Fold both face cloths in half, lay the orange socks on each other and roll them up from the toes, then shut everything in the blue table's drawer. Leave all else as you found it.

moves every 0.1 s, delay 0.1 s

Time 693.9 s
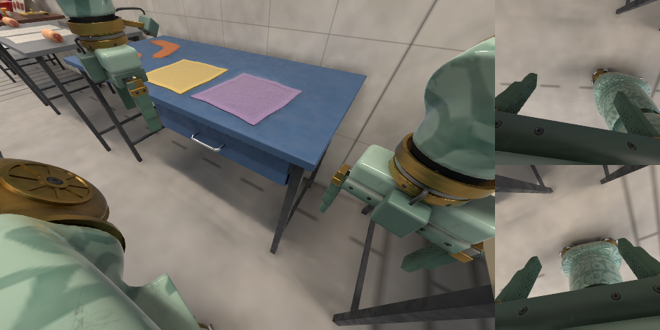C547 R542566277500600501571501429110e594520228 L444552331500600499571499430110e396481279 E545547

hold
R499497499e499493498 L499497499
R499490499e496479494 L499490498e500489498
R499481498501500499500e492467490 L498482498501500499500e499480498
R499475498e490462488 L498476498e497476499
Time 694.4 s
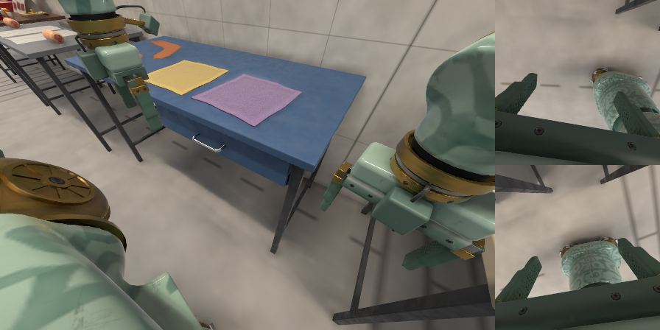C547 R543565278500600501571501429110e594515227 L445551333501600500571499430110e397481279 E545547

R499472499e489461488 L499472499e498475500
R500474500e490466490 L500474500e499476501
R500478500e491471491 L500478500e498478502
R500481499e492475493 L500481500e497479503
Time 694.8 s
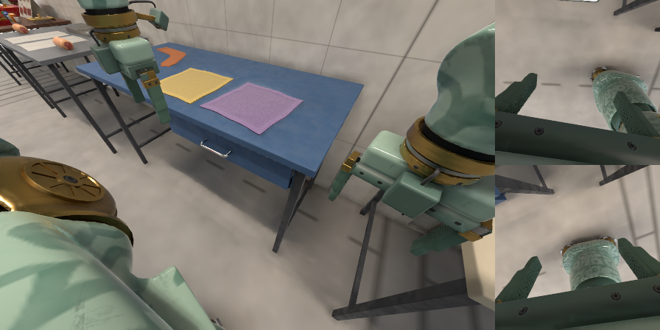C547 R547564282500600501571501429110e594510227 L449550337501600500571499430110e400480284 E545547

R500480500e491475493 L500481500e497479503
R500481500e491475493 L500480500e498479504
R500483500e491476494 L501482500e497480506
R501489500499500501500e492480495 L501488501500500501500e497482509
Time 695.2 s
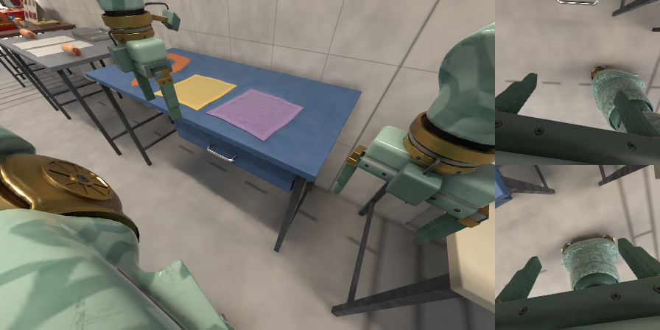C547 R551566287500600501571501429110e594509228 L453552341501600500571499430110e403480290 E545547

Re495488498 L501495501
hold
hold
R500498500
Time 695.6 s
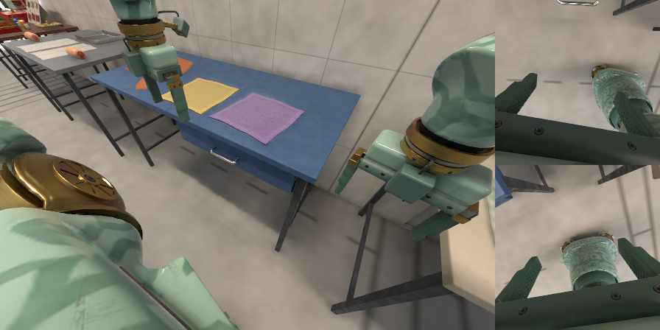C547 R552568288499600500571501429110e593509228 L455554342500600499571499430110e404481292 E545547

hold
E498500
E482502
E453505
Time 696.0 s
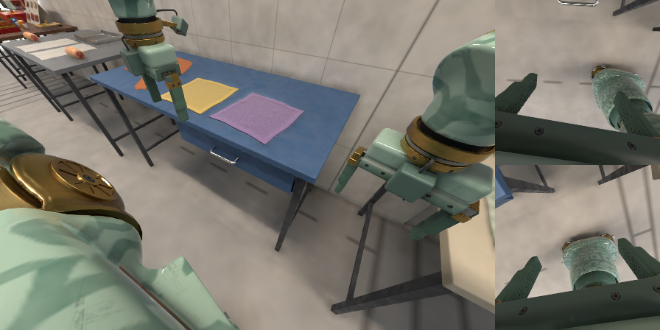C547 R551568289499600501572501431110e594509230 L453553341500600499572499431110e403481291 E544547

E419509
E392512
E378513
E382513
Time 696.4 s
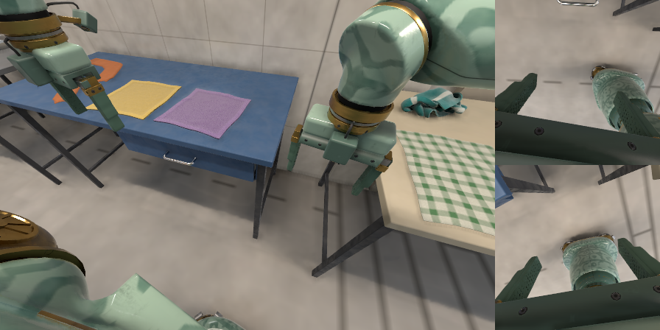C550 R523567306499600500594501465110e586508268 L412552315500600500594499465110e387480248 E520549

E403510
E437507
hold
hold
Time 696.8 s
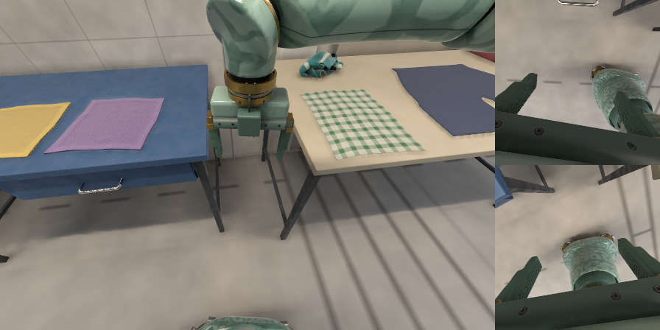C552 R497566310499600500600501498110e568507295 L389552281501600500600499499110e387479211 E501552

hold
hold
hold
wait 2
B501503501
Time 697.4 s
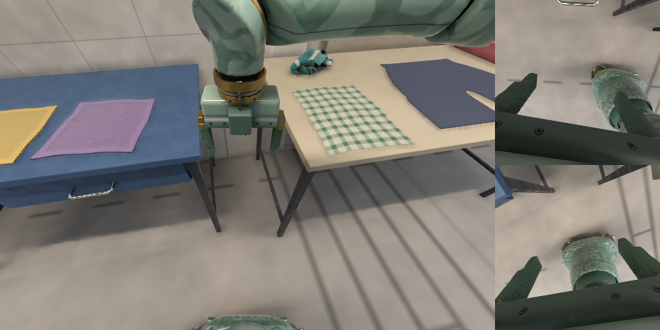C552 R496566310499600500600501500110e567507296 L388552280501600500600499500110e387479209 E500552

B502509502
B504517503
B506525504
B508532506
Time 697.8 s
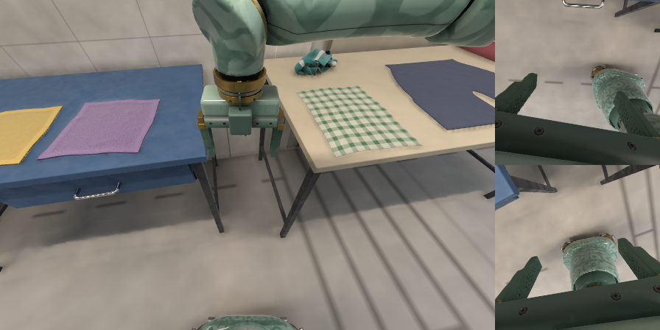C552 R496566310499600500600501500110e567507296 L388551280500600500600500500110e387479209 E500552

B509539507
B510544508
B512550509
B513555510
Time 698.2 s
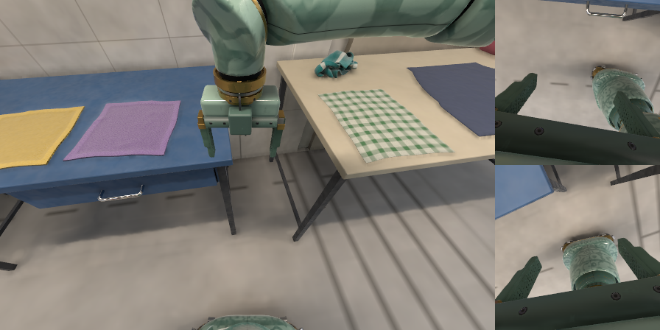C552 R496566310499600500600501500110e567507297 L388551280500600500600500500110e387479209 E500552

B514560511
B514563512
B515565512
B516568512
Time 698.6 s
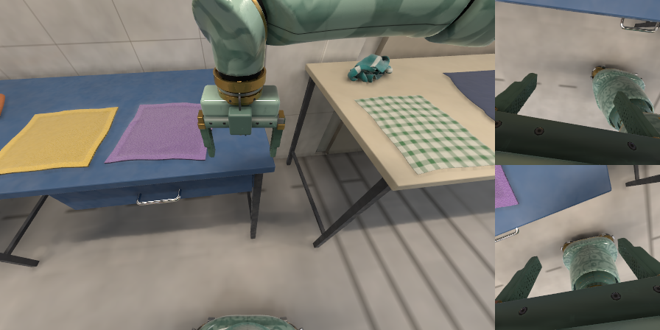C552 R496566310499600500600501500110e567507296 L388551280500600500600500500110e387479209 E500552

B516569512
B515568512
B515566512
B515565512
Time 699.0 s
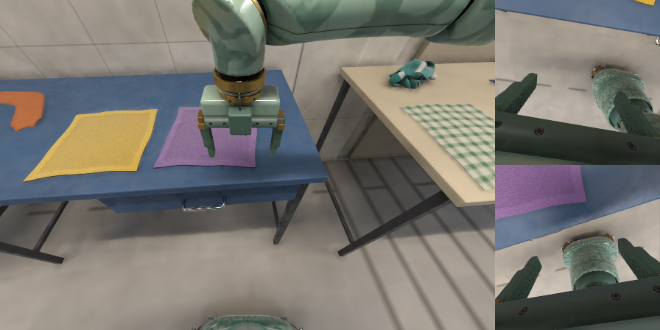C552 R496566310499600500600501500110e567507296 L388552280501600500600499500110e387479209 E500552

L500500500 B514562512
B514559511
B513555510
B511550509
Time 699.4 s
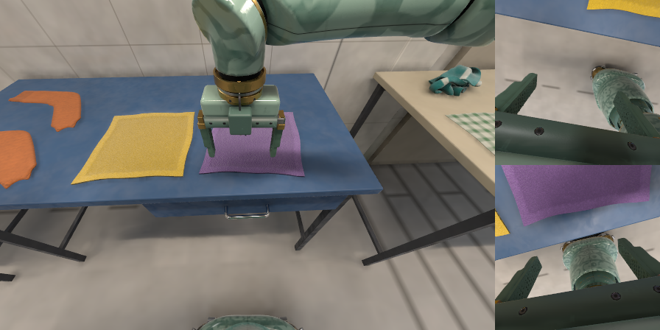C552 R496566310499600500600501500110e567507296 L388552280501600500600499500110e387479209 E500552

B510543508
L502498499500500500500 B509537507
B508531506
B506524504
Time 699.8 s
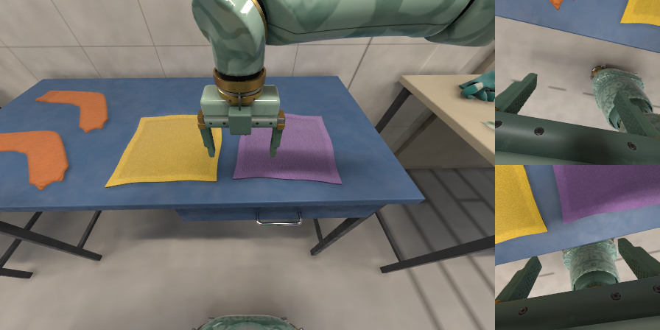C552 R496566310499600500600501500110e567507296 L388552280501600500600499500110e387479209 E500552

B503516503
B502509502
hold
hold
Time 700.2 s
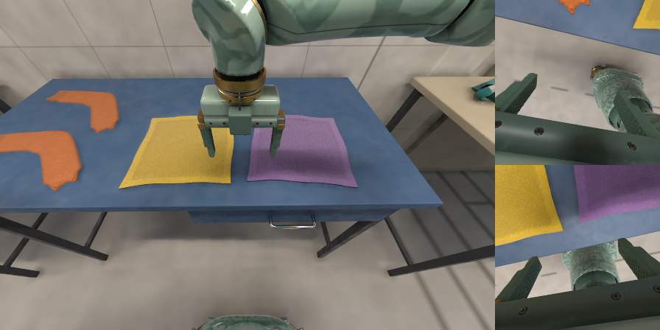C552 R496566310499600500600501500110e567507296 L388552280501600500600499500110e387479209 E500552

hold
hold
L499500499
hold
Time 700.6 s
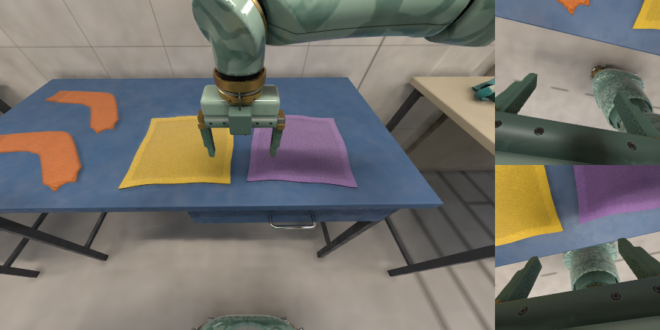C552 R496566310499600500600501500110e567507296 L388552280501600500600499500110e387479209 E500552

hold
R515503506500512500493 L500499499500500500493
R529507512500524500485 L500500498500500500485e495505498
R535509515500528500500 L501499499e492508498
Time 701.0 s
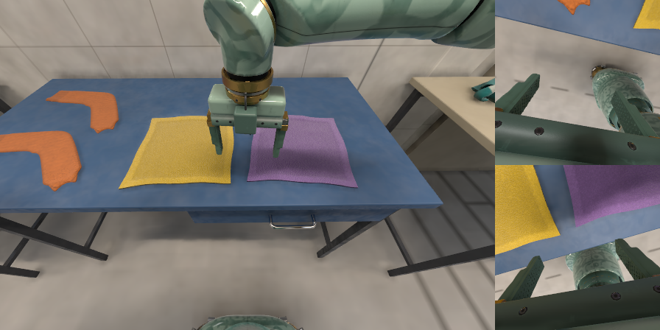C552 R502568313499600500598501482095e573508296 L388552280501600500600499500095e386480209 E500552

R535509515500528499493 L501499500500500500493e493507499
R534508514500528499500 Le494506499
R534508515500528500493 L500500499500500500493
R534509515500528500500 L500500499e494506499
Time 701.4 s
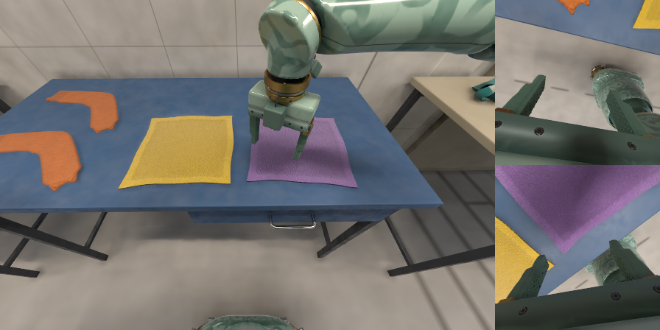C552 R517572320499600500581501442081e585512294 L388552280501600500600499500081e384483208 E500552

R534509514500528499493 L500500500500500500493e493508500
R533508514501527499500 Le494507500
R534508515500528499492 L500499499500500500492e494506499
R534508515500528499500 Le494506499
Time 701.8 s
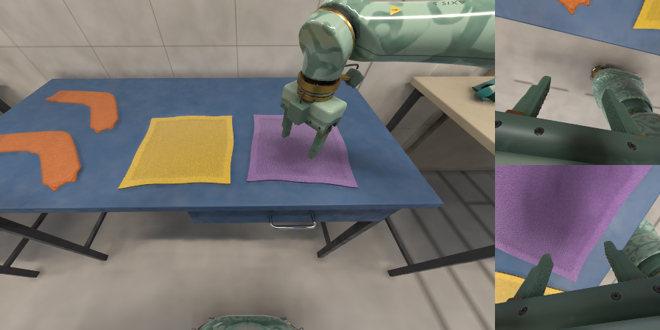C552 R532576326500600500550500413066e595515290 L388552280501600500600499500066e381486208 E500552

R534508515500528500493 L500500500500500500493
R535509515500528500500 L500500500e497504500
R537510516501527499495 L501499499500500500495
R541512518501524499500 L500499499
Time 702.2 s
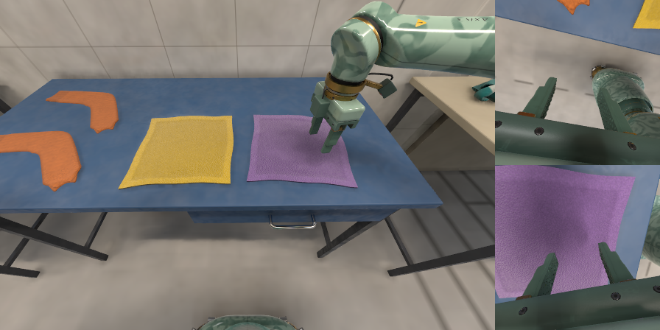C552 R548580333500600500509500400054e603519287 L388552280501600500600499500054e379488208 E500552

R546514520500519499500 L500500500
R543514518500511500500
R533511514 L500499499
R519506508
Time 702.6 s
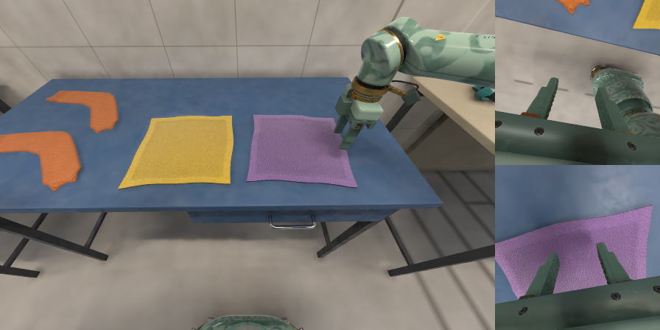C552 R566586341499600500490500401054e609524283 L388552280501600500600499500054e379488208 E500552

hold
hold
hold
hold
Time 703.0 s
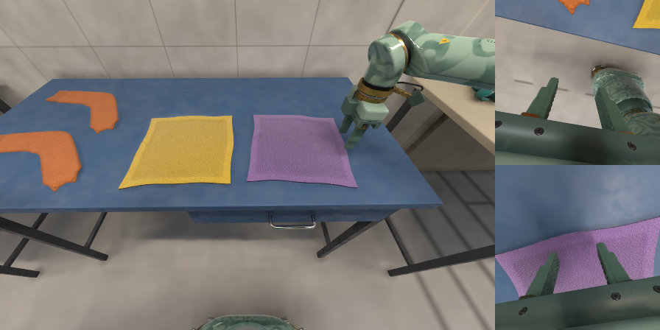C552 R568587342500600500490500400054e609524283 L388552280501600500600499500054e379488208 E500552

hold
hold
R499498499
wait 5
L500500501501502498500
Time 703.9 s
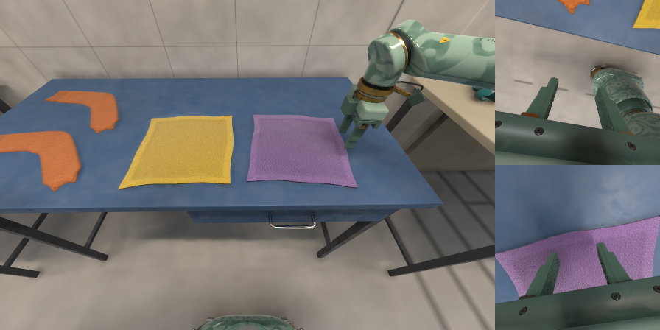C552 R568586342500600500490500400054e609524283 L388552280501600500600499500054e379488208 E500552

L500501504503503497500e491512499
L499502507504504496500e487517500
L499503509504506494500e485520502
L500503511504507493500e484524504
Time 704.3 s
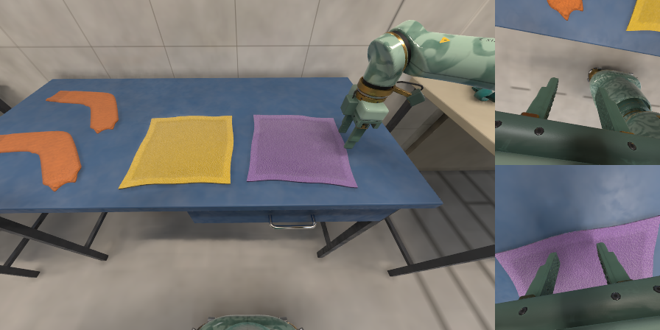C552 R568586342500600500490500400054e609524283 L388553283508600504599492493054e374495208 E500552

R500500500 L501504513505508492500e483528505
L502505516507510492500e481533507
L504505519508512491500e481536511
L506505522508514490500e482539517
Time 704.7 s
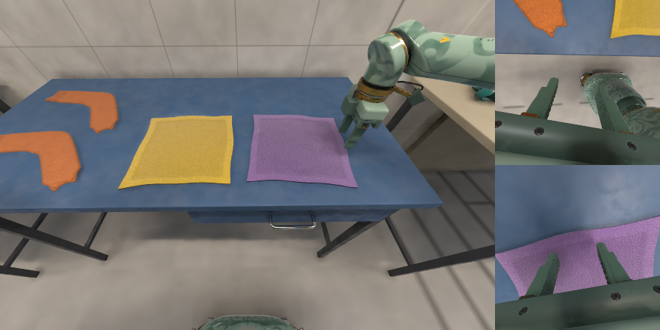C552 R568586342500600500490500400054e609524283 L389554290522597512595481477054e366508212 E500552

L509505525509515490500e484541522
L513505528510516491500e487543527
L518504531511518491500e491542534
L523503534511519491500
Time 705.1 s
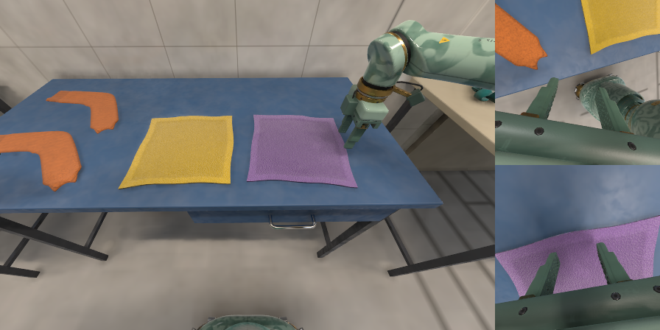C552 R568586342500600500490500400054e609524283 L394556302540590518582473450054e361527224 E500552

L528500535511520492500e499539543
L535496537513523492500e506535550
L541492538514524494500e513529555
L547490536513524495500e519524557
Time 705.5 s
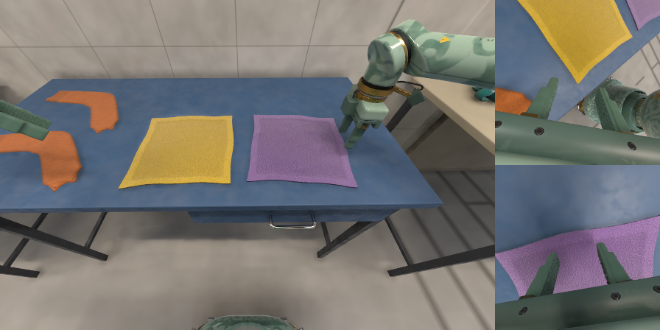C552 R568586342500600500490500400054e609524283 L409555319557581517557477421054e363543246 E500552

L553485534514525496500e525516558
L559482532514526497500e532510559
L563485530512525498500e538504558
L566496528507520500500e543499554
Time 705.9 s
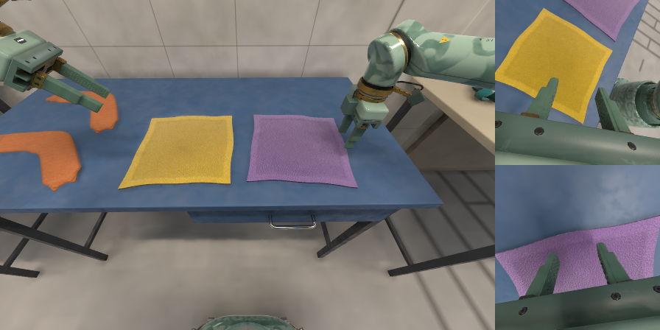C552 R568586342500600500490500400054e609524283 L434549333565575507521492402054e377547272 E500552

L569511528500515503500e548497549
L569524525496510507500e552495544
L568530520494508510500e554493538
L565531515495507513500e555490531
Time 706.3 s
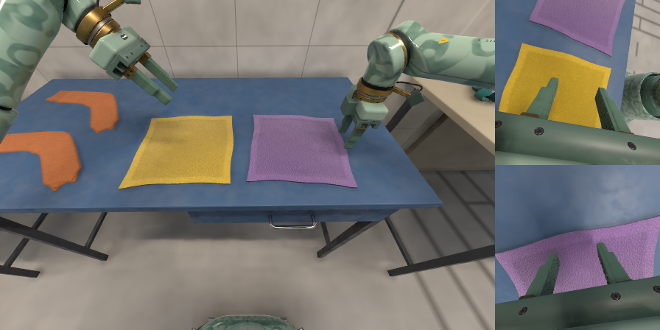C552 R568586342500600500490500400054e609524283 L465557344558581491502488401054e400544292 E500552

L560530510498506515500e555489525
L553527506500505515500e552488518
L547525503501504516500e551488513
L540522502503503516500e548488509
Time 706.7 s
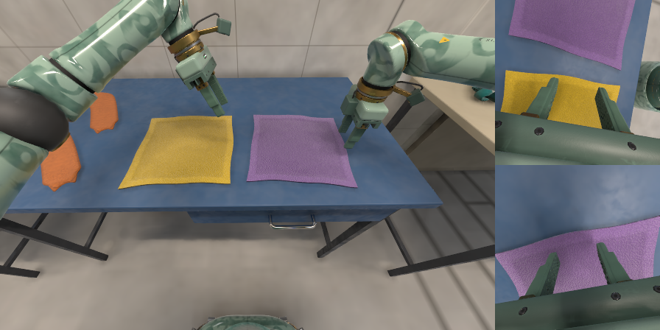C552 R568586342500600500490500400054e609524283 L489569347536592485495486401054e425538301 E500552

L534518501505503515500e543488505
L528513501506503514500e539489501
L523510501506502513500e536490499
L518508501506502511500e531491499
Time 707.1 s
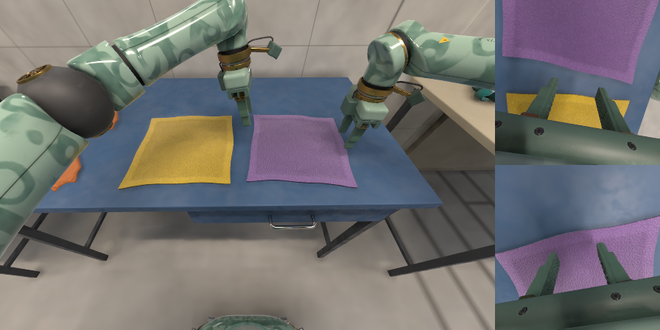C552 R567586342500600500490500400054e609524283 L502576347514599491492492401054e443533302 E500552

L514505501506502510500e525493497
L511502501505501508500e521494497
L508501501504501506500e515495496
L505500501503501504500
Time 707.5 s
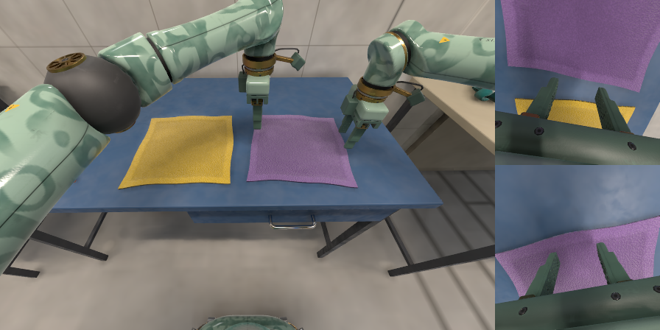C552 R567586342500600500490500400054e609524283 L508578348501600498490498400054e453530301 E500552

L503499500
L501500499501500500500
hold
hold
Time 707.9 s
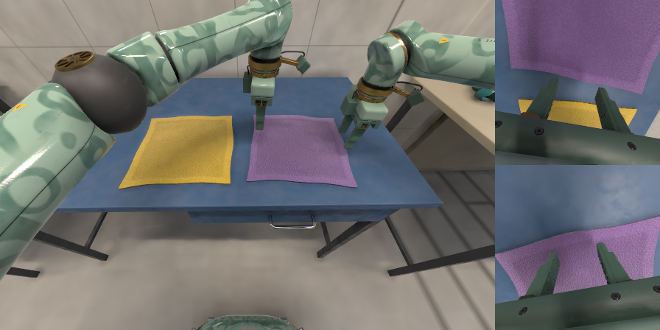C552 R568586342500600500490500400054e609524283 L509578348500600500490500401054e454530301 E500552

hold
R500503500 L500509498
R500509502 L500524496500499500500
R500513503500499499500 L500532495
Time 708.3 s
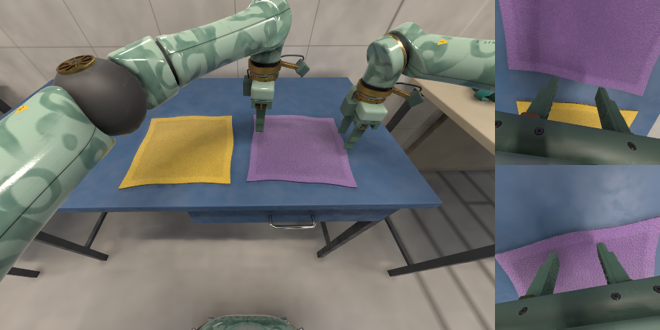C552 R568588343500600500490500400054e609525284 L509583347500600500491500400054e453533301 E500552

R500514503 L500533495500499500500
R500514502500499500500 L500528496
R500516500 L500523498
R500512499 L500515499
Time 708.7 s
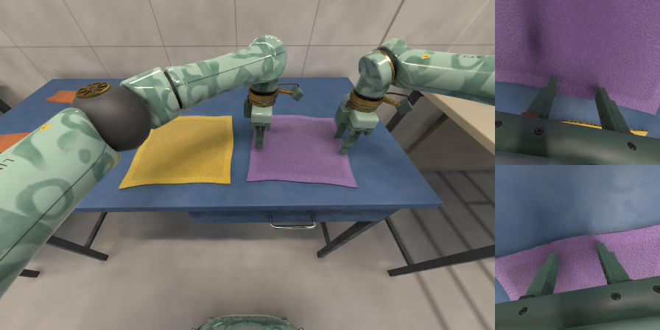C552 R568595344500600500492500400054e608528285 L509596346500600500492500400054e451541301 E500552

R500506499 L500507499
L500503499
hold
hold
R500503499500500500490 L499503500500500500490
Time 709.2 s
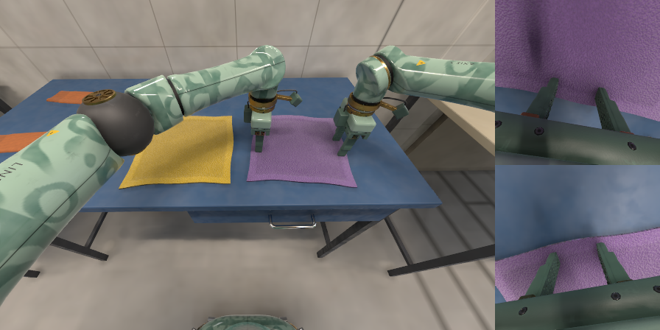C552 R568596344500600500492500400054e608529285 L509597346500600500492500400054e451542302 E500552

R499502499500500500490 L499502500500500500490
R499502499499500500490 L499502500500500500490
R500502500499500500490 L500503500500500500490
R500502500500500500490 L500502500500500500490
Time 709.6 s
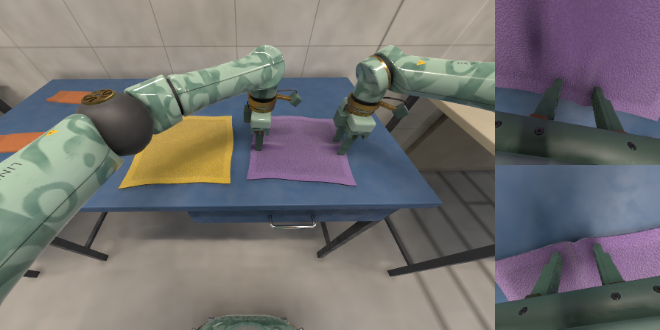C552 R567596344500600500492500400035e608529285 L509597346500600500491500400034e451542302 E500552

R500502499500500500490 L499502500500500500490
R500502499499500500490 L499503500500500500490
R500502500499500500490 L499502500500499501490
R500502500500500500490 L499502500500500501490
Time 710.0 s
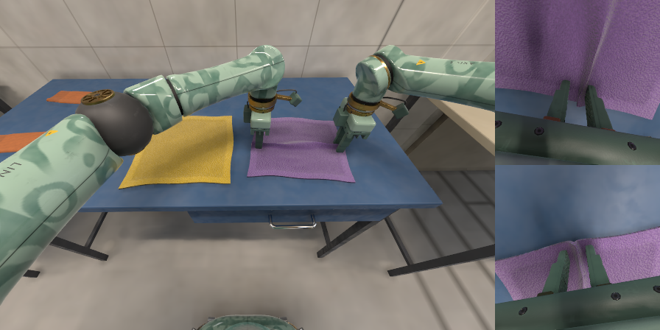C552 R567596344500600500492500400015e608529286 L509597346500600500492500400015e451542302 E500552

R500503500500500500492 L499503501500500500492
R500502499500500500492 L499503501500500500493
L499503500
R501503500 L499503500
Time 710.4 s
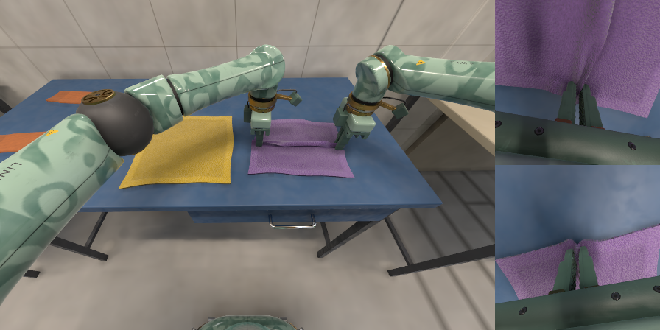C552 R567596344500600500492500400007e608529285 L509597346500600500492500400007e451542302 E500552

R501500500 L499501500
R501488500 L499488500
R501473500 L499473500
R502464501 L501464499501499500500
R504461502501499500500 L504461499502498500500
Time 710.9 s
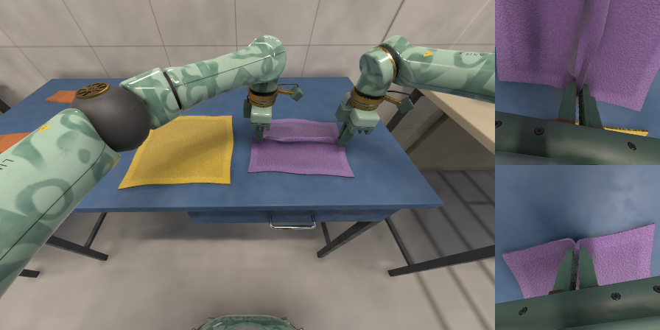C552 R567588344500600500492500400007e608524284 L508590346500600500492500400006e451536301 E500552

R508460506503497500500 L509459501503497500500
R512458509504496499500 L513457502504496500500
R514457510505495499500 L516457500505496500500
R514461508505495500500 L515461498506496500500
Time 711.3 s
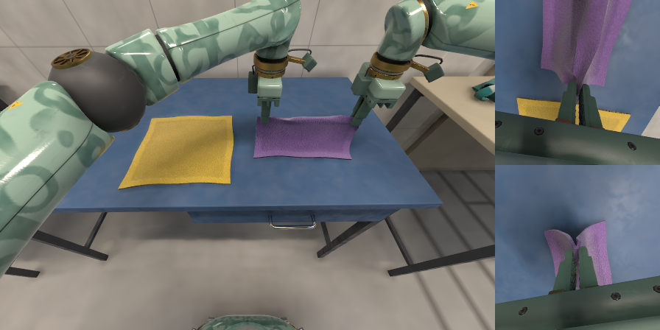C552 R571570347500600505496505400007e608515281 L513571347500600505497505400006e457525299 E500552

R510482496504497500500 L511482490505497500500
R505504482503498500500 L506505480503498500500
R502518474504499500500 L502519474503499500500
R501524470505500500500 L500524471505500500500
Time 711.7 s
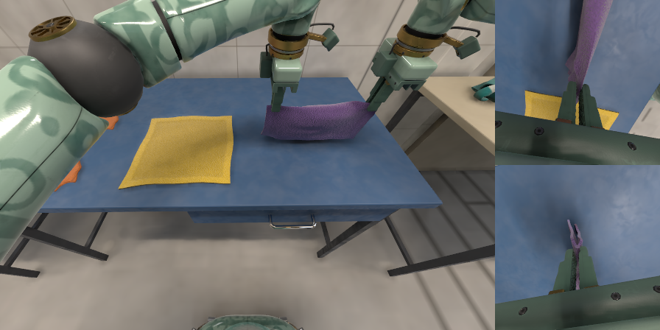C552 R575565343500599511501511401007e615516275 L517567341499599512501512401006e453523300 E500552

R500526469505500500500 L500526469505500500500e479506504
R500526469505500500500 L500527469505500500500
R500525469505500500500 L500527469505500500500
R500525469505500500500 L501526470504500500500
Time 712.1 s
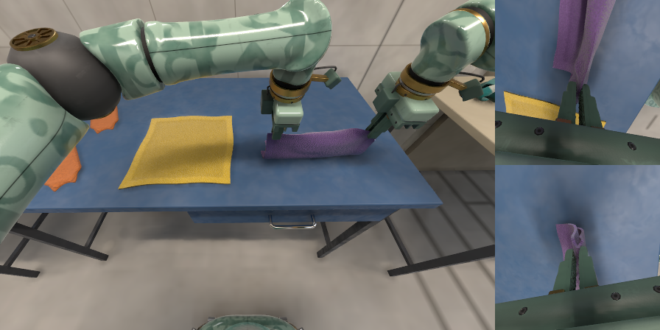C552 R576577330500598519501519402007e625523265 L517579328499598520501520402006e446527302 E500552

R500525470505500500500 L500525470504500500500
R500525470504500501500 L500525470504501500500
R500520474503500501500 L500521475503501500500
R500516478502500500500 L501517479502500500500
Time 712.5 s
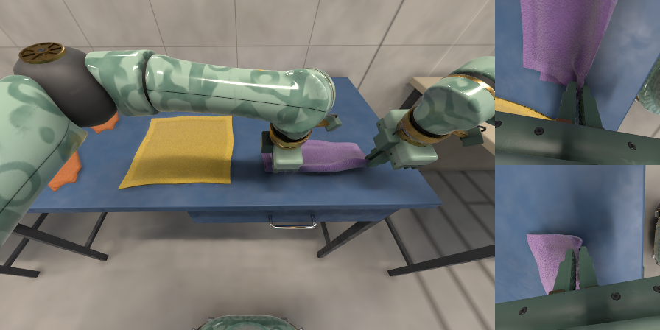C552 R576588318500596527500527404007e631530255 L517590315500596527501527404006e445530302 E500552

R500514480501499500500 L501515480502500500500
R500512482501500500500 L500513482
R500507489501500500500 L499507489
hold
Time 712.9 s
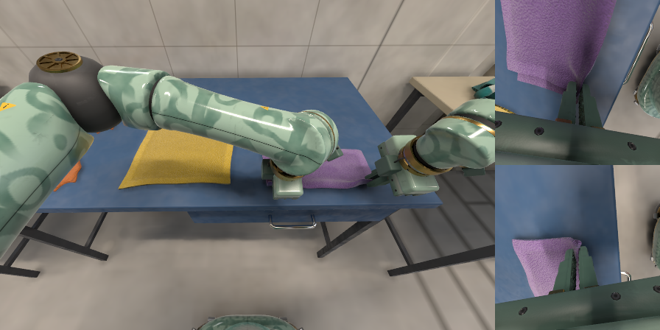C552 R576594310500596529501529404007e633533250 L517596307500596529501529404006e446531302 E500552

L500500500
L500500500
hold
hold
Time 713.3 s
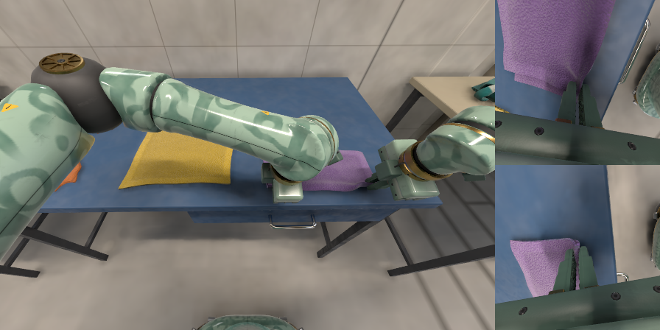C552 R576594310500596529501529404007e633533250 L517596307499596529501529404006e446531302 E500552

R500500500
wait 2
R500499498500500500524 L500499499500500500524
R500498497500500500540 L500498497500500500540
R500497497500500500540 L500497496500500500540
R500494496500500500520 L500494495500500500514
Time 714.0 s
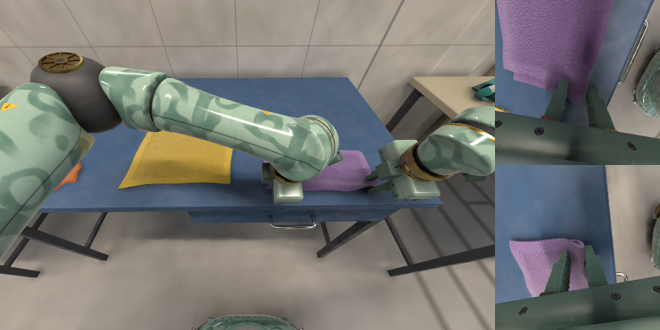C552 R576594309500596529501529404047e633533249 L517595306499596529501529404051e447530302 E500552

R499485491 L499485491
R496477488498500500500 L495476488499500500500
R483473496493500499500 L482473495493499500500
R468474508488500499500e478473547 L467474507487499500500
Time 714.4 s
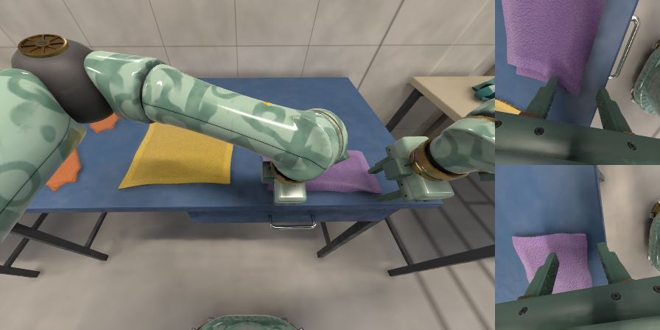C552 R574587306500596527501527404057e632530252 L515588303499596528501528404056e443524302 E500552

R455480518487500499500e468472558 L455480517487500499500
R450487522490500500500e459478558 L450487521489500499500
R448494523493500500500 L447494522492500500500
R448499524496500500500 L447499523495499501500e453511490
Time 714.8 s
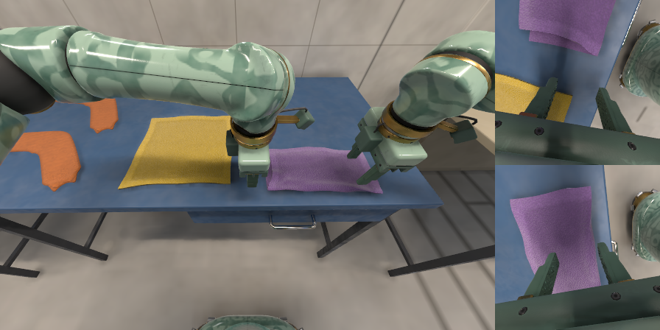C552 R555579313500599510501510401057e615519276 L496580310501599510501510401056e420524299 E500552

R447502524498500500500 L446501523497499501500e456513488
R447502524498500501500 L447501523
R448502525498499501500 L447501523498500501500
R448503525 L446502523497499501500
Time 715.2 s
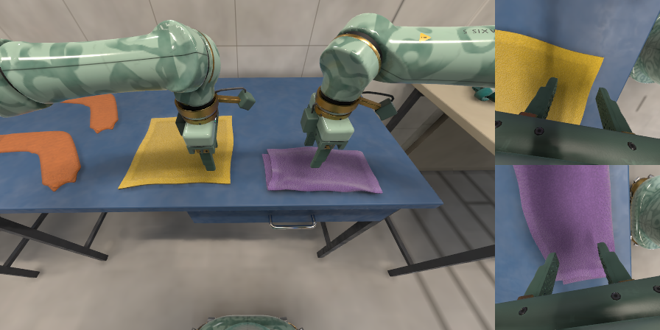C552 R531579324500600504501504400057e593519292 L473581321500600506502506400056e402529293 E500552

R448503525499500500500 L447502523498499500500
R447503525499500500497 L447501523498500500497
R448503525499499501500 L448502522498500501497
R450505524 L450503521499499501500
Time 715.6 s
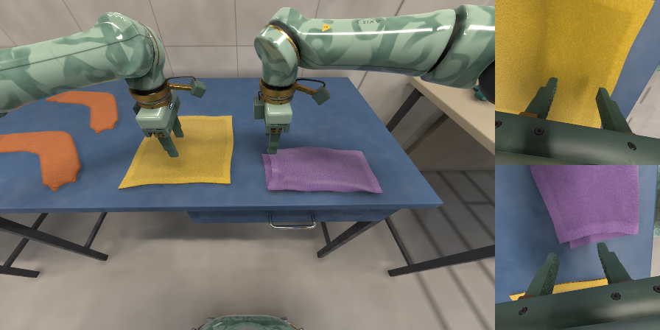C552 R507580335501600501502501400054e567520300 L449582331501600502502502400053e390533286 E500552

R456507522500500500500 L455506519
R460509520 L459508518499500501500
R465510518 L464509516
R472510516 L471509513
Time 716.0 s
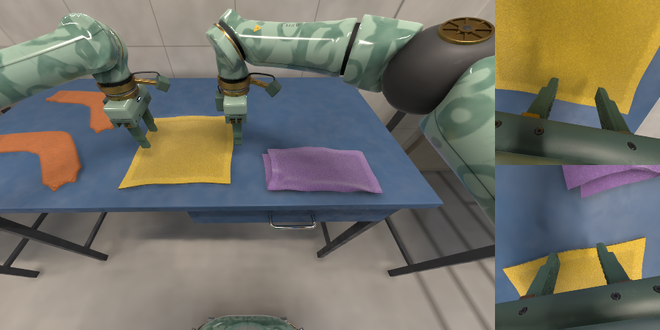C552 R488584343501600499502499400054e543525300 L430585340500600499503499400053e386536282 E500552

R484507509 L484505507
L495501501
R502500502
hold
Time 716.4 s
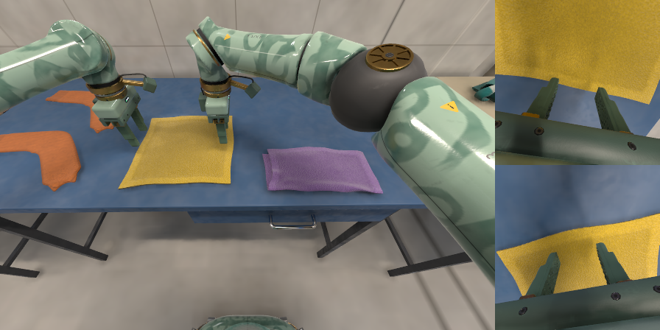C552 R482586346501600500502500400054e536528299 L423587343500600500503500400053e385537281 E500552

hold
R501501500 L501501500
R502511499500499501500 L501511499
R502521498 L501522497500499499500
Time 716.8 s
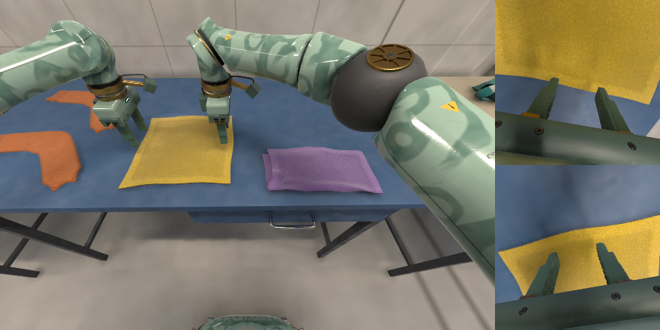C552 R482587347500600500503500400054e537529299 L424588343500600500503500400053e385539281 E500552

R501522499 L501524498
R500518499 L501518499
R501511499 L501511499
R501505499 L500505499
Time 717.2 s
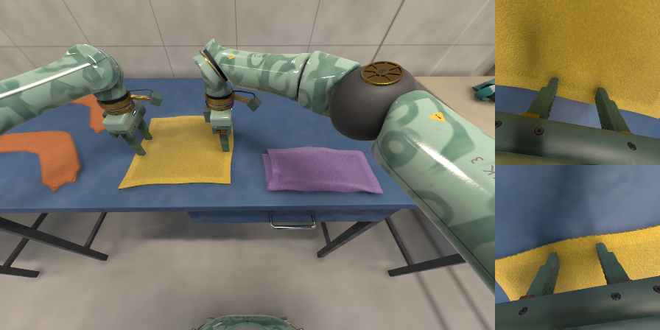C552 R483596347500600500503500400053e537533299 L424597342501600500504500400053e384543281 E500552

hold
hold
hold
R500503500500500500490 L500503499500500501490
R499502500500500500490 L499503499500500501490
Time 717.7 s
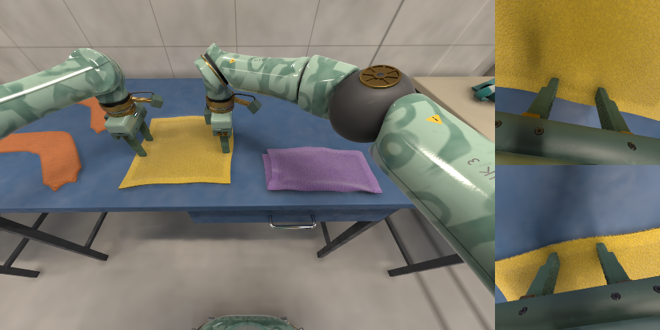C552 R482596347499600501503501400044e538533300 L424597343500600500504500400051e384543281 E500552

R500502500499500500490 L500503499500500500490
R500502500499500499490 L500503500500500500490
R500502500500500499490 L500503500500500500490
R500503499500500500490 L499503500500500500490
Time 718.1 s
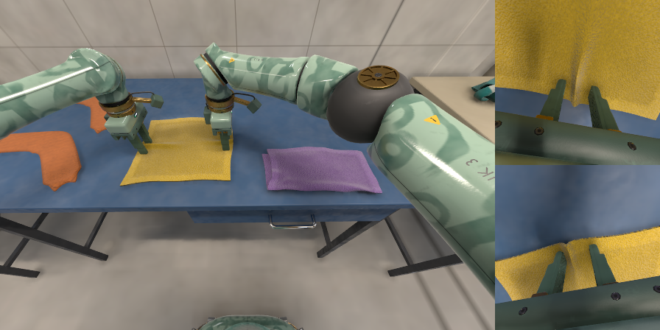C552 R482596347500600500503500400025e537533300 L424597342500600500504500400032e384543281 E500552

R500503500500500500490 L499503500500500500490
R500502500500500500490 L499503500500500500490
R500502499500500500492 L499503500500500500490
R500503499499500500492 L499503500500500500493
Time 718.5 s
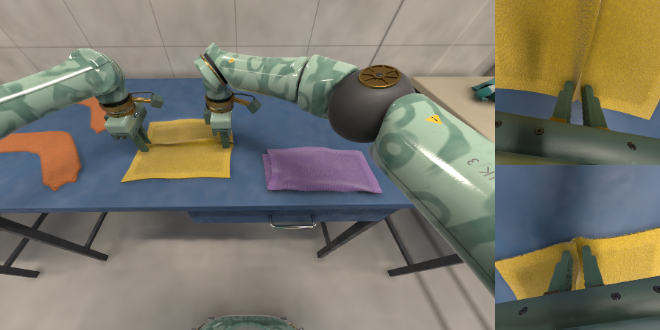C552 R482596347499600501503501400006e537533300 L424597342500600501504501400013e384543281 E500552

L499503499500500500493
hold
hold
R500487500 L499487499
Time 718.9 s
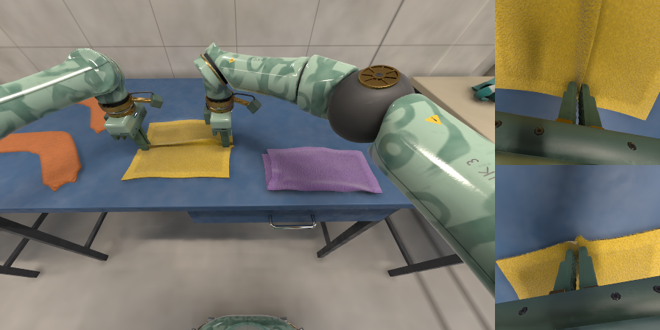C552 R482596347499600500503500400006e537533300 L424597342501600501504501400005e384543281 E500552

R501471500 L500472500
R505462500501500500500 L504462501
R510461500502501500500 L510461501501500500500
R518460502503501499500 L519460504502501501500
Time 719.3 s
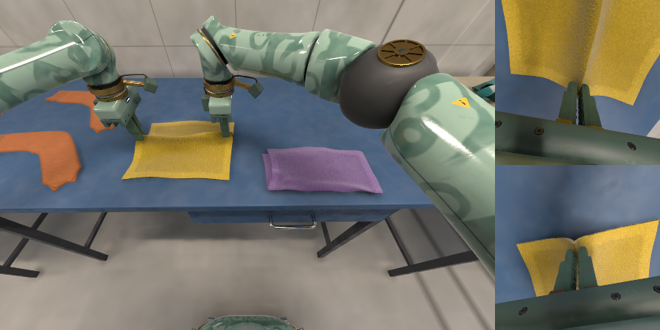C552 R484582347499600501503501400006e540524299 L426583343500600501504501400005e385536282 E500552

R525460503504501499500 L526460505503501501500
R530461504504501500500 L531461506504501500500
R530464502504501500500 L531464505505501500500
R523479494503501500500 L524479497504501500500
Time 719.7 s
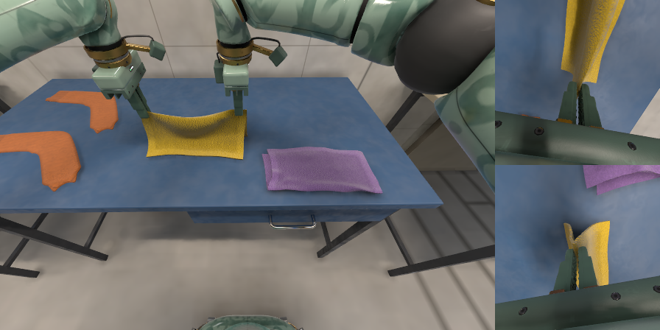C552 R496565348500600508502508400006e553513299 L438566345500600507502507400005e392526287 E500552

R515496485503501500500 L516496487503501500500
R508511477504500499500 L508512477503501500500
R503521471505500500500 L503522471504500500500
R501527468505500500500 L500526468504500500500
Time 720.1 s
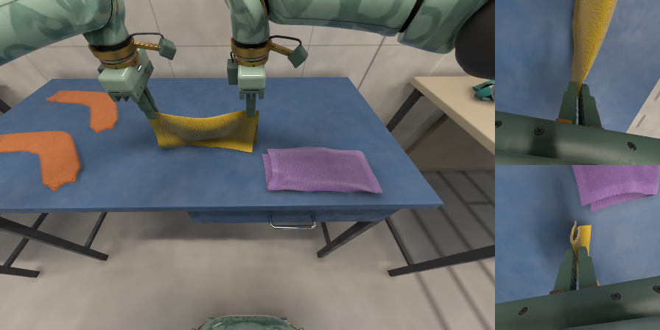C552 R501568339500599514501514401006e565512298 L443570337499599513501513401005e388528284 E500552

R501528467505500500500 L500528468504500500500
R500527467505500500500 L501528468503500500500
R500526468505500500500 L500527469503500500500
R501527468505500500500e506515503 L500526469504500500500
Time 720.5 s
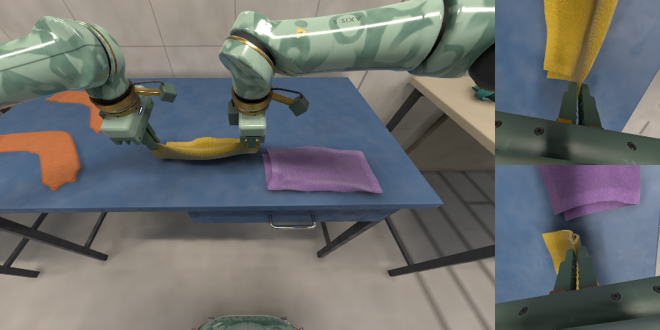C552 R501580325500597523501523403006e571516299 L442582323499598519501519402005e380534276 E500552

R501526469504500500500 L501525469504500499500
R500522472503500500500 L501522472
R500518476503500500500 L500518476501500500500
R501516479 L500516479502501501500
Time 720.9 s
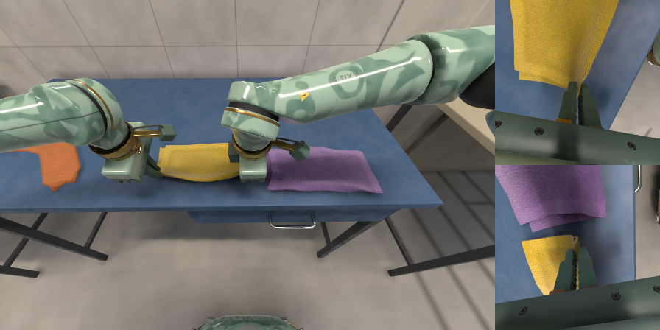C552 R501591313500596528501528404006e571521300 L443592311499597523501523403005e375539271 E500552

R501513482501500500500 L500514482
R500507489 L500508489
hold
L501500499499500499490
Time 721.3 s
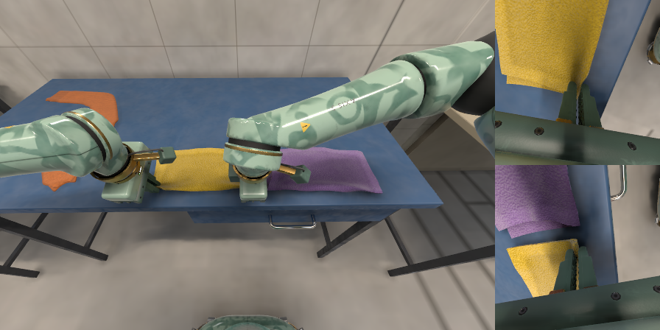C552 R501594308500596530501530404006e570523301 L442596306499597524500524403005e374541269 E500552

hold
L500500499500500500500
hold
hold
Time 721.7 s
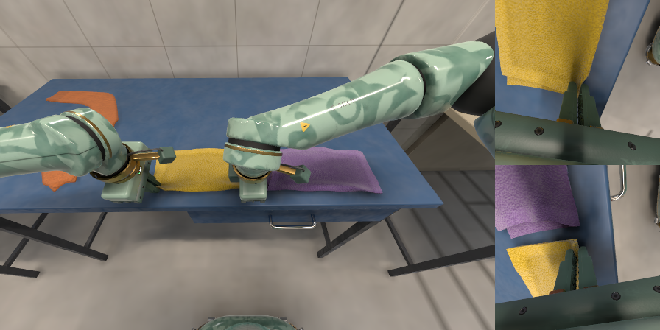C552 R501594308500596529501529404006e570523301 L443596306500597524500524403004e374541269 E500552

R500499499500500500525 L500499499500500500526
R500498498500500500540 L500498498500500500540
R500497496500500500540 L500497497500500500540
R500494495500500500521 L500494495500500500513
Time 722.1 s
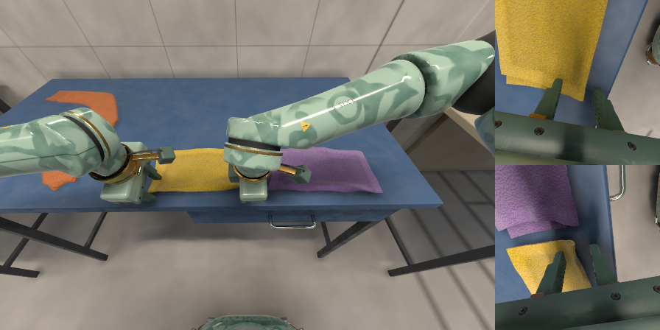C552 R501594308500596529501529404046e570523301 L443595305500597524500524403053e374541269 E500552

R500485491 L499486491
R500477488498500500500 L498477491498499500500
R497471496490500500500 L493471504492499500500
R493471507483500500500 L488470523486500500500
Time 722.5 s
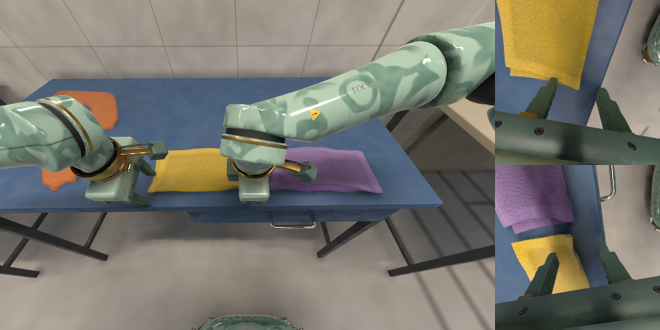C552 R500585305500597523501523403057e571518300 L441586304499598519501519402056e373536268 E500552

R490477517483502500500 L483476538485503500500
R489484522486505500494 L480483545488506500494
R488491526490509501500 L479491550493508501500
R488498527495511501496 L479498552497510501496
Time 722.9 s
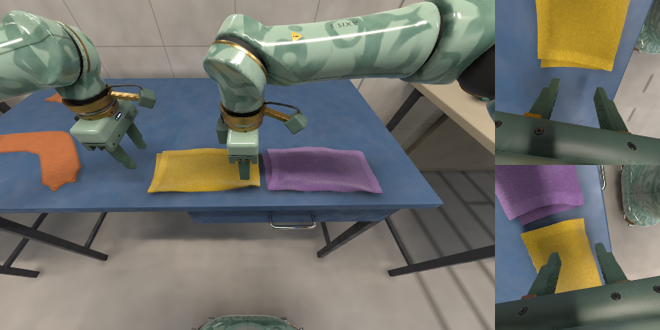C552 R496577314500600501493501400051e567517300 L433578323500600501493501400050e379532275 E500552

R489502528499512500500 L479502554499512501500
R489504529501512500495 L478503553501512501495
R489504529501512500500 L478504553501512501500
R489504528501512500497 L479504554501512501497
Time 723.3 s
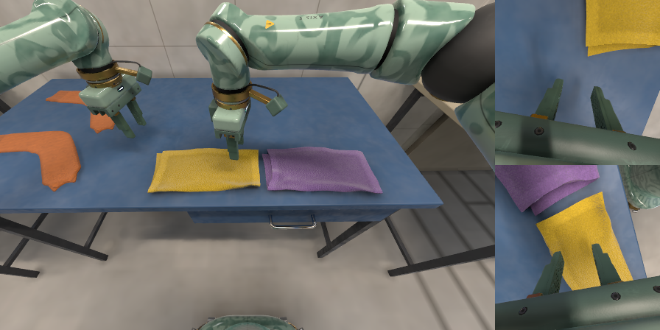C552 R491578327500600499475499403041e558519301 L424579346501600499475499403041e388535285 E500552

R489504526501511500500 L480504550502512501500
R491504522501510500500 L483504541502510501500
R495502512501506500500 L490503523501506501500
R499500503
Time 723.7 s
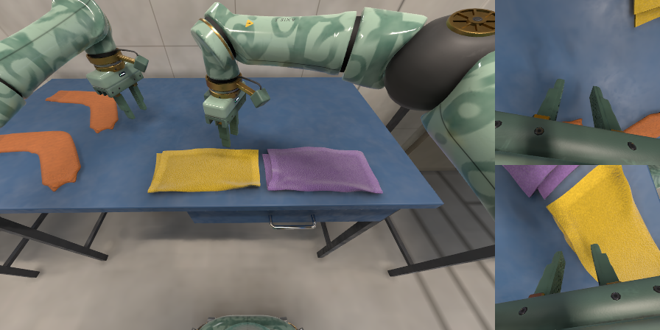C552 R487580336500600499462499408038e550522300 L417581363501600498462499408038e402537294 E500552

L499499501502500502500
R500499499501500500500
hold
hold
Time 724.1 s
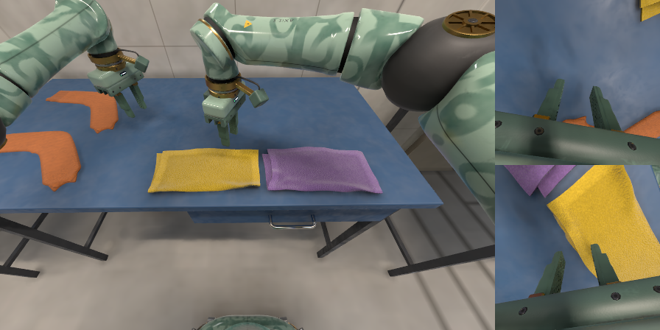C552 R487580336500600500462500408038e550522301 L417581364500600500461500408038e402537294 E500552

B501504499
B501510498
R499500500 B502518497
L499500499 B504525496
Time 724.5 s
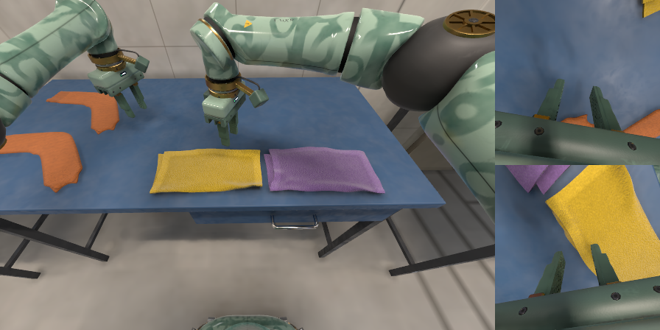C552 R487580336500600500462500408038e550522301 L417581364499600500462500408038e402537294 E500552

B505532494
B505539493
B506545492
B507550491
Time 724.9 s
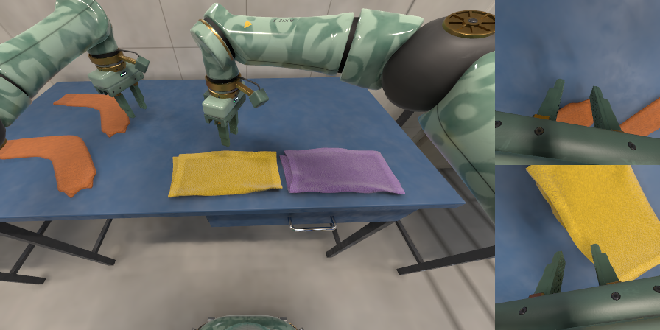C552 R487580336500600500462500408038e550522301 L417581364499600500462500408038e402537294 E500552

B508556490
B509559490
B509563489
B510566488
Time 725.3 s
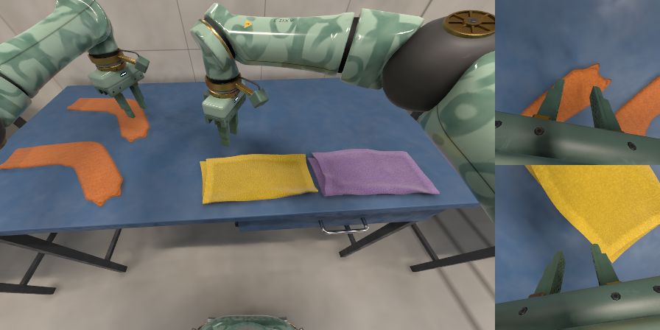C552 R487580336500600500462500408038e550522301 L417581364499600500462500408038e401537294 E500552

B510567488
B510570487
B510569487
B510570488
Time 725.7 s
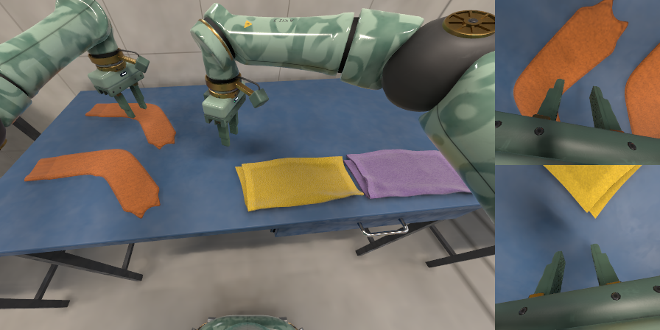C552 R487580336500600500462500408038e550522301 L417581364499600500462500408038e402537294 E500552

B510568488
B510567488
B509563489
B509561489
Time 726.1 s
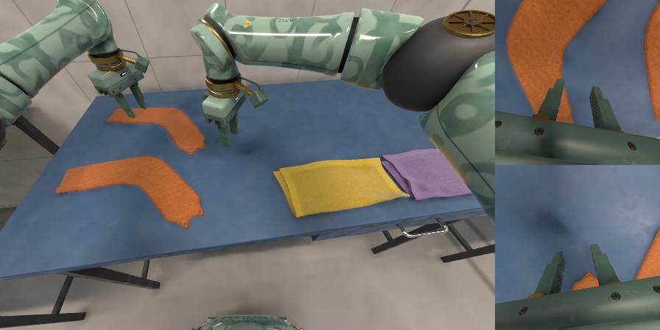C552 R487580336500600500462500408038e550522301 L417581364499600500462500408038e402537293 E500552

B509557490
B508553491
B506547492
B505541493
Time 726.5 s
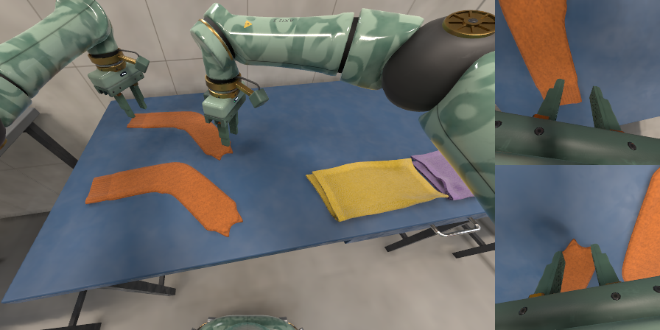C552 R487580336500600500462500408038e551522300 L417582364500600500462500408038e402537293 E500552

L501498499500500500500 B505534494
B504527495
B503521496
B502513497
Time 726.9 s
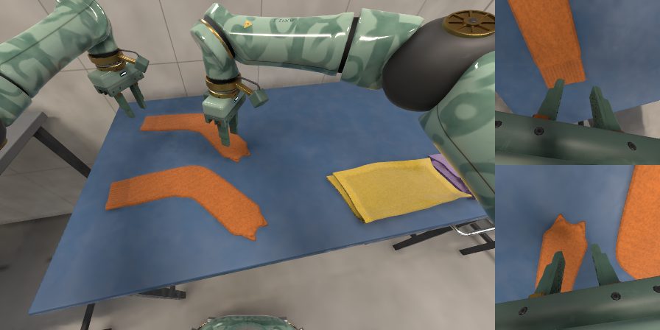C552 R487580336500600500462500408038e551522301 L417581364500600500462500408038e402537294 E500552

B501506499
hold
L501499499
hold
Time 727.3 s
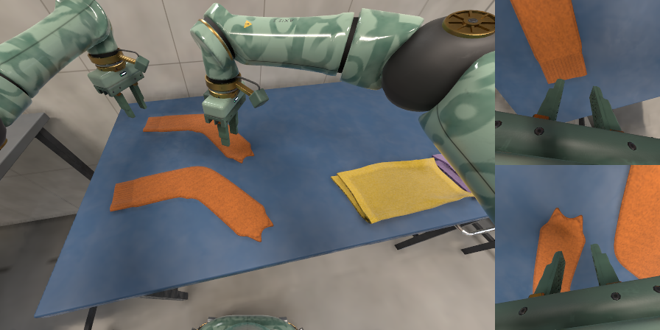C552 R487580336500600500462500408038e550522301 L417581364500600500461500408038e402537294 E500552

hold
R500500499
R502509499 L503508501
R505520500500501500500 L505520503500501500500
R506526500 L506526505
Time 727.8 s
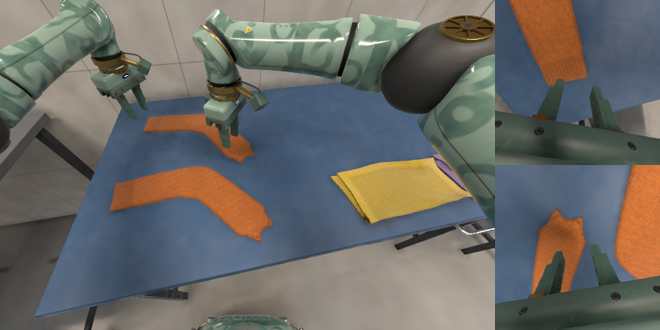C552 R488584336500600500461500408038e551524301 L418586365500600500461500408038e403539294 E500552

R505526499500501500500 L506526504500501500500
R503523499 L505524502
R502520499 L502521501
R501512499 L500513500
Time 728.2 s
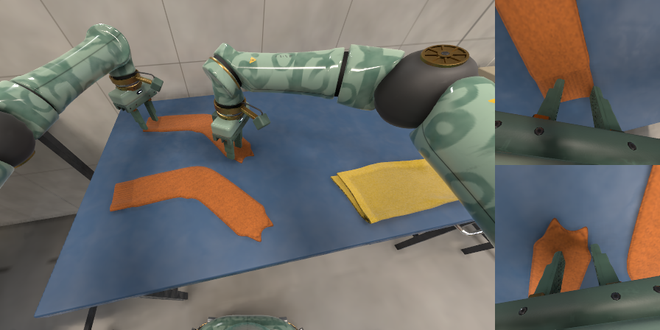C552 R490595336500600500460500408038e553530302 L420597366500600499460499408038e406545295 E500552

L500506499
R500501499
hold
hold
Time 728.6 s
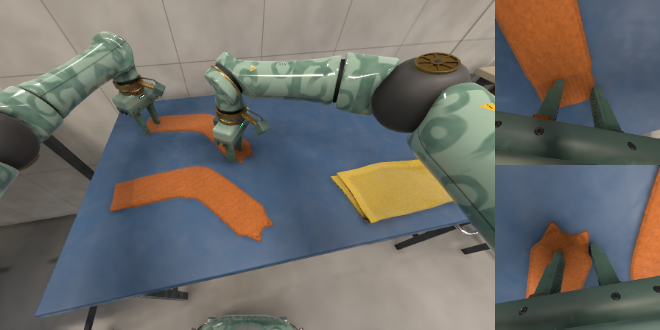C552 R490596336500600500460500408038e553531302 L420598366500600500460500408038e406545295 E500552

R500501500
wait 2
R499501500500500500490 L499502499500500500490
R499501500500500500490 L499502500500500500490
R499501500500500500490 L499502499500500500490
R500501499499500500490 L500502499499500500490
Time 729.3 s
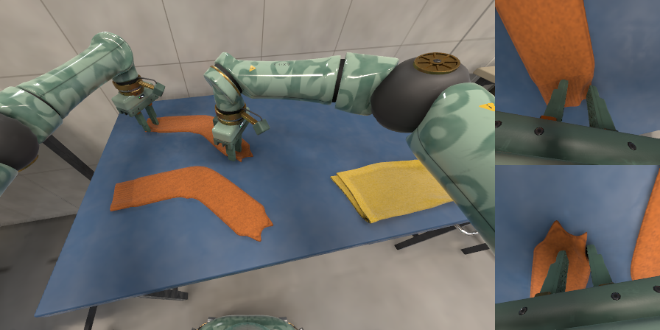C552 R489596336500600501460501408027e552531302 L420598366500600501460501408020e405545295 E500552

R500501499499500500490 L499502499499500500490
R499501500500500500491 L499502500500500500491
R499501500500500500492 L499502500500500500495
R499501499500500500495
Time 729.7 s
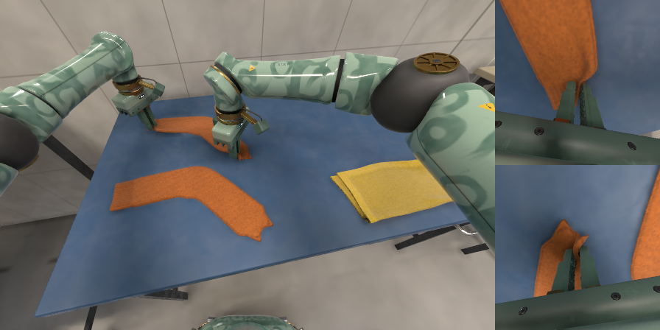C552 R489596336500600501460501408008e552531302 L420598366500600500460500408004e406545295 E500552

hold
hold
R500501500499500500500
R500498500 L499498499
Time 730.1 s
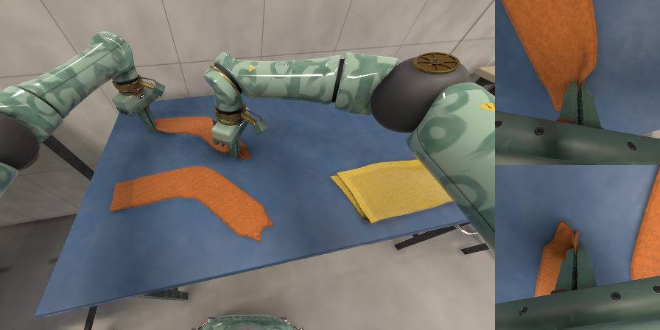C552 R489596336500600500460500408003e552531302 L420598366500600500460500408004e406545295 E500552

R500484500 L499485499
R500469499 L500470499
R503462497 L502461495
R506463495501498500500 L504462490501498499500
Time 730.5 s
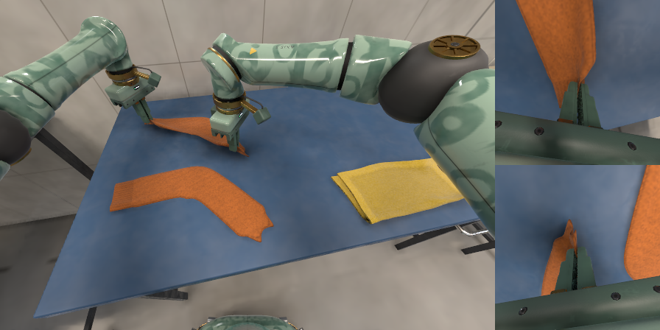C552 R490585336500600500460500408003e553524302 L420587366500600500460500408004e404540295 E500552

R511465491502496499500 L508465482502496499500
R516466487502495499500 L513466473502495499500
R521468484503494499500 L516468466503494499500
R523472482503493499500 L518472464503493498500
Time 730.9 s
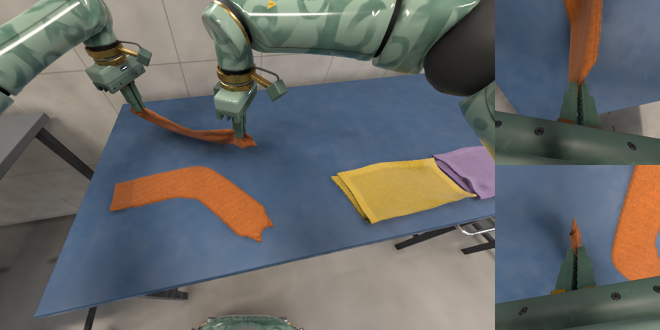C552 R496570331501600504467504406003e562514299 L425572355501600505467505406004e394534289 E500552

R523474482502493499500 L518473463502493498500
R522476482502493499500 L517476463502493498500
R517485479502495499500 L513485464502494498500
R509497476502497499500 L507497465501496499500
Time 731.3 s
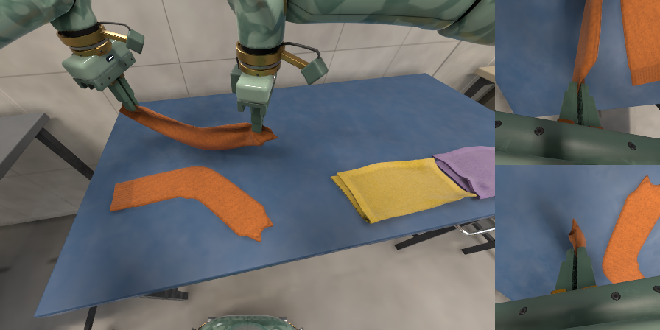C552 R505561323501600509477509403003e573507295 L432562339502599510477510403004e385528281 E500552

R501512474502498499500 L500513468501498499500
R496522472503499499500 L496524471
R494527471504500499500 L494528470501500499500
R493528470504500499500 L494528469
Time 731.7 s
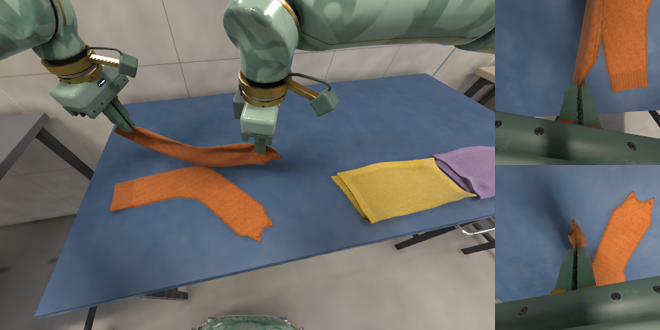C552 R504569310503599514478514403003e575510296 L430571326503599512479512403004e376533272 E500552

R493527470504500499500 L494528470501500499500
R494528470503500499500 L494529471502500499500
R494528469503500499500 L494529470
R494526470504500499500 L494526471502500500500
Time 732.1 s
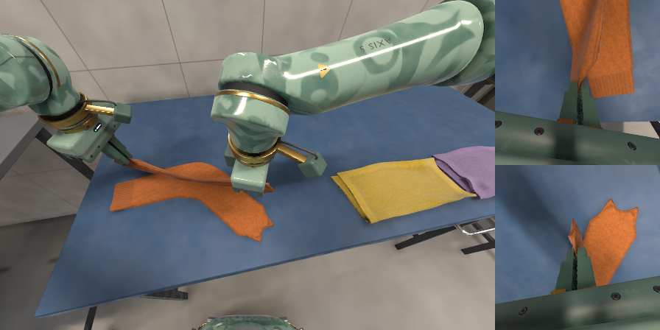C552 R501582297504598519478520404003e569515299 L428584313504599515479515403004e369539260 E500552

R495522474503500499500 L495522474
R496517478502500500500 L496518477
R496515480501500500500e486513504 L496516480500500500500
R496512483 L496512483
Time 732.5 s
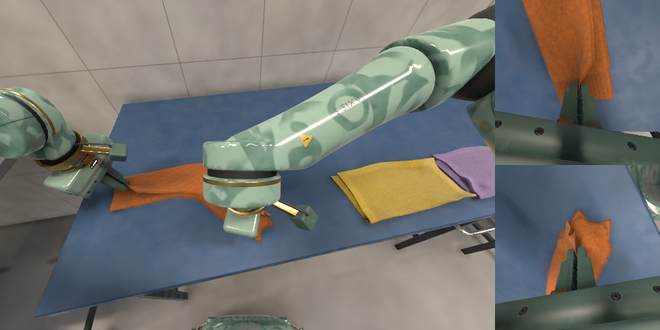C552 R499591287505597523478524405003e561520301 L425593303503599517479517404004e365541251 E500552

R498507490 L498507490
hold
hold
hold
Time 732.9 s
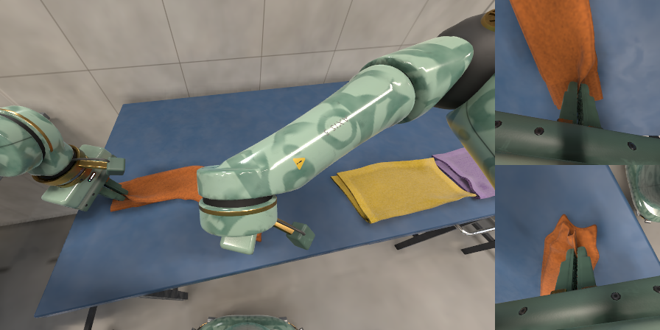C552 R499593285505597523478523405003e560521301 L425595300504599516479517404004e364541249 E500552

hold
R500499499501500500527 L500498498500500499526
R500498498501500500540 L500497497500500499540
R499496497500500500530 L499496497501500500540
R499494496500500500513 L499494497501500501516
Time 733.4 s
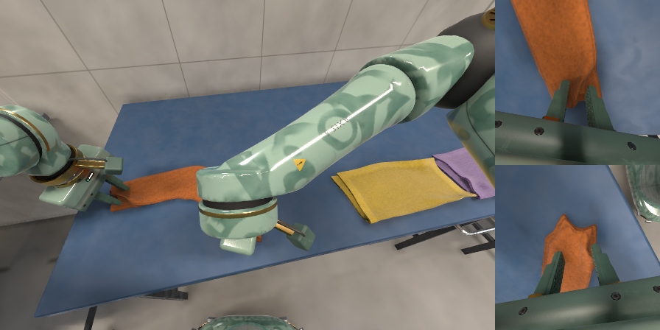C552 R499592284505597523478524405054e559521301 L425594300504599517479517404049e364541247 E500552

R500485495 L500485495500500500500
R504476495500499500497 L504477492499498499500
R519476501498498500500 L518478491499491499500
R536481510496496500497 L533485492498483499496e515492537
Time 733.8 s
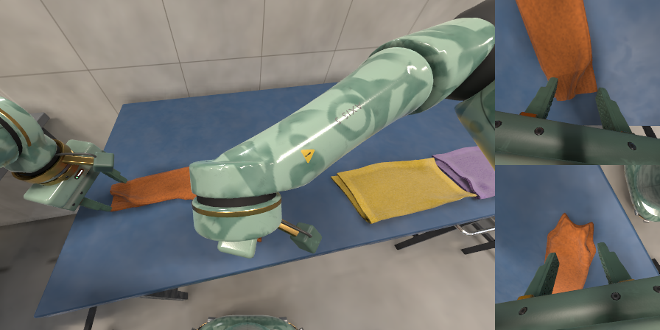C552 R500585283505597523480524405053e564515300 L426587297504598517482517403056e364539250 E500552

R548487517495495500500 L544491494497479499500
R551490518494495500497 L547495495496477499500
R551491519494496500500 L547496495496476499500
R551491520495496500497 L548496495497476498496
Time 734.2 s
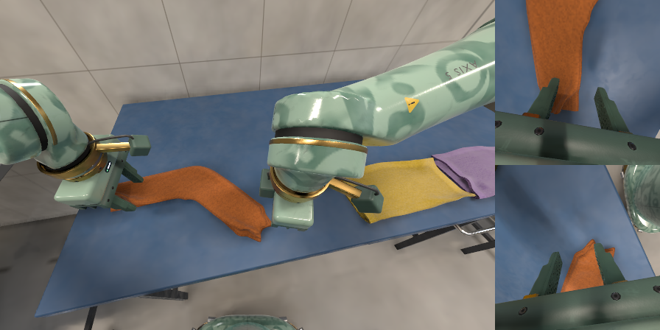C552 R521579290503599516486516402047e593514291 L445583295500599513514512402052e377534273 E500552

R552492520495495500500 L549496494497476498500
R552491520495495500497 L548496494497476498497
R552491520495495500500 L548496495497476498500
R552491520495495500500 L549497494497476498500
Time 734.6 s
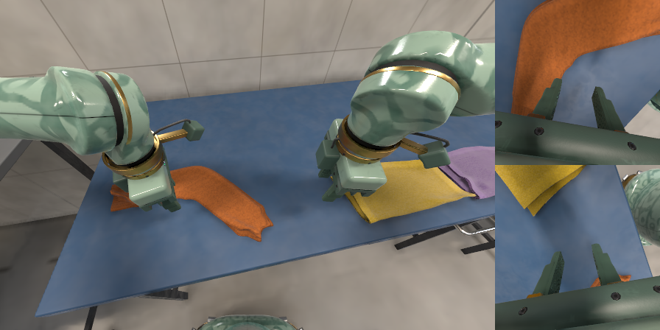C552 R543575299501600508493508401041e615516275 L466582292498600508548508413045e397525290 E500552

R550491519495496500500 L550499494497478498500
R546491518496496499497 L550501494498481498500
R536492514497497499500 L546505494499487498500
R527493510 L542509494499493498500e542504511
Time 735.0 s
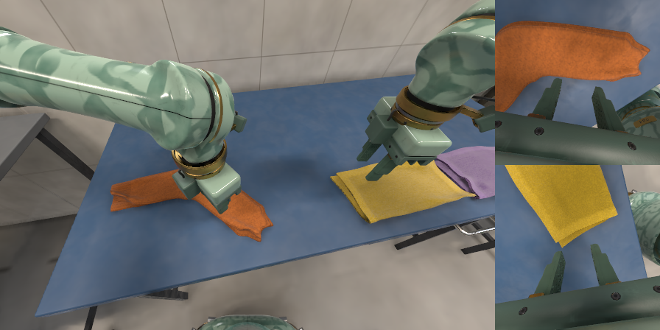C552 R564572307499600502500502400038e624518264 L488582289496600503573505432045e420519298 E500552

R520494508 L538511494e537510509
R515495506 L532510495e532510506
R508497502 L519506497
R502499500
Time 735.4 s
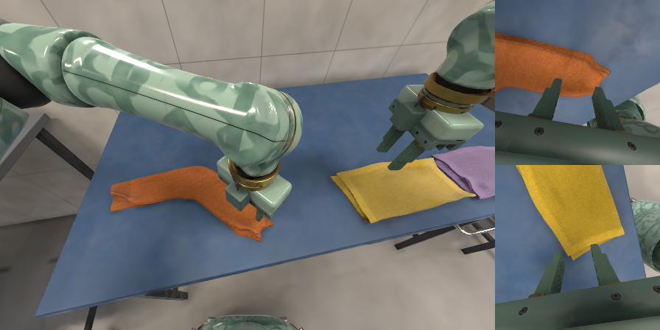C552 R572569310500600501501501400038e626518260 L503586287497600502575504434045e434521301 E500552

hold
hold
hold
hold
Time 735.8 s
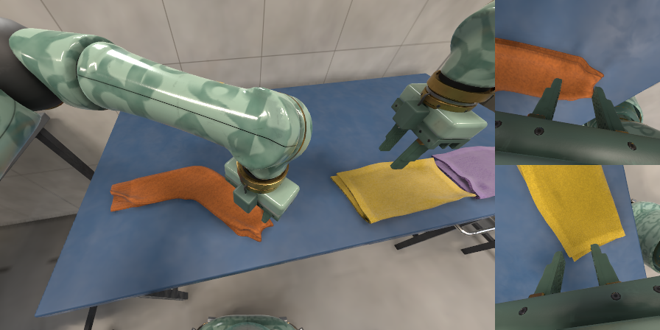C552 R573569310500600501500501400038e626518261 L503587287498600502575503434045e434522301 E500552

L500506498500499500500
L501518496500497500500
L501525496
L500524497
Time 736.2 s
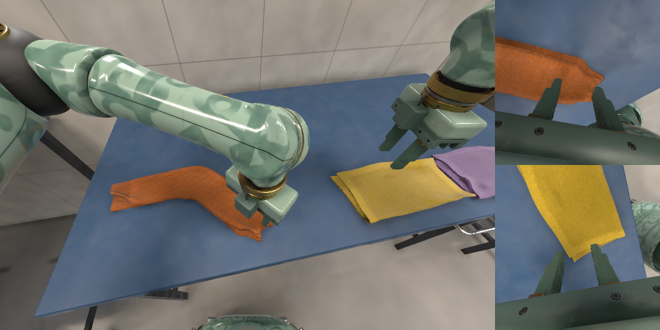C552 R573569310500600501500501400038e626518261 L503593286498600502577503436045e435526302 E500552

L499516499
L500507499500500500497
L500501499
hold
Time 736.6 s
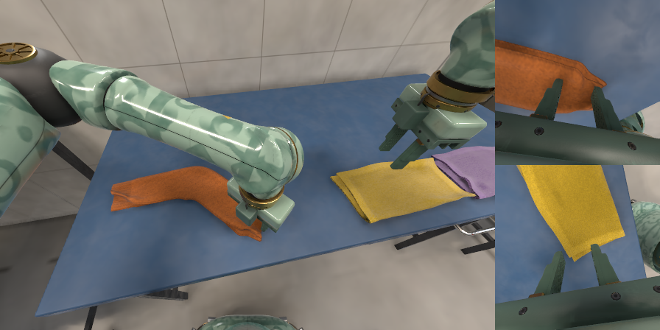C552 R573570310500600501500501400038e626518261 L504597286498600502577503436042e435529302 E500552

hold
hold
L499501499500500500490
L499500499500500500490
L500500499500500500490
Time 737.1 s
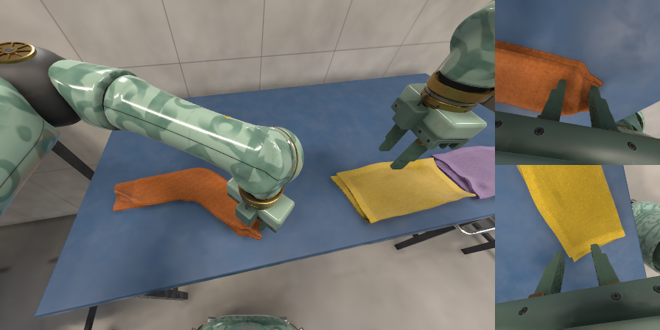C552 R573570310500600501500501400038e626518261 L503597286498600502577503436032e435528302 E500552

L500500500500500500490
L500500500500500500490
L499501499500500500490
L499501499500500500494
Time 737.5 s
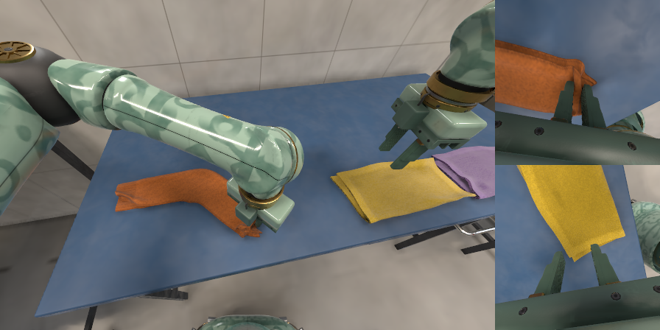C552 R573569310500600501500501400038e626518261 L503597286498600502577503436012e435528302 E500552

L500500499500499500494
hold
L500501499500500500500
hold
L500500499
L497490501497501496500
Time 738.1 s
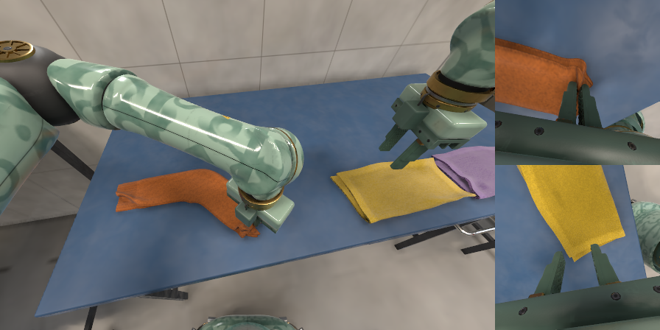C552 R573569310500600501500501400038e626518261 L503597285498600502577503437005e435528302 E500552

L494478504493502492500
L489475508489502488500
L485478511486502485500
L482487515485501483500
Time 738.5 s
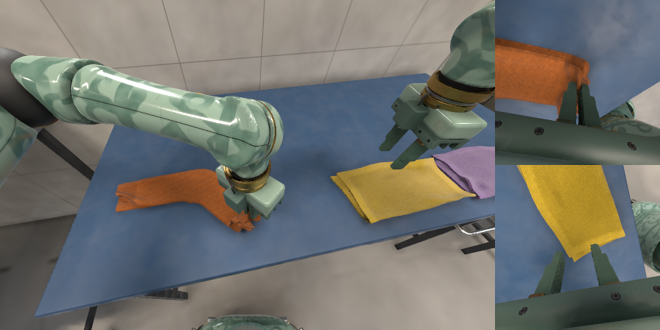C552 R573569310500600501500501400038e626518261 L500588288512599490575484436005e418532300 E500552

L480496517485501483500
L480504516485500483500
L482509514487500485500
L485513512488500487500e479533484
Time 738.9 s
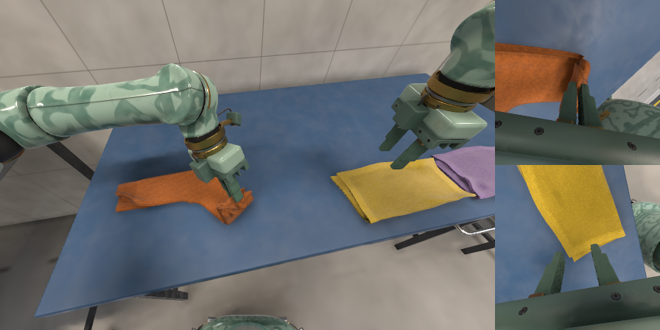C552 R573569310500600501500501400038e626518261 L491587296537587468566451443005e400546292 E500552

L488516511489500488503
L490515509492500491500
L492510505495500494508
L495505502498500497500
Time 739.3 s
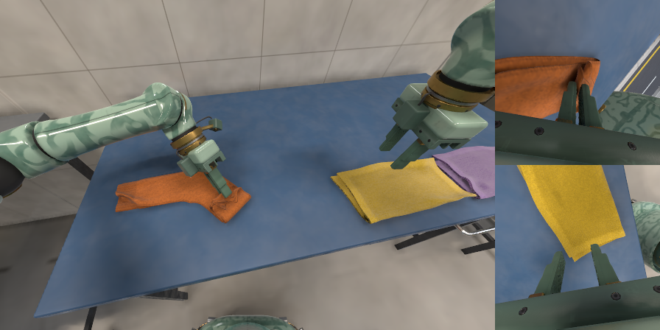C552 R573569310500600501500501400038e626518260 L486593300550575456556433451014e396556287 E500552

L498501502499500499505
L497498503501500501500
L495495504502500503510
L496486503507500509500
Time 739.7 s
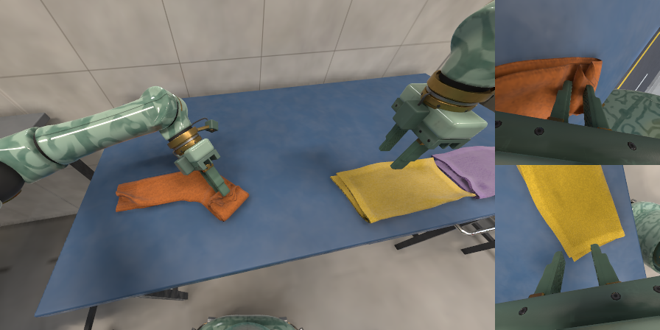C552 R573569310500600501500501400038e626518261 L485592301551573455555432451027e395555287 E500552

L499479501514500516513
L504476496520500523500
L509480492523500527506
L510487490524500527500
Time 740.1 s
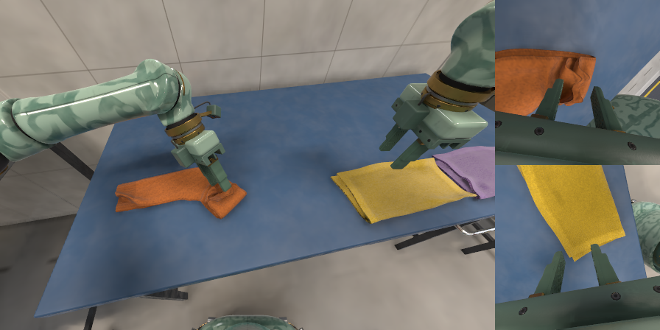C552 R573569310500600501500501400038e626518261 L485585301528592475570462439047e403537294 E500552

L509494490524500527503
L508499490523499526500
L509502489523499526500
L508503489522500525500
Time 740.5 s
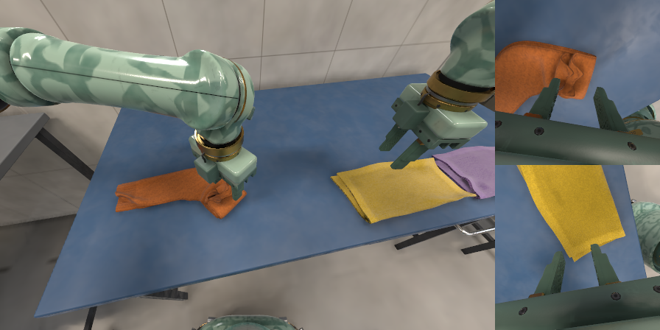C552 R573569310500600501500501400038e626518261 L489583297488599510574516435049e429514299 E500552

L507503490521500524500
L505501493514500516500
L502500497506500506503
hold
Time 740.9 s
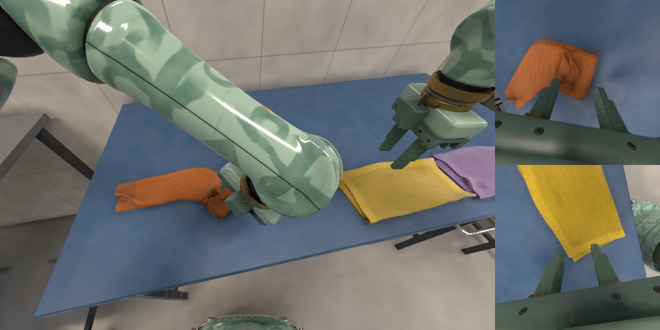C552 R573569310500600501500501400038e625518261 L491584293461585535564553444049e452503294 E500552

hold
hold
hold
hold
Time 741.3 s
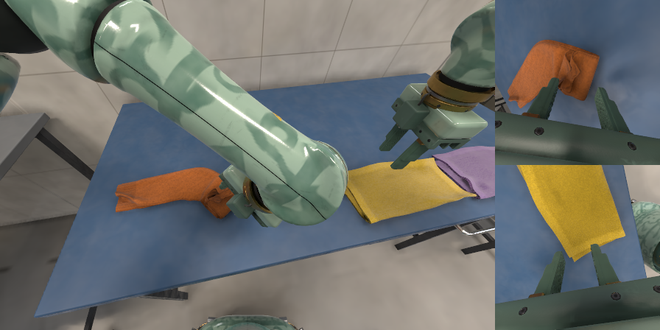C552 R573569310500600501500501400038e626518261 L491584293461585535564553444052e452504294 E500552

Re500500500 L497512503499502500500e496514507
L493523507499503500494e492522511
L492522508499502500500e492519509
L493514505500501500485e493513506
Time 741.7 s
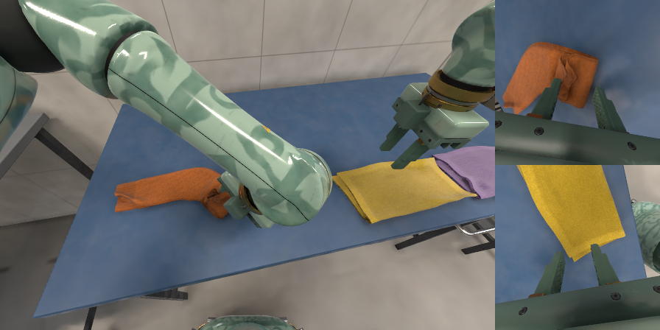C552 R573569310500600501501501400038e626518260 L489592296462586535563552442046e449510297 E500552

L497508502
L500505500500500500481
L502504498
L502504497500500499494
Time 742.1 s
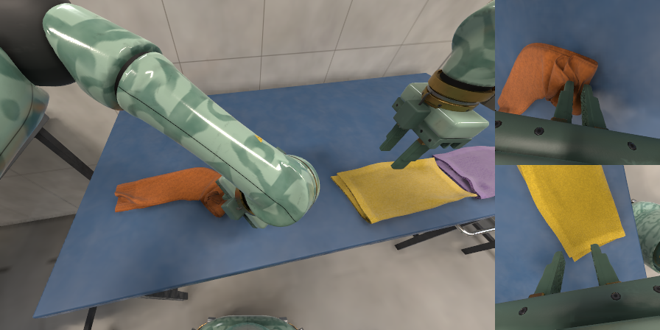C552 R573569310500600501500501400038e626518260 L489595296462585535562552442012e449513298 E500552

L501502497498499497494
L499499498495498494500
L495493500488496486500
L491487501481494478500
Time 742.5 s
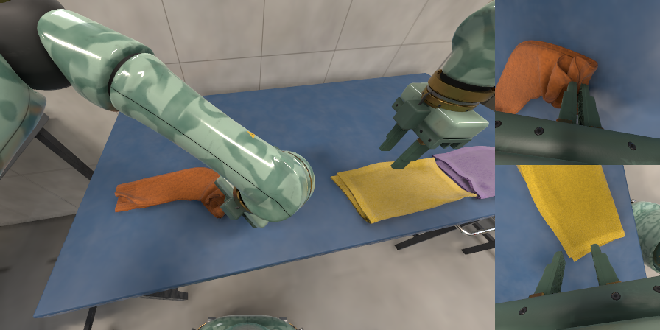C552 R573569310500600501500501400038e626518260 L488594296471592525570539440004e439515300 E500552

L487486504479492473500
L484488507479491472500e415537486
L481490509480491472500e424542477
L479493510481491472500
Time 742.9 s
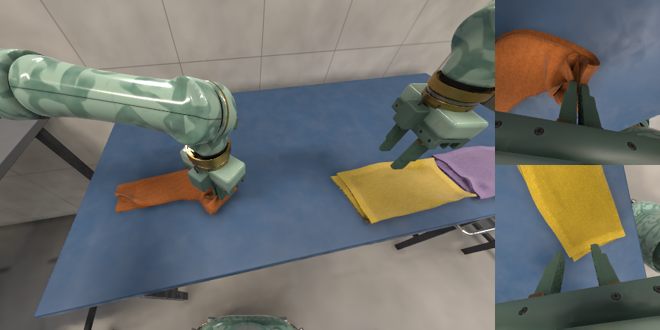C552 R573569310500600501501501400038e626518261 L482588299511599493583487445004e404530294 E500552

L477498512483490472500
L476501513485490473500
L478506511489490477500
L481510510492491482500
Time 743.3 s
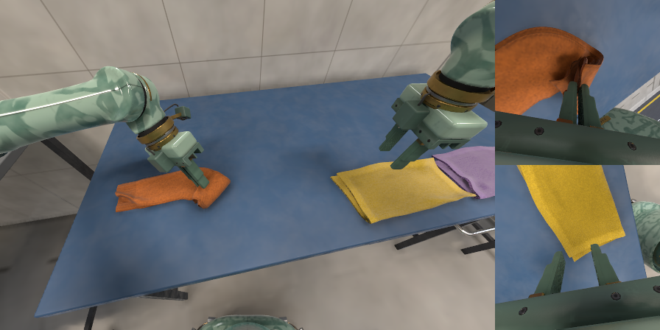C552 R573569310500600501500501400038e626518260 L472589304551583477576444466004e382545279 E500552

L484511508494493487500
L489510505496495491511
L494506502
L497501501500499499520
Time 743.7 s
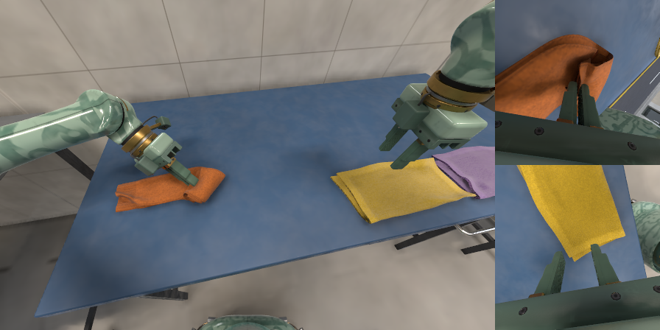C552 R573569310500600501500501400038e626518261 L467593307564573476569432476015e377551272 E500552

L498497501500500501500
L496493501501500504506
L496485501504500511500
L498478500507500518518
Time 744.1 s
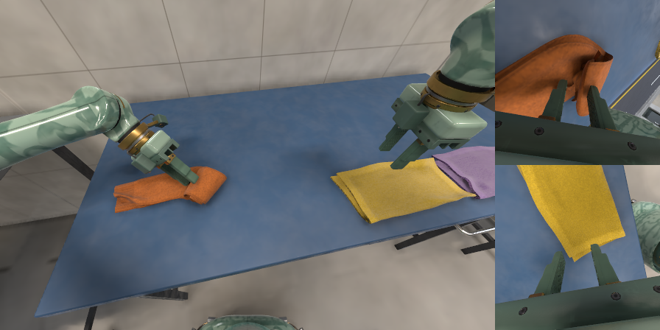C552 R573569310500600501500501400038e626518260 L465589308558578478574438474030e378547273 E500552

L506477498510501527500
L514482495512501533508
L518488495513501535500
L517494496514502535500
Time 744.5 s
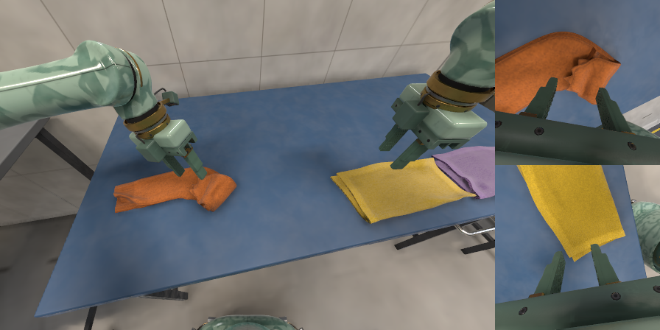C552 R573569310500600501500501400038e626518261 L470582306516599493592483465056e392530287 E500552

L515499497514503533500
L515502497514504532500
L515503497513505532500
L513503497512504529500
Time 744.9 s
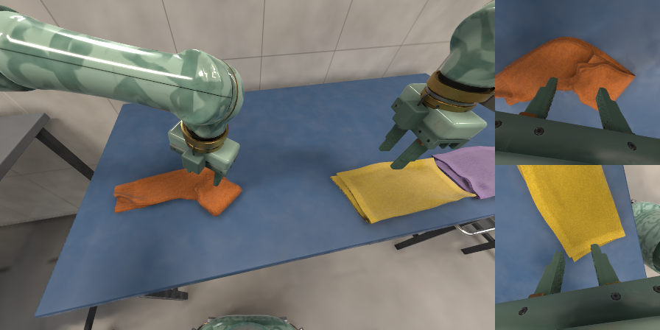C552 R573569310500600501500501400038e626518261 L476583305467593515585536461056e425511297 E500552

L508501498508503518500
hold
hold
hold
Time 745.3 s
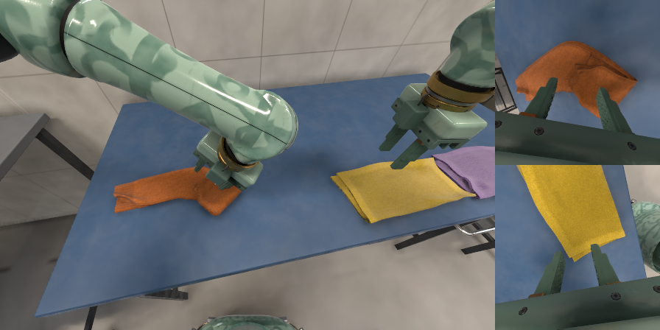C552 R573569310500600501500501400038e626518261 L478583305453585522577552463056e438507296 E500552

hold
hold
L516500492500508500497
L530503485501515500500
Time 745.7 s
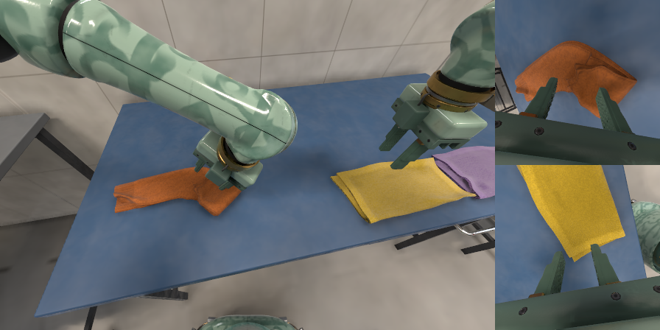C552 R573569310500600501500501400038e626518260 L481584304454586524575552459055e440507296 E500552

L528511486501515500497e524512503
L518519492500512500500e515520506
L505521499e504521507
L496518504500502500485
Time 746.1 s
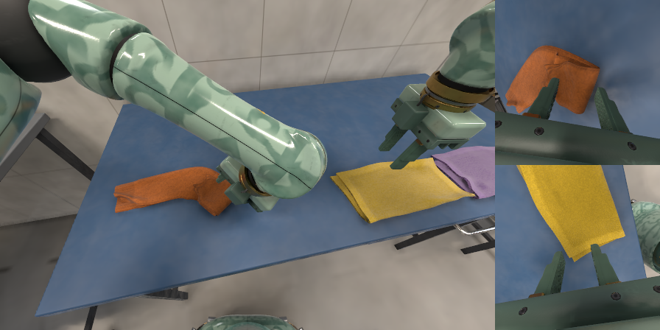C552 R573570310500600501500501400038e626518261 L489591300459585532567552447052e447514299 E500552

L495512504
L498507501501500499482
L501505498
L502504498500500500491
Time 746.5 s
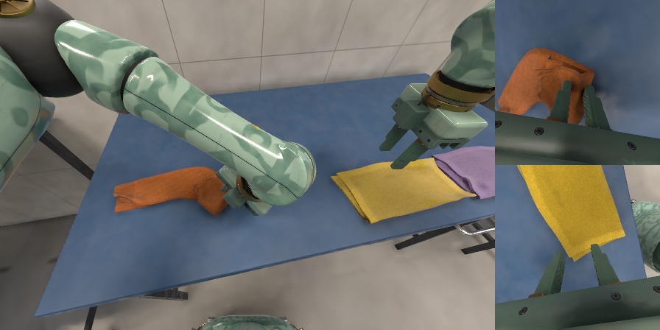C552 R573569310500600501500501400038e626518261 L488595301459585533567552447019e446517300 E500552

L502504498500500500491
L502503497500500500495
L502502497500500500495
hold
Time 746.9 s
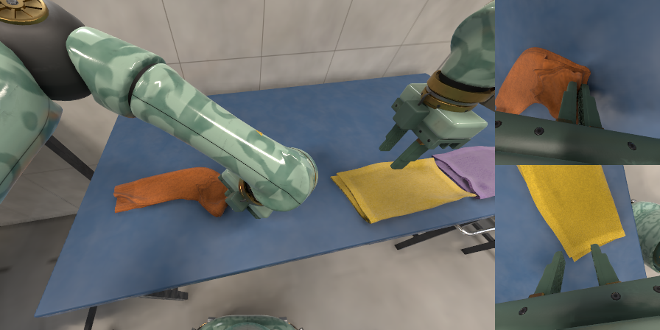C552 R573569310500600501500501400038e626518261 L489596300459585533567553447005e448518300 E500552

hold
hold
L500501500499500500490
hold
hold
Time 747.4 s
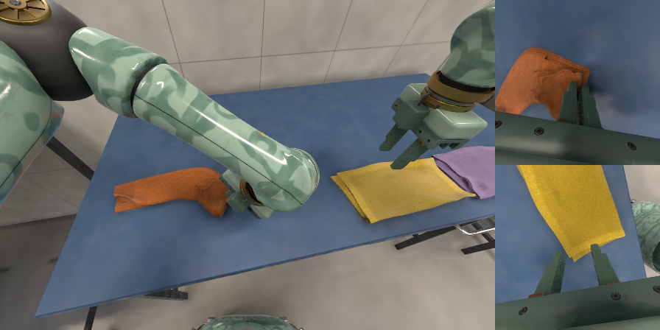C552 R573569310500600501500501400038e626518261 L489596300459585533566553447005e448518300 E500552

hold
L492495499493493488500
L485489498487486477500
L481487499485483473500
L481486501486483473500e419523489
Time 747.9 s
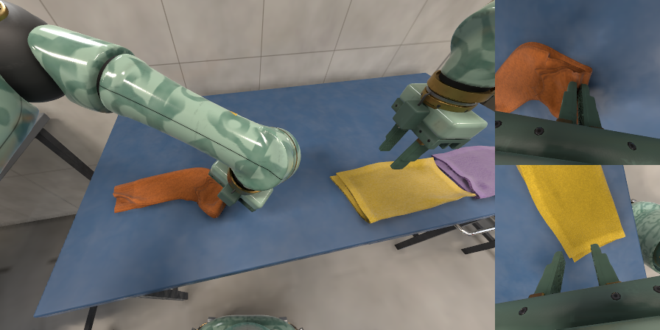C552 R573569310500600501501501400038e626518260 L485593300475595517582530452004e425521300 E500552

L479489502488483472500e420530480
L476492504490482472500e424532470
L474493505491481472500
L474495505494480473500
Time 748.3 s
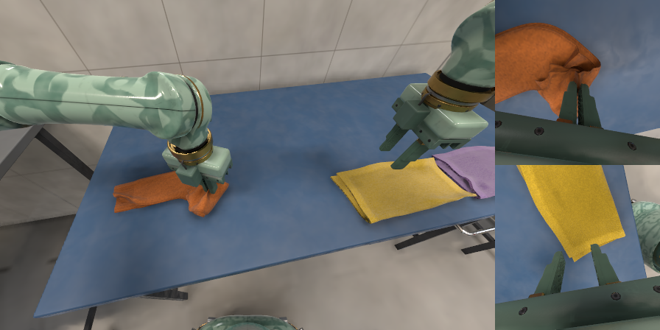C552 R573569310500600501501501400038e626518260 L476588302516599498596484475004e392534287 E500552

L473499505497479474500
L472502506499479475500
L474505506500481478500
L476508505501482482500
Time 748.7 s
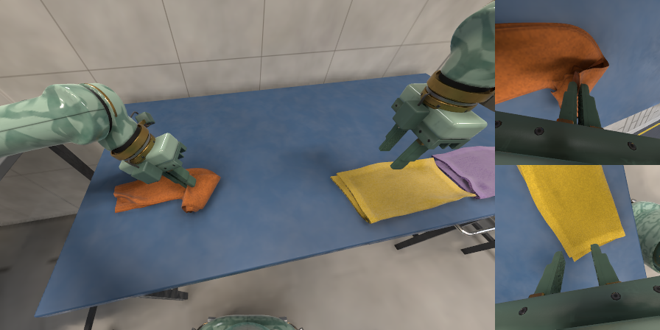C552 R573569310500600501500501400038e626518261 L464588305552585505585448505004e370544263 E500552

L479511505502483486500
L482511504502486489500
L490506502501492494500
L497502500
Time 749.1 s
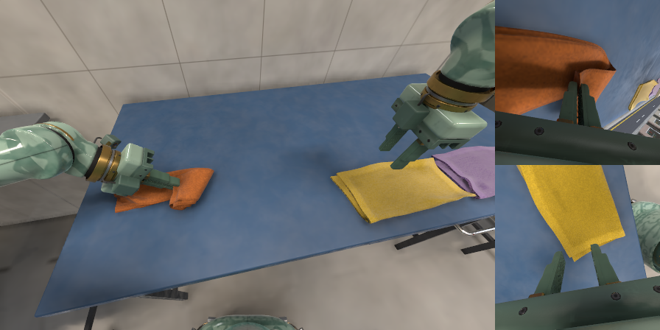C552 R573569310500600501500501400038e626518261 L455593307565573520570432522004e364545249 E500552

hold
hold
hold
hold
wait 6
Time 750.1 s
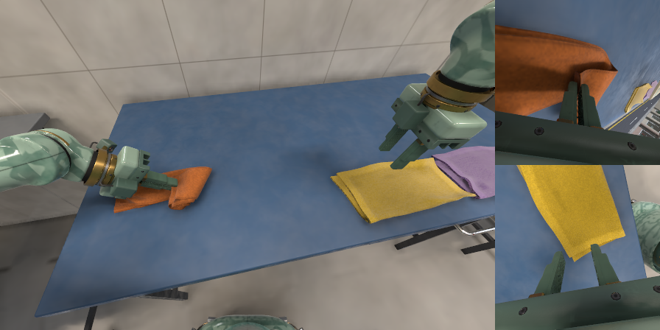C552 R573569310500600501500501400038e626518261 L455593307565573521570432522004e364545248 E500552

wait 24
L494500498
L488501496500499500510
L490501496500499500508
L496500498500500500507
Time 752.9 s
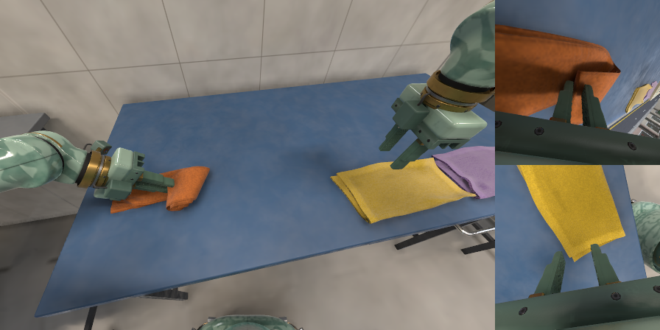C552 R573569310500600501500501400038e626518261 L452593306565573521569432523012e363544245 E500552

L499499499
L498498498500500501511
L495491497499500504500
L493484498497500509514
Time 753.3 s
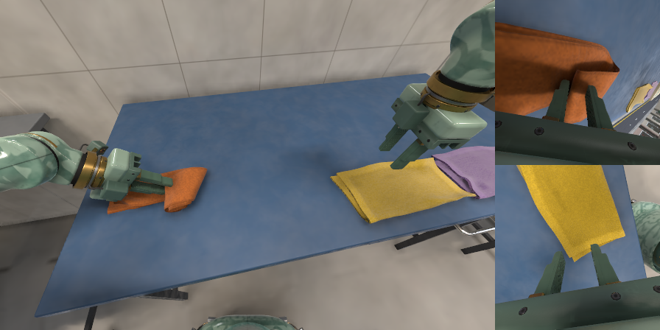C552 R573569310500600501500501400038e626518261 L450592305563575521571434523025e363543244 E500552

L500480500493500518500
L509479503491500526514
L515481506491501531500e536481574
L519485507491502533505e550468577
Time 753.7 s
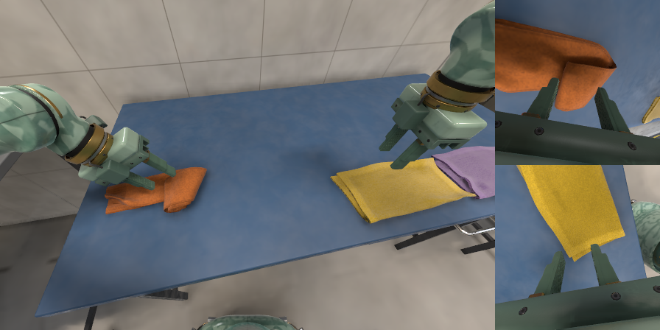C552 R573569310500600501500501400038e626518261 L453583306533594510589465528053e371538265 E500552

L520491506492504534500
L521496505493506533500
L520501505494508532500
L521503506495510532500
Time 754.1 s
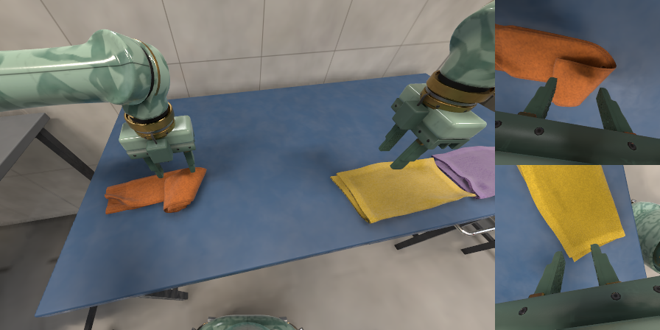C552 R573569310500600501500501400038e626518261 L462582308484599498596516521058e400522291 E500552

L521503505495511530500
L519502504495510527500
L512501502497506516500
hold
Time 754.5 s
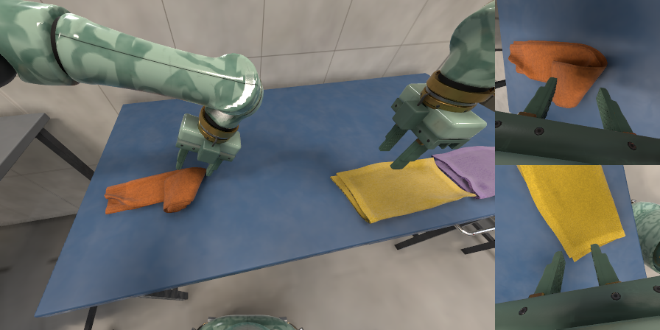C552 R573570310500600501500501400038e625518261 L469583310448585496585552506058e429514299 E500552

hold
hold
L496510497500511500500
L490520496500522500500e482523504
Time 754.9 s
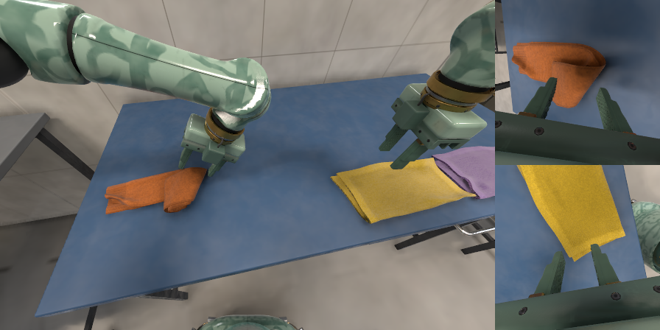C552 R573570310500600501500501400038e626518261 L469585310447585500585553500058e429515299 E500552

L487522497500521499500e481528504
L488518498500514500485e484522502
L493512499500507500500
L499507499500502500478
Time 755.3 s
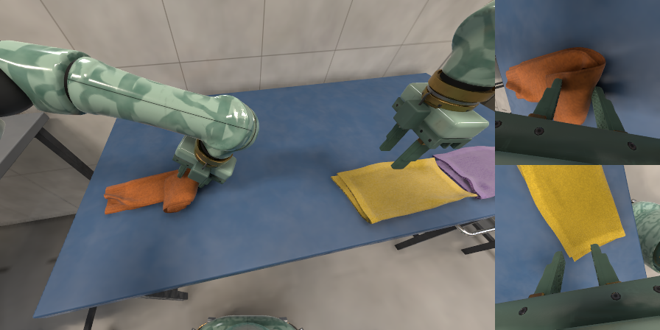C552 R573569310500600501501501400038e626518260 L464593309450586512583552480043e422524300 E500552

L502506499
L503505499500500500490
L504505498500500500490
L503504497500499498493
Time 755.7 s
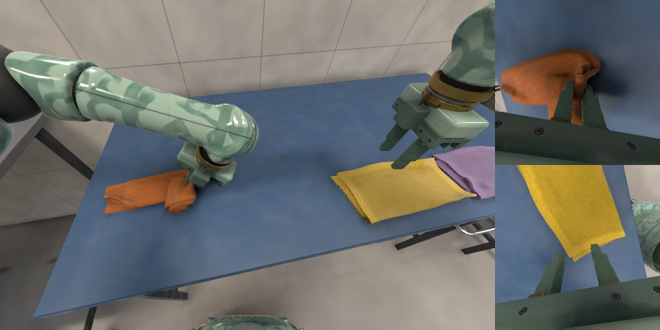C552 R573569310500600501500501400038e626518260 L465595309449585512583552480013e424526300 E500552

L498497497499497490493
L492490495497494481495
L486487494496492474500
L483485494496491471500e430523469
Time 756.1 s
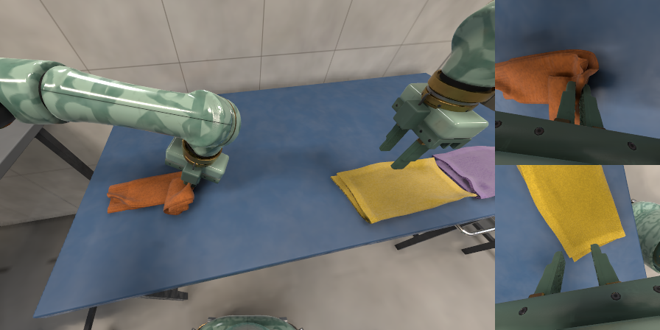C552 R573569310500600501500501400038e626518260 L462591307472596505595529486008e406529295 E500552

L480486494497491470500
L477488495498490470500
L474491495499490471500
L473493495499490472500
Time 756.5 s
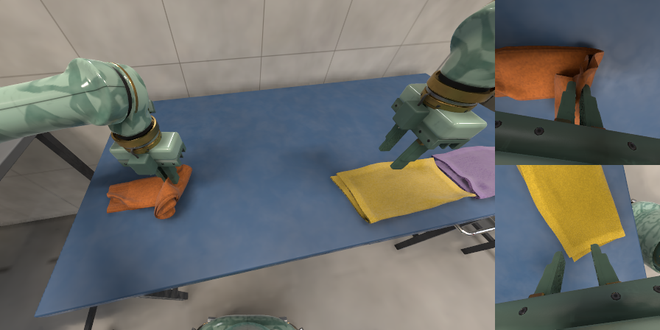C552 R573569310500600501500501400038e626518260 L453586305516599501599484500007e378540274 E500552

L473497495500490474500
L472501495502490476500
L472503495503490478500
L474505495503490480500
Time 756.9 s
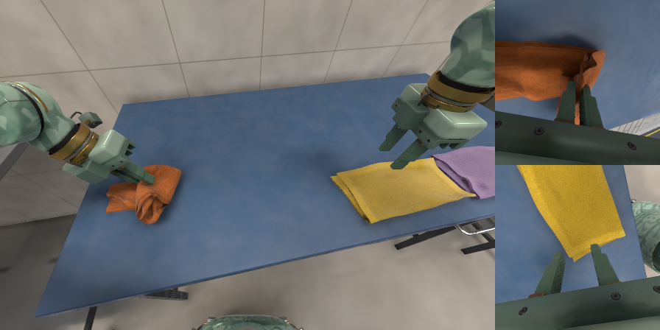C552 R573569310500600501500501400038e626518261 L441586304550586508585449513007e363542246 E500552

L477509496503491484500
L480511497503492489500
L485510497502494492500
L490507498501496494510
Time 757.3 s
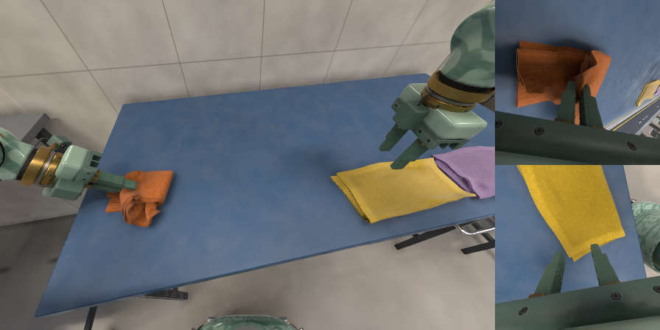C552 R573569310500600501500501400038e626518261 L432591302564575519572433521007e360537230 E500552

L494503498
L497500498500500500506
L497495499500500502500
L496490499498500505509
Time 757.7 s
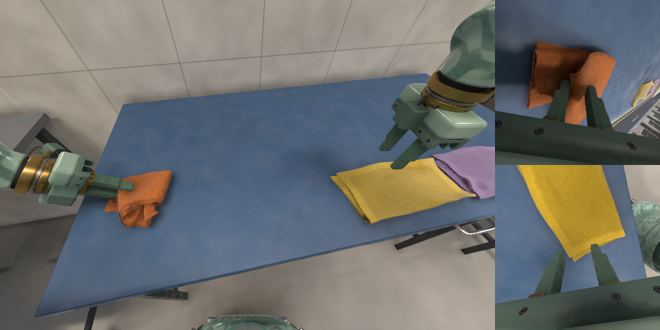C552 R573569310500600501500501400038e626518261 L429591302565574520570432522023e360536228 E500552

L497483498495500513500
L501479499493500521518
L509480503491500529500
L516484506490500534507
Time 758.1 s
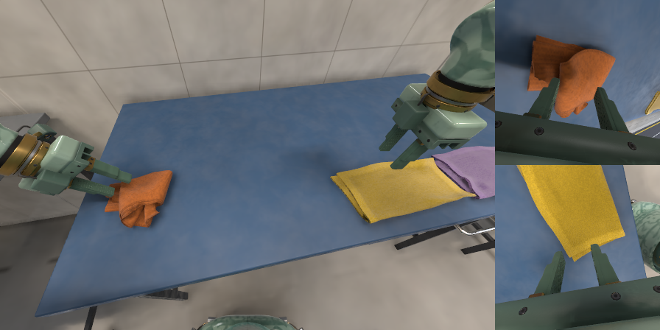C552 R573569310500600501501501400038e626518261 L430583302540591511587459527050e362540241 E500552

L520490509491501535500e533502589
L523494509492503536500
L523499508492505535500
L524503508492506534500
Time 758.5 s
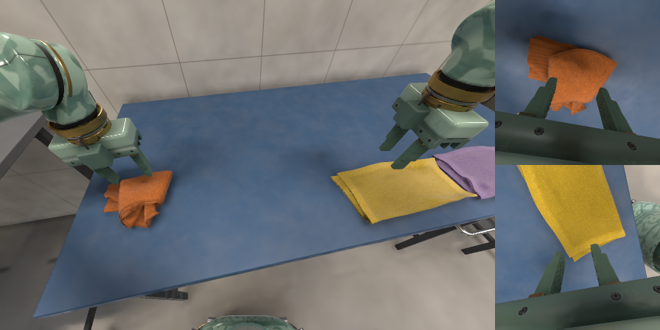C552 R573569310500600501501501400038e626517260 L440581305489599497596512524057e380535277 E500552

L523504508493507533500e571452553
L521502508494506530500e573449538
L512500504497503518500e548469519
L503500500499501506500
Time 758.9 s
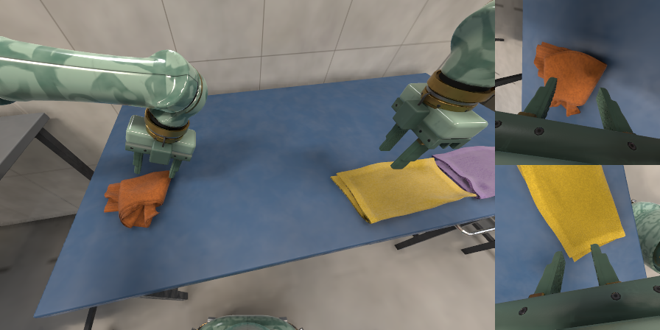C552 R573570310500600501500501400038e625518261 L447582308449586491584552515057e407518294 E500552

hold
hold
L499514496500508499500e494508500
L495526493500514499497e493517501
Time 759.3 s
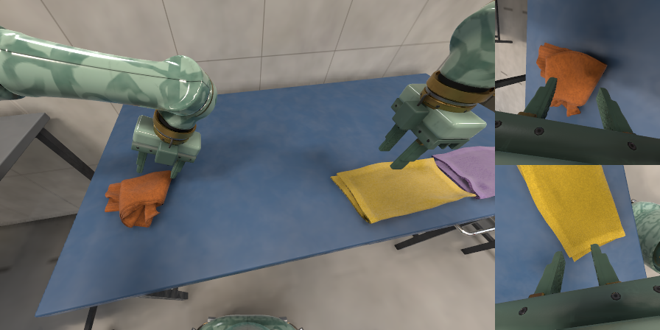C552 R573570310500600501500501400038e626518261 L447585308448585494585552510057e407519294 E500552

L492525494500511499500
L491518496500507499500
L495511497500503500483
L500507498500501500462
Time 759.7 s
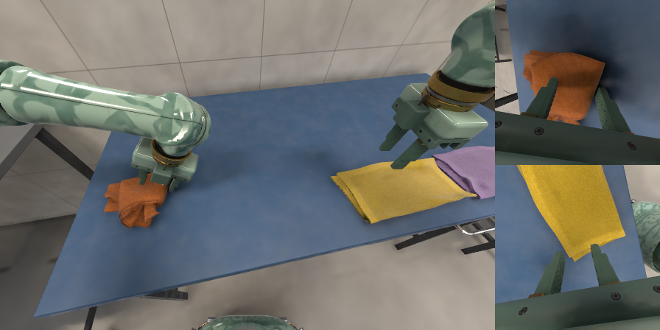C552 R573569310500600501500501400038e626518260 L444593306448586500586552500037e404525294 E500552

L504505500
L505504500500500499492
L503503498500499498492
L501500497500499495495
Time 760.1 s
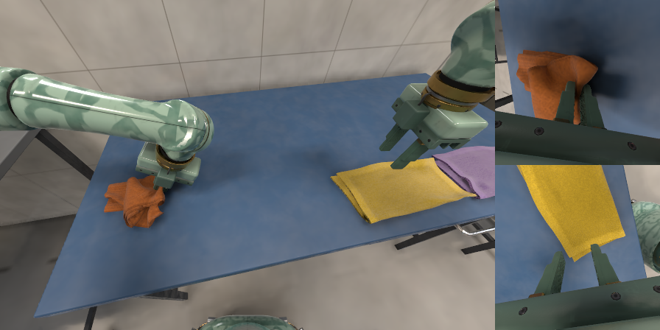C552 R573569310500600501500501400038e626518260 L446595306450586500586550500009e405527294 E500552

L496493497501498486495
L489485495501496477500
L483481494501495472500
L481482493502495471500e440521445
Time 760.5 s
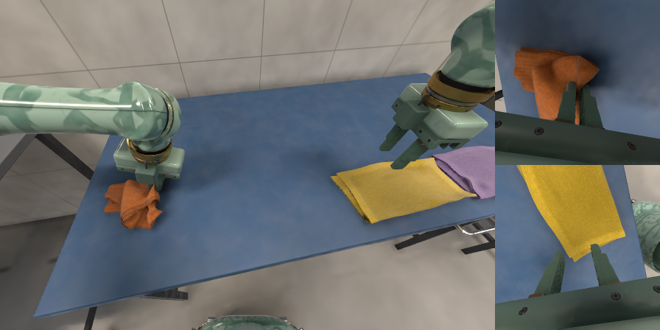C552 R573569310500600501500501400038e626518260 L442590304478598499597522505007e385531282 E500552

L479486493502495471500
L475489493502495471500
L473491492503494472500
L472494492504494474500
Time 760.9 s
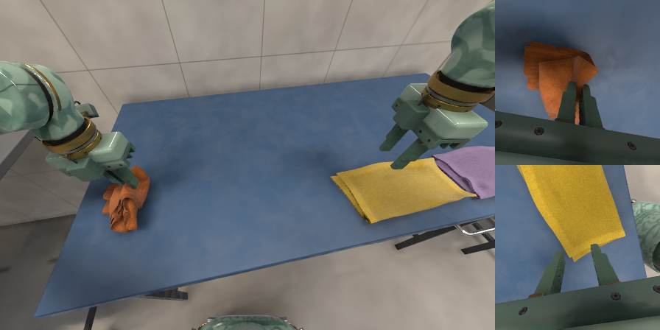C552 R573569310500600501500501400038e626518260 L432585301522598503597478514007e365538252 E500552

L471498492504494475500
L472502493504494477500
L473505493505495480500
L475508493505495483500
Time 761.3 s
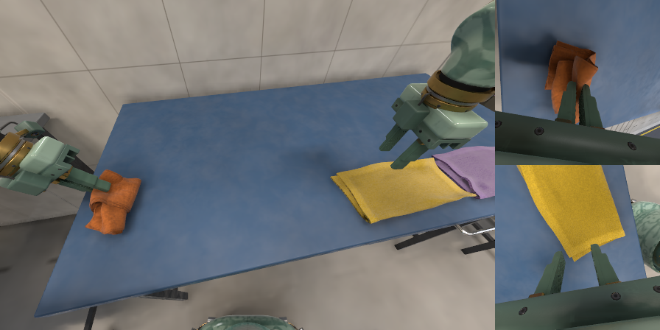C552 R573569310500600501500501400038e626518261 L419585298553584512582446519007e360535225 E500552

L478512494504495486500
L481513495503496489503
L486510496502498493500
L492506497501499497510
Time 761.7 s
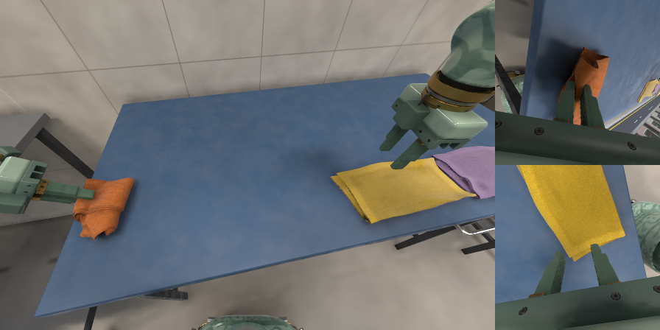C552 R573569310500600501500501400038e626518261 L411590296565573520570432521010e360533216 E500552

L497503498
L498499498500500500504
L495492498499500503500
L493484498497500508522
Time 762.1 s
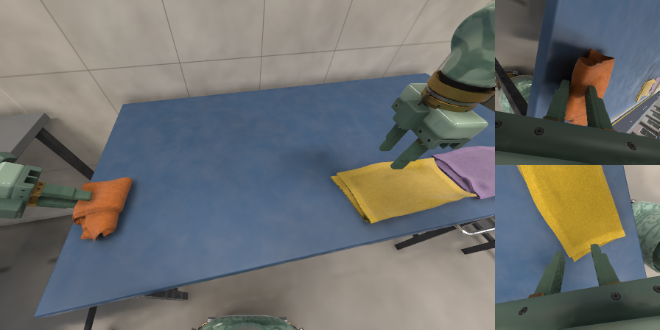C552 R573569310500600501500501400038e626518261 L409590296564574520571433522024e361533215 E500552

L498478499494500518500
L504475500491500527533
L511481501490500530500
L516489502491500530534
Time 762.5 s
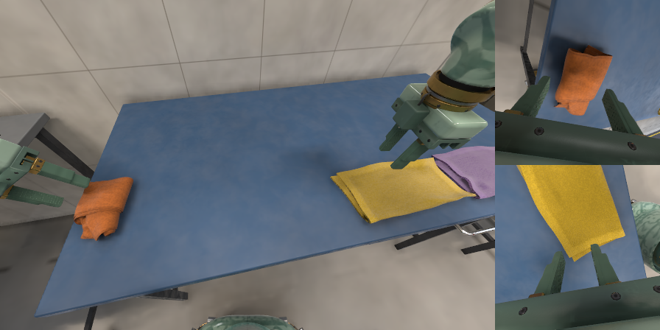C552 R573569310500600501500501400038e626518261 L410581295535593509589464528079e360534224 E500552

L520497501492500528500
L520502500494500524500e512511561
L512502499496500514500
L504500499499500505500
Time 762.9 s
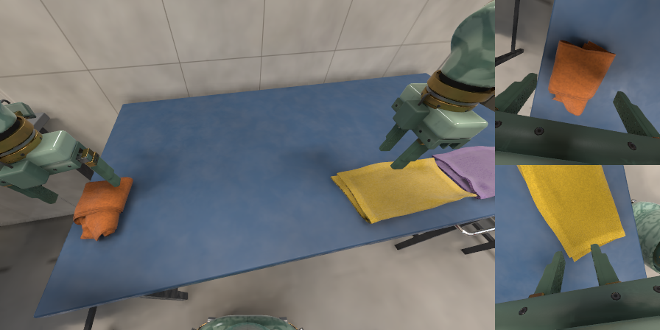C552 R573569310500600501501501400038e626518260 L417580295502600500596498529110e363538247 E500552

hold
L500500499
L500500500500500499479
L495502498501500492500
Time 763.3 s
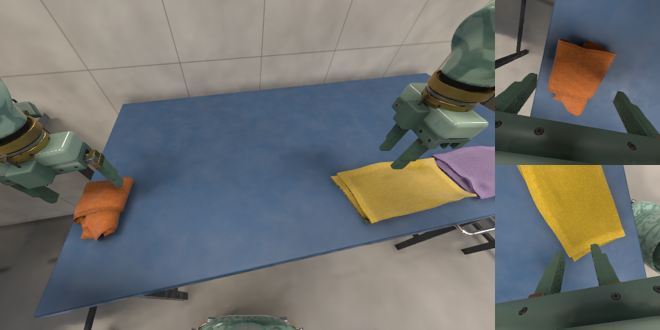C552 R573569310500600501500501400038e626518260 L417580295501600500596499529095e363538247 E500552

L487504496504502482474
L481504496507503475500
L479503497508504473489
L483509499508503476500
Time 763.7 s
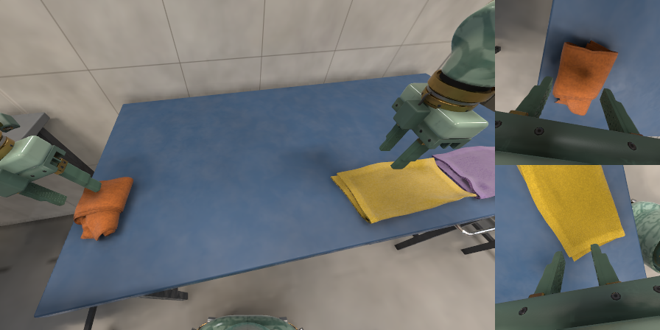C552 R573569310500600501500501400038e626518261 L411582294535594507590465524058e360534225 E500552

L490518500506502482500
L499522500504501489500
L507520501502501496482
L508514501
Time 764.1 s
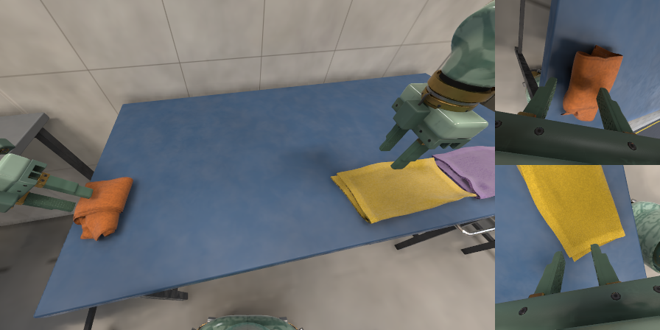C552 R573569310500600501500501400038e626518260 L409591295551585512583447520040e360532219 E500552

L503508500500500500479
L499505499
L496505499500500500490
L496505499500500501490
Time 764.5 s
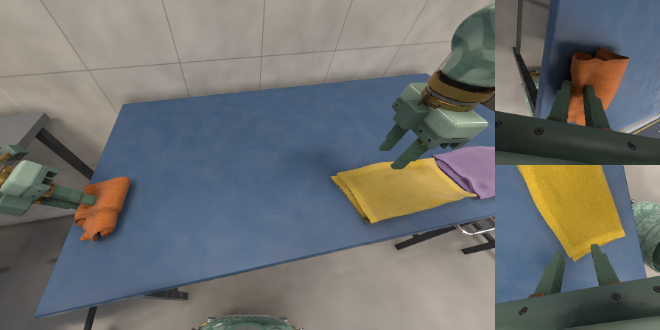C552 R573569310500600501500501400038e626518261 L409594295552585512582447520010e360533220 E500552

L496504498500500501495
L501498499498500506495
L508489501496501514500
L514482503495501520500
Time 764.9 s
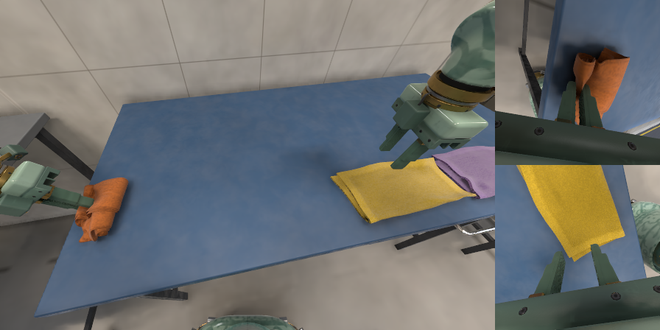C552 R573569310500600501500501400038e626518261 L410593294543590509588456521007e360533223 E500552

L517479505495501523500
L522480506494501525500
L526484507494501526500e516513574
L530488508495501526500
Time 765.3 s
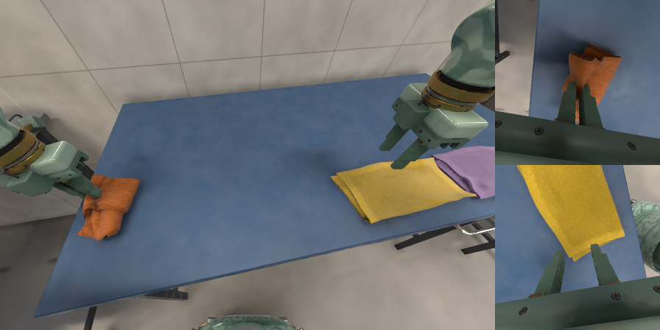C552 R573569310500600501500501400038e626518261 L420585297508600500597493521006e363540247 E500552

L532489508496501525500
L533495508496502523500
L533500508496502522500e549468562
L531505508496501520500e551464551
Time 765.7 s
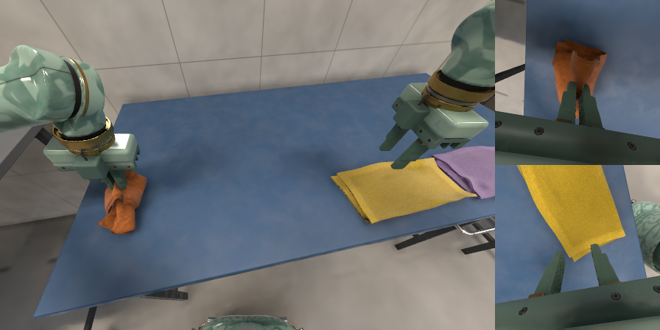C552 R573569310500600501501501400038e626518260 L434583300471596494594529517006e382532278 E500552

L528508506497501516500e551470539
L525512505498501512500e548478530
L522515505499501509505e542487523
L517513503499501506503
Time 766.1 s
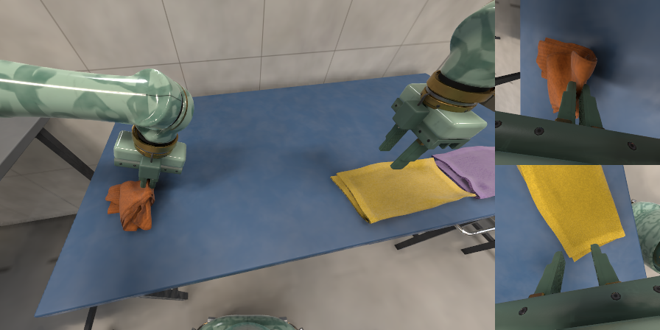C552 R573569310500600501500501400038e626518261 L445588303452587491586549515011e403522292 E500552

L510507502499501504510
L505503500
L503501499500500500506
L504495499501500497500
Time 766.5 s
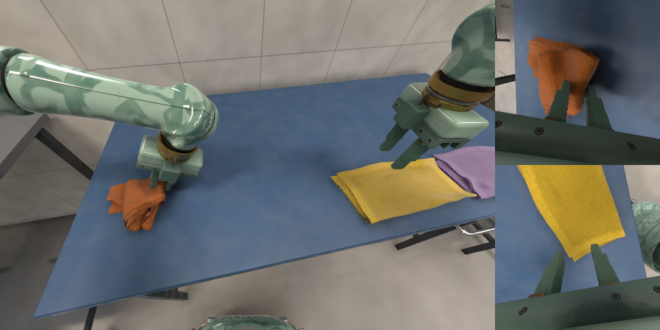C552 R573569310500600501501501400038e626518260 L448590303448585491584552514026e408522295 E500552

L506487501501500493516
L501480500503500486500
L494475499504500476514
L485478496505500469500e430525456
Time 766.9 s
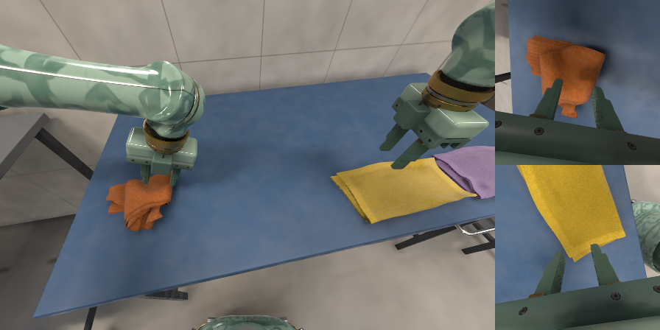C552 R573569310500600501500501400038e626518260 L448582304469595494594532515056e395521288 E500552

L477486493506498465500e426536439
L472495489507497464500
L470503486507496465500
L470507486507495467500
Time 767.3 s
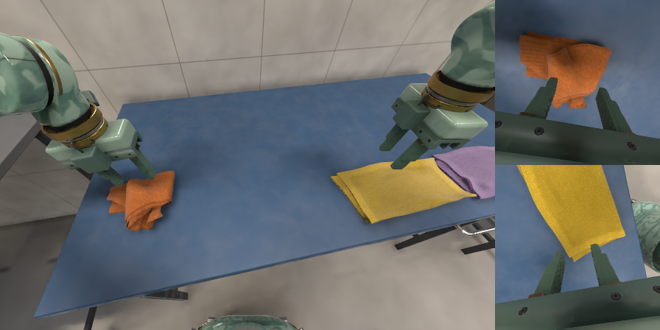C552 R573569310500600501500501400038e626518260 L437579300523597504595477520056e366536255 E500552

L472507488507495470500
L480504492505496479500
L491500497503498491500
hold
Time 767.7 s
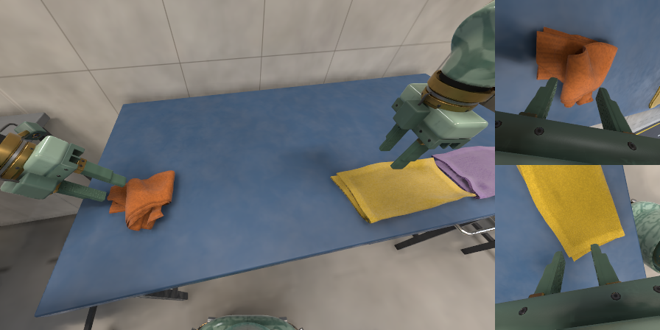C552 R573569310500600501500501400038e626518261 L429581297551585514582447522056e360536229 E500552

hold
hold
hold
L509511498500501501500
L517522497500503501500
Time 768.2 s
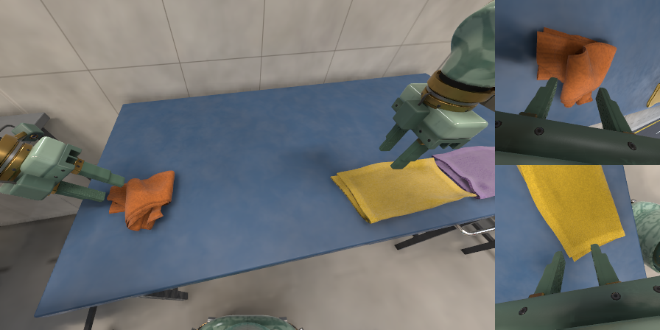C552 R573569310500600501500501400038e626518261 L429582297551585514582447522056e360536230 E500552

L518521498
L514515500500501500484
L507510500
L501507499500500500472
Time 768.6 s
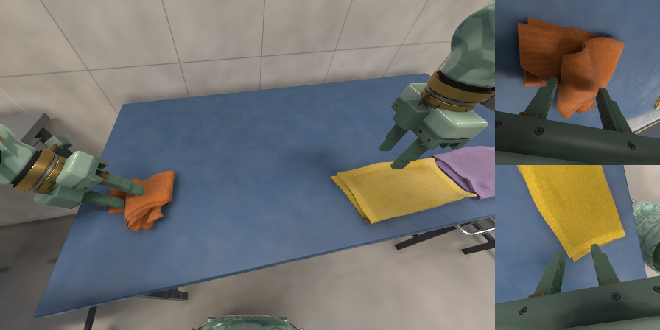C552 R573569310500600501500501400038e626518261 L436590296551585512583448520040e361539235 E500552

L497505499
L496504499500500500490
L496504498500500501490
L497503499500501502494
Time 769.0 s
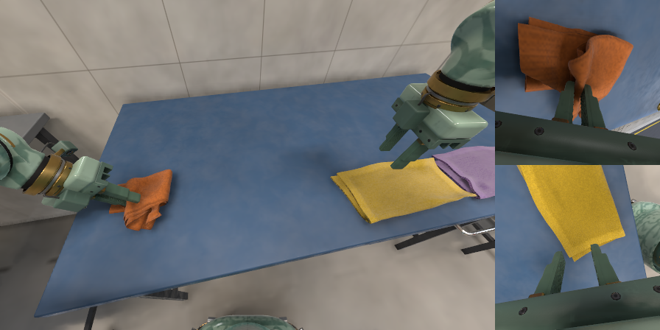C552 R573569310500600501500501400038e626518261 L435593296551585512583448520011e360539234 E500552

L504496501498503509494
L511487503496505518495
L516484506495505524500
L520482508496506527500e528493575
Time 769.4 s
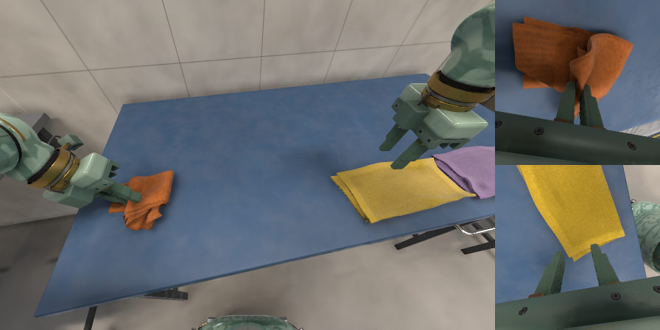C552 R573569310500600501500501400038e626518261 L438590296535594506592465517008e365541250 E500552

L524484509497507528500
L527486509498508528500
L530490509498508527500
L531494510499508525500
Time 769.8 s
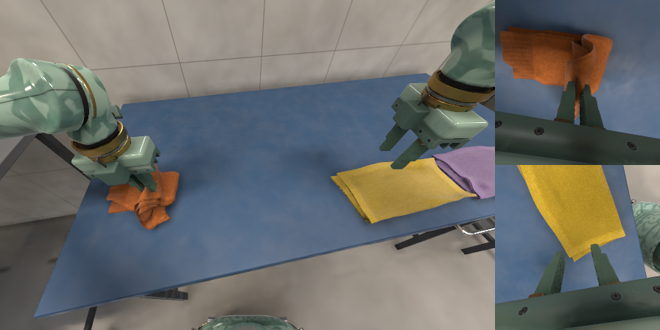C552 R573569310500600501500501400038e626518260 L449584300494600500600506507008e386530282 E500552

L532499510500508523500
L531504509501508521500
L529509508501508517500
L525512507501507513500
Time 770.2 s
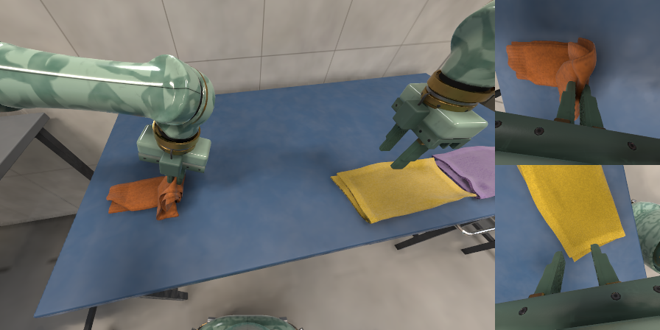C552 R573569310500600501500501400038e626518261 L462585305460592502592540495008e415520297 E500552

L521514506501506510500
L517514505501505507505e533510508
L511509502500503504500e518509504
L505502500500501501512
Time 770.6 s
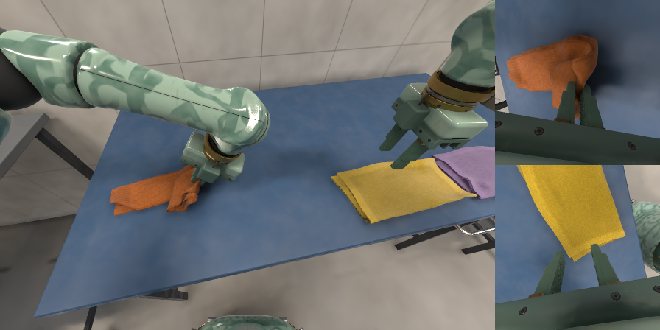C552 R573569310500600501500501400038e626517260 L471591307448585506585552489013e430522301 E500552

L502499499
L502498499500500498500
L504489499499500494500
L505479499498500488522
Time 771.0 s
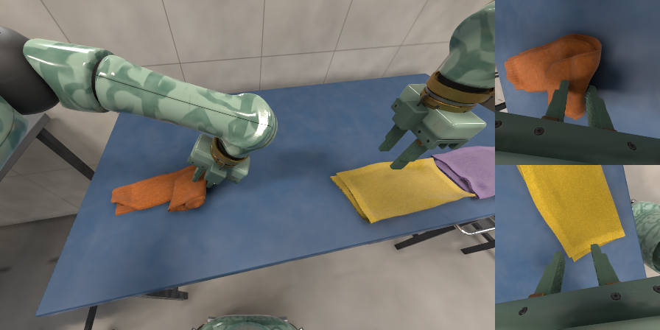C552 R573570310500600501500501400038e626518261 L472590307450586506585551488025e429522301 E500552

L497476499497500478500
L487477499497499469510e427523483
L479485499498495465500e420538473
L477493497499491466500e424543462
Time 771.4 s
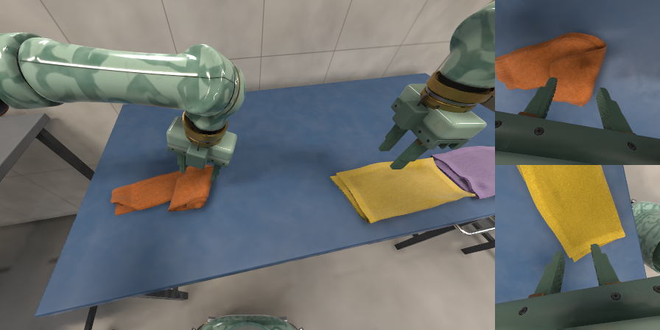C552 R573569310500600501500501400038e626518261 L470580307485599502598516488057e402530293 E500552

L478500495500487467500
L479504493501485468500
L479507492501484470500
L481506493501485473500
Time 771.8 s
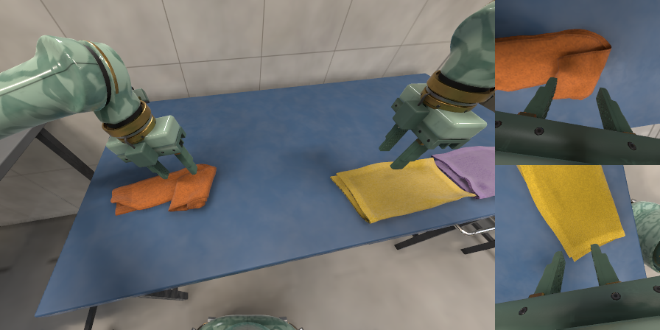C552 R573569310500600501500501400038e626518261 L460581305534594505594466508057e375546269 E500552

L488503496501490483500
hold
hold
hold
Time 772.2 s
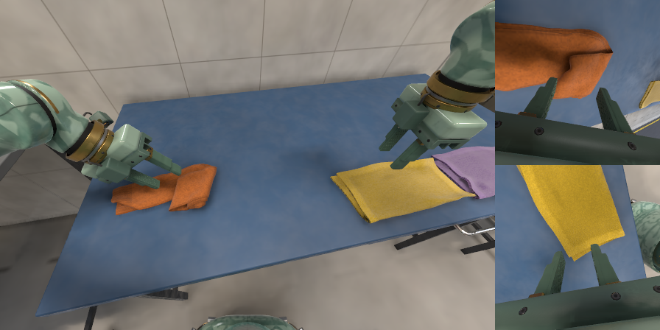C552 R573570310500600501500501400038e626518261 L456582304551585511583448518057e368548258 E500552

L504513496500509500490
L508526493500518500485
L510525495500515501500
L509517498500508501487
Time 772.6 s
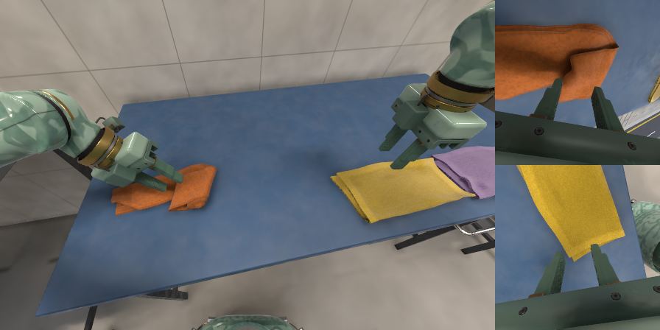C552 R573570310500600501500501400038e626518261 L458589302552585502585448505042e371553261 E500552

L506509499
L501505499500500500484
L498504499
L498503499501500500493
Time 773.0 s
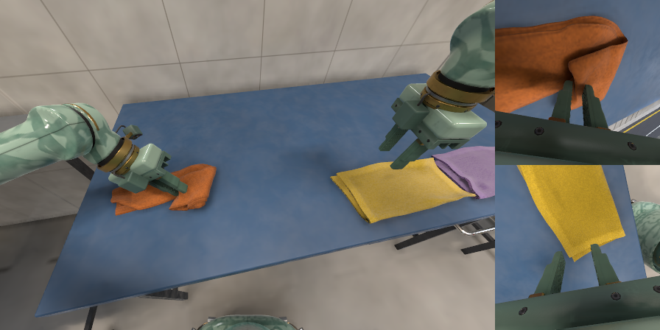C552 R573569310500600501501501400038e626518261 L460593302552586500586448501013e372555261 E500552

L499502499501500501493
L500500498500501505500
L506493497500504514500
L514485498500507524500
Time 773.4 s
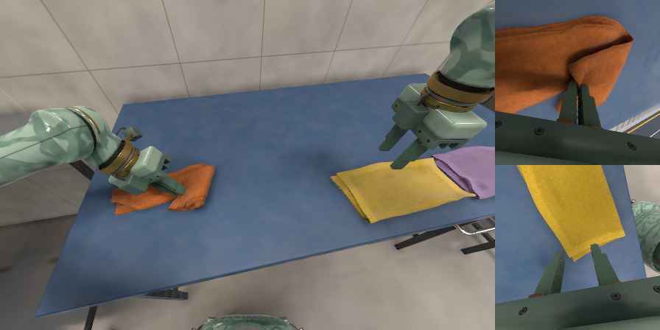C552 R573569310500600501500501400038e626518261 L460594302546589500589454500004e375554267 E500552

L520482498502509530500
L524483498504510531500
L528486497505510530500
L530490497505510530500
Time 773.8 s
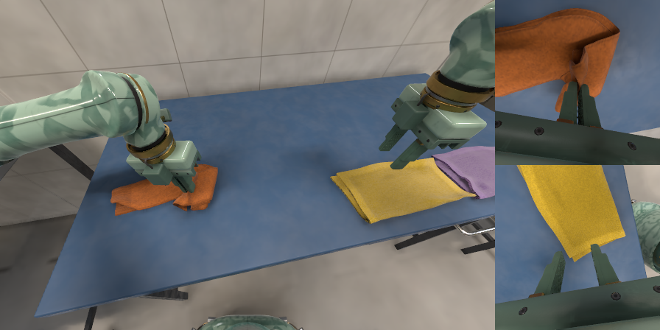C552 R573569310500600501500501400038e626518261 L469587300504600500599496485004e400537292 E500552

L532496497506511528495
L533501496506511524500
L530506496506511519500
L527510497505510515500e559495502
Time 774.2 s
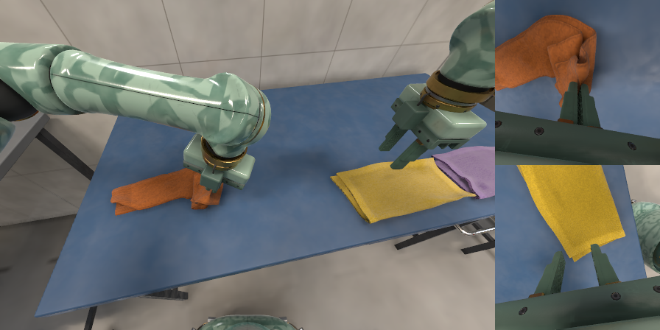C552 R573570310500600501500501400038e626518261 L483586299465593512588537471003e434522301 E500552

L522513497504508511500e546505500
L518513497504506508511
L511508498502504504500
L505502499501502501513
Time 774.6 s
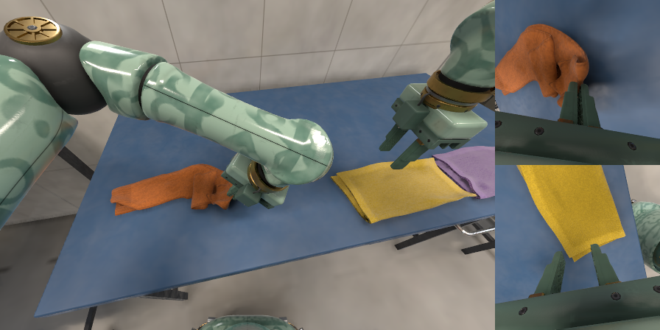C552 R573569310500600501500501400038e626518260 L492591298452585522577553465014e450523300 E500552

L501499499500500499500
L502496498499500498504
L505487497497501494500
L507478496495503490525
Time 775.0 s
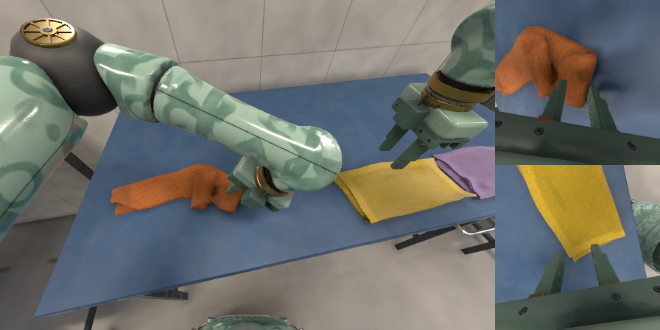C552 R573569310500600501500501400038e626518260 L493591297454586521578551463030e449522300 E500552

L505473496493509487500
L502474498492513486500e467507503
L499484500495509491500e475511503
L499495500498503497500e492505501
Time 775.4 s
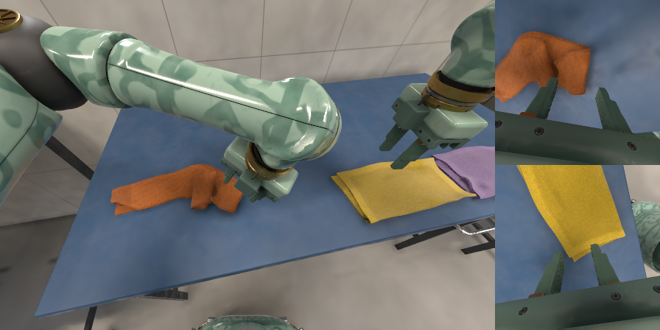C552 R573569310500600501500501400038e626518261 L495580297474595517580531449055e438524302 E500552

hold
hold
L486501502496490490493
L474502505492480479487
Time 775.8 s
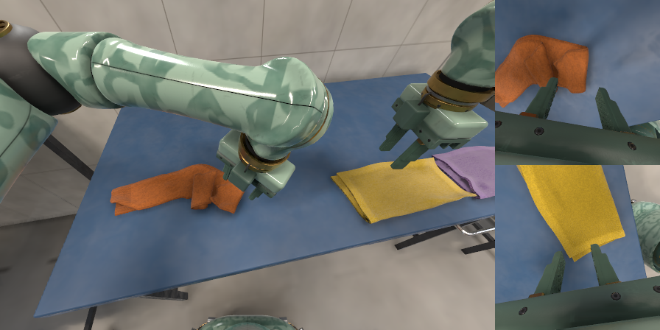C552 R573569310500600501501501400038e626518261 L495579297477596515581528448055e432526302 E500552

L467503506491477474500e422541487
L467503506491477473500e424545476
L469503506493478475500e431542468
L471503505496481478500
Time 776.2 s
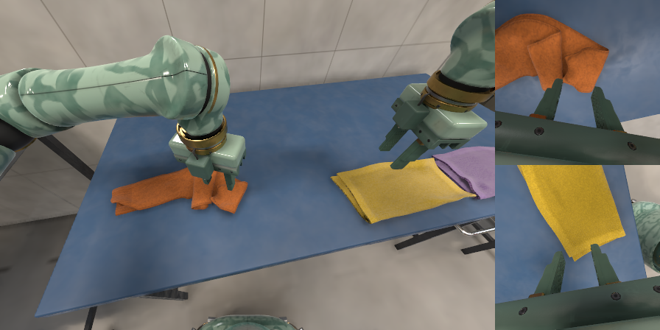C552 R573569310500600501500501400038e626518261 L481580300513599500597487479042e400544292 E500552

L471503505498483479500
L472505505499484479497
L478513505500486482500
L487520504500490488500
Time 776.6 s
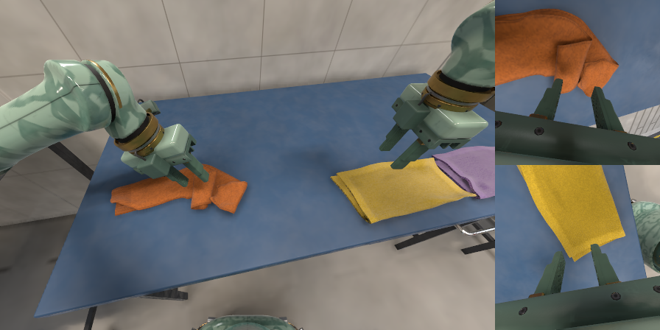C552 R573569310500600501500501400038e626518260 L469583303544590504590456505039e379556272 E500552

L499522503500495493500
L507520502500498498490
L507514501
L504507500500500500487
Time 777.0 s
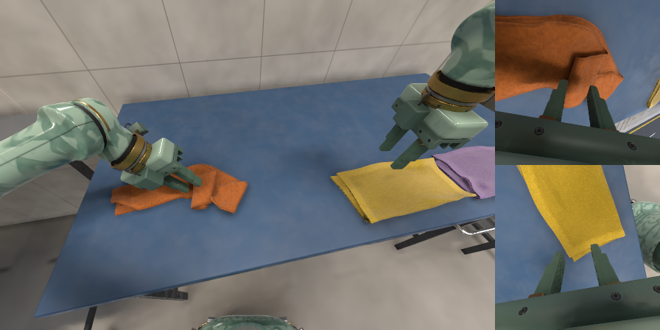C552 R573569310500600501500501400038e626518260 L469592304551585507585448511029e378562268 E500552

L501504499
L500503499500500500492
L499502499500500500492
L499501499500501502495
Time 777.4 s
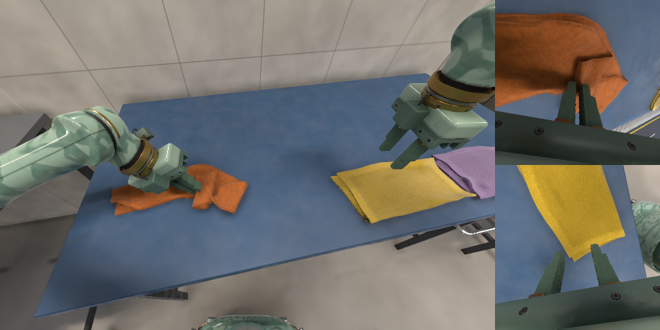C552 R573569310500600501500501400038e626518260 L469594304552585507585448511007e378563267 E500552

L501495498500504509500
L504489497499507518500
L509484496499510525500
L513482495499513530500
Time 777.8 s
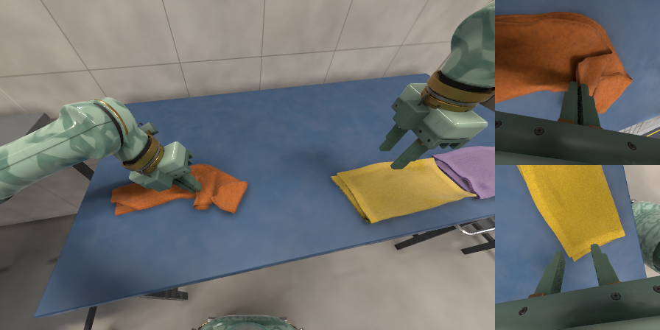C552 R573569310500600501500501400038e626518261 L470591303535594503593465505003e387555281 E500552

L516483495501514532500
L519486496503515532500
L523492496505516532500e576452532
L525499496507516529500
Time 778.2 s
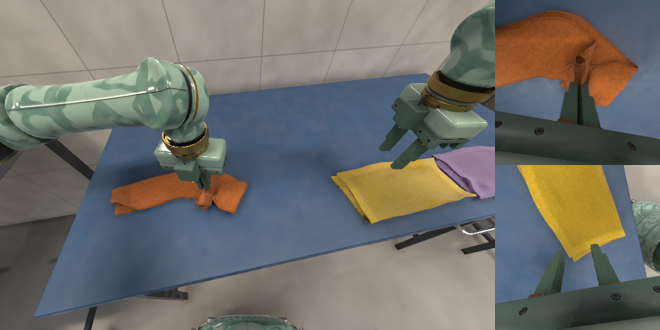C552 R573569310500600501500501400038e626518261 L478585301488599503598512483003e416532299 E500552

L524506495507516524500
L522510495506516520510
L518513496505513514504
L514513497504509508503
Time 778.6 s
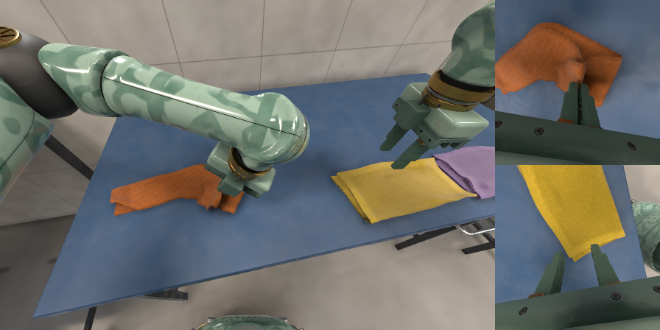C552 R573569310500600501500501400038e626518260 L488588299456588519580548464010e443524301 E500552

L507508497502505504500
L503502497500502501511
L502499498
L503496499499500497509e495504501
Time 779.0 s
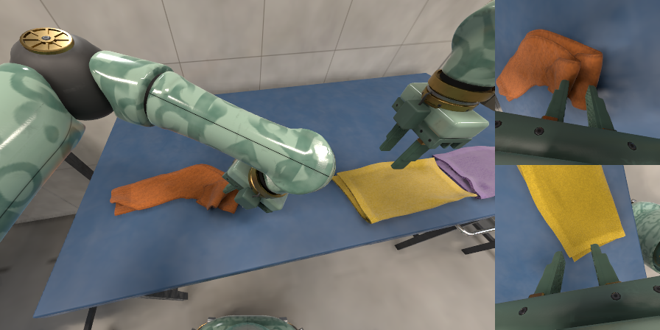C552 R573569310500600501501501400038e626518260 L491591298453585524575553460025e448525301 E500552

L505487498498500494500e490500501
L507479498496500492531
L505480503496499493500
L501486507498498495500
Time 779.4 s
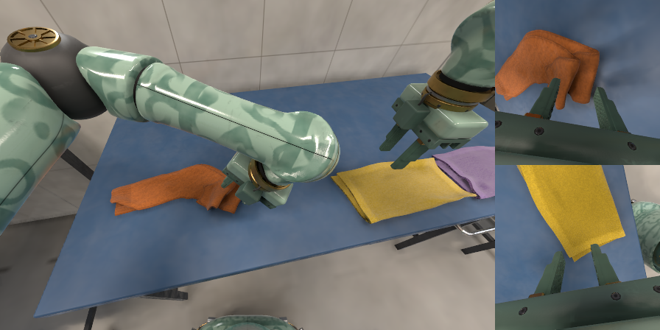C552 R573569310500600501500501400038e626518261 L493585298461590521579544458065e444524301 E500552

L499493505
hold
hold
hold
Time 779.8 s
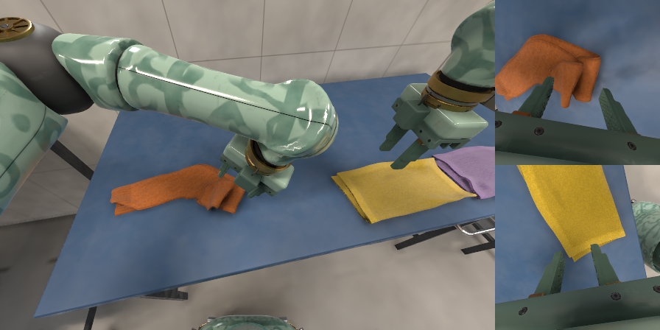C552 R573569310500600501500501400038e626518260 L493582300463591519581542459065e442523301 E500552

hold
L491510500498492495507
L484519499496486490510
L483522500496487490500e467530502
L487520500497490493494e475528500
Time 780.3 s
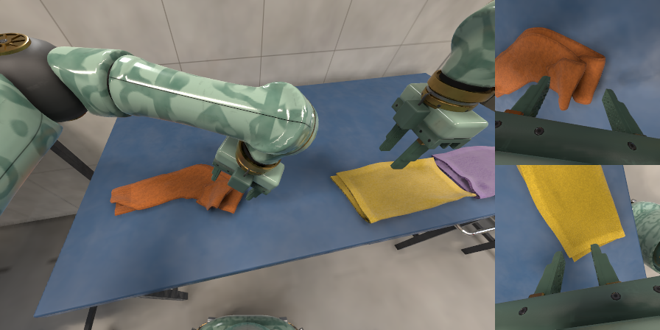C552 R573569310500600501500501400038e626518260 L489588300470595511589532469075e432531302 E500552

L493516500498494497500
L499512499500498499483
L503507498
L505503498500500500482
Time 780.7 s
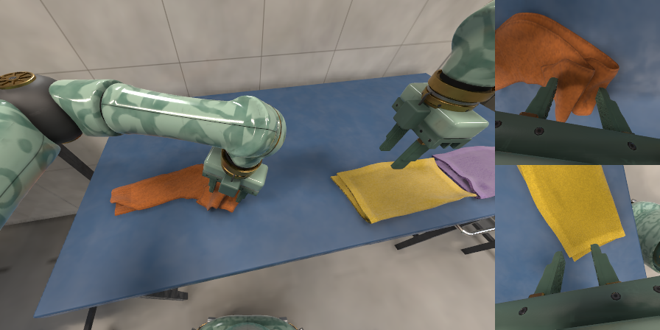C552 R573569310500600501500501400038e626518260 L487595300473596507593527475053e429537302 E500552

L505502498
L506502498500501500483
L506502498
L506501498500500500491
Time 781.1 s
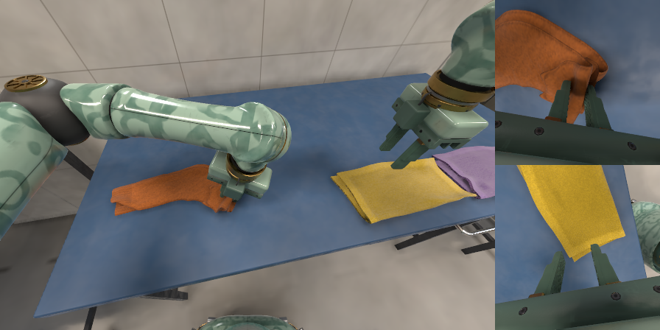C552 R573569310500600501500501400038e626518260 L489596299473596507593527474018e432538302 E500552

L506501498500500500491
L506502498500500500495
L504502498500500500495
hold
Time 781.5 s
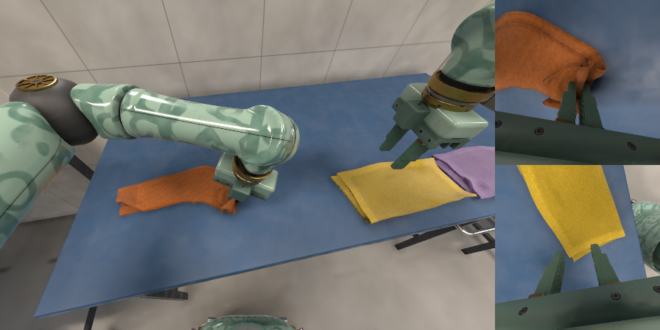C552 R573569310500600501500501400038e626518261 L492596299473596507593528475006e434538303 E500552

hold
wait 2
L496493501497500489500e474514497
L490486502495500479500e450525492
L485484503494500474500e441531485
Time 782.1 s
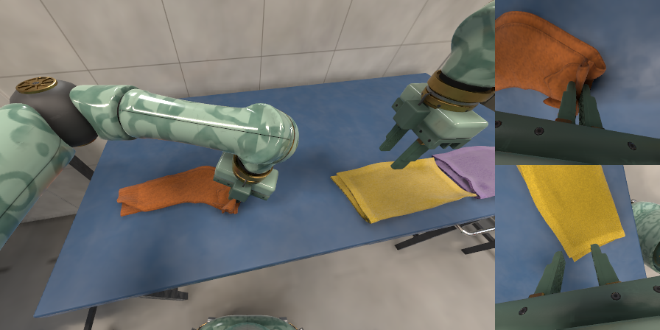C552 R573569310500600501500501400038e625518260 L490594299484599504595517474006e423543301 E500552

L483486504493500473500e441537477
L481489506492500472500
L479493506492500472500
L477498506493500473500
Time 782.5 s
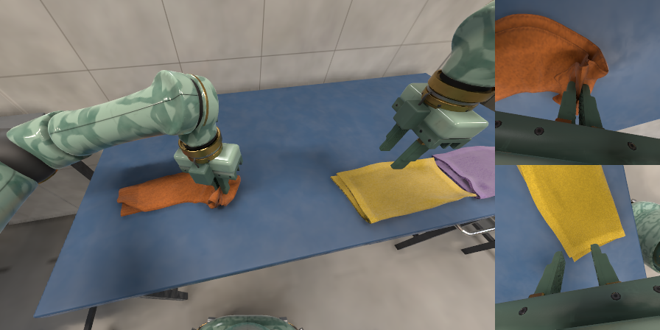C552 R573569310500600501500501400038e626518260 L483588301525597493593474475006e399559288 E500552

L477502506494500475500
L479505506495500479500e474529461
L481508505495500482500
L484511504496500486500
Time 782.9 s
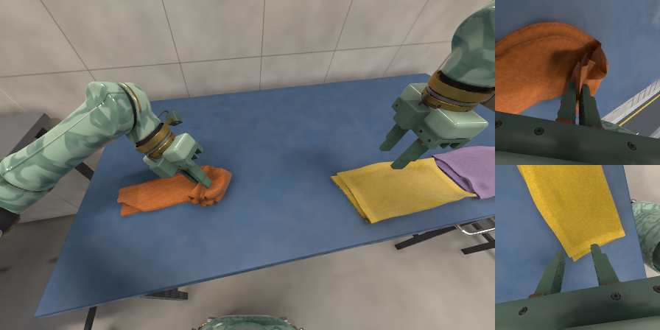C552 R573569310500600501501501400038e626518260 L474590304557581485578441479006e387572272 E500552

L487511503498500490500
L493507502499500495500
hold
hold
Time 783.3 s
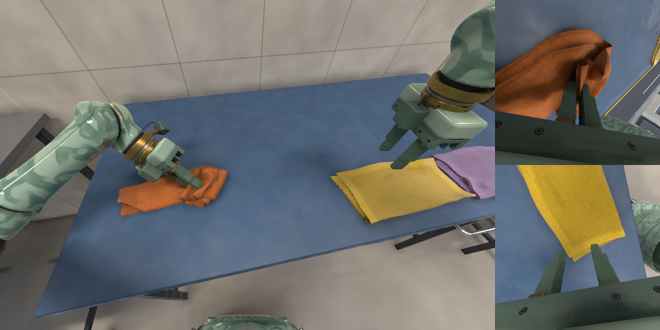C552 R573569310500600501500501400038e626518261 L469594306566573482570431481006e384575266 E500552

hold
hold
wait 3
L499500500500500500506
L498500500500500500516
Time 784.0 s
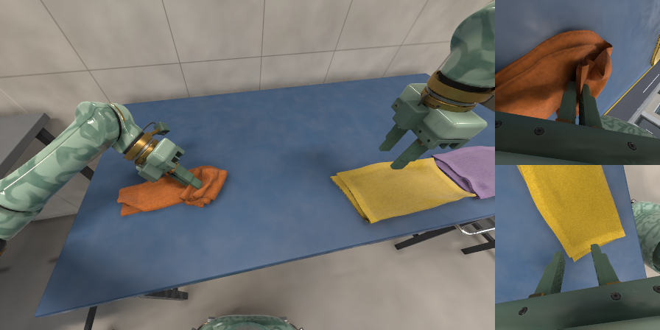C552 R573569310500600501500501400038e626518261 L469594306566573482570431481012e384575266 E500552

L498499500
L496500500500500502504
L492495502501500504500
L489489503502500507509
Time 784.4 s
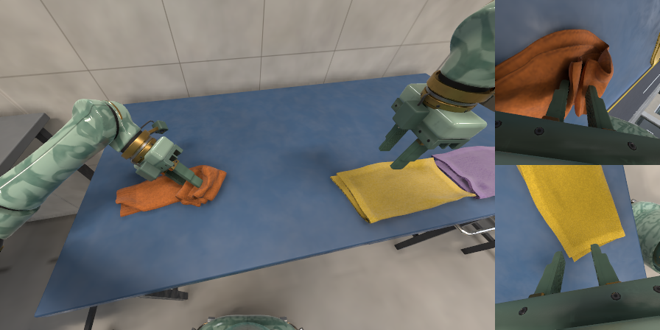C552 R573569310500600501500501400038e626518261 L467592306564574482572433480025e383573267 E500552

L491481502504500513500
L496476500505500520516
L507478498507500527500
L517480497509500533507
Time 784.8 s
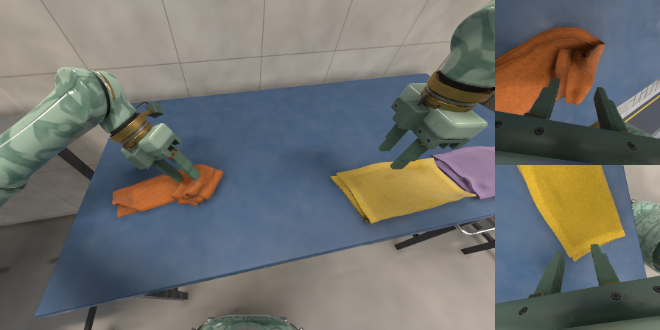C552 R573569310500600501500501400038e626518261 L466584306540591489588459476050e386559278 E500552

L520486498510500535500
L519493500510500534500e554446542
L518499501509500533500e563449534
L518503502509500533500e569450525
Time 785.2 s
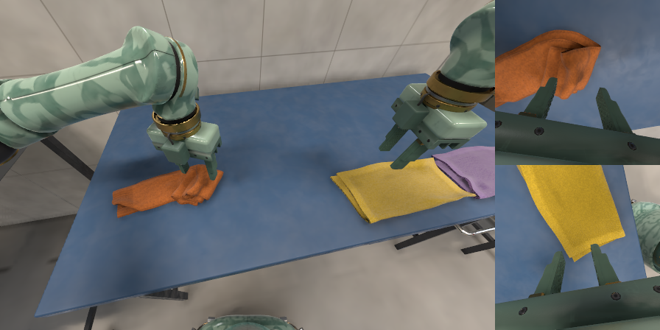C552 R573569310500600501500501400038e626518261 L475581306488599503595512473057e410535297 E500552

L518504502510501532500e575450514
L516503502509501529500e573457504
L509501502506500518500e547475499
hold
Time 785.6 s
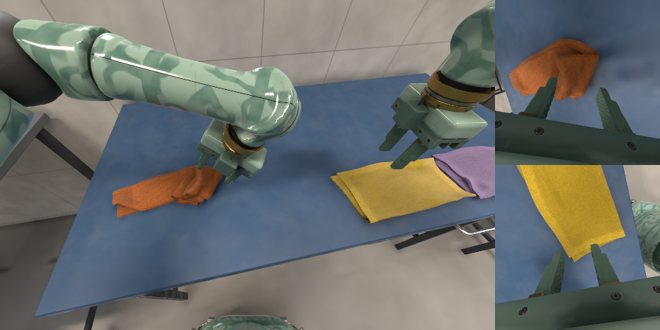C552 R573569310500600501500501400038e625518261 L481582307449585515582553476057e437518300 E500552

hold
hold
L501500499
hold
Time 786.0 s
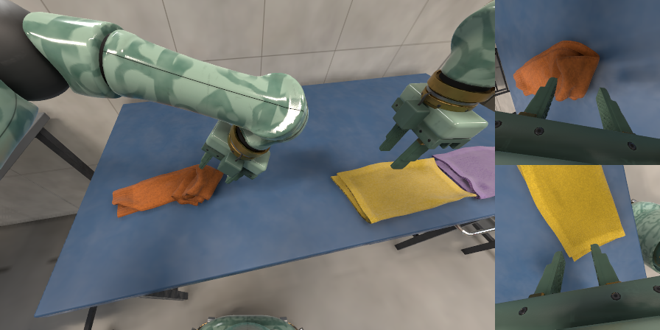C552 R573569310500600501500501400038e626518260 L481582307450585515582552476057e438518300 E500552

L501500499
L501501499
hold
L500500499
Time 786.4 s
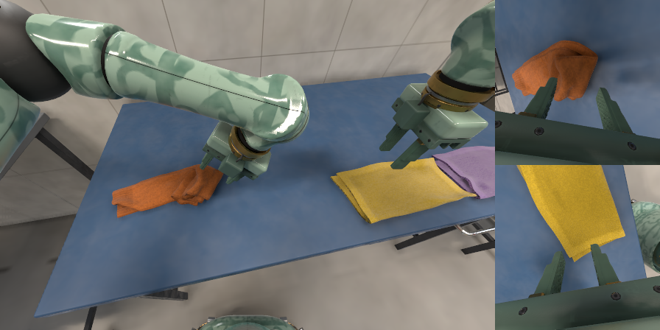C552 R573569310500600501500501400038e626518260 L481583307450585515582552476057e438518300 E500552

hold
L500499499
L496506500499500499500
L488518501499500497500
L483524502499500497500
L484520503499500498500
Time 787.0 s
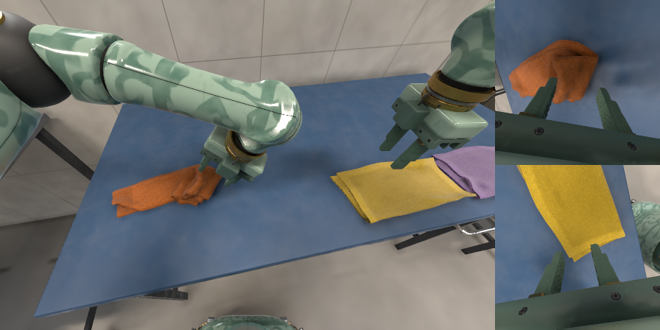C552 R573569310500600501500501400038e626518260 L478588308452587514583550476057e432524301 E500552

L489514502499500499485
L495509500500500499500
L500506499500500499473
L502504499500500500500e501508501
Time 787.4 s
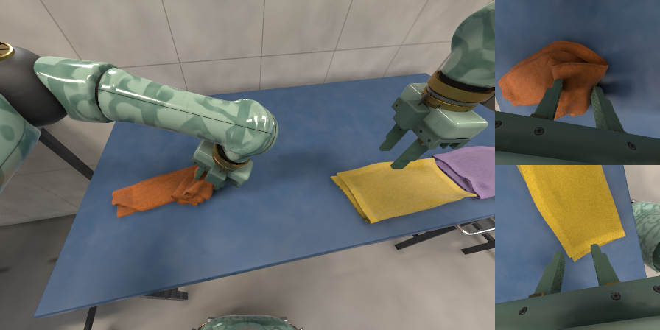C552 R573569310500600501500501400038e626518260 L474594308454588513584548475027e429529302 E500552

L503504499500500500490
L503504499500500500490
L500499497499498494494
L495491495497493484494
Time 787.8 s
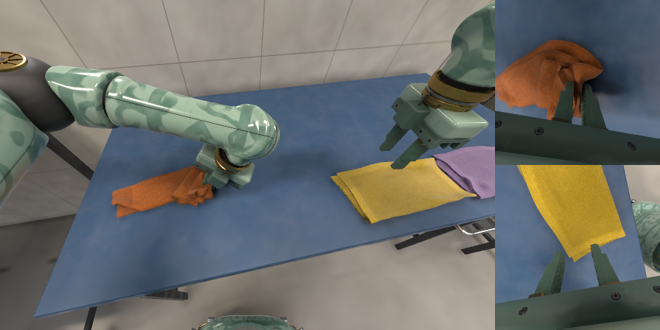C552 R573569310500600501500501400038e626518260 L475595308455588512585547475012e427531302 E500552

L489485493496489476495
L485482493496487472500e435519480
L481484493497486471500
L476487494498485471500
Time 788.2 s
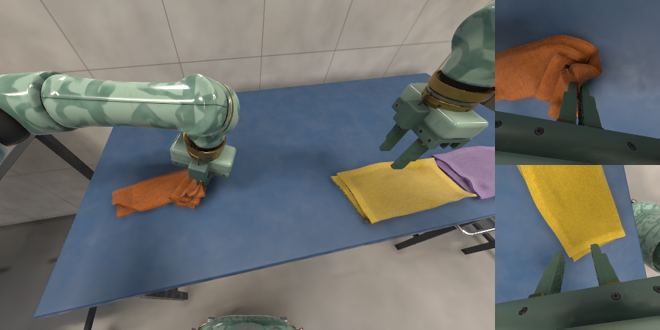C552 R573569310500600501500501400038e626518260 L471589306488599502599512489005e401538293 E500552

L474490495500485471490
L472493495501485472500
L471497495502485475500
L471501495503484477500
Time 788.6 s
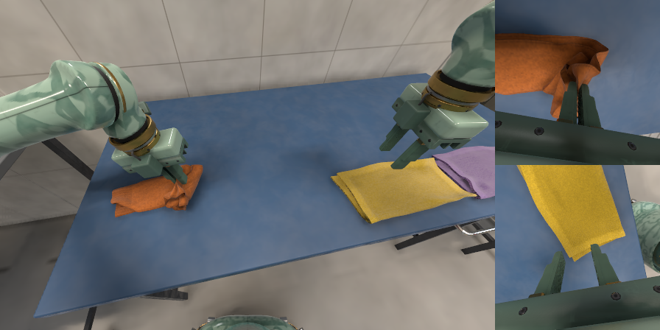C552 R573569310500600501500501400038e626518260 L459585304530595505594469512004e375548268 E500552

L473505495504484479500
L475508495505485483500
L478510496505487487500
L481512496504489489500
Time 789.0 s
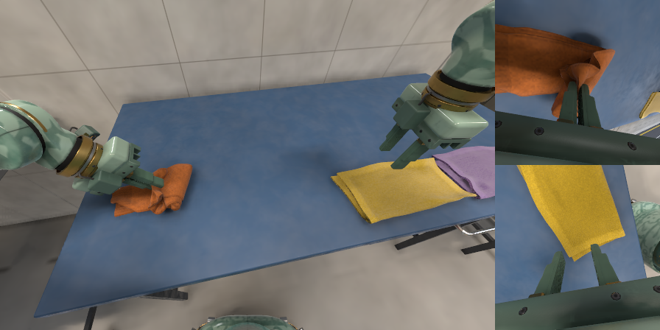C552 R573569310500600501500501400038e626518260 L447588302553582521577443529004e362544241 E500552

L486510498503492493500
L493504499
L499500500500499499500
hold
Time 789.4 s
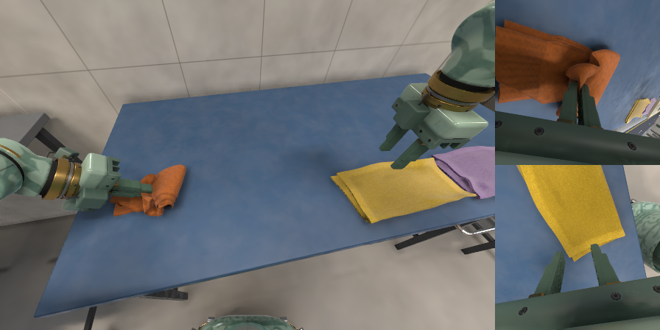C552 R573569310500600501500501400038e626518260 L442591301557577529569436534004e360540234 E500552

hold
L500500499
hold
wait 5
L494501497499499501509
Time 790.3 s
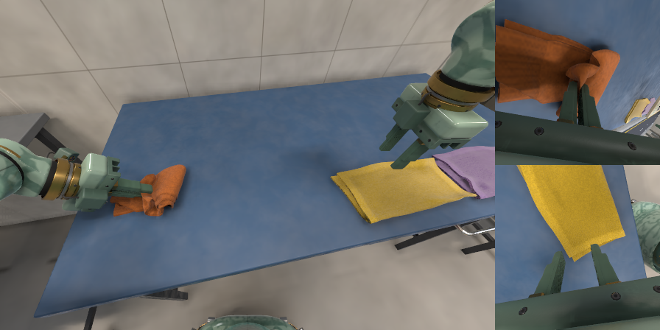C552 R573569310500600501500501400038e626518260 L442591301557577529569436534004e360540234 E500552

L488502495498499503510
L491501496
L496500498499500501510
L498498499
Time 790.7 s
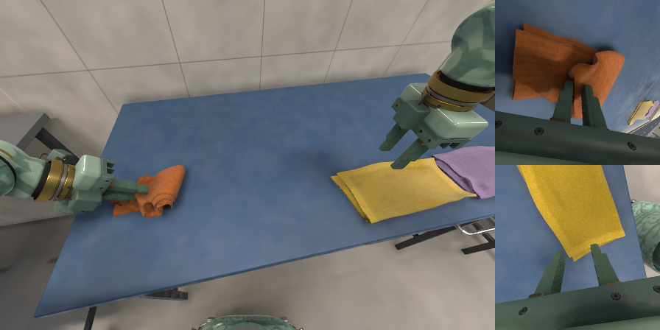C552 R573569310500600501500501400038e626518261 L439592300555579528570438536024e360538231 E500552

L497495499499500502503
L494487497497501507500
L494480496494502512523
L502479500492504518500e508517542
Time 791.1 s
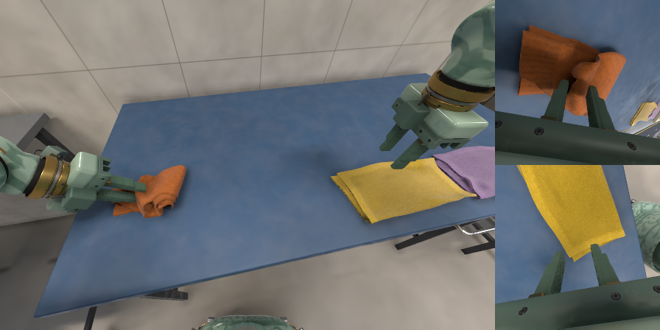C552 R573569310500600501500501400038e626518261 L437588299549584524575445537042e361539234 E500552

L510480504490507523500e519519570
L516483507489509527513e532508586
L520487509489510531500e545490590
L522493510491511534500
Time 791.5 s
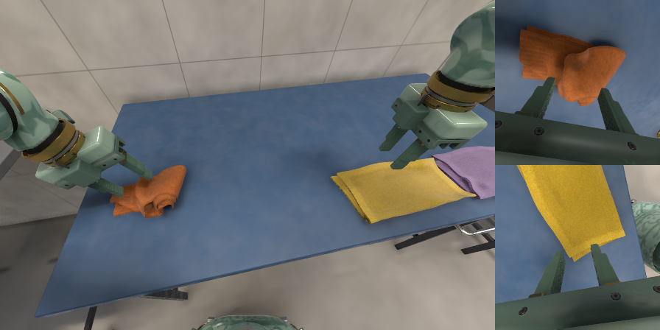C552 R573569310500600501500501400038e626518260 L442580301518598506592481533063e373542267 E500552

L524499510492512534500
L523503509493511533500e569450555
L521504508494510532500e575445541
L515502507496507524500e561458524
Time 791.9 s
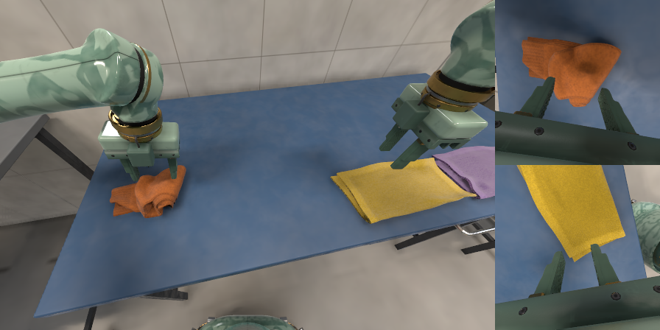C552 R573569310500600501500501400038e626517260 L451581305468594495593533516063e403522292 E500552

L507501503498504511500
hold
hold
hold
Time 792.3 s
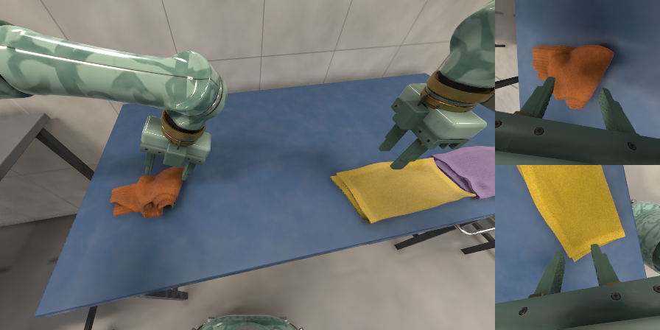C552 R573569310500600501500501400038e626518261 L454582306453588494587548510063e411518295 E500552

L498514499501503498503e495508500
L495528499501506496500e489519500
L492528499500506496500e486523499
L491521499500504498479e487520498
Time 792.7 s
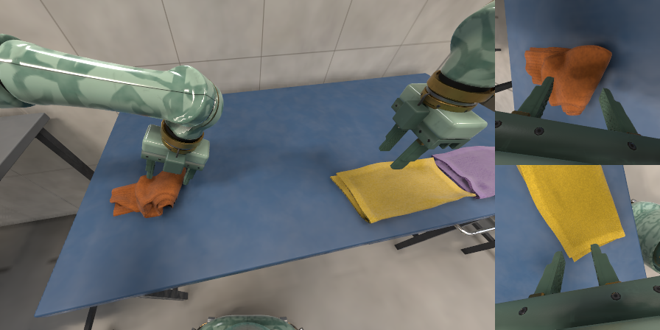C552 R573569310500600501500501400038e626518260 L453589306456590497589545505066e407524295 E500552

L495512499
L501507499500500499460
L504505499
L505504500500500500490
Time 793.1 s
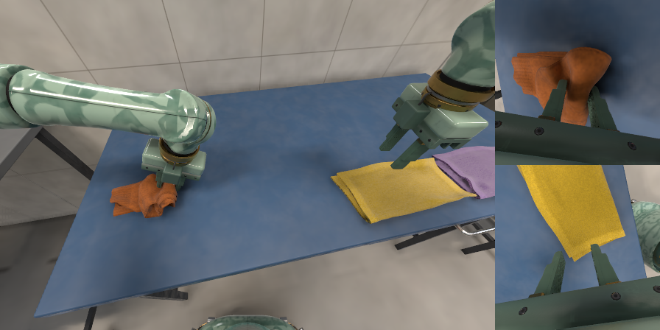C552 R573569310500600501500501400038e626518260 L452594306457590498590543503021e405528295 E500552

L504504500500500499490
L503503499501499496493
L498494496501497488493
L493485493501495478494
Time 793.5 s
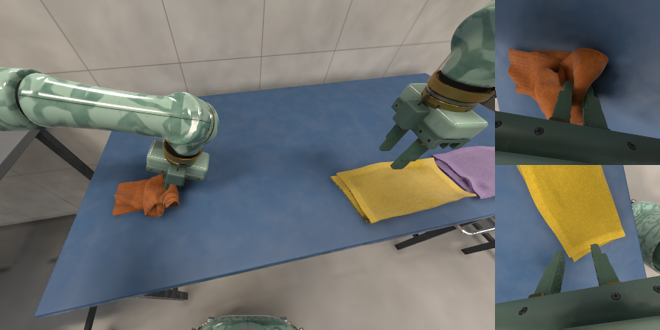C552 R573569310500600501500501400038e626518261 L453595306461592499592539504013e402529293 E500552

L487482493503494472494
L483481492504493471494e438521449
L480483491504493471500
L476487491504493471500
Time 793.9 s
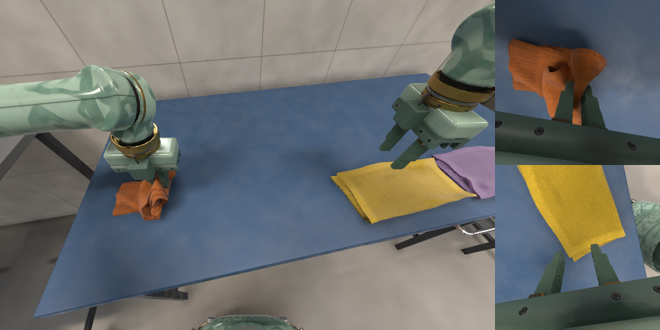C552 R573569310500600501500501400038e626518260 L447587303501600501599499514011e376537272 E500552

L473492491505492472500
L472495491506492474500
L472499490506492477500
L473503491506492479500
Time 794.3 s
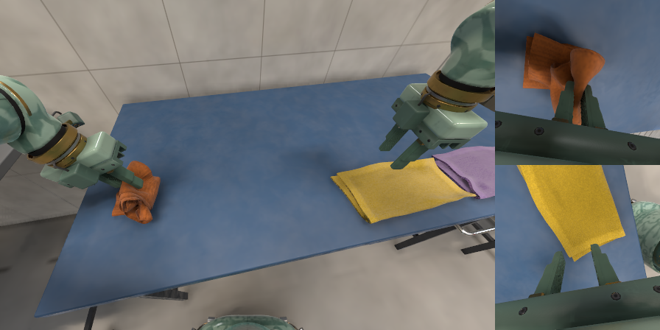C552 R573569310500600501500501400038e626518261 L435584299540591511588459524011e361538238 E500552

L474507492506492482500
L478510493505493485500
L481513494504494488500
L483513495503495491500
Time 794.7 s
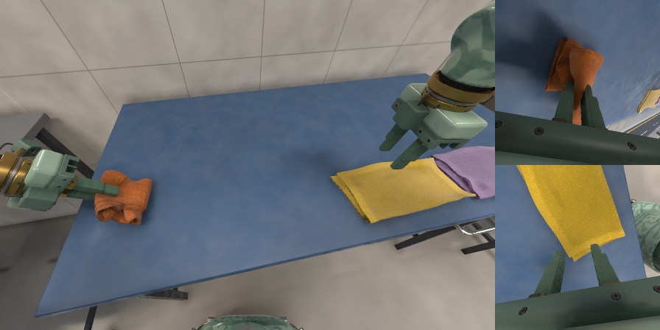C552 R573569310500600501500501400038e626518261 L425588296559577524572436529011e360533218 E500552

L490508497502497495500
hold
hold
hold
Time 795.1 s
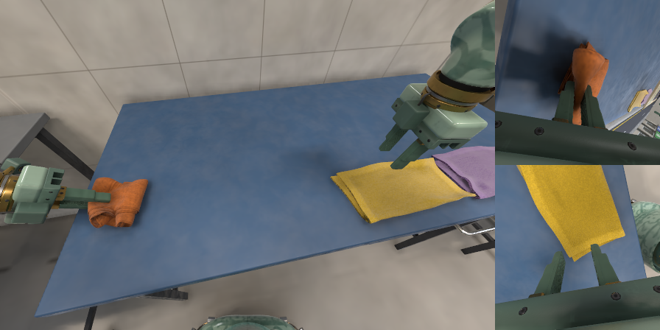C552 R573569310500600501500501400038e626518261 L421591295563573528567431530011e361532215 E500552

hold
L500499499
L499499500
hold
L500499500
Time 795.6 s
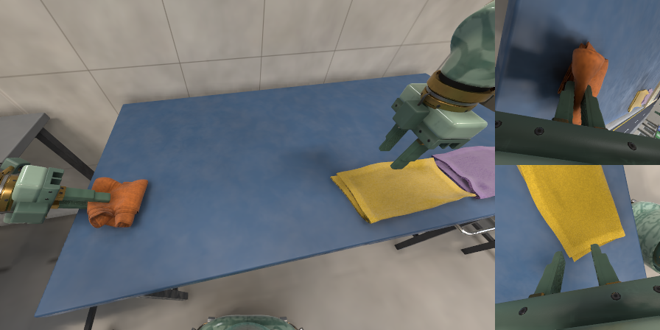C552 R573569310500600501500501400038e626518261 L421591295563573527567432530011e361532215 E500552

hold
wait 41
L500500499500500500510
L500500499500500500506
L499501499500500500511
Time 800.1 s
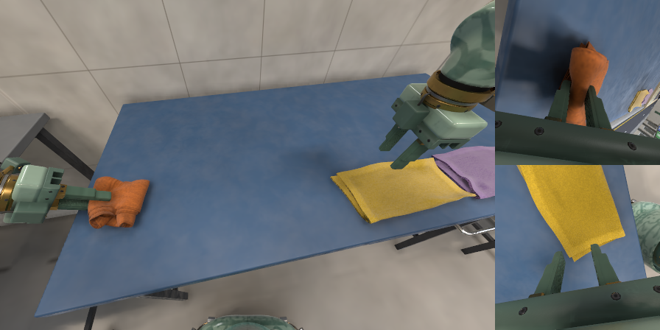C552 R573569310500600501500501400038e626518261 L421591295563573527567432530017e361532215 E500552

L498501499
L497498498500500501500
L492490496499500504500
L489482495497500508520
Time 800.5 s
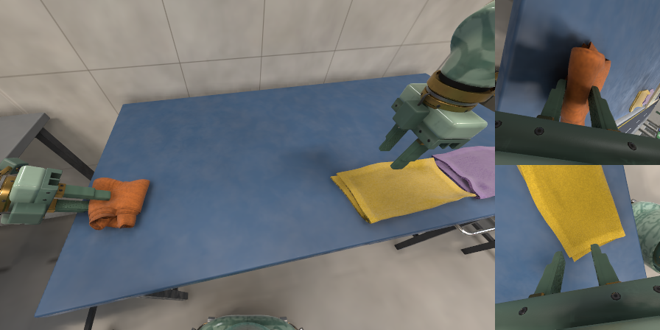C552 R573569310500600501500501400038e626518260 L419589294560575527569434530032e361531213 E500552

L493476496493500515500e499502507
L500474499489501523531
L509478503488503529500
L516486505488506531528
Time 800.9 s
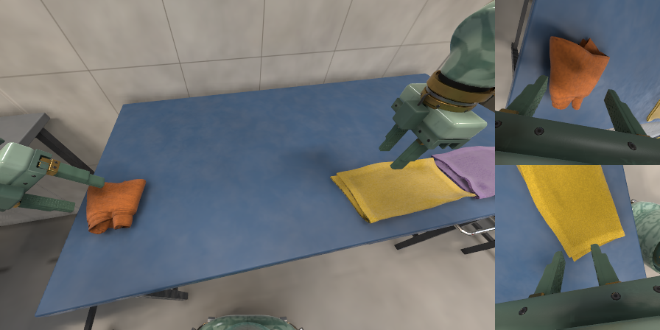C552 R573569310500600501500501400038e626518261 L419579294534593513586464535083e360534226 E500552

L519494507490510529500
L521499508493513525500
L514500505496509515500
L505500501
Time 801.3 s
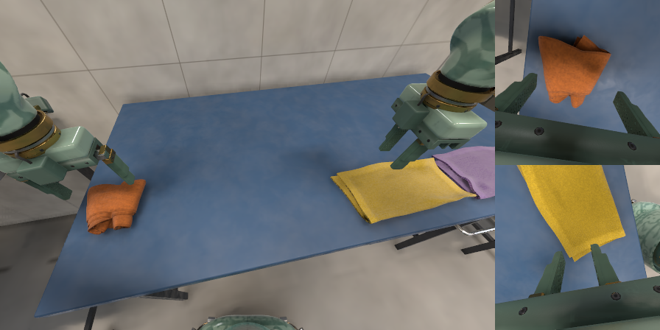C552 R573570310500600501500501400038e626518260 L426578296501600500597499524110e367540256 E500552

hold
hold
hold
hold
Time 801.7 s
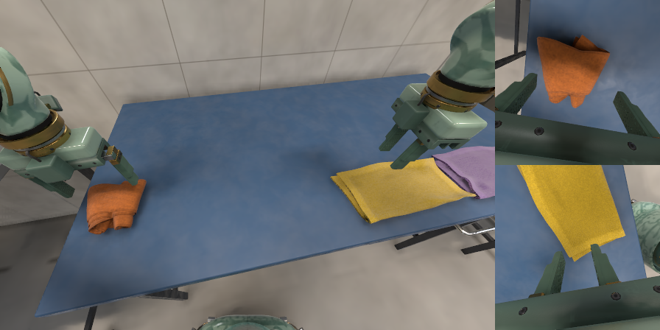C552 R573569310500600501500501400038e626518261 L426578296500600500597500524110e367540257 E500552

hold
L499514495500503500500
L498528491500505501500
L498531493
L499529496500501500500
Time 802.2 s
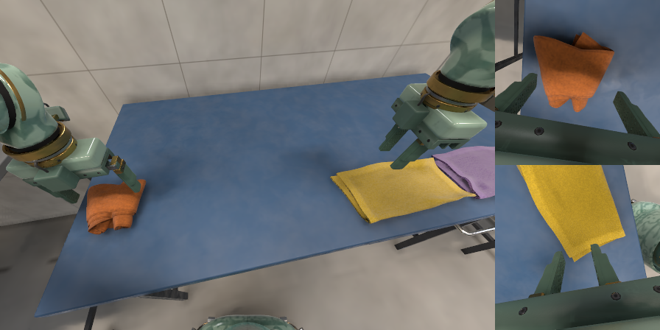C552 R573569310500600501500501400038e626518261 L426586294500600500598500519110e366544254 E500552

L500525498
L500521499501500500488
L500512499
L500503498500500500467
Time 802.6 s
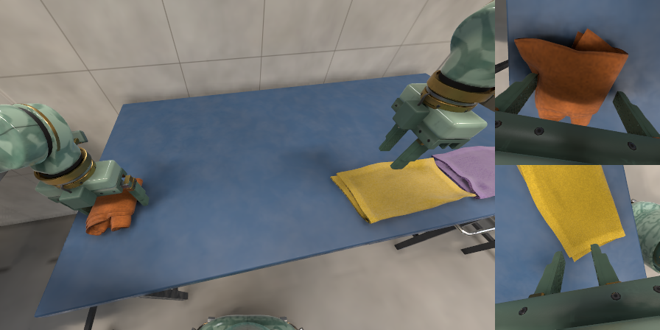C552 R573569310500600501500501400038e626518261 L425596294499600501598501519098e366547252 E500552

L501502500
L501501501500500498490
L501501500500500498490
L501501499500500499490
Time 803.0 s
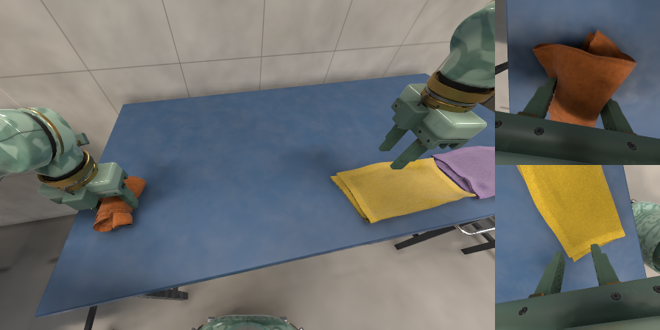C552 R573570310500600501500501400038e626518261 L425596294499600501598501519056e366547252 E500552

L501500499499501499490
L501500500499501499490
L501500500500500499490
L501500500500500499490
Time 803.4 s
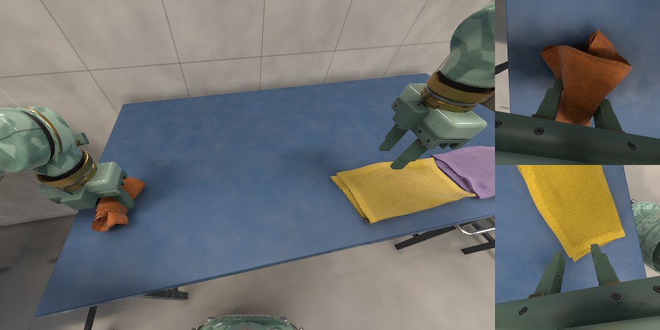C552 R573569310500600501500501400038e626518261 L425596294499600500598501518037e366547252 E500552

L501501500500500499490
L501501500500500499490
L500500499500500500490
L500501499500500500490
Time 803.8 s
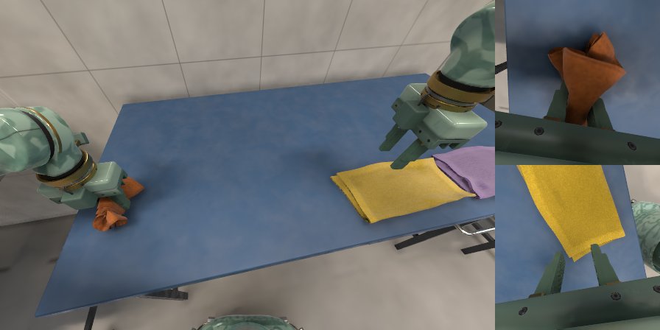C552 R573569310500600501500501400038e626518261 L425596294500600500598500518022e366547252 E500552

L501501500500500500490
L501499500500500500490
L500488500499500500490
L500473500499500499490
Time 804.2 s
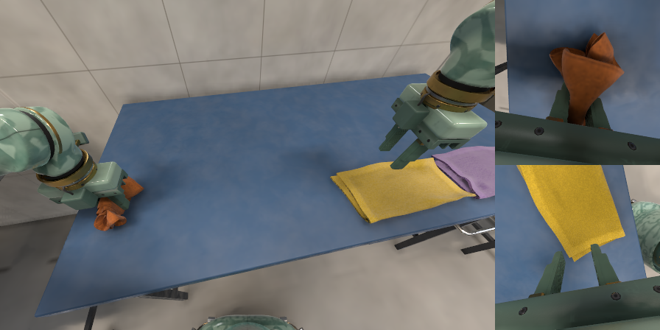C552 R573569310500600501500501400038e626518261 L425595293499600500598500518019e366547253 E500552

R499500501501500500500 L503465501500503499500
R497501502502500500500 L506463503500509500500
R495502505503500500500 L510470507500516501500
R493503508505500500500 L514479510500523501500
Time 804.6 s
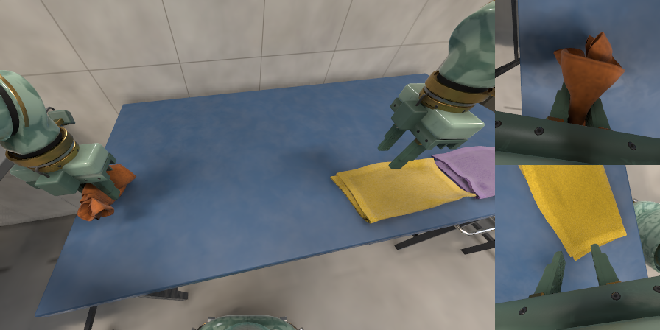C552 R572570311500600503500503400038e625518262 L427581295500600500600499509019e368541258 E500552

R492504509506500500500 L517487511500527501500
R492504508506500501500 L517491511500527500500
R492504509507500501500 L517494511500527500500
R492504509507500500500 L517496511500528500500e514499520
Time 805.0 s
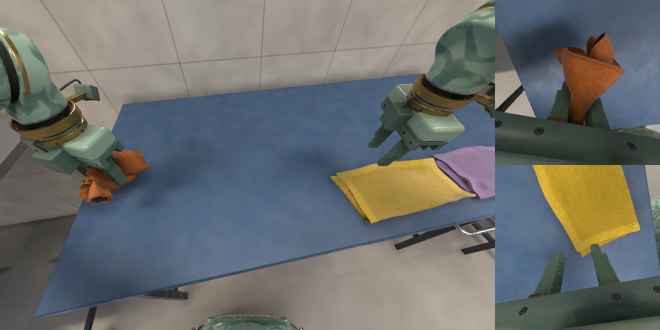C552 R568572315500599512500512401038e625519263 L434575300500600500595500470019e374541268 E500552

R492504508506500500500 L517497511500528500500e513495518
R492503508506500500500 L517497512500528500500e514495518
R492503509506500500500 L517496512500528500500e514496517
R492504509506500500500 L516497511501527500500e515497516
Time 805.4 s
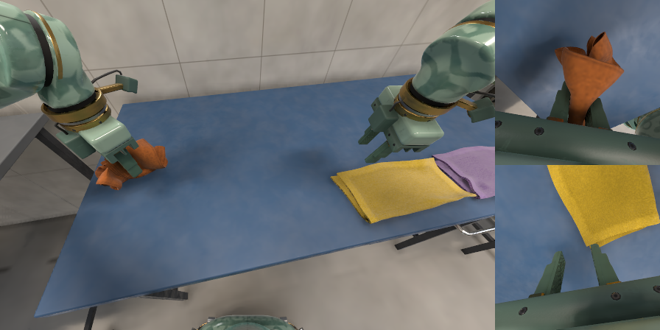C552 R565573319500598521500521402038e623519266 L442574305500600499575499434019e380539276 E500552

R492504508506500500500 L517497511501528500500e514497515
R492503508507500500500 L517497511500528500500e516498516
R492503509507500501500 L517496511500528500500e516500515
R492504509506500501500 L517497511500528500500e516499514
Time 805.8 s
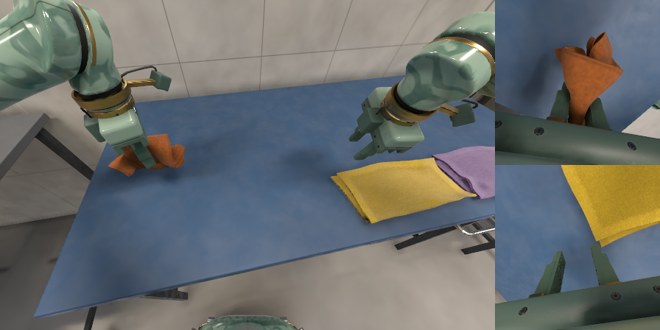C552 R561575323500595530500530405038e622520268 L449572310500600499542499409019e387538283 E500552

R492503508506500500500 L517497511501528500500e516498513
R493503508506500500500 L516497510501527500500e516497512
R495502505 L510498507500518500500e510498507
R498500501502500500500 L504499502500508500500
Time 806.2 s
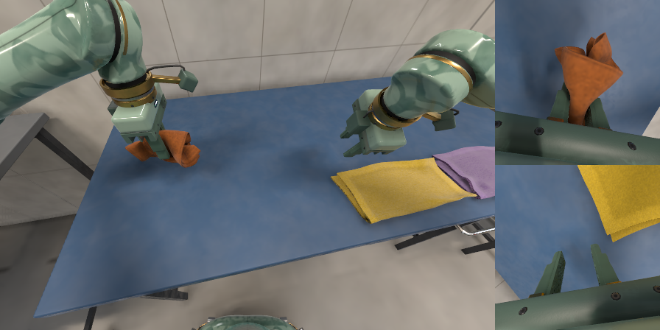C552 R558577327500593538500538407038e620521270 L457571315500600499504499400018e393537288 E500552

hold
L500499499501501500500
hold
hold
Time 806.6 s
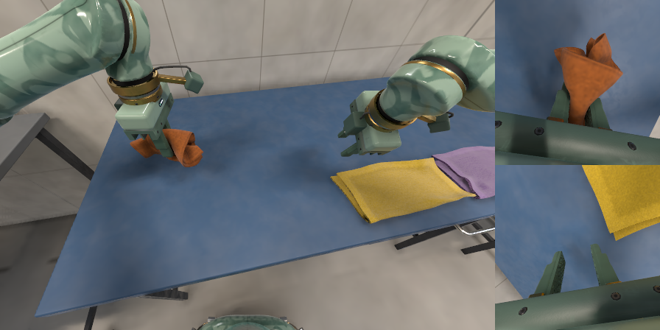C552 R558577327500592539500539408038e620521270 L457572315500600500501500400018e393537288 E500552

B498497500
L500499499500502500500 B496493501
L501499499 B494489502
B492486503
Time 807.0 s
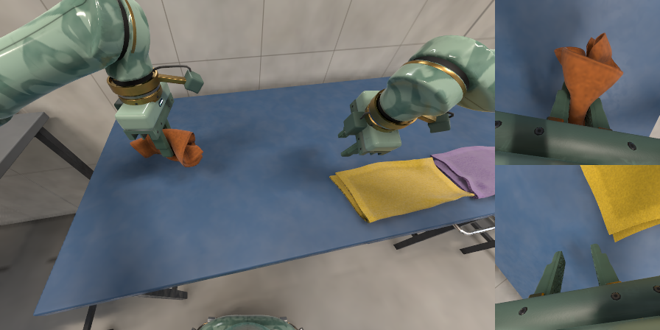C552 R558577327500592539500539408038e621521270 L457572315500600500500500400018e394537288 E500552

B490482503
B489478504
B486474505
B484471505
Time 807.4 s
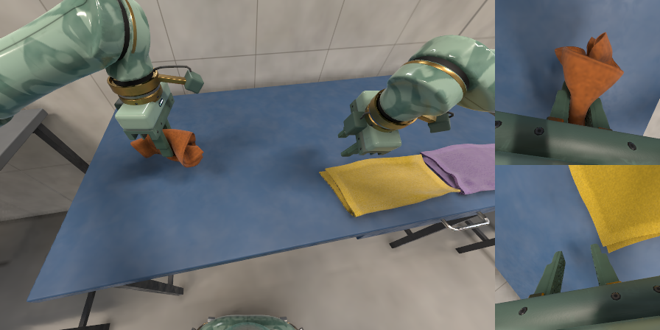C552 R558577327500592539500539408038e622521269 L457572315500600500500500400018e394537287 E500552

B483468505
B481465506
B479463507
B478460507
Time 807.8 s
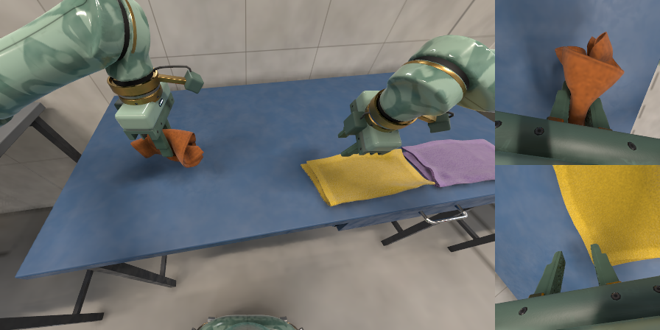C552 R558577327500592539500539408038e622521269 L457572315500600499500499400018e395537286 E500552

B477457507
B476454508
B475453508
B474451508
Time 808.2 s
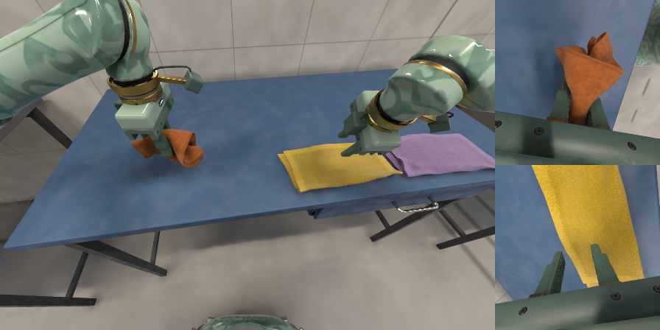C552 R558577327500592539500539408038e623521269 L457572315500600499500499400018e395537286 E500552

B472449509
B472448509
B472447509
R500500500 B472447509
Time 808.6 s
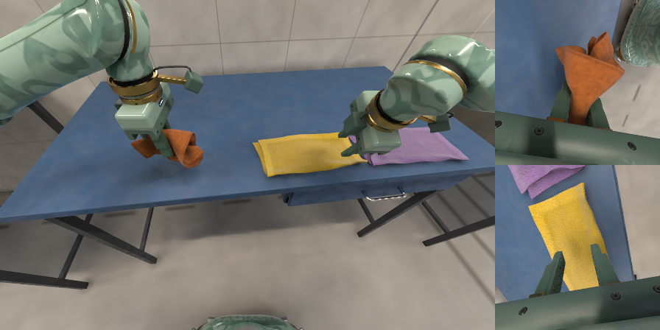C552 R558577327500592539500539408038e623521269 L457572315500600500500500400018e395537286 E500552

B471447509
B471447509
B472448509
B472448509
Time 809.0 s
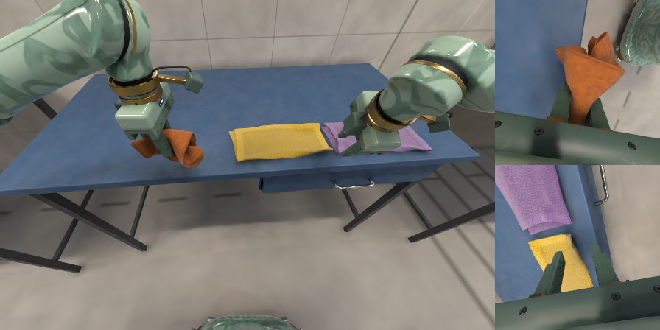C552 R558577327500592539500539408038e623521269 L457572315500600500500500400018e395537286 E500552

B472449509
B473450509
B474451509
B475453508
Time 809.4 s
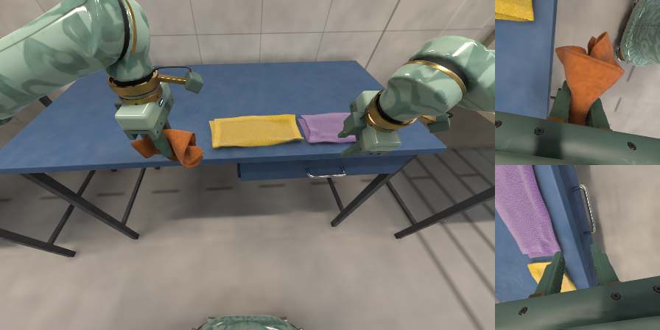C552 R558577327500592539500539408038e623521270 L457572315500600500500500400018e395537287 E500552

L499500500500500500500 B475454508
B476457507
B478460507
B480463507
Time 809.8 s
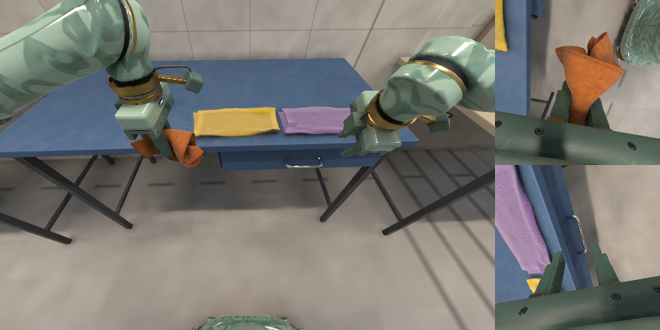C552 R558577327500592539500539408038e622521270 L457572315500600500500500400018e394537287 E500552

B481465506
B483468505
B484471505
B486475504
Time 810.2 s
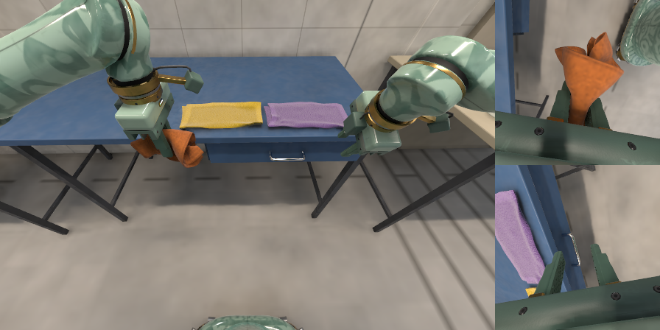C552 R558577327500592539500539408038e622521270 L457572315500600500500500400018e394537287 E500552

B488478504
B490481503
B493486502
B495490502
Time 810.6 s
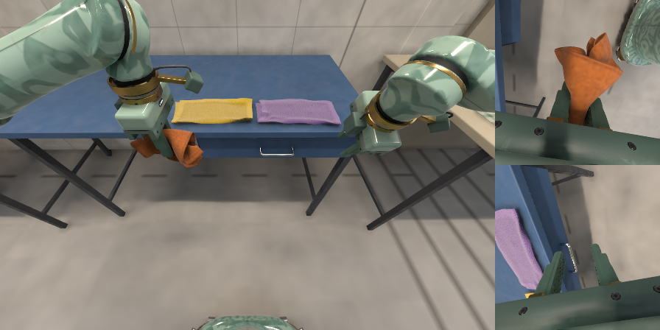C552 R558577327500592539500539408038e621521270 L457572315500600500500500400018e393537288 E500552

B496494502
B498497501
hold
hold
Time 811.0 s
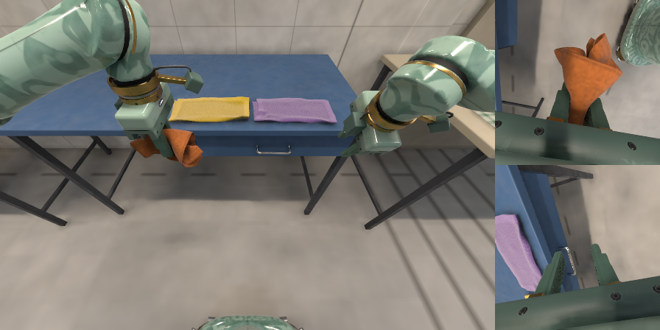C552 R558577327500592539500539408038e620521270 L457572315500600500500500400018e393537288 E500552

hold
hold
R486507506502500500500
R471516514504500500500
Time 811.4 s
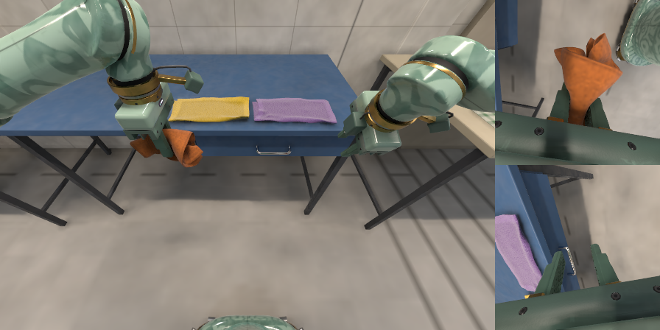C552 R557578328500592539500539408038e619521273 L457572315500600500500500400018e393537288 E500552

R463521518506500500500
R459522518507500500500
R458522519507500500500
R459522520507501500500
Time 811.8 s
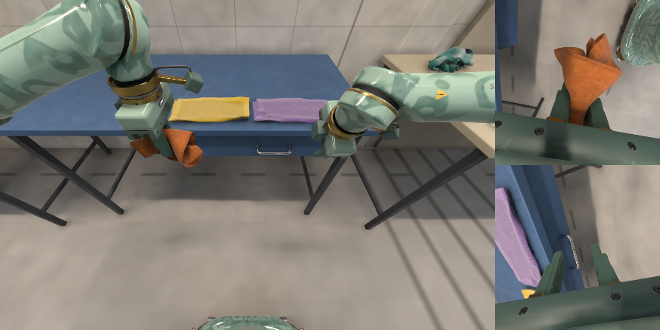C552 R540587336501588547500547412038e604525287 L457572315500600500500500400018e393537288 E500552

R463524520507500501500
R467526520507500501500
R477528518506500500500
R486530518506500500500
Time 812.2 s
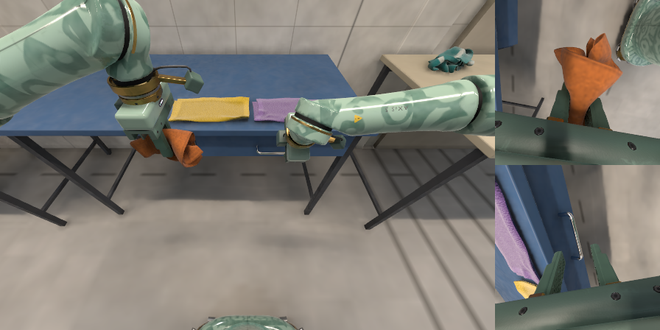C552 R525598345501584555499555416038e590533296 L457572315500600500500500400018e393537288 E500552

R494528516506500501500
R499524513505499501500
R501514507
R501505502501500500500
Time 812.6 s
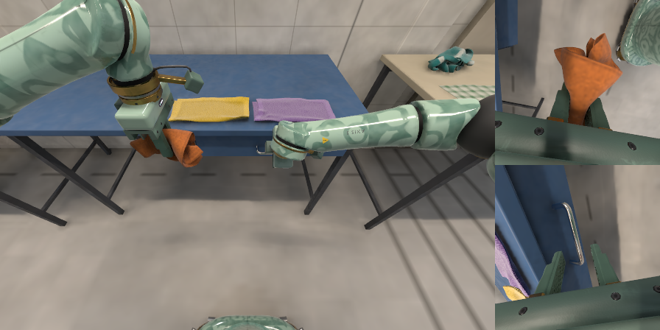C552 R523610351500580560499560420038e587541297 L457572315500600499500499400018e393537288 E500552

hold
hold
hold
R500509507
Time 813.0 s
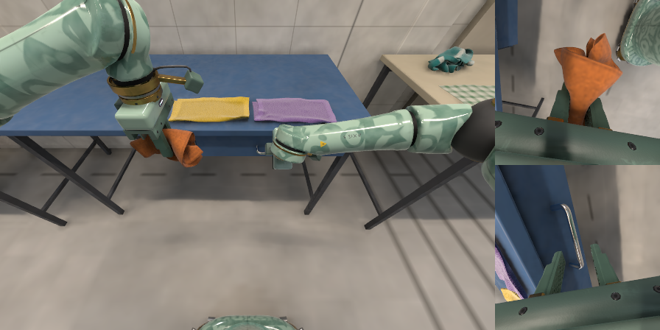C552 R523611352500580561499561420038e587541297 L457572315500600499500499400018e393537288 E500552

R501518515
R501521516
R500517513
R500514511
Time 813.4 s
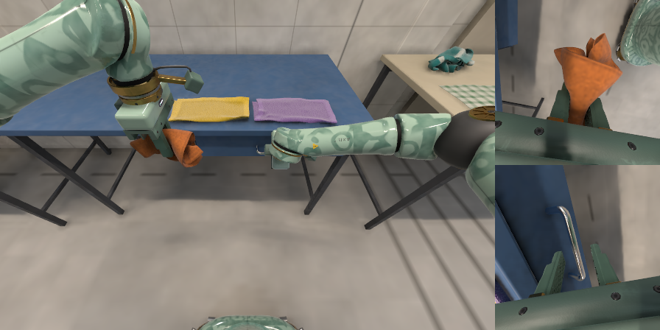C552 R523619358501580561499561420038e584547298 L457572315500600499500499400018e393537288 E500552

R500512509500500500497
R500507506500500500497
R500502501
R500499499500500500484
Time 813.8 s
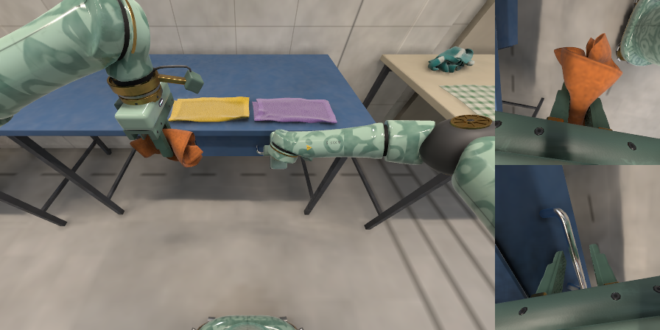C552 R523623361501580560499560420035e582550298 L457572315500600499500499400018e393537288 E500552

R500499500500500500465
R500500500
hold
hold
R499502492498500500500
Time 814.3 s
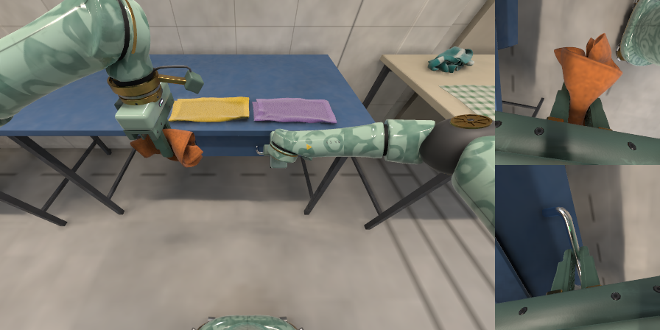C552 R523622361501579561500561421010e582550298 L457572315500600499500499400018e393537288 E500552

R499502482495500500500
R499502470491501500500
R499503463487501500500
R499503461485500501500
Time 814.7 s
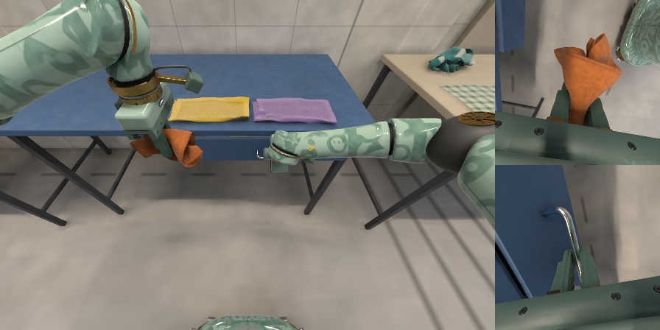C552 R523622352501585553500553415010e584548298 L457572315500600499500499400018e393537288 E500552

R499503459483500501500
R499504459481501501500
R499504458481501501500
R499503457482501501500
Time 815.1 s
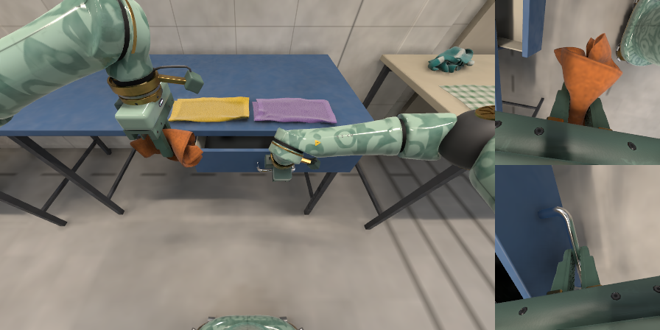C552 R523622337501595531500531405010e586545297 L457572315500600499500499400018e393537288 E500552

R499503456484501501500
R499503454488501501500
R499503452
R499503451496501500500
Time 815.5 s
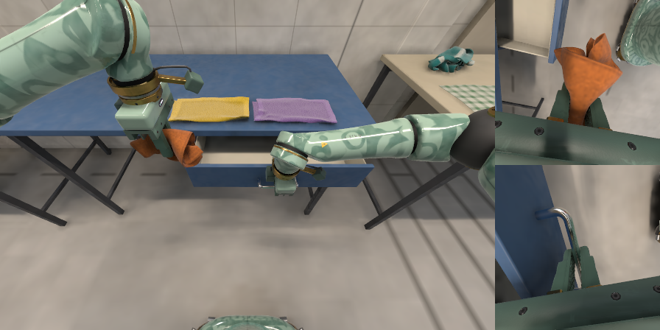C552 R522623319501599517500517401010e589545296 L457572315500600499500499400018e393537288 E500552

R499502452496501500500
R499502451
R499501451496500501500
R499501452
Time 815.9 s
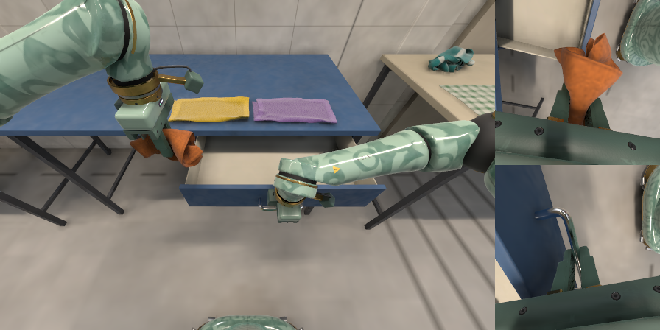C552 R522623301501599514500515401010e591546295 L457572315500600499500499400018e393537288 E500552

R499501452
R499500453497500500500
R499500454
R499500465
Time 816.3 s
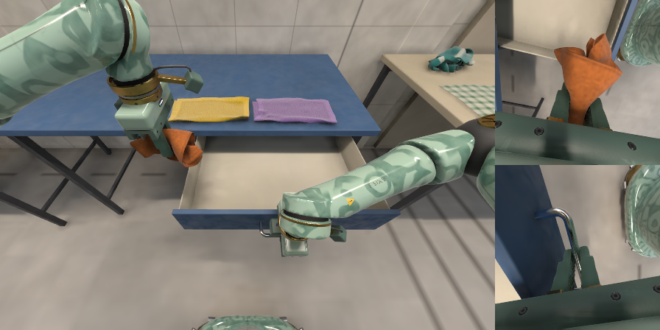C552 R522623283501599513500513401010e588549296 L457572315500600499500499400018e393537288 E500552

R499500480
hold
hold
R499493495497500501516 L513508505
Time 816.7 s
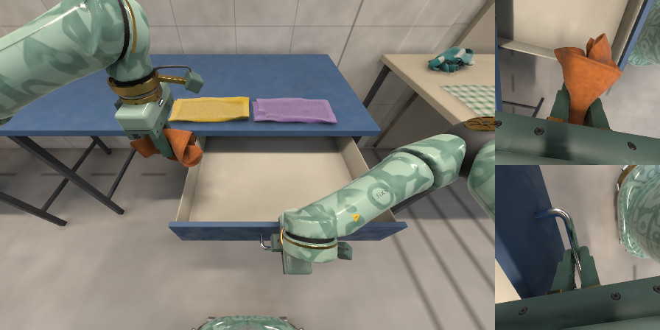C552 R522623279501599513500513401010e587549296 L457572315500600499500499400018e393537288 E500552

R499484495496500501520 L527517511501501500500
R501463499494501501500 L536526514
R503450505491501500500 L537535516501501500500
R507450514 L530541513e530537509
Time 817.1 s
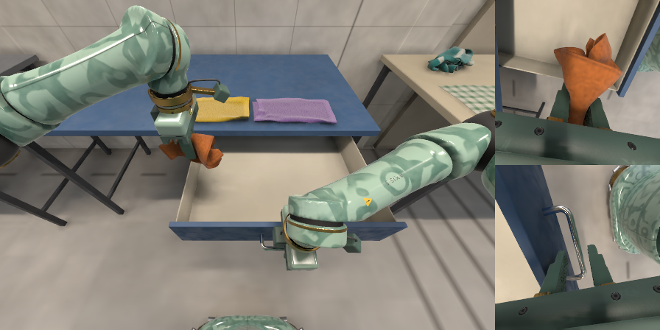C552 R523609279500600504499504400030e591542296 L471583322499600499500499400018e406545295 E500552

R511455524500500500504 L521545508e521541501
R515463532505500500500 L511546504e513540495
R518470537508500500500 L505545501e507538490
R520474540510501500500 L501546500e505537488
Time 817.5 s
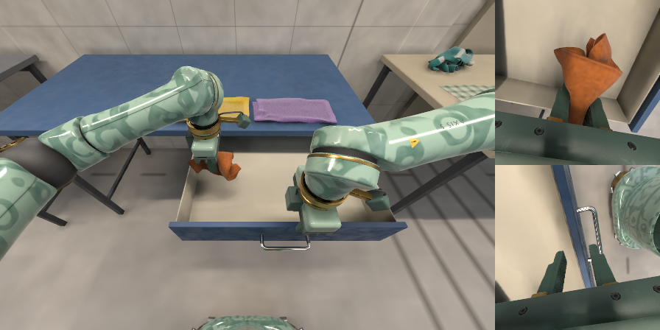C552 R529592292499600509499509400034e601529290 L477603324500600500500500400018e413562294 E500552

R519476539511500499503 L500544499e504534487
R517480536509500499500 L500539497e503529487
R515485530506500500500 L499531495e502523488
R513489526 L500525493
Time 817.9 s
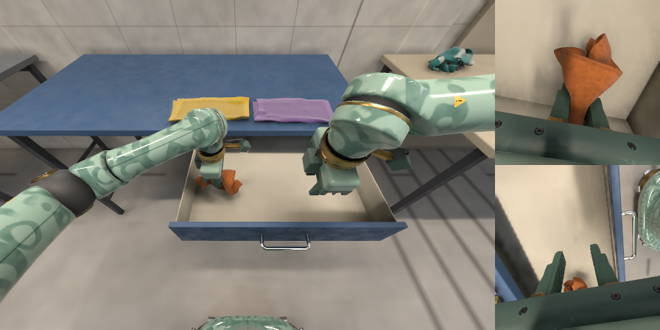C552 R537583308499598521499521402037e608523284 L477620323500600500500500400018e414575288 E500552

R511493523502500500500 L500521492
R510495521 L500519491
R510495519 L500517491
R506497511 L500509494500501500500
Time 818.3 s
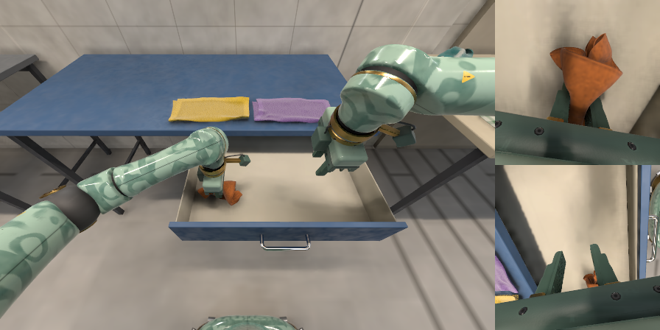C552 R541581317499597523499523403037e610522282 L477629320500600500500500400018e414581284 E500552

R502499503 L500503497
hold
hold
R500499500
L500501499500500500512
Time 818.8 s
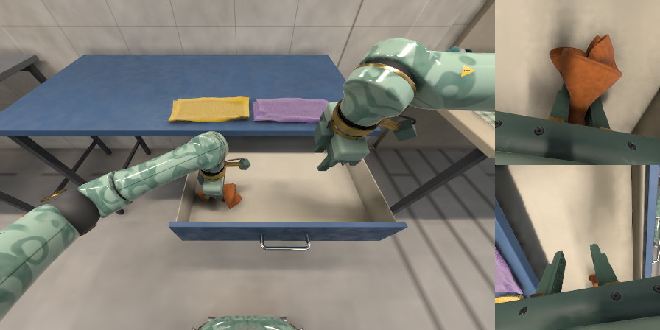C552 R542581318499597523499523403037e610522282 L477630319500600500499500400018e413581284 E500552

R501499503
R503499506 L499499500500500500530
R504500507
R504500508 L500498500500500500532
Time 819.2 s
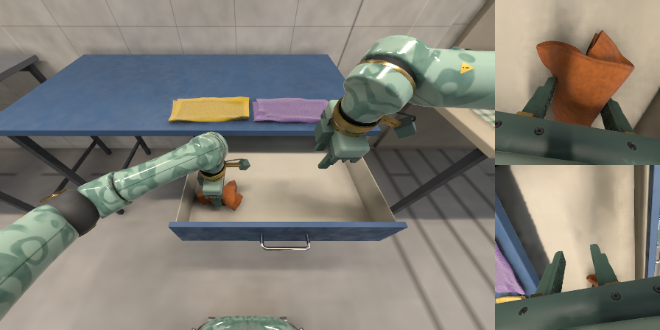C552 R543580321499597523499523403037e611522281 L477630319500600500499500400061e413581284 E500552

R503499507 L501497500
R504499508 L501495500500500500509
R505500509 L500486499
R506500512 L500474499
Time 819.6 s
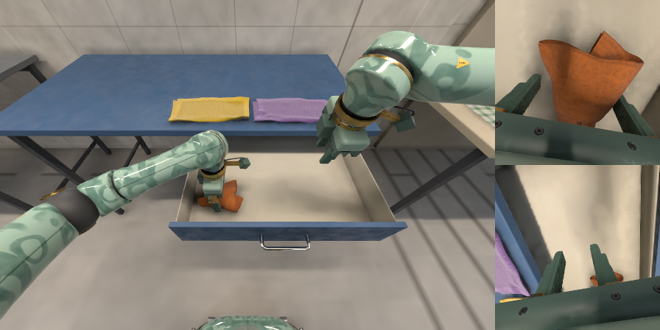C552 R545581325499597523499523403037e611523281 L477627319500600500500500400099e413579285 E500552

R508499516 L500459500
R509499519 L501449502500500500487
R510500520 L505446508502500500500e502463519
R511500521 L509446514505500500481e508464518
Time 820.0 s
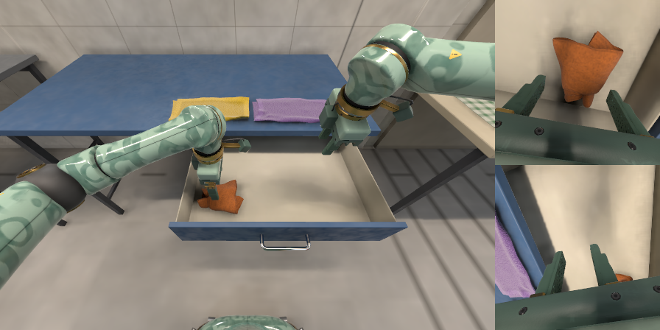C552 R549581333499597523499523403037e611523282 L478606321500600502499502400086e412566292 E500552

R512499523 L513447520508500500500e514464517
R512499524502501500500 L517451526509500500486e519468515
R512499525504501499500 L522462534510501500500e527479513
R513498528506501499500 L526473542512501500490e534491510
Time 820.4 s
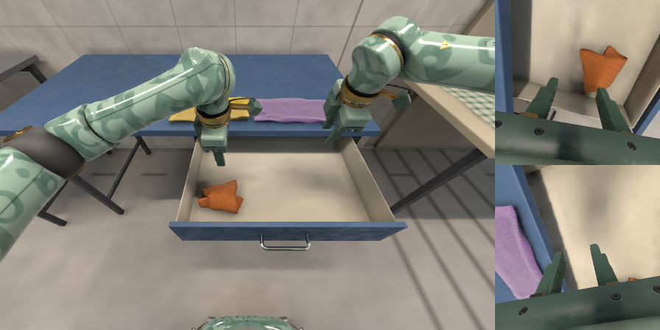C552 R554580344500597525498525403037e609524283 L485586333500599515499515401055e420552299 E500552

R514498529508501499500 L529484548514502500500
R514498527508502500500 L530492549514502500494
R513498527508502500500 L529499549512502500500
R514500529508501499500 L528502548511502500500
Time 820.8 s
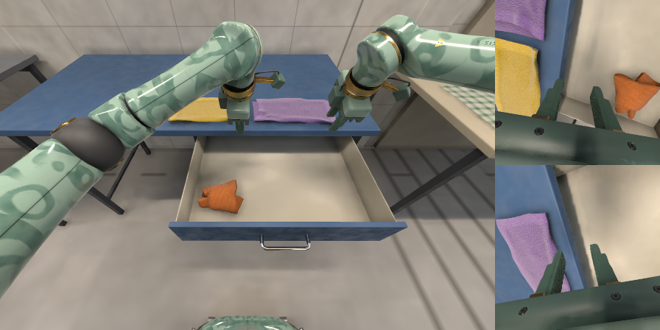C552 R561580356501593536496536407037e609525284 L498582354501595532496532405039e439553301 E500552

R514504530505501499500 L525506542509501500500
R514506530503501500500 L522508537506501499500
R514508529 L520509533
R513509525 L516508526502500500497
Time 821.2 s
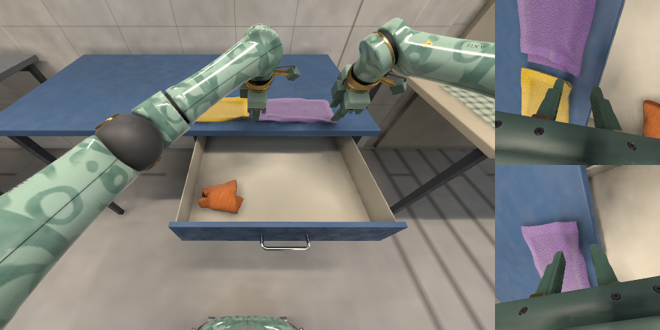C552 R567583370502592540495540408037e605529287 L509585370502592539495539408039e456548299 E500552

R508505515 L508505515
hold
hold
hold
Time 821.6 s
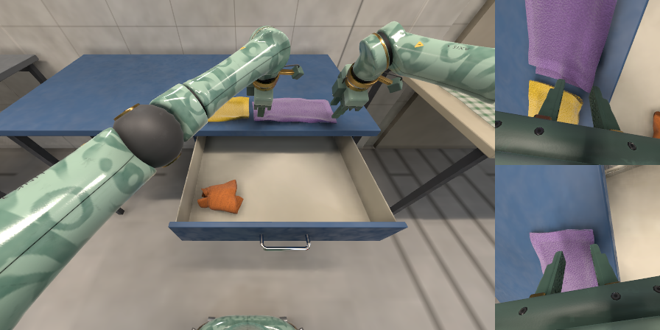C552 R569584374502591540495540409037e604530288 L511587374502592540495540408036e463545298 E500552

R500500499501500500500
hold
hold
hold
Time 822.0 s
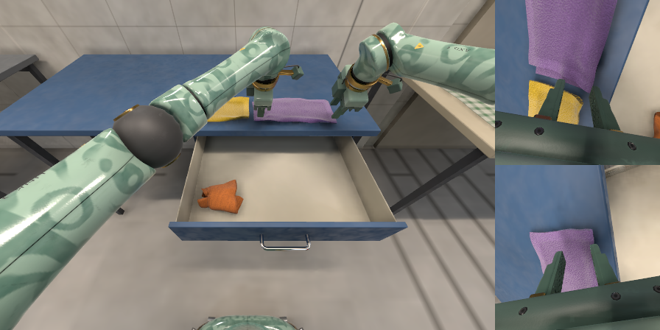C552 R569584374502591541495541409037e604530288 L511587374502592540495540409036e462546298 E500552

hold
R501501499 L500502499
R503511499500499500500 L501511499
R505521499 L501519499501500499500
R504522499499499500500 L501520500
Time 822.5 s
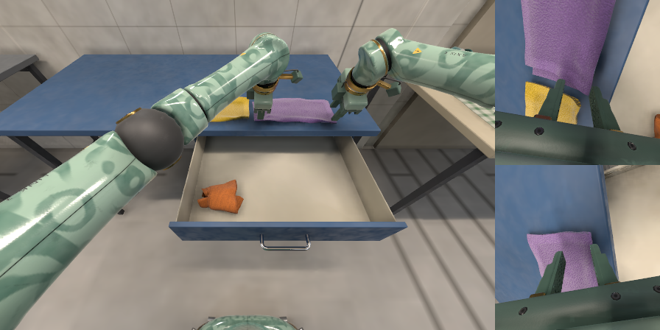C552 R570589373502591541496541409037e604533288 L511592374502591541496541409036e462548298 E500552

R501517500 L500516500
R500509500 L501508499
R500504500 L500503500
hold
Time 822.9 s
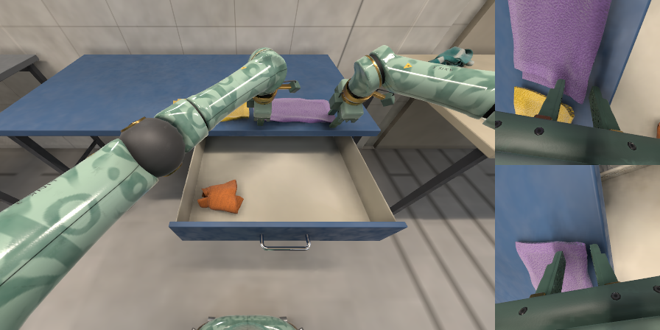C552 R571594374502591540497541409037e604535289 L511596375502591541496541409036e462550298 E500552

R500502500
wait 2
R499502500500500500488 L500502500500500501489
R499502500500500500476 L499502500500500501476
R500500500
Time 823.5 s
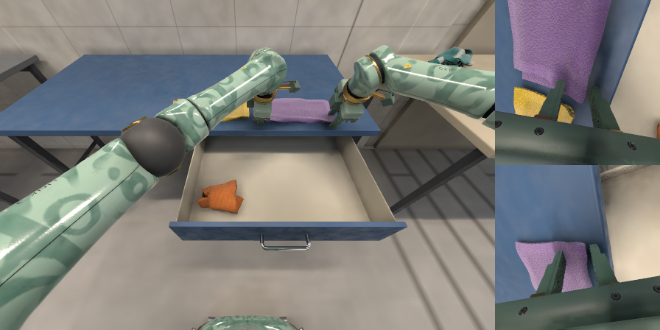C552 R570595374502592540497540408013e604535289 L511596375502591541495541409036e462550298 E500552

R501498499501500500494 L500502500500499500464
R500499499500500500494
R499500500 L499502500
hold
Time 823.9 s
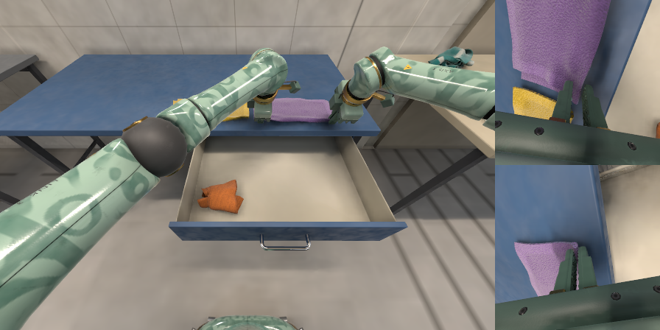C552 R570595374502592540497540408005e604535288 L511596374501591541496541409004e463550297 E500552

hold
hold
hold
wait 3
R500484502 L499484502
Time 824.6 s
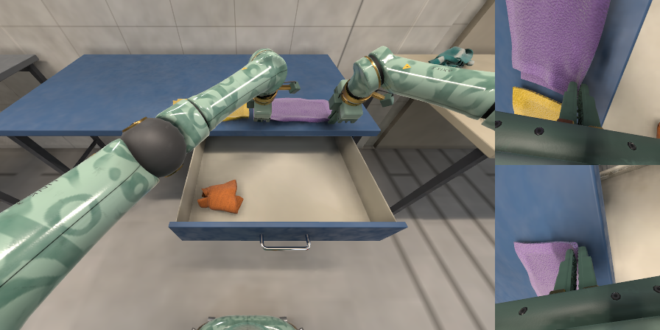C552 R570594374502592540497540408005e604535288 L511596374501591541496541409004e462550297 E500552

R500468504 L499468504
R499461503 L500460502
R499461500 L500460498
R498457495499499500500 L499457491499499500500
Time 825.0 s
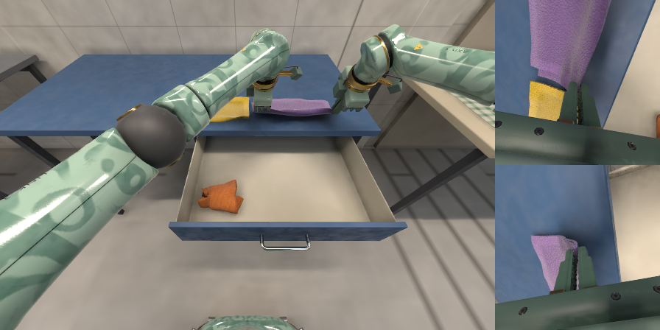C552 R570581375501592540497540409005e603528288 L511583376502591541496541409004e464542298 E500552

R497454489498499500500 L498454483498498499500
R497456480498499500500 L497456474498497499500
R496463471498498500500 L495464466497498500500e481497505
R494484463497499500500 L494484460497499500500e477508506
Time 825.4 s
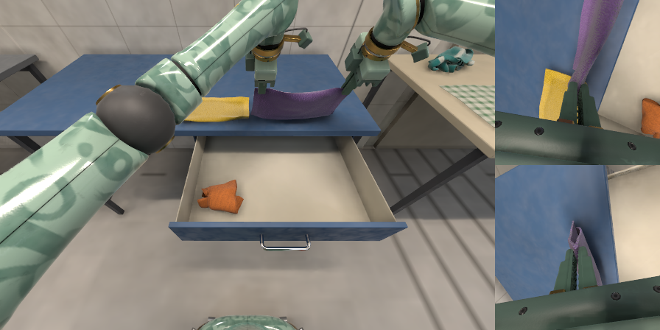C552 R569562368500592538498538408005e606518284 L510564367502592538499538408004e458539300 E500552

R493504461497500500500 L494504460497499500500e476518505
R495523479 L495524479497499501500e486523501
R497536500498500500500 L497537500
R499541514 L499541514
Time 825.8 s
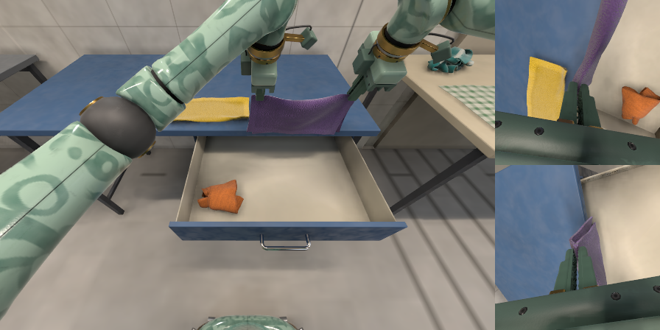C552 R567566357500593536499536407005e610521282 L507568356500593535499535407004e451548301 E500552

R499539517 L500539517
R500536502 L500535503499500499500
R500533485499500500500 L500533486
R500528472498500500500 L499529473499500500500
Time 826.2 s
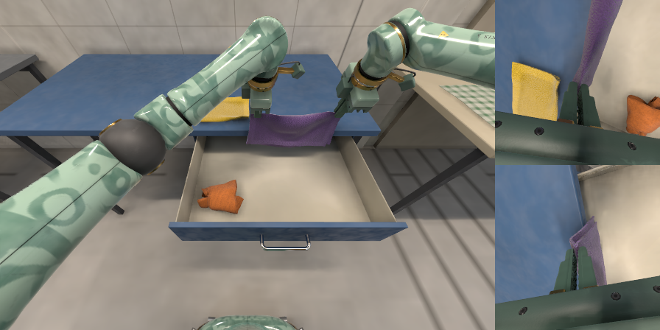C552 R566583360501594534499534406005e610528283 L507585359501594534500534406004e450557299 E500552

R499525466498500500500 L500526466497500500500
R499524464497500500500 L500525463496500500500
R500524464496500500500 L500526464495500500500
R500527466493500500500 L500528466493500500500
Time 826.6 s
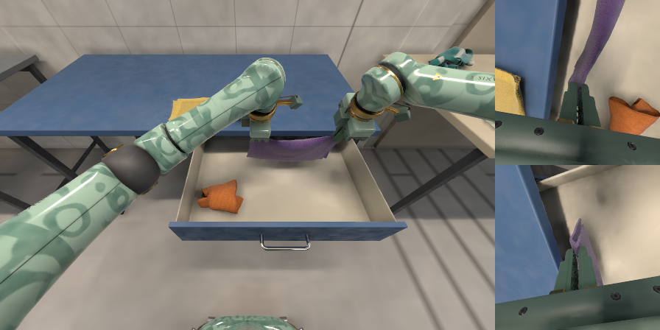C552 R566595346501595530499530405005e616533277 L507597344501595531499531405004e444568296 E500552

R500529467491500501500 L500530467491500500500
R500530468489500501500 L500531469489500500500
R499532469488500500500 L500532469488500500500
R499532469489500500500 L500532470488500500500
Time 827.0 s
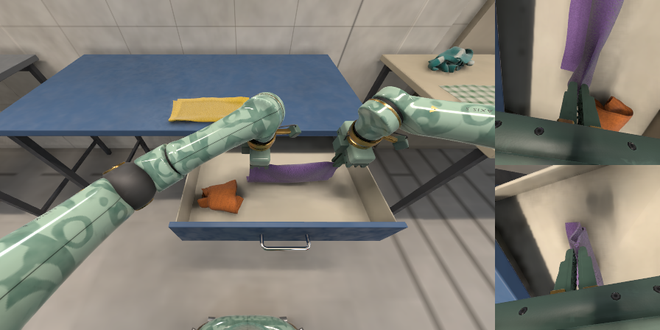C552 R566608332500599517499517401005e618538276 L507610330501598518499518402004e442575292 E500552

R499530469489499500500 L500532469488500500500
R500526472490500500500 L500528472489500500500
R500523475491500500500 L499523475491500500500
R500519478493500500500 L499519478493500501500
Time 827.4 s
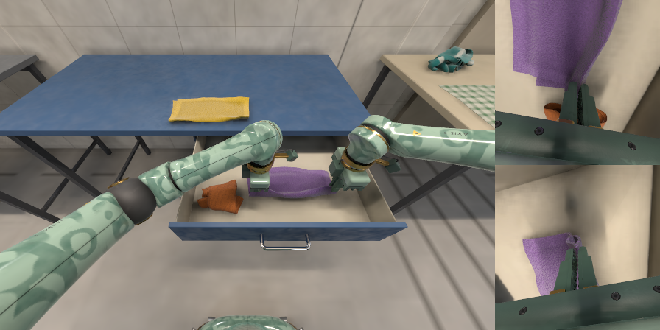C552 R566622319500600501499501400005e618543275 L507623318501600501499501400004e441582288 E500552

R500515481494500500500 L500515481494500500500e500511492
R500508488 L500508489e501508494
L500502496499500500500
L500500499
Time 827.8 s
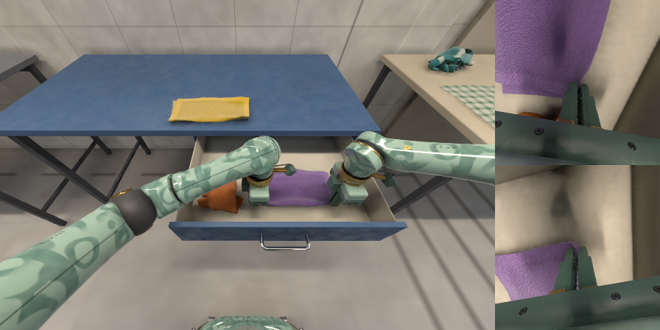C552 R566627313500600494499494400005e619545275 L507629311501600495499495400004e441585286 E500552

hold
hold
hold
R500498499500500500525 L500498498500500500526
R500497498500500500540 L500497498500500500540
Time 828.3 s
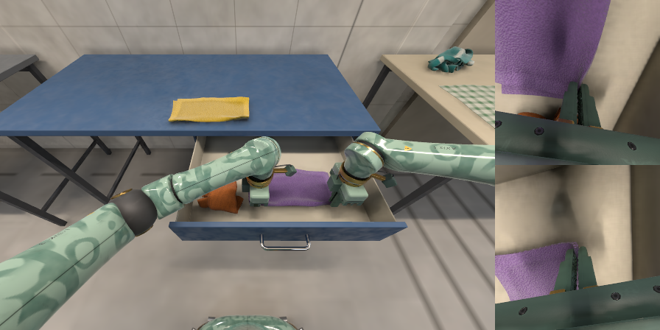C552 R566627313500600494499494400005e619545275 L507629311500600495499495400005e441585286 E500552

R500496497500500500538 L499496498500500500536
R500494498500500500511 L499494498500500500512
R500484499 L500484499
R499473500 L500473500
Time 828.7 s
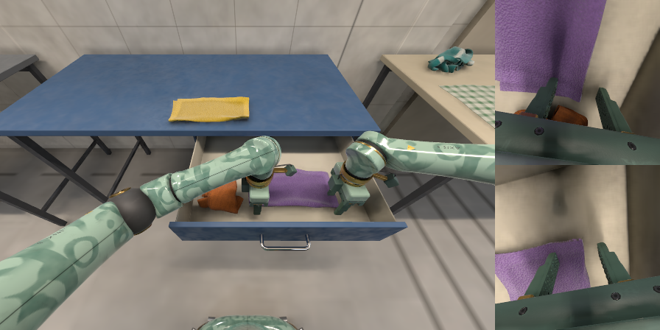C552 R566625312500600494499494400056e620543274 L507627310500600495499495400056e440583288 E500552

R496464504503500500500 L496464503502500500500
R491460508506500500500e500480501 L491459508505500500500
R485455514509500500500 L485454514509500500500
R480452519511500500500 L481452517511500500500e481468514
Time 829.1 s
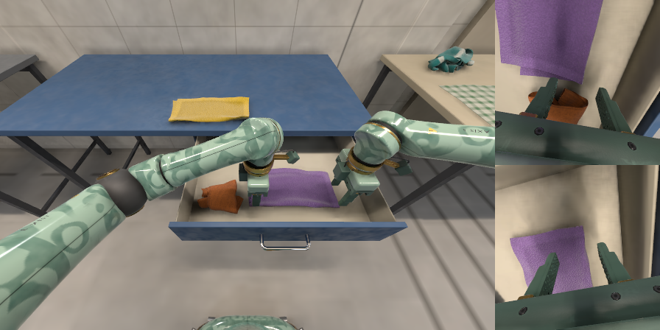C552 R563608315500600501499501400056e620535274 L504610313501600501499501400056e434570295 E500552

R476453522513500500500 L476452521512500500500e479469510
R472456525513500500497 L473455524513500501497e477471507
R468464530511499500500 L468463528511499501500
R464472534510499500495 L464472532510499500496e470481500
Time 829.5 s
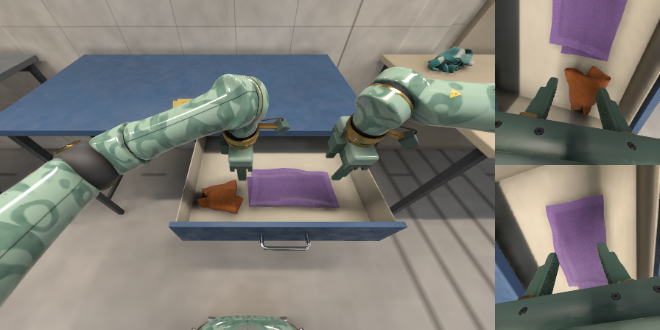C552 R552588326500598520499520402053e613527281 L493590324500598520499520402053e424559298 E500552

R460481537508499500500 L461481535508499500500
R458489538507499500496 L459488536506499501496
R457494539506499500500 L457494538505499501500
R457497539506499500496 L457497537505499500496e484515490
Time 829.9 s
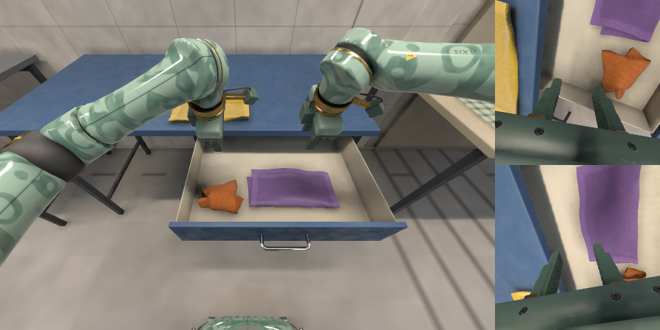C552 R534581342500595530501530405046e595524292 L476583339500595530501530405045e413557295 E500552

R457498540506499500500 L457497537505499500500e488516490
R458498540505499501497 L458498537505499501497
R458499539505499501500 L458499537505499501500
R459501538505499500500 L459501536504499500500
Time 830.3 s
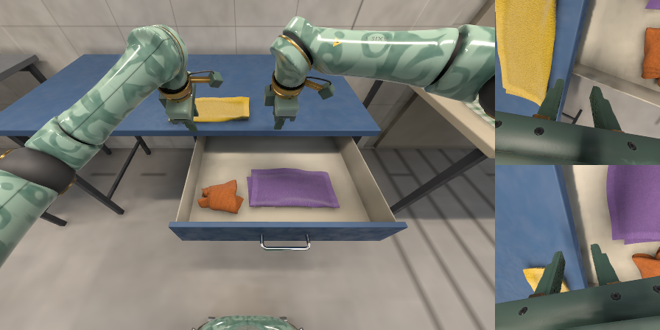C552 R515580359499593537501537407039e574525300 L457582356499593536502536407038e409562292 E500552

R463504535504499500500 L463504532503500500500
R468507530 L468506528503500501500
R473509526 L473508524
R477509522 L478510520
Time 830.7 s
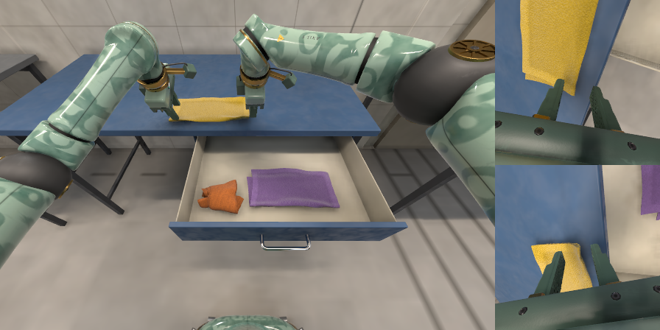C552 R500582373499592539502539408039e550530302 L441584370499592540502540408038e408563291 E500552

R486506513 L487507512
hold
hold
R501500500501500500500
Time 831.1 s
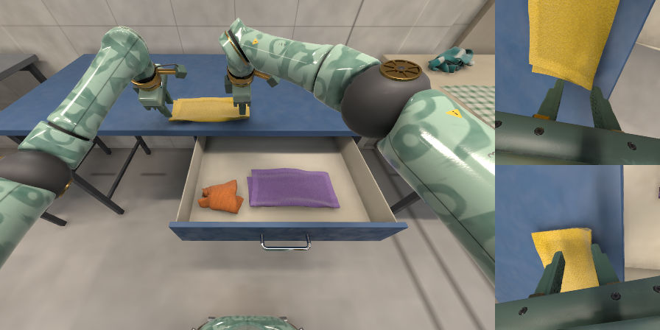C552 R495584378499592540502540408039e542532301 L436586374499591540502541409038e408563292 E500552

L500500500
hold
hold
hold
R501499499
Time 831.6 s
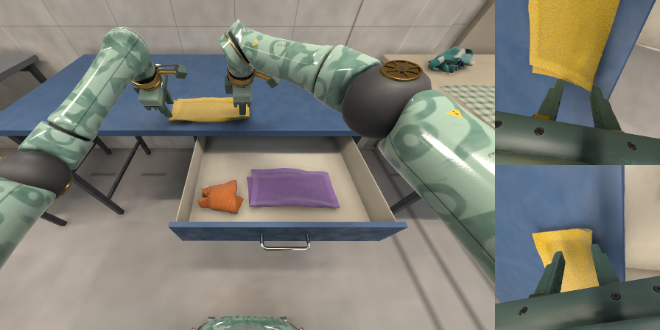C552 R495584378499591541502541409039e542533301 L437586375499591541502541409038e408563292 E500552

hold
R501498499
hold
hold
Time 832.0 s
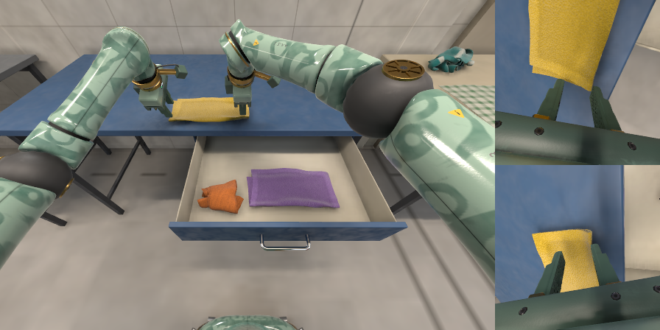C552 R495584378499591541502541409039e543532301 L437586375499591541502541409038e408563292 E500552

hold
R507499483498485496504
R513499466495470492510
R517499459494464491500
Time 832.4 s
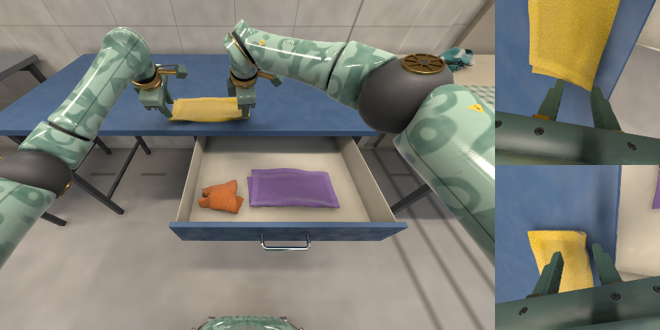C552 R498584371496593537525537410049e554530302 L437586375499591541502541409038e408563292 E500552

R517500458493463490504
R517504460492462489500
R516509464493462490500
R516517469493462490500
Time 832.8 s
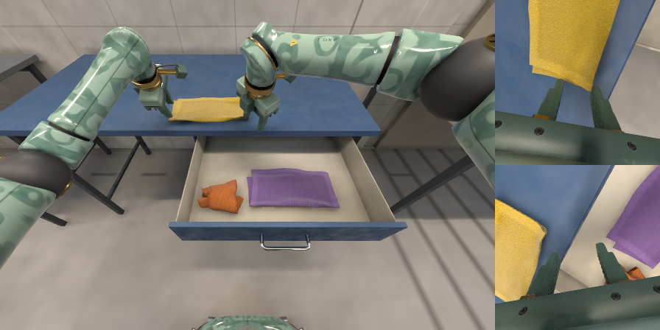C552 R505586355493596525575522437053e569526301 L437586375499591541502541409038e408563292 E500552

R515524474493463490500
R514534478493463490500
R513541483493466490500
R510544490495475493500
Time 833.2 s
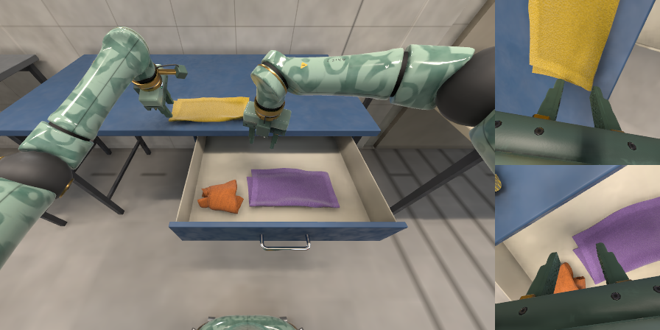C552 R511600345498599513599504485053e572529301 L437586375499591541502541409038e408563292 E500552

R506543496497485496500
R504541500499492498500
R502534503
R501520503
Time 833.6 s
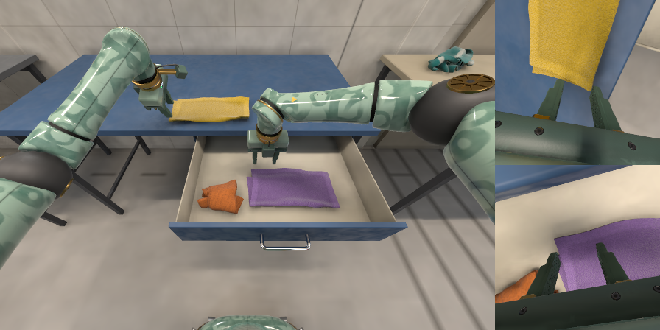C552 R513618345500599510600500500053e570539302 L437586375499591541502541409038e408563292 E500552

R500506501
hold
hold
hold
hold
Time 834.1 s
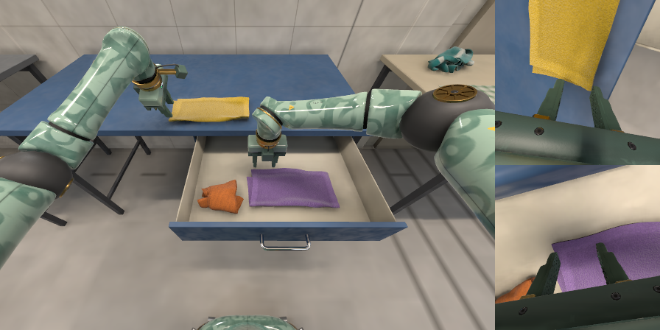C552 R513620346500599511600500500053e569540302 L437586375499591541502541409038e408563292 E500552

hold
R499499500
hold
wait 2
R501505499
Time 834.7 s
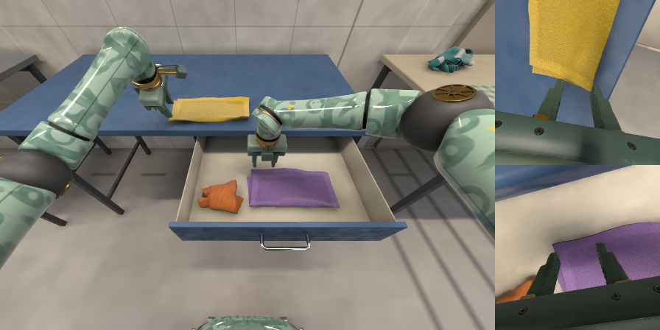C552 R513620346500599511600500499053e569540302 L437586375499591541502541409038e408563292 E500552

R501516498499500500500
R501522497
R501522498
R500514500
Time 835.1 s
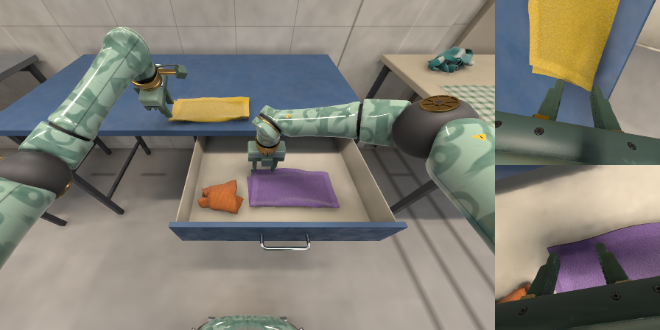C552 R513629345500600509600500500053e568546302 L437586375499591541502541409038e408563292 E500552

R500507500
R500503500
hold
R500502499
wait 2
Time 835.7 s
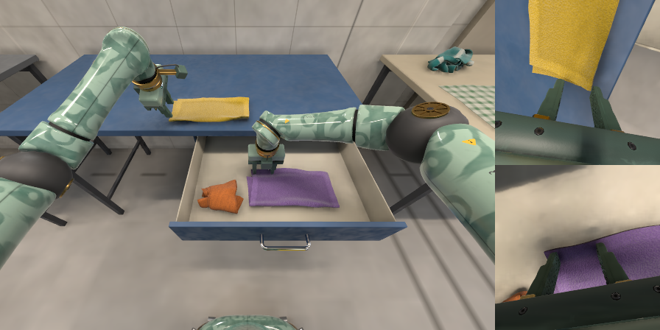C552 R513630346500600510600500499053e567547302 L437586375499591541502541409038e408563292 E500552

hold
R500502499500501500490
R500502498500501500490
R500502499500500499490
R500502500500499499490
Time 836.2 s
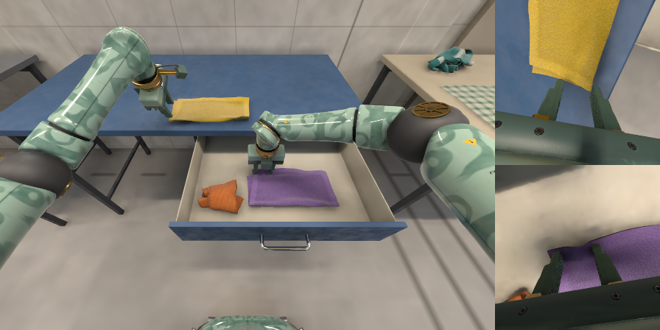C552 R513630345500600510600500498033e567547302 L437586375499591541502541409038e408563292 E500552

R501502499500500500490
R501502499500500500490
R501502498500500500490
R500502499500500500490
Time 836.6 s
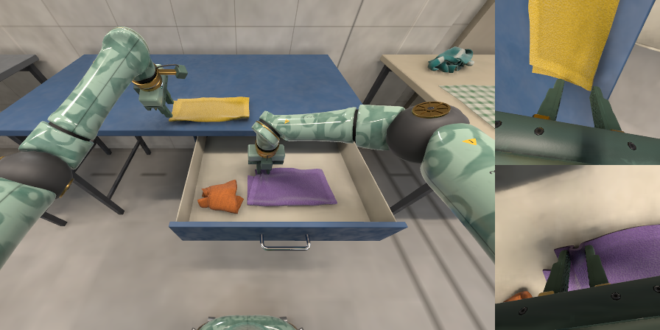C552 R513630345500600510600500499014e567547302 L437586375499591541502541409038e408563292 E500552

R500502499500500500493
R500502499500500500493
R501502499500500500495
R501500499499500500495
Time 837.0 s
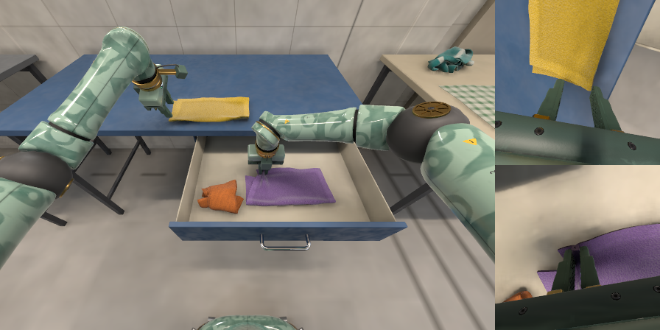C552 R513630345500599510600500499005e568547302 L437586375499591541502541409038e408563292 E500552

R501492496
R500481492500499499500
R500476488
R499478484
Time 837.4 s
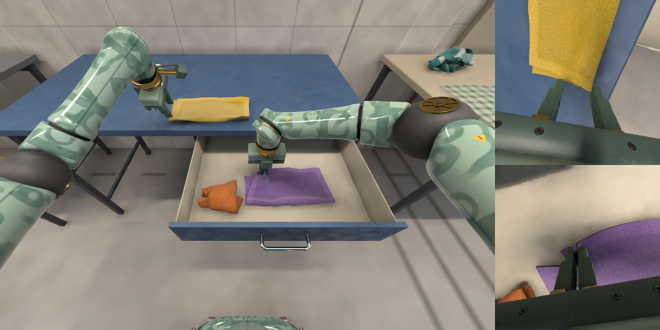C552 R513625343500600510600500499005e570542302 L437586374499591541502541409038e408563292 E500552

R498487479
R498496477
R499506486
R500513499
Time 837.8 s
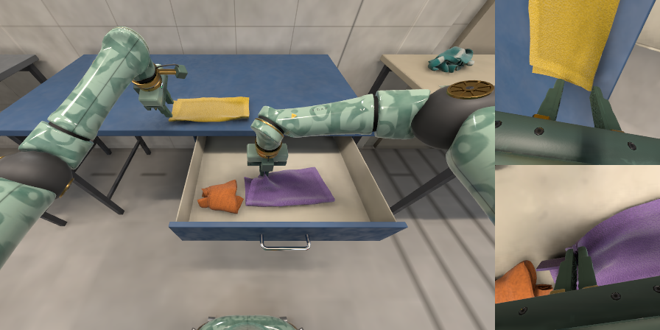C552 R512621335500600510600500500005e573539301 L437586375499591541502541409038e408563292 E500552

R500517506
R501517507
R501511505
hold
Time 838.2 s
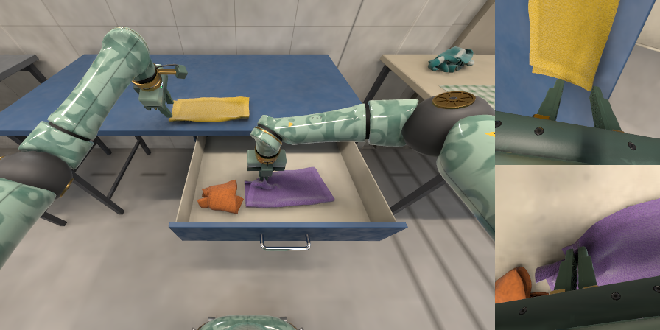C552 R513628337501600509600500499005e571544301 L437586375499591541502541409038e408563292 E500552

hold
hold
hold
R500487503508500500500
R500474506516500500500
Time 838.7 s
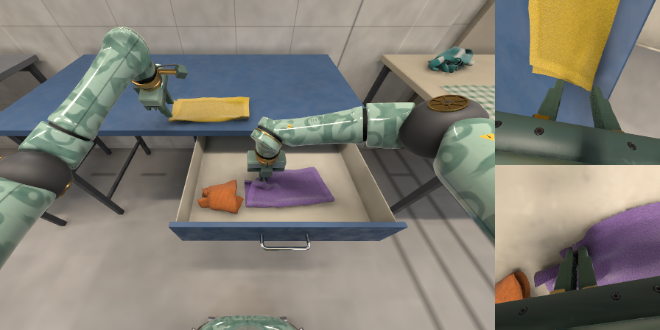C552 R513628337501599511600500499005e572542301 L437586375499591541502541409038e408563292 E500552

R500470503517500500500
R499471498515500500500
R499474491512500500500
R500479485509500500500
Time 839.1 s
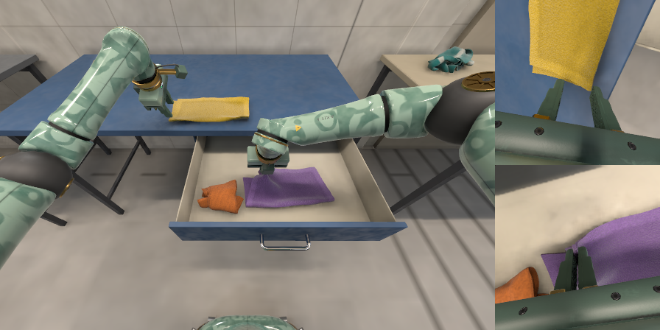C552 R512615338500594535600500499005e576532301 L437586375499591541502541409038e408563292 E500552

R500488481505500500500
R499497478502500500500
R499501477
R499501479
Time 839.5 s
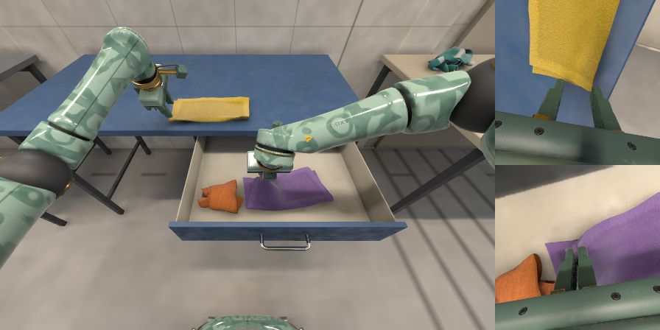C552 R512611329500591541600500499005e577529300 L437586375499591541502541409038e408563292 E500552

R499500487
R500500495
hold
hold
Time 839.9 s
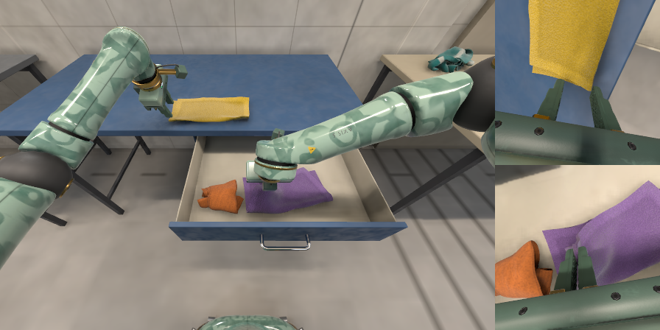C552 R512611325500591541600500499005e577529300 L437586375499591541502541409038e408563292 E500552

hold
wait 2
R500505507498500500500
R501510513496500500500
R501512516495500500500
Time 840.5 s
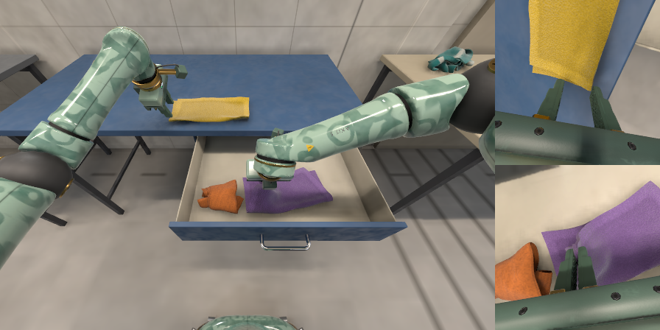C552 R512614328500592538600500499005e576531300 L437586375499591541502541409038e408563292 E500552

R502512515495500500500
R501512512494500500500 L500499499
R500512510493500500500
R500512509493500500500
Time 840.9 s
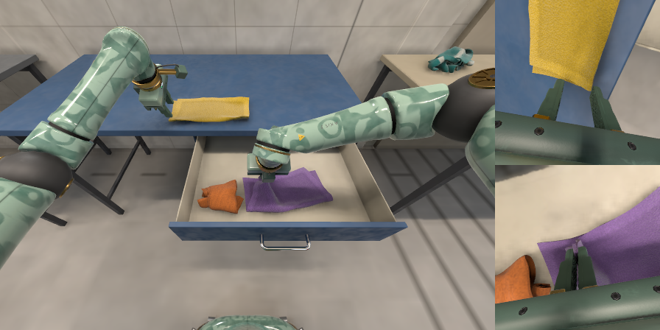C552 R512619334501596529600500499005e575536301 L437586374499591541502541409038e408563292 E500552

R500512508493500500500
R499512506492500500500
R499511505492500500500
R500510503492500500500
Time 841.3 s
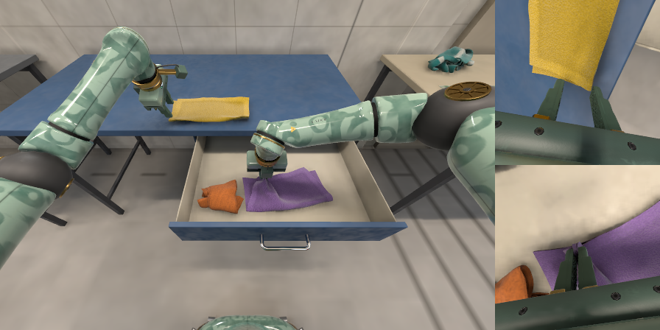C552 R512625337501599517600499499005e572540301 L437586374499591541502541409038e408563292 E500552

R500508501493500501500
R500505500496500501500
R500501500
hold
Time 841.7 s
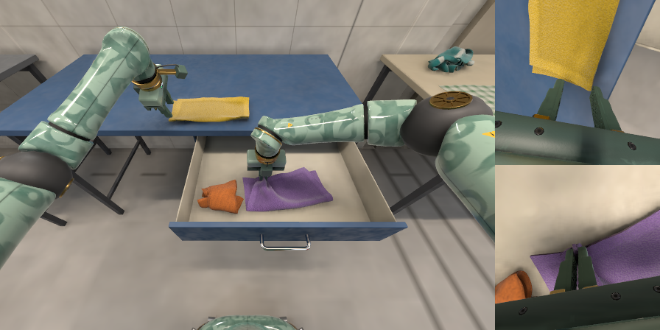C552 R512627338500599510600500499005e571543302 L437586374499591541502541409038e408563292 E500552

hold
R494501499499500499500
R489502499498500499511
R491502499
R496501500499500500529
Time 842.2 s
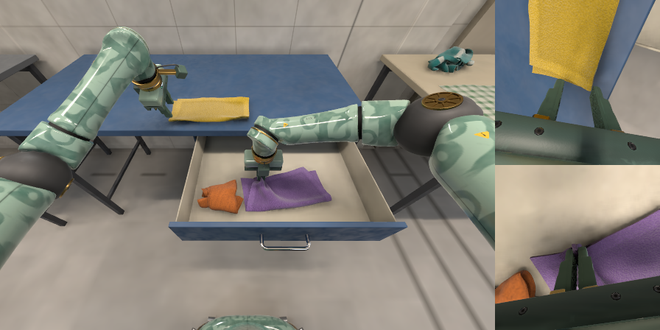C552 R509628337501600508600499499016e567544302 L437586374499591541502541409038e408563292 E500552

R498501499
R499500498500500500516
R500498499
R501495501
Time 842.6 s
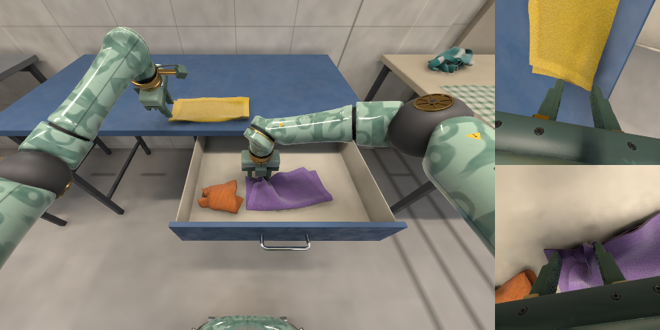C552 R508628337501600507600499499050e566543302 L437586374499591541502541409038e408563292 E500552

R502485502
R505474502
R517474503
R531481506500500500495
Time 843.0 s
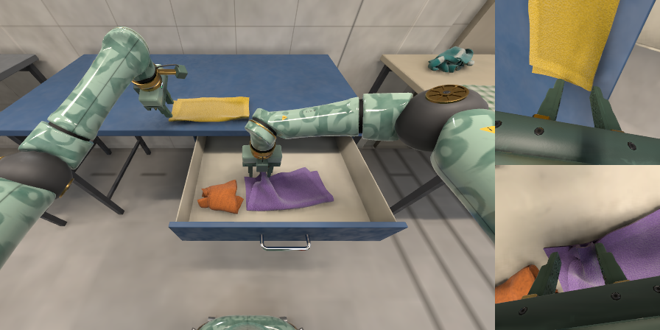C552 R510620338501600508600499499050e571538302 L437586374499591541502541409038e408563292 E500552

R541490508
R546496508500500500494
R547498508
R547497509
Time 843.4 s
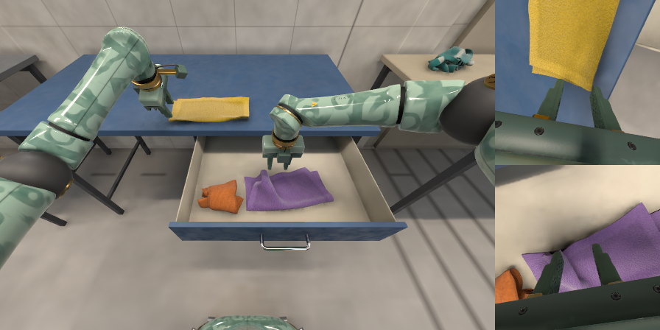C552 R529617342500600508600500499042e586535298 L437586374499591541502541409038e408563292 E500552

R544497508
R540498507
R523499504
R508499501500500500497
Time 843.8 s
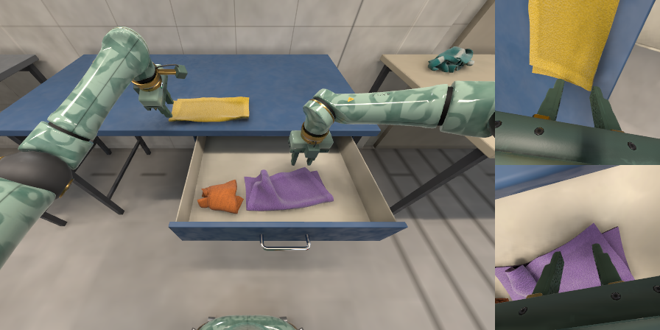C552 R547616345500600508600500499042e595534294 L437586374499591541502541409038e408563292 E500552

R500499500500500500497
hold
hold
hold
R501507501499500500487
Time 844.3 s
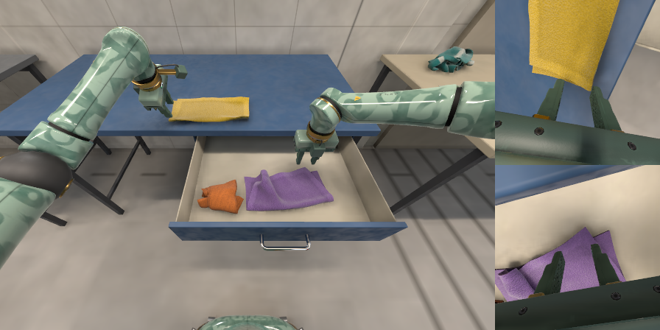C552 R548616345500600508600500499039e595534294 L437586374499591541502541409038e408563292 E500552

R503514502498500500473
R504517503497500500500
R504516503497500500495
R503515502498500500500
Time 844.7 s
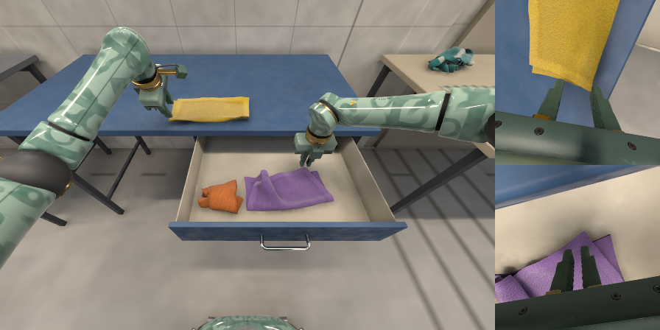C552 R549622347500600504600500499004e593538295 L437586374499591541502541409038e408563292 E500552

R502514501499500500500
R501513500
R500512500
R500507500500500500500
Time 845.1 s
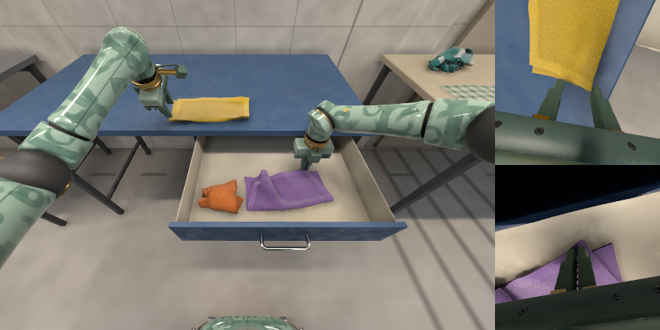C552 R550628347500600502600500499004e591542296 L437586374499591541502541409038e408563292 E500552

hold
hold
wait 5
R501500499
R504500499
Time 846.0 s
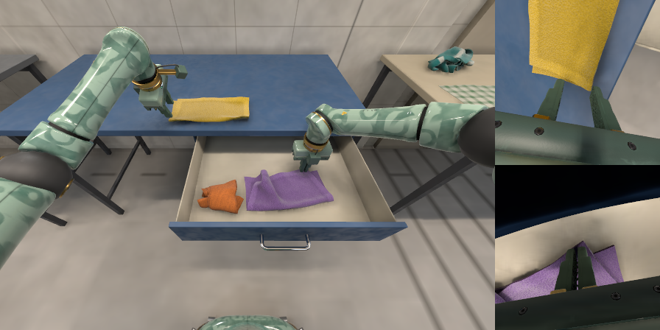C552 R550629347500600502600500499004e591543296 L437586374499591541502541409038e408563292 E500552

R508500499
R511500500
R512500500
R512500500
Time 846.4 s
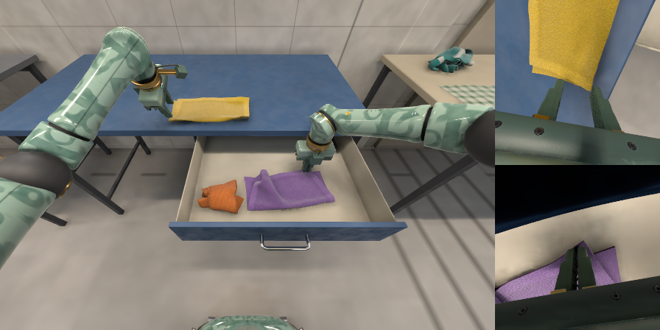C552 R553629347500600502600500499004e593542295 L437586374499591541502541409038e408563292 E500552

R511500500
R511500500
R510500500
R507500499
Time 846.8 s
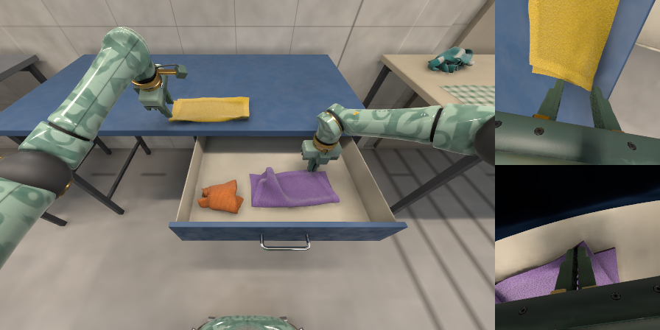C552 R558629347500600502600500499004e596542293 L437586374499591541502541409038e408563292 E500552

R505500499
hold
R501500500
hold
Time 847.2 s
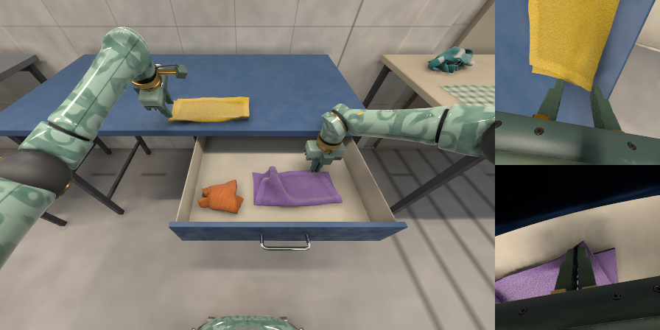C552 R560629347500600502600500499004e597542293 L437586374499591541502541409038e408563292 E500552

hold
L521501488497500499493
L541503477493500499486
L551503472492501500500
L554504470491501500494
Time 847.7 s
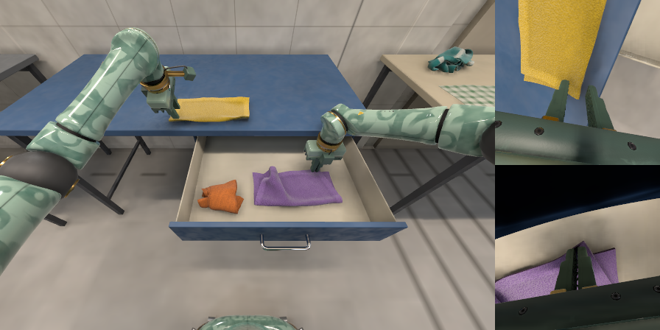C552 R560629347500600502600500499004e597542293 L448587368499594535502535406024e413563293 E500552

L555504469490501500500
L555504469491501500493
L556504468491501499500
L554504469491501499497
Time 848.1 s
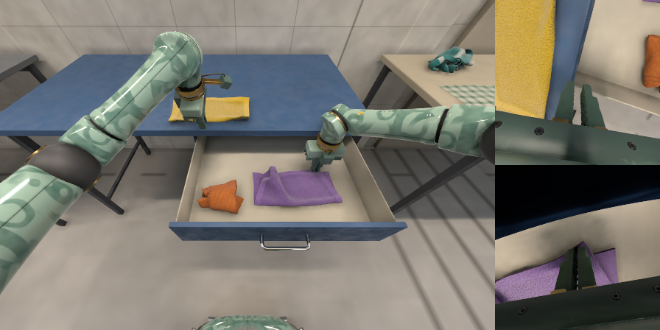C552 R560629347500600502600500499004e597542293 L472589355499598522501522402011e424561297 E500552

L553510471491501500500e534498506
L550518474491501499500e536505502
L541530480492501499500e532514497
L531539486494500500500e528520492
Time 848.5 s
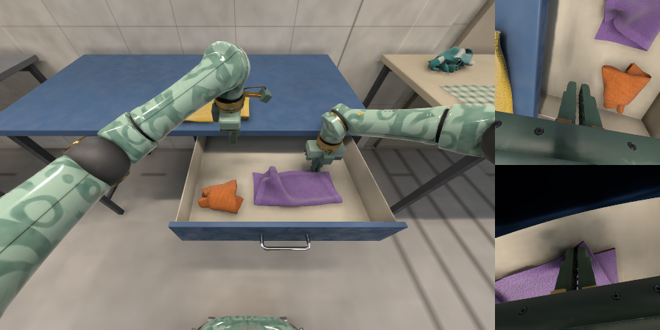C552 R560629347500600502600500499004e597542293 L494596343500600508500508400006e438563298 E500552

L525546490495500500500
L520547493497501499504
L515543495498501499504
L511538497498500500497
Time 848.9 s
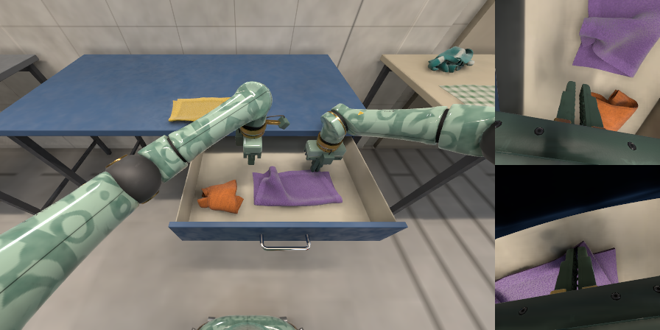C552 R560629347500600502600500499004e597542293 L504616338500600501499501400010e448572293 E500552

L506528499
L503519500
L500515500
L500513500
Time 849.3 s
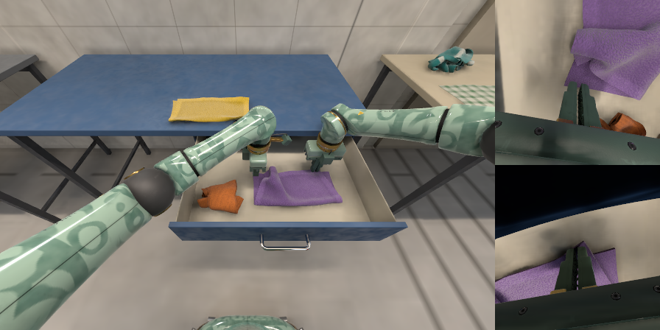C552 R560629347500600502600500499004e597542293 L507627338500600499499499400004e452575291 E500552

L500509500
hold
hold
L499499500500500500497
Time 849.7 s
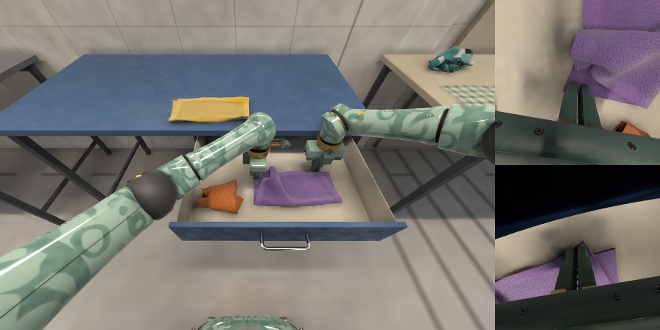C552 R560629347500600502600500499004e597542293 L507630338500600500499500400004e452576291 E500552

hold
L500501500500500500507
L500503499
hold
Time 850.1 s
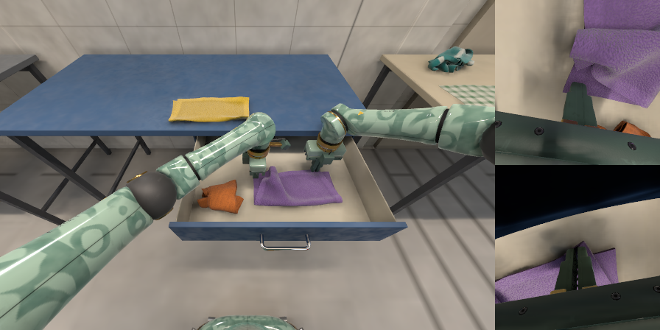C552 R560629347500600502600500499004e597542293 L507631338500600500499500400004e452576290 E500552

R500501500 L499502499
R502501500 L498501500
R504500500 L496501500
R506500500 L495501500
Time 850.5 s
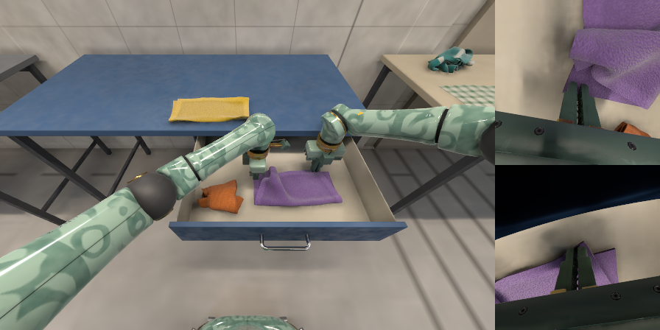C552 R560629347500600502600500499004e597542293 L507631338500600500499500400004e452576291 E500552

R507500500 L494501499
R507501499 L493501499
R507500499 L492501500
R506500500 L493501500
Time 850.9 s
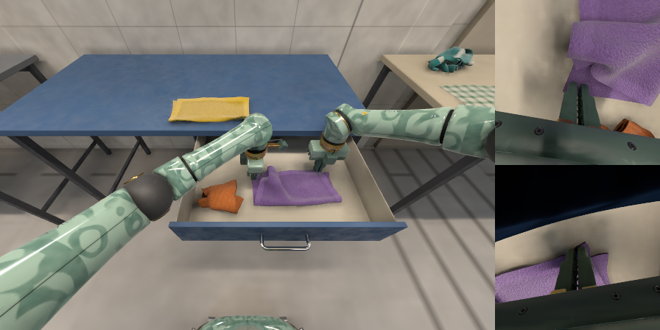C552 R563629347500600502600500499004e599542292 L505631338501600500499500400004e449577290 E500552

R505501500 L495501500
L496501499
R501500499
hold
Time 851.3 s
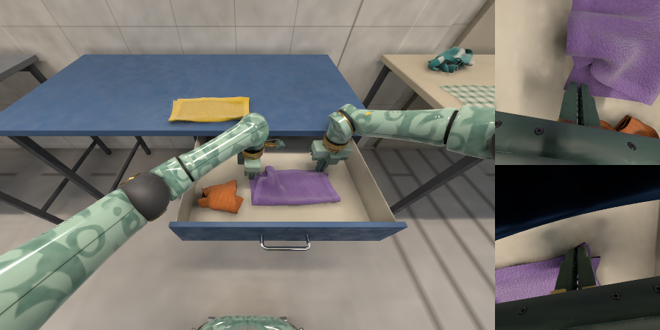C552 R565630347500600502600500499004e599542291 L503631338501600500499500400004e448578290 E500552

hold
L499489500500500501506
L500477500500500501522
L505476499
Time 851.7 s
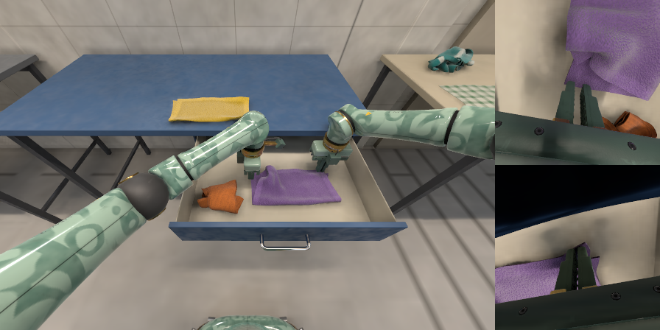C552 R565629347500600502600500499004e599542291 L503626338500600500499500400026e448576291 E500552

L509482498500500500524
L513487498
R500500500 L515490498
L510495498
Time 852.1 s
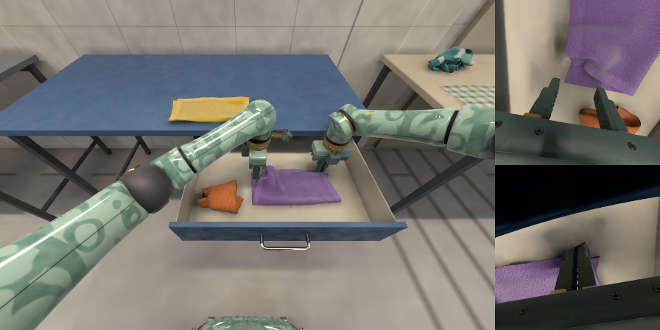C552 R565629347500600502600500499004e599542291 L508620337500600500499500400050e452573293 E500552

hold
hold
hold
L506506501
L512513503500500500503
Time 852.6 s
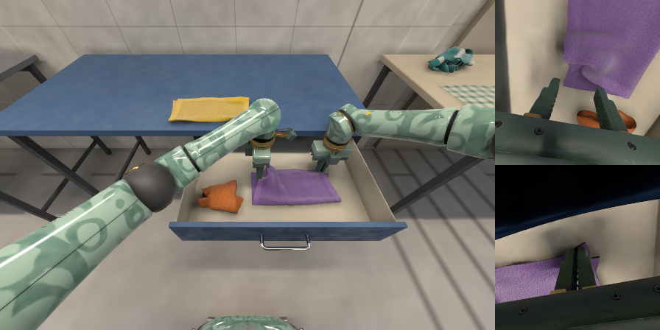C552 R565629347500600502600500499004e599542291 L509620337500600500499500400050e454572292 E500552

L512515503
L508514502501500500500
L504515500
L502514500501500500488
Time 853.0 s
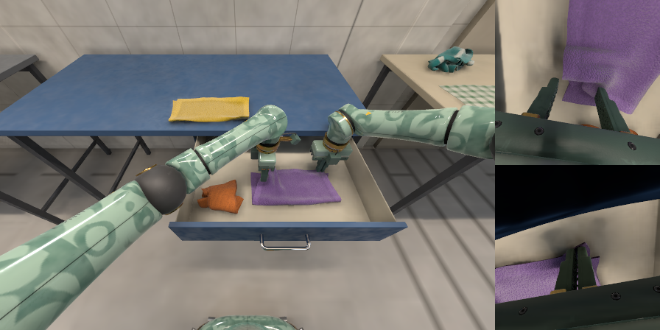C552 R565629347500600502600500499004e599542291 L514627338500600500499500400053e459572291 E500552

L501509499
L500504499500500500483
L499502499
L499501499500500500490
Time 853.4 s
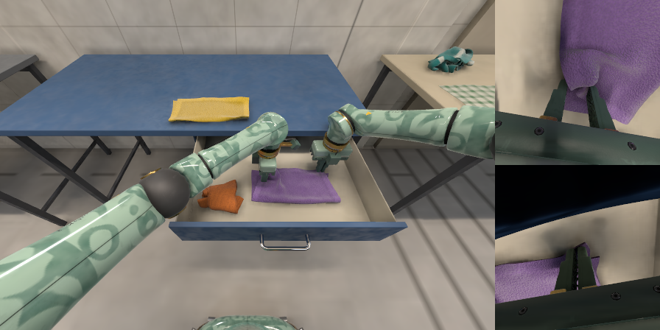C552 R565629347500600502600500499004e599542291 L514630338500600500499500400027e460573290 E500552

L499501499500500500490
L500500499500500500491
L499500499500500500491
L499501499
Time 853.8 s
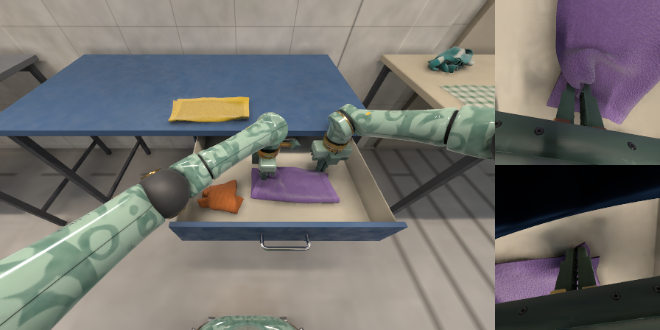C552 R565629347500600502600500499004e599542291 L514630338500600500499500400009e459573290 E500552

L499501499
hold
hold
L496495499
L492491498
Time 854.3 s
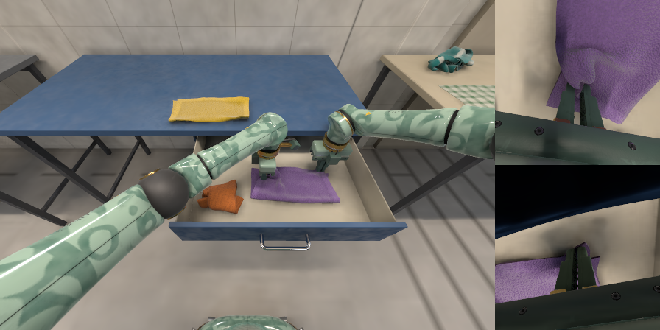C552 R565629347500600502600500499004e599542291 L514630338500600500499500400009e458574290 E500552

L488492499
L486494500
L484496500
L485498500
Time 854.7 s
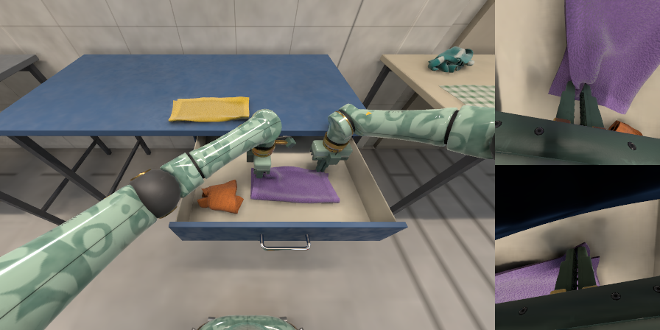C552 R565629347500600502600500499004e599542291 L508627338500600500499500400009e452575291 E500552

L490499500
hold
hold
hold
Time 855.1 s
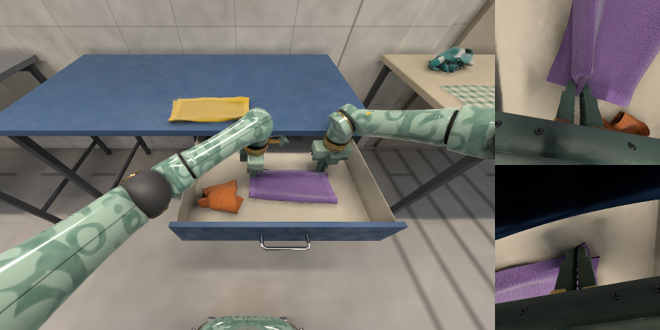C552 R565629347500600502600500499004e599542291 L505627338500600500499500400009e450576291 E500552

hold
L500494501500499500497
L501490502500499499519
L501492504
R500499500 L500496506500500500530
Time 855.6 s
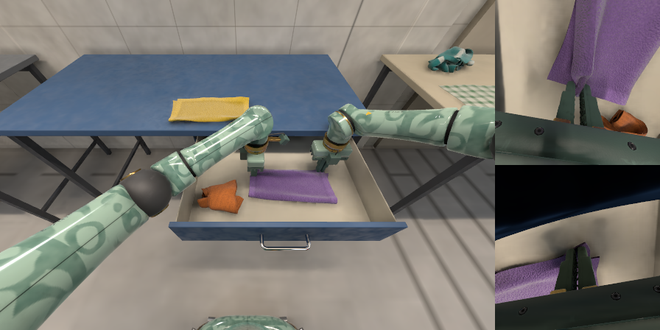C552 R565629347500600502600500499004e599542291 L505624338501600500500500400028e450574292 E500552

L500498506
R500498499 L500498506500500500517
R500496499 L500497505
R500493499 L500494504500500500496
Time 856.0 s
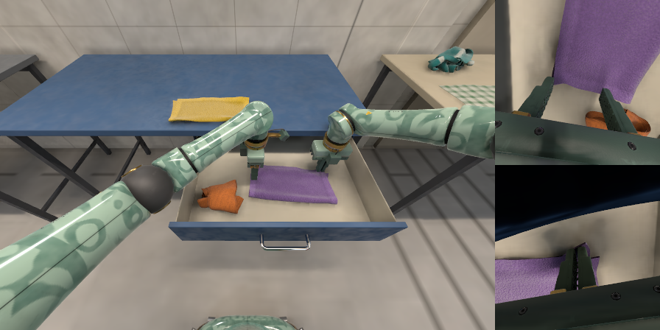C552 R565629347500600502600500499004e600542291 L505623341500600500500500400069e452572293 E500552

R500483498 L500485501
R500473496 L500477498501500500491
R500470495 L500474496
R500473495 L500477496
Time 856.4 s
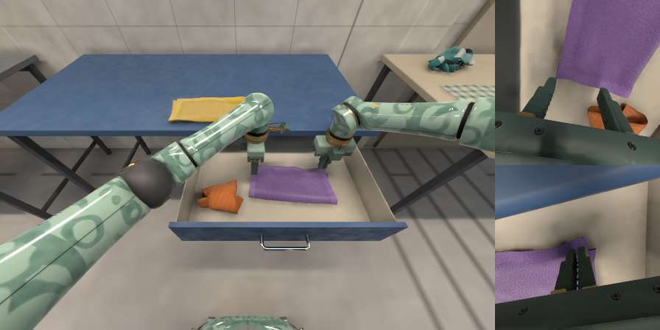C552 R565620346500600503600500499004e602536290 L505616341501600500500500400060e451570294 E500552

R500483497 L499486498
L499495499
hold
hold
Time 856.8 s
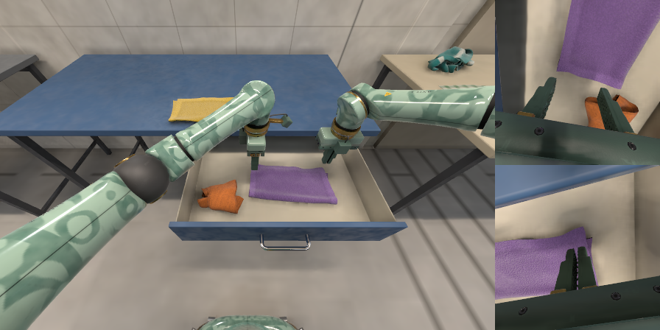C552 R565615345500600502600500499004e603533289 L505611341500600500500500400060e450568295 E500552

R492480498501507501510 L492484500501500500493
R483461497503513503523 L484467500503500500484
R477450496504517504500 L479458499505500500500
R476449496503519504509 L477457500505500500494
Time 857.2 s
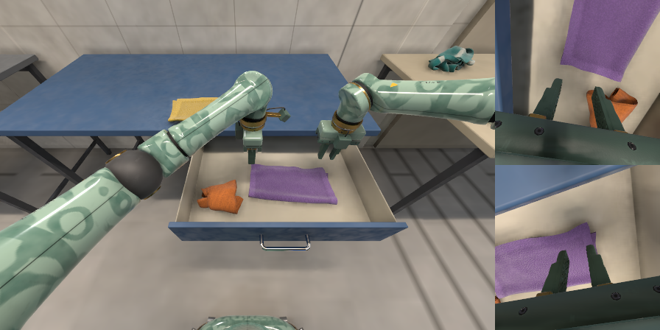C552 R560604345498600505599503486027e605527287 L501602341501600504500504400044e443564297 E500552

R471453501503522504500 L471459505505500500500
R465461506504524505500 L465466509505500501500
R460472513505526505500 L461477514506500500500e466483502
R459485519506526505500 L460487518506500500500
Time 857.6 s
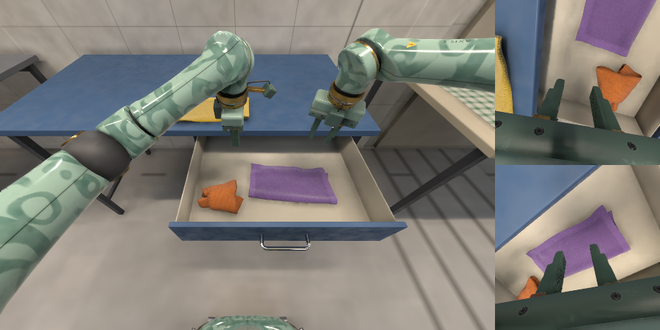C552 R546585346494599513588512454036e599520289 L487586344500599512500512401038e428556300 E500552

R457492523506527506500 L458492522507500500500
R457496523505526506500 L458495523507500501500
R457497523506526506500 L458495522507500501500
R457496524506527506500 L457496522507500500500
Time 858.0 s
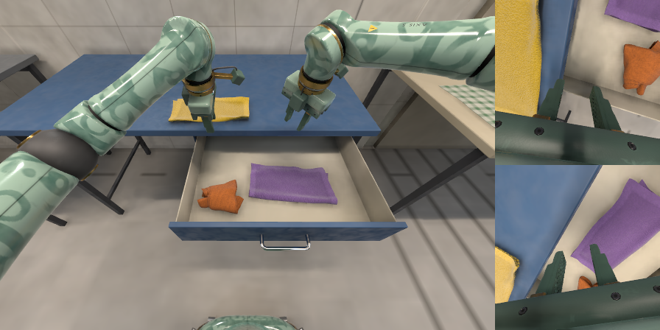C552 R527581356493597523561522424036e584521297 L469583354500597523499523403038e417557297 E500552

R457497525506527506500 L457497523507500500500
R458499525506526505500 L458498524507500501500e487509493
R460502525506524505500 L461501524506500501500e490509493
R463505525506521504500 L464505524506500500500
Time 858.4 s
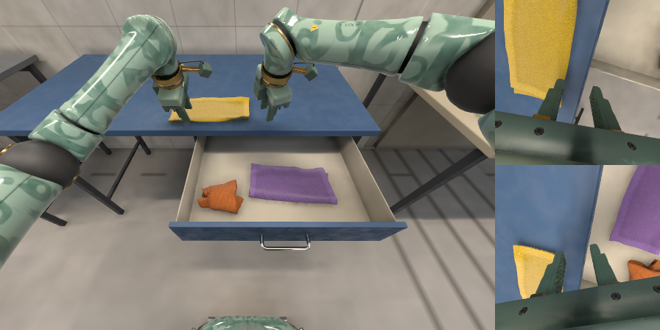C552 R509580367496594533525532409036e563524301 L450582365500595532499532405038e411560294 E500552

R468508525505517504500 L468507523505500500500
R474510522504513503500 L475509520504500500500
R486507513502508502500 L487506512
hold
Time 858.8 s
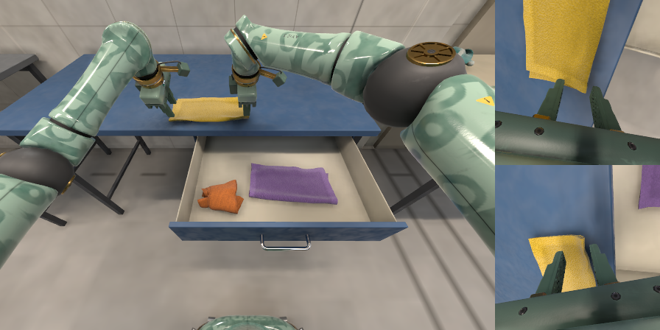C552 R496584376500593538501538407036e543530301 L438586374501593538499538407038e409562292 E500552

L501499499501499501500
hold
R500500500 L500500500500500500500
L501499500
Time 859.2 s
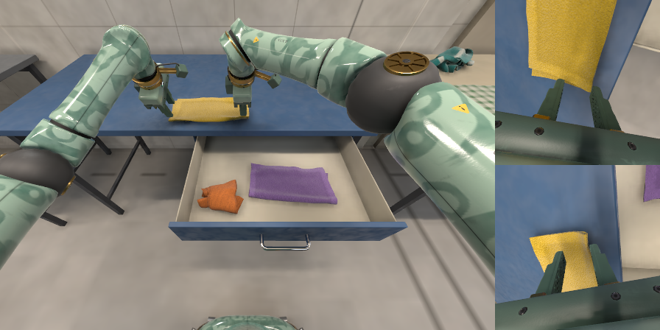C552 R496584377500592538499538408036e543530301 L437586375500592539500539408038e409562292 E500552

hold
hold
L500499499
R501505501501500499500 L500505498501500500500
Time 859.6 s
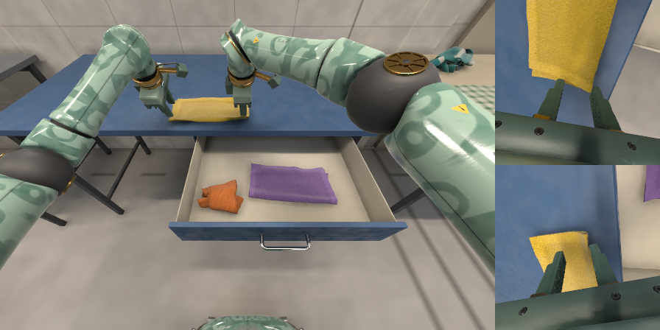C552 R495584377500592538500538408036e543530301 L438586375500592538500538408038e409562292 E500552

R502516502503500499500 L499516498502500500500
R501521502503499500500 L499522498502500500500
R501520502 L500521499
R501513501 L500514500
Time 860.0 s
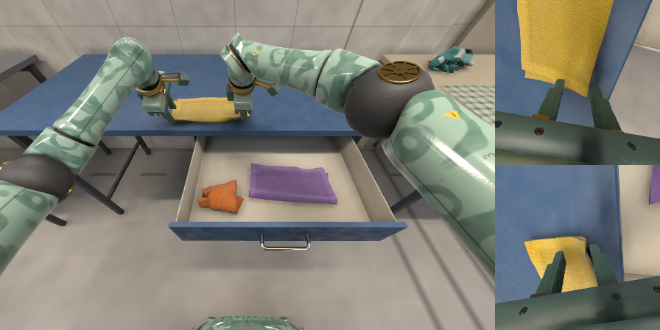C552 R496591378500591541500541409036e544535301 L437593374500591541500541409038e408567290 E500552

R500507500 L500506500
R500502500 L500503500
L500503500500500500500
hold
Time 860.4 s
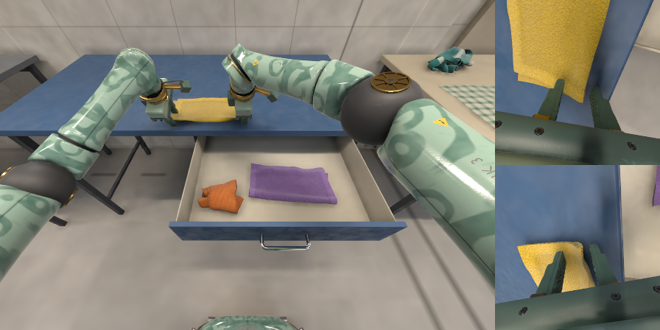C552 R496594378500591541500541409036e543536301 L437596375500591541500541409037e408567290 E500552

hold
R499502500500500500489 L499503500500500500487
R499502500500500500477 L499502500500500500475
hold
R501498499500500500494 L500498500500500500494
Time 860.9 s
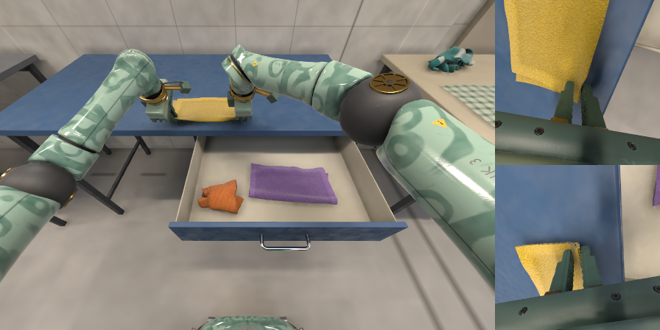C552 R496595378500591541500541409013e543536301 L437596374500591541500541409012e408567289 E500552

R501498499500500500494 L500498499500500500494
R499500500
hold
hold
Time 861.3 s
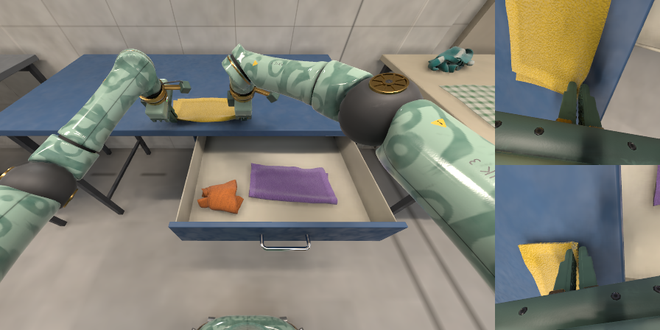C552 R496594378500591541500541409006e543536301 L437596375500591541500541409005e408567289 E500552

R500499499500500500490
hold
hold
hold
R500485502 L500484502
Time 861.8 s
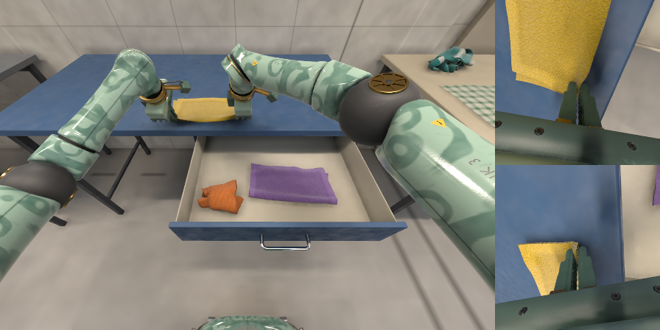C552 R496594378500591541500541409005e543536301 L437596375500591541500541409005e408567289 E500552

R501470504 L500469504
R504463502 L504463502
R509462499 L509463499
R519463492499501500500 L519462494499500500500
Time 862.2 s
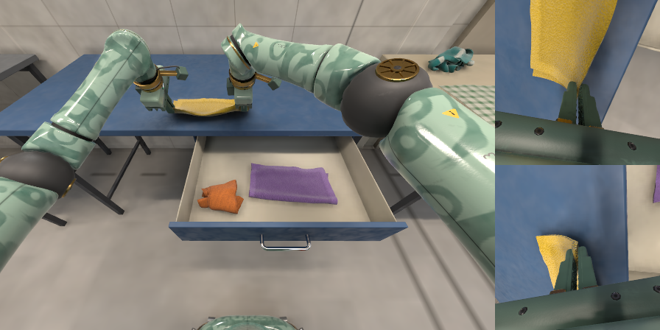C552 R497582379500591541500541409005e544528301 L438584376500591541500541409005e410560293 E500552

R528462486 L528461489
R534462482498501500500 L533462485499500500500
R536465480 L536465484498500500500
R539473480497500500500 L539472483498500500500
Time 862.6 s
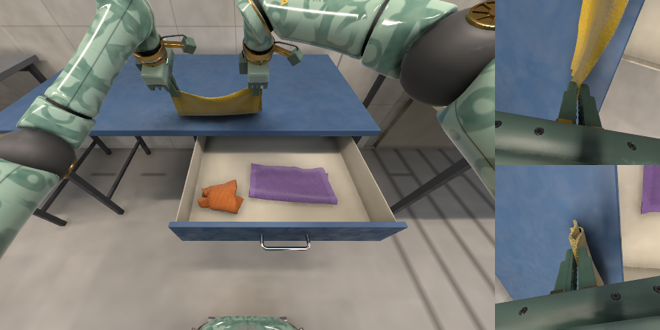C552 R509566373500592540499540408005e562516300 L450567371500592539500539408005e415551298 E500552

R543480480 L542479482498500500500
R544489480498501500500 L543489482
R545496480 L544496482
R545500481498500499500 L545500483499500500500
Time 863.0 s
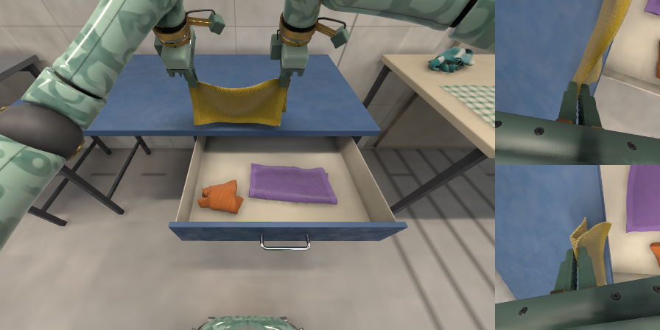C552 R527558365500593537499537407005e583510294 L469560363500593537499537407005e424545301 E500552

R545502482 L544501483
R545503482 L544502482499500499500
R545504482499500500500 L545503482e529498502
R543507485498500500500 L544507486
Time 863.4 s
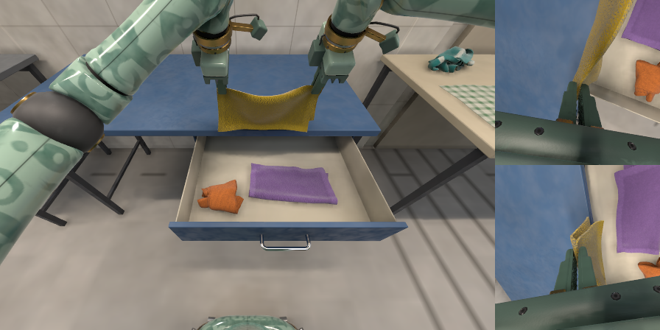C552 R547559357501593536499537407005e601511285 L489561356500593536500536407005e435542302 E500552

R541513490 L541513491499501500500
R531523501 L530523502
R520532512 L519532513
R510536519 L510536520
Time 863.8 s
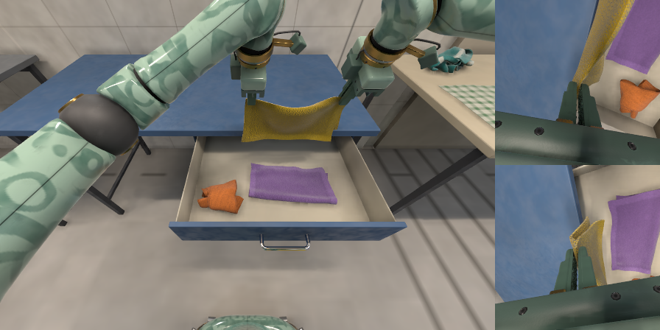C552 R563568356500594535499535406005e609517282 L504569354500594535499535406005e447547302 E500552

R506535518500500500500 L506535518
R504533502 L504533503500500500500
R502529484499500500500 L502531486499500500500
R501525471498500500500 L500526473498500499500
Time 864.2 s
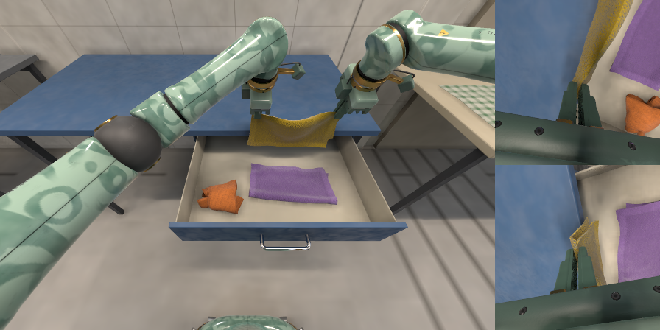C552 R565583359501594534499534406005e610525283 L507585358500594534499534406005e450555299 E500552

R500521465497500500500 L499522466498500499500
R499521463496500500500 L499522463497500500500
R499522464495500500500 L499523464495500500500
R500526465493501501500 L499527466492500500500
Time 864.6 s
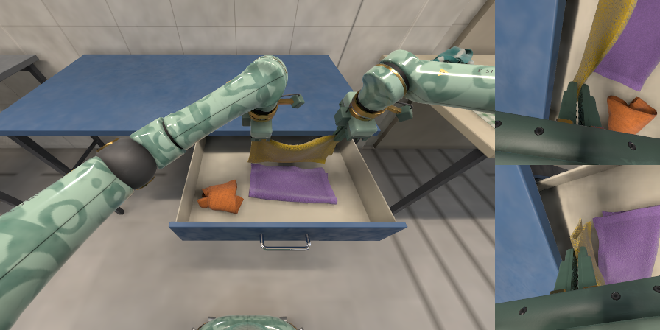C552 R565593345501595530499530405005e616528277 L507595344501595530499530405005e443565297 E500552

R500529467491501500500 L499530468490500500500
R500530469489500500500 L499531469489500501500
R499530470488500500500 L499531470489500501500
R499531469488500500500 L500531470489500500500e498520491
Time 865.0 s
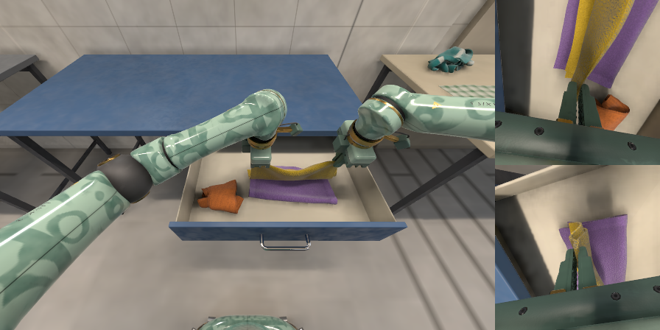C552 R566607331501599517499517401005e618533276 L507608329500599517499517401005e441571294 E500552

R499530469489500500500 L500531470489500500500e499520490
R500526472490500501500 L499527473490500500500e498516491
R500522476491500501500 L499522476491500500500
R500518478493500500500 L500519478493500500500
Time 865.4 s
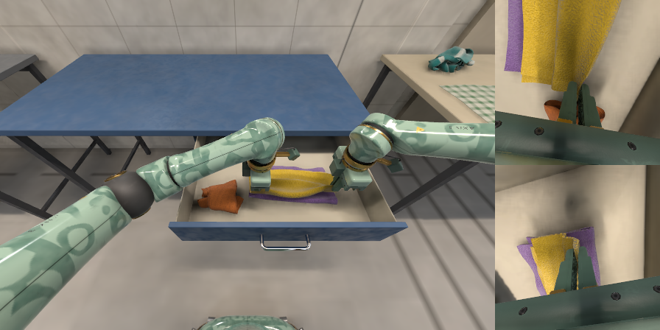C552 R565619318500600501499501400005e618538276 L507621317500600501499501400005e440579290 E500552

R500514482495500500500 L500515482495500500500
R500508489496500500500 L500508489497500500500
L500502496498500500500
hold
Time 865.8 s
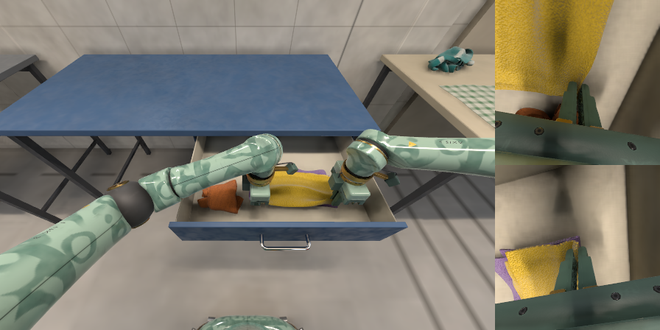C552 R565625312500600494498494400005e618540276 L507626311500600495499495400005e440581289 E500552

hold
R500499499500500500525 L500499499500500500524
R500499498
R500498497500499500539 L500498498500500500540
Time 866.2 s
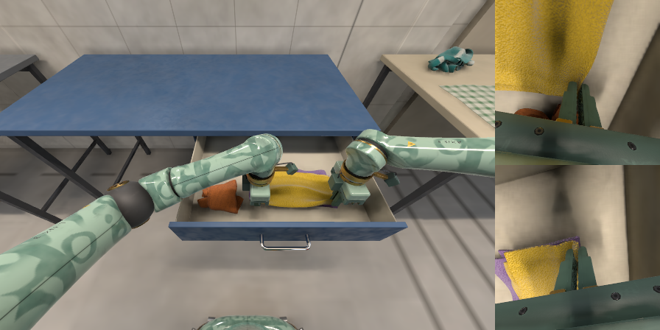C552 R565625312500600494498494400028e618540275 L507626311500600494499494400025e440581289 E500552

R500496498 L500496497500500500524
R500494498500500500504 L500494498500500500506
R500485499 L500485499
R500475500 L499475499501500500500
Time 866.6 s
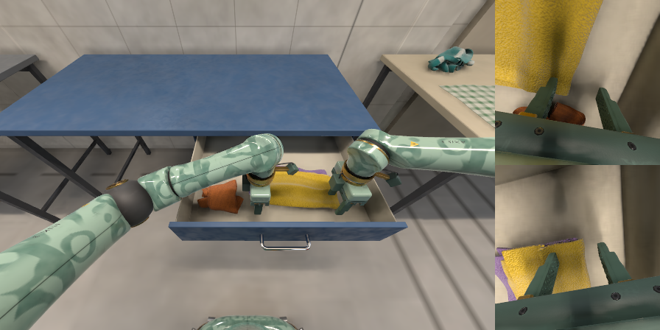C552 R565623311500600494499494400056e619539274 L507624310500600494499494400056e439579290 E500552

R500467500501500500500 L495467500502500500500
R500463500503500500500 L490462500503500500500e487475513
R499460500505500500500 L482456500505500500500e480471513
R498459498507500500495 L474453499507500500504e472466512
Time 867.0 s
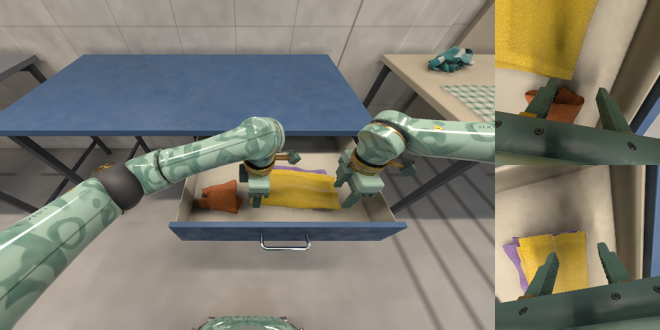C552 R565608311500600498499498400056e622532271 L504609310500600498499498400056e433568296 E500552

R492462493507500500500 L467455499507500500500e465464509
R484469487506500500490 L462460498505500500510e462467504
R473481478 L457469498e459474497
R464491470500499499489 L454478498500500500510e457482491
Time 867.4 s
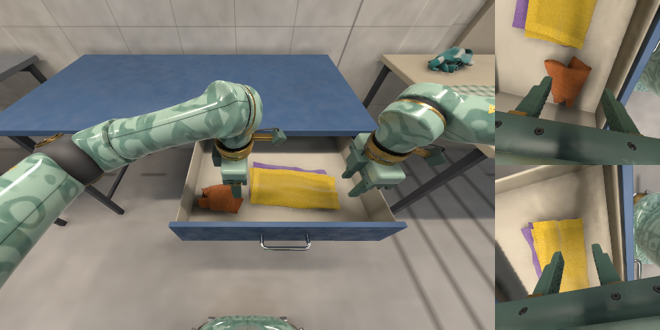C552 R560593307500600508499508400041e622526269 L489591310501600508499508400070e417555297 E500552

R458499465 L454486498499500500500e458489487
R457505465498500500489 L457491497498500501511e462493485
R457507464497500501500 L457493497497500501500e463494482
R457507464496500501490 L457493497497500500510e464495479
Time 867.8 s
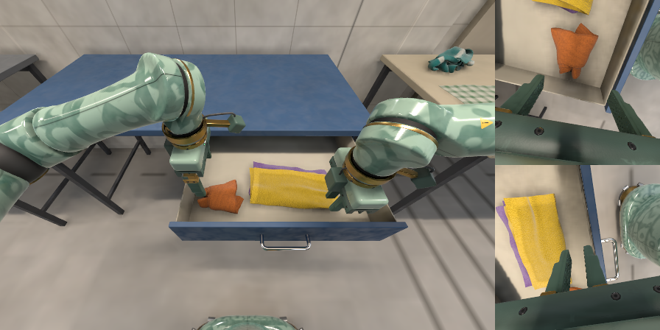C552 R542593292501600506500506400019e610526283 L469585309501600506499506400091e399551290 E500552

R457506464 L458493497497500500500e467496478
R457506464497500500492 L458494497497500501509
R459506467497500500500 L460494497497500501500e470489476
R465506472497500501500 L466494498e476488479
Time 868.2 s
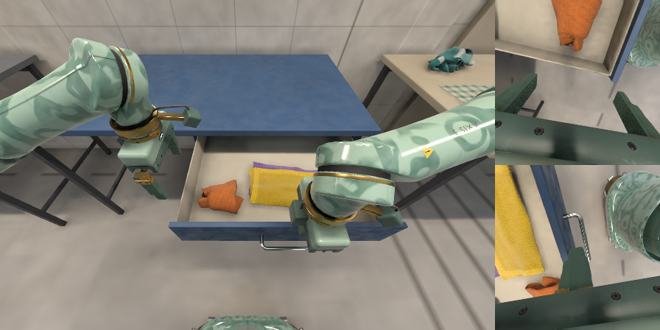C552 R523596277501600502500502400000e589530296 L451582308501600502499502400110e385548280 E500552

R479504482 L481496499
R493501494 L495499499499500500500
hold
hold
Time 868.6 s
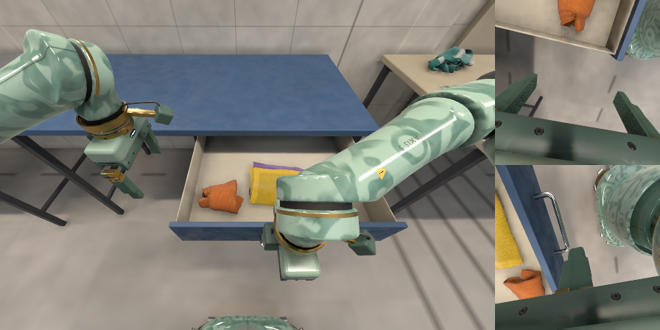C552 R516597271500600500500500400000e581532299 L444581307501600500499500400110e381547277 E500552

hold
hold
L500499500
R500500500
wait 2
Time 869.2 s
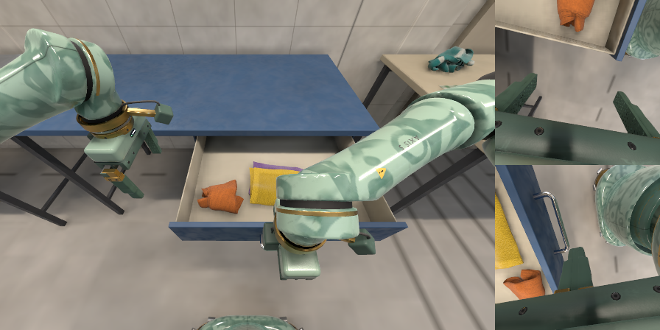C552 R516597271500600500500500400000e582532299 L444581308501600500499500400110e381547277 E500552

R500516499501500500500
R500533499503500500500
R500540499503500500500
R500540499503500500500
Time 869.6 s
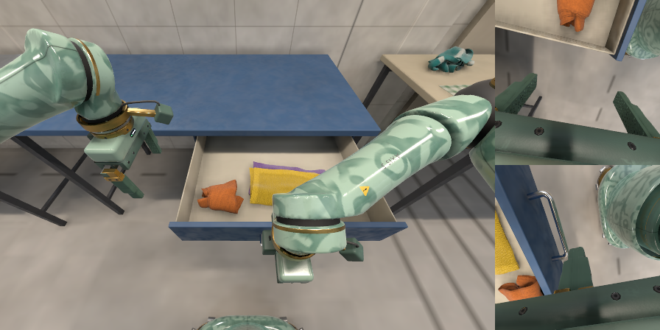C552 R516610271500600503500503400000e579539300 L444581308501600500499500400110e381547277 E500552

R501536501503500500500
R501531505504500500500
R500520513504500501500
R500508521504500501500
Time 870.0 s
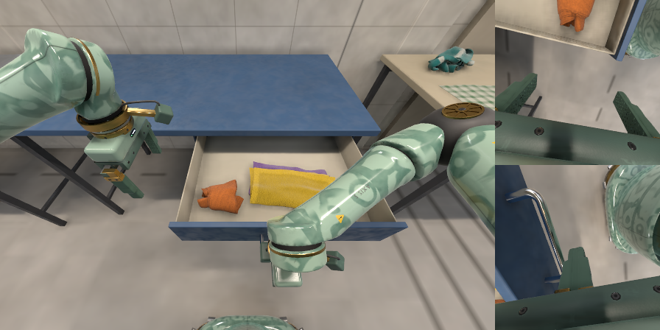C552 R516623274500600508500508400000e578547300 L444581308501600500499500400110e381547277 E500552

R500502526504500500500
R500501533505501500500
R500502542505501500500
R500502550505501500500
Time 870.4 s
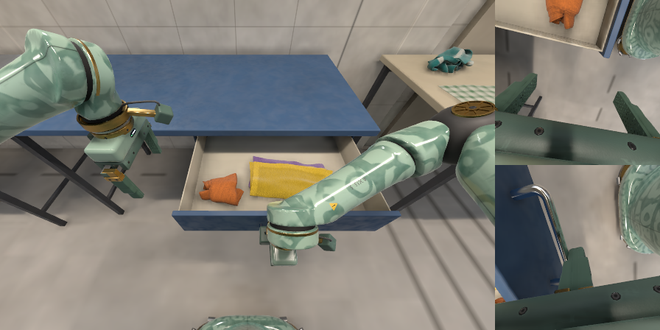C552 R516624287500599513500513401000e581544300 L444581308501600500499500400110e381547277 E500552

R500502553505501500500
R500501555506500500500
R500501554506500500500
R500501554506501500500e497494501
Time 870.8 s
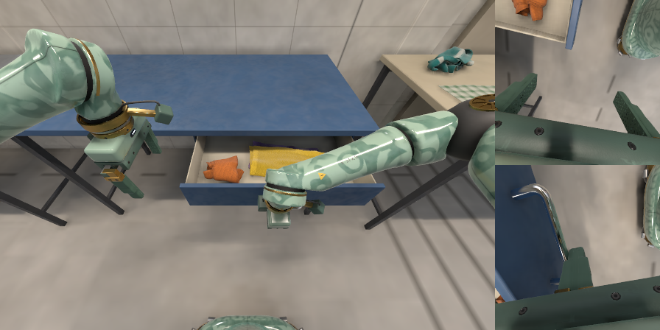C552 R516624309500598520500520402000e583542299 L444581308501600500499500400110e381547277 E500552

R501501555507501500500
R501501554509500500500
R501500552512500500500
R501500549514501500500
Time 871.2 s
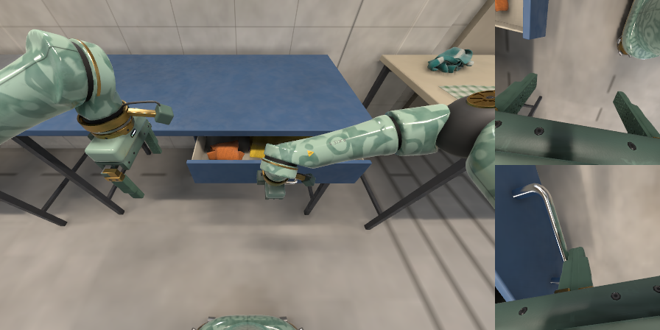C552 R516624331500595532500532405000e580542300 L444581308501600500499500400110e381547277 E500552

R501500544513501500500 L500500500
R501500541512500500500
R501500535509500500500
R501499530505501500500
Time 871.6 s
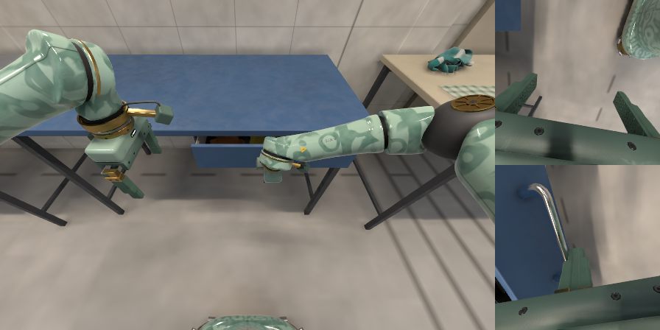C552 R516625347500588547500547412000e578544300 L444581308501600500499500400110e381547277 E500552

R500499527503501500500
R500499525503501500500
R500498516
hold
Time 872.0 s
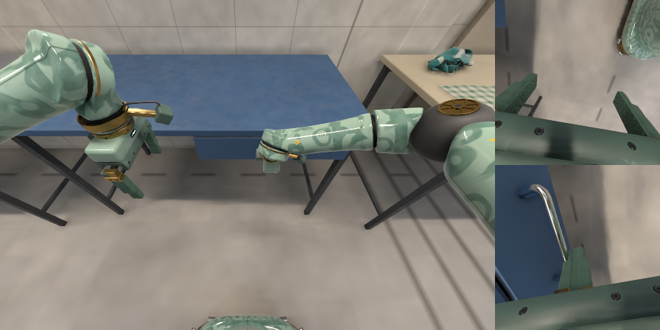C552 R516625355501587549500549413000e575545301 L444581308501600500499500400110e381547277 E500552

hold
hold
R500498504
R500498506
R500498508
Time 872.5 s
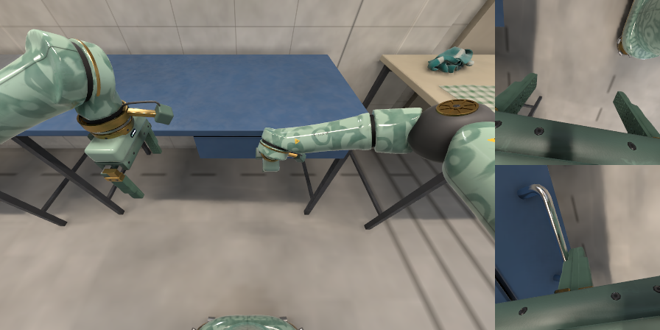C552 R517625356501587550500550413000e575545301 L444581308501600500499500400110e381547277 E500552

R500498508
R500498508
R500498509
R500498509
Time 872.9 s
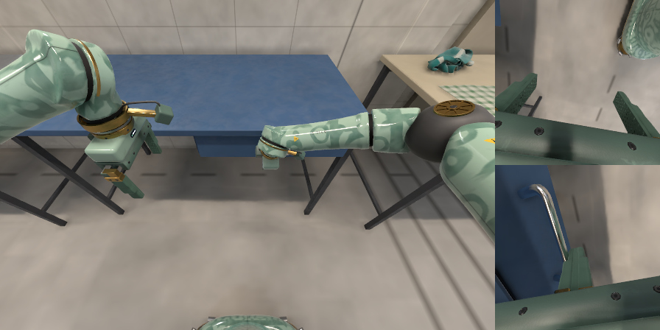C552 R517625358501587549500549413000e574546301 L444581308501600500499500400110e381547277 E500552

R500498509
R500498511
R501498513
R500500501501500500500
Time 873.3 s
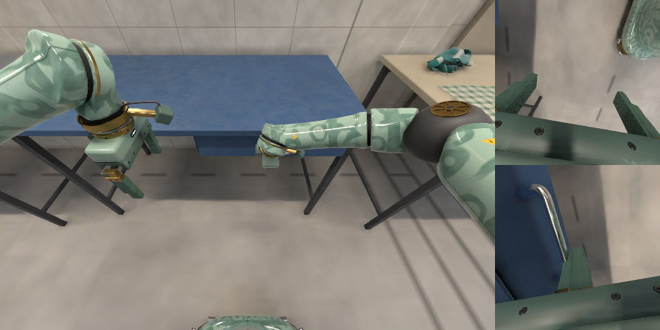C552 R516625359501587549500549413000e573546302 L444581308501600501499501400110e381547278 E500552

hold
hold
hold
hold
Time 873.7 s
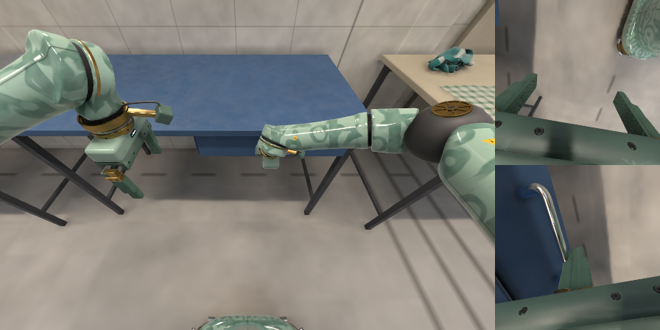C552 R517625359501587549500549413000e574546301 L444581308501600500499500400110e381547277 E500552

hold
R502493485500501501510
R507489469500501501531
R521485463498501501500
R535481463495500500529
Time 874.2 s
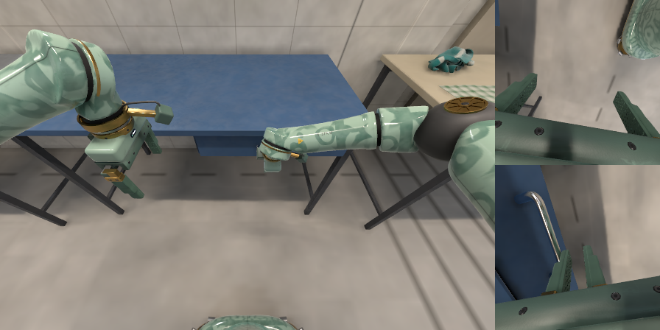C552 R519622350500587549499549413031e582542299 L444581308501600500499500400110e381547277 E500552

R542479464494500500500
R544478464494500500528
R543478464493500500500
R543479465493501500522
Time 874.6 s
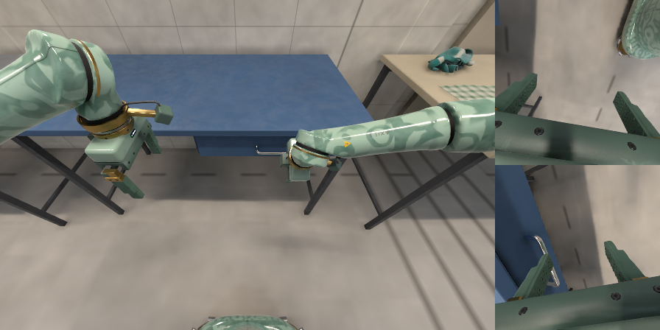C552 R537613335500590543499543410088e603533289 L444581308501600500499500400110e381547277 E500552

R540480468494501500500
R533483472495500500500
R519490483
hold
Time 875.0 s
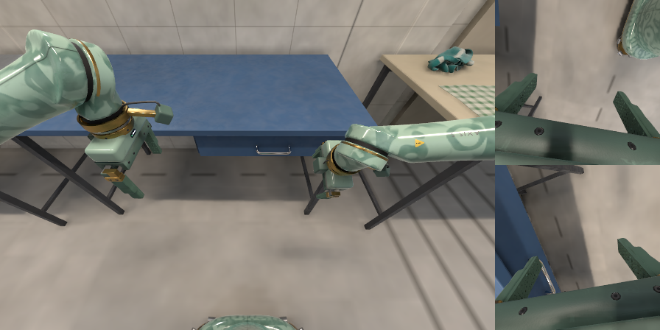C552 R553606323499593536499536407110e616529277 L444581308501600500499500400110e381547277 E500552

hold
hold
R500499499
hold
R500499499
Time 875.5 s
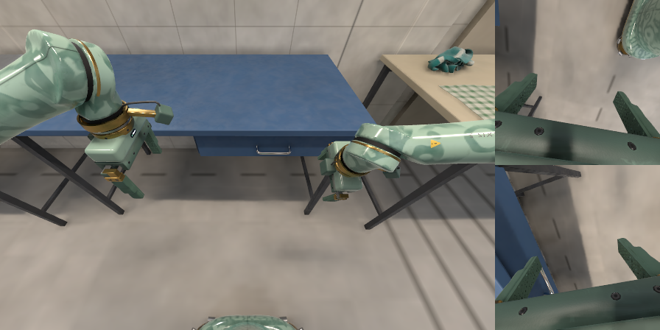C552 R554605322500594535499535406110e616529277 L444581308501600500499500400110e381547277 E500552

hold
R501499499
hold
R500499499
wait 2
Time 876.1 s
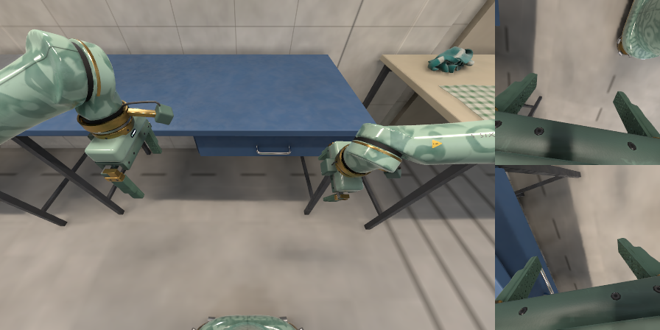C552 R554605322500594535499535406110e617528277 L444581308501600500499500400110e381547277 E500552

hold
hold
hold
hold
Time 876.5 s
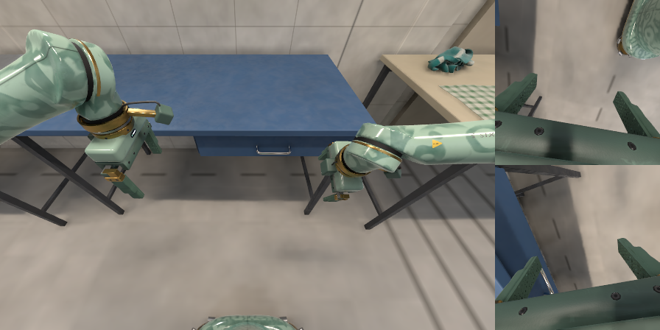C552 R554605322500594535499535406110e617528277 L444581308501600500499500400110e381547277 E500552

hold
hold
hold
hold
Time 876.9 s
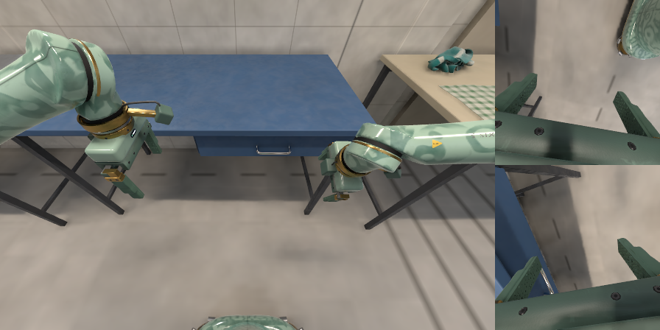C552 R554605322500594535499535406110e617528277 L444581308501600500499500400110e381547277 E500552

done
